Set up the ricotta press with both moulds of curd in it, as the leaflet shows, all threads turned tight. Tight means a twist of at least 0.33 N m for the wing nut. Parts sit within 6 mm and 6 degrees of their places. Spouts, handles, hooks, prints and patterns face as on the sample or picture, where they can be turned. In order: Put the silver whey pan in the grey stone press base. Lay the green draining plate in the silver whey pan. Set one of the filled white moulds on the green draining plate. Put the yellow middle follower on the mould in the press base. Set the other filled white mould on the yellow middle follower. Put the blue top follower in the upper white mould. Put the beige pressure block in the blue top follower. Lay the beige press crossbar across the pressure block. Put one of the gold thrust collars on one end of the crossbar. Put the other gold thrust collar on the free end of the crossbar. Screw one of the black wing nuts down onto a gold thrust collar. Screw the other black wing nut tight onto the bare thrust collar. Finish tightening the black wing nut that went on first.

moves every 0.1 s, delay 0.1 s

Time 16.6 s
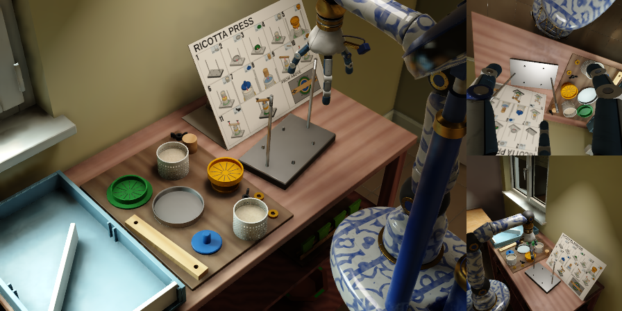C542 R558733577501600500414500448142t500418647i571541647m429541647e611685518

hold
R500498500
R500492500e500493500
R500485500e500484500
R500478500e500478500
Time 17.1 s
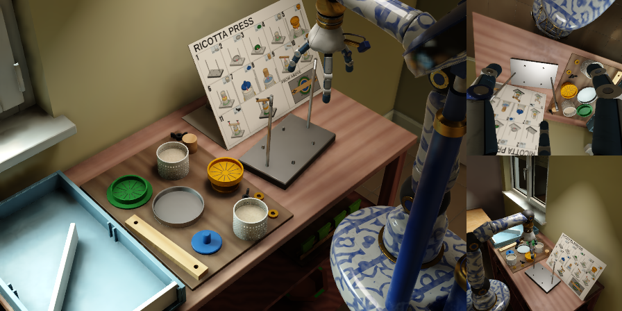C542 R557729577500600500414500448142t500418647i571541647m429541647e611682518

R500474500e500478501
R500474500e499479501
R500477500e499479500
R500479500e500479500
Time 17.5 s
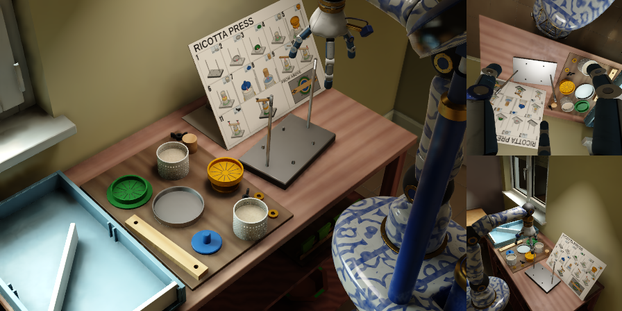C542 R557720577501600500414500448142t500418647i571541647m429541647e611676518

R500480500e500479500
R500479500e500479500
R500478500e500479500
R500479500e500479500
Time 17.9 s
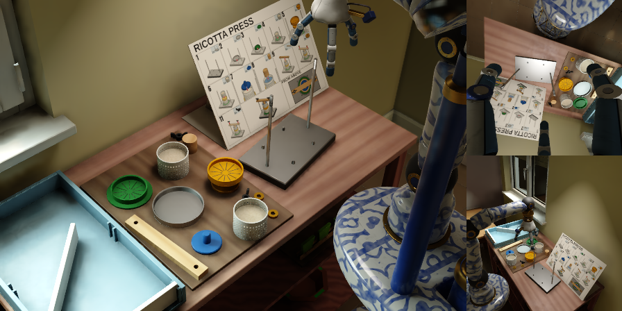C542 R557710577500600500414500448142t500418647i571541647m429541647e610665518

R500480500e500479500
R500482500e501479500
R500486500e501479499
hold
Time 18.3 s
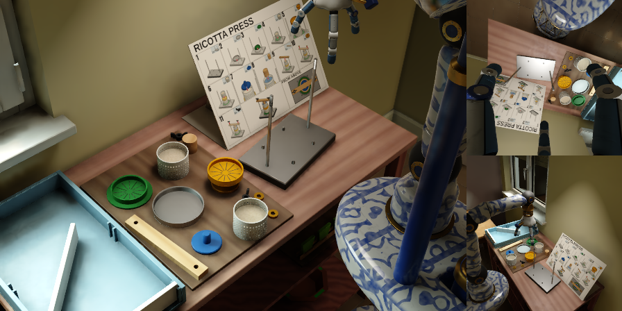C542 R557703577500600500414500448142t500418647i571541647m429541647e611658518

hold
hold
hold
hold
B500500501
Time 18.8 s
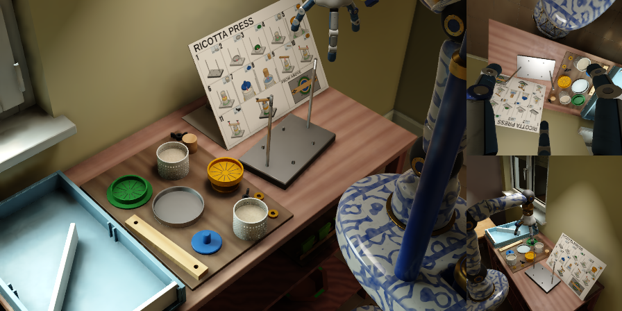C542 R557702577500600500414500448142t500418647i571541647m429541647e611655518

R500499500 B503505509
B507514526
B512524544
B515530556
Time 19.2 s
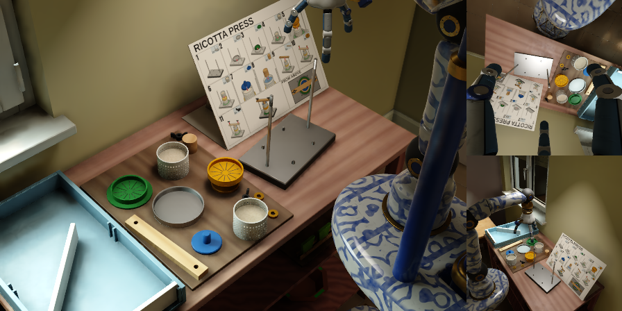C542 R547702572500600500418500443142t500418647i571541647m429541647e604655517

B516531559
B514527552
B510518536
B504508516
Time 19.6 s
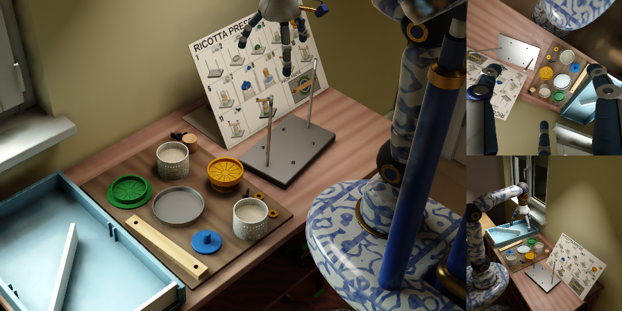C542 R524702559501600500427501431142t500418647i571541647m429541647e589655513

hold
hold
hold
hold
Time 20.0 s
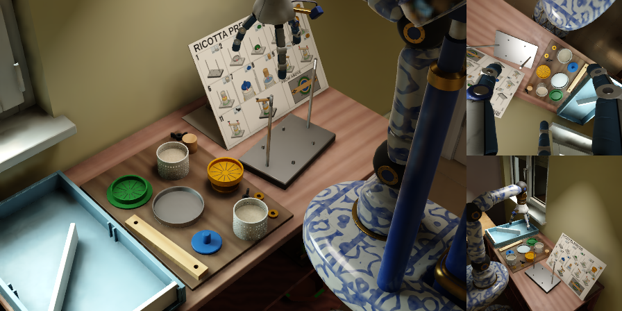C542 R524702559501600500428500431142t500418647i571541647m429541647e589655513

hold
hold
R490516498500503500500
R481533495500506500500
R474544493500507500500
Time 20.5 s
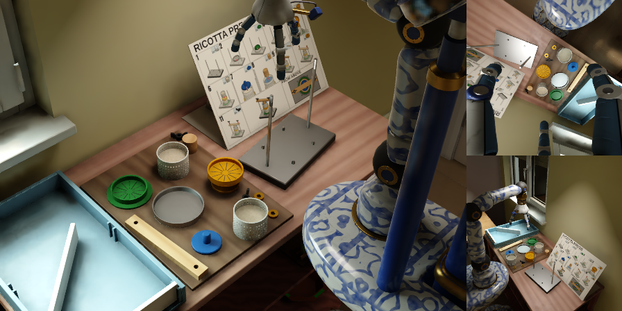C542 R522707558501600500426500433142t500418647i571541647m429541647e588655514

R472547492500508501500
R471549492500509501500
R470549492500509501500
R470550492500508501500
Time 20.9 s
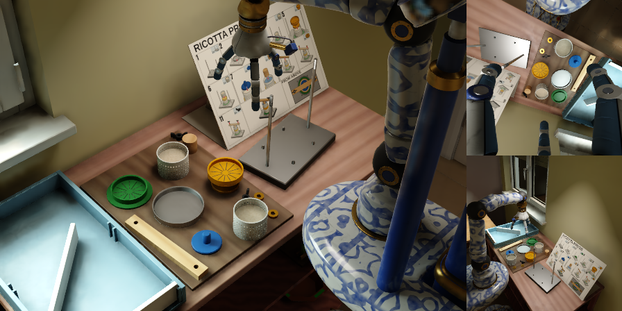C542 R510726555501600500418501442142t500418647i571541647m429541647e580656518

R471550492500508501500
R471549492500509501500
R470549493500509501500
R470550493500509501500
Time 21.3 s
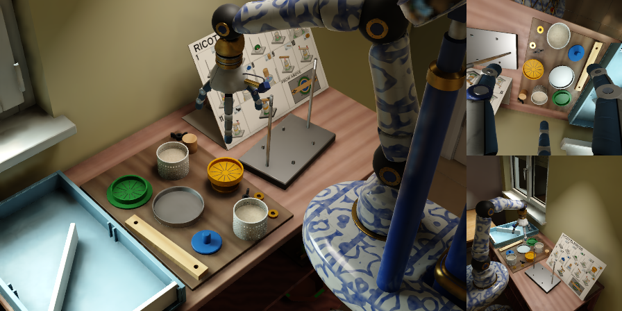C542 R500745552501600500413501451142t500418647i571541647m429541647e571659522

R470550492501509501500
R470550492501508501500
R470549492500508501500
R470550493500509501500
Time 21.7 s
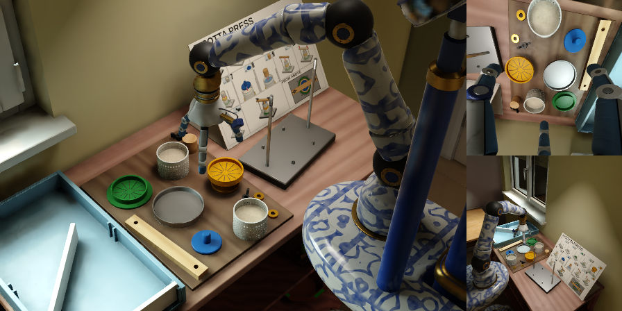C542 R486768548501600500407501464142t500418647i571541647m429541647e552668529

R471550494500509501500
R472548493500508501500
R474545493500507501500
R481538495501506502500
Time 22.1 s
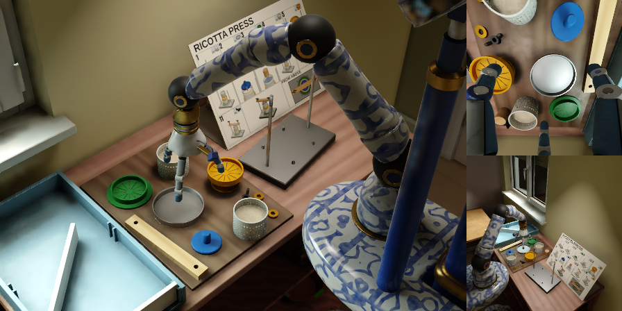C542 R475786546501600500403501474142t500418647i571541647m429541647e539677530

R488529498
R494515499500502501500
hold
R500500500
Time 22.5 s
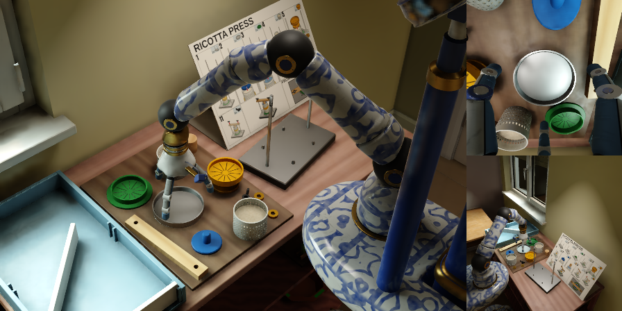C542 R469799544500600500402500480142t500418647i571541647m429541647e531685531

hold
hold
hold
hold
R500509501501499500500
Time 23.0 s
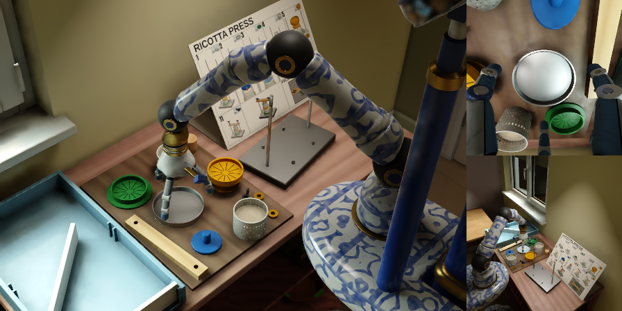C542 R469799544500600500402500480142t500418647i571541647m429541647e531685531

R500518501
R500521501
R500518501
R500516501
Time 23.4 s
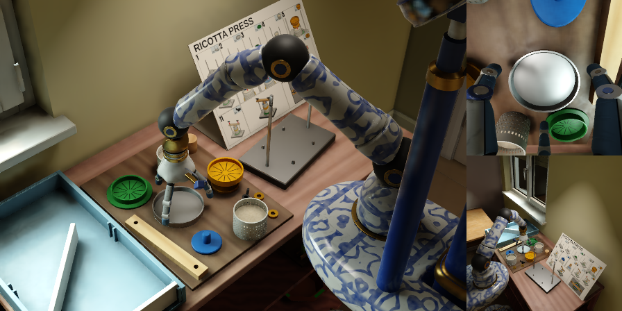C542 R469806545500600501402500479142t500418647i571541647m429541647e528689532

R500515500
R500509500
hold
hold
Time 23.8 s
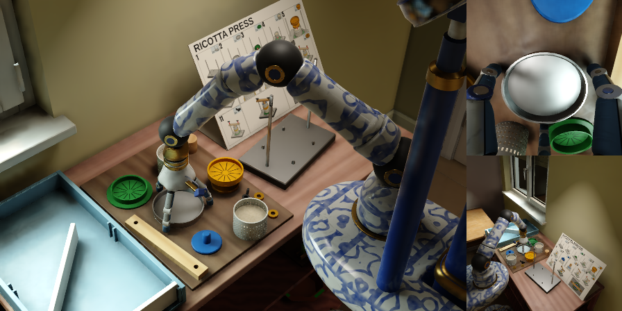C542 R469811545500600501402500479142t500418647i571541647m429541647e527691532

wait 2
Rt500505500i496498500m504498500
hold
Ri496498500m504498500
Rt500503500i497498500m503498500
Rt500503500i496498500m504498500
Rt500503500
Rt500503500i497498500m503498500
Rt500503500i501501500m499500500
Rt500501500i500499500m500499500
R500500500t500505501i491495502m509495502
Rt500512502i481489503m520489503
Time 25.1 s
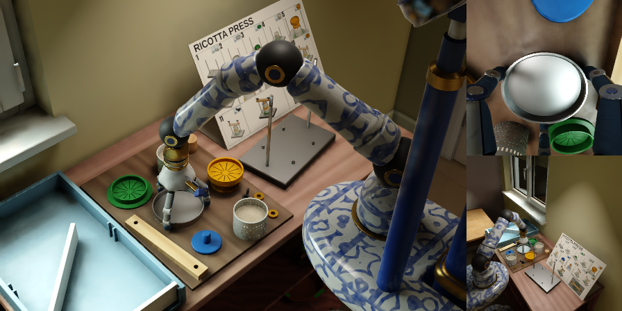C542 R469811545500600501402500479127t500428647i563535647m438536647e527691532

Rt500518503i474485503m527485503
Ri475487502
hold
Rm525487502
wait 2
R500488500
R501474501
R504460503
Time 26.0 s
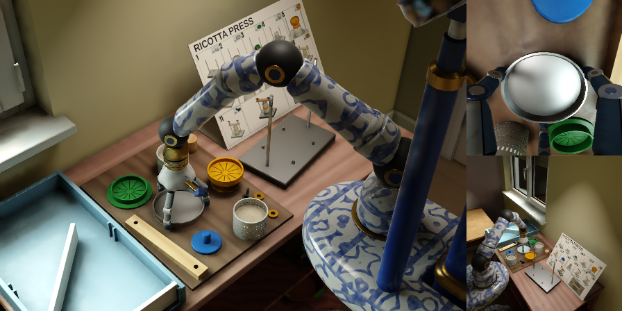C542 R469808545500600501402500479127t500428647i562535647m438535647e529689531

R509453506
R515451512500499500500
R521452517500498500500
R525454520500498499500
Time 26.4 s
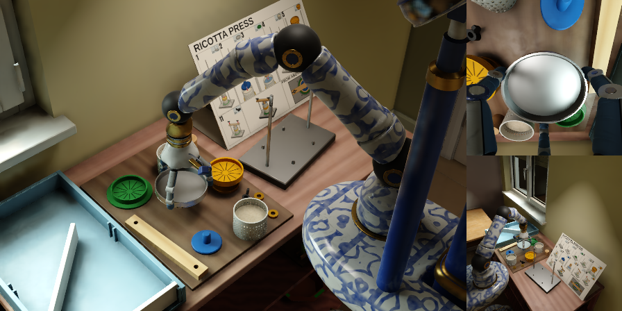C542 R473791547499600501402500479127t500428647i562535647m438536647e536680531

R527456521500498499500
R528457522500498499500
R530458523500497499500
R530458524
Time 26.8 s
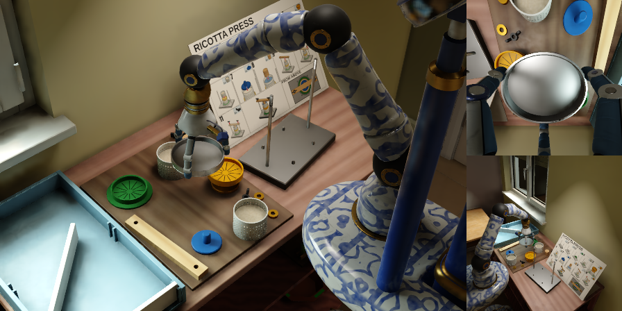C542 R485771557500600501403500475127t500428647i562535647m438536647e554667531

R530458524500498500500
R530458524500498500500
R530458524500497499500
R530460524
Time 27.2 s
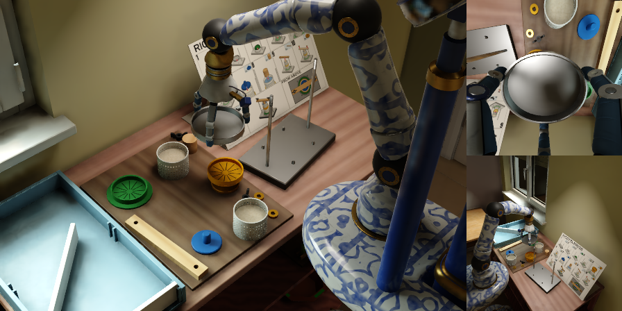C542 R498753567499600501404500472127t500428647i562535647m438535647e566661529

R532462525500498499500i475489502m525486502
R534465528500498500500
R536468529500498500500
R539474531500498499500
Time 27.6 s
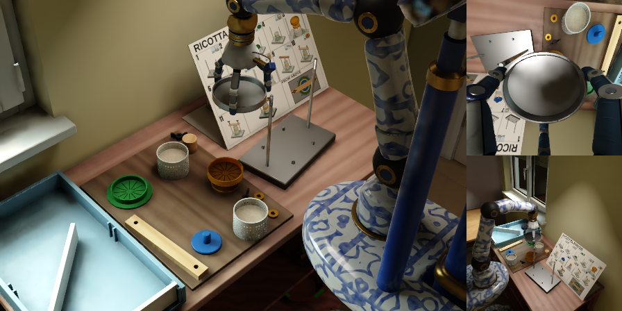C542 R509739576499600501405500469127t500428648i562536647m438535647e573659528

R541480532501498499500
R542489533501498499500
R542498533500497499500
R540512532
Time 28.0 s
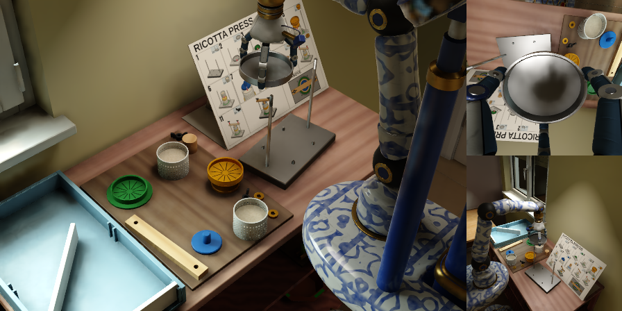C542 R528731591500600501406500466127t500428648i562536647m438535647e579658528

R536526528500498500500
R527539521501498500500
R518548514501498499500
R509553507501498499500
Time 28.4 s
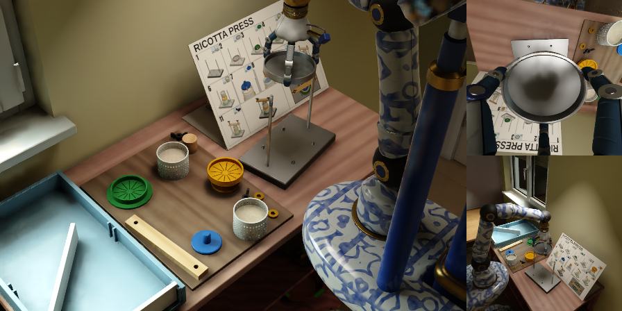C542 R542744602499600501407500463127t500428648i562536647m438535647e579659534

R504555503
R501555500
R500555500
R499555499e483513521
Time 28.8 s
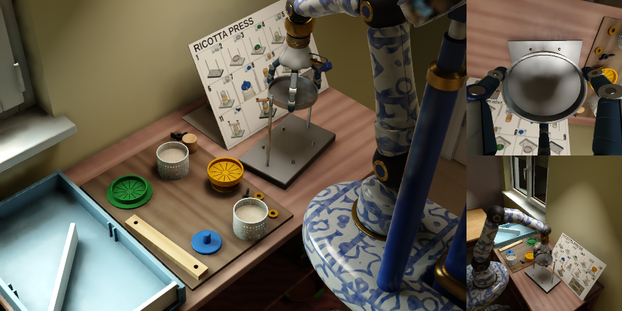C542 R543767603500600501408501461127t500428648i562536647m438535647e575663542

R499554499
R499551499
R500547500
R500538500
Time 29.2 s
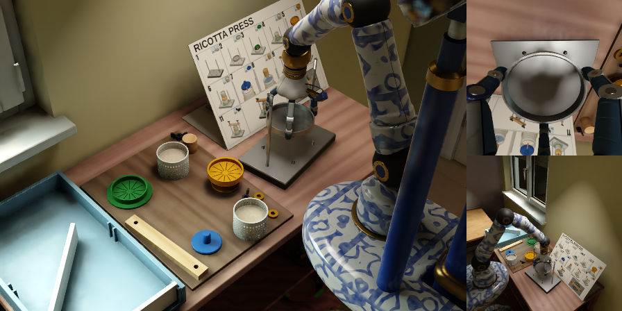C542 R543787603500600501408501461127t500428648i562536647m438535647e569668549

R500527499
R500513499
hold
R500499500
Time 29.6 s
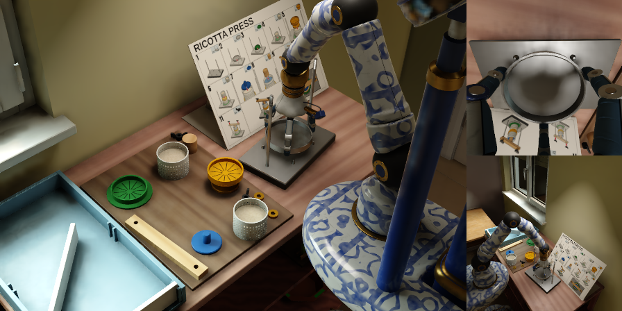C542 R543799603500600501408501461127t500428648i562536647m438535647e566673556

hold
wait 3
R501505499
R501510499500500501500
R501515499
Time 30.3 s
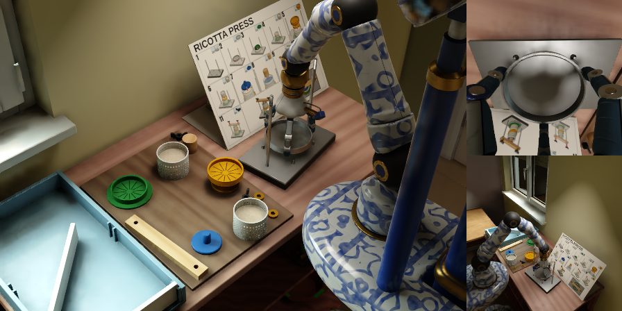C542 R543800603500600501408501461127t500428648i562536647m438535647e565674557

R500517499
R500511499t499517502i475488502m526487502
hold
hold
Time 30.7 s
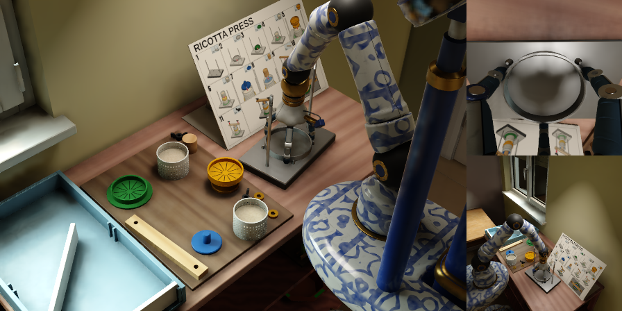C542 R544806603499600501408500461127t500428648i562536647m438535647e564677560

R500500500
Rt499512502i481491503m519490503
Rt500504501i494497502m506497502
R500499500t500499500i501500500m499500500
Rt500499500i501500500m499500500
R500498500t500498500i501501500m499501500
R500494500t500498500i502501500m499501500
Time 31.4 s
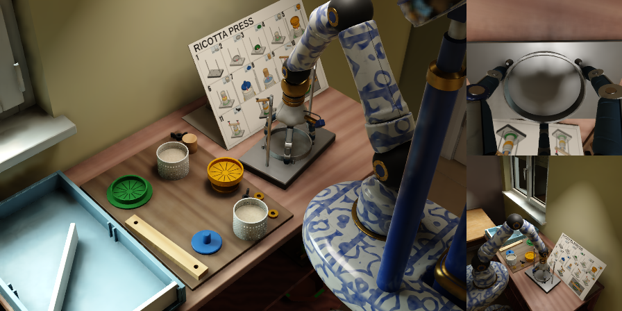C542 R544806603499600501408500461131t500427647i564536647m436536647e564677560

R500488500t500494500i504503500m496503500
R500475500
R500466500i503502500
R500474500
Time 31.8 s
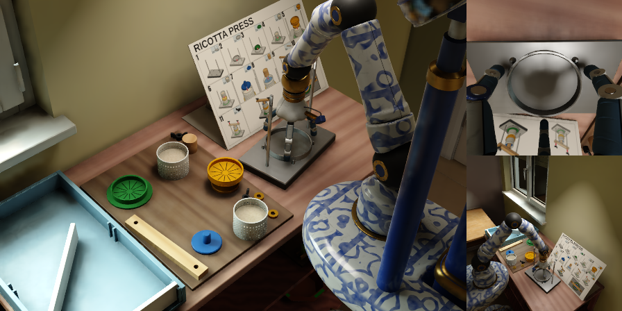C542 R543798603499600502408500461142t500421647i568539647m432539647e567672554

R500490500
R500499500
hold
R500496500t500502500i498499500m502499500
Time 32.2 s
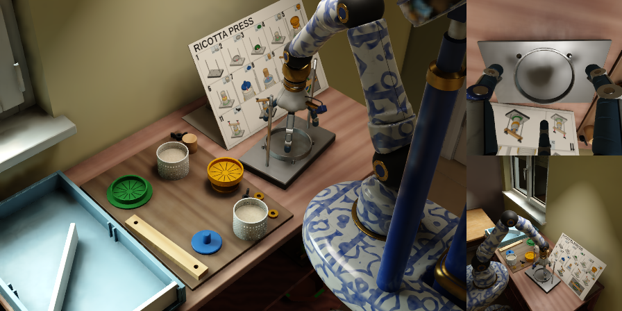C542 R544794603499600501408500461142t500420647i569540647m431540647e568671553

R500477500t500508500i493496500m507496500
R500456500t500511500i490494500m510494500
R500444500t500510499i491495499m509495499
R500442500t500507499i491495499m508495499
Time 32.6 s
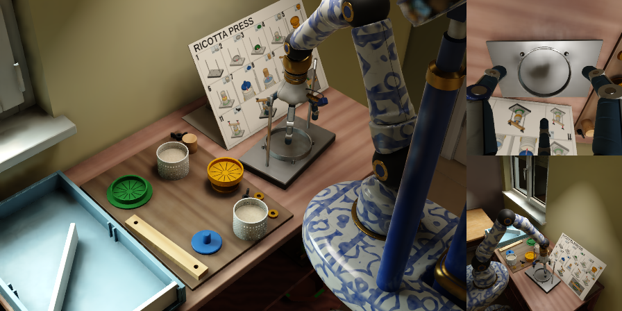C542 R544785603499600502408500461129t500427647i563536647m438536647e571667548

R499443500t500505499i497498499m503498499
R499443499t500505500i497498500m503498500
R496443499t500504501i488493501m512493501
R491444497t500497500i498499500m502499500
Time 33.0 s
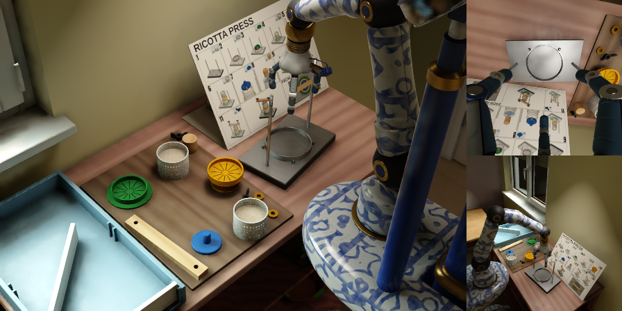C542 R543758602499600502408500461111t500436647i555532646m445532646e578660535

R481449493t500501500
R471458489
R460478484m497502500
R452498481
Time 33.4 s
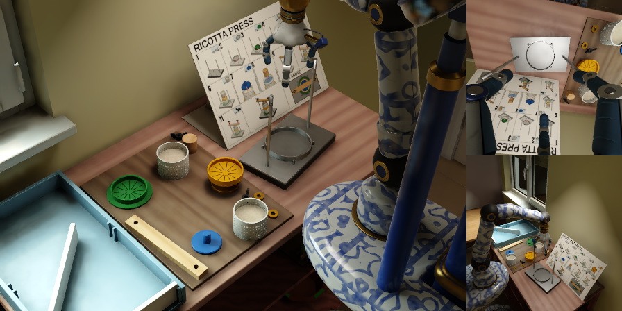C542 R534738599499600502408500461107t500437647i553531646m447530646e578659531

R449512479
R450519480
R452523480
R452526480
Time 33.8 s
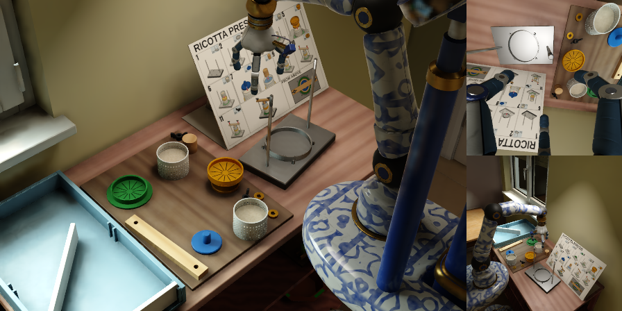C542 R516742591500600502408501461108t500438647i553531646m446531647e572661534

R453528481e471513506
R455529481e470514505
R455529482e470516506
R455529482499500502500e469518506
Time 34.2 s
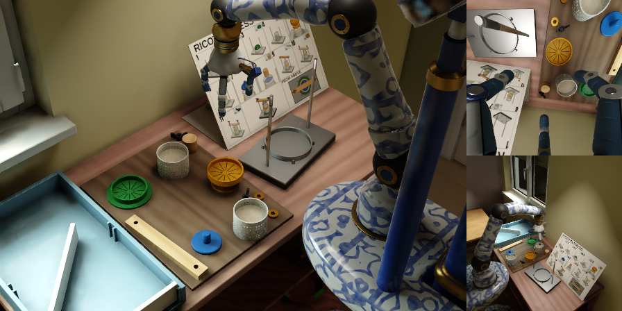C542 R494755582500600502408501461108t500438647i553531646m446531647e556668538

R455530482e468521505
R455529481
R455529481
R455529482
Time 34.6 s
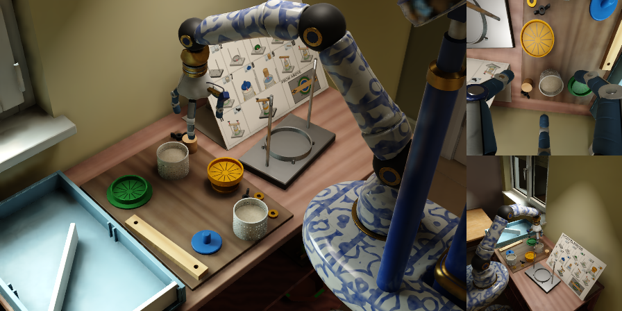C542 R475768574499600501408500461108t500438647i553531646m446531647e542678539

R456530482
R456530482
R455529482
R455529483
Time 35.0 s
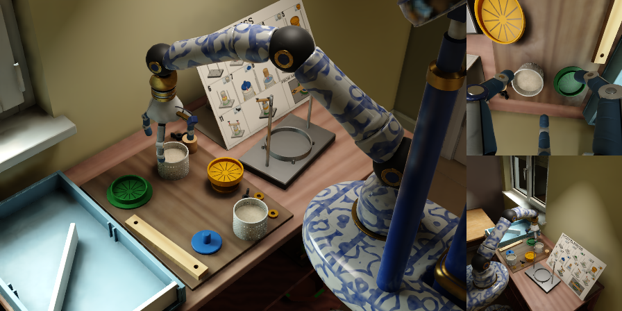C542 R457780567500600501408500461108t500438647i553531646m446531647e527694538

R457529484
R461528485
R471525489500501501500
R482521493
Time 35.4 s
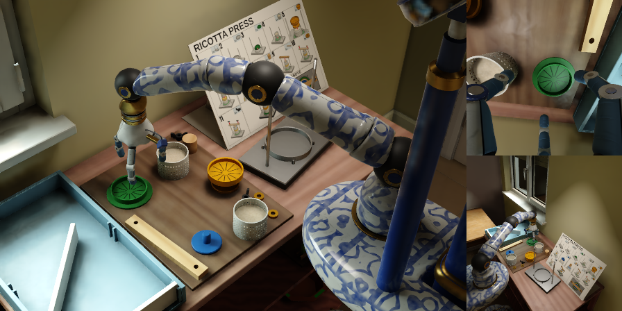C542 R440792560500600501408500461108t500438647i553531646m446531647e516716536

R491512498
hold
hold
hold
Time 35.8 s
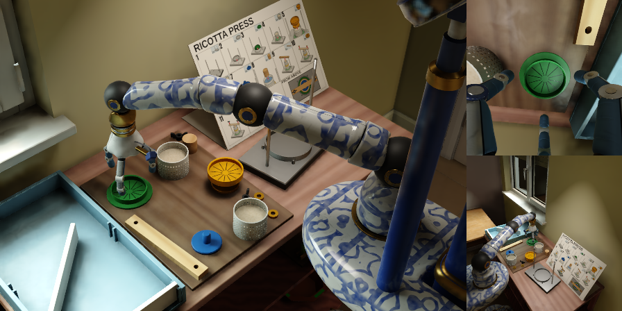C542 R436796558499600501407499462108t500438647i553531646m446531647e514721535

hold
hold
hold
R499509500
R497518499
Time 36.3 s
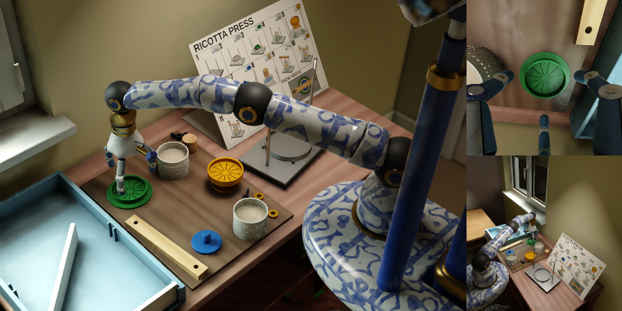C542 R436796559499600501407499462108t500438647i553531646m446531647e514721536

R498522499
R499520500
R500517501
R500515500
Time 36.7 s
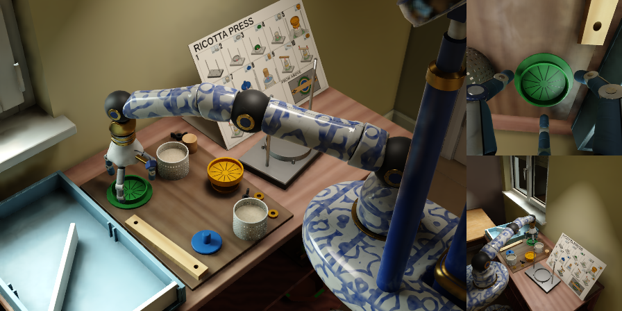C542 R436805558499600501407499462108t500438647i553531646m446531647e513728536

R500509500
hold
hold
hold
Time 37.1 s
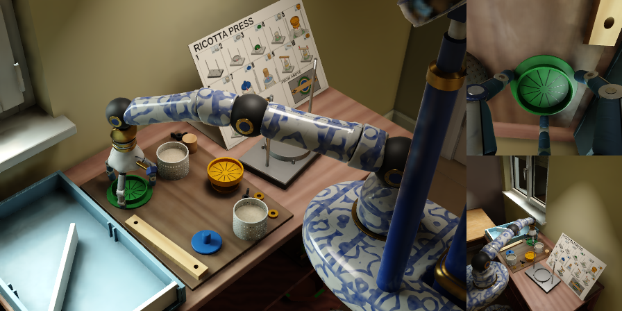C542 R436809558499600501407499462108t500438647i553531646m446531647e513729536

Rt500506500i495497500m504498500
hold
Ri495497500m504498500
Ri495497500m504497500
Ri495497500m504497500
Rt500501500i495497500m504497500
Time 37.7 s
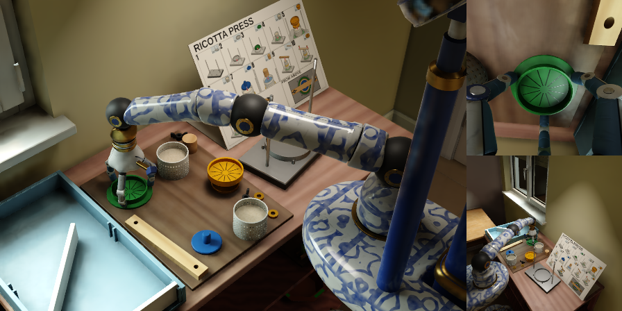C542 R436808558499600501407499462096t500444647i547527646m451528647e513729536

Rt500503500i495497500m504498500
Ri500500501m500501500
Rt500499500i499500500m501500500
Rt500505500i492495500m508496500
Rt500510500i484491498m516491499
Rt500515499i480489497m520489498
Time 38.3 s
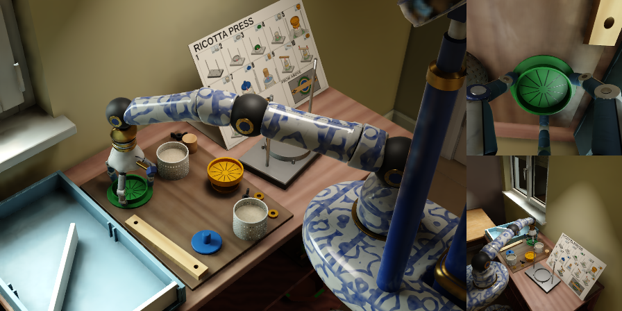C542 R436808558499600501407499462089t500445647i544525647m454526647e513729536

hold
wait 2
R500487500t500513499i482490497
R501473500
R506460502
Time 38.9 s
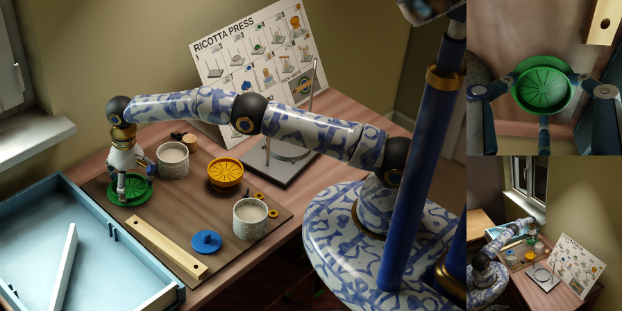C542 R436803558499600501407499462089t500446647i543525647m454527647e513725536

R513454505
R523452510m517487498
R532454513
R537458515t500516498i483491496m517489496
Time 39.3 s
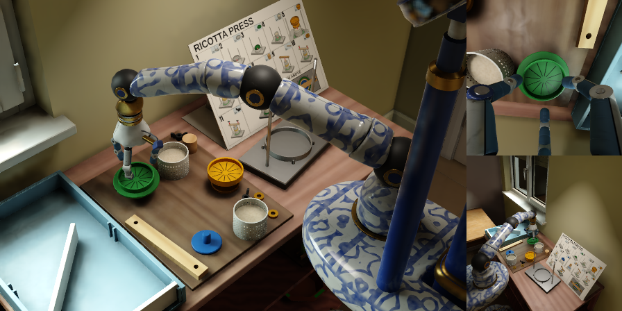C542 R444785562498600501407499462059t500457646i529516644m468518645e521704537

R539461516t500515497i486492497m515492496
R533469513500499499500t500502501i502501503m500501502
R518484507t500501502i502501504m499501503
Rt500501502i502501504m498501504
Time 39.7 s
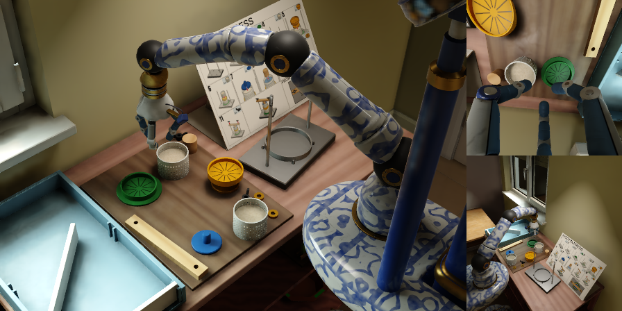C542 R457772567498600501408498461044t500465646i523513645m475514645e531689538

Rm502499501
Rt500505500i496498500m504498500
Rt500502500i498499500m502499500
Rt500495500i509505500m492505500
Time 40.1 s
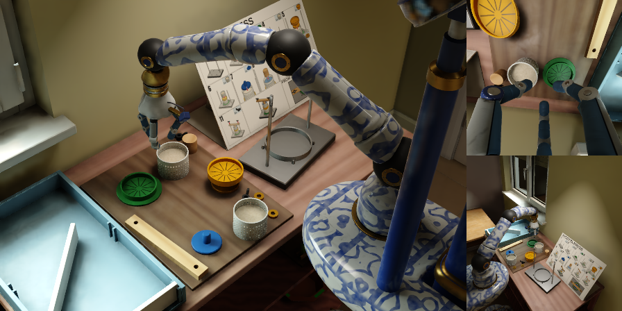C542 R457773567499600501408499461037t500470646i521512647m478513646e531689538

Rt500488500i515509500m487508500
Rt500484500i519511500m483510500
Rt500482500i518511500m483510500
Rt500482500i517510500m483510500
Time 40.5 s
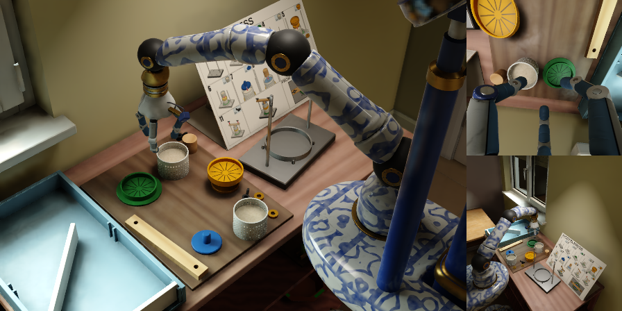C542 R457773567499600501408499461073t500455647i538522647m462522647e531689538

Rt500483500i517510500m483510500
Rt500482500i517510500m483510500
Rt500481500i517509500m483510500
Rt500482500i517509499m483509499
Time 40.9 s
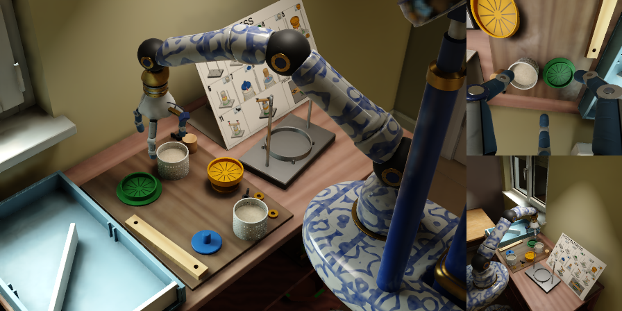C542 R457773567499600501408499461119t500432647i558534647m442534647e531689538

R500501500t500494501i501500500m499500500
R493510497500502500500t500512499i492495499m509495499
R485521494500503500500t500513500i490495500m510495500
R478530491500504500500t500508499i493496499m503499499
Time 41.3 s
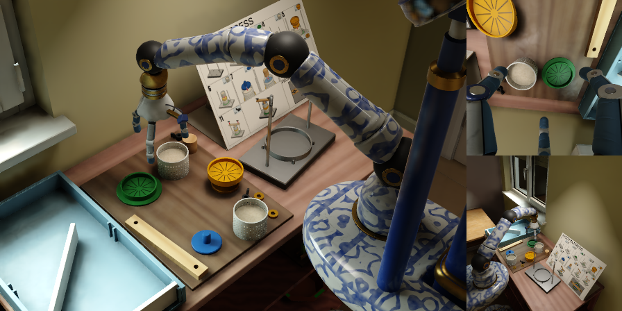C542 R454777566499600501407499463115t500434647i557533647m443533647e528693538

R476534491500505500500m503498500
R477534491500506500500t500498500
R480532492500505500500t500500499
R486527494500503500500t500501500m501500500
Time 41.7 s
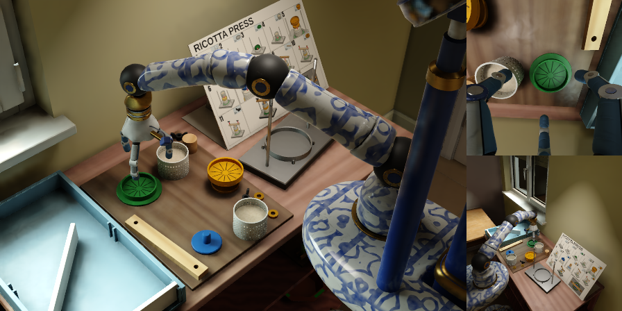C542 R444791562500600501405500470111t500434647i554531646m446531647e519707537

R492521497t500506501i492496501m507496501
R496512499t500502500i500501500m500500499
Ri501501500m499500500
hold
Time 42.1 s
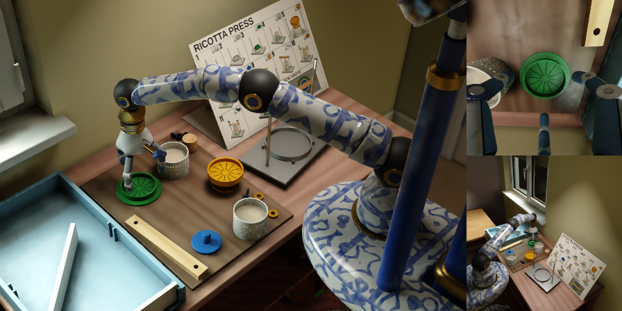C542 R442797561500600501404500471104t500438647i551530647m449530647e517713537

hold
Ri501500500
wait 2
R499513500
R499525500
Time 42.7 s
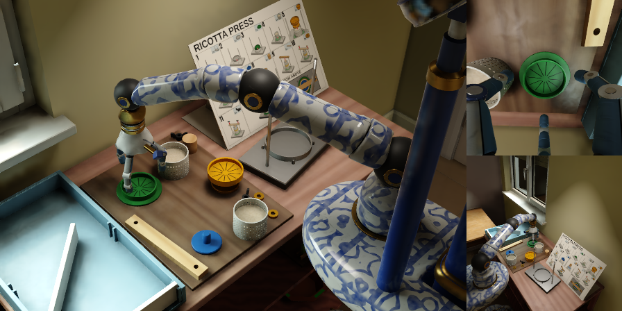C542 R442797561500600501404500471109t500437646i554531647m446531647e517714537

R499530500
R500524500
R500514500
hold
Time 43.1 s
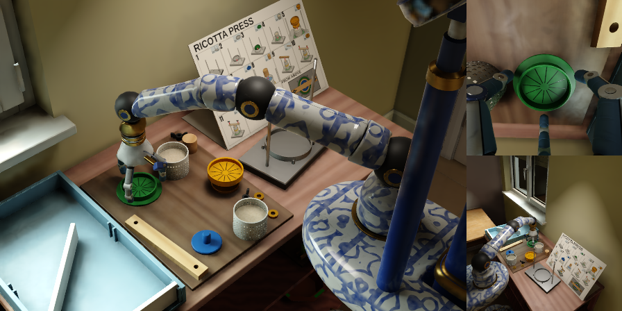C542 R442807561500600501404500471109t500437646i554531647m446531647e515719537

hold
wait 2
Rt500504500i498499500m502499500
Rt500506500i496498500m504498500
hold
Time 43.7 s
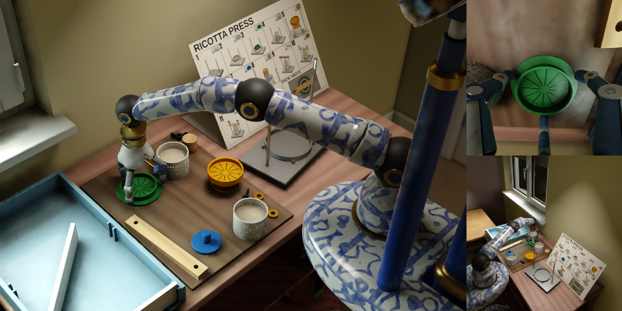C542 R442808561500600501404500471107t500439646i553531647m447531647e515719538

Ri496498500m504498500
Ri496497500m504498500
Rt500501500i496497500m504498500
Rt500502500i496497500m504498500
Rt500503500i496498500m504498500
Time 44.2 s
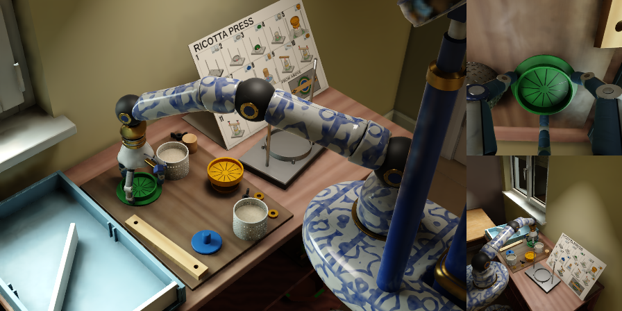C542 R442808561500600501404500471095t500444646i547527647m452528647e515719538

Rt500503500i499500500m500500499
Rt500503500i500501500m499500500
Rt500501500i496498500m503498500
Rt500506500i489494499m512493499
Rt500511500i482489498m519490498
Rt500513499i481489497m520490497
Rt500513499i481490498m519491498
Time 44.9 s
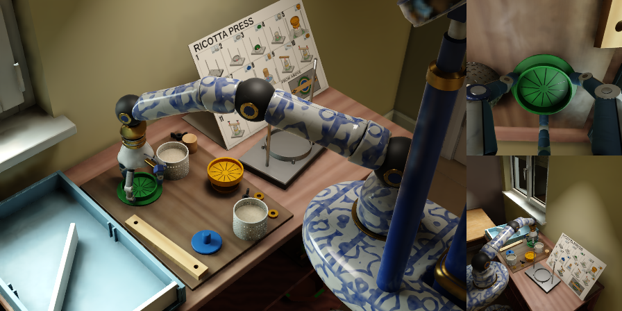C542 R442808561500600501404500471090t500446647i546525646m454526646e515719538

hold
hold
R500487500
R500473500
R501458498
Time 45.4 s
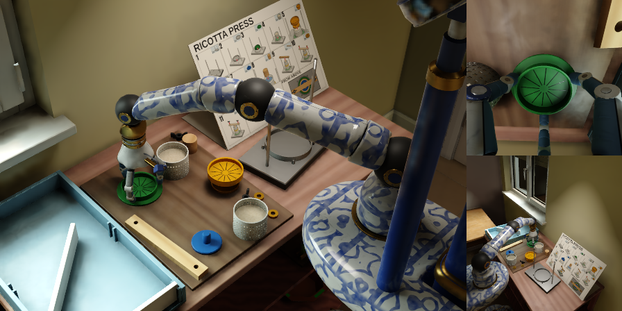C542 R442805561500600501404500471089t500447647i546525647m454526646e516716537

R502450495
R504444491
R505443488
R506444486499499499500
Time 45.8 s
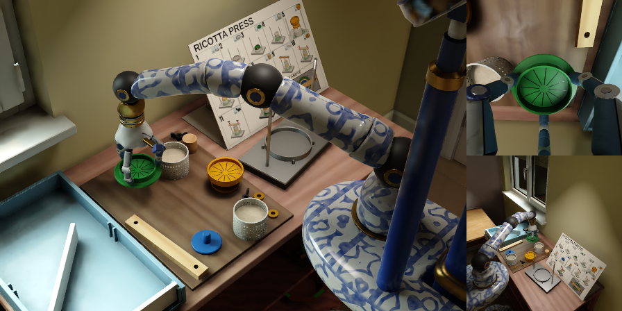C542 R442787559499600501404500471089t500447647i546525647m454526646e519707536

R506444485
R506444485500499500500
R507444484500499500500
R509445484i481492497
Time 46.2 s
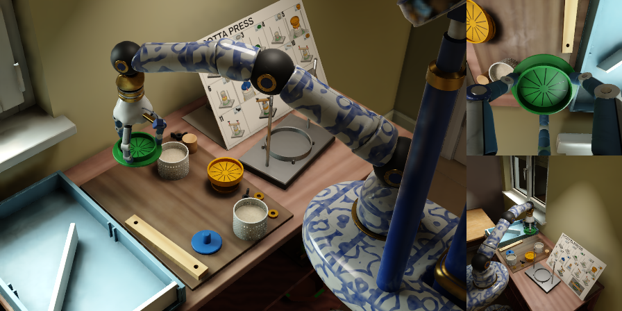C542 R445761553499600501405500470089t500447647i546525647m454526646e525693531

R512446487500499499500
R520448494500498499500
R529453501
R538462510
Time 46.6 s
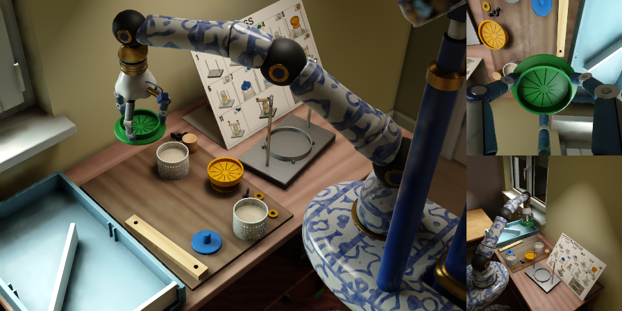C542 R452739548500600501405500468089t500447646i545526646m454526646e532683528

R545472518500499500500
R549483524
R550491528500499499500
R549497530500499499500
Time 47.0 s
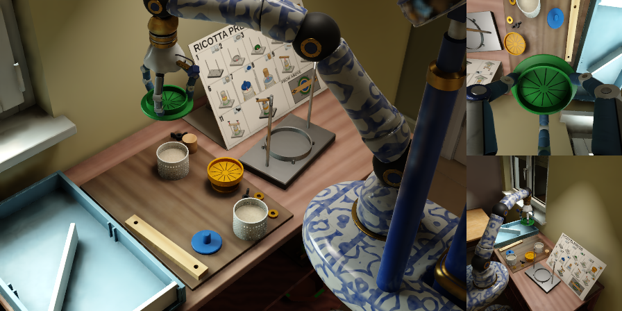C542 R471729556499600501406499467089t500447646i545526646m454526646e550669529

R549499531
R549499532500499499500
R549499531500499499500
R549500531
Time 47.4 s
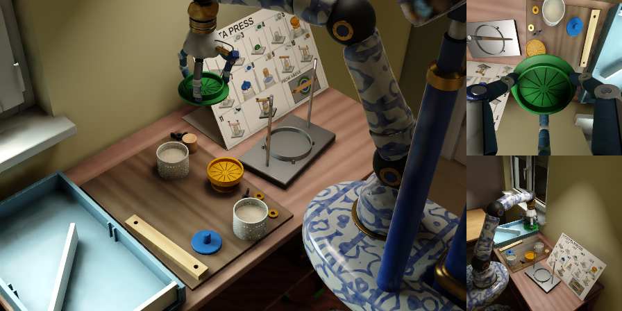C542 R491728569499600501406500466089t500447646i545526646m454526646e564662529

R549500531500499499500
R549499531
R549500531500499499500
R549501531501499500500
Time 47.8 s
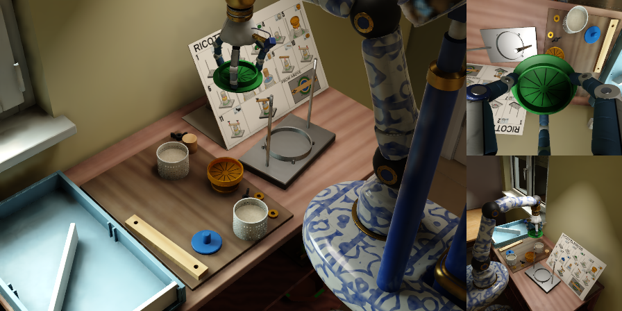C542 R509728581499600500407500464089t500447646i545526646m454526646e571660529

R549503531501499500500
R547509530500499499500
R545518528500499499500
R538531524
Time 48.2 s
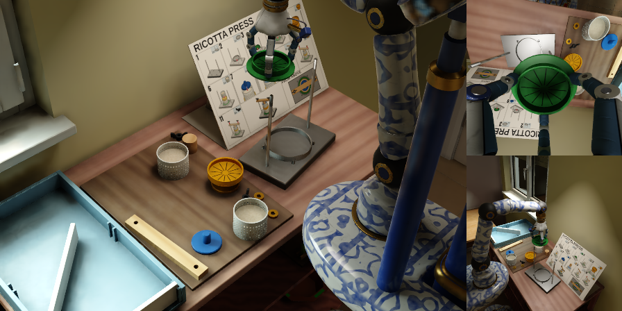C542 R531731595499600500407499463089t500447646i545526646m454526646e579658529

R531541519501499499500
R520549513
R511554508
R505557503500499500500
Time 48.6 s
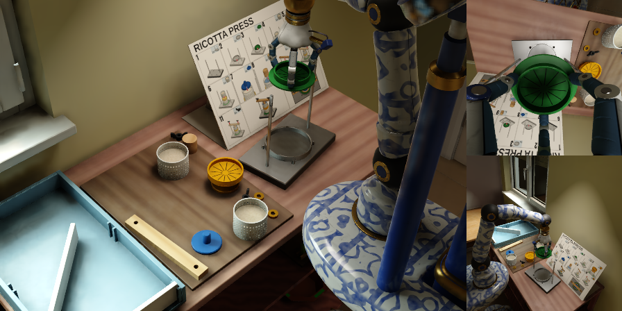C542 R543749602500600500408500461089t500447646i545526646m454526646e578660535

R501557500
R500557499e483511519
R500556499
R499554499
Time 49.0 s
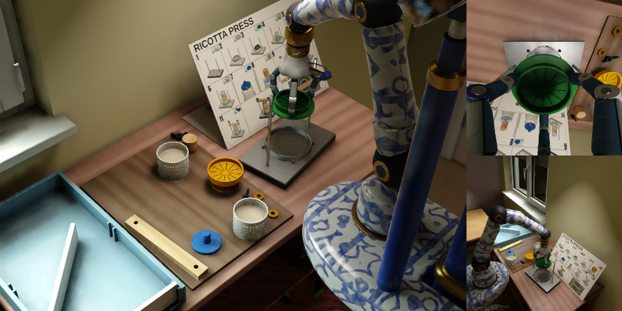C542 R544774602500600500408500461089t500447646i545526646m454526646e571665544

R500550500m519492498
R500540500
R500529499
R500515499
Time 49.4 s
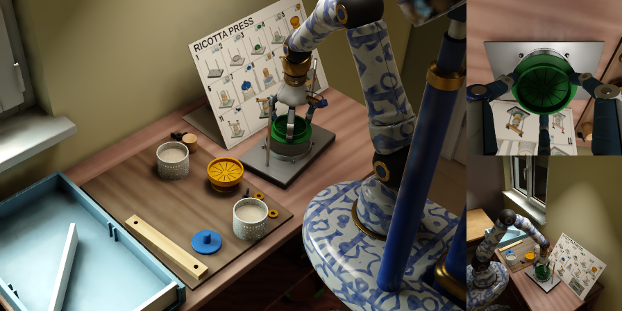C542 R544793602500600500408500461089t500447646i545526646m454526646e566671552

hold
hold
hold
hold
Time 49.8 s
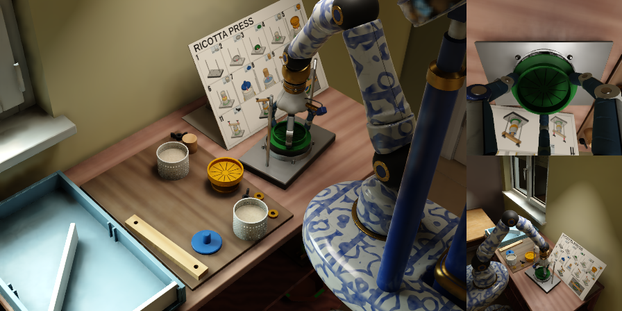C542 R544795602500600500408500461089t500447646i545526646m454526646e566672553

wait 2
R500507500
R500516500499500499500
R500519500
R499517501
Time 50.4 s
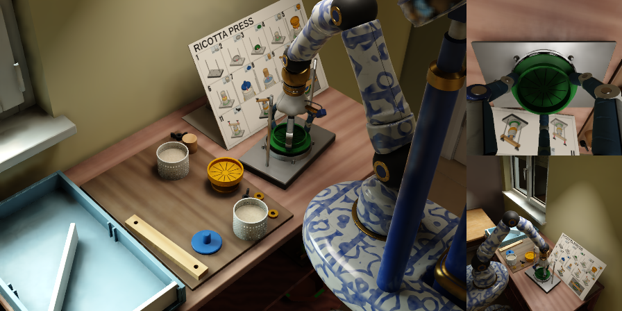C542 R544800602501600500408500461089t500447646i545526646m454526646e564674556

R500510500
hold
hold
hold
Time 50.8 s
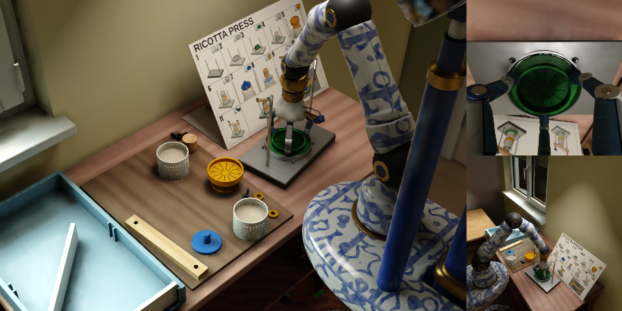C542 R543803602500600500408500461089t500447646i546526646m454526646e563676558

Rt500509499i485493498m515494499
R500498500t500503500i495498500m505498500
R500497500t500499500i501500500m499500500
R500495500t500499500i501501500m499500500
R500492500t500498500i501501500m499501500
R500487500t500498500i502501500m498501500
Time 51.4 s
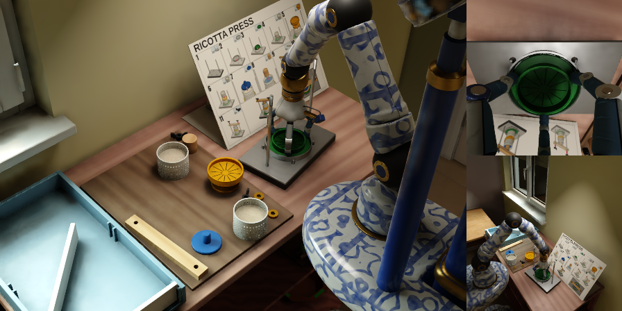C542 R543802602500600500408500461093t500445646i547527646m452527646e564675556

R499475497t500494500i505503500m495503500
R498463494t500495500i505503500
R497454490m497502500
R495450488i501501500
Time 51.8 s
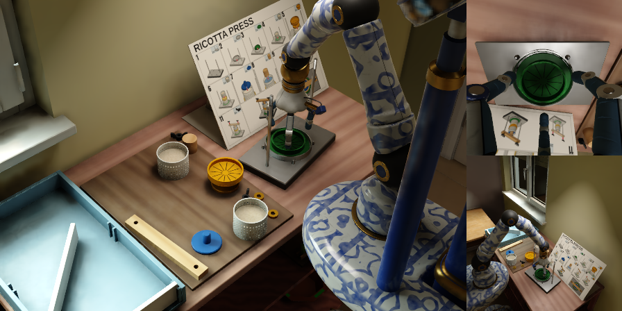C542 R543790601500600500408500461103t500440647i552529647m448530647e568668548

R494448487
R494447486
R494447485
R494448484
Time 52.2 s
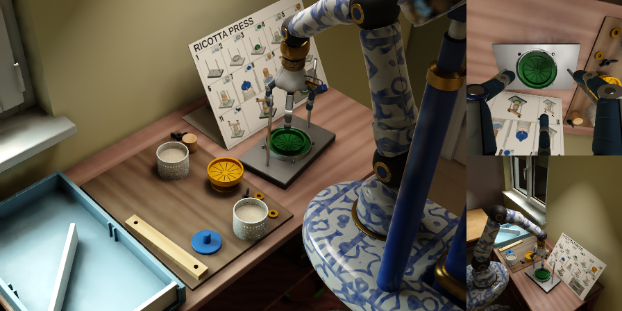C542 R541768595500600500408500461104t500440647i552530647m448530647e575660534

R492449481
R491451478
R489459471
R486469465499501500500
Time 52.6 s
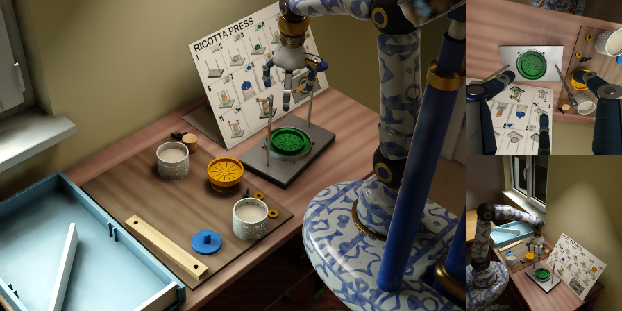C542 R538747587500600500408500461104t500440647i552530647m448530647e583656523

R483491459
R482512456
R482526456
R483531458
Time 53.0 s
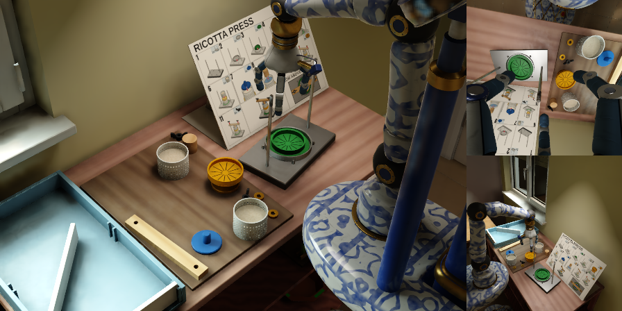C542 R531746570501600500408501462104t500440647i552530647m448530647e586655517

R485534460
R485536461
R485536461
R486536462
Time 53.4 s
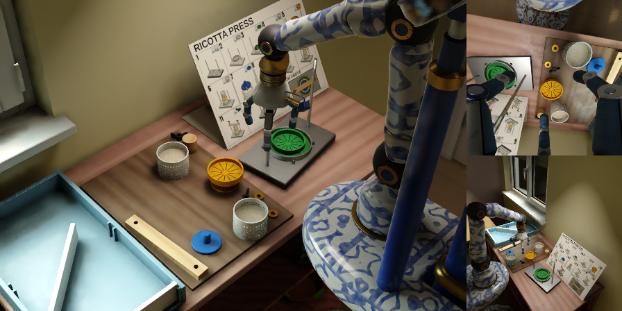C542 R525759555501600500408501462104t500440647i552530647m448530647e584655516

R486537463500501501500
R486537463
R486535465
R488533468
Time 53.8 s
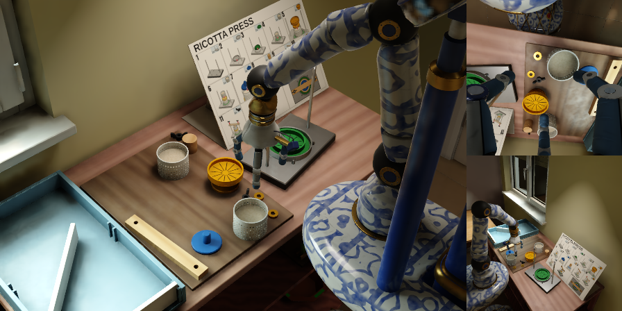C542 R519774539501600501407501462104t500440647i552530647m448530647e576657519

R491529476
R495523485
R498512493
hold
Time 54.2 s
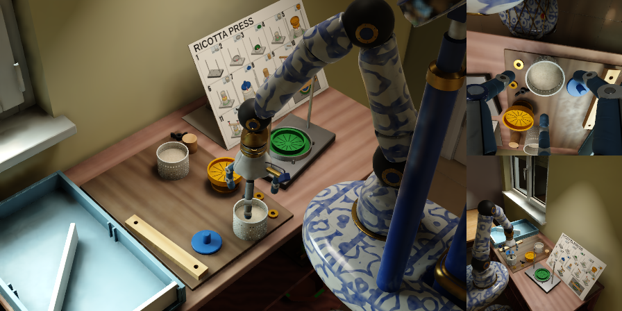C542 R515786529500600501407501462104t500440647i552530647m448530647e565660521

R500500500
hold
hold
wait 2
R501510502t500504500i497498500m503498500
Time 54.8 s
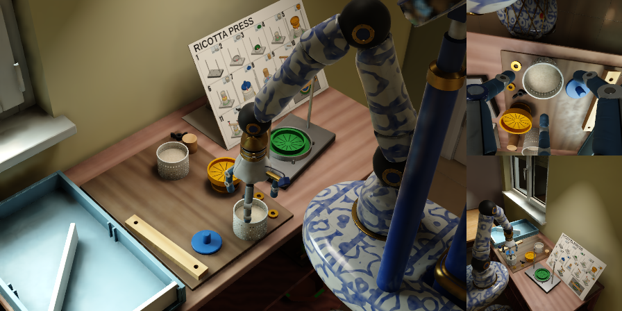C542 R515788528500600500407500462104t500440647i552530647m448530647e564660521

R501521502t500510500i488493500m512493500
R501525501t500504500i496498500m504498500
R500523500t500510500i488493500m512493500
R501520500t500496500i505503500m495503500
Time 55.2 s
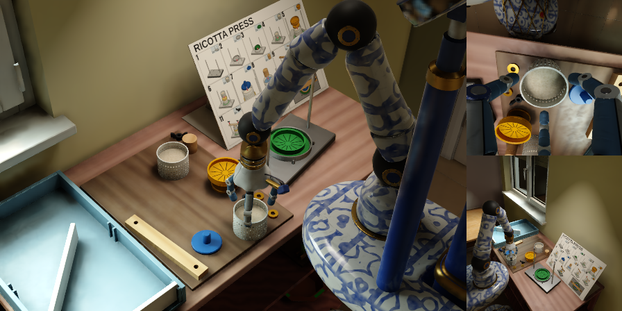C542 R515797529500600500407500462088t500447647i545526647m455526647e557664524

R501517500
R501511500t500493500i508505500m492504500
Rt500497500i504502500m496502500
R500500500i501501500m499501500
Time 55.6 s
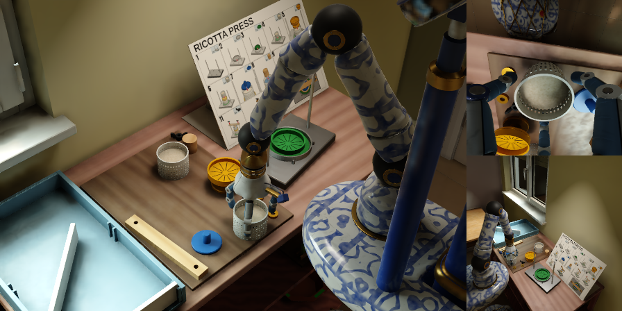C542 R516802529500600500407500462099t500442647i550529647m450529647e552667525

hold
Rt500504500i498499500m502499500
Rt500506500i496498500m504498500
Rt500505500
Ri496498500m504498500
Ri496498500m504497500
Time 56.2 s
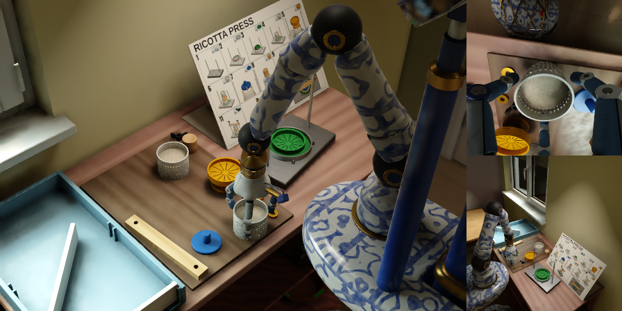C542 R515802529500600500407500462091t500447647i547527647m453527647e552666525

Rt500501500i496498500m504497500
Rt500503500i496498500m504497500
Rt500504500i496497500m504498500
Rt500505500i496497500m500500499
Rt500501500i498499500m502499500
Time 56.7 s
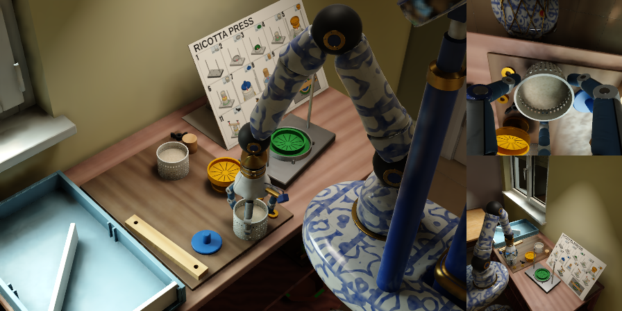C542 R515802529500600500407500462081t500451647i542524647m458524647e552666525

Rt500506499i492496499m508495499
Rt500510499i487493498m515492498
Rt500512498i485491497m516491497
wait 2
R500487500
R500473501
R502459503
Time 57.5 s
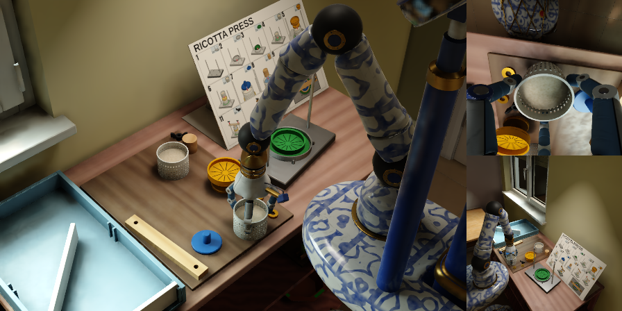C542 R515798529500600500407500462081t500451646i542524647m458524646e557664524

R503450507
R505446513
R507446519
R508447523
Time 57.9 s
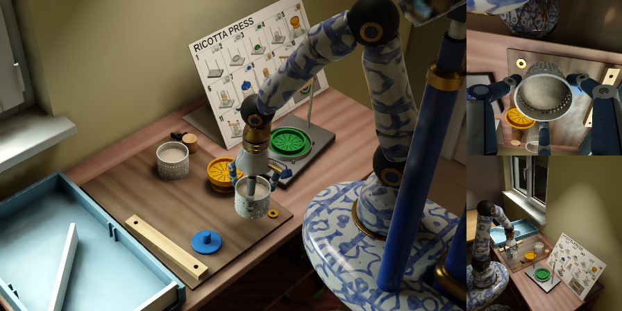C542 R517778533500600500407500462081t500451646i542524647m458524646e575657518

R509448524
R510449525i485493498
R510450526
R510451528
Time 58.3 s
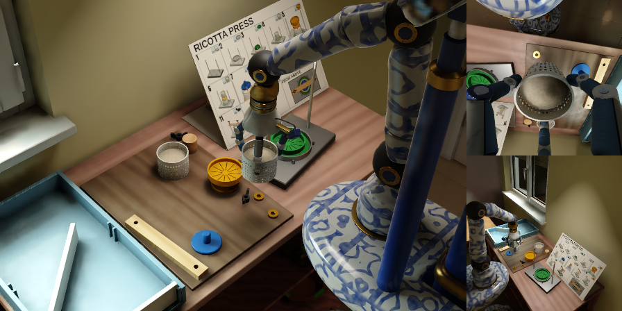C542 R521757542500600500407500462081t500451646i542524647m458524646e587655513

R511452530
R512455533
R514459537
R516465543
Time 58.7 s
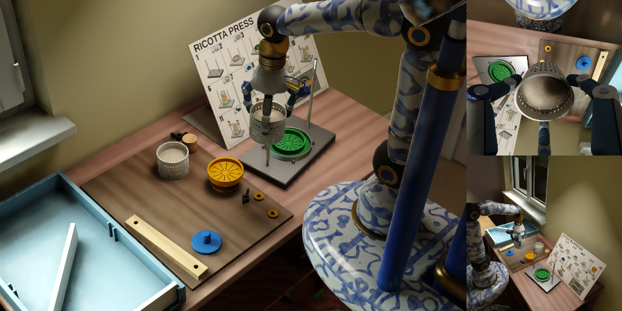C542 R526738555499600500407499462081t500451646i542524647m458524646e591655511

R517472546
R519481549501499500500
R520489552
R520498553
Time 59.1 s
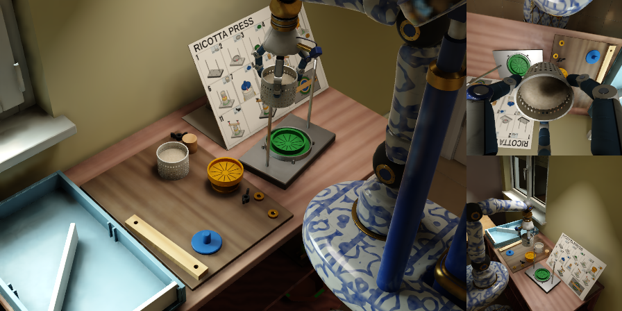C542 R533727575499600500408499462081t500451646i542524647m458524646e587655517

R519507552
R518520547
R516531540501500499500
R512542530
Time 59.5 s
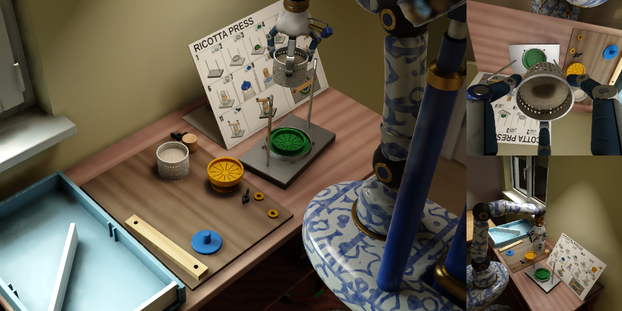C542 R540731593499600499408499461081t500451646i542524647m458524646e583657525

R508550520
R504555510e486507517
R501556503e485508515
R499556500
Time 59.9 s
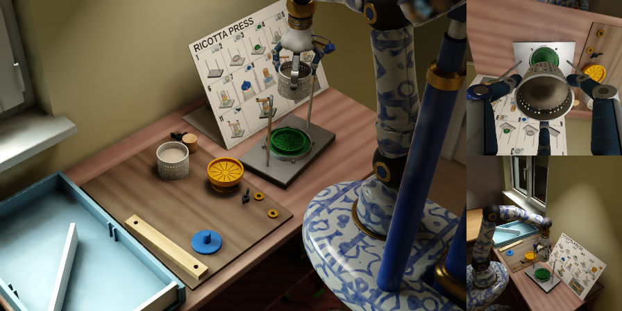C542 R544754603500600500408500461081t500451646i542524647m458524646e575661536

R499556499
R500553499
R500549498
R500539498
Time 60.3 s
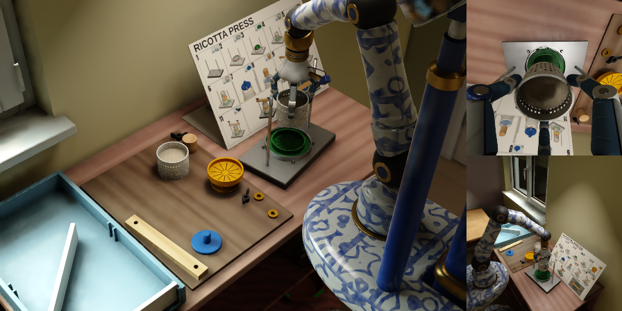C542 R544777603500600500408500461081t500451646i542524647m458524646e569666545

R500528499
R500514499
hold
hold
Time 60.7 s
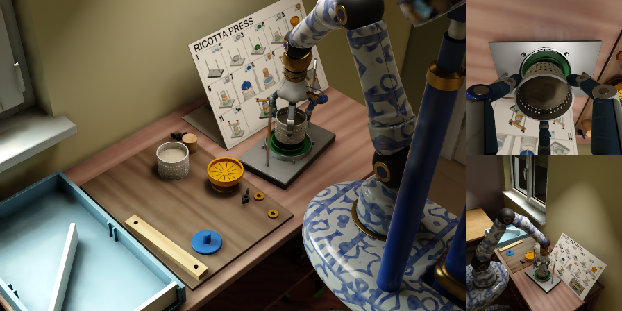C542 R544787603500600500408500461081t500451646i542524647m458524646e567668548

hold
hold
Ri484493497m515491498
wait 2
R499504499
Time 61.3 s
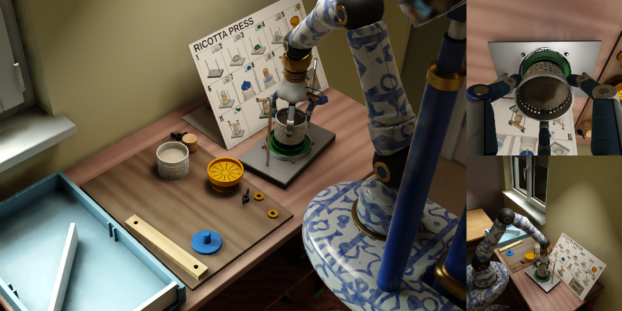C542 R544787603500600500408500461081t500452646i541525647m458524647e567668548

R499509499500499501500
R500512499
R501512499
R500512499
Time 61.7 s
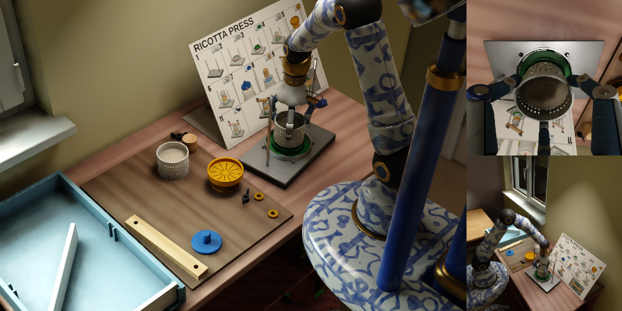C542 R544791603499600500408500460081t500452646i541525646m457524647e566670551

R500510500
R500506500
hold
hold
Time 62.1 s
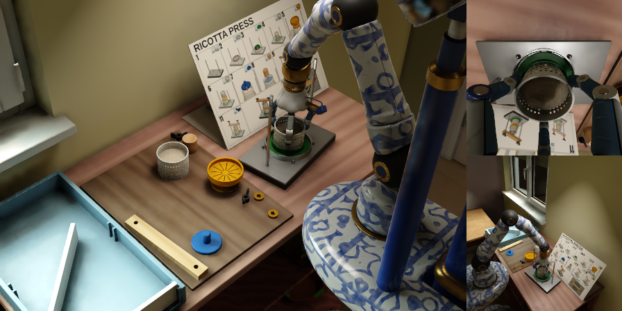C542 R543794602499600500408499461081t500452646i541525646m457524647e565671552

Rt500510499i486492498m516492498
R500501500t500508499i490494498m512494498
Rt500503500i496498500m504498500
R500500500t500499500i500501500m499500500
Rt500499500i501501500m499501500
R500498500t500498500i501501500m498501500
R500495500t500498500i502501500m498501500
R500489500t500494500i505503500m495503500
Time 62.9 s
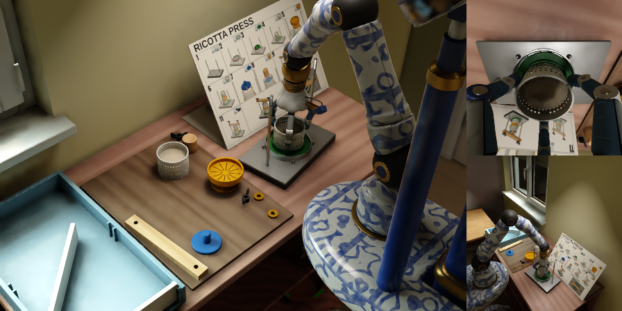C542 R543794602499600500408499460086t500449646i543526646m455525647e565671552

R499475499t500490500i510505500m491505500
R498460499t500490500i510505500m492505500
R495449496i507503500
R493445494
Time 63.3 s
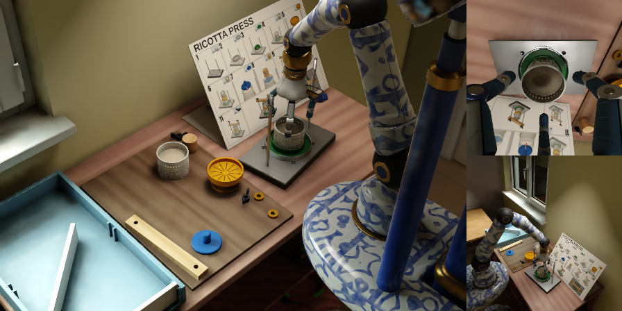C542 R542779602499600501408499460106t500439646i552531647m447530647e570665544

R492443494
R492442494
R490442493
R488443491
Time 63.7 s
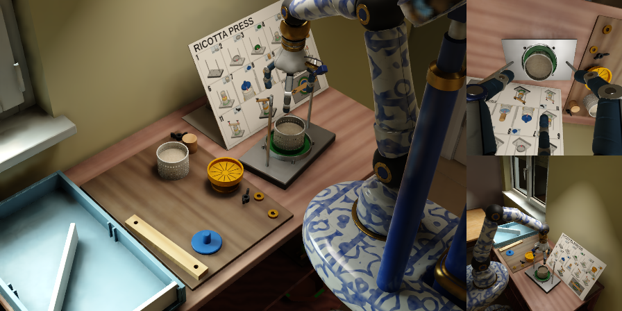C542 R539755599499600501408500461108t500438646i553531647m446531647e576660533

R485445488
R480448485
R472455479
R465465474
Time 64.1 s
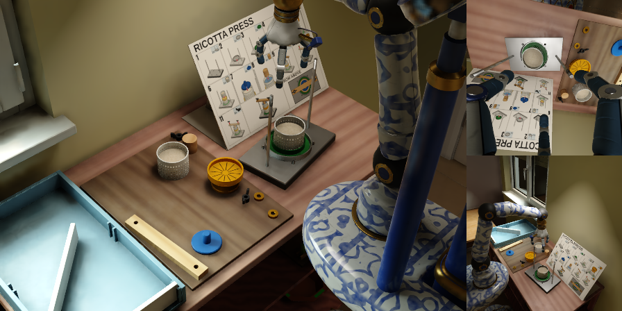C542 R531733593499600501408500461108t500438646i553531647m446531647e579658527

R459481469
R457498466
R459517468
R464532472499499500500
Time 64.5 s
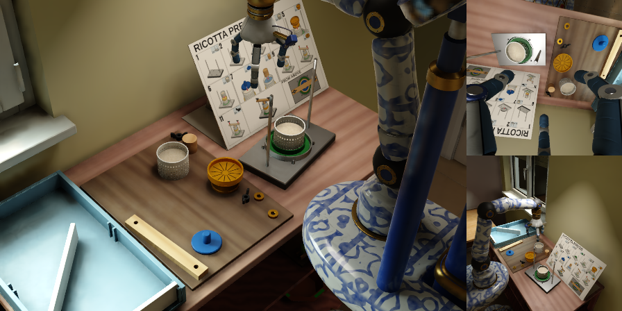C542 R514731579500600501408500461108t500438646i553531647m446531647e575658526

R472544479
R479551484
R486555489
R489557491e478509507
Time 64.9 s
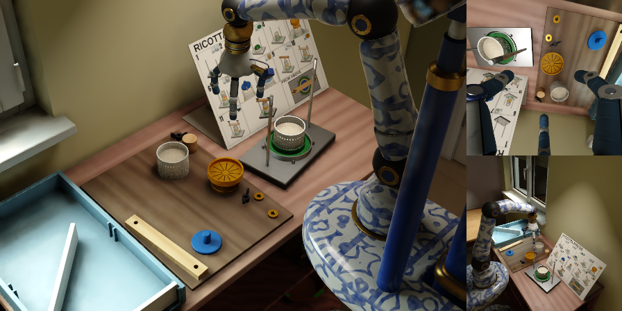C542 R504752572501600500408501460108t500438646i553531647m446531647e567661529

R491557493
R492556493
R493555494
R493551495
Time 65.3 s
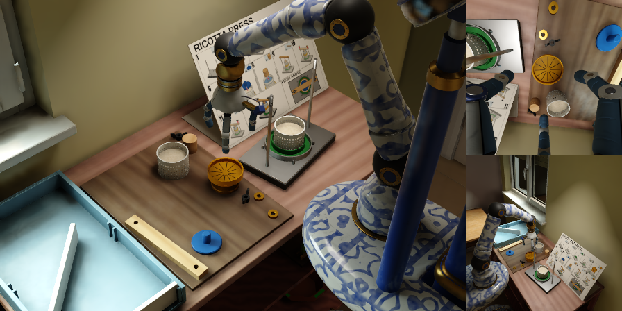C542 R501776569500600500408500460108t500438646i553531647m446531647e556666533

R494542496
R497531497
R499517498
hold
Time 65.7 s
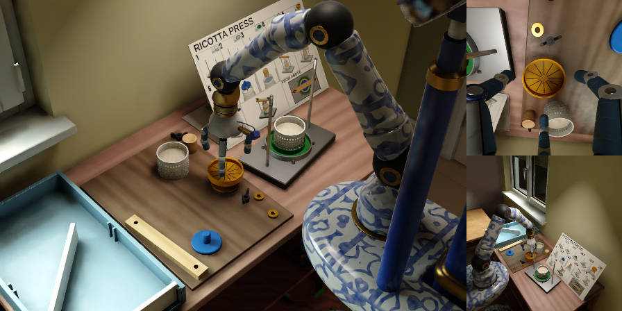C542 R499789568500600500408500460108t500438646i553531647m446531647e550671536

hold
hold
hold
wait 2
R501513501
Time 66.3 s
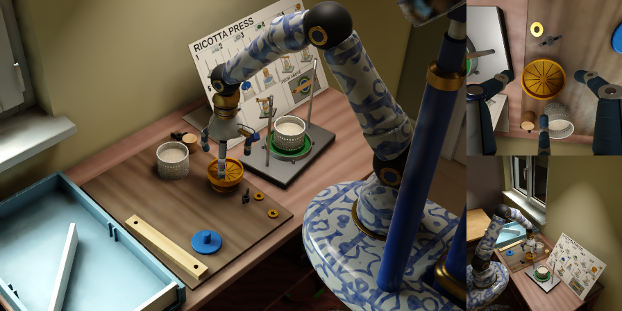C542 R499789568500600500408500460108t500438646i553531647m446531647e550671536

R501526501
R501530501
R500524500
R501514500
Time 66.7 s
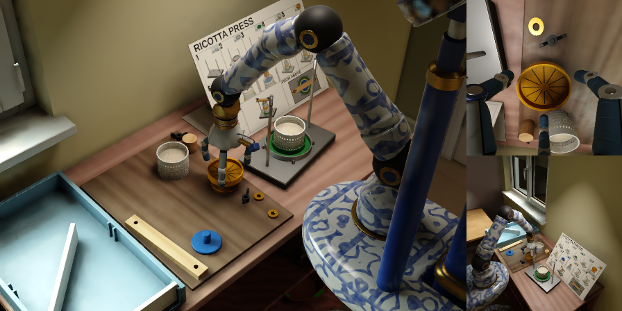C542 R499800568500600500408500460108t500438646i553531647m446531647e545676540

hold
hold
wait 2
R500500500t500505500i498498500m502499500
Rt500508500i496497500m504498500
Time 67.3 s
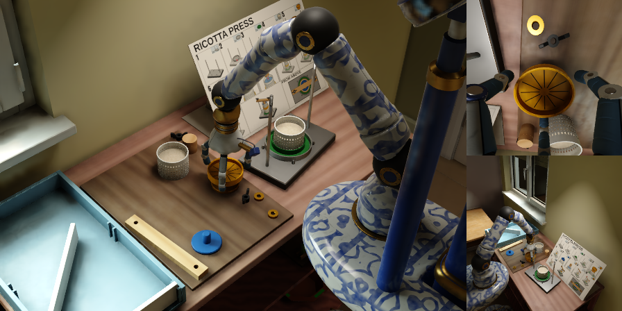C542 R499801568500600500408500460107t500439646i553531647m446531647e544677540

Rt500507500
Rt500503500i496497500m504498500
Ri496498500m504498500
Ri495498500m504498500
Rt500501500i495498500m504498500
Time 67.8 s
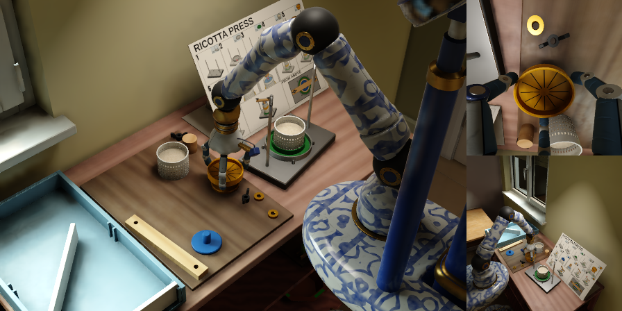C542 R499801568500600500408500460094t500445646i547527647m452527647e544677540

Rt500503500i499500500m504498500
Rm500501500
Rt500499500i499500500m501500500
Rt500503500i492495500m507496500
Rt500509500i485491499m515491499
Rt500514499i480489497m520489497
hold
Rm518490498
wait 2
R500487500
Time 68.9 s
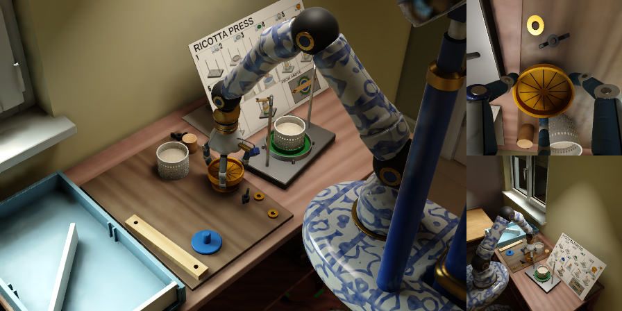C542 R499801568500600500408500460089t500447646i545525647m454526647e544677540

R500473500
R501459501
R502450502
R504445504
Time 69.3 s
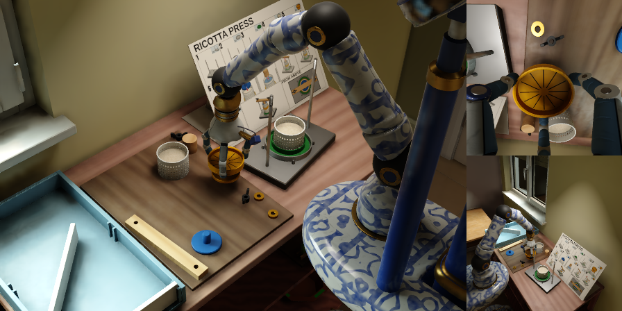C542 R500786568500600500408500460089t500447646i545525647m454526647e552670536

R506444505
R507444505
R508443506
R509443507
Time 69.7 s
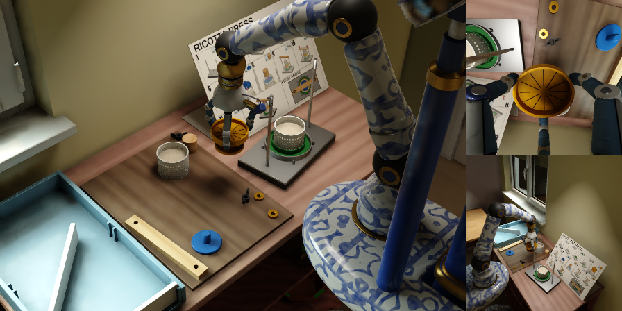C542 R503763571499600500408500460089t500447646i545525647m454526647e563663530

R510444508
R512446510m519491498
R516448513
R523453518
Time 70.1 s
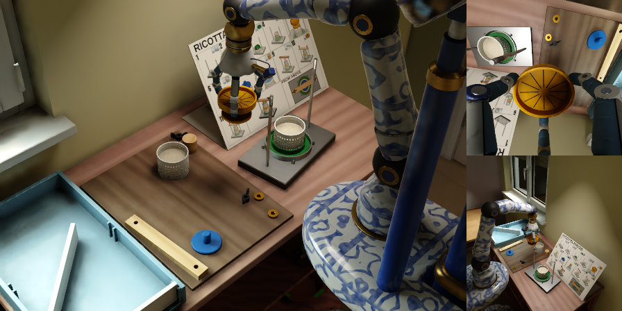C542 R507743574499600500408500460089t500447646i545526647m454526647e569660527

R530459524
R536471529
R541482532500501499500
R544494534
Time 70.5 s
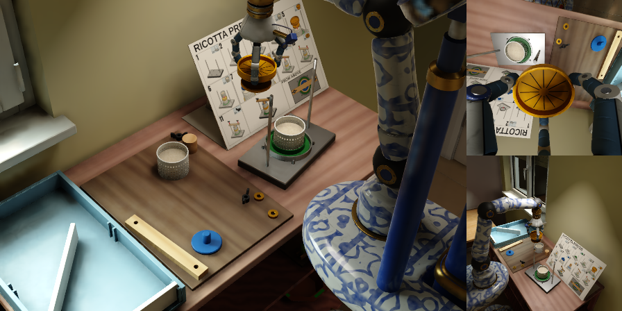C542 R522727586500600500408500460089t500447646i545525647m454526647e577658526

R544503534
R540517531
R535529528
R526541521
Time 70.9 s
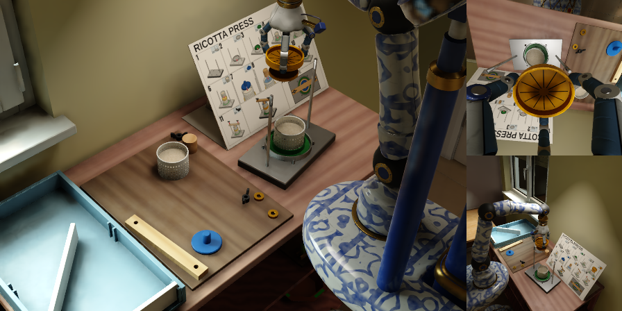C542 R539733599500600500408500461089t500447646i545526647m454526647e579658530

R517550513
R508555506
R503556502e487506513
R500553500e485508514
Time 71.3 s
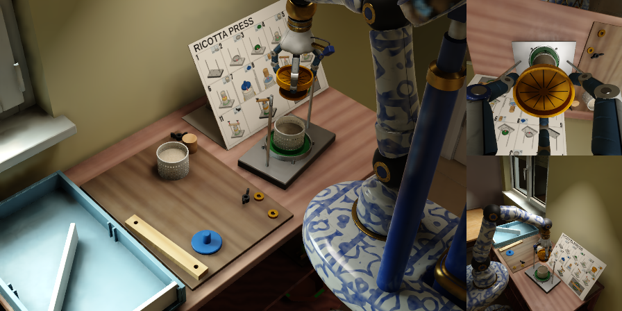C542 R544755603500600499408500461089t500447646i545525647m454526647e576660536

R499548499
R500539499
R500528499
R500515499
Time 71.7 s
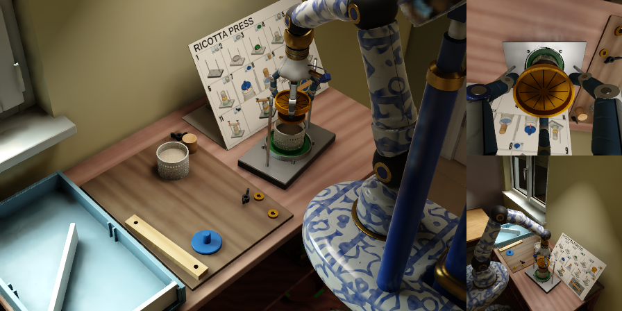C542 R544772603500600500408500461089t500447646i545526647m454526647e571664542

hold
R500499500
hold
hold
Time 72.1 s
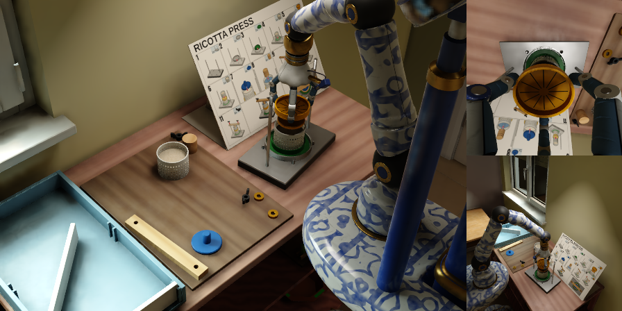C542 R544774603500600500408500461089t500447646i545526647m454526647e571664542

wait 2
R499505500
R499511499
R499515499
R500516500
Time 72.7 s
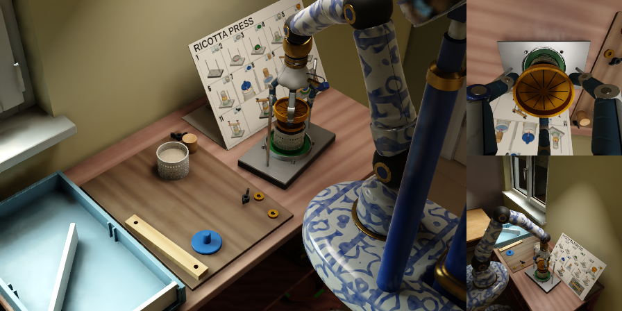C542 R543777602500600500408500461089t500447646i545525647m454526647e569665544

R500517500
R500516500
R501510500
hold
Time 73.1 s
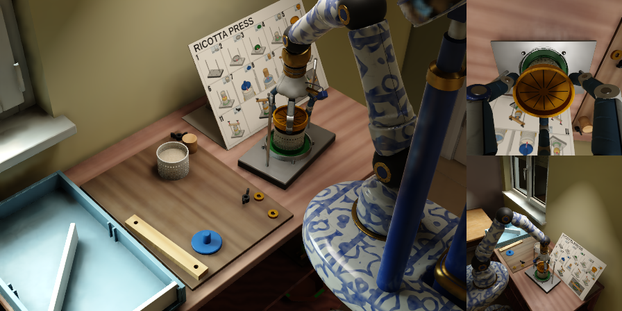C542 R543784603500600500408500461089t500447646i545526646m454526647e568667547

R500500500
hold
Rt500510500i486493499m515494499
Rt500503500i495498500m505498500
Rt500499500i501500500m499500500
R500499500t500499500i501501500m499500500
R500498500t500498500i501501500m498501500
R500494500t500498500i502501500m498501500
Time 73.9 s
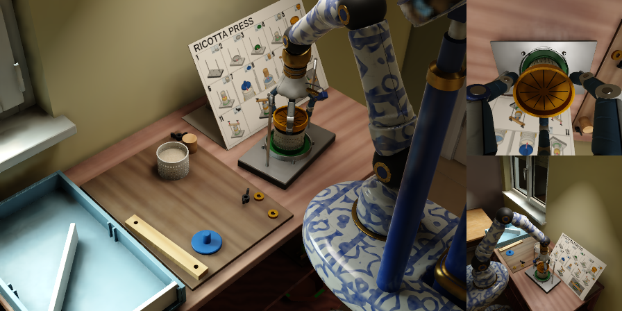C542 R543783602500600500408500461094t500445647i547527647m452527647e568667546

R500489500t500494500i505503500m495503500
R500476500t500495500m496503500
R500464500499500499500
R500453500t500499500
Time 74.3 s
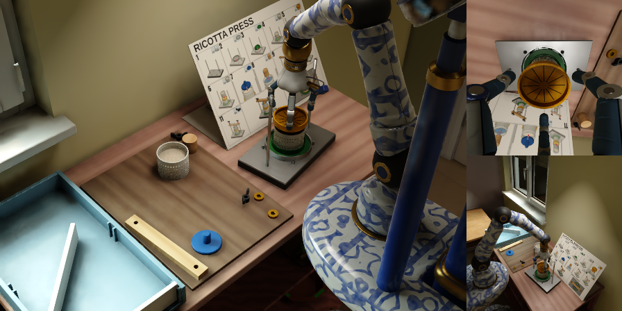C542 R543774602500600500408500461104t500440647i552529647m448530647e570664542

R500448500
R499446500500500500500
R497446499
R491448498
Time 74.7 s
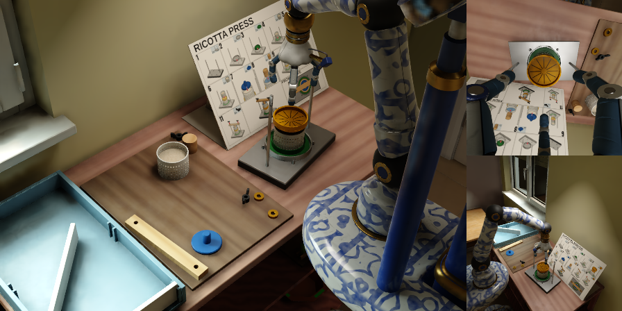C542 R543752602501600500408500461104t500440647i552530647m448530647e576660534

R482453496
R468471492
R456492489
R451511487
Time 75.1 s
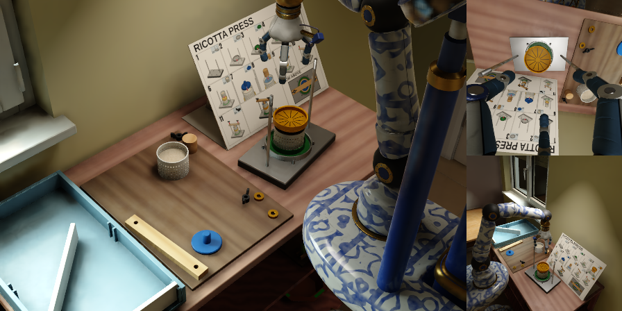C542 R531739599501600500408501461104t500440647i552530647m448530647e574660533

R452521487500501501500
R454527488
R455529488
R456531488
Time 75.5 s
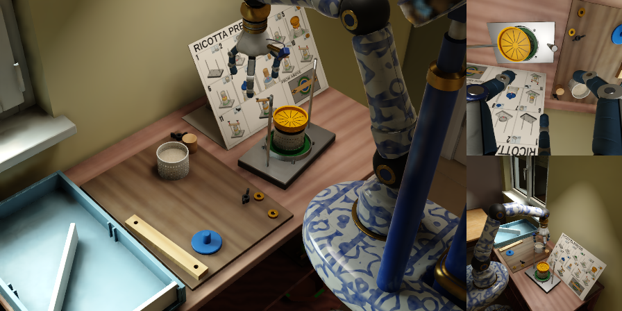C542 R511749594501600500408501462104t500440647i552530647m448530647e564664537

R457531489e469516507
R457531489
R457531489
R457531489
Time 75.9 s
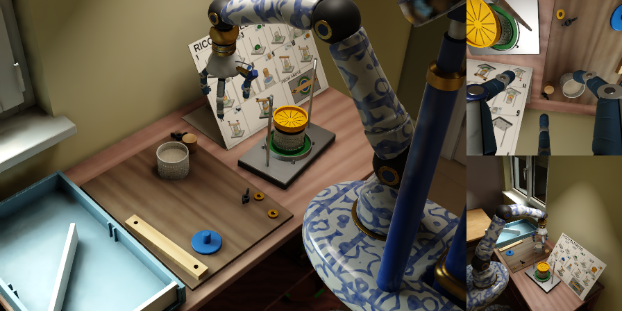C542 R493763589501600500408501462104t500440647i552530647m448530647e551672540

R457531489
R457532489
R458532489
R460531490500501501500
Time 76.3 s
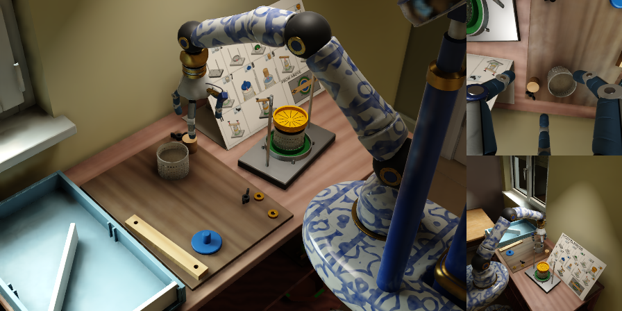C542 R475776585501600500408501462104t500440647i552530647m448530647e538684542

R464529491
R474525493
R484520496
R493511498
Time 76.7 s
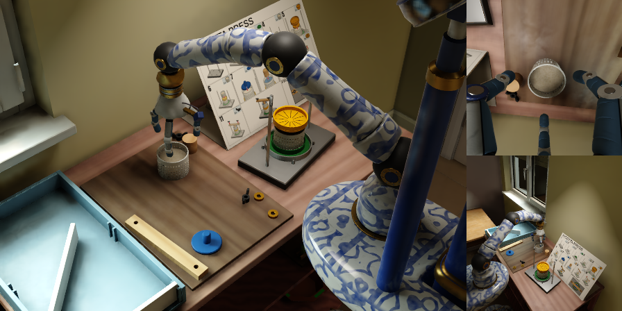C542 R464786582501600500407501462104t500440647i552530647m448530647e530693543

R498504499
R500500500
hold
hold
hold
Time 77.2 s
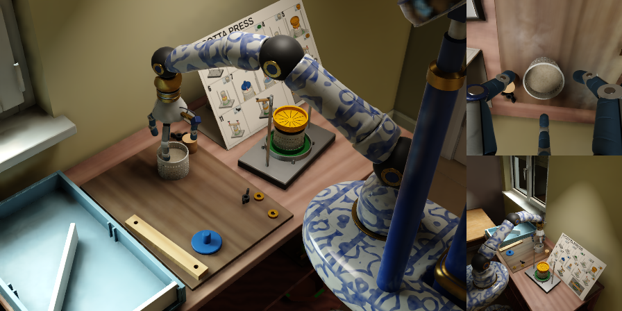C542 R463788581500600500407500462104t500440647i552530647m448530647e528695543

hold
R500514501t500502500i498500500m501499500
R500529501t500509500i490495500m509495500
R500534500t500503500i498499500m502499500
R500527500t500506500i493496500m507496500
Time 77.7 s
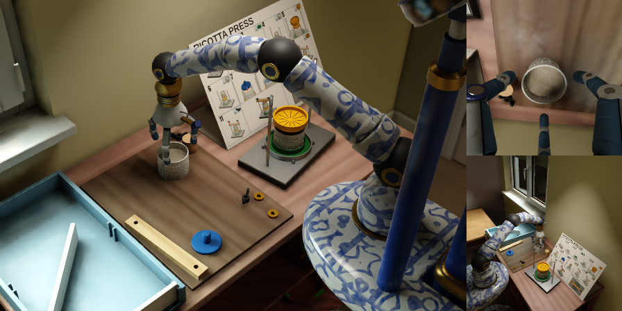C542 R463793582500600500407500462100t500442647i550529647m449529647e527698544

R500515500t500497500i503502500m498501500
R500506500
Rt500497500m497502500
Ri502501500
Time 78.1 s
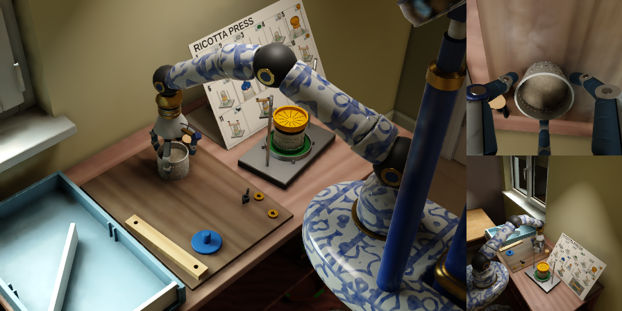C542 R463801582500600500407500462096t500443647i548528647m452528647e526702545

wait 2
Rt500506500i496497500m504498500
hold
Rt500505500
Ri496498500m504497500
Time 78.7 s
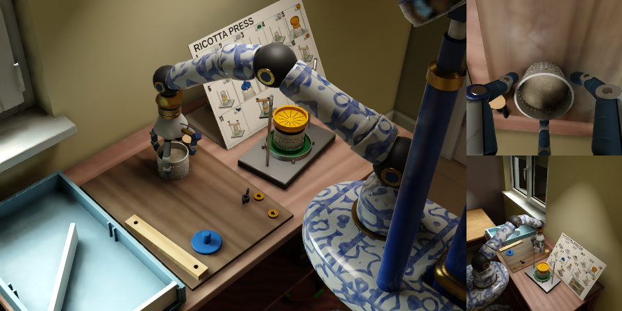C542 R463801582500600500407500462090t500448647i546526647m454527647e526702545

Rt500502500i496498500m504497500
Rt500504500i496498500m504497500
Rt500504500i496498500m504498500
Rt500501500i499499500m501500500
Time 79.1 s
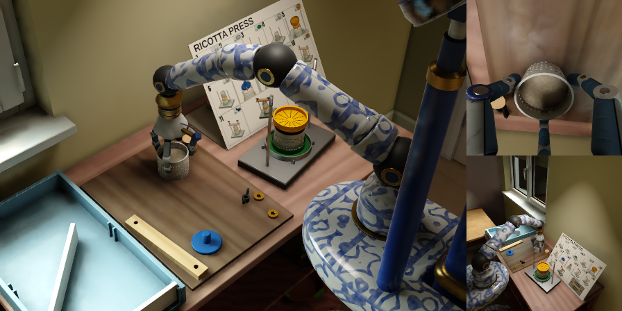C542 R463801582500600500407500462081t500451646i542524646m458524646e526702545

Rt500504499i493496499m507496499
Rt500509499i487493498m513493498
Rt500512498i484491497m516491497
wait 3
R500487500
R501473500
R506460502
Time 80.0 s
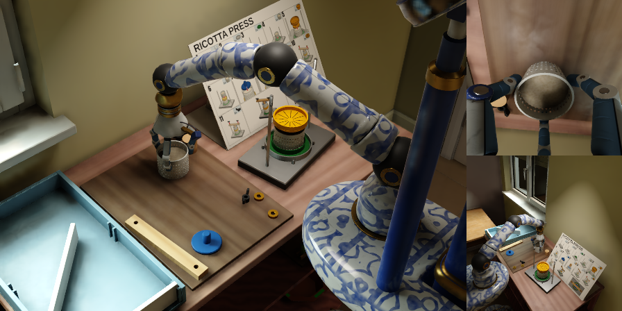C542 R463796582500600500407500462081t500451646i542524646m458524646e527699545

R513453503
R524452506
R533455509500499500500
R538459510e528466493
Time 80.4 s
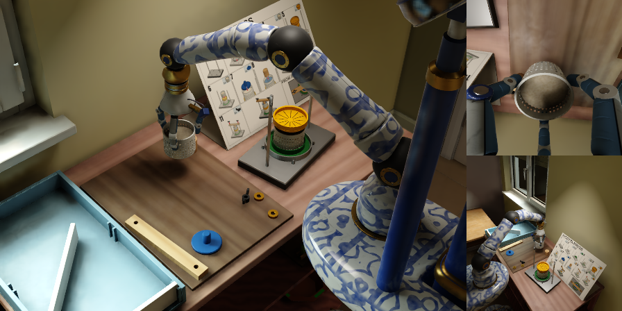C542 R472778584500600500408500462081t500451646i542524646m458524646e536686543

R541461511
R542463511
R543464511
R544465511500500499500
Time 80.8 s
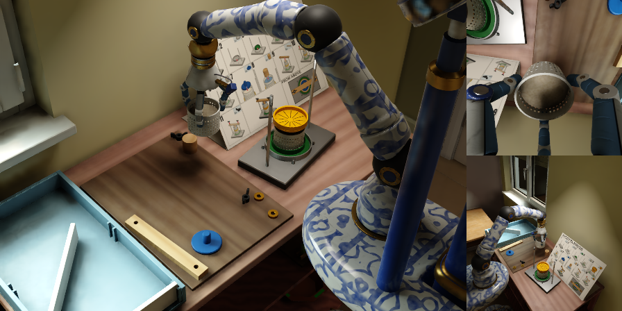C542 R489763589499600500408499462081t500451646i542524646m458524646e549673540

R544465511
R544465512
R544466512
R545468512
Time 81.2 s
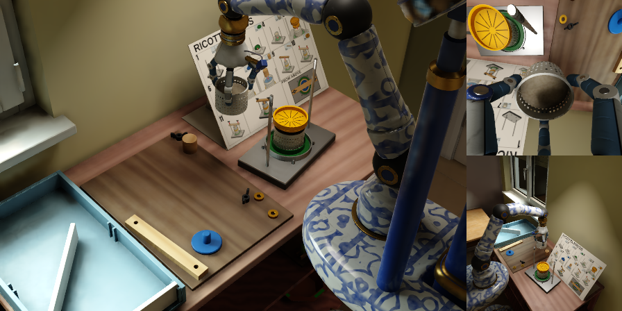C542 R507749593499600500408499462081t500451646i542524646m458524646e562665537

R547472513
R550483514
R551496514
R545516511500499499500
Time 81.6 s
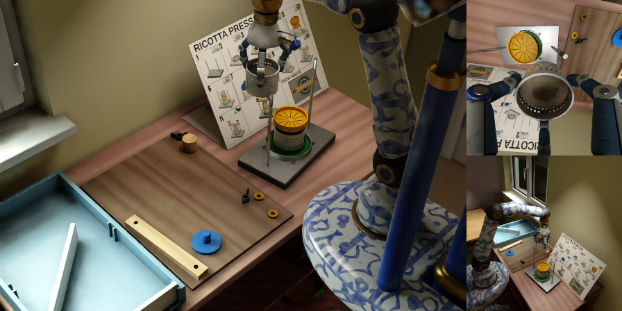C542 R527742599499600500408499461081t500451646i542524646m458524646e573660534

R537532509
R530540508
R524540507
R516533504
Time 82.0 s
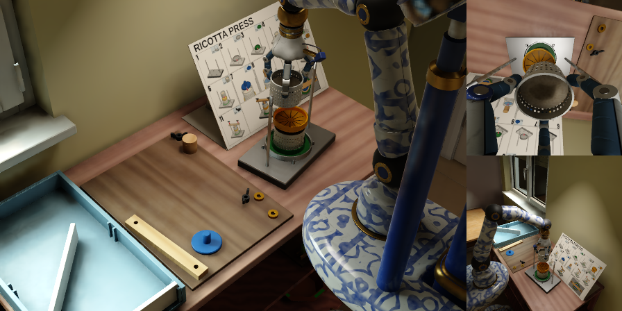C542 R541758602500600500408500461081t500451646i542524646m458524646e574661536

R509524501
R503512500
R501503500
hold
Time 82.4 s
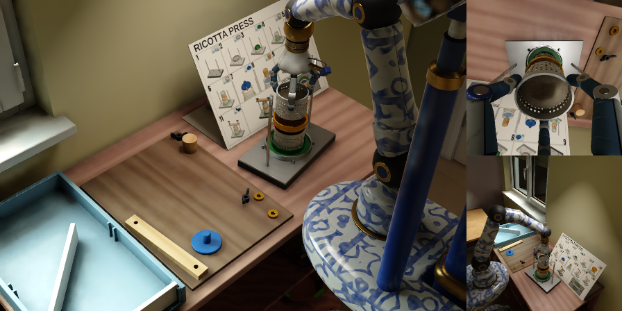C542 R543764603500600500408500461081t500451646i542524646m458524646e573662539

hold
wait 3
R500507500
R501516500499500500500
R501520500
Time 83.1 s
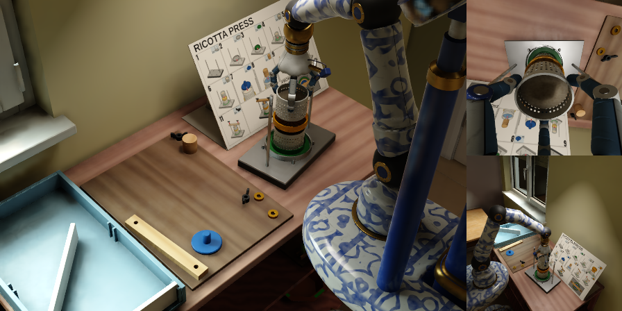C542 R543768603500600500408500461081t500451646i542524646m458524646e572663540

R501517500
R500509500
hold
hold
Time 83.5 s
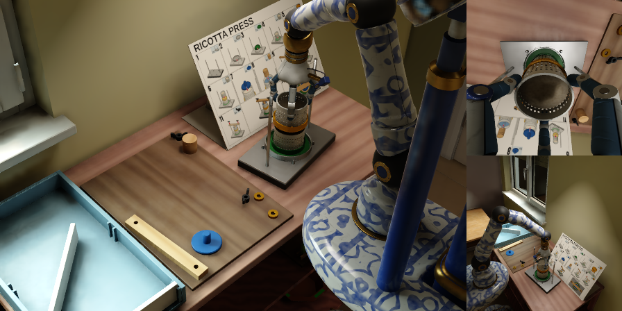C542 R543773603500600499408500461081t500451646i542524646m458524646e571664542

R500501499t500508500i489494499m511494499
R500500499t500503500i496498500m504498500
R500499500t500499500i501500500m499500500
R500498500t500499500i501501500m499501500
R500495500t500498500i502501500m499501500
R500489499t500498500i502501500m498501500
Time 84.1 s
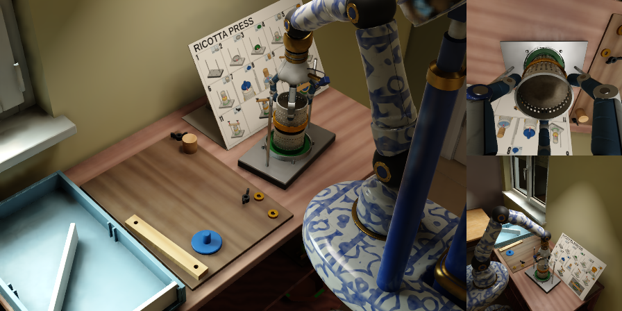C542 R543772603500600499408500461084t500449647i544525647m457525646e571664542

R498476497t500495500i505503500m495503500
R497467495i504502500
R497475495m497502500
R499490498t500499500
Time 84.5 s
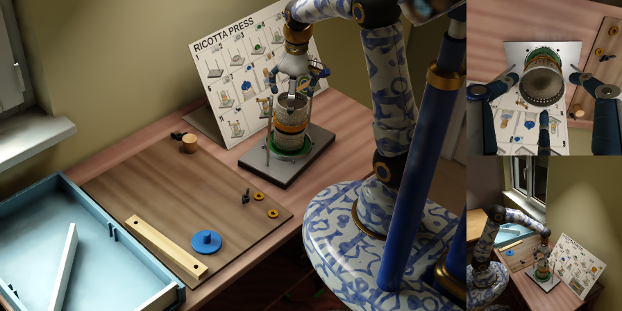C542 R542762601500600500408500461093t500445647i547527647m453527647e574661537

hold
hold
R492482488t500503500i497499500m503499500
R484465475t500509500i493496500m507496500
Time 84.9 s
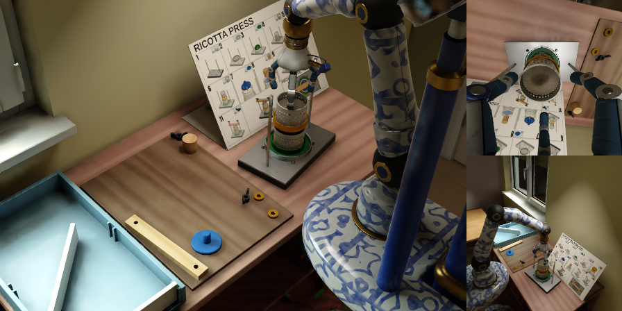C542 R542761601500600499408500461094t500445647i548527647m452527647e575660535

R478461465t500512500i489494500m511494500
R476470462t500511500i490494500m510494500
R473486458t500511500i490494500m510494500
R471501455t500512500i490494500m510494500
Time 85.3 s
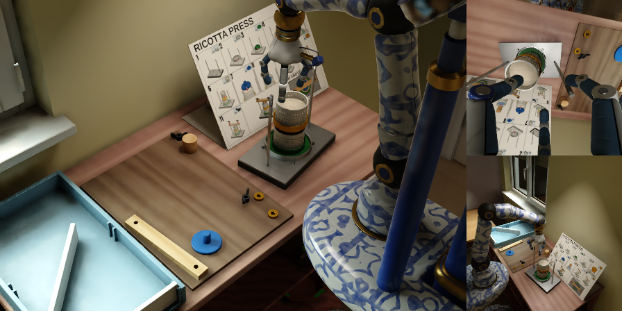C542 R533747586500600500408500461071t500457647i538522647m462522647e580657525

R471513455t500512500i490494500m510494500
R472521456499499500500t500512500i489494500m510494500
R473526458t500510500i490494500m510494500
R474528459t500508497i489494496m510494496
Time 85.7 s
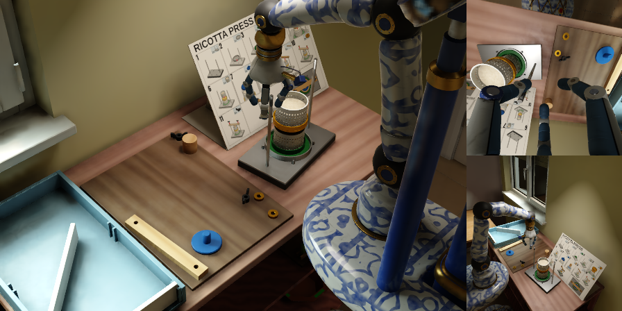C542 R521753568501600500408501460044t500471647i526515647m474515647e578657522

R474529459t500502500i499499500m501499500
R474529459t500502499i498499499m502499499
R475530460t500512496i486492494m514492494
R475529460t500500501i500500501m500500501
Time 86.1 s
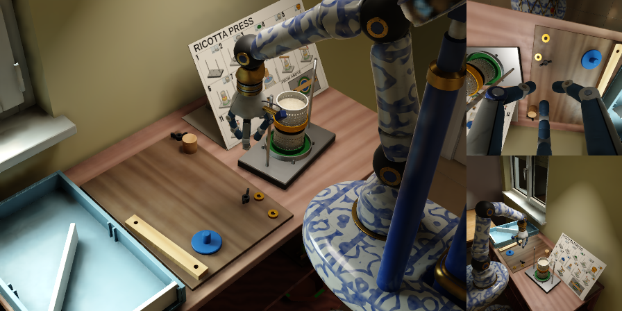C542 R510765551501600500408501460032t500476646i521512646m479512645e570659522

R475529460500499501500t500503499i495497498m505497498
R474529460t500494503i507504504m493504504e471510495
R474530460
R475530460
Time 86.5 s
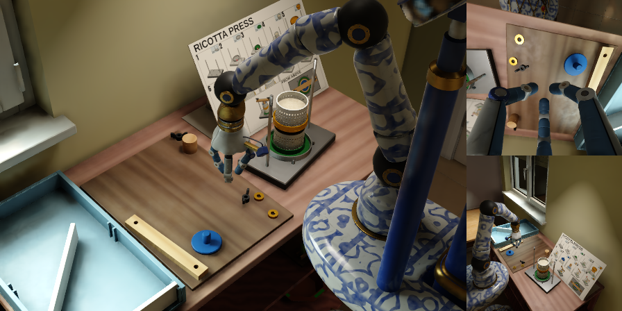C542 R500778534501600500409501459024t500479646i517510645m483510645e558663520

R476529462
R478527465t500499500
R484524474
R490520484
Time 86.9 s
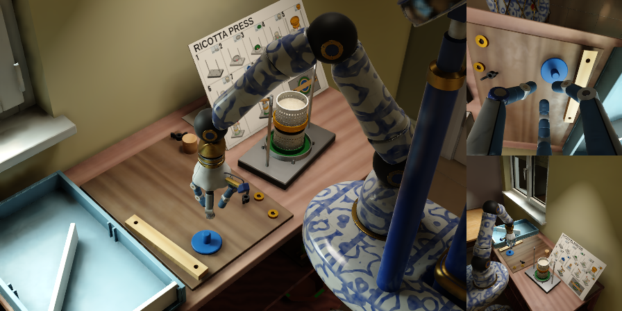C542 R490790518501600500409501459030t500477646i520511647m480512647e545670517

R495512493
hold
hold
R501499500
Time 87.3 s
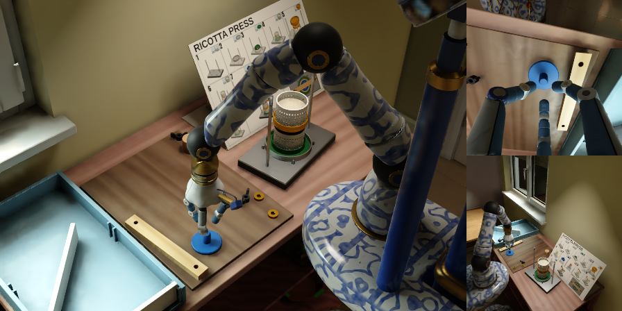C542 R488794516500600500409500459031t500476646i520511647m480512647e543671516

hold
hold
hold
R501509502
R501518502
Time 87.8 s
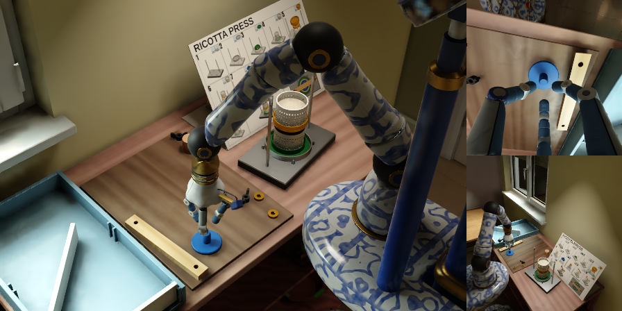C542 R488794516500600500409500459031t500476646i520511647m480512647e542672516

R500521502
R500519501
R500517500
R500515500
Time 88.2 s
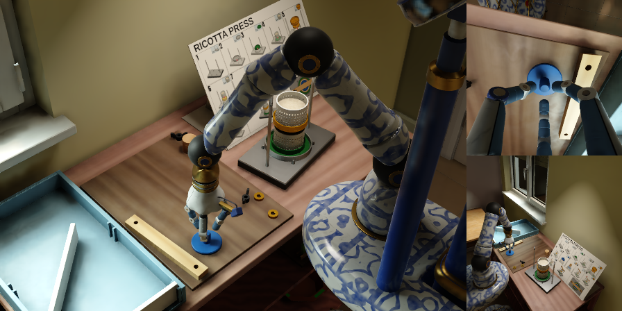C542 R488803516500600500409500459031t500476646i520511647m480512647e537676517

R501509500
hold
R500500500
hold
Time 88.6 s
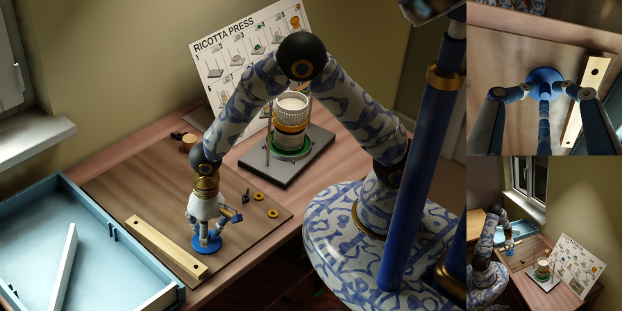C542 R488806516500600500409500459031t500476646i520511647m480512647e536677517

Rt500502500i497499500m502499500
Rt500505500i495497500m504498500
hold
Rt500505500i495497500m504498500
Rt500505500i495497500m504497500
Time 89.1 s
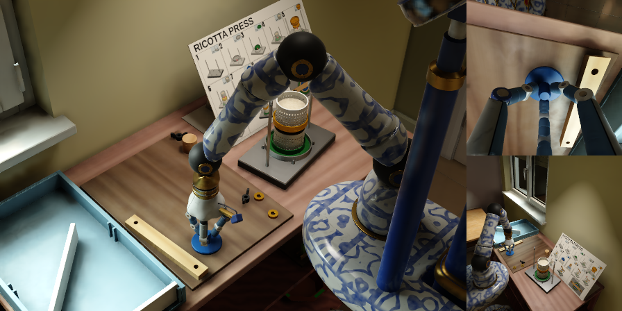C542 R488806516500600500409500459022t500481646i516509647m483510647e536677517

Rt500505500i495497500m504497500
Rt500499500i500500499m505497500
Rt500503498i495497497m504498497
Rt500506497i491494495m508496495
hold
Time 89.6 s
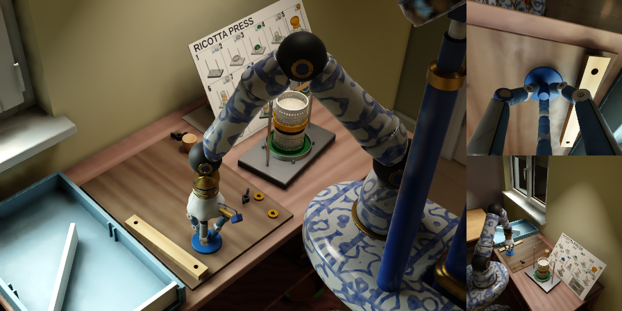C542 R488806516500600500409500459017t500482647i514508647m486508647e536677517

Rt500507497
Ri492495496
hold
hold
R500486500
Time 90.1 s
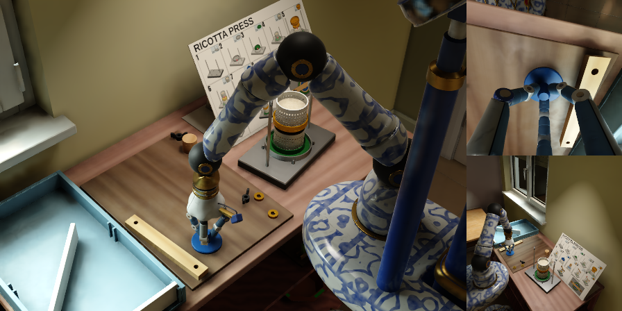C542 R488806516500600500409500459016t500483646i513508647m486508646e536677517

R501472501
R503458505
R506451509
R511448516500500500500t500507497i490494495m508495496
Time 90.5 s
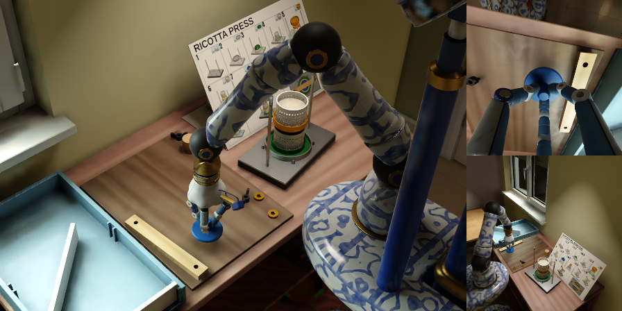C542 R490791518500600500409500459016t500483646i513508647m486508646e546669517

R515449522t500508496i489493494m509494495
R517451527t500509496
R518452529m510494495
R519453530
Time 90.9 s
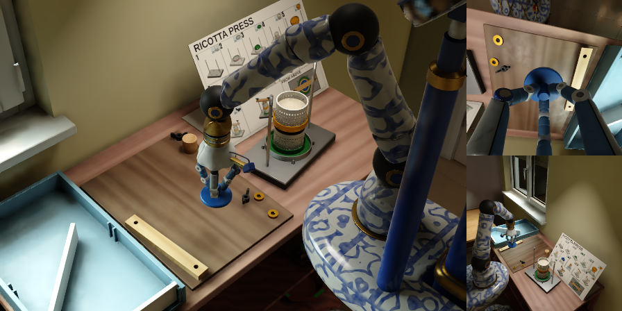C542 R496770528499600500409499459016t500484646i513508647m486508646e563661518

R519454531
R520455532
R521456534
R523460537
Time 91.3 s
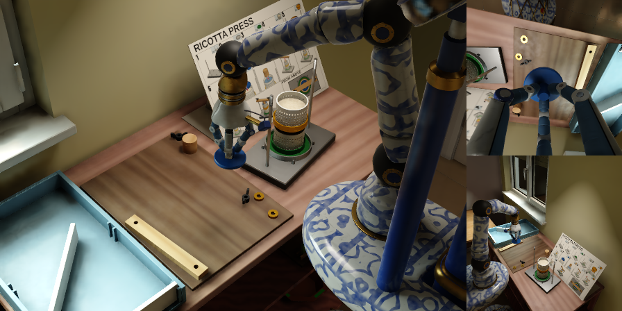C542 R505751541499600500409499459016t500484646i513508647m486508646e576657517

R525465540
R527471543
R529476545501501499500
R530484547
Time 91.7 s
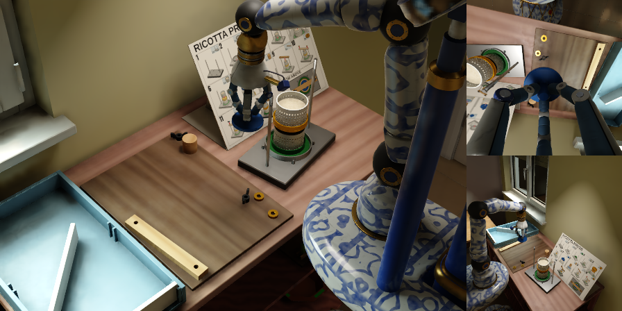C542 R516738559499600500408499460016t500484646i513508647m486508646e583656517

R531489549
R531494550
R531498550
R532502549
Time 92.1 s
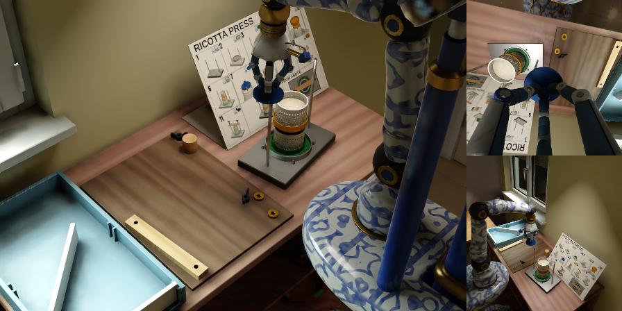C542 R528735579500600500408499460016t500484646i513508647m486508646e582656521

R532505549
R531512547
R527520544
R519532531
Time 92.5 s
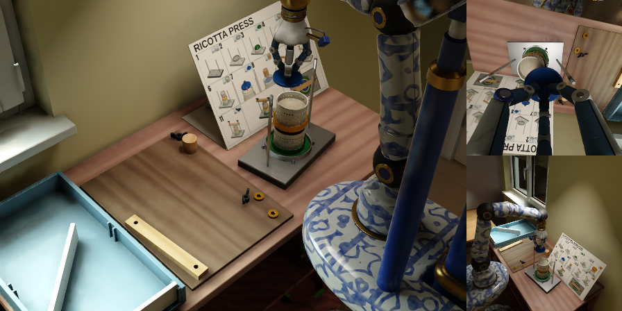C542 R541740599500600499408499460016t500484646i513508647m486508646e579658530

R510541516
R504539505501501500500e489506510
R500530501
R499516499
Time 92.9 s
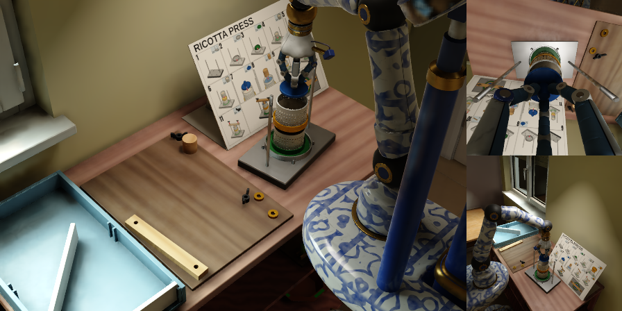C542 R544755603500600500408500461016t500484646i513508647m486508646e574661535

hold
R500500499500500500500t500507497i491493495m508496497
Rt500506498i493494496m506497498
Rm506496497
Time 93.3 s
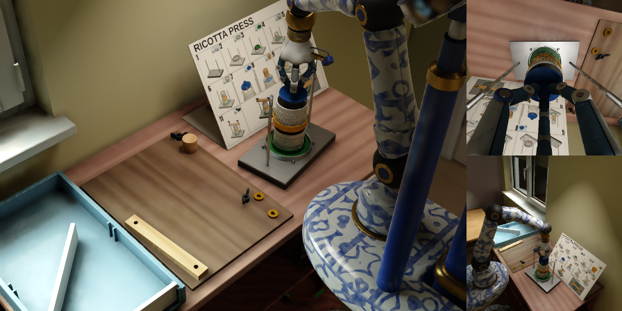C542 R544757603500600500408500461016t500483646i513507647m486508646e574661535

hold
Rt500507497
hold
hold
R500505499499500499500
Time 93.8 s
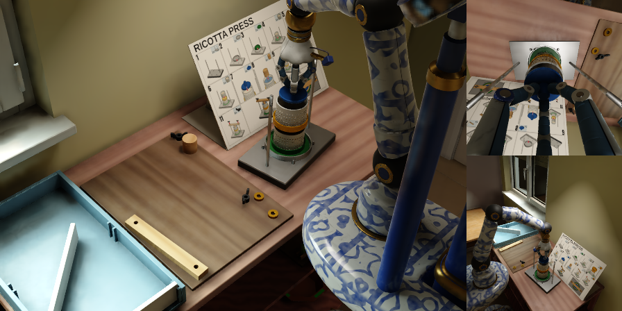C542 R544757603500600500408500461016t500483647i513507647m486508646e574661535

R499510498499500498500
R499515499
R500517500
R500518500
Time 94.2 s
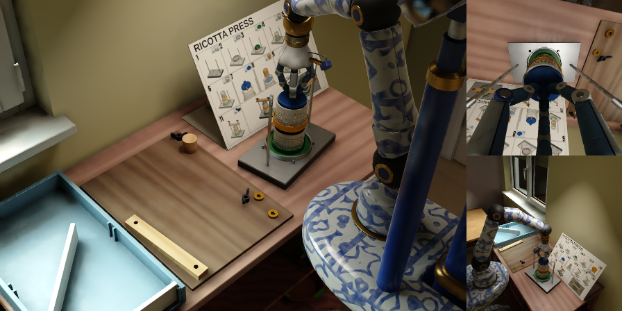C542 R543762603502600499408501461016t500483647i513507647m486508646e572662537

R500516500
R500510500
hold
hold
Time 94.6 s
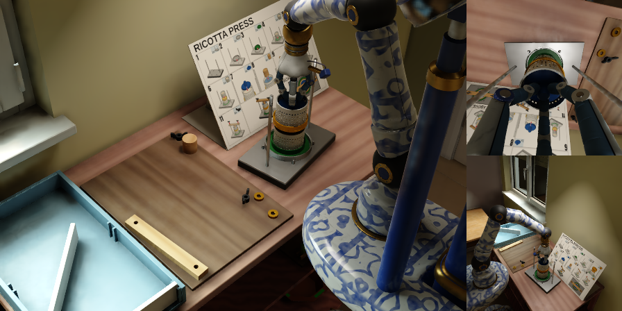C542 R543767603501600499408501461016t500483647i513507647m486508646e571663539

Rt500508496i491493495m507495496
Rt500506497i493495496m506496497
Rt500502499i498498499m502499499
R500500499t500499500i501500500m499500500
R500499500t500499500i501501500m499501500
R500498500t500498500i502501500m498501500
R500495500t500498500i502501500m498501500
R499489500t500494500i506503500m495503500
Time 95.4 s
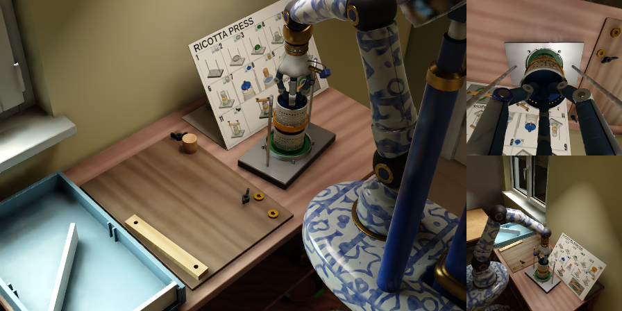C542 R543766603502600499408501461020t500481647i515508647m484509646e571663539

R493479500t500490500i510506500m491506500
R483472500t500485500i514508500m487508500
R469472500i511507500
R457479500
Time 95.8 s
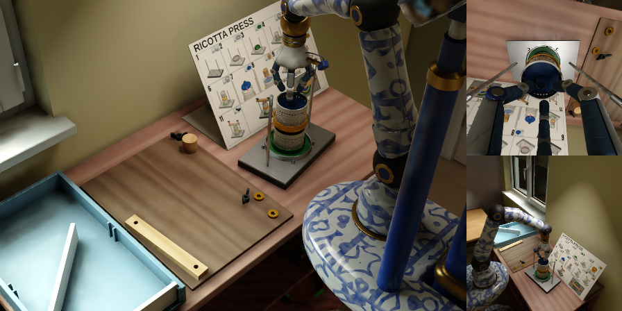C542 R539757602502600499408501461044t500469647i526514647m474515646e571662537

R449490501
R447500501500501501500
R450513501
R454523500
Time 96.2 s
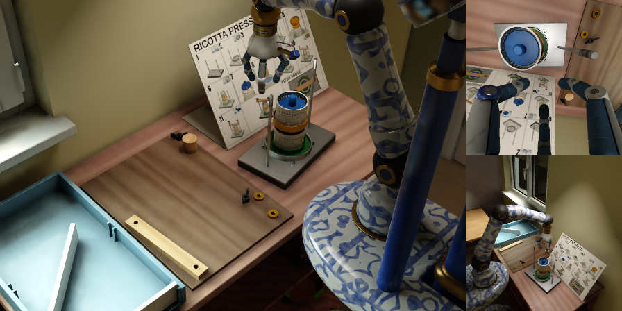C542 R518754603502600499408501461054t500464647i530517647m470517646e560668541

R455531500
R457534500501501501500
R459535501
R460536501
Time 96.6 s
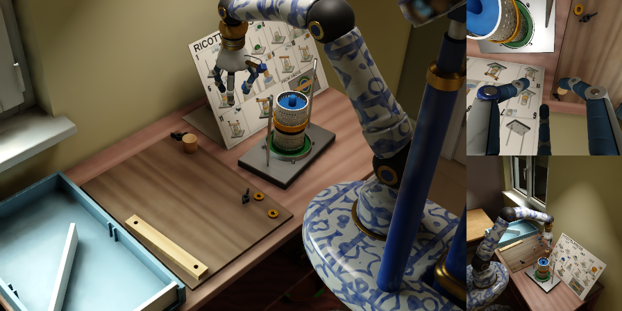C542 R499767603502600499407501462054t500464647i530518647m470517646e548678547

R460537500500501501500
R461537500
R463535501501501502500
R467534501
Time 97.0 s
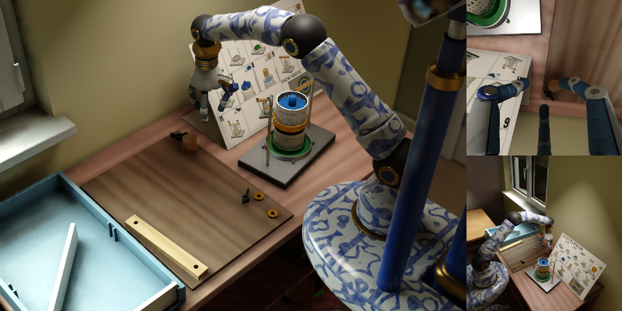C542 R485780603502600499407501463054t500464647i530518647m470517646e539688551

R476529501
R485523501
R493513500
hold
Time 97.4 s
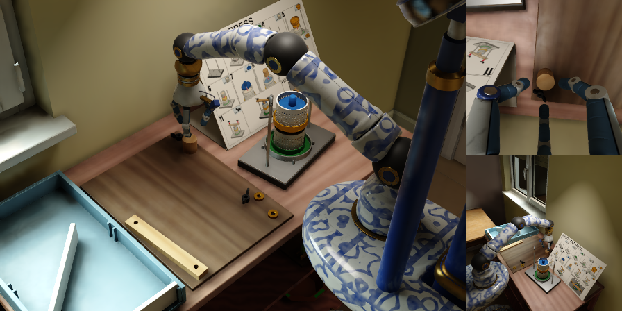C542 R474793603501600500407500464054t500464647i530518647m470517646e531701553

R500500500
hold
hold
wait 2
R500513501e495507499
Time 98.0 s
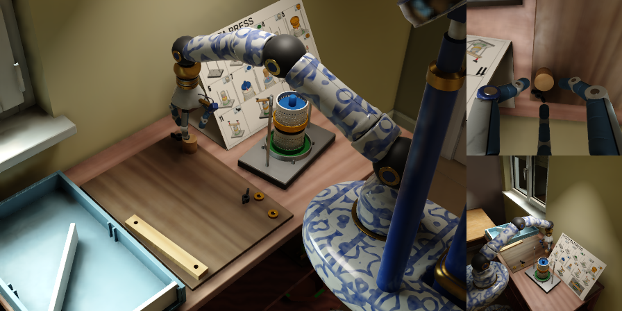C542 R473793603500600500407500464054t500464647i530518647m470517646e531701553

R500525501
R499529500
R500524500
R501514500
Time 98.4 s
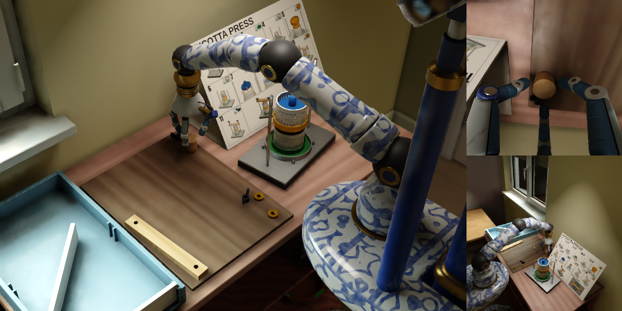C542 R473803603500600500407500463054t500464647i530518647m470517646e528707554

hold
hold
hold
Rt500503500i497498500m502499500
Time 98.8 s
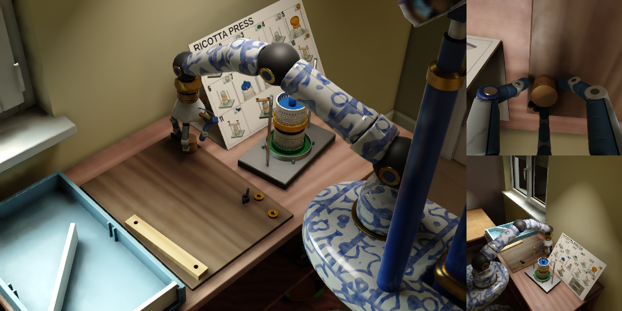C542 R473805603500600500407500463054t500464647i530518647m470517646e528707554

Rt500505500i495497500m504498500
Rt500505500
Rt500505500i495497500m504498500
Rt500505500i495497500m504498500
Rt500505500i495497500m504498500
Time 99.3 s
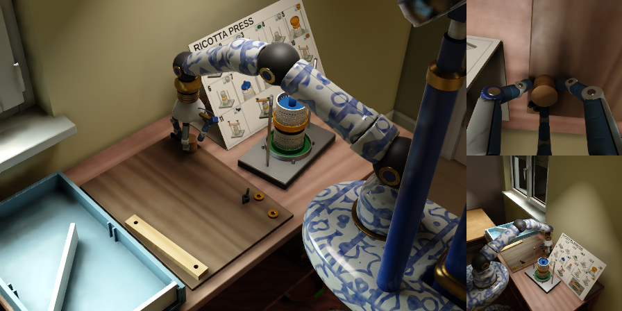C542 R473805603500600500407500463044t500470647i526515647m473516646e528707554

Rt500505500i495497500m504498500
Rt500501500i498499499m501499500
Rt500505498i493496497m506496498
Rt500509496i488493494m511493495
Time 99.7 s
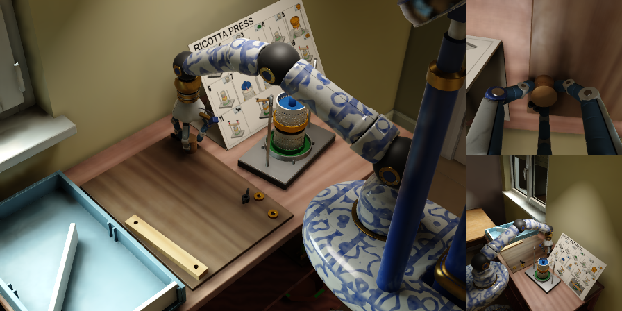C542 R473805603500600500407500463038t500473647i523513647m475514647e528707554

Rt500512495i485491493m514492494
Rt500511496
hold
Rt500508497i489493495m512494495
Rt500507497i491494496m510495496
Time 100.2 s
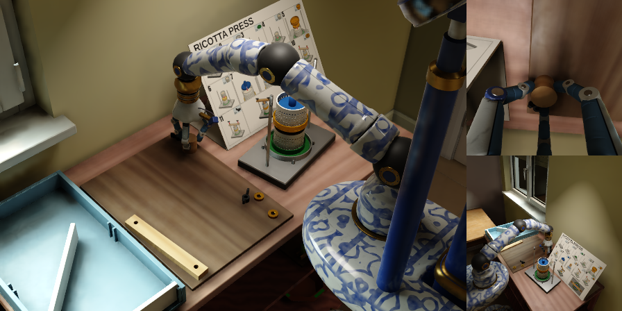C542 R473805603500600500407500463036t500474646i522513646m476514646e528707554

R500498500
R500488500
R501475500m509495497
R506463500
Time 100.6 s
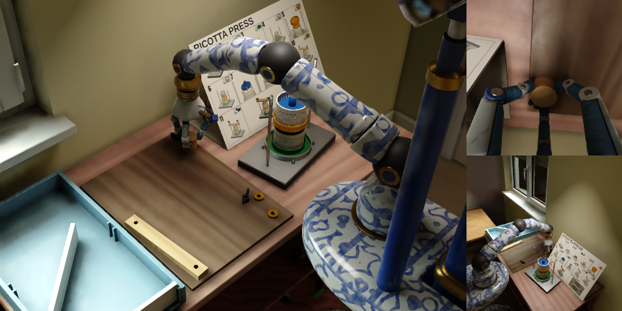C542 R473800603500600500407500463037t500474646i522513646m476514646e529704554

R513457500
R523456500
R532458500t500509497i488493495m512494495
R539462500500499499500t500510496i487492494m513493494
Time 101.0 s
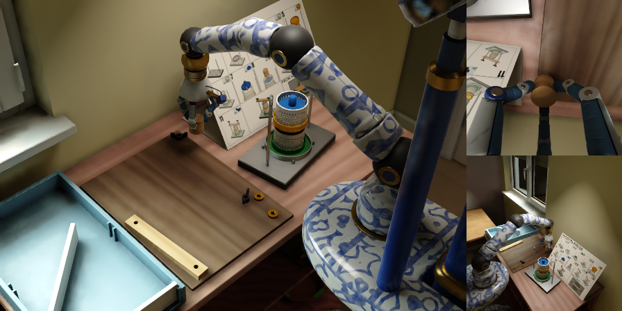C542 R482783603499600500407500464037t500474646i522513646m476514646e537690551

R542465500t500511496i486492494m514493494
R544467499
R545467499m513493495
R546468500500499500500
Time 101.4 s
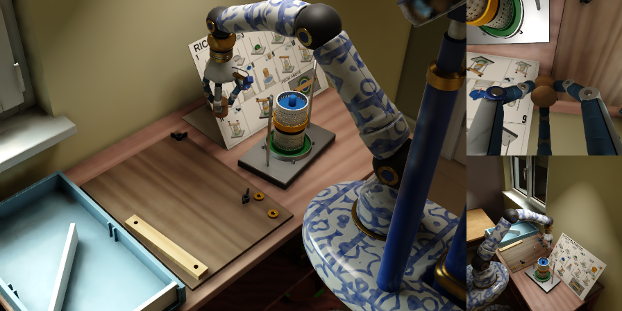C542 R500768603500600501407500463036t500474646i522512646m477514646e550676546

R545469500
R546470500499499499500
R546470499
R547472500
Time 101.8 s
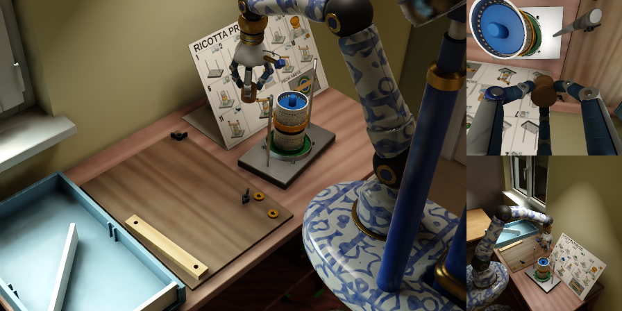C542 R519756603499600500408500462036t500474646i522513646m477514646e564666540

R549475500
R548483500500499499500
R544493500
R532504500
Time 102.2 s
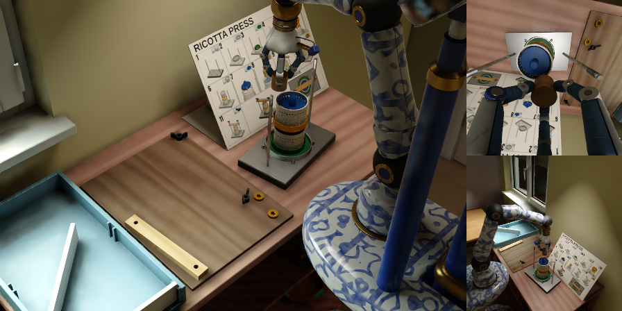C542 R539749603499600501408500461036t500474646i522513646m477514646e574660534

R519511500t500509497i488493495m511494496
R507509500t500507498i490494496m509495497
hold
hold
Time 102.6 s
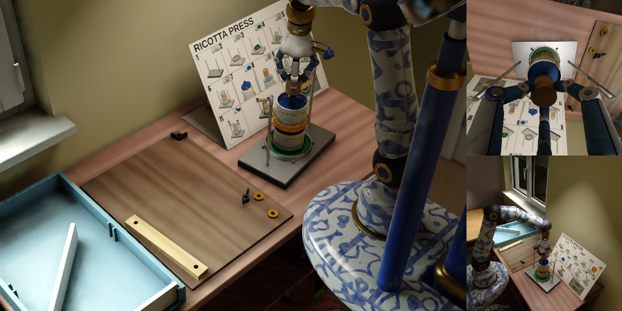C542 R544752603500600500408500461037t500474646i522512646m477514646e576660534

Ri490495496
hold
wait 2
R501505499
R501511499501500500500
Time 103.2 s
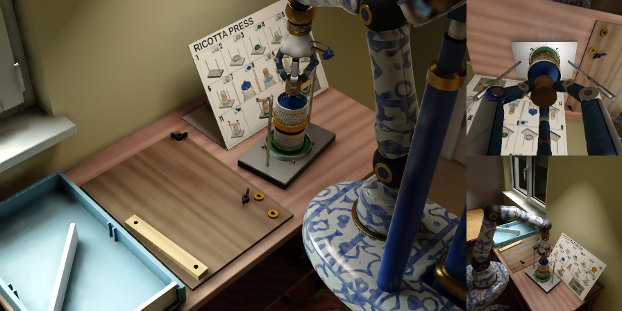C542 R544753603500600500408500461037t500474646i522513646m476514646e576660534

R501516499
R500518499
R500520500
R500519500
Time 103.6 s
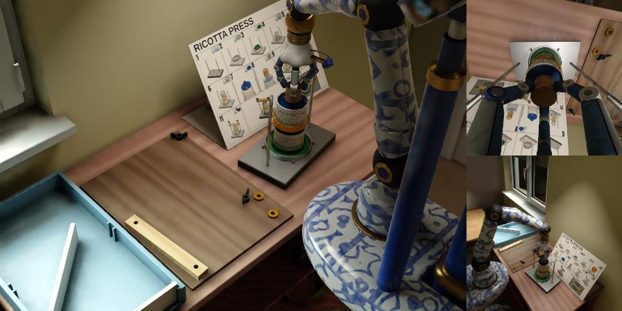C542 R544760602500600501408501461037t500474646i522513646m476514646e574661536

R500512500
hold
hold
hold
Rt500504499i495497499m505497499
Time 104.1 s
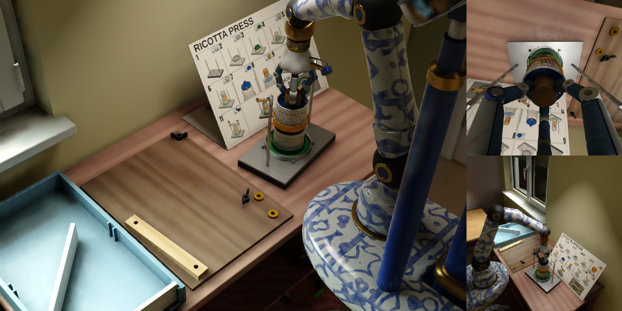C542 R544763602500600501408501461037t500474646i522513646m476514646e573661537

R500499500t500501500i499500500m501500500
R500498500t500499500i501500500m499500500
R500497500t500498500i501501500m499501500
R500494500t500498499i502501499m498501499
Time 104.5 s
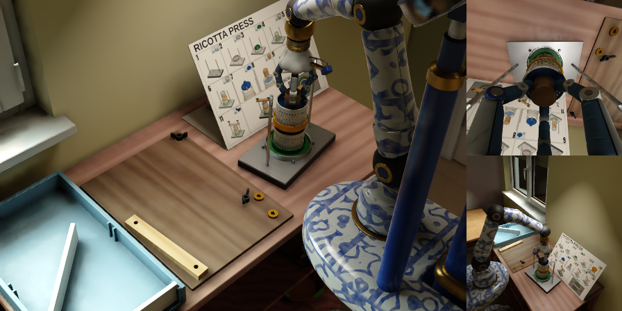C542 R544763602500600501408501461040t500472647i523514647m475514647e574661537

R499489499t500497500i502501500m498501500
R496478495500502500500t500492500i508505500m493504500
R491467490500505501500t500489500i511506500m490506500
R484461482500510501500m492505500
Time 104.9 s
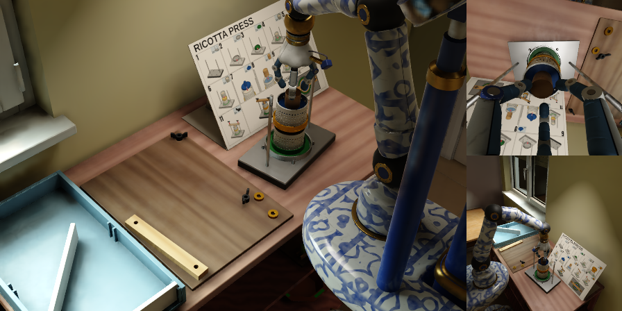C542 R542754600500600502407500464054t500465647i529517647m469518647e576660533

R477462474500515500500
R471467468500518500500t500498500
R468473465499518500500
R466486462499518500500
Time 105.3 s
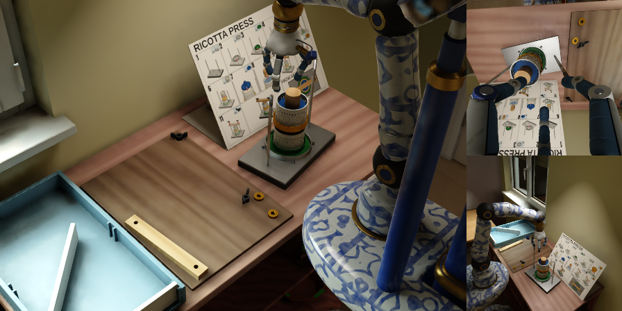C542 R531740588500600502401500487065t500460646i535520647m465520646e579657524

R465499460499518501500
R465512460499518501500
R466519461499518501500
R466525463499519500500
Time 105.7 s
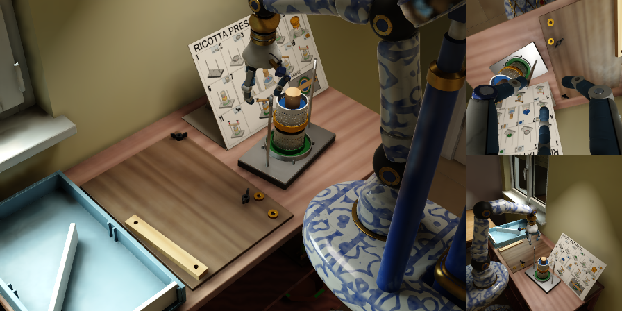C542 R516743571500600502401500513065t500460646i535520647m465520646e577657522

R468528464499519501500
R469530465499518501500
R469530465499518501500e476506497
R469530465499518501500
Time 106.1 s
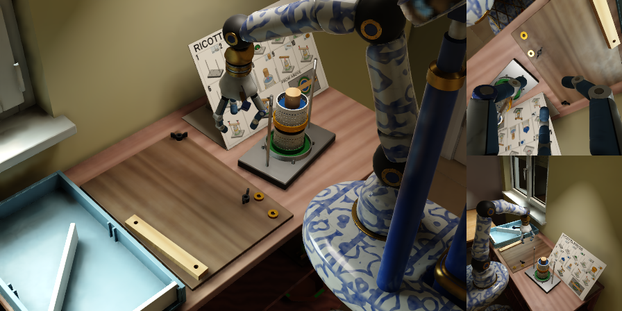C542 R503755557500600501408500539065t500460646i535520647m465520646e568659521

R469530465499518501500
R470529465499518501500
R470529465500519501500
R469530465500519501500
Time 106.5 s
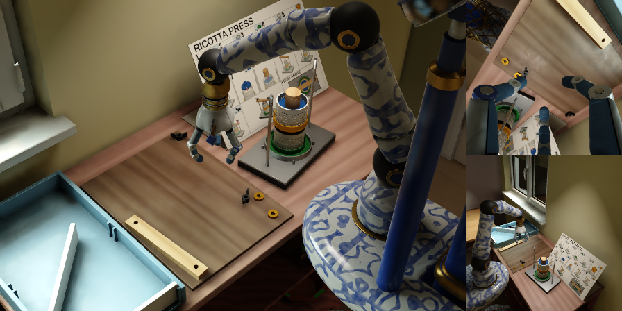C542 R490768542501600501421500562065t500460646i535520647m465520646e556664519

R469530465500518501500
R469530466499518501500
R469529466499518501500
R469529466499518501500
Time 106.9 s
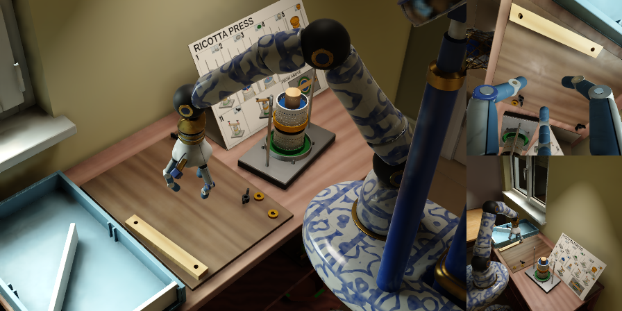C542 R477781527501600501440500580065t500460646i535520647m465520646e542671514

R469530466500518501500
R471530467500517501500
R473528470500516501500
R480524479499512501500
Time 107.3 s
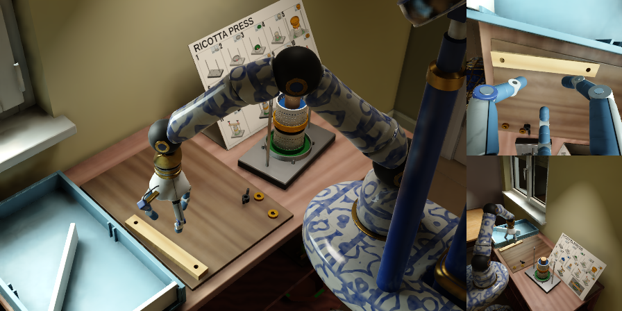C542 R465793513501600501462499592065t500460646i535520647m465520646e530683506

R487520487499507501500
R494512494
hold
hold
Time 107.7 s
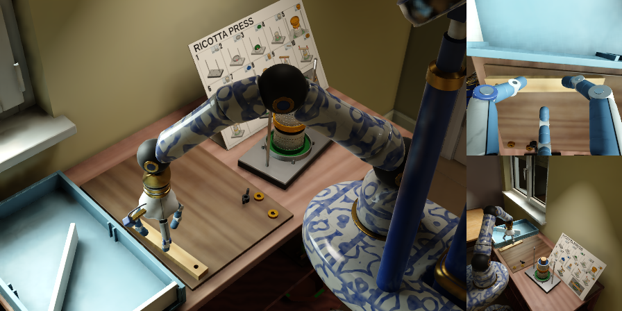C542 R462799510500600500467500595065t500460646i535520647m465520646e526687504

hold
hold
hold
hold
R501509501
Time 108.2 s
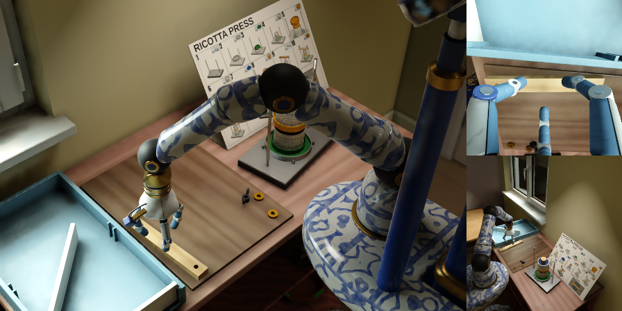C542 R462799510500600500467500595065t500460646i535520647m465520646e527687505

R501518501
R500521501
R500518501
R500517500
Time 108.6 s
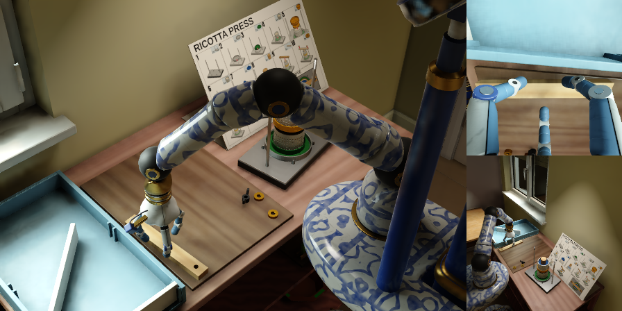C542 R462806510500600500467500594065t500460646i535520647m465520646e524691505

R500515500
R500509500
hold
hold
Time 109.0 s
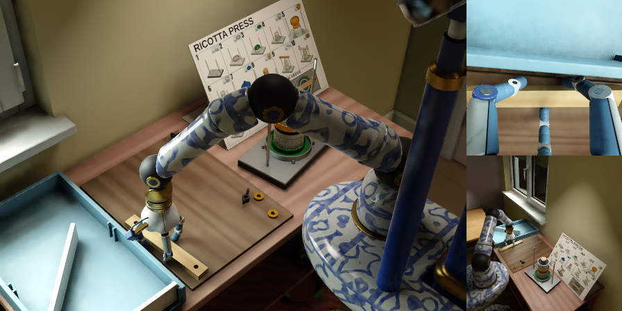C542 R462810510500600500467500594065t500460646i535520647m465520646e522693505

Rt500502500i498499500m502499500
Rt500508500i493496500m507496500
Rt500512500i490494500m510494500
Rt500511500i490494500m510494500
Rt500503499i495497499m505497499
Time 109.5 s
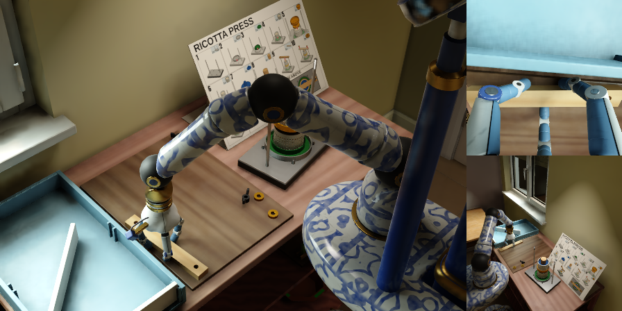C542 R462810510500600500467500594049t500468647i529516647m472517647e522693505

Rt500504498i493496497m508495497
Rt500508496i489495495m513492494
hold
Rt500510498i489497497m515491495
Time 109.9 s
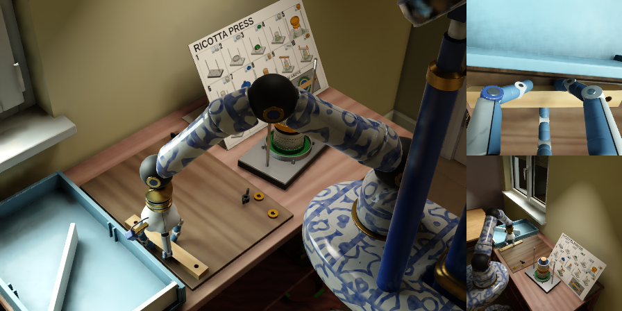C542 R462811510500600500467500594041t500472645i524511645m473515646e522693505

Rm515491494
Ri490500498
Rt500506498i491501498m514490495
Ri491502498
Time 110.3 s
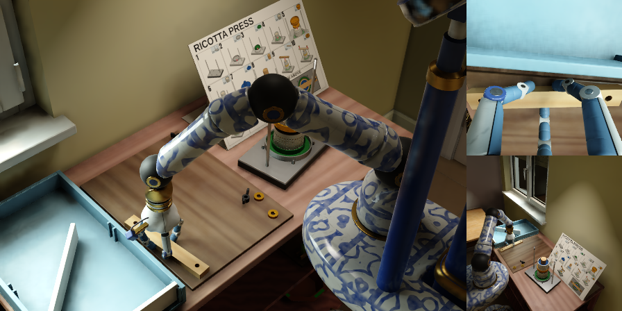C542 R462810510500600500467500594039t500474646i522510645m473516646e522693505

R500498500
R500491500
R501480501
R503467503
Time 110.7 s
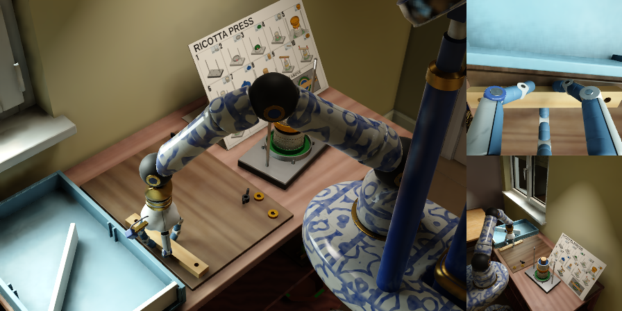C542 R462807510500600500467500594039t500474645i522511645m472516647e524691505

R506459506500499500500i491502498m515489494
R512455513501494500500
R519455521501489499500i491496496m516491494
R524458527500485499500
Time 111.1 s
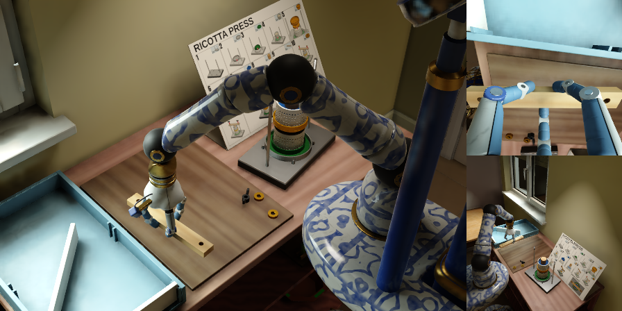C542 R467789515500600501460499592039t500474645i521511645m472516647e533679508

R527461530500482499500
R528463531500481499500t500506498
R529464531500481500500i492500498
R529465532500481500500i492501498
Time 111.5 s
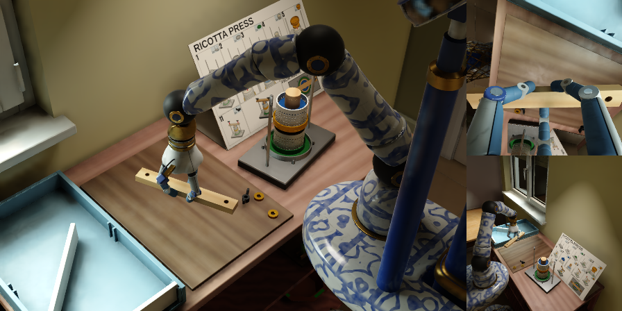C542 R478774528499600500437499578037t500475645i521508644m472516647e547668515

R529465533500481499500
R529465533501481499500m515490494
R529465532501481499500
R529465532500481499500i491501498
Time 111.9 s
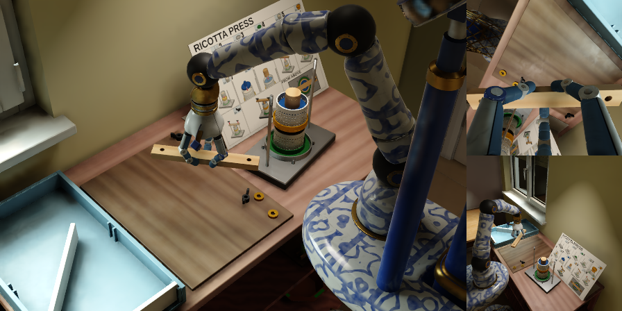C542 R490759541499600500419499558037t500475645i521509644m472516647e561661518

R529465533500482499500
R529466533500482499500
R530466533501481499500
R531468534501481499500
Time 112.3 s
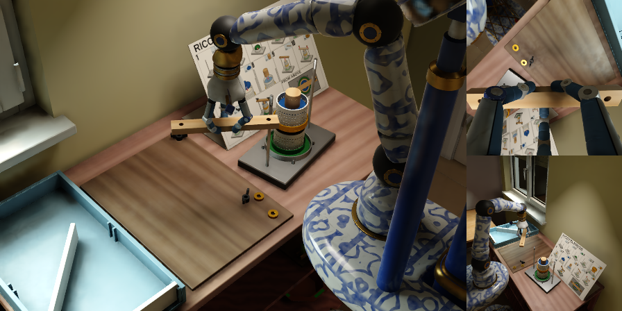C542 R502745555499600500406499534037t500475645i521509645m472516647e572658519

R532471536500481499500i491502497m515490494
R533476537500481499500
R534480538501481499500
R536488540501482499500
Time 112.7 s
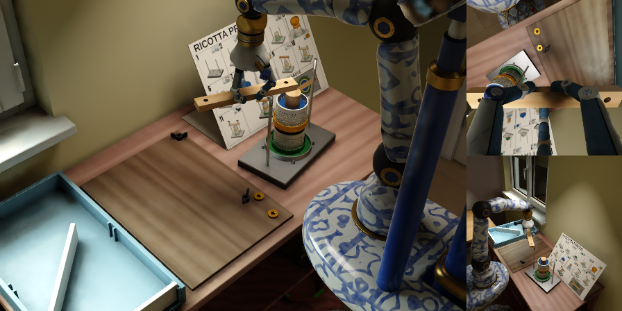C542 R516735570500600500400500508037t500475645i520509644m472515647e579656520

R537494541500482499500
R537499541500481499500
R537500541501481500500
R537500541501481500500
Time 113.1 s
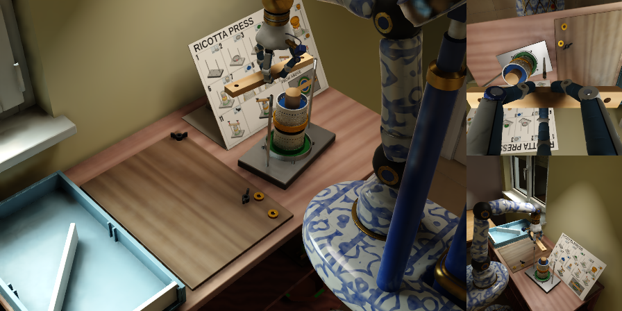C542 R531733587500600500402500481037t500475645i520509644m471515647e580657523

R536502539501482499500
R530509533501487499500
R523515524501492499500i491503498
R512517513500496500500
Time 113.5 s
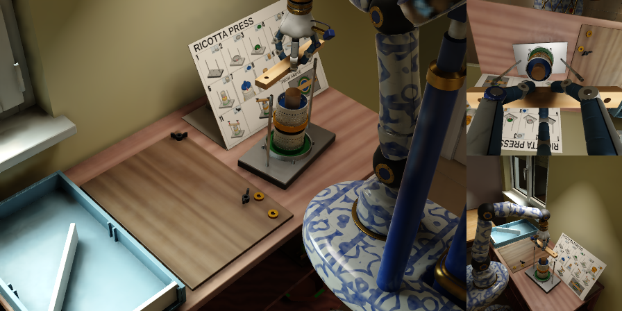C542 R544737601500600500407500462037t500475645i520509644m471515647e579658529

R504516504
R500509500i493498497m516492494
R500503499
hold
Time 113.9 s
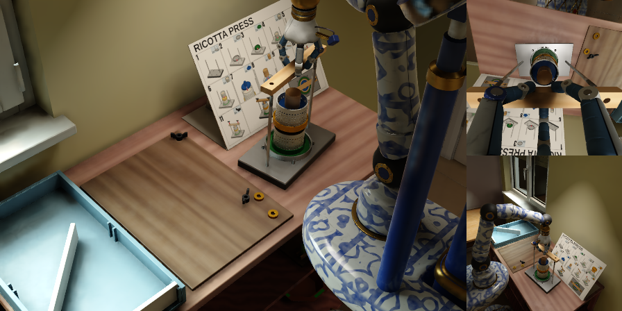C542 R545741602500600499408500461037t500475645i520509644m472516647e578658531

hold
Ri492500497m515491494
hold
Ri492501497m515490494
hold
Ri492501498
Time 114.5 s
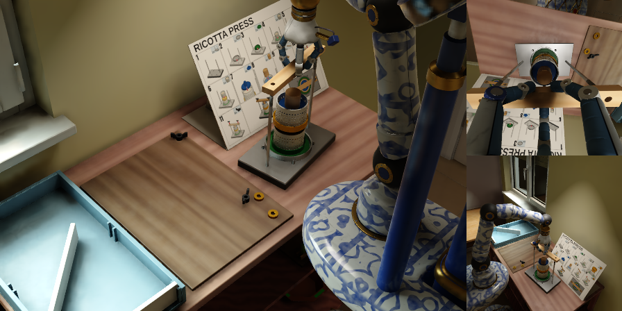C542 R545741602500600500408500461037t500475645i520508644m472516647e578658530

hold
hold
R500502499502501501500
R501504497503502501500
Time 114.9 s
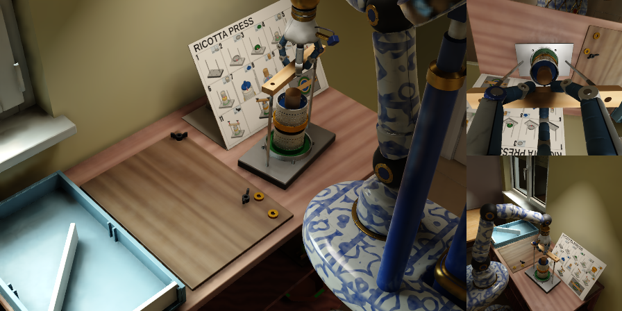C542 R545741602500600500408500461037t500475645i520508644m472516647e579658530

R501507497502502501500
R501510499
R500513500
R500512500i491502497m514490494
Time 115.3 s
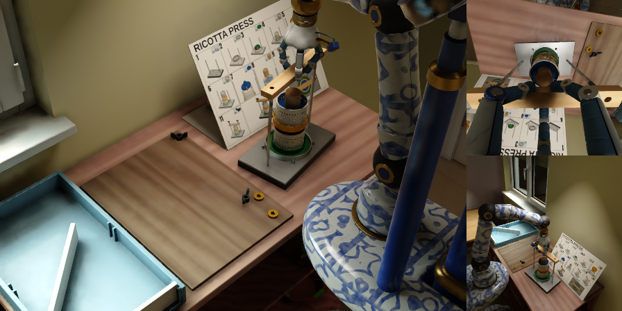C542 R545745601499600502407500463037t500475645i520508644m472516647e579658530

hold
hold
hold
Ri492502498
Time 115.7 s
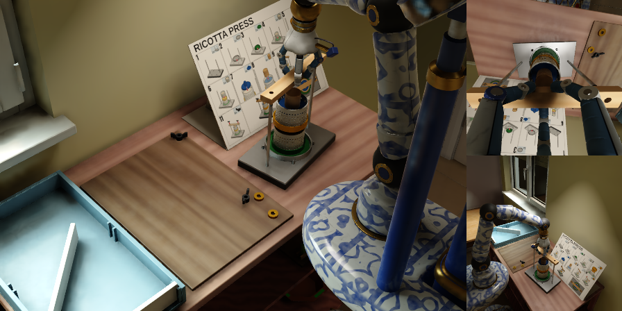C542 R545748601499600502407500463037t500475645i520509644m471516647e579658530

R500500500t500505498m515490494
R501506500
R501516500i492503498e493502503
R500523500
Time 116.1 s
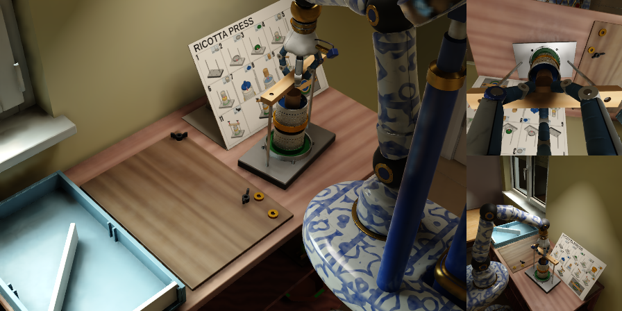C542 R546751601499600502407499463037t500476645i520509644m471516647e577659531

R500524499499499500500m515489494
R501517500
R501508500
hold
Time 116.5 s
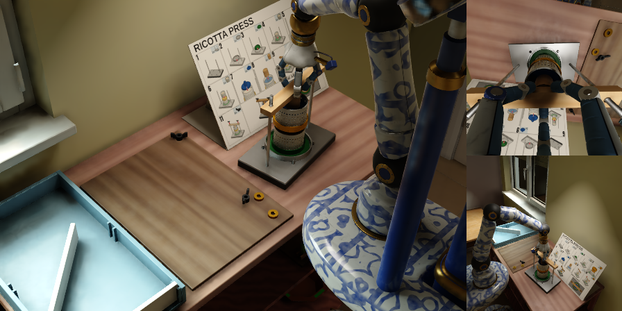C542 R546758601499600501407499462037t500476645i520509644m471515647e575660533

hold
R500500500t500502500i496501500m512491496
Rt500489505i508508505m499499502
Rt500468507i528520507m481511504
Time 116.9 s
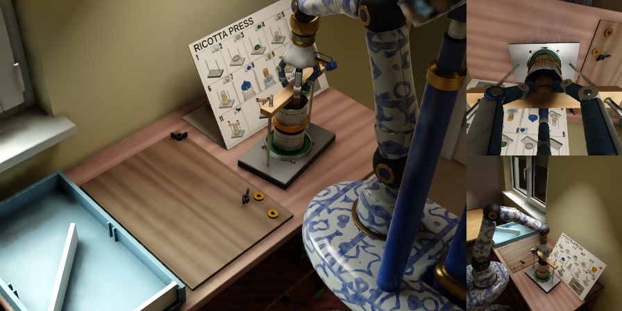C542 R546758601498600501407499462037t500475645i520509644m471515647e575660533

Rt500454504i539526505m464522502
Rt500459499i540524499m465522499
Rt500473495
Rt500485496i516509495m487508496
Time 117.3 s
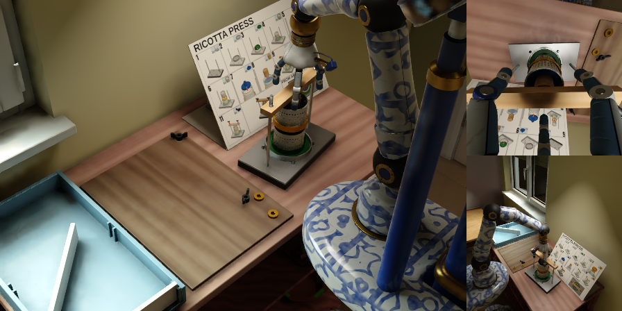C542 R546758601499600501407499462131t500426649i563537649m436537649e575660533

Ri508504497
Rt500496499
R498494497t500511499i497498499m503498499
R495483490t500513500i491495500m509495500
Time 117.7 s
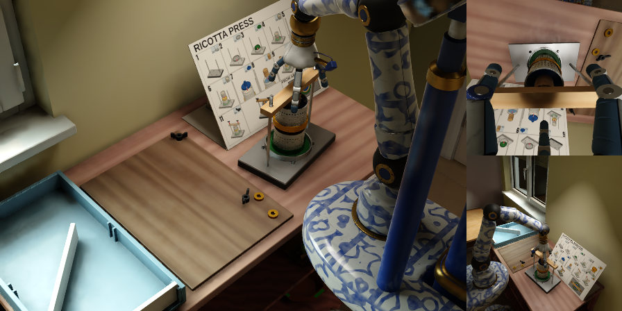C542 R545758601499600501407499462142t500420647i569540647m430540647e575660532

R489478479500501500500t500512499i490494500m509495499
R481483465500504500500t500508499i490494499m509495499
R476493456499506500500t500506500i491495500m509495500
R475499452499506500500t500505500i490494500m510494500
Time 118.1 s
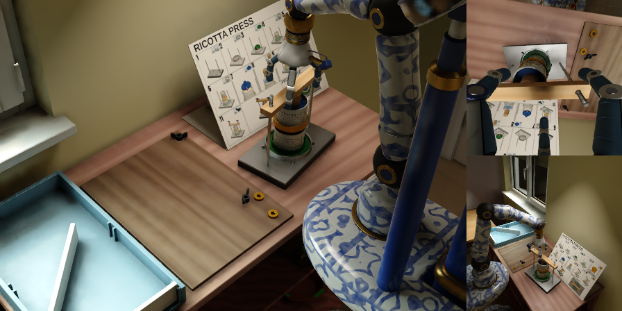C542 R538751588499600502406499467115t500435647i556533646m442533647e580657524

R475505453499506500500t500504500i489494500m511494500
R476514455499507500500t500505500i490494500m510495500
R478525460499507500500t500507500i490494500m510494500
R482535466499506500500t500508500i490494499m510494500
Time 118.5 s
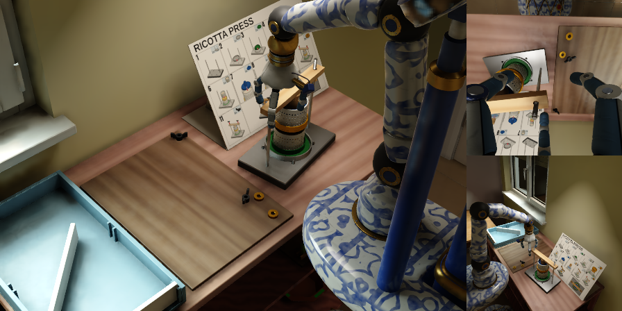C542 R529757569499600502403500476094t500441647i545526647m454527647e582656519

R486543473499506500500t500508500i490494495m499500500
R490548480499506500500t500508500i490494491
R492550485499507500500t500508500i489494487
R494552488499507500500t500510498i490494491
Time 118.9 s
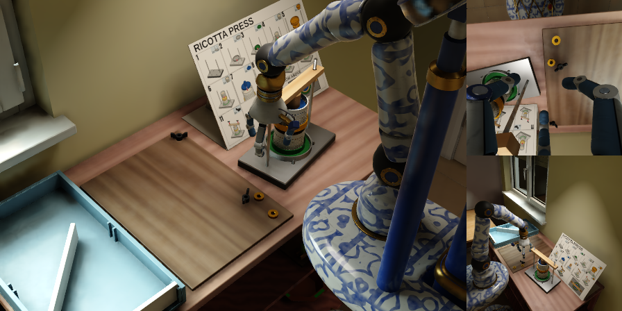C542 R524773561500600501401500484078t500449647i533519640m455526647e575657522

R495551490499506501500t500512493i496498495m499501500
R496549492500506501500t500512489i497498498
R497543493500505501500t500512488i498499499
R497534495500503500500t500510493m501500500
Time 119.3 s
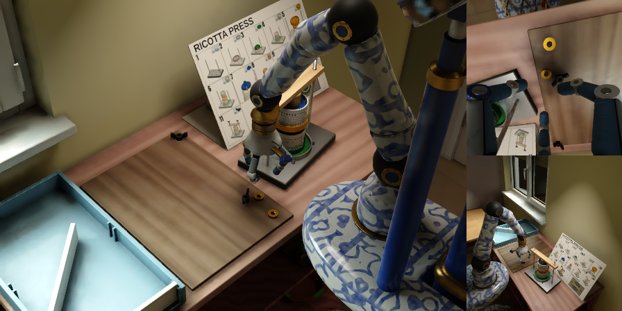C542 R522797556500600500400500494063t500466637i526515633m453527647e557665530

R499522497t500507500i493496496m511494499
R500510499t500493506i499499500m501499500
Rt500495502m504497500
Rt500502496m505497497
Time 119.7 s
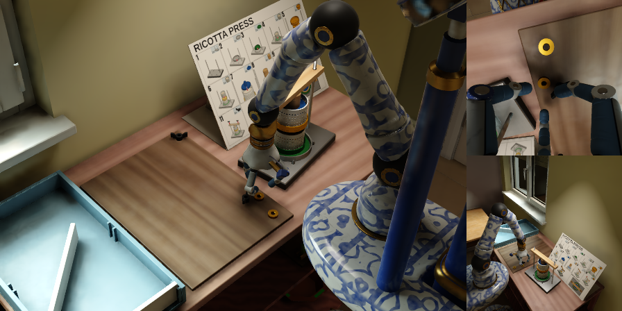C542 R522803555501600500400501495057t500466638i523513632m458524647e552668532

Rt500502495m510494492
Rt500502496m510494490
Rm511494489
Rm509495493
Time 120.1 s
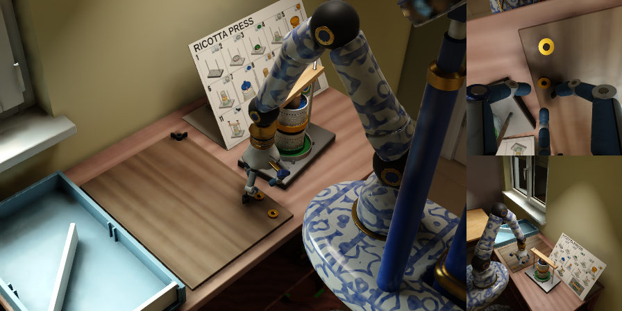C542 R522803555500600500400500495046t500469633i524514633m470517637e552668532

Rm504498496
Rt500501500m503499498
Rt500502500m502499499
Rt500503500
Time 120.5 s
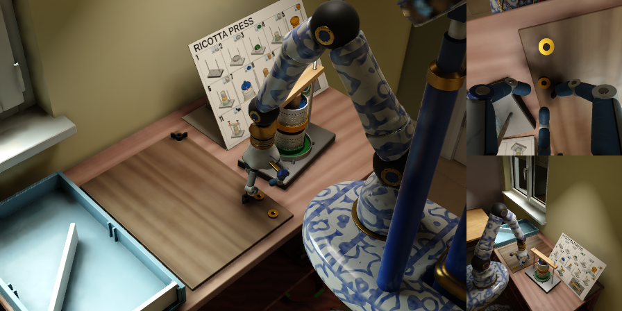C542 R522803555500600500400500495041t500470632i524514633m475514633e552668532

Rt500506498i490494495m510494495
Rt500502500i500501500m500499500
Rm499501501
Ri505503502
hold
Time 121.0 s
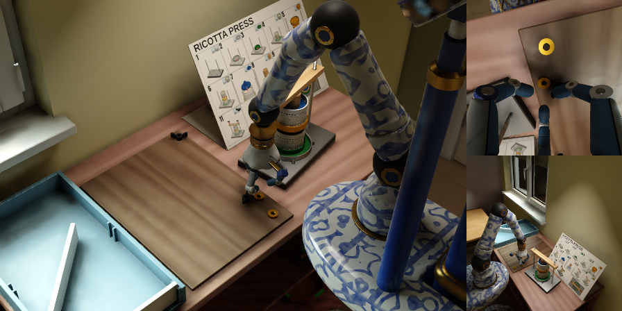C542 R522803555500600500400500495037t500473632i522513632m477513632e552668532

hold
R500515500
R500529501
R500532501500501500500
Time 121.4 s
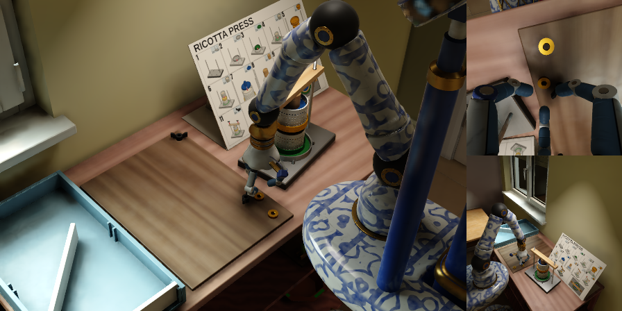C542 R522807555500600500400500495039t500473632i524514632m476514633e548672535

R500524500500501501500
R501513500
R500504500
hold
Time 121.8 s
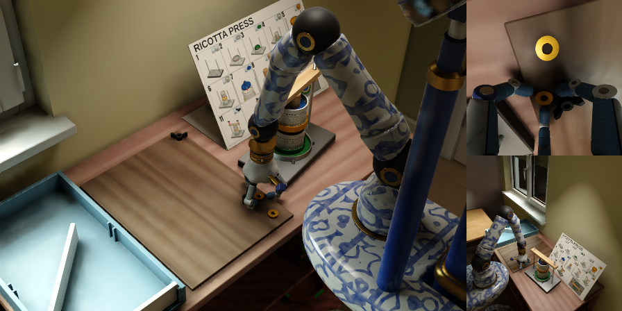C542 R522815556500600500400500496039t500473632i524514632m477514632e544676538

Rt500499501
Rt500503501i498499501m502498501
Rt500505501i496498501m504497501
Rt500505500m504497500
R500502500i496498500m504497500
Rt500503500i496498500m504498500
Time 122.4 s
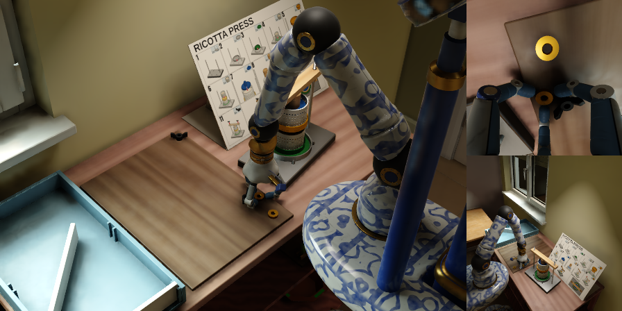C542 R522815556500600500400500496031t500477632i521512632m480511632e544676538

Ri496498500m504498500
Rt500502501i496498501m504498501
Rt500503501i496498501m504498501
Rt500500501i501500500m499500500
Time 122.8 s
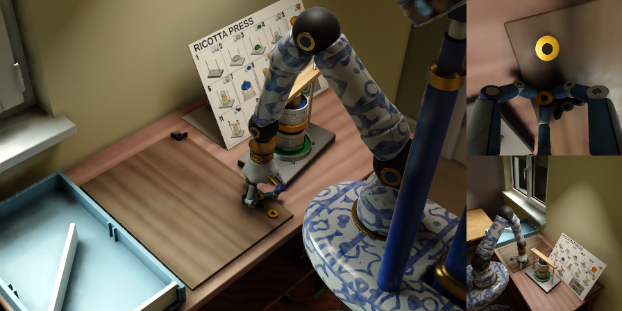C542 R522815556500600500400500496024t500479632i518510632m483509633e544676538

Rt500500499i498499498m502499498
Rt500501498i496498497m504498497
hold
Rt500502499
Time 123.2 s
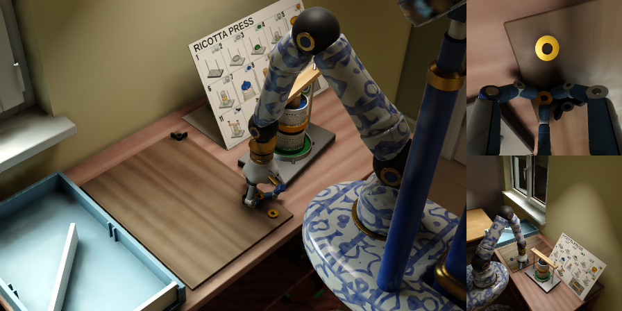C542 R522815556500600500400500496023t500480631i517510631m484509631e544676538

hold
hold
R500491500
R500480500
R501467500e519480481
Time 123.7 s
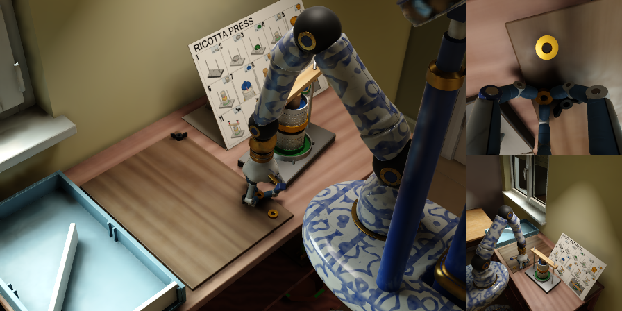C542 R522811556500600500400500496022t500480631i517510632m484509632e547673537

R501458500
R500450499500498500500
R500446500500497499500
R500445501500496499500
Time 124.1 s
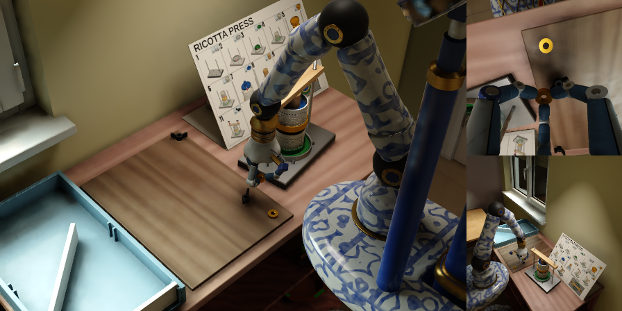C542 R522792556499600500400499493022t500480631i517510632m484509632e560663527

R500445500500496499500
R500444500500495500500
R500444501499495500500
R502445504499495499500
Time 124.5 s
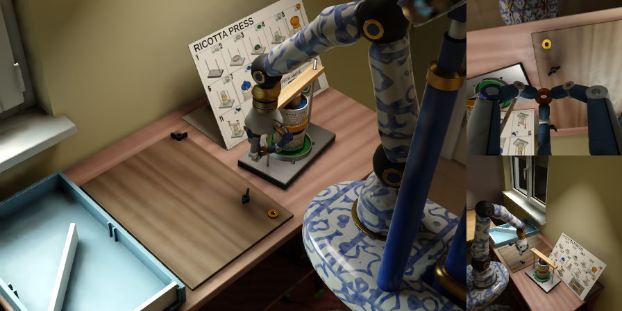C542 R522768556499600500401499487022t500480631i517509632m484509632e576657519

R504446508500496499500
R508449516500496500500
R513454525500495500500
R519464535500495499500
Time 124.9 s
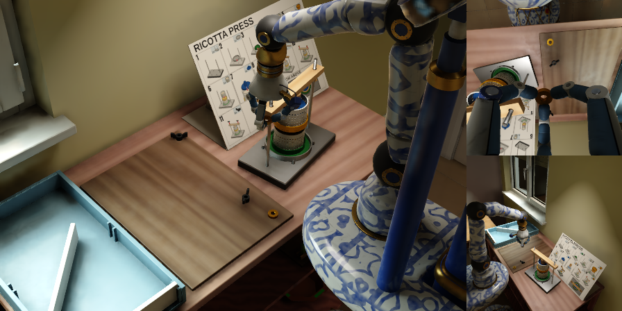C542 R525747562499600500402499481022t500480631i517509632m484509632e586655516

R523474542500495499500
R525485546500496499500
R526493548500496499500
R527498549501495499500
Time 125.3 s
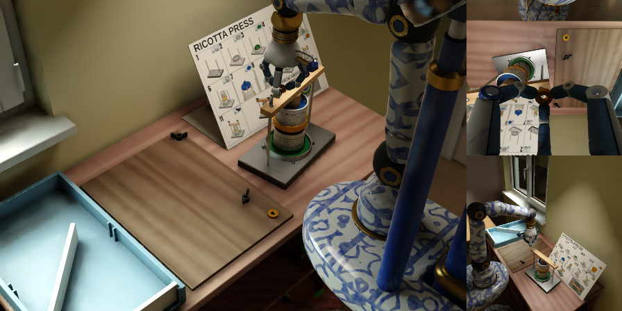C542 R535740580500600499403499474022t500480631i517509632m484509632e584656519

R527499549501495500500
R527500549501496500500
R527500549501496500500
R527501549501496500500
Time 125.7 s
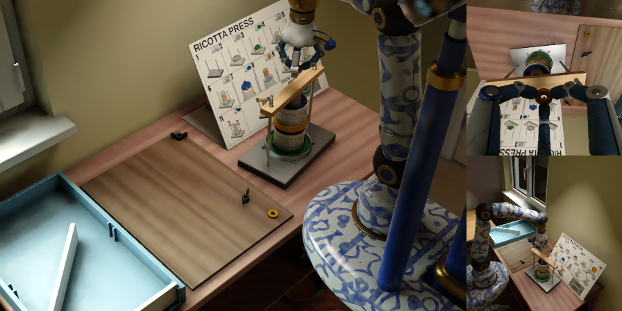C542 R546740600499600499405499468022t500480631i517509632m484509632e578658529

R527501548501495500500
R525502546501496500500
R523504541501496500500
R516508530
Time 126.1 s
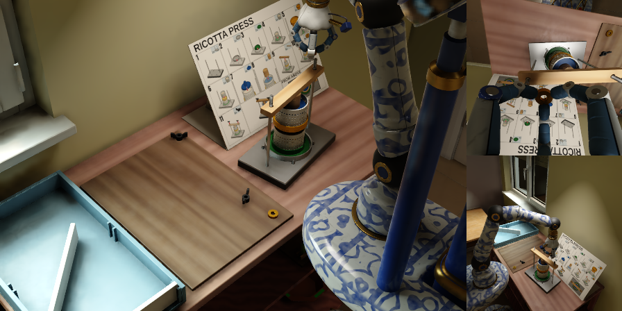C542 R557740619499600499408499462022t500480631i517509632m484509632e574663542

R509511518
R504508508
hold
hold
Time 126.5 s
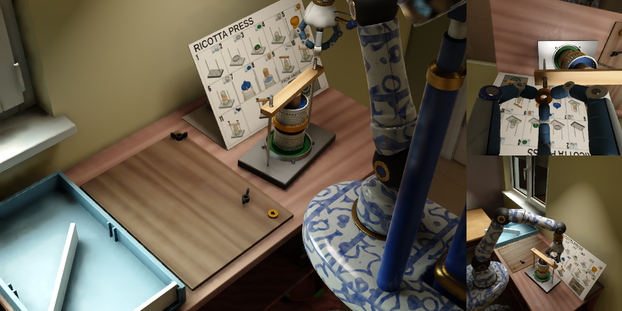C542 R559744624499600500408499461022t500480631i517509632m484509632e573665546

hold
hold
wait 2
R499505499
R499510498
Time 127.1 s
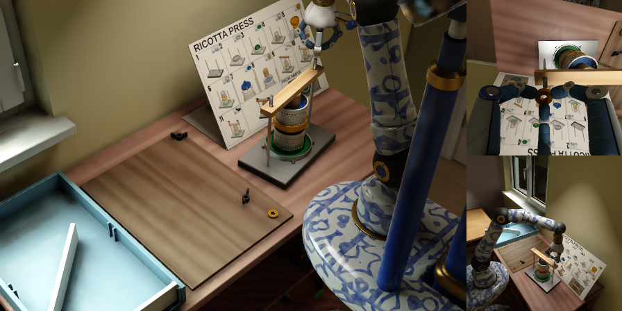C542 R559744624499600500408499461022t500480631i517509632m484509632e573665546

R499513498e495502499
R500513499
R500513500
R500512500
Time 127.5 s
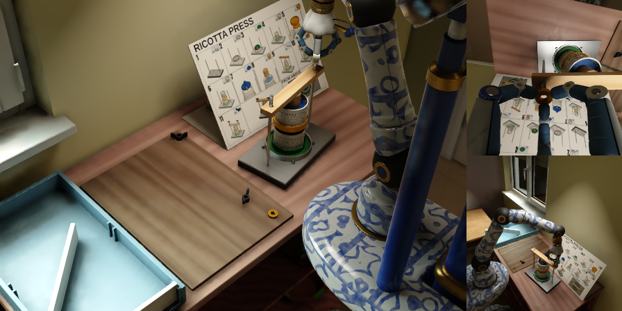C542 R559750624499600500408499461022t500480631i517509632m484509632e572666546

R500508500
hold
hold
hold
R500506500501500500500
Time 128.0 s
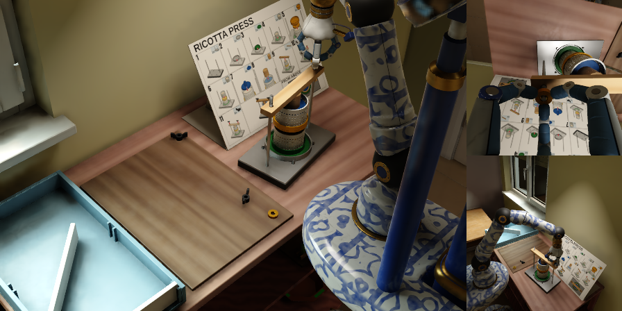C542 R559752624499600500408499461022t500480631i517509632m484509632e571666547

R500513500
R499516499501500500500
R500513500
R500507500
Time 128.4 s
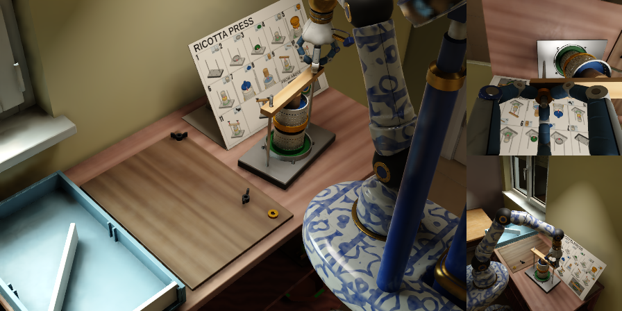C542 R559757624499600501408500461022t500480631i517509632m484509632e571667547

hold
hold
R500500500
Rt500501500i497498499m503498499
Ri499499500m501499500
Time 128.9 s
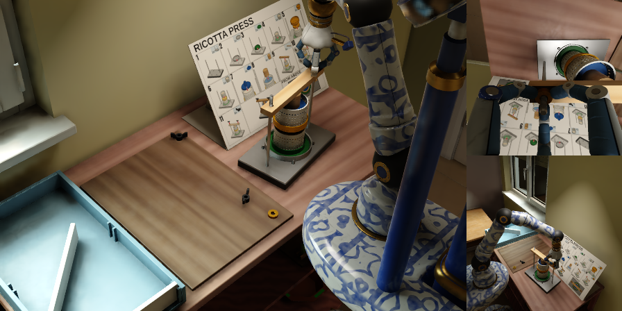C542 R559758624499600501408500461022t500480631i517509632m484509632e571667548

R500499500t500499500i501500500m499500500
R500498500i501501500m499501500
R500497500t500498499i502501499m498501499
R500494500t500497500i502502500m498502500
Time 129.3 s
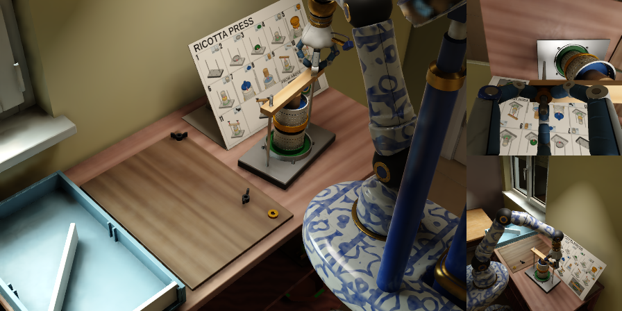C542 R559758624499600501408500461025t500479632i518510632m483509632e571667547

R500489499t500494500i505503500m494504500
R499476497i505504501m494504501
R498465493t500496501
R492467476i503502501
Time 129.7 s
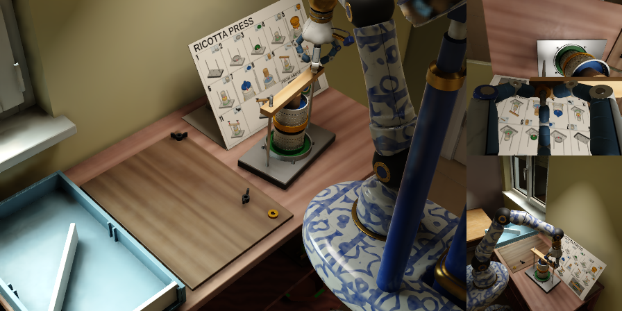C542 R558751623499600501408500461036t500473632i522513632m478513632e573665544

R486477458500501500500m498501500
R482487447499502500500
R481493445499502500500
R480498445499502500500
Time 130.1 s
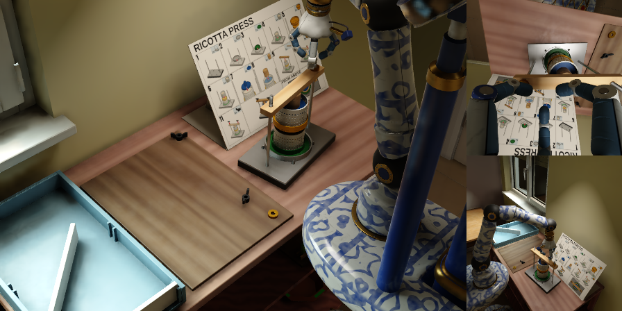C542 R553742606499600502407500463040t500472633i524514633m476514633e580658528

R480499445499502500500
R481500444499502500500
R481502445498502500500
R481508445498502500500
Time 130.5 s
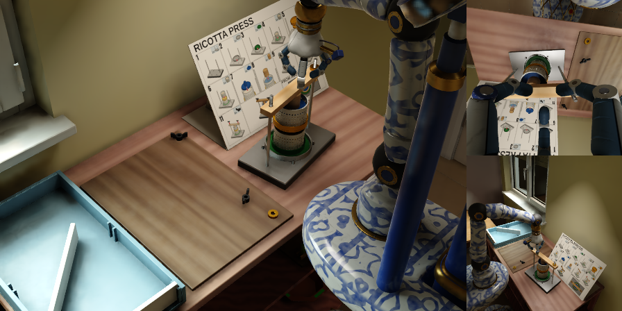C542 R545742583499600502406500466040t500472633i524514633m475514633e590655516

R481514447499503500500
R482523450499503500500
R484531454
R486540461498502500500
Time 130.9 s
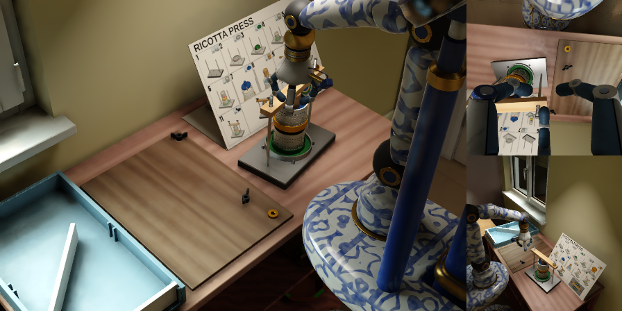C542 R537749561500600502405500469040t500472633i524514633m475514633e594655511

R489547468498502500500
R491552475499502500500
R493554480499502500500
R494555483499503501500
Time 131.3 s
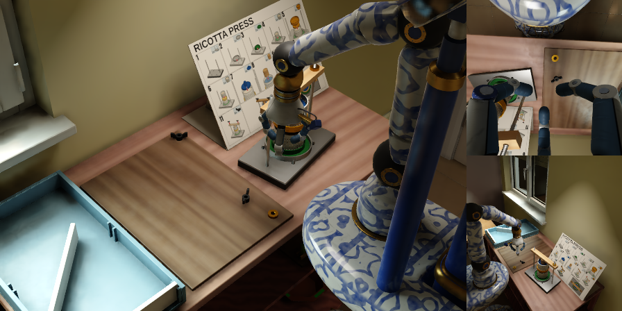C542 R533769549500600501404501472041t500472633i524514633m475514633e584655516

R495555484500503501500
R495553485500502500500
R495550486500502500500
R496541490
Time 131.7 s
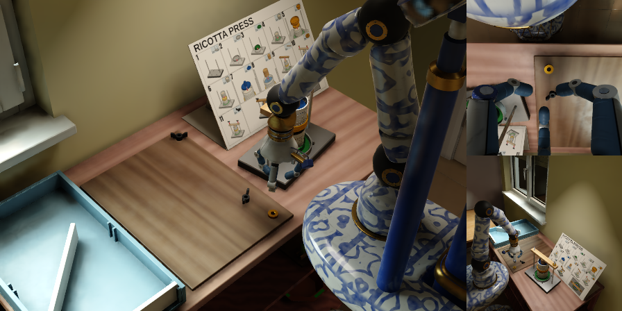C542 R531792542501600500403501475041t500472633i524514633m475514633e565660523

R498531494
R500517497
hold
hold
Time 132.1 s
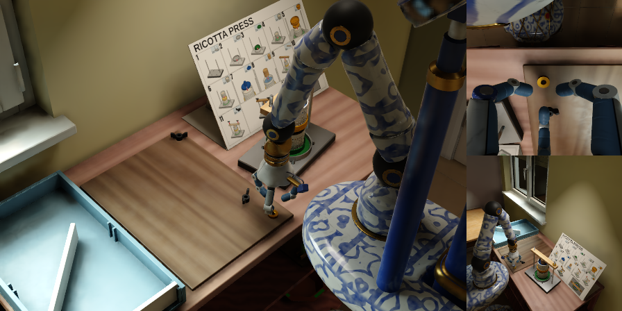C542 R530803540501600500403501476041t500472633i524514633m475514633e557664526

hold
hold
hold
hold
R501510501m501500500
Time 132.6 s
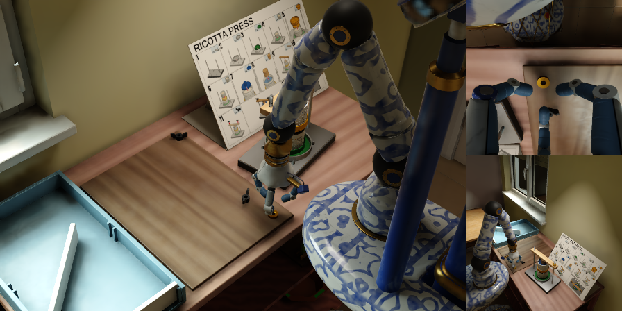C542 R530802540500600500403500476041t500472633i524514633m475514633e557664526

R501519502
R500523501
R500522500
R501519500
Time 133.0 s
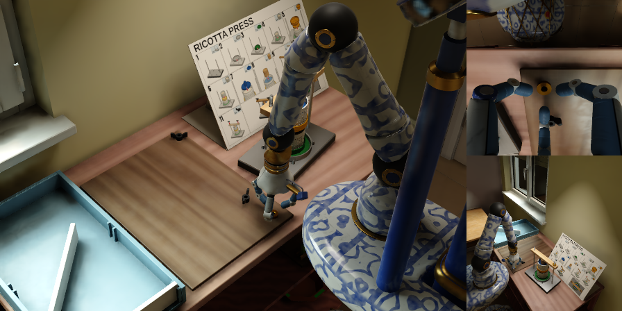C542 R530810540501600500403501476040t500472633i524514633m476514632e551668529

R501515500
R501508500
hold
R500502500
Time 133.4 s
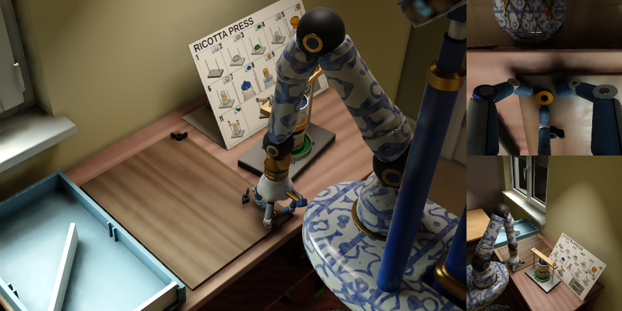C542 R530815540500600500403500476040t500472632i524514632m476514632e546673532

Ri500500501
Rt500503501i498499501m502499501
Rt500505501i496498501m504498501
hold
Rt500504500i496498500m504497500
Ri496498500m504497500
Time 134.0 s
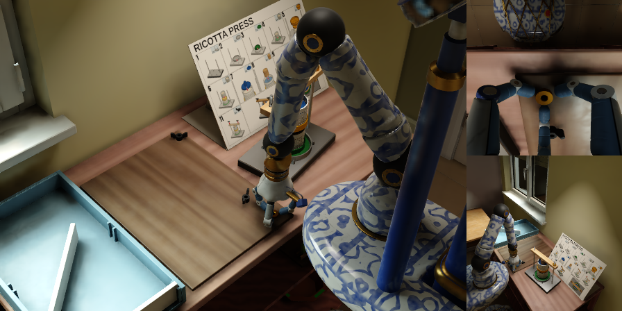C542 R530815540500600500403500476033t500476633i522513632m479512632e546673532

Rt500502500i496498500m504497500
Rt500502501i496498501m504498501
Rt500503501i497498501m504498501
Rt500503501i499499501m501499501
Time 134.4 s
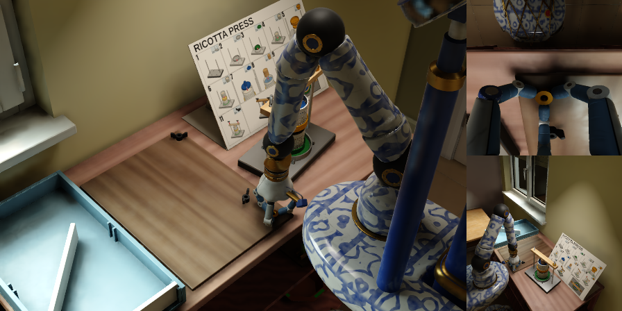C542 R530815540500600500403500476024t500479632i517510632m483509632e546673532

Rt500499499i499499499m501500499
Rt500501498i496498497m504498497
Ri495497497
Rt500503499
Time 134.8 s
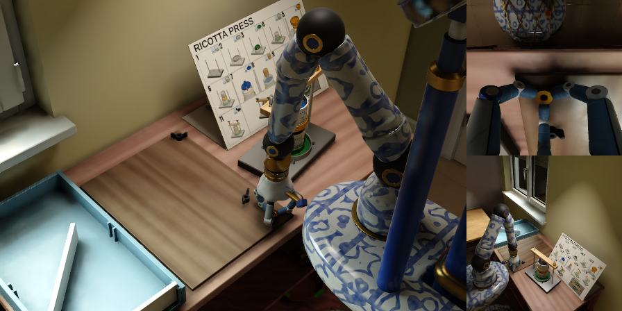C542 R530815540500600500403500476023t500479631i517510631m484509631e546673532

Ri496498499m504498499
hold
hold
R500491500
R500479501
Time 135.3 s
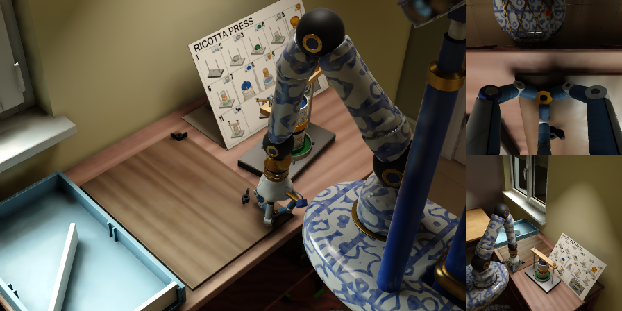C542 R530815540500600500403500476022t500480631i516509631m485509632e546673532

R500464503e532476483
R500454506e542473480
R499449512500499500500e547475481
R499447520500498500500e546480484
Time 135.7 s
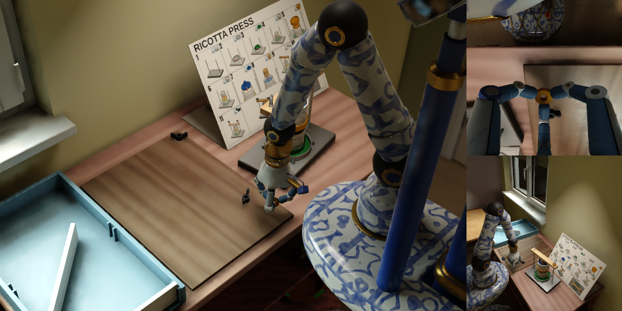C542 R530799542500600500403500476022t500480632i517509632m485509632e563662524

R499447525500497500500
R499447527500496500500
R498448529500496499500
R498449530500496499500
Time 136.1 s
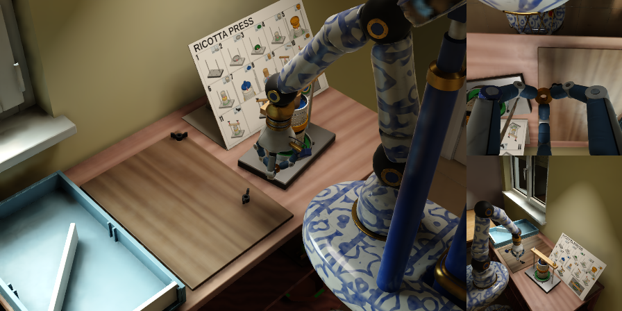C542 R530777552499600500404499472022t500480632i517509632m485509632e579656519

R498449530500496499500
R499449530500496499500
R498450532500496499500
R498452534500496500500
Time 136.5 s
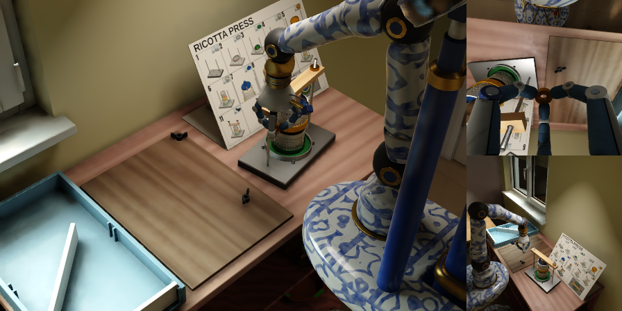C542 R529759562500600500406500467022t500480632i517509632m485509632e583656518

R498459536500496500500
R498469537501496500500
R498489530
R499506519
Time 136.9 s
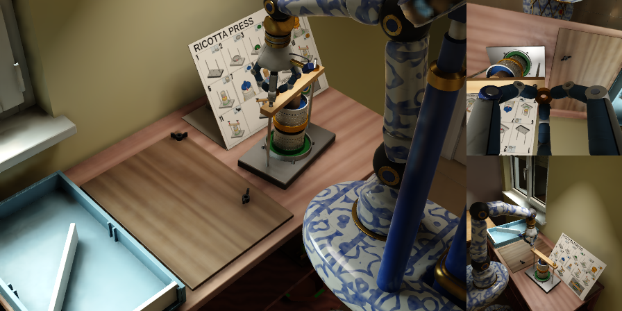C542 R528741578500600500408500461022t500480632i517509632m485509632e581656522

R500509509
hold
Rt500501500i497498498m502498498
R500500500
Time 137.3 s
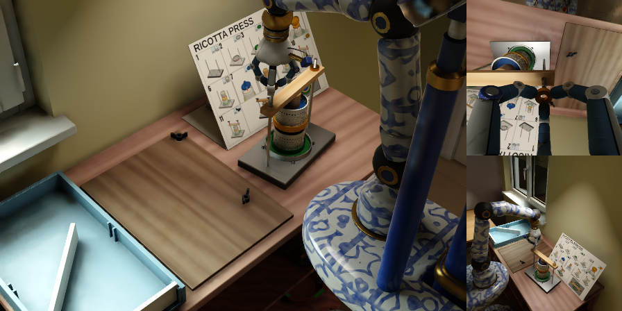C542 R528743582500600500408500461022t500480632i517509632m485509632e579657523

hold
hold
hold
R499505500499500499500
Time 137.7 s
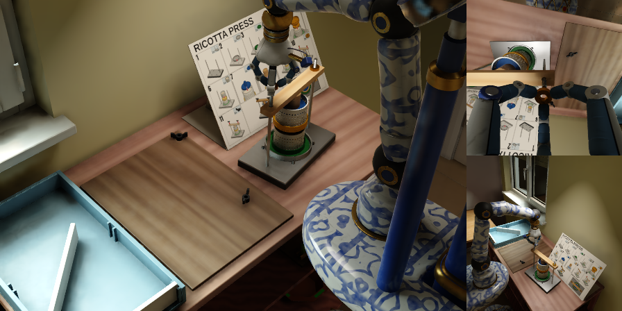C542 R528744582500600500408500461022t500479633i517509632m484508632e579657523

R498510500
R498513500499500500500
R500513500
R501513500
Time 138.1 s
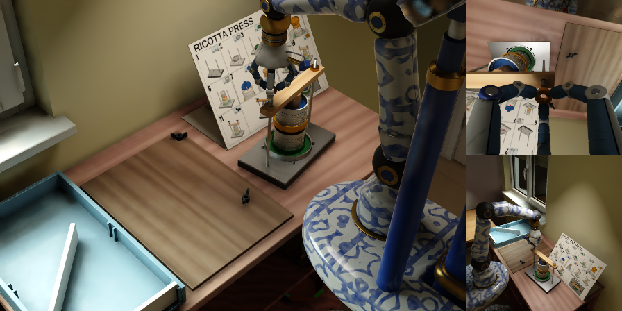C542 R527747582501600499408500461022t500479633i517509632m484508632e577657524

R500513500
R500508499
hold
hold
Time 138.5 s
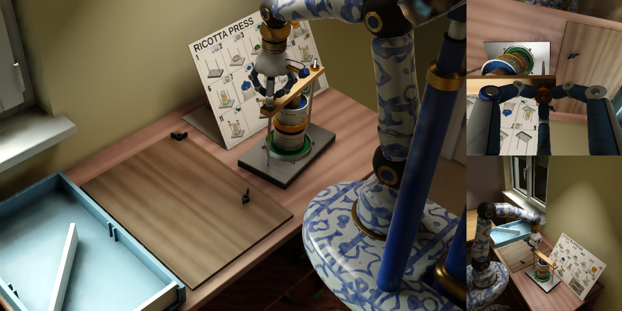C542 R527752582500600499408500461022t500479633i517509632m484508632e576658526

hold
R500507500
R500513500501500500500
R500515501
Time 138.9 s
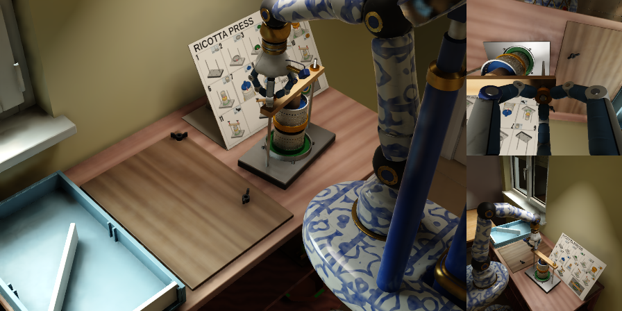C542 R527754582500600499408500461022t500479633i516509632m484508632e575658526

R500513500t500502499i498499499m502499500
R500508500
hold
hold
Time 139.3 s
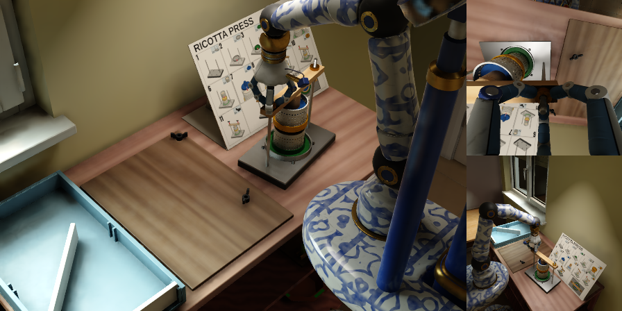C542 R527758582500600500408500461023t500479632i517509632m484508633e574659527

hold
R500499500t500501500i499500500m501500500
Rt500499500i501500500m499500500
R500498500t500498500i501501500m499501500
R500494500t500497500i502501500m498501500
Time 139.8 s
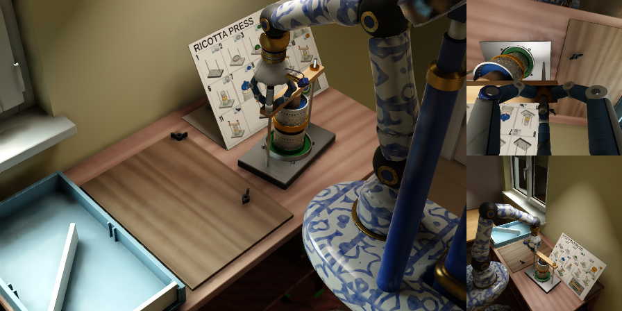C542 R527758582500600500408500461023t500479633i517510632m484509633e574658527

R500489500t500497500i502501500m497502500
R500480500t500495500i505503500m493504500
R500473500t500495500i506503500m493504500
R500468500i505503500m495504500
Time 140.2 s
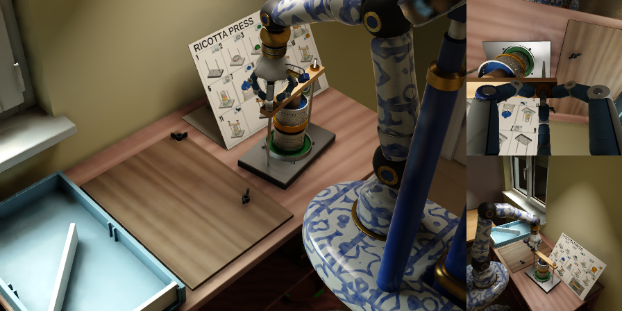C542 R527752582500600500408500461033t500474633i520512632m479511633e577658525

R500469500
R500481500
R500493500
hold
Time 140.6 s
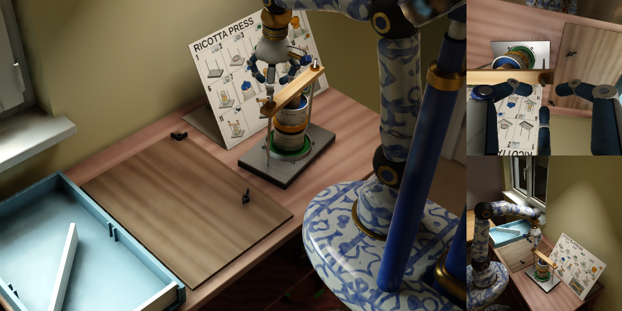C542 R527742582500600500408500461040t500471633i524514632m476514633e579657523

hold
hold
Rt500494506i506503506m494503506
Rt500480513i520512514m480511513
Rt500461515i532519515m468518515
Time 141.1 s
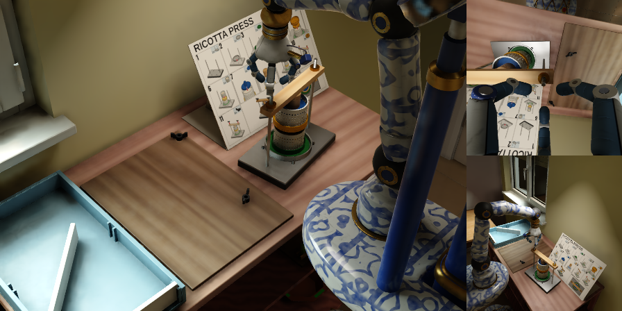C542 R527742582500600500408500461054t500465639i530517639m470517639e579657523

Rt500459509i537521509m463521509
Rt500467501
Rt500481498i517510498m483510498
Ri508505498m492505498
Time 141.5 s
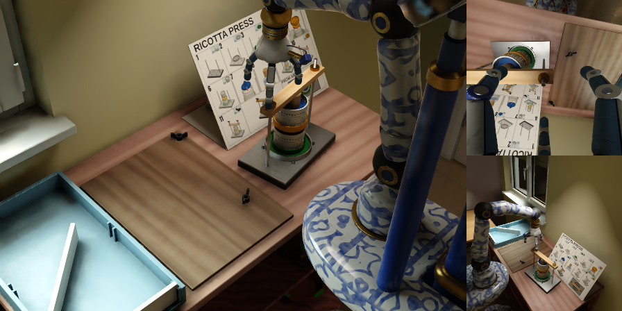C542 R527742582500600500408500461139t500421647i567538648m433538648e579657523

hold
R499499498t500504500i499499499m501500499
R493497485500497500500t500513500i493496500m507496500
R485496469500494500500t500513500i490494500m510494500
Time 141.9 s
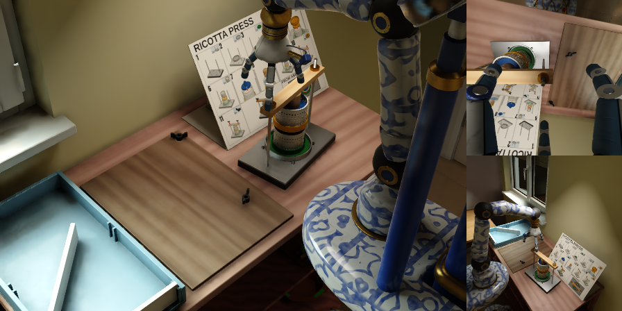C542 R526741580500600500408500460139t500423647i567539647m432539647e580657522

R480507460500493499500t500511500i490494500m510494500
R480522460500492500500t500507500i490495500m509495500
R484539468500492500500i490495500m509495500
R488549476500491500500t500504500i490494500m509495500
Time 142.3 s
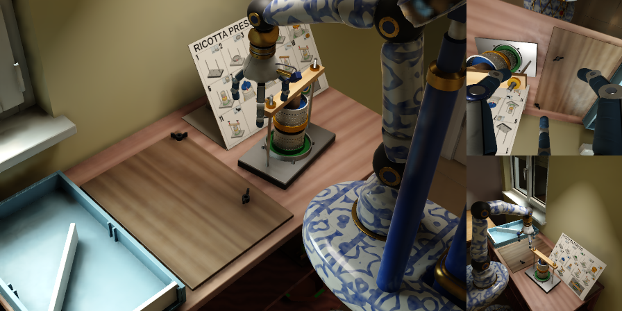C542 R519750564501600501414501450113t500435647i555532647m444532647e579656520

R491554483499491500500t500505500i490494500m509495500
R493555486499492501500t500507500i490494500m509495500
R495556487500492501500t500508500i490494500m509495500
R495556488500491501500t500508500i490494500m509494500e468512511
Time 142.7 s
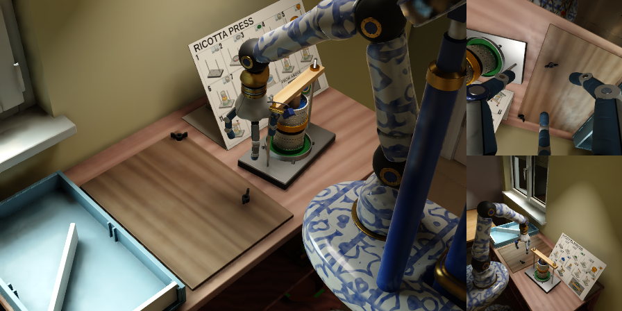C542 R515773558501600500420501439091t500442647i543525647m455526647e569659524

R495554489500491501500t500508500i490494500m510494500
R495551490500492500500t500508500i490494500m510494500
R497543493500495500500t500508500i489494500m511494500
R498532496500497501500t500510500i490494500m511494500
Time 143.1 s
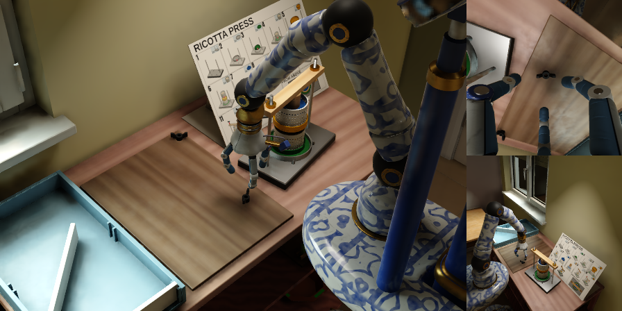C542 R513794553501600500428501431067t500452647i532518647m466520647e555666529

R499518498t500512499i495497499m505497499
Rt500513499i496498499m505497499
Rt500512500i498499500m503498500
Rt500506498i490494497m511494497
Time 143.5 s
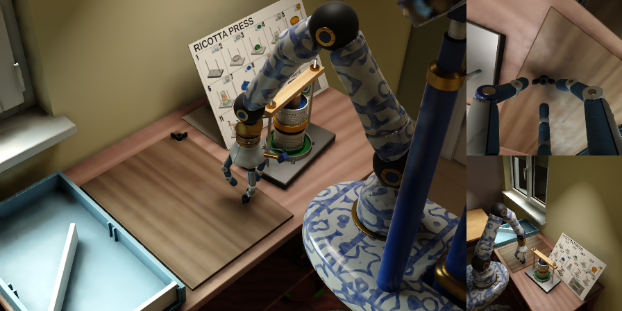C542 R513799553500600500428500430047t500466647i526515646m473515646e552668531

Rt500501500i499500500m501500500
Rt500503499i498499499m503499499
Rt500514496i488493494m513493494
Rt500500501i503502501m498501501
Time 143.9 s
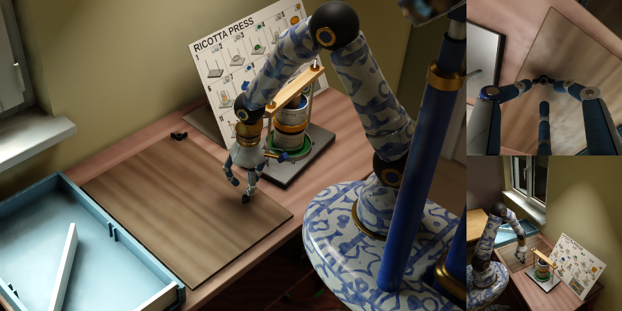C542 R513799553500600500428500430034t500472645i520512645m479512645e552668531

Rt500499502
Rt500494503i509505504
R500501500
R500511500
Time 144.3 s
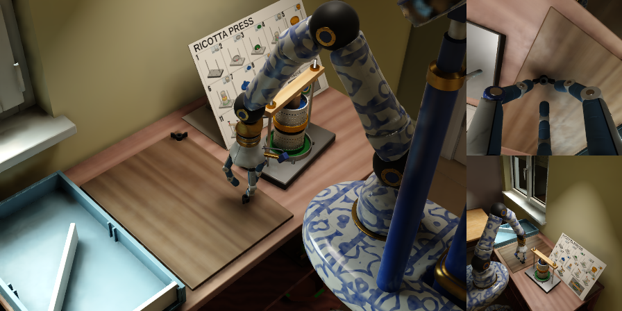C542 R513799553500600500428500430041t500471647i524514646m476514647e552668531

R500523501
R500528501
R500525501
R500515500
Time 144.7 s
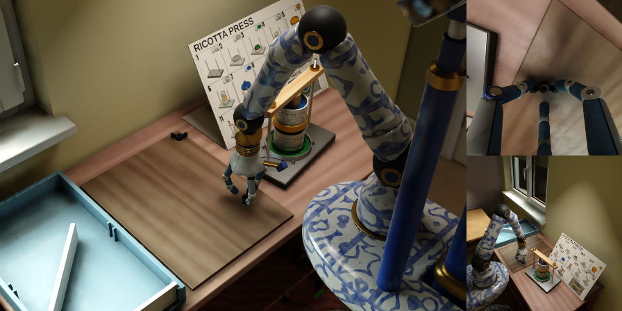C542 R513808553501600500428500430041t500471647i525514647m475514647e547672534

R500506500
hold
hold
Rt500503500i498499500m502499500
Rt500506500i496497500m504497500
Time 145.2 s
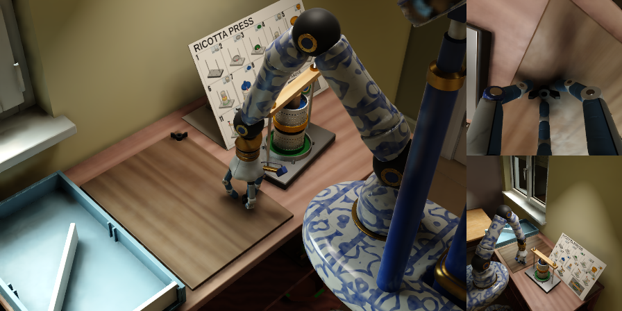C542 R513811553500600500428500430041t500471647i524514647m475514647e544675536

hold
Rt500506500i495497500m504497500
Rt500506500i495498500m504498500
Rt500506500i495498500m505498500
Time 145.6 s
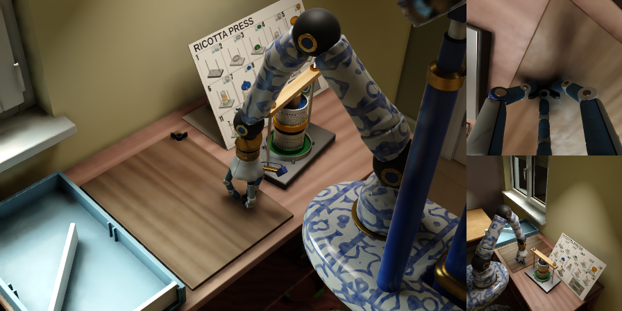C542 R513811553500600500428500430028t500479647i519511647m480511647e544675536

Rt500506500i495497500m505498500
Rt500506500i495497500m505497500
Rt500506500i495497500m504497500
Rt500501500i495497500m500499500
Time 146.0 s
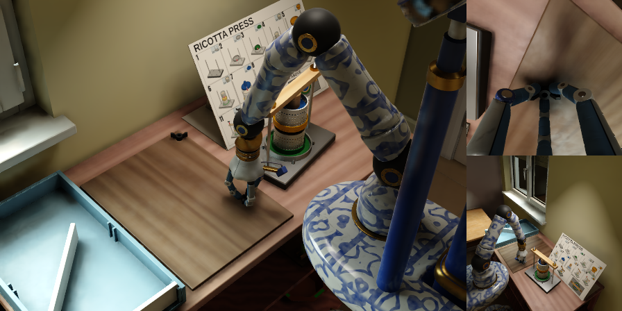C542 R513810553500600500428500430017t500485647i515508647m484510647e544675536

Rt500502499i498499499m502498499
Rt500505497i494497497m507496497
Rt500509495i491495494m512494494
Rt500508496i492495495m510495495
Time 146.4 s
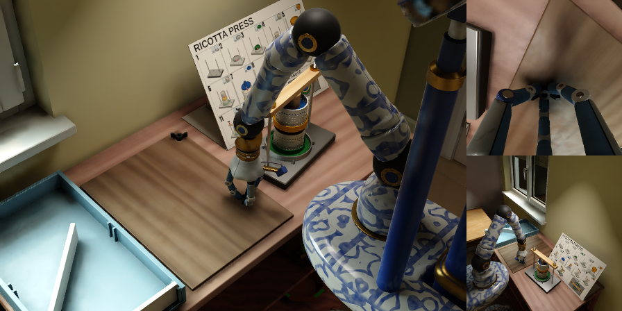C542 R513811553500600500428500430015t500486647i513508647m485509647e544675536

Rt500507497
Rm509494495
hold
hold
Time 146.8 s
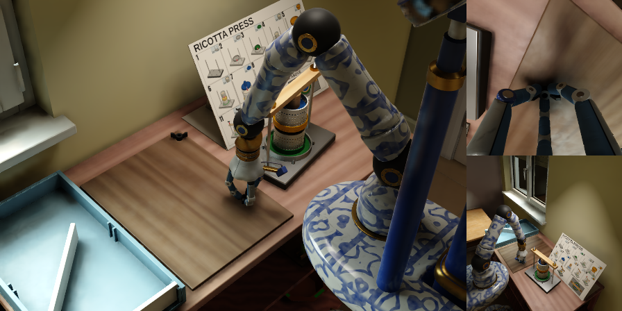C542 R513811553500600500428500430015t500486647i513507646m485509647e544675536

R500490500t500508497i491496496
R500480500m510494495
R501468500
R502459502
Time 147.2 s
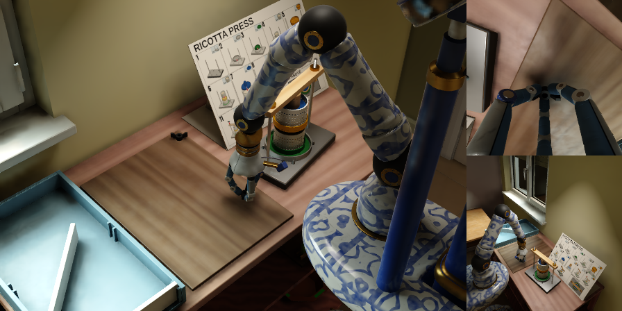C542 R513803553500600500428500430015t500487647i513508646m485509647e549670533

R503452505500498499500t500508496i490495495m511493494
R505448508500497499500t500509495i489494494m512492493
R506447510500496500500m512492494
R507447511500495500500t500509496
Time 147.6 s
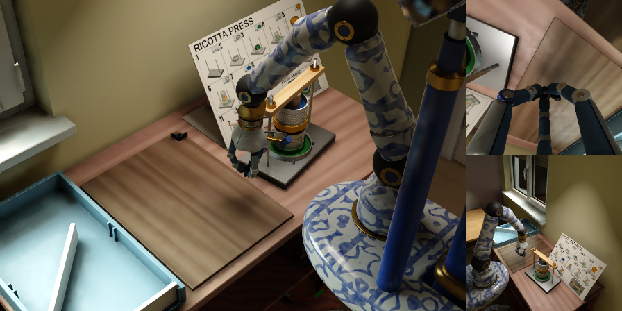C542 R515782556500600500431500428014t500487646i513507646m485509647e564661527

R507447511500494499500
R508447512500494499500
R508448513500495499500
R509449515500495500500
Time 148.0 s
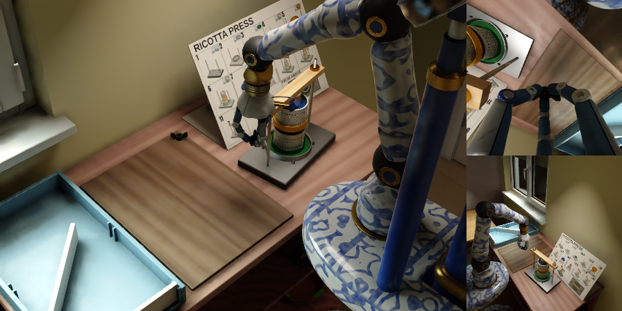C542 R518763560500600501436501423014t500487647i513507646m485509647e574658522

R512451519499495500500
R516454524499494499500
R519460531500494499500
R522467536500495499500
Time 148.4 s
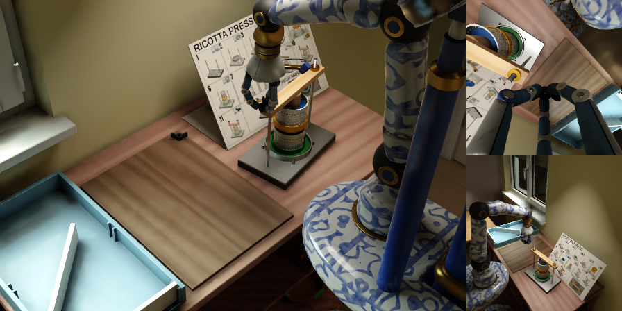C542 R524741570500600500444500417014t500487647i513507646m485509647e583656519

R526476540500495499500i489495495
R529485544500495500500
R530493545500494500500
R530498546501494500500
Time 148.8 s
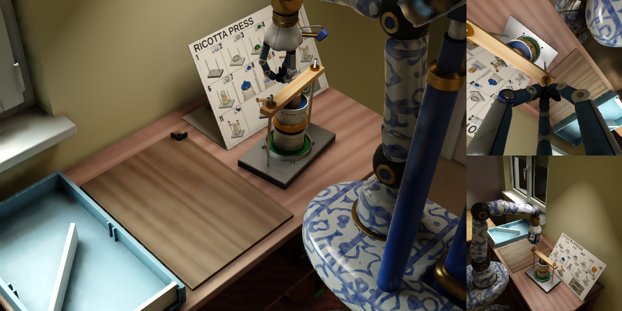C542 R534734585500600499449499414014t500487647i513508646m485509647e583656521

R530501546501495499500
R530502546501495499500
R530503545501495500500
R530504545501495500500
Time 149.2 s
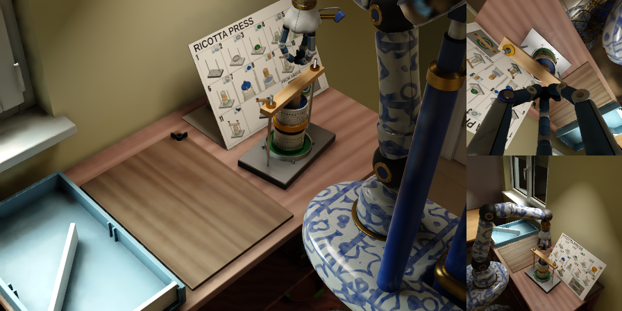C542 R548734607500600499457500410014t500487647i513508646m485509647e579659533

R529505542501495499500
R525506538501496499500e492511526
R518509527501497500500
R510511516
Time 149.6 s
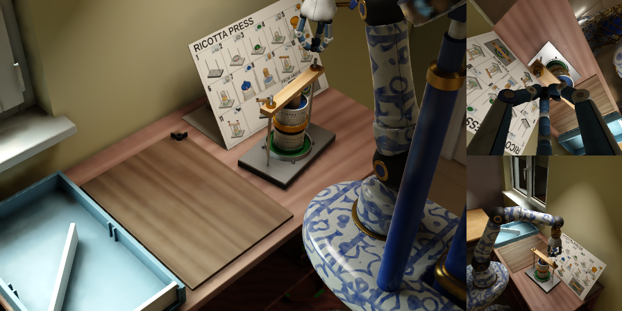C542 R559737622501600500462500407014t500487647i513508646m485509647e576663544

R505508507
hold
Rt499508496i489495495m513493493
hold
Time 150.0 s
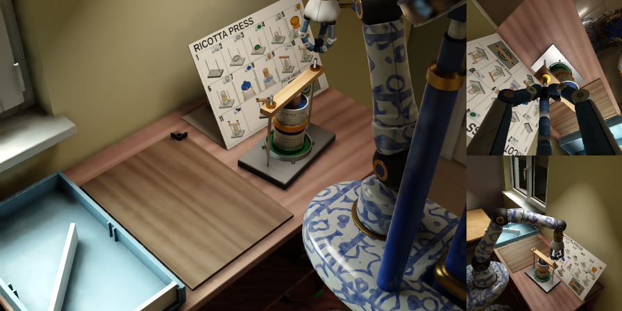C542 R560739624501600500463500407014t500487647i513508646m485509647e576664545

hold
hold
hold
R500509500
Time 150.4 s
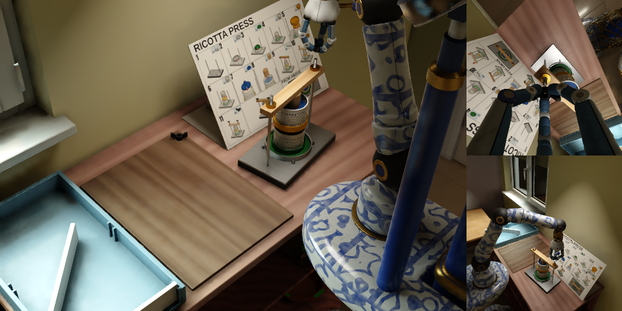C542 R560739624501600500463501407014t500487647i513508647m485509647e576664545

R500518500500500501500
R500521500
R500518499
R499511499501500500500
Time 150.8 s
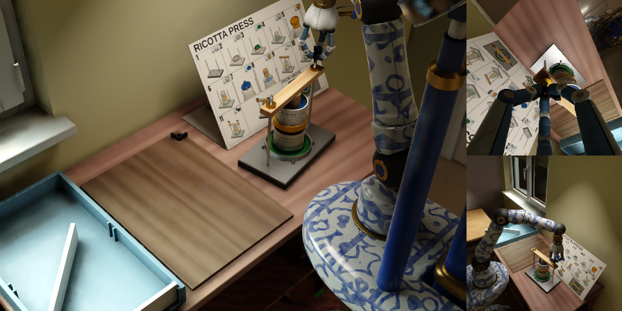C542 R560747624500600500463500407014t500487647i513508647m485509647e576665547

hold
R500500500
hold
R500501500
R500507500
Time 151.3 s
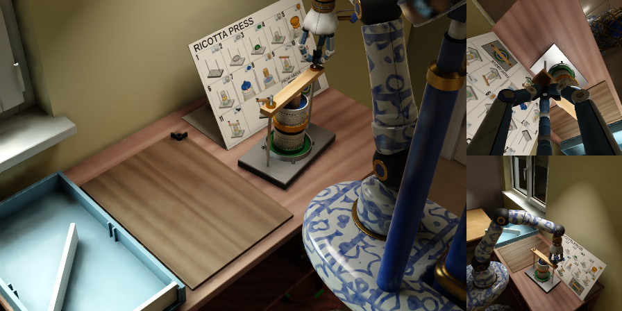C542 R560748624500600501463501407014t500487647i513508647m485509647e576665546

R500513500
R500510500
hold
R500501500
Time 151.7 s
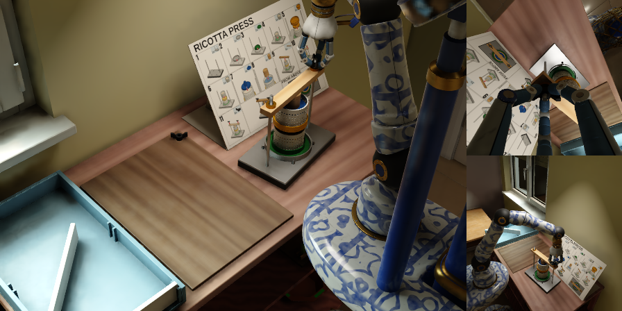C542 R560751624500600501463501407014t500487647i513508647m485509647e575665547

hold
R500501500499504500500
R500501500499524500500
R500501499500545500500
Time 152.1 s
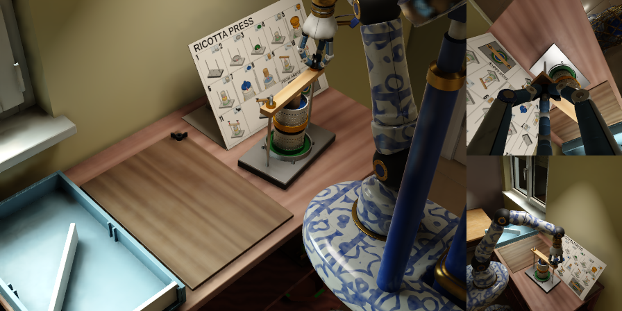C542 R560751624500600500451500413014t500487646i513507647m486510646e575665547

R500501499500556500500
R500501499500559500500
R500501499500560500500
R500501499500560500500t499508497i488498495m511490494e488502496
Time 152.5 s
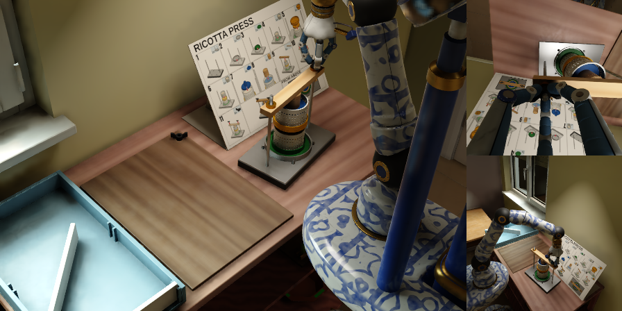C542 R560751623500600501403501476014t500487646i514506647m486511646e572666546

R500501499500559501500
R500501499500559500500
R500501500500560500500
R499501500500560500500
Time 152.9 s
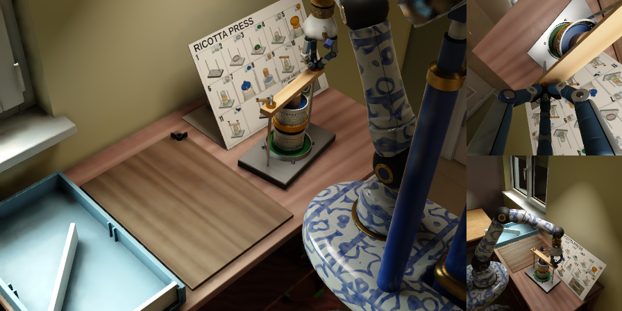C542 R559751623501600500418500557014t500487647i514507647m486510647e567667545

R499501500500559500500e484505498
R499501500500559500500
R499501501500560500500t499507496i487498494m511489493
R500501501500560500500
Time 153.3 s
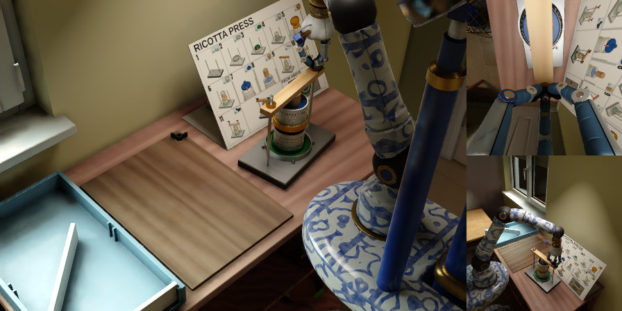C542 R559751623501600500477500597014t500487647i513507647m486510647e563668544

R500501501500559500500
R500501501500559500500e483508499
R501500501501560500500
R501500501501560500500
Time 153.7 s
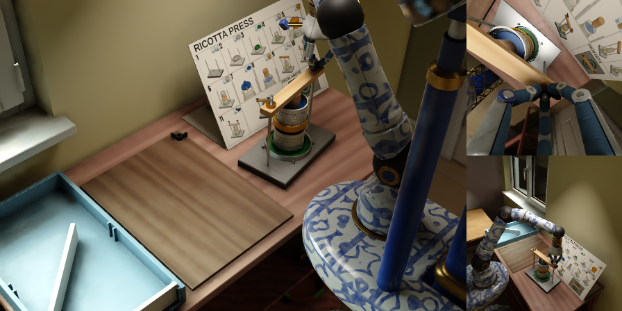C542 R558751623501600500566500575014t500487646i513507646m486509646e555672544

R501501501500559500500e482512500
R501501501500559501500
R501500501500560500500
R501500500500556500500
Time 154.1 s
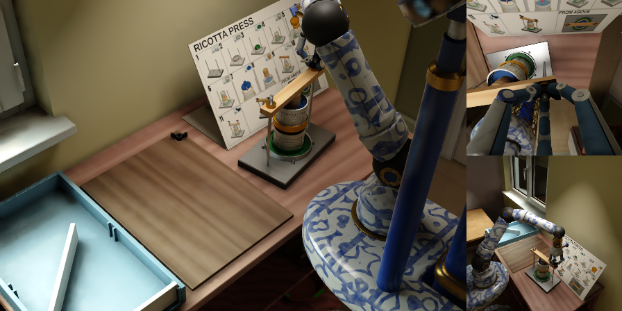C542 R558751624500600500600500500014t500486647i513507646m485509646e548676545

R501501500500536500500e487510501
hold
hold
R501500500500500500500
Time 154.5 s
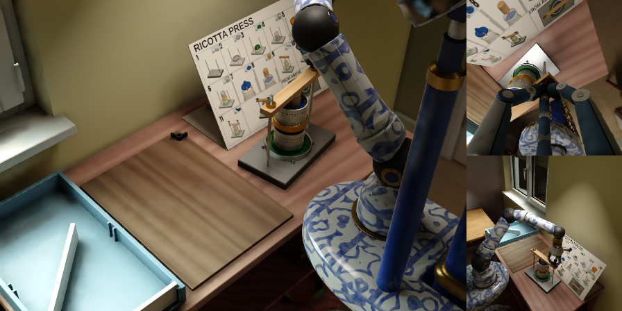C542 R559752624500600500595500468014t500486647i513507646m485508646e545679545

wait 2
Rt500504498i494499497m506496497
R500499500t500501500i500500501m501500500
R500498500t500499500i501501500m499500500
R500496499t500498500i501501500m499501500
R500490499t500498499i501501499m498501499
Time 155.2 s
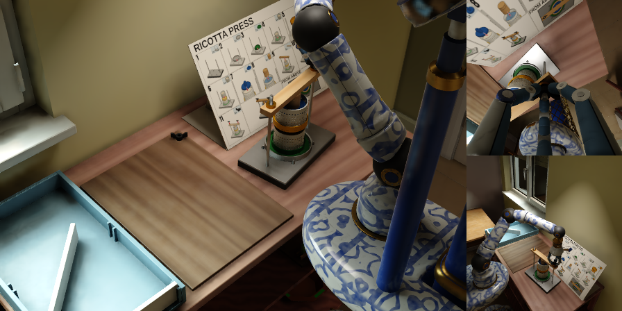C542 R559751624500600500595500469018t500484647i515508647m484509647e545679545

R500485499500496500500t500497499i502502499m498501499
R498484497500477500500t500491500i507505500m493504500
R497487495500455500500t500491500i508505500m495503500
R497492494500443500500t500494500i505503500
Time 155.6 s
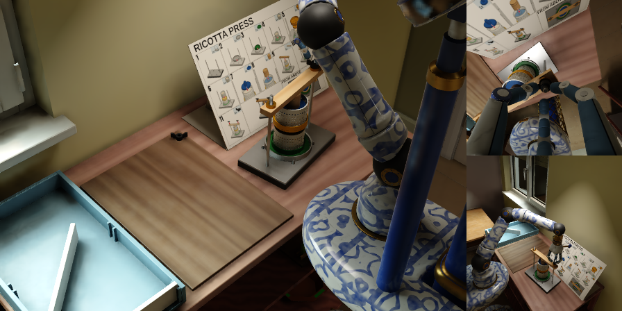C542 R558745623500600500600500500031t500477647i520512646m479512646e549674543

R498496494500441500500i502501500m499500500
R499499495500441500500e516488495
R501500495500441500500e515490496
R502500497500441500500
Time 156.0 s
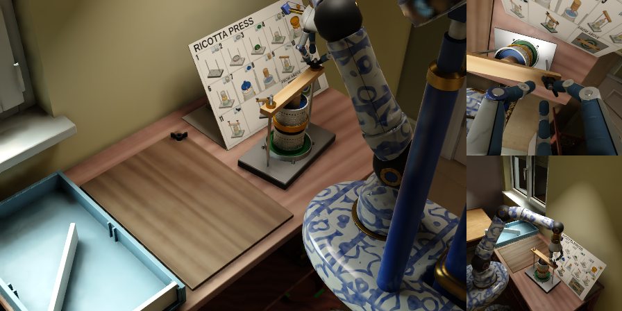C542 R558744621500600500565500576034t500475646i522513646m478512646e557669540

R503499497500441500500
R505499499500441500500
R506500500500441500500
R507500502500442500500
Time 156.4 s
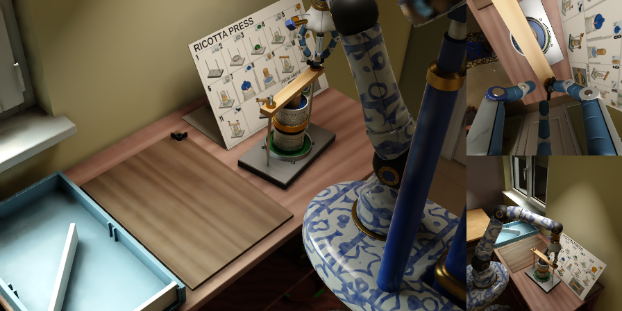C542 R559744620500600500497500600034t500475646i522513646m478512646e563666540

R507500503500442500500
R506502504500441499500e508499504
R505505505500445499500e505500505
R502512503500464500500
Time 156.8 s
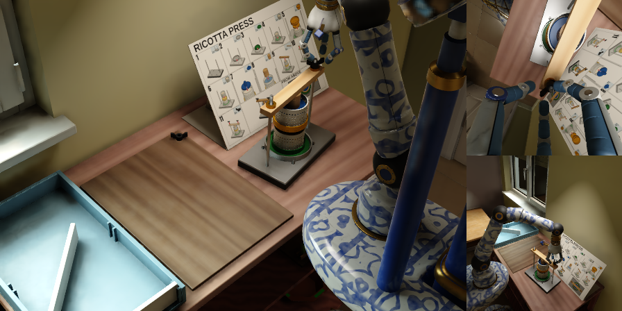C542 R562745621500600500423500564034t500475646i522513646m478512646e568665542

R501517501500490500500
R498513497500521500500
R496506495500546500500
R494501495500557500500
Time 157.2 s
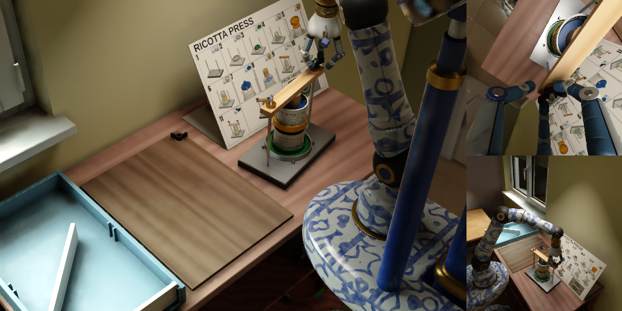C542 R562750621500600500423500564034t500475646i522513646m478512646e568666543

R494500496500559500500
R493500498500559501500e483505495
R493500499500559501500m501498500
R493500501500559500500
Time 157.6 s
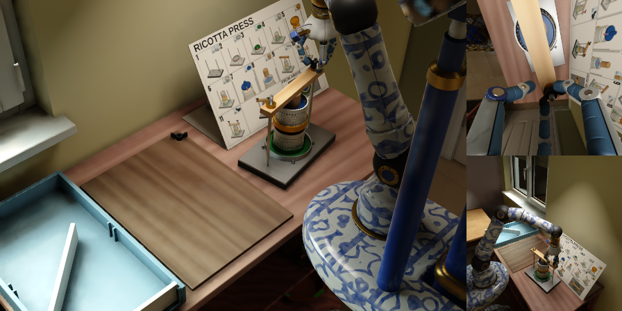C542 R559750620500600500508500600035t500475646i522512646m477514647e560668541

R493500502500559500500
R494500504500559500500m502497500
R495500505501559500500e479514502
R496501506501559500500e478515503
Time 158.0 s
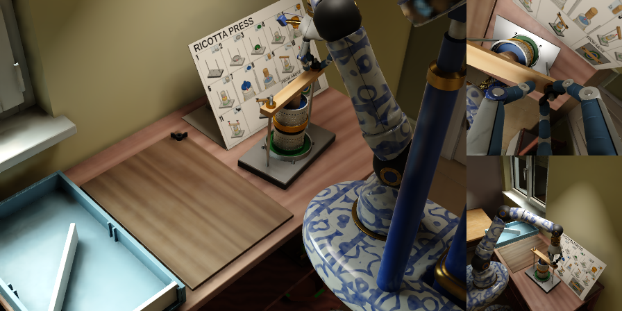C542 R556750621500600500580500559035t500475646i522512646m478513647e552672542

R497501506500559501500e479516505
R499500507500559501500
R500500507500555500500
R500500505500536500500m501498499
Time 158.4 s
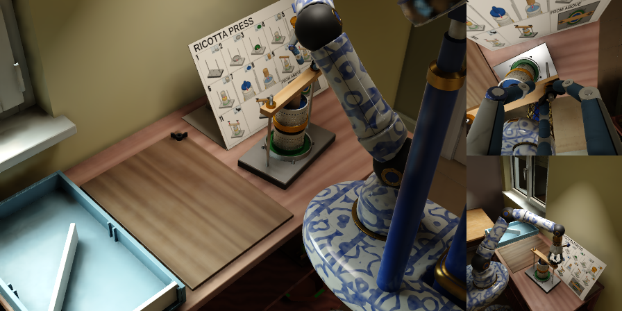C542 R556750624500600500598500481034t500475646i522512646m478513647e545679544

hold
Rm502497499
hold
R500499500501496500500
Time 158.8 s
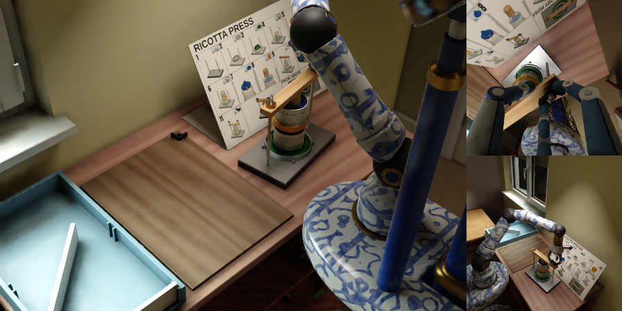C542 R556750625500600500595500468035t500475646i522513646m478512647e544680545

R499495497500476500500
R499489494500453500500
R501485493500441500500m501499499
R503486492500439499500m499502500e520483492
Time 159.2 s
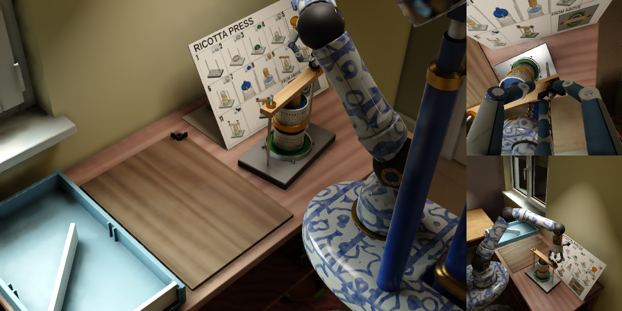C542 R556747623500600500597500523033t500475646i522513646m480510646e550674542

R504491493500439499500e519486494
R504497495500439500500e520487496
R506499496499439500500e520489498
R507500497499439499500
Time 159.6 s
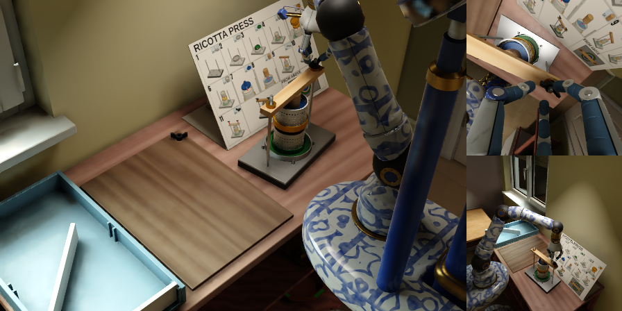C542 R558744620500600500544500590034t500475646i522513646m479512646e558668540

R507500499500439499500
R508499500500439500500
R508499502500439500500
R507500503500439500500
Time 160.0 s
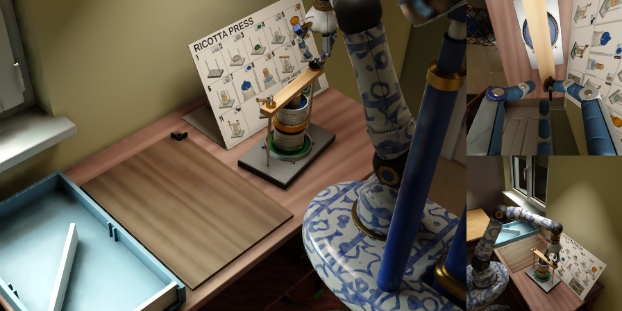C542 R561744620500600500458500591034t500475646i522513646m479512646e566665541

R505500505499439500500
R504500506500439499500e507501507
R503502507500439499500e505501507
R502505506500443500500e505501508
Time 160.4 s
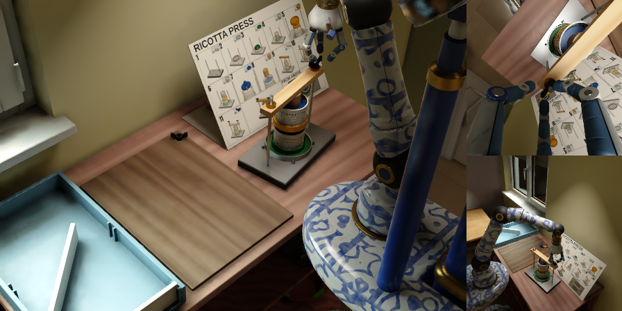C542 R562745623501600500403501526034t500475646i522513646m479512646e570665543

R501512504500463500500
R500518502500490500500
R499513497500522500500
R499505494500547500500
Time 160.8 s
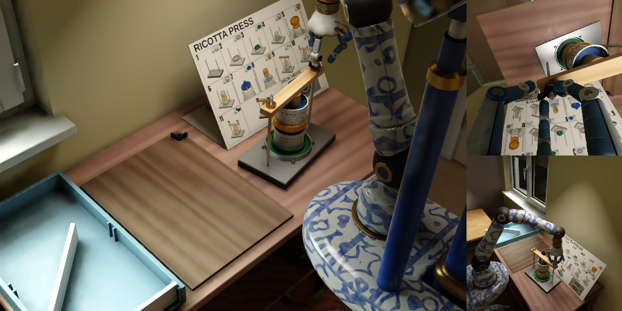C542 R563750624500600500400500507034t500475646i522513646m479512646e569666546

R498500492500559500500
R496500493500561500500
R495500495500561500500e486502493
R494500495500561500500m501498500e484504494
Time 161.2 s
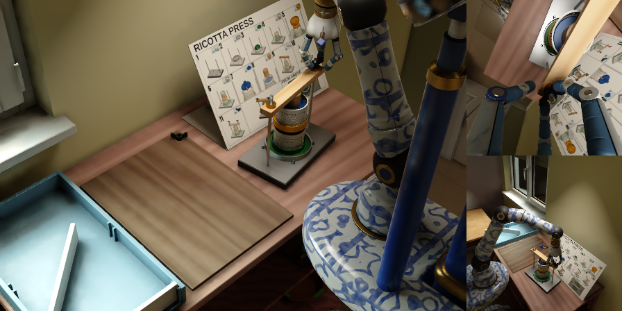C542 R561750621500600500440500580035t500475646i522512646m478514647e565666543

R493500497500562501500e484505495
R493500499500562501500m502497499e483506497
R493500500500561500500e481508498
R492501502500561500500m502497499
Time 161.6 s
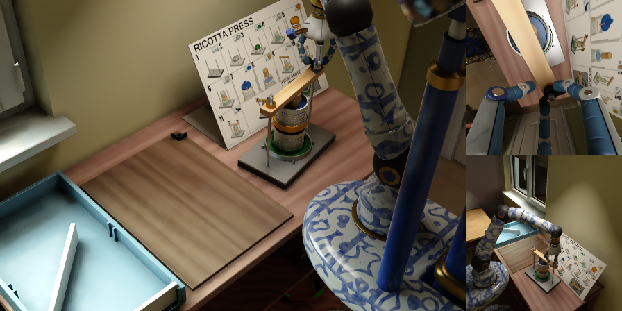C542 R558750620500600500524500597035t500475646i522512646m478514647e558669541

R493500504500561500500m501497499
R494500505500561500500
R496500506501561500500m502497499
R497500507501561501500e478516504
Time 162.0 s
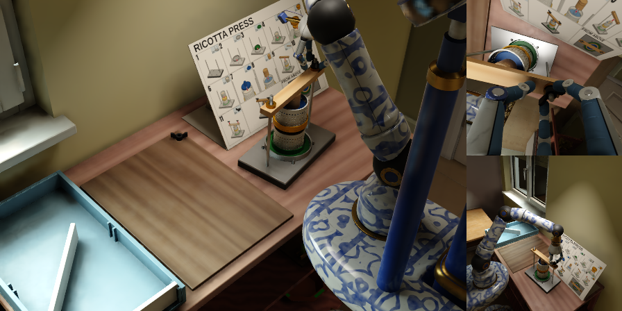C542 R556751622501600500590499543035t500475646i522512646m478513646e550674542

R499500507501561501500m502497500
R500501507500557500500
R500500505500537500500
hold
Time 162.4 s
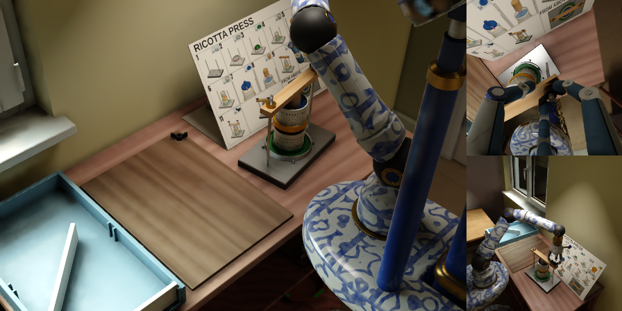C542 R556750625500600500596500470034t500475646i522513646m478512647e543680545

hold
R500501500500500500500
Rm502498499
R500499500500496500500
R500494497500475500500m502498499
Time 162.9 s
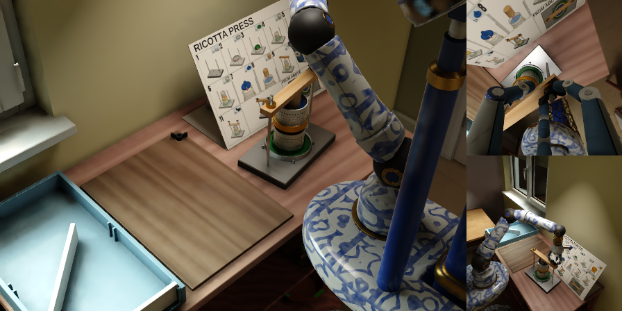C542 R555751625500600500595500469034t500475646i522513646m478512647e543680545

R500489494500453500500
R501485492500442500500m501500499e519482491
R502486493500439500500m499502500
R503491494500439499500
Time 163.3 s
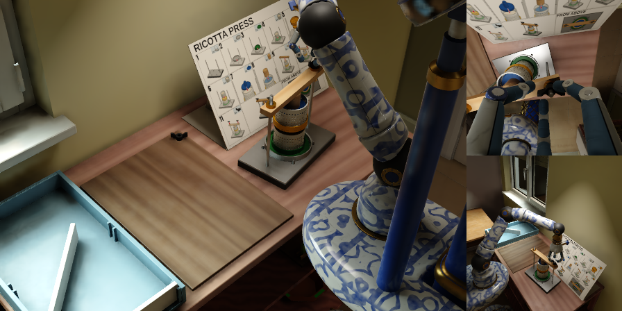C542 R556746622500600500594500533033t500475646i522513646m480511646e551673541

R505496494500439499500
R506499496500439500500
R507500497499439500500
R508500499499439499500e516493501
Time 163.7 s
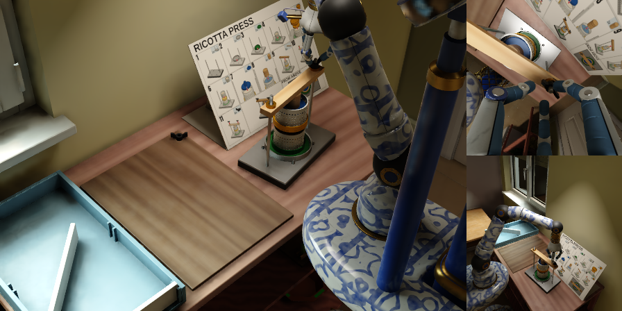C542 R558745620500600501534500594034t500475646i522513646m479512646e560667540

R508500500500439499500e514495501
R507499502500439500500e514496503
R507499503500439500500e514497505
R506500505500439500500e512498506
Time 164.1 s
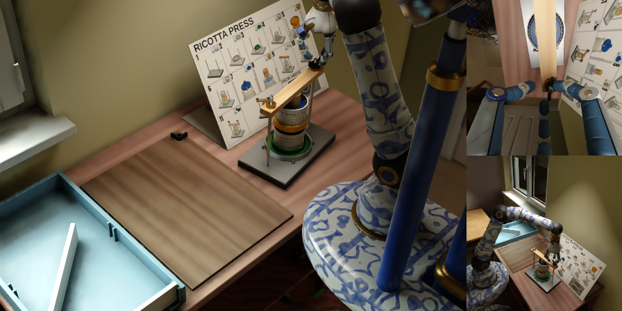C542 R561745620500600500459500591034t500475646i522513646m479512646e565666541

R504501506500439499500
R503502507500439499500
R502504507500443500500
R501512504500463500500
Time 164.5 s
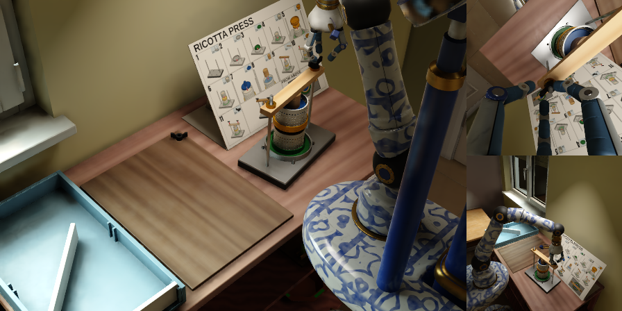C542 R563745623500600500401500516034t500475646i522513646m479512646e570665544

R500518501500490500500
R499514497500522500500
R499505494500547500500
R497500492500559500500e488500492
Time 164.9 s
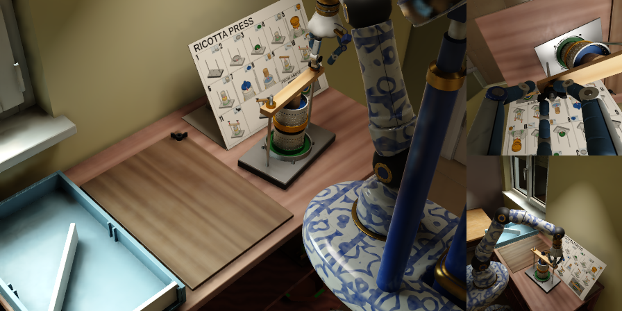C542 R563751623500600500401500516034t500475646i522513646m479512646e569666545

R496500493500561500500e486501492
R495500495500561500500e485502493
R494500495500561501500m501498500e486503494
R493500497500561501500m501497500e484505496
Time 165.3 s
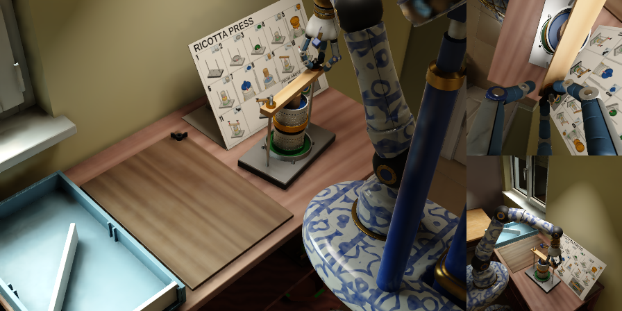C542 R561751621500600500449500586035t500475646i522512646m478514647e563667542

R493500499500561500500
R493500500500561500500
R493500501500561500500
R493500503500562501500m501497499
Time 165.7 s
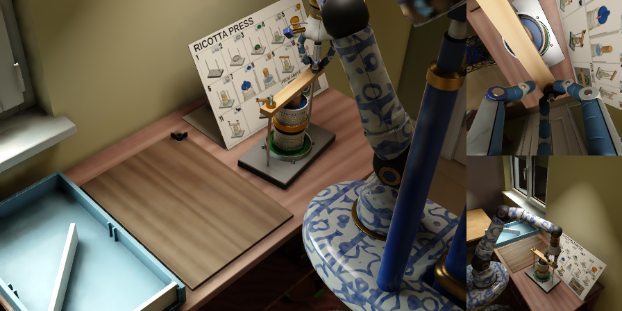C542 R558751620500600500534500594035t500475646i522512646m478514647e556670541

R494500505500562501500e477515503
R496500506500561500500
R497501507500561500500
R499501508501561500500m501497500
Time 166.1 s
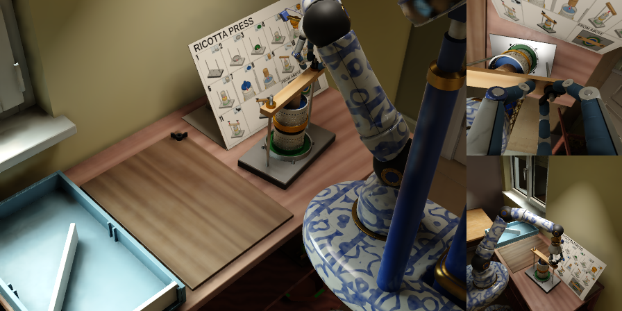C542 R556751622500600500594500533034t500475646i522512646m478513647e547676543

R500500507501557500500
R500500505500536500500e488513505
R500500502500514500500
Rm502497499
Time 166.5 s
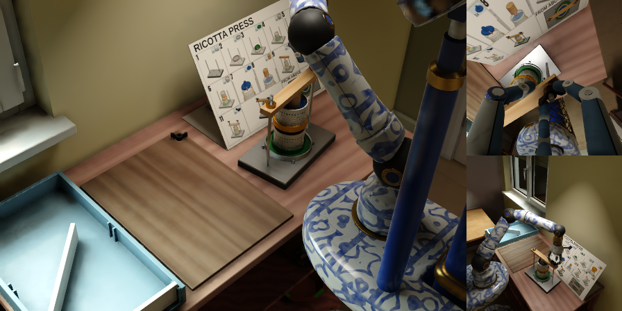C542 R556751625501600500595500469034t500475646i522513646m478512647e542681545

hold
R500499500500496500500m502498499
R499495497500476500500
R499489494500453500500
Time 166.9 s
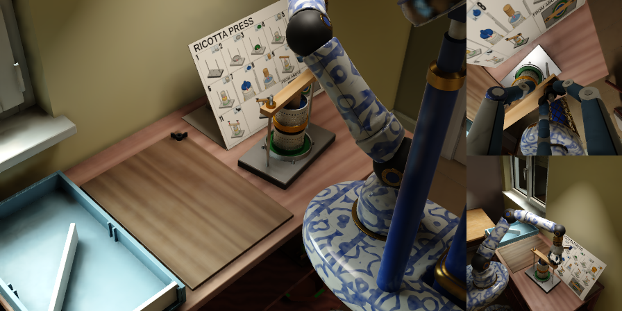C542 R556750624501600500597499474034t500475646i522513646m478512647e543680544

R501485493500441500500
R503485493500439500500m499501500
R504491494500439500500m499502500e521484494
R505496494499439500500e519487496
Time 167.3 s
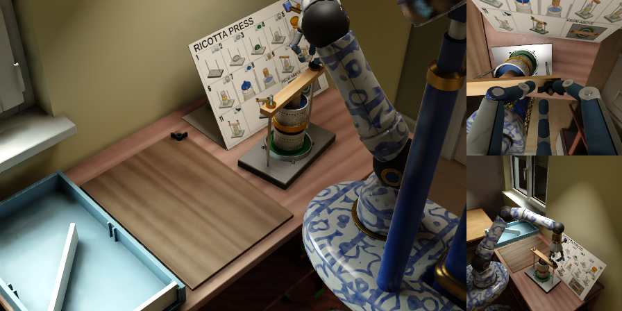C542 R556745622500600501584500554033t500475646i522513646m479511646e553671540

R506499496500439499500e519489498
R507500497500439499500
R507500498500439500500
R507499500499439500500
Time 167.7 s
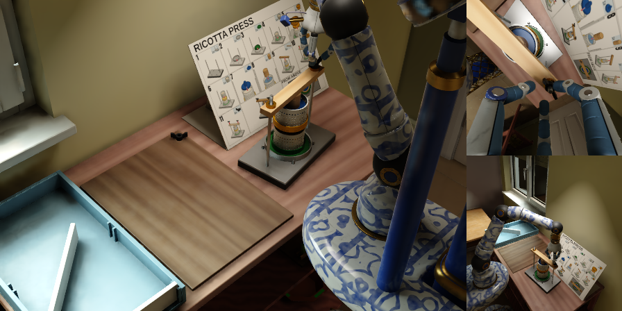C542 R559745620500600501512499599034t500475646i522513646m479512646e561667540

R508500502500439499500
R507500504500439499500
R506500505500439500500e510499506
R505500506499439500500
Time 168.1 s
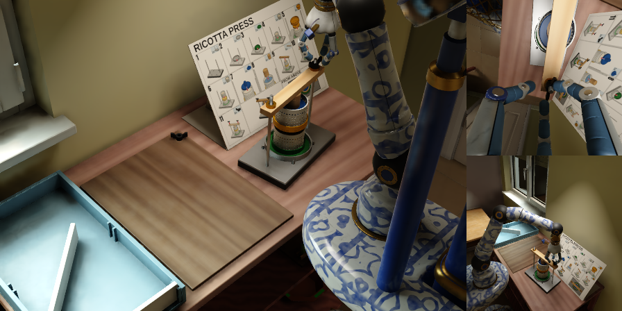C542 R562745621500600500431500573034t500475646i522513646m479512646e567665542

R503502507500439499500
R502505507500443499500
R501512504500464500500
R500517501500490500500
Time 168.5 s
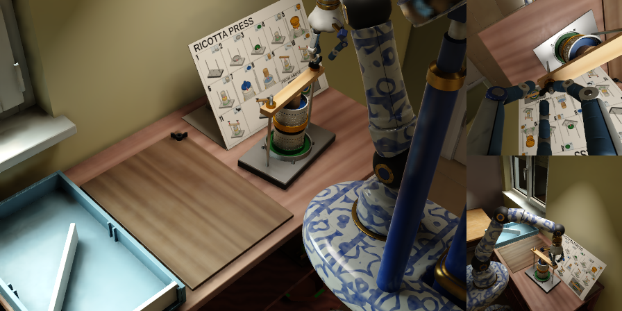C542 R563746624501600500400501499034t500475646i522513646m479512646e570666545

R499513497500522500500
R498506494500547500500
R498501493501559501500e488500492
R497500493501561500500e486501491
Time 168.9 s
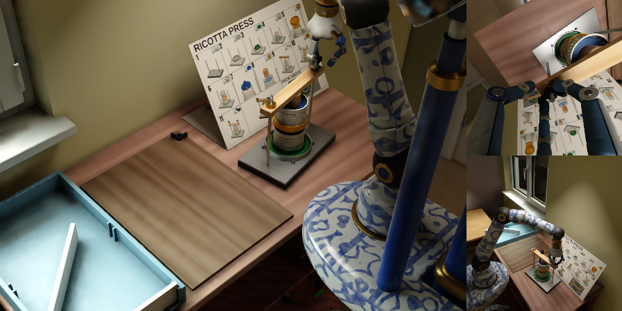C542 R562751622500600500407500537035t500475646i522513646m478513646e567666544

R495499494500561500500e485502493
R494500495500561501500m500498500e485504495
R493500497500561501500
R493500498500561500500m501497500
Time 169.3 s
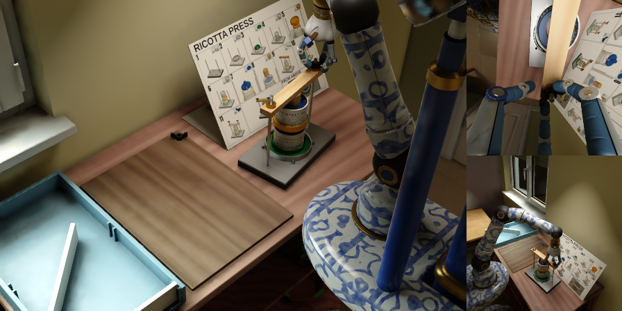C542 R560751620500600500469500595035t500475646i522512646m478514647e561668541

R493500501500561500500
R493500502500562501500m501496500
R493500503500561501500e477513502
R494500505500561500500
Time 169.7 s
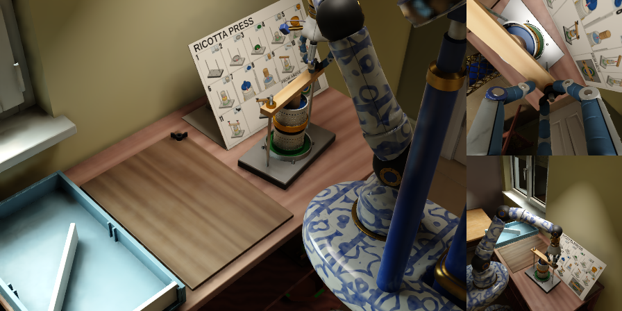C542 R557751621500600500554500584035t500475646i522512646m478513647e553672541

R495500506500561500500
R497501507500561500500
R499501507501561501500
R500501507501557500500m502497499e482518507
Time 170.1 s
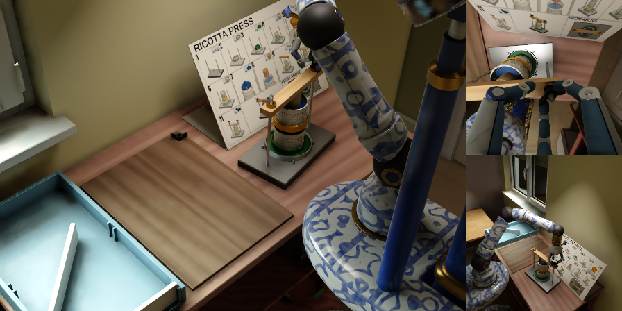C542 R556751623500600500599500512035t500475646i522512646m478513647e544678543

R500500505500537500500e488513505
Re495506502
hold
R501500500500500500500
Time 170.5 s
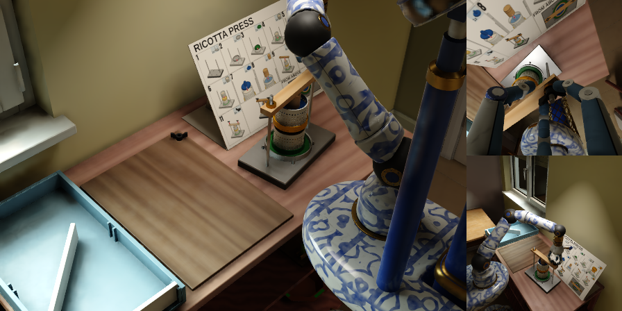C542 R555751625500600500595500469034t500475646i522513646m478512647e541682545

R499498500500498500500t500497500i502502500m499500498
R491488497500489500500t500496500i503502500m497501498
R481478493501478500500m497501499
R465480488501470501500m498501499
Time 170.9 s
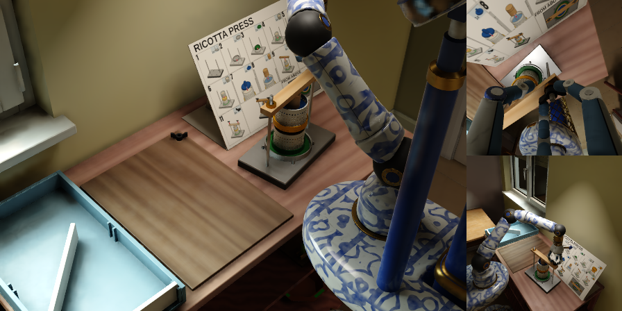C542 R553748624500600500598500479039t500472646i524514646m476513646e542679542

R453489484500466500500m499502501
R447496483500465500500
R446498482500465500500e493500485
R446499482500465501500e492502488
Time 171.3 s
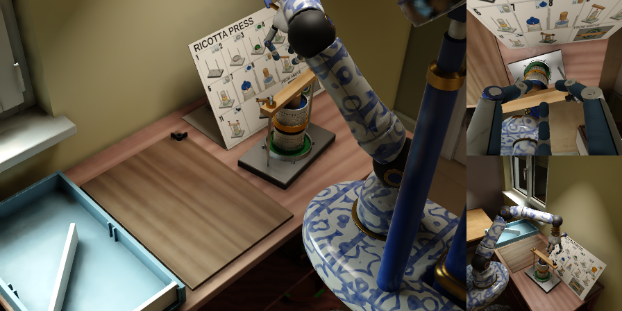C542 R534744617500600501596500527042t500471646i525515646m475514646e541677535

R445500482500465501500
R446500482500465500500
R447500482501465500500
R446500481501464501500
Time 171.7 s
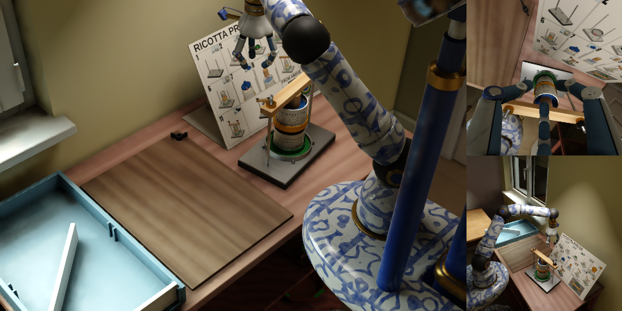C542 R511743610500600501571499571042t500471646i525515646m475515646e538679532

R446500481500465501500
R446502483500465500500
R446507485500465500500
R448515489501465501500
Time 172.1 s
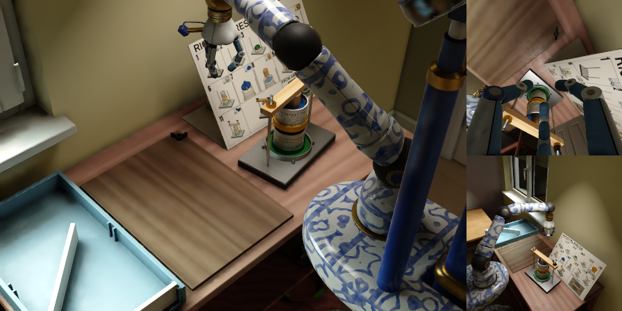C542 R489744602500600502526498596042t500471646i525515646m475515646e533685534

R452524494501465501500e481529513
R461535501501465501500e482532515
R470545508500465501500
R482550515501465501500
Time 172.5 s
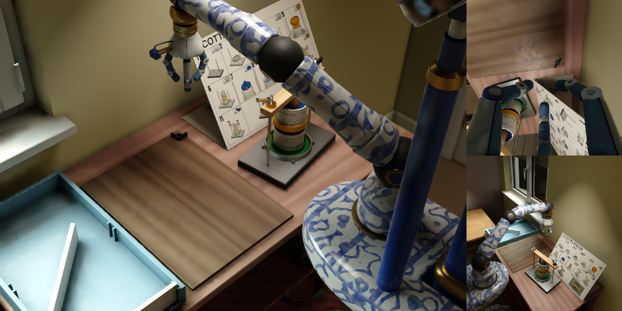C542 R470755600499600502476497597042t500471646i525515646m475515646e526698540

R491553519501465500500
R496554520502465500500
R498553521502465500500
R498551520501466501500
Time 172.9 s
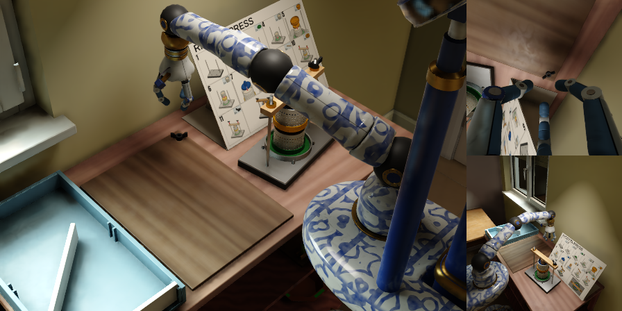C542 R466778608498600502431497573042t500471646i525515646m475515646e523710549

R499548518501469500500
R500539514501478500500
R500529508501488500500
R500516504501495501500
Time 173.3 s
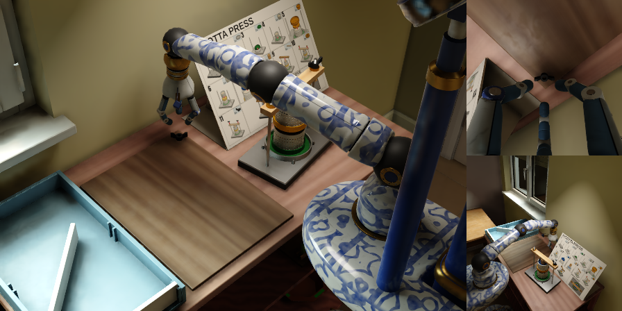C542 R465794614498600502410497543042t500471646i525515646m475515646e523720555

hold
hold
hold
hold
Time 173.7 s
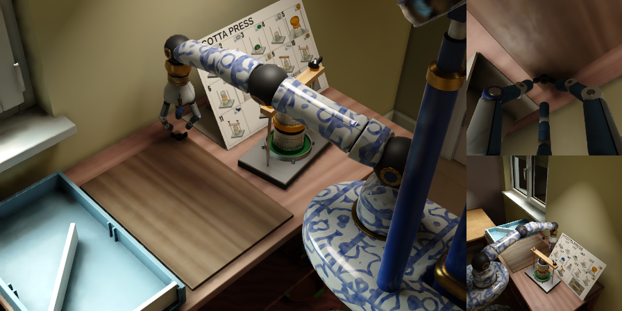C542 R465798615497600503408496539042t500471646i525515646m475515646e523722555

hold
hold
R499509500500501500500
R499518500500503500500
R499521500
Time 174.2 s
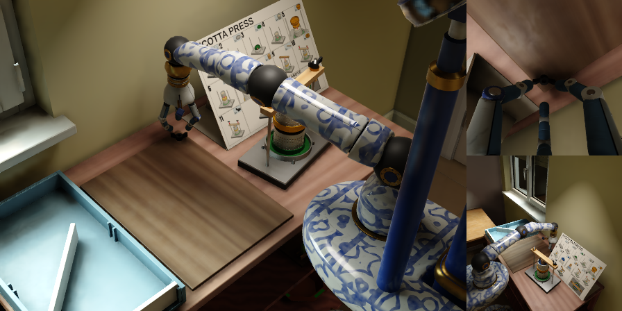C542 R465802615497600503409496541042t500471646i525515646m475515646e523724556

R500518500
R500517500
R500515500
R500509500
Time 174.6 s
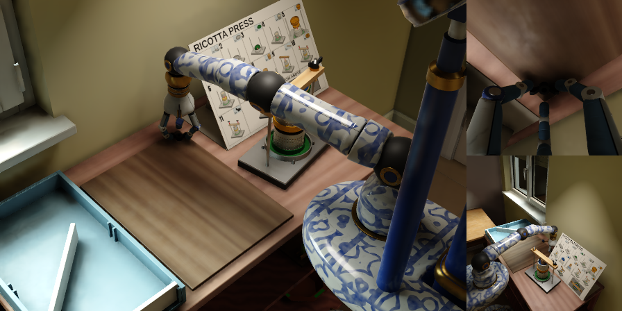C542 R465809615497600503409496541042t500471646i525515646m475515646e523729557

hold
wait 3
Rt500504500i496498500m504498500
hold
R500500500t500504500i496497500m504498500
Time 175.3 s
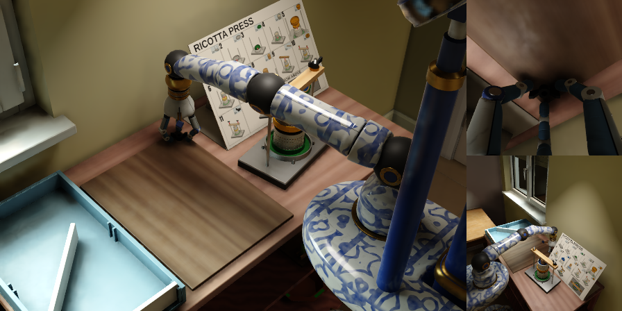C542 R465810615497600503409496541039t500473646i523514646m476514646e523729557

Rt500504500i496497500m504498500
Rt500504500i496497500m504498500
Rt500504500i496498500m504497500
Rt500504500i496498500m504497500
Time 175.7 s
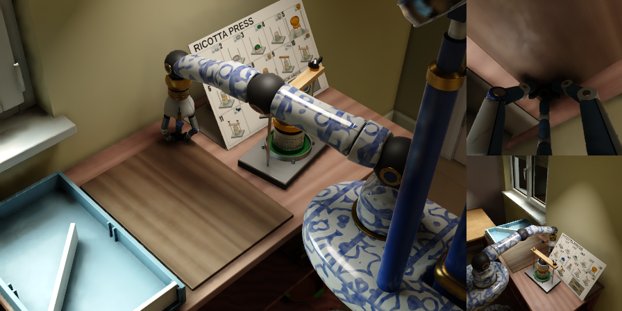C542 R465810615497600503409496541030t500477646i519511647m480512646e523729557

Rt500504500i496498500m504497500
Rt500504500i496498500m504498500
Rt500504500i496498500m504498500
Rt500504500i495497500m501500500
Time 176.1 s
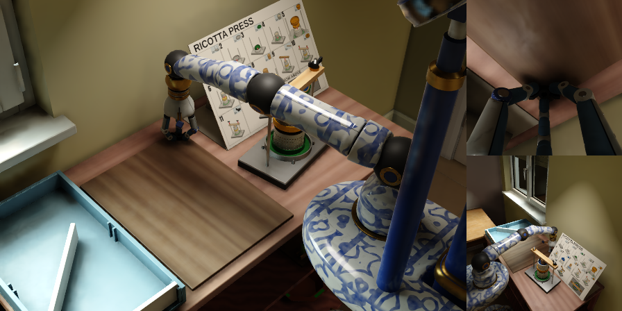C542 R465810615497600503409496541019t500482646i515509647m484509647e523729557

Rt500505500i499500500
Rt500505500i500500499m500500499
Rt500502499i496497498m505497498
Rt500504497i490494495m510494495
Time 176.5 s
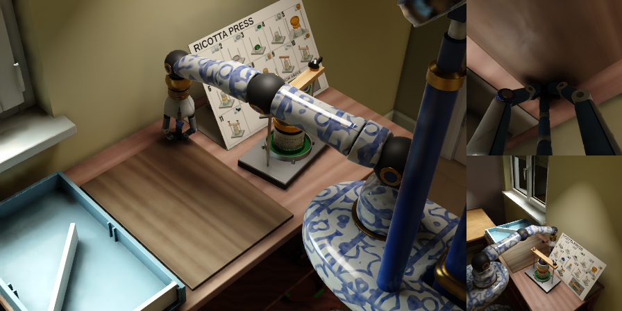C542 R465810615497600503409496541017t500486647i514509647m484510647e523729557

Rt500507495i486492493m514491493
Ri487494494
Rt500508496i488495494m512493494
hold
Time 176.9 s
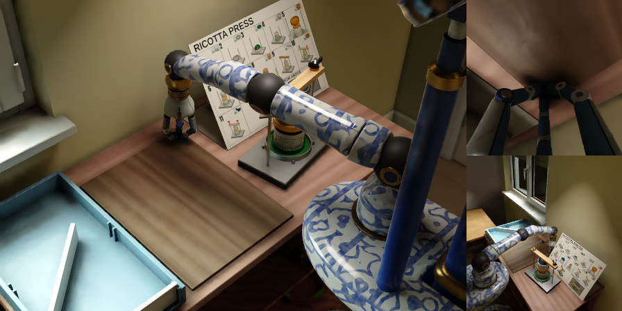C542 R465810615497600503409496541014t500485646i513506646m485508646e523729557

hold
R500490500
R501479500
R503467498
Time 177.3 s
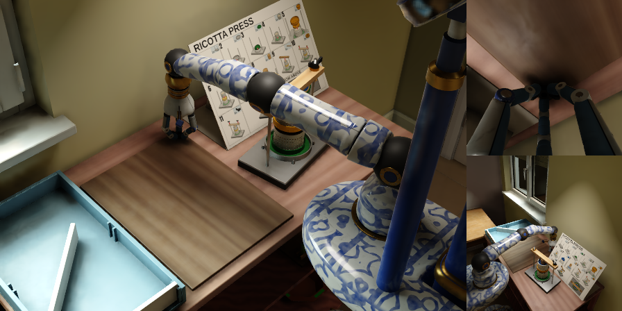C542 R465806615497600503409496541014t500485646i513507646m485508646e523726556

R507460496500499500500e499469488
R513460494500494499500
R517465491500489499500
R521470489500485499500
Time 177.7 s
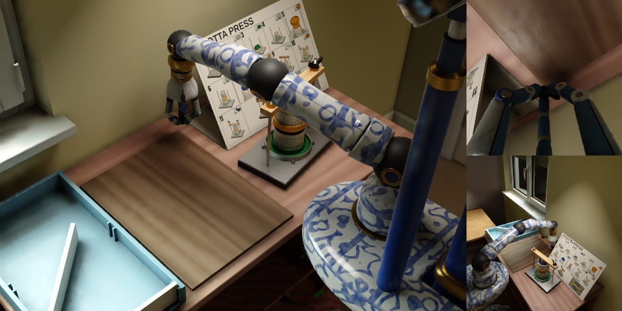C542 R470791612496600503406496534014t500485646i512507646m485508646e524711550

R522473488500482499500
R522475488500481499500
R522476488500481499500
R523476488499482498500
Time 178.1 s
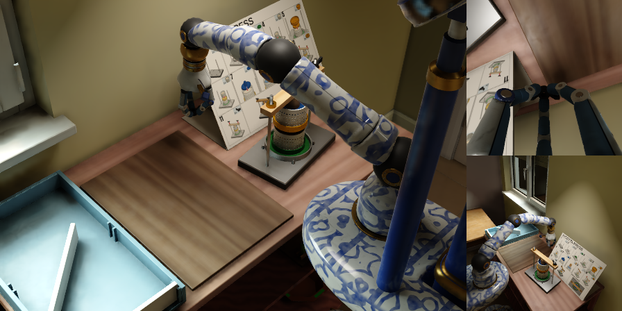C542 R479780607496600502400496508014t500485646i512507646m485508646e529695544

R523477488499482498500
R523478488500481499500
R524478487500481499500i488496494m512494494
R524477487499482499500
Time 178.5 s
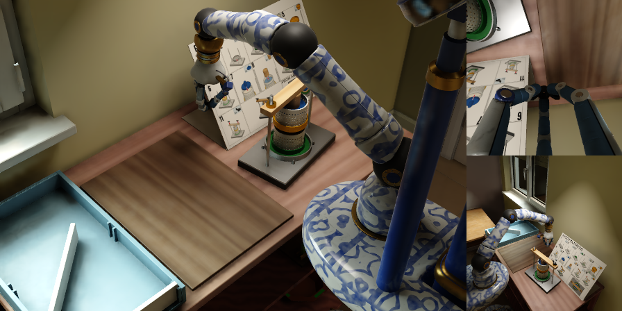C542 R489771602497600501402497481014t500485646i512507646m485508646e537683539

R524478488499482499500
R524478488500481499500
R524477488500481499500
R523477488499482499500
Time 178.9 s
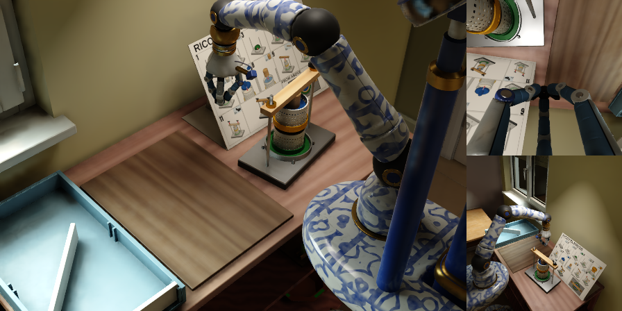C542 R497763598497600500409497459014t500485646i512507646m485508646e544675536

R523478488499482499500
R524478487500481500500e522483487
R524478487500481500500e523484487
R523478487499482500500
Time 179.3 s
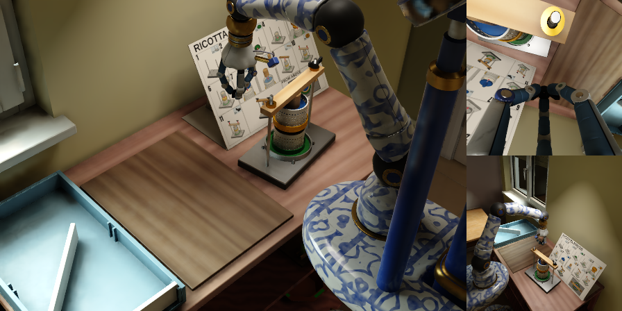C542 R509752592497600499426497433014t500485646i512507646m485508646e557665530

R524478489499482499500
R524478488500482499500
R524478487500481500500
R524478487499481500500
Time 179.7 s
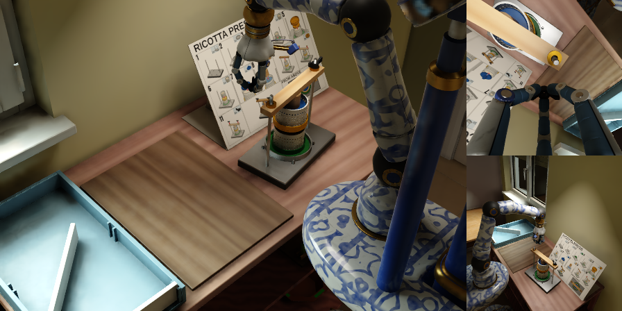C542 R517744587497600498443497418014t500485646i512507646m485508646e565661527

R524481488499483500500t500507497i489497495m511495495
R519489490499488499500i488496494m512494494
R514498492500493499500t500506497i490497495m511495495
Rt500505498i492498497m509496496
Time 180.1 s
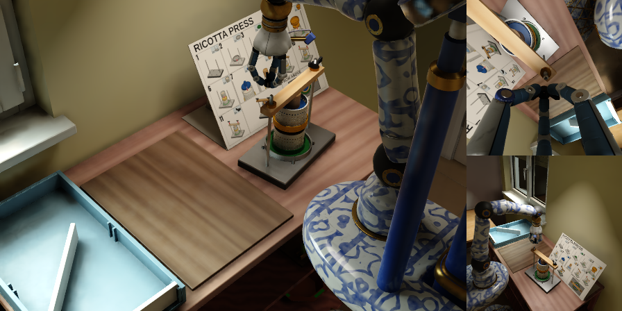C542 R527738582498600497462496407015t500485646i512507646m485508647e577657522

R502501499
Rm510495495
Ri491497496
hold
hold
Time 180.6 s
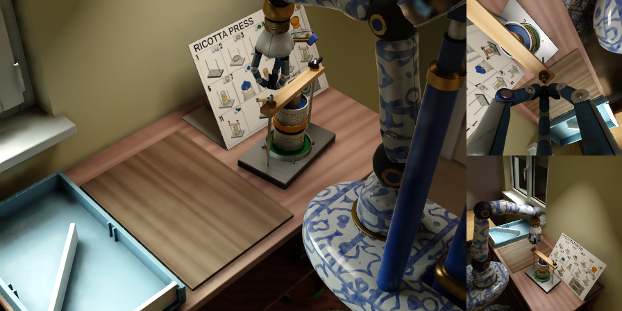C542 R527739582498600497463497407015t500485646i513508647m485509647e578657522

hold
R501505500
R503510500499500499500
R502514500
R501515500500500499500
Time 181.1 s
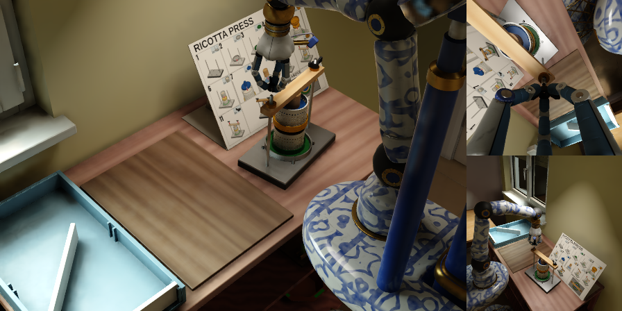C542 R528742582499600496463496407015t500485646i513508647m485509647e577657522

R500515500
R500513500
R500509500
hold
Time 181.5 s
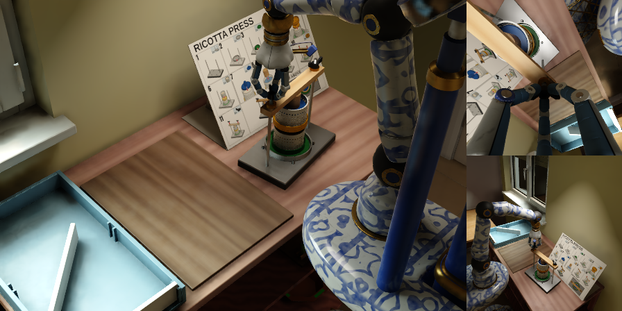C542 R528748582500600497463497407015t500485646i513508647m485509647e575658523

hold
hold
R500507500
R500513500
R500510500
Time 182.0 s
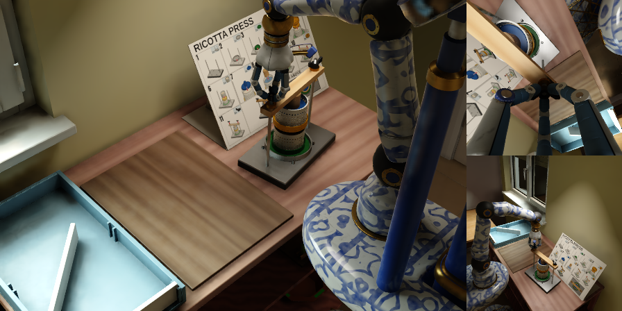C542 R528750582499600497463497407015t500485646i513508647m485509647e574658524

R500504500
hold
Rt500506497i489496495m511495495
R500501500500504500500t499508497i487495494m513494494
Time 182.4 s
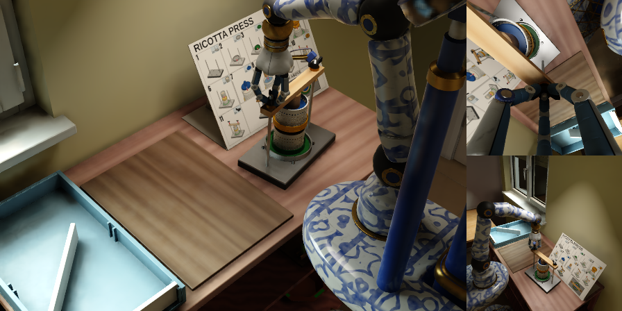C542 R528751582499600497463497407015t500485646i513507647m485508646e574658524

R500501500500524500500
R500501499500545500500m512494494
R500501499500556501500i487496494
R500501500500559501500
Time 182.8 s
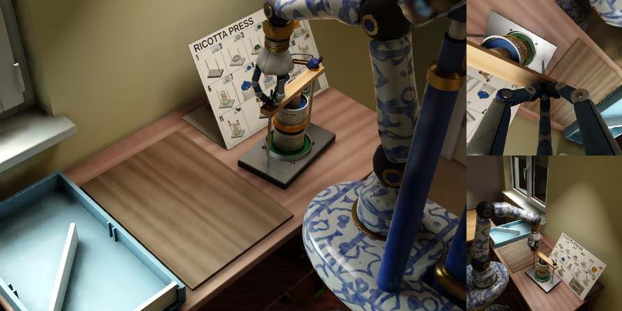C542 R528751582498600498422497438014t500486646i513506647m486510646e575658523

R500501500500559500500i486498494m511492495
R499501500499559500500
R499501500500559501500
R500501500500559501500m511491494
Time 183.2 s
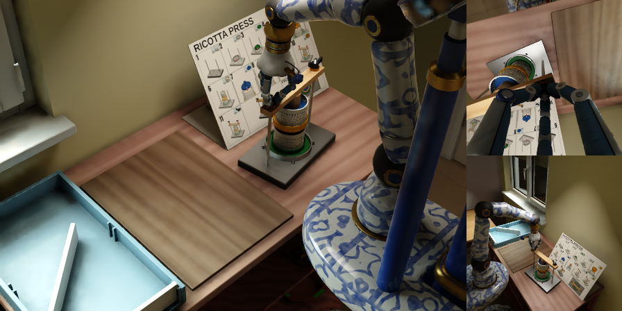C542 R528751582496600500402496517014t500486646i513506647m486510647e576657522

R500501500500559500500e496500495
R500501501499560500500
R500501501500560500500
R500501501500559501500
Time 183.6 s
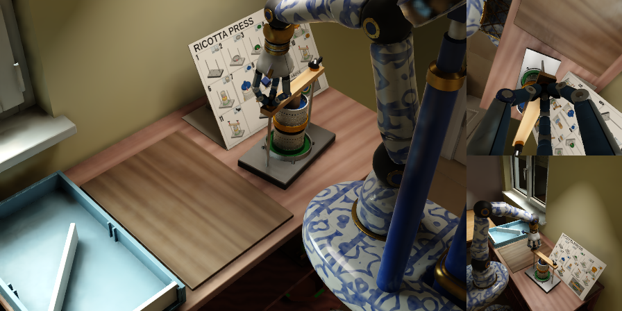C542 R528751581498600503439497579014t500486646i513507647m486509647e575657520

R500501501500559501500
R501501501500559500500
R501501501500559500500t500507497i486499494m510491494
R501501501500559500500
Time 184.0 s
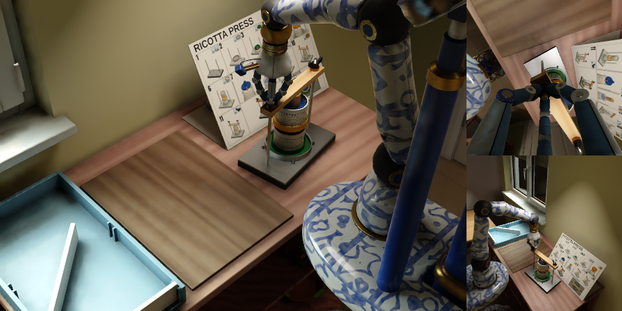C542 R527751582501600504528496596014t500486646i513507647m486509647e572658519

R501501501500560500500e487503495
R501501501500560500500
R502501501500559500500
R502501501500555501500
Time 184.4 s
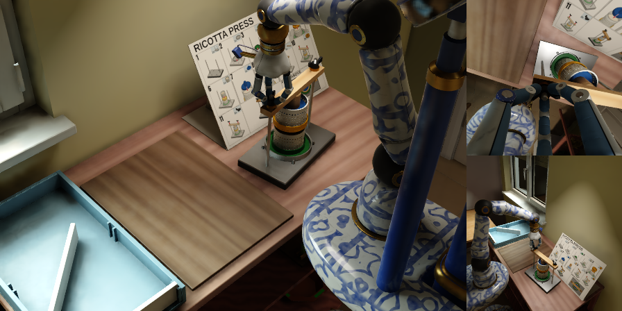C542 R527751582503600502590496543014t500485647i513507647m486508646e567659517

R502500500500536500500
R501500499500515500500
hold
hold
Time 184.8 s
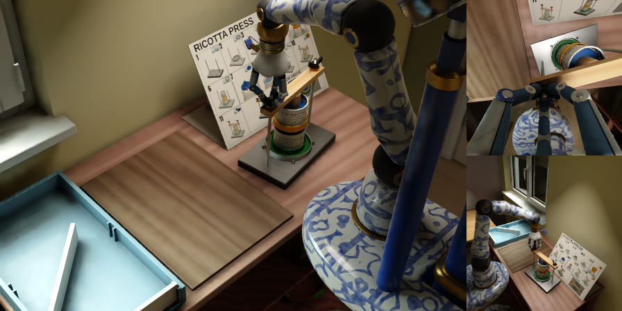C542 R527751582503600501599497513015t500485647i513507647m485508646e566660517

hold
Rt500504498i493499497m506496497
R501499499t500499500i500499500m501500500
R501498499i501501500m499500500
R501496499t500498500i501501500m498501500
R501490500t500498500i501502500
R501485499500496500500t500498500i501502500m498501500
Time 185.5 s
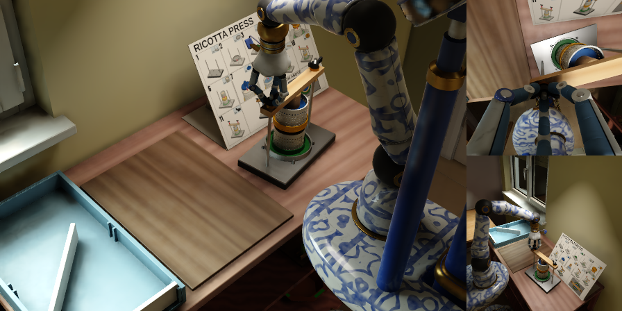C542 R528750582504600501599496513019t500482647i515508647m484509647e567659517

R500484496499477500500t500492499i507506499m493504500
R499487494498456500500t500491499i507505499m495503500
R499492494498445500500
R500497494498442500500t500498500i502501500m499501500
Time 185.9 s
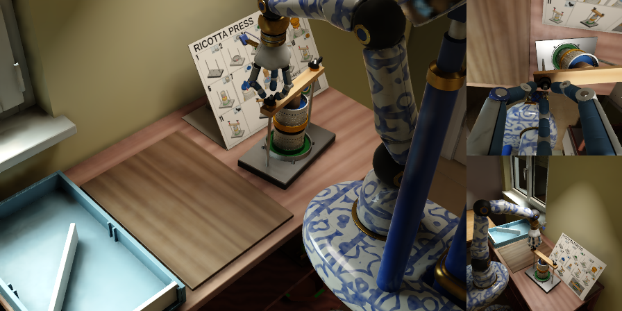C542 R528744580503600501585497552033t500474646i520512646m479512647e572658517

R502500495498442501500t500501500
R503500496499442501500
R503500497499442501500
R503500499499441500500t500501500
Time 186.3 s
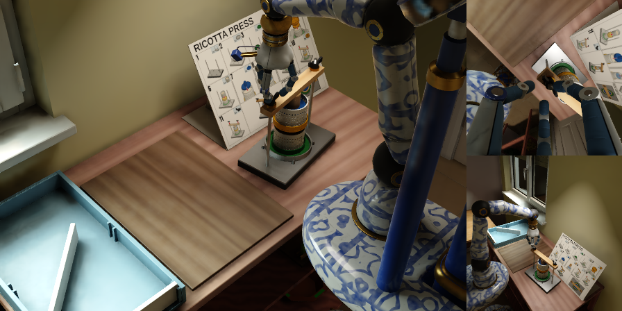C542 R528744578501600501518499598034t500474646i521513646m479512647e577657518

R504500501500442500500
R506500503500442500500
R506500504500442500500
R505500505500442499500
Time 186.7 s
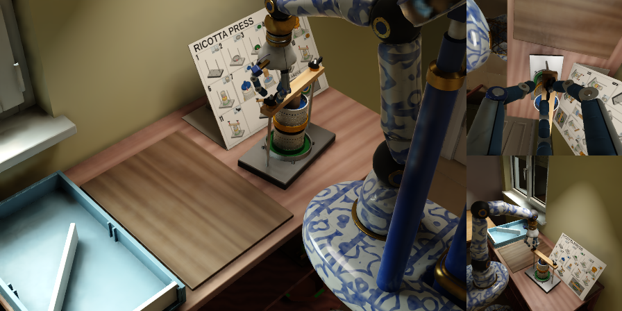C542 R530744579500600500439500579034t500475646i521513646m479512647e579656519

R504502506500442499500
R503505506500445499500
R501512504500465500500e491502501
R500518501500490500500
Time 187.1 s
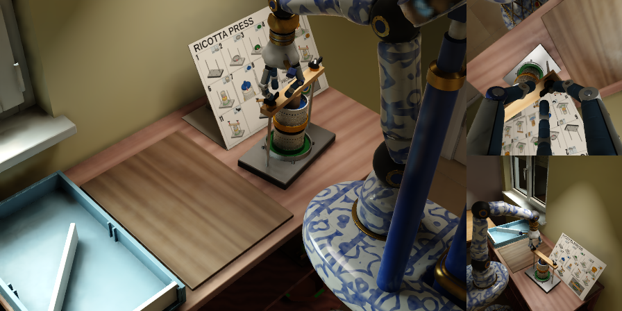C542 R532746581500600500401500513034t500475646i521513646m479512647e577657520

R499513497500521500500
R499505495500545500500
R497500494500556500500
R496500494500558500500
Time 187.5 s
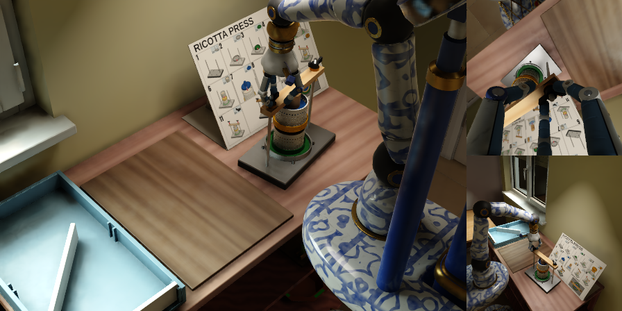C542 R531750580500600500412500548034t500475646i521513646m478514647e576657519

R495500495500558501500
R494500496500558501500
R493500498500558500500m501497499
R493500499500558500500e488502496
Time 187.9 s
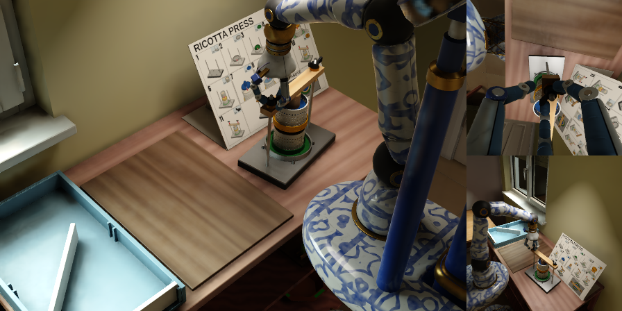C542 R529750578500600500477500597035t500475646i522513646m478514647e574657518

R493500501500559501500m501496499
R493500502500559501500
R494500504500558501500
R495500505500558500500
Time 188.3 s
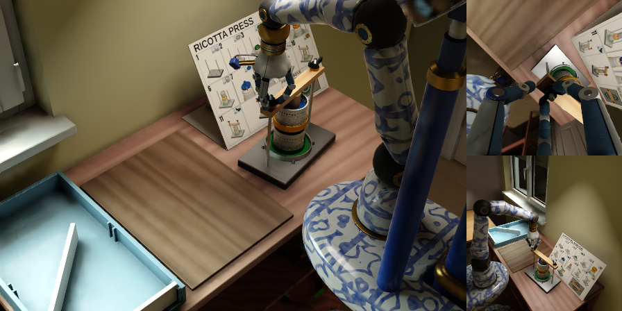C542 R526750579500600500557500582034t500475646i521512646m478513647e568658517

R496500505500558500500
R497500506500554500500e482506493
R498500504500535501500
hold
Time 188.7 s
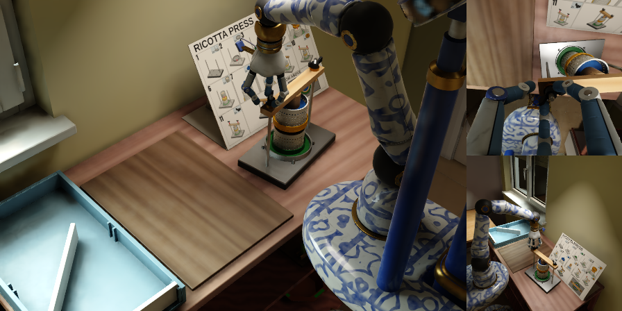C542 R524750581500600500598500518034t500475646i521512646m478512646e562661515

R500500500500502500500
Rm501497500
R500499499500496500500
R501494497500475500500
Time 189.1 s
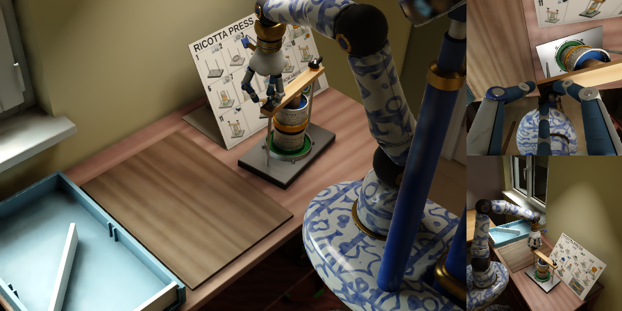C542 R524750581500600500599500513034t500475646i521513646m478512647e562661515

R502489495500453500500
R504486494500442500500m500500499
R505486494500439500500m500502500
R506491496500439500500
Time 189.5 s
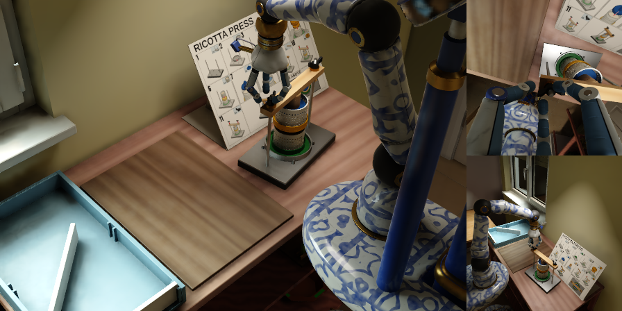C542 R525746579500600500570500571033t500475646i521513646m479510646e572658517

R507497497500439499500
R508500499500439499500
R508500500500439500500
R507499502500439500500
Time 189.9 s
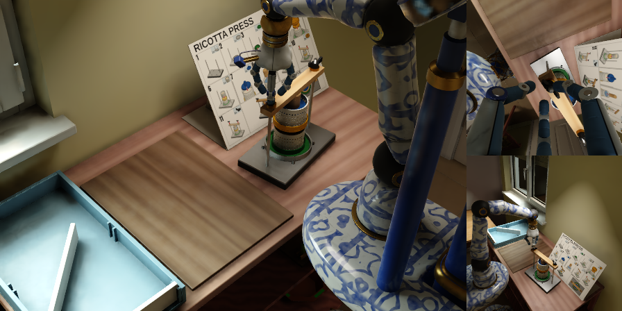C542 R528745578500600500489500599033t500475646i521513646m479512646e577657518

R506499504500439500500
R506500505500439499500
R505500506500439499500
R503500507500439499500
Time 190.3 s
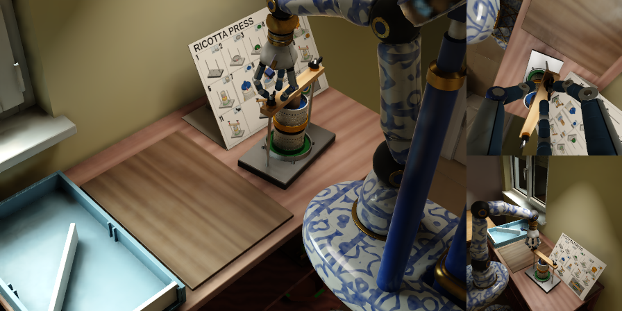C542 R531744580500600500417500555033t500475646i521513646m479512646e578656519

R502501508500439500500e494502501
R500502508500439500500
R498504507501443500500
R499512505501463500500
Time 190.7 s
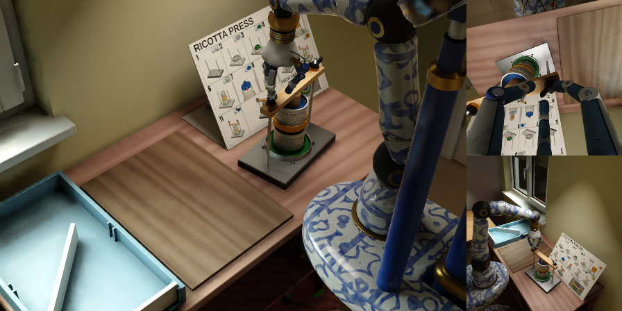C542 R531745583500600500404500472033t500475646i521513646m479512646e576657520

R500518501500489500500
R501514497500522500500
R501505494500547500500
R501500492500559500500
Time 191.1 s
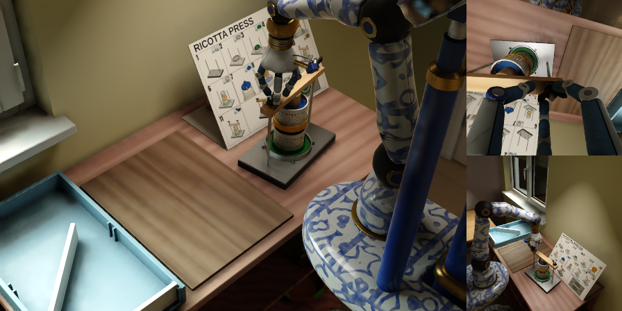C542 R531750583500600500407500463033t500475646i521513646m479512646e574658521

R500499492500561500500
R498500492500561500500
R497500493500561501500e497500494
R495500494500561501500e495500494
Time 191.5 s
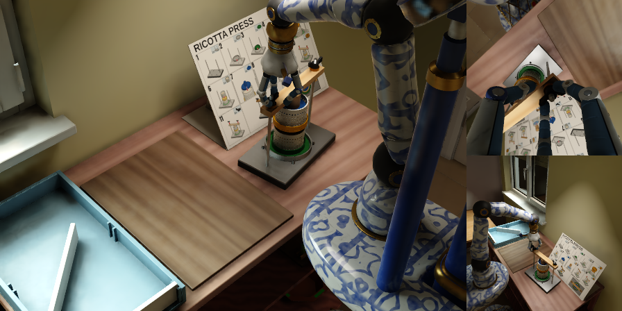C542 R531750580500600501417500555035t500475646i521513646m478514647e575657518

R494500495500562501500
R493500497499562500500m501497499
R493500499499561500500
R492500501500561501500m501496499
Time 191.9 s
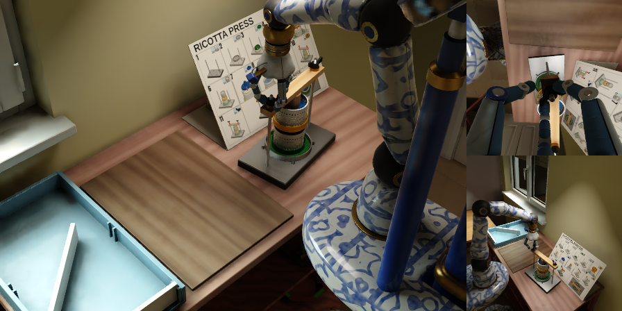C542 R529751578500600500479500598035t500475646i521513646m478514647e572657517

R493500502501561501500
R494500503500561500500e481505492
R494500505500561500500m502497499e477507491
R495500506500561500500e477508491
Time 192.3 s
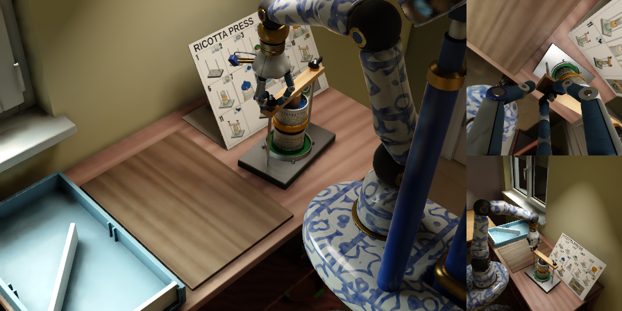C542 R525751579501600500570500571034t500475646i522512646m478513647e564660514

R497500506500557501500e479509492
R498500504500537501500e486506495
hold
hold
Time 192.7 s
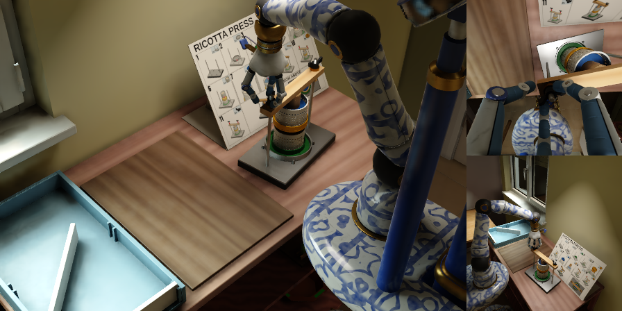C542 R524751581500600500599500515034t500475646i521512646m478513646e558662512

R500500501500500500500
hold
hold
R501494497501476500500
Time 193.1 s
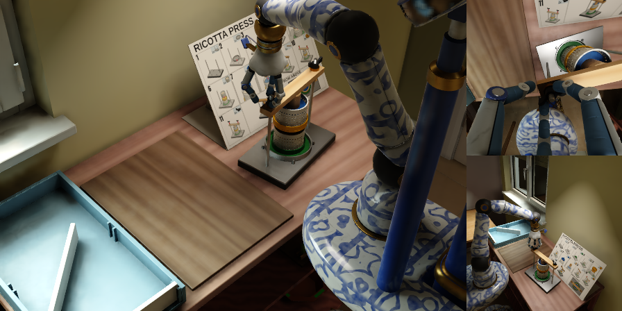C542 R524751581500600500599500513034t500475646i521513646m478512646e558662512

R502488494501451500500
R505485493500439499500
R505486494500439499500m500501500
R506491496500439499500
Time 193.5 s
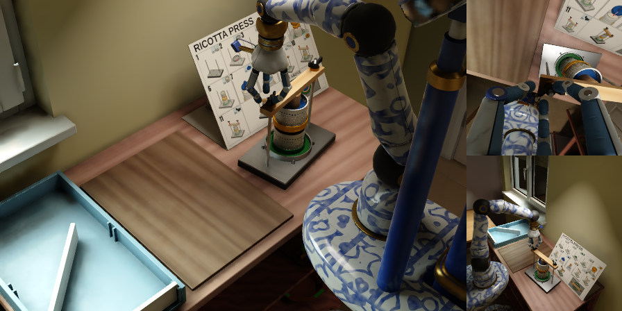C542 R525747579500600500577500564032t500475646i521513646m479510646e566659514

R507496497500439500500m499502501
R508499499499439499500
R507500500500439499500
R507500502500439500500
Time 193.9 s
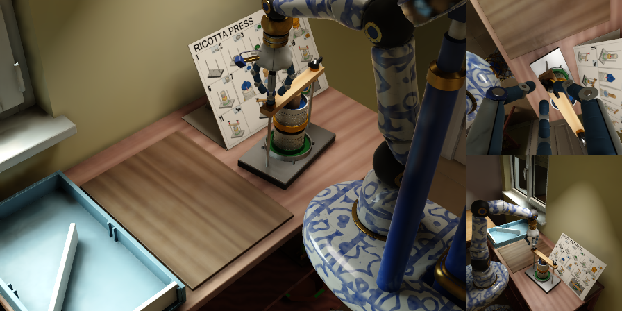C542 R528745578500600500489500599033t500475646i521513646m479512647e576657517

R507500503500439500500
R506500505500439499500
R504500506500439499500
R503500507500439499500
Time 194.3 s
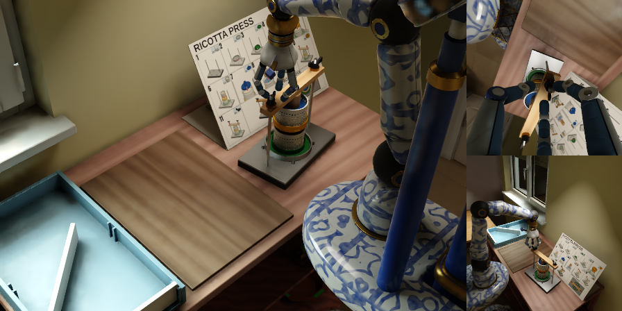C542 R531745580500600501416500555034t500475646i521513646m479512647e578656518

R502500508500439499500e494502502
R500502508500439499500e492502502
R498505507500443500500e492502503
R499512505500463500500
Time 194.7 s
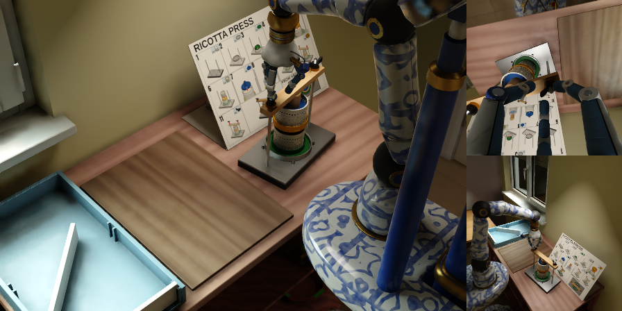C542 R531745583500600500404500471034t500475646i521513646m479512647e575657520

R500518501500490500500
R501514497500522500500
R502505494500547500500
R501500492501559500500
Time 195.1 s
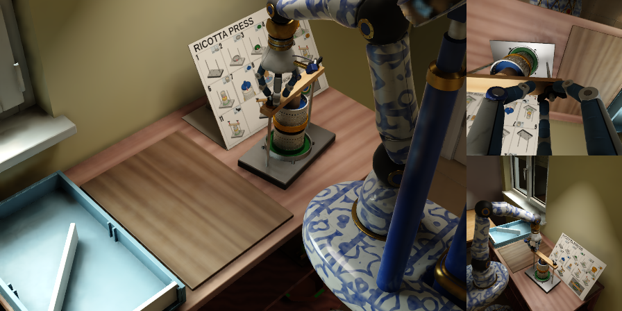C542 R531751583500600500404500472034t500475646i521513646m479512647e573658520

R500499492500561500500
R498500493500561501500e499499494
R497500493500561501500m501497499
R495500494500561500500
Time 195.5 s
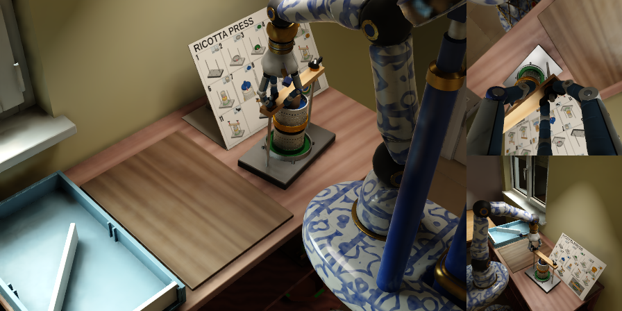C542 R531751580500600500417500555035t500475646i521512646m478515647e573657517

R494500496499562500500
R493500497500562501500m501496499
R493500498500561501500m501496499e487504492
R493500500500561500500
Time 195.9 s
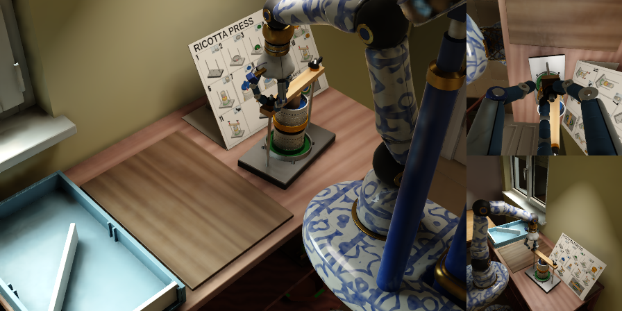C542 R528751578500600500490500600035t500475646i521512646m478514647e570658515

R492500502500561500500m501496499
R493500504500561501500
R495499505500561501500
R496500506500561500500m502496499e471512489
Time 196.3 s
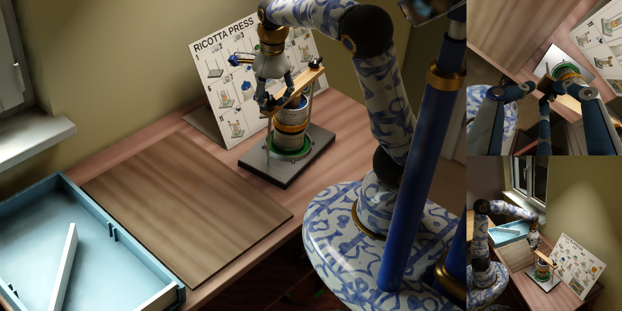C542 R525751579500600500570500571034t500475646i522512646m478513647e561661512

R496500506500558500500e470514489
R497500504501537500500e481510493
R499500502500514500500e493504497
hold
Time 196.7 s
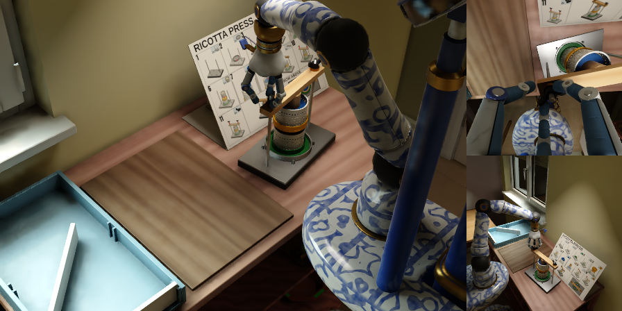C542 R524751581500600500599500515034t500475646i521512646m478512647e553665509

hold
R501494497500475500500
R502488494500451500500m503497499
R504485493500440500500
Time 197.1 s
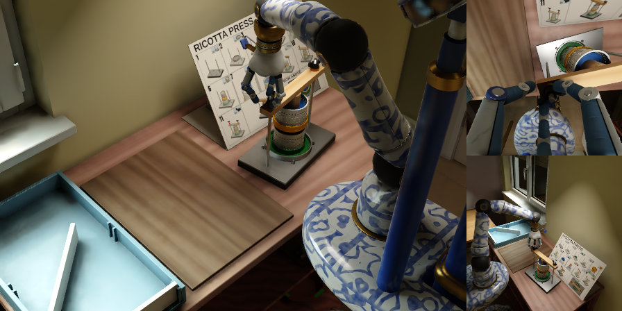C542 R524749581500600500594500535033t500475646i521512646m479510646e558662510

R505486494500439500500m500502500
R506491496500439500500
R507496497500439499500m498503501
R508499499500439499500
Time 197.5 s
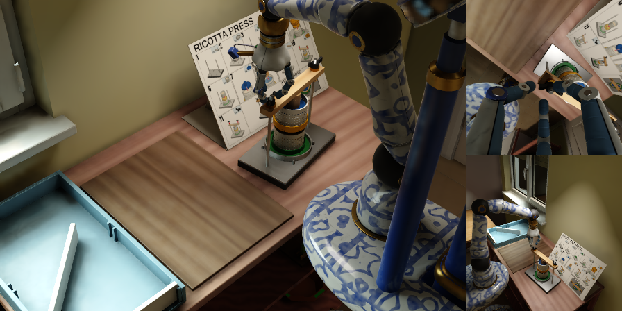C542 R527745578500600500533500594033t500475646i521513646m479511646e571658514

R508500500500439500500
R508500502500439500500
R507500504500439499500
R505500505500440499500e499500502
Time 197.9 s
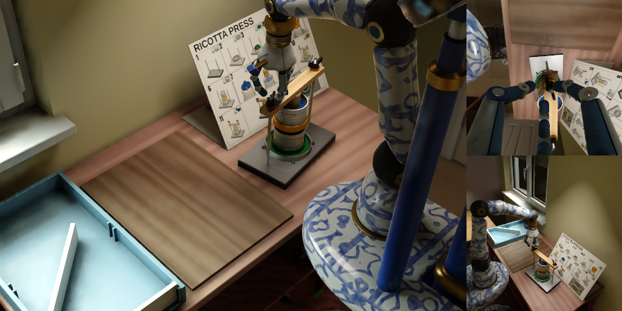C542 R530745579500600501448499585034t500475646i521513646m478512647e576657517

R504500506500439499500e497500502
R503500507500439499500e497501503
R502500508500439499500e497501504
R500502508500439500500e495502504
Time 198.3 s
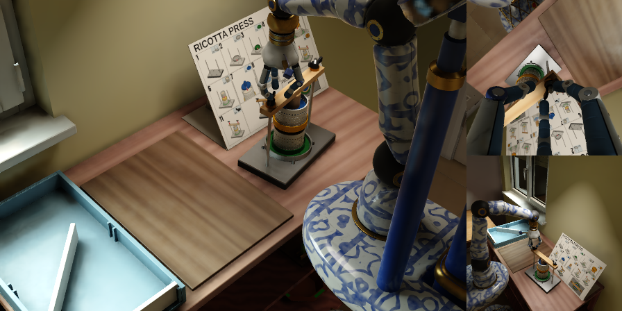C542 R531745581500600500401500515034t500475646i521513646m478512647e575657518

R498505507500443500500
R499512504500463500500
R500518501500489500500
R501514497500522500500
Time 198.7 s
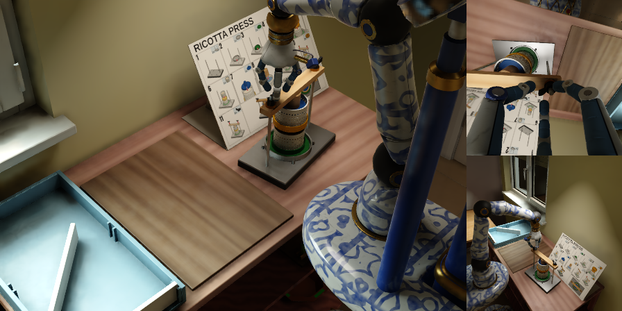C542 R531748584500600500412500452034t500475646i521513646m478512647e572658520

R501505494500547500500
R501500492500559500500
R500499492500561500500
R498500493500561500500e498499492
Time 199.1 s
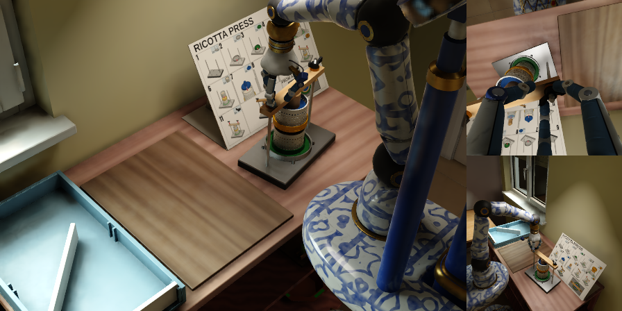C542 R531751582500600500400500504035t500475646i521512646m477515647e572658519

R496500493500561501500m501497499e495500492
R495500494500562501500i500501500m502496499e493501492
R495500496500562500500
R493500497500561500500m502495498
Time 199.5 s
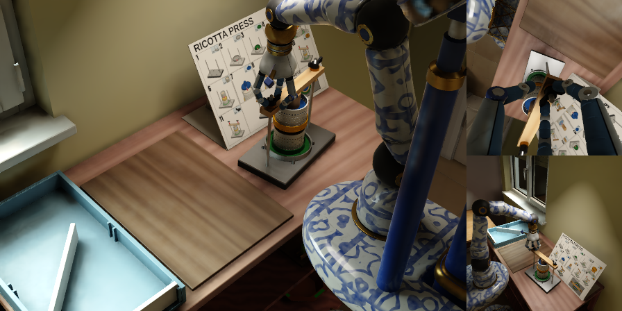C542 R530751579500600500449500586035t500475646i522512646m477515647e570658515

R492500498500561500500
R493500500500561501500m502495498e477508488
R493500502500561501500m502494499
R493499503500561501500
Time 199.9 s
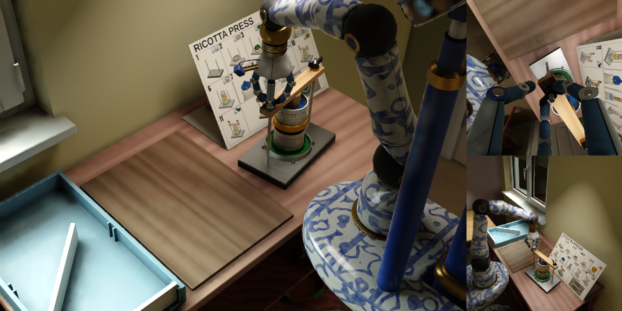C542 R527751578500600500533500594035t500475646i522512646m478514646e561661510

R494500505500561500500
R496500506500561500500i499502501m503494499
R497500506500557500500
R498500504500537501500i499503501e479513494
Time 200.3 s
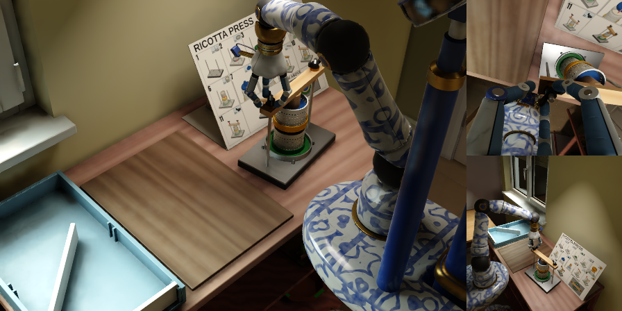C542 R525751581500600500594500535035t500475646i522512647m478513647e549667506

R499500502500515500500m503494498
hold
Ri499502499m503493498
R500500500500498500500
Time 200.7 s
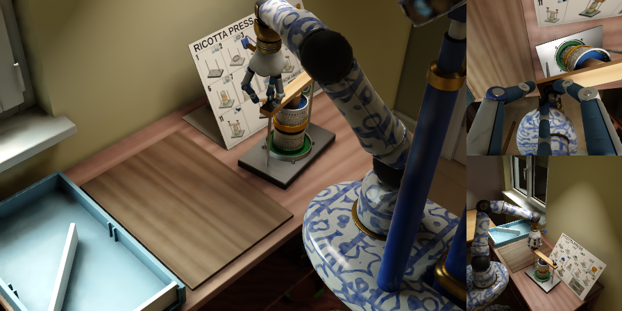C542 R524751581500600500599500512035t500475646i522513647m478513647e546669505

R501496498500482500500
R502490495500459500500i498502500
R503486494500443500500i499500500m504495498
R504485494500439500500i500499500m502498499
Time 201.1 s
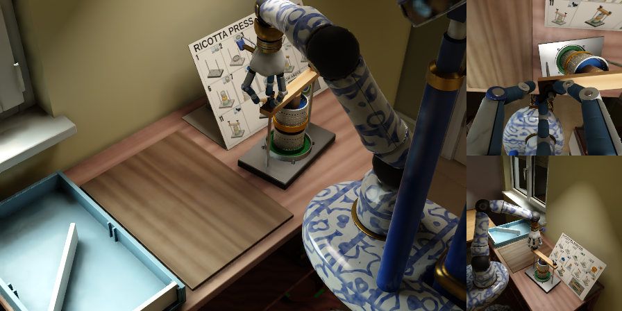C542 R525748580500600500588500548032t500475646i521514647m479508646e555664507

R506489495500439500500i501498500m499504501
R507495496500439500500m498505501
R508499498500439499500e525492511
R507500500500439499500e519495509
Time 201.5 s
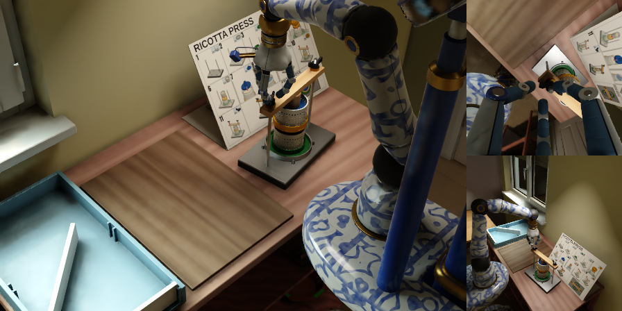C542 R527745578500600500518500598033t500475646i522513647m480511646e569658512

R507500502500439499500e515496508
R508500504500439500500e512497508
R506500505500439500500e507498506
R505500505500439499500
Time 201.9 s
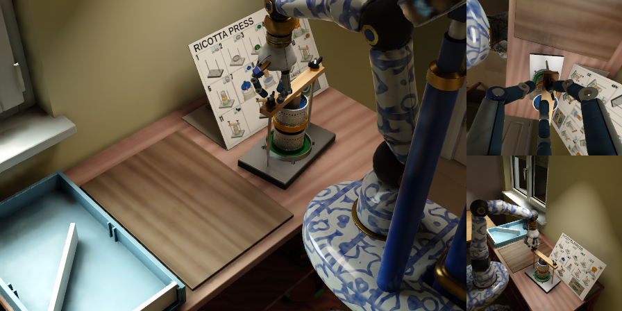C542 R530745579500600501435499576033t500475646i522512647m479512646e574657516

R503499506500439499500
R502499507500439499500
R501501508500439499500
R499504508500440500500
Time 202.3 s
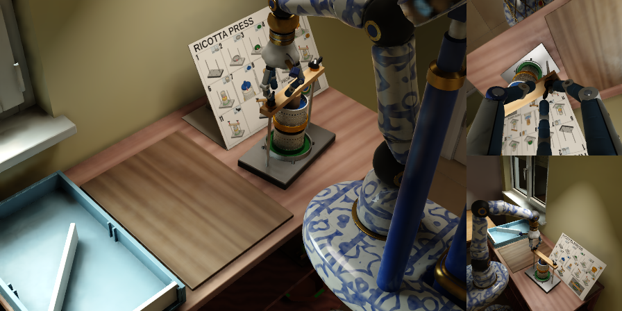C542 R532745582500600500400500499034t500475646i522512647m479512646e574657518

R498510505500457500500
R499517502500480500500
R501516498500510500500e491503498
R502508496500535500500
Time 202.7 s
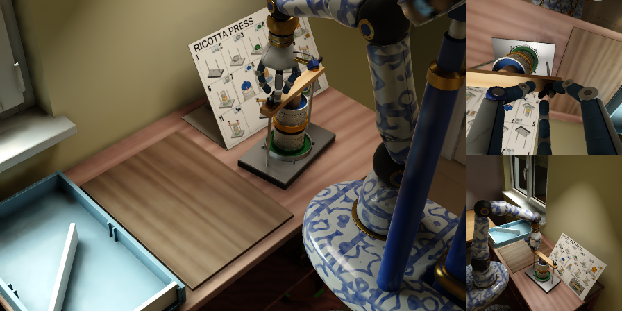C542 R531750584500600500412500452034t500475646i522512647m479512646e571658519

R501501494500548500500
R501499494500551500500
R500500494500552500500
R499500494500552500500i499502500e498500493
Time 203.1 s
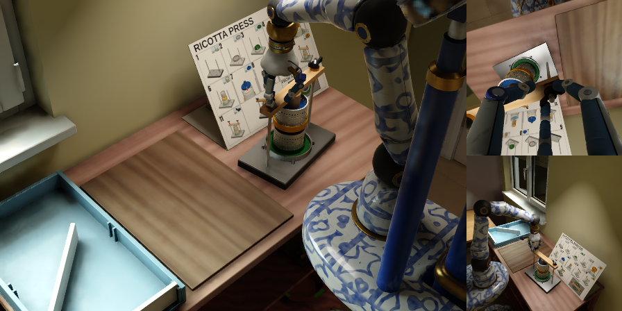C542 R531751581500600500401500517036t500475646i523511647m477517647e571658517

R497500494500552501500m501494499e495501492
R496500495500552501500i498503500m501493499e492501492
R496500496500552500500m502492499e490502492
R495500497500552500500i498504500m502492499e487504491
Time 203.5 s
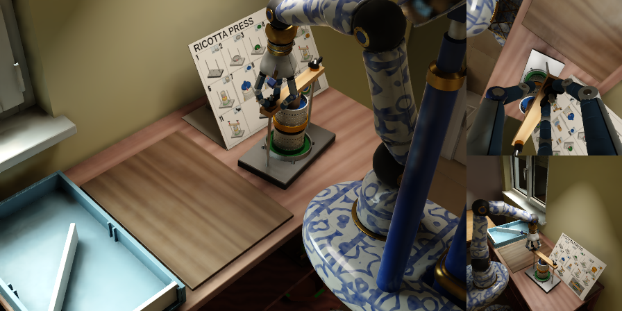C542 R530751579500600500439500580036t500475646i523511647m477516647e568658514

R496500498500537500500m502492499e489504493
R499500499500517500500i498504500m502492499e495502496
Ri498504500m502491498
R501500499m502491498
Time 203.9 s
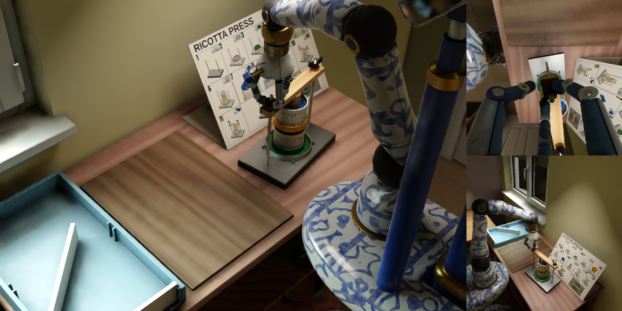C542 R529751578501600501478499597035t500475646i523511647m478515647e565660512

Ri497505500m502491498
Rm502491498
hold
R500500499499503501500m502491498
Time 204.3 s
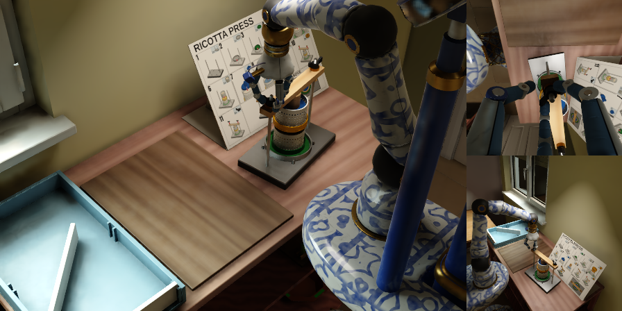C542 R529751578501600501478499597035t500475646i522513647m478514647e565659512

R499500499499507501500
R500500499500508500500m502491498
R500500499i498502500
hold
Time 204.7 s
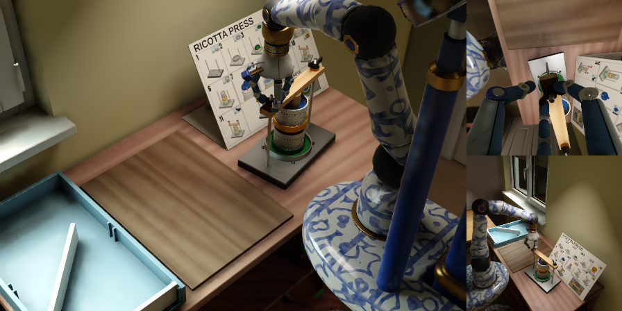C542 R528751578500600500485500599034t500475646i522514647m478513647e565660511

hold
R499500499500512500500i498502499
R498500499500521500500i498501499
R498500499500517500500
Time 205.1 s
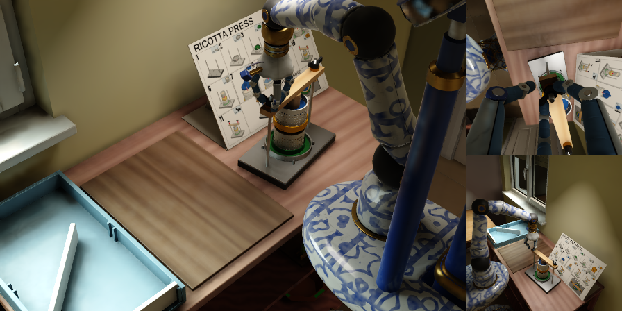C542 R528751578500600501496499600035t500475646i522511647m478514647e563660510

Ri497505500m503489497
Rm503487497
Ri496507500
R500500499499502500500i496508500m504486496
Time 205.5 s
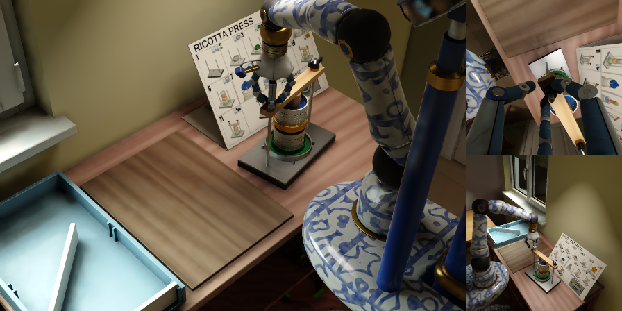C542 R528751578500600501506499600035t500475646i523509646m477516647e562661510

R500500499499504500500
R500500499500506501500i496509500m504485496
R500500499500505501500i496510501m505484496
Rm505483495
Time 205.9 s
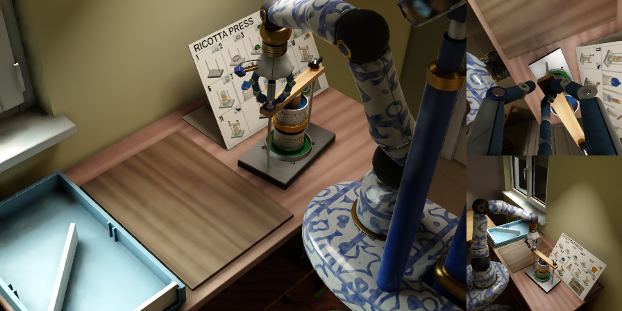C542 R527751578500600501510499599036t500475646i523508646m477517647e562661510

Ri496512500m505482495
Rm505481495
Ri496513500m506480494
Ri496514500m506479494
hold
Ri496515501m507478494
Ri496516500m507477493
Ri496517500
Rm507476493
Ri495518500m508475492
Ri495519500
Rm508474492
Ri495520500m509473491
Ri495521500
Ri495522501m509472491
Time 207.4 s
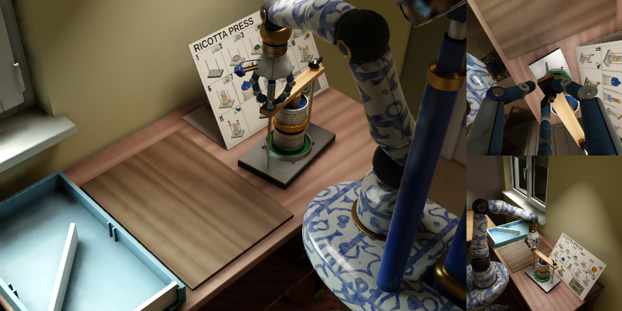C542 R527751578500600501510499600036t500475646i523509647m477516647e562661510

Ri495522500m509471490
Ri494523500m510471490
R501500499500499500500m510470489
R504500499500479500500i494524499e507497504
R506498499499457500500i494525499m510469489
R507489500499449500500
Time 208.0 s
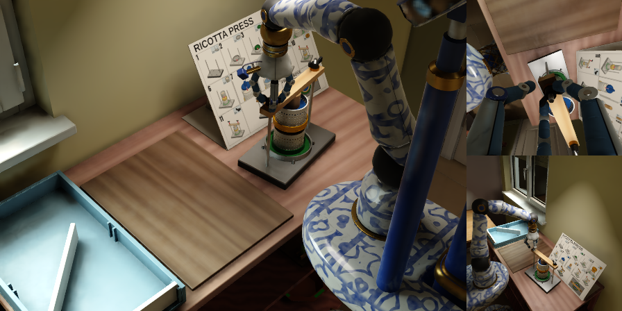C542 R528751578500600500478500598035t500475646i521517647m477510647e565659512

R507479502500452500500i495518499m510475489
R509472507500464500500i494515498
R512474515500475500500i494507498m505500498
R518485527500480499500i501489500m495520507
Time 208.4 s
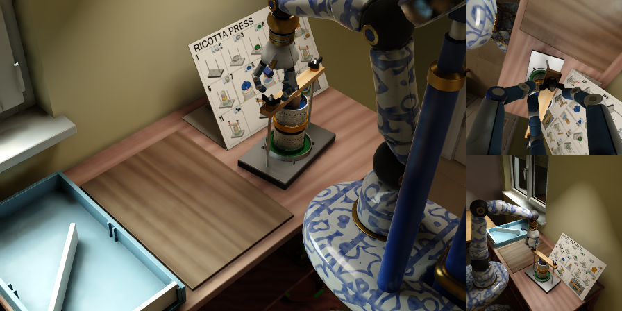C542 R532743580500600500433500574039t500475646i516534646m486486637e573657515

R526495536501481499500i504482501m492524509
R533500544501481499500i504483501m493519507
R536500550500481500500m496510503e476511525
R538500552500481500500i502493500e477513532
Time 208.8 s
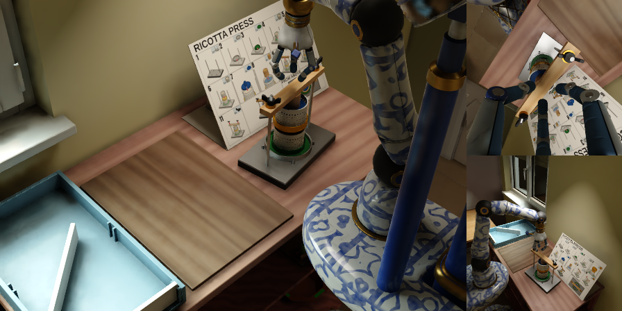C542 R545740599500600500413500550034t500475646i520517647m479511646e567660523

R538500551501481500500e483514537
R536500547501481499500
R531500541501481499500
R522500531501480500500
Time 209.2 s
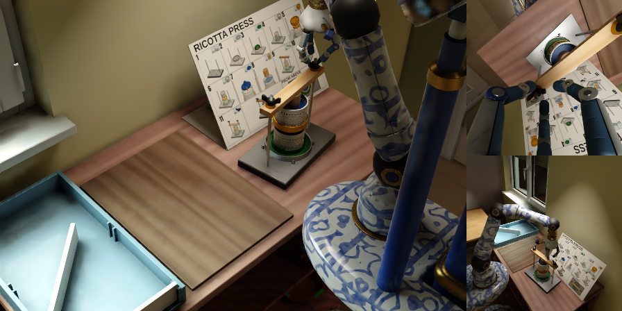C542 R559741618500600499403501525034t500475646i522512647m478512647e562666538

R515502520501480500500
R507510509501481500500
R502519503501483500500
R500524500501489500500
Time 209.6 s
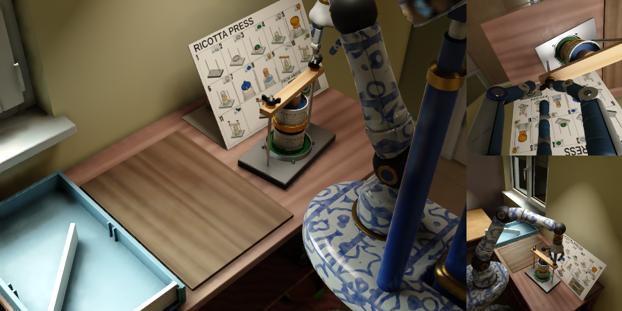C542 R563745624500600500400500497034t500475646i522512647m478512647e563668544

R500523499500499500500
R499514496500523500500e489504499
R499505494500546500500e485504494
R497500493500558500500e484504492
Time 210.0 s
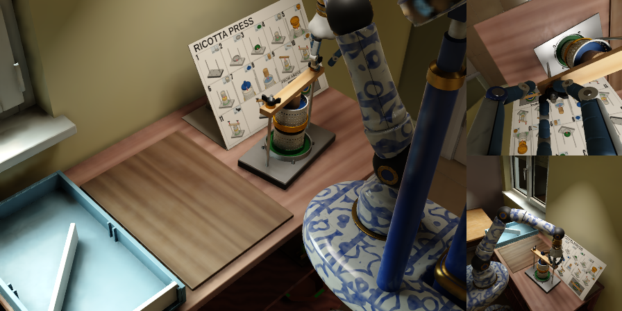C542 R563751623500600500403500526034t500475646i522512647m478513647e559669544

R496500494500560500500e483506493
R496500495500560500500e481507494
R495500495500560500500m501495499e480510495
R494500497500560500500i498503500e478512497
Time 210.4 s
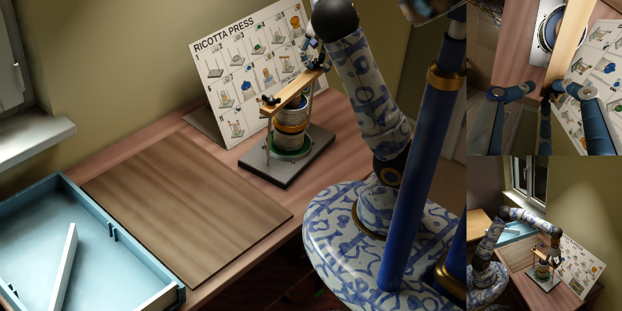C542 R561751620500600500457500590036t500475646i523510647m477517647e552672541

R493500498500560500500i498504500m502493499e478514498
R493500500500561501500m502492499e478516501
R493500502500561501500i497505500e478518503
R494500504500560500500i497506499m502492498e479520505
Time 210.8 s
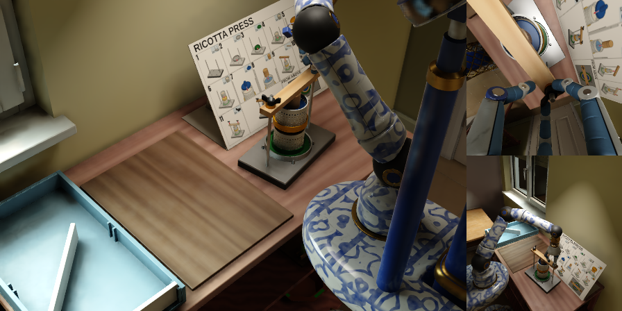C542 R558751620500600500541500591035t500475646i523510647m478515647e542679541

R495501505500560500500m502492498e481521506
R496501506500560501500e483521507
R497500506501557501500i498507500m503493498e486519508
R499500504500537500500
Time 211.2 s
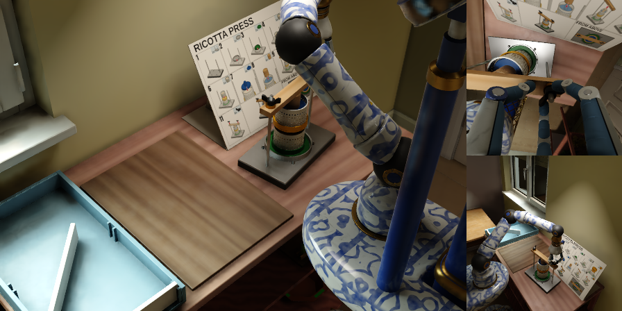C542 R556751623500600500595500531034t500475646i521510646m477512647e535687544

R500500502500515500500i498507501
Ri499507501m504494498
Ri499508501
R500500500500501500500m505494498
R500500501500508500500i499508501
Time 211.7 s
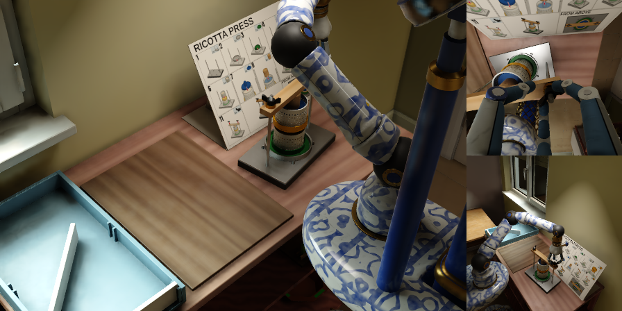C542 R556751623500600500598500518034t500475646i521511646m477513647e534688544

R500500502500513500500
R500500501500511500500i499509501m506493498
hold
hold
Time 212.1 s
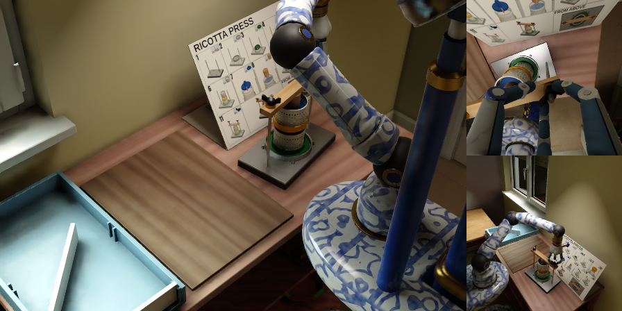C542 R556751623501600500600499505034t500475646i521511647m477513647e534689545

hold
R501500502500509501500i499509500m506493497
R501500503501517501500
R501500502501514500500
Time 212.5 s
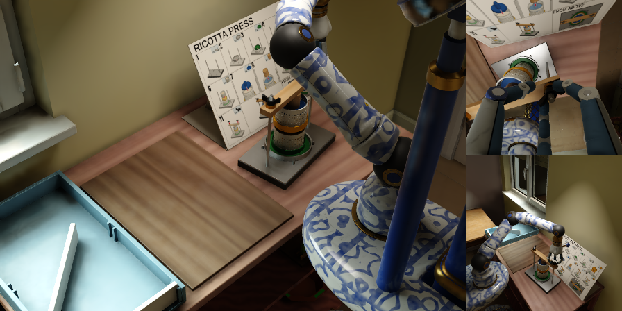C542 R556751624500600500600500498034t500475646i521511646m477513647e534690546

Ri499511501m507492497
Ri499512501
R501500501m507490496
R501500501500502500500i498513501m507489496
R501500501500505500500m508489496
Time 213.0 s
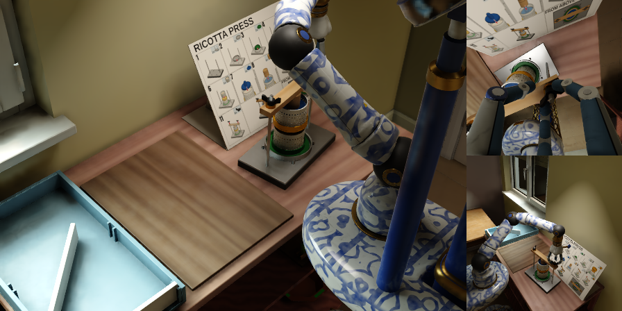C542 R555751624500600500600500490035t500475646i522510646m477515647e533691546

R501500502500509500500i498514501m508488496
hold
Ri498516501m509486495
hold
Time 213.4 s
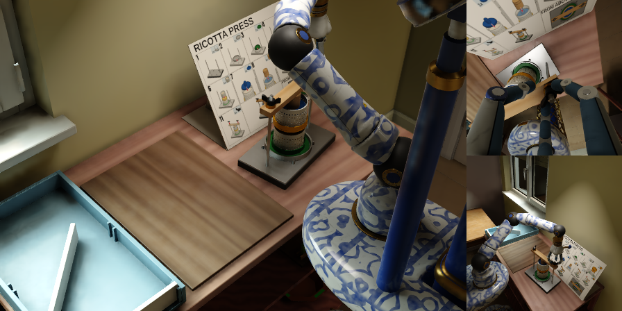C542 R555751624501600500599499484035t500475646i522509646m477516647e533691546

Ri498517500m509484494
Ri498518500m510484494
Rm510483493
R501500500501499501500t500497500i501521500m507484494e498502499
R501499497501478501500t500491500i507525500m502487495e502495496
R501496495500460500500t500486500i514529499m495490495
R502483496500468500500t500483500i522531498m488496497
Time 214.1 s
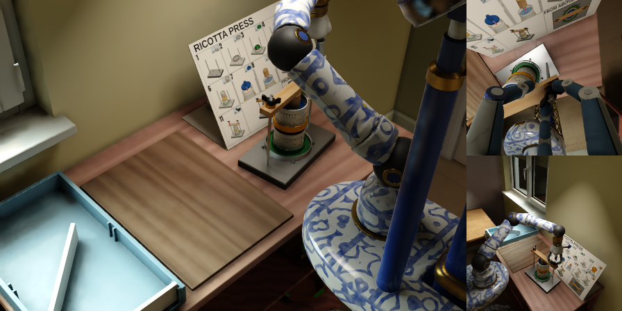C542 R555751623500600500600500505041t500470646i523517646m477513646e534689545

R502467498500487500500t500482500i526528495m481504499
R502456496t500482500i519508498m478515502
R503452491t500482500i514494501m479520503e510485492
R507454480500500500500t500486500i508489503m485517502e508483484
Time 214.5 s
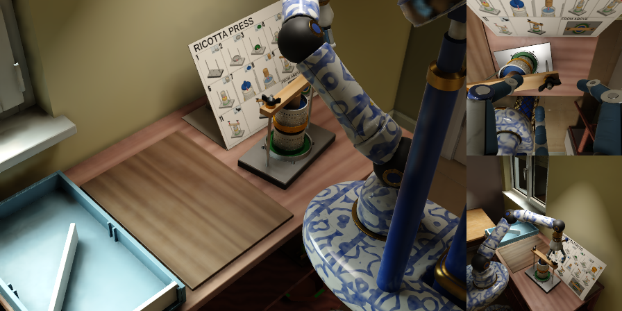C542 R556737622500600500597500525093t500448647i549543644m457517645e539682542

R510459470m492511501e508481475
R512465463i501495501e508481468
R513469459e507483465
R513475462
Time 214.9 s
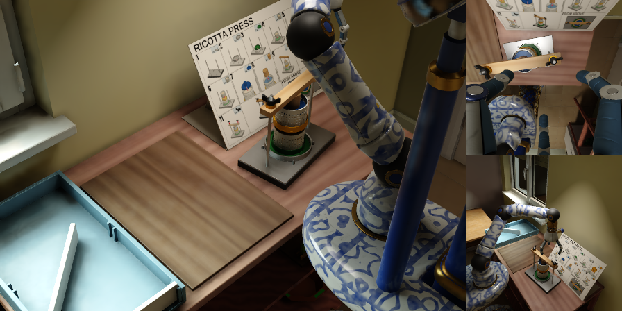C542 R561721609500600501597500525110t500437647i555533646m446531647e543674529

R511480467
R507488481
R502496493
hold
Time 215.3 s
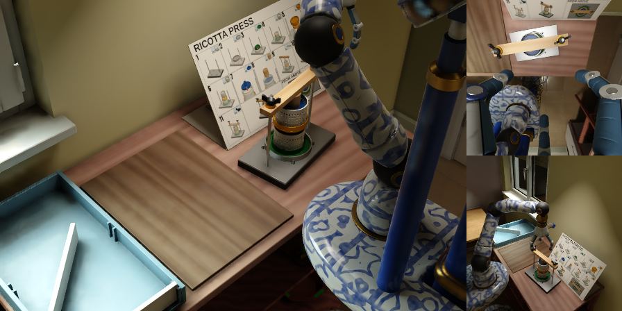C542 R564713598500600501597500525110t500437647i555532646m446531647e544671522

hold
hold
hold
hold
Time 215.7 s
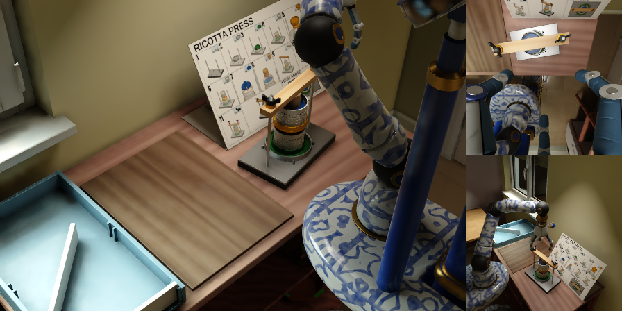C542 R564714598500600500597500525110t500437647i555532646m446531647e544671522

hold
hold
hold
hold
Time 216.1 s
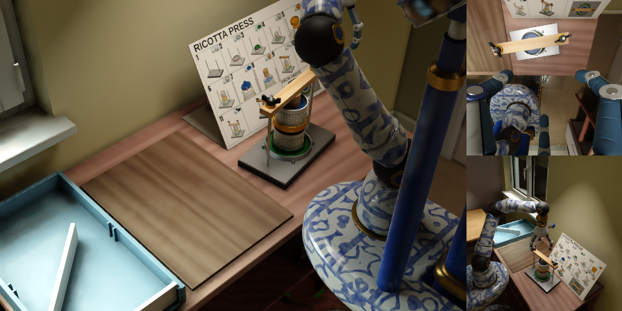C542 R564714598500600500597500525110t500437647i555532646m446531647e544671522

hold
hold
hold
hold
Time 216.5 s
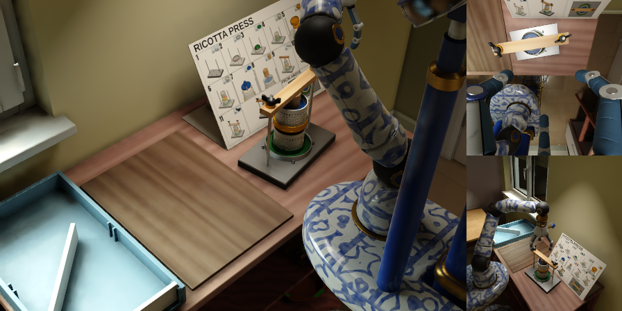C542 R564714598500600500597500525110t500437647i555532646m446531647e544671522

done
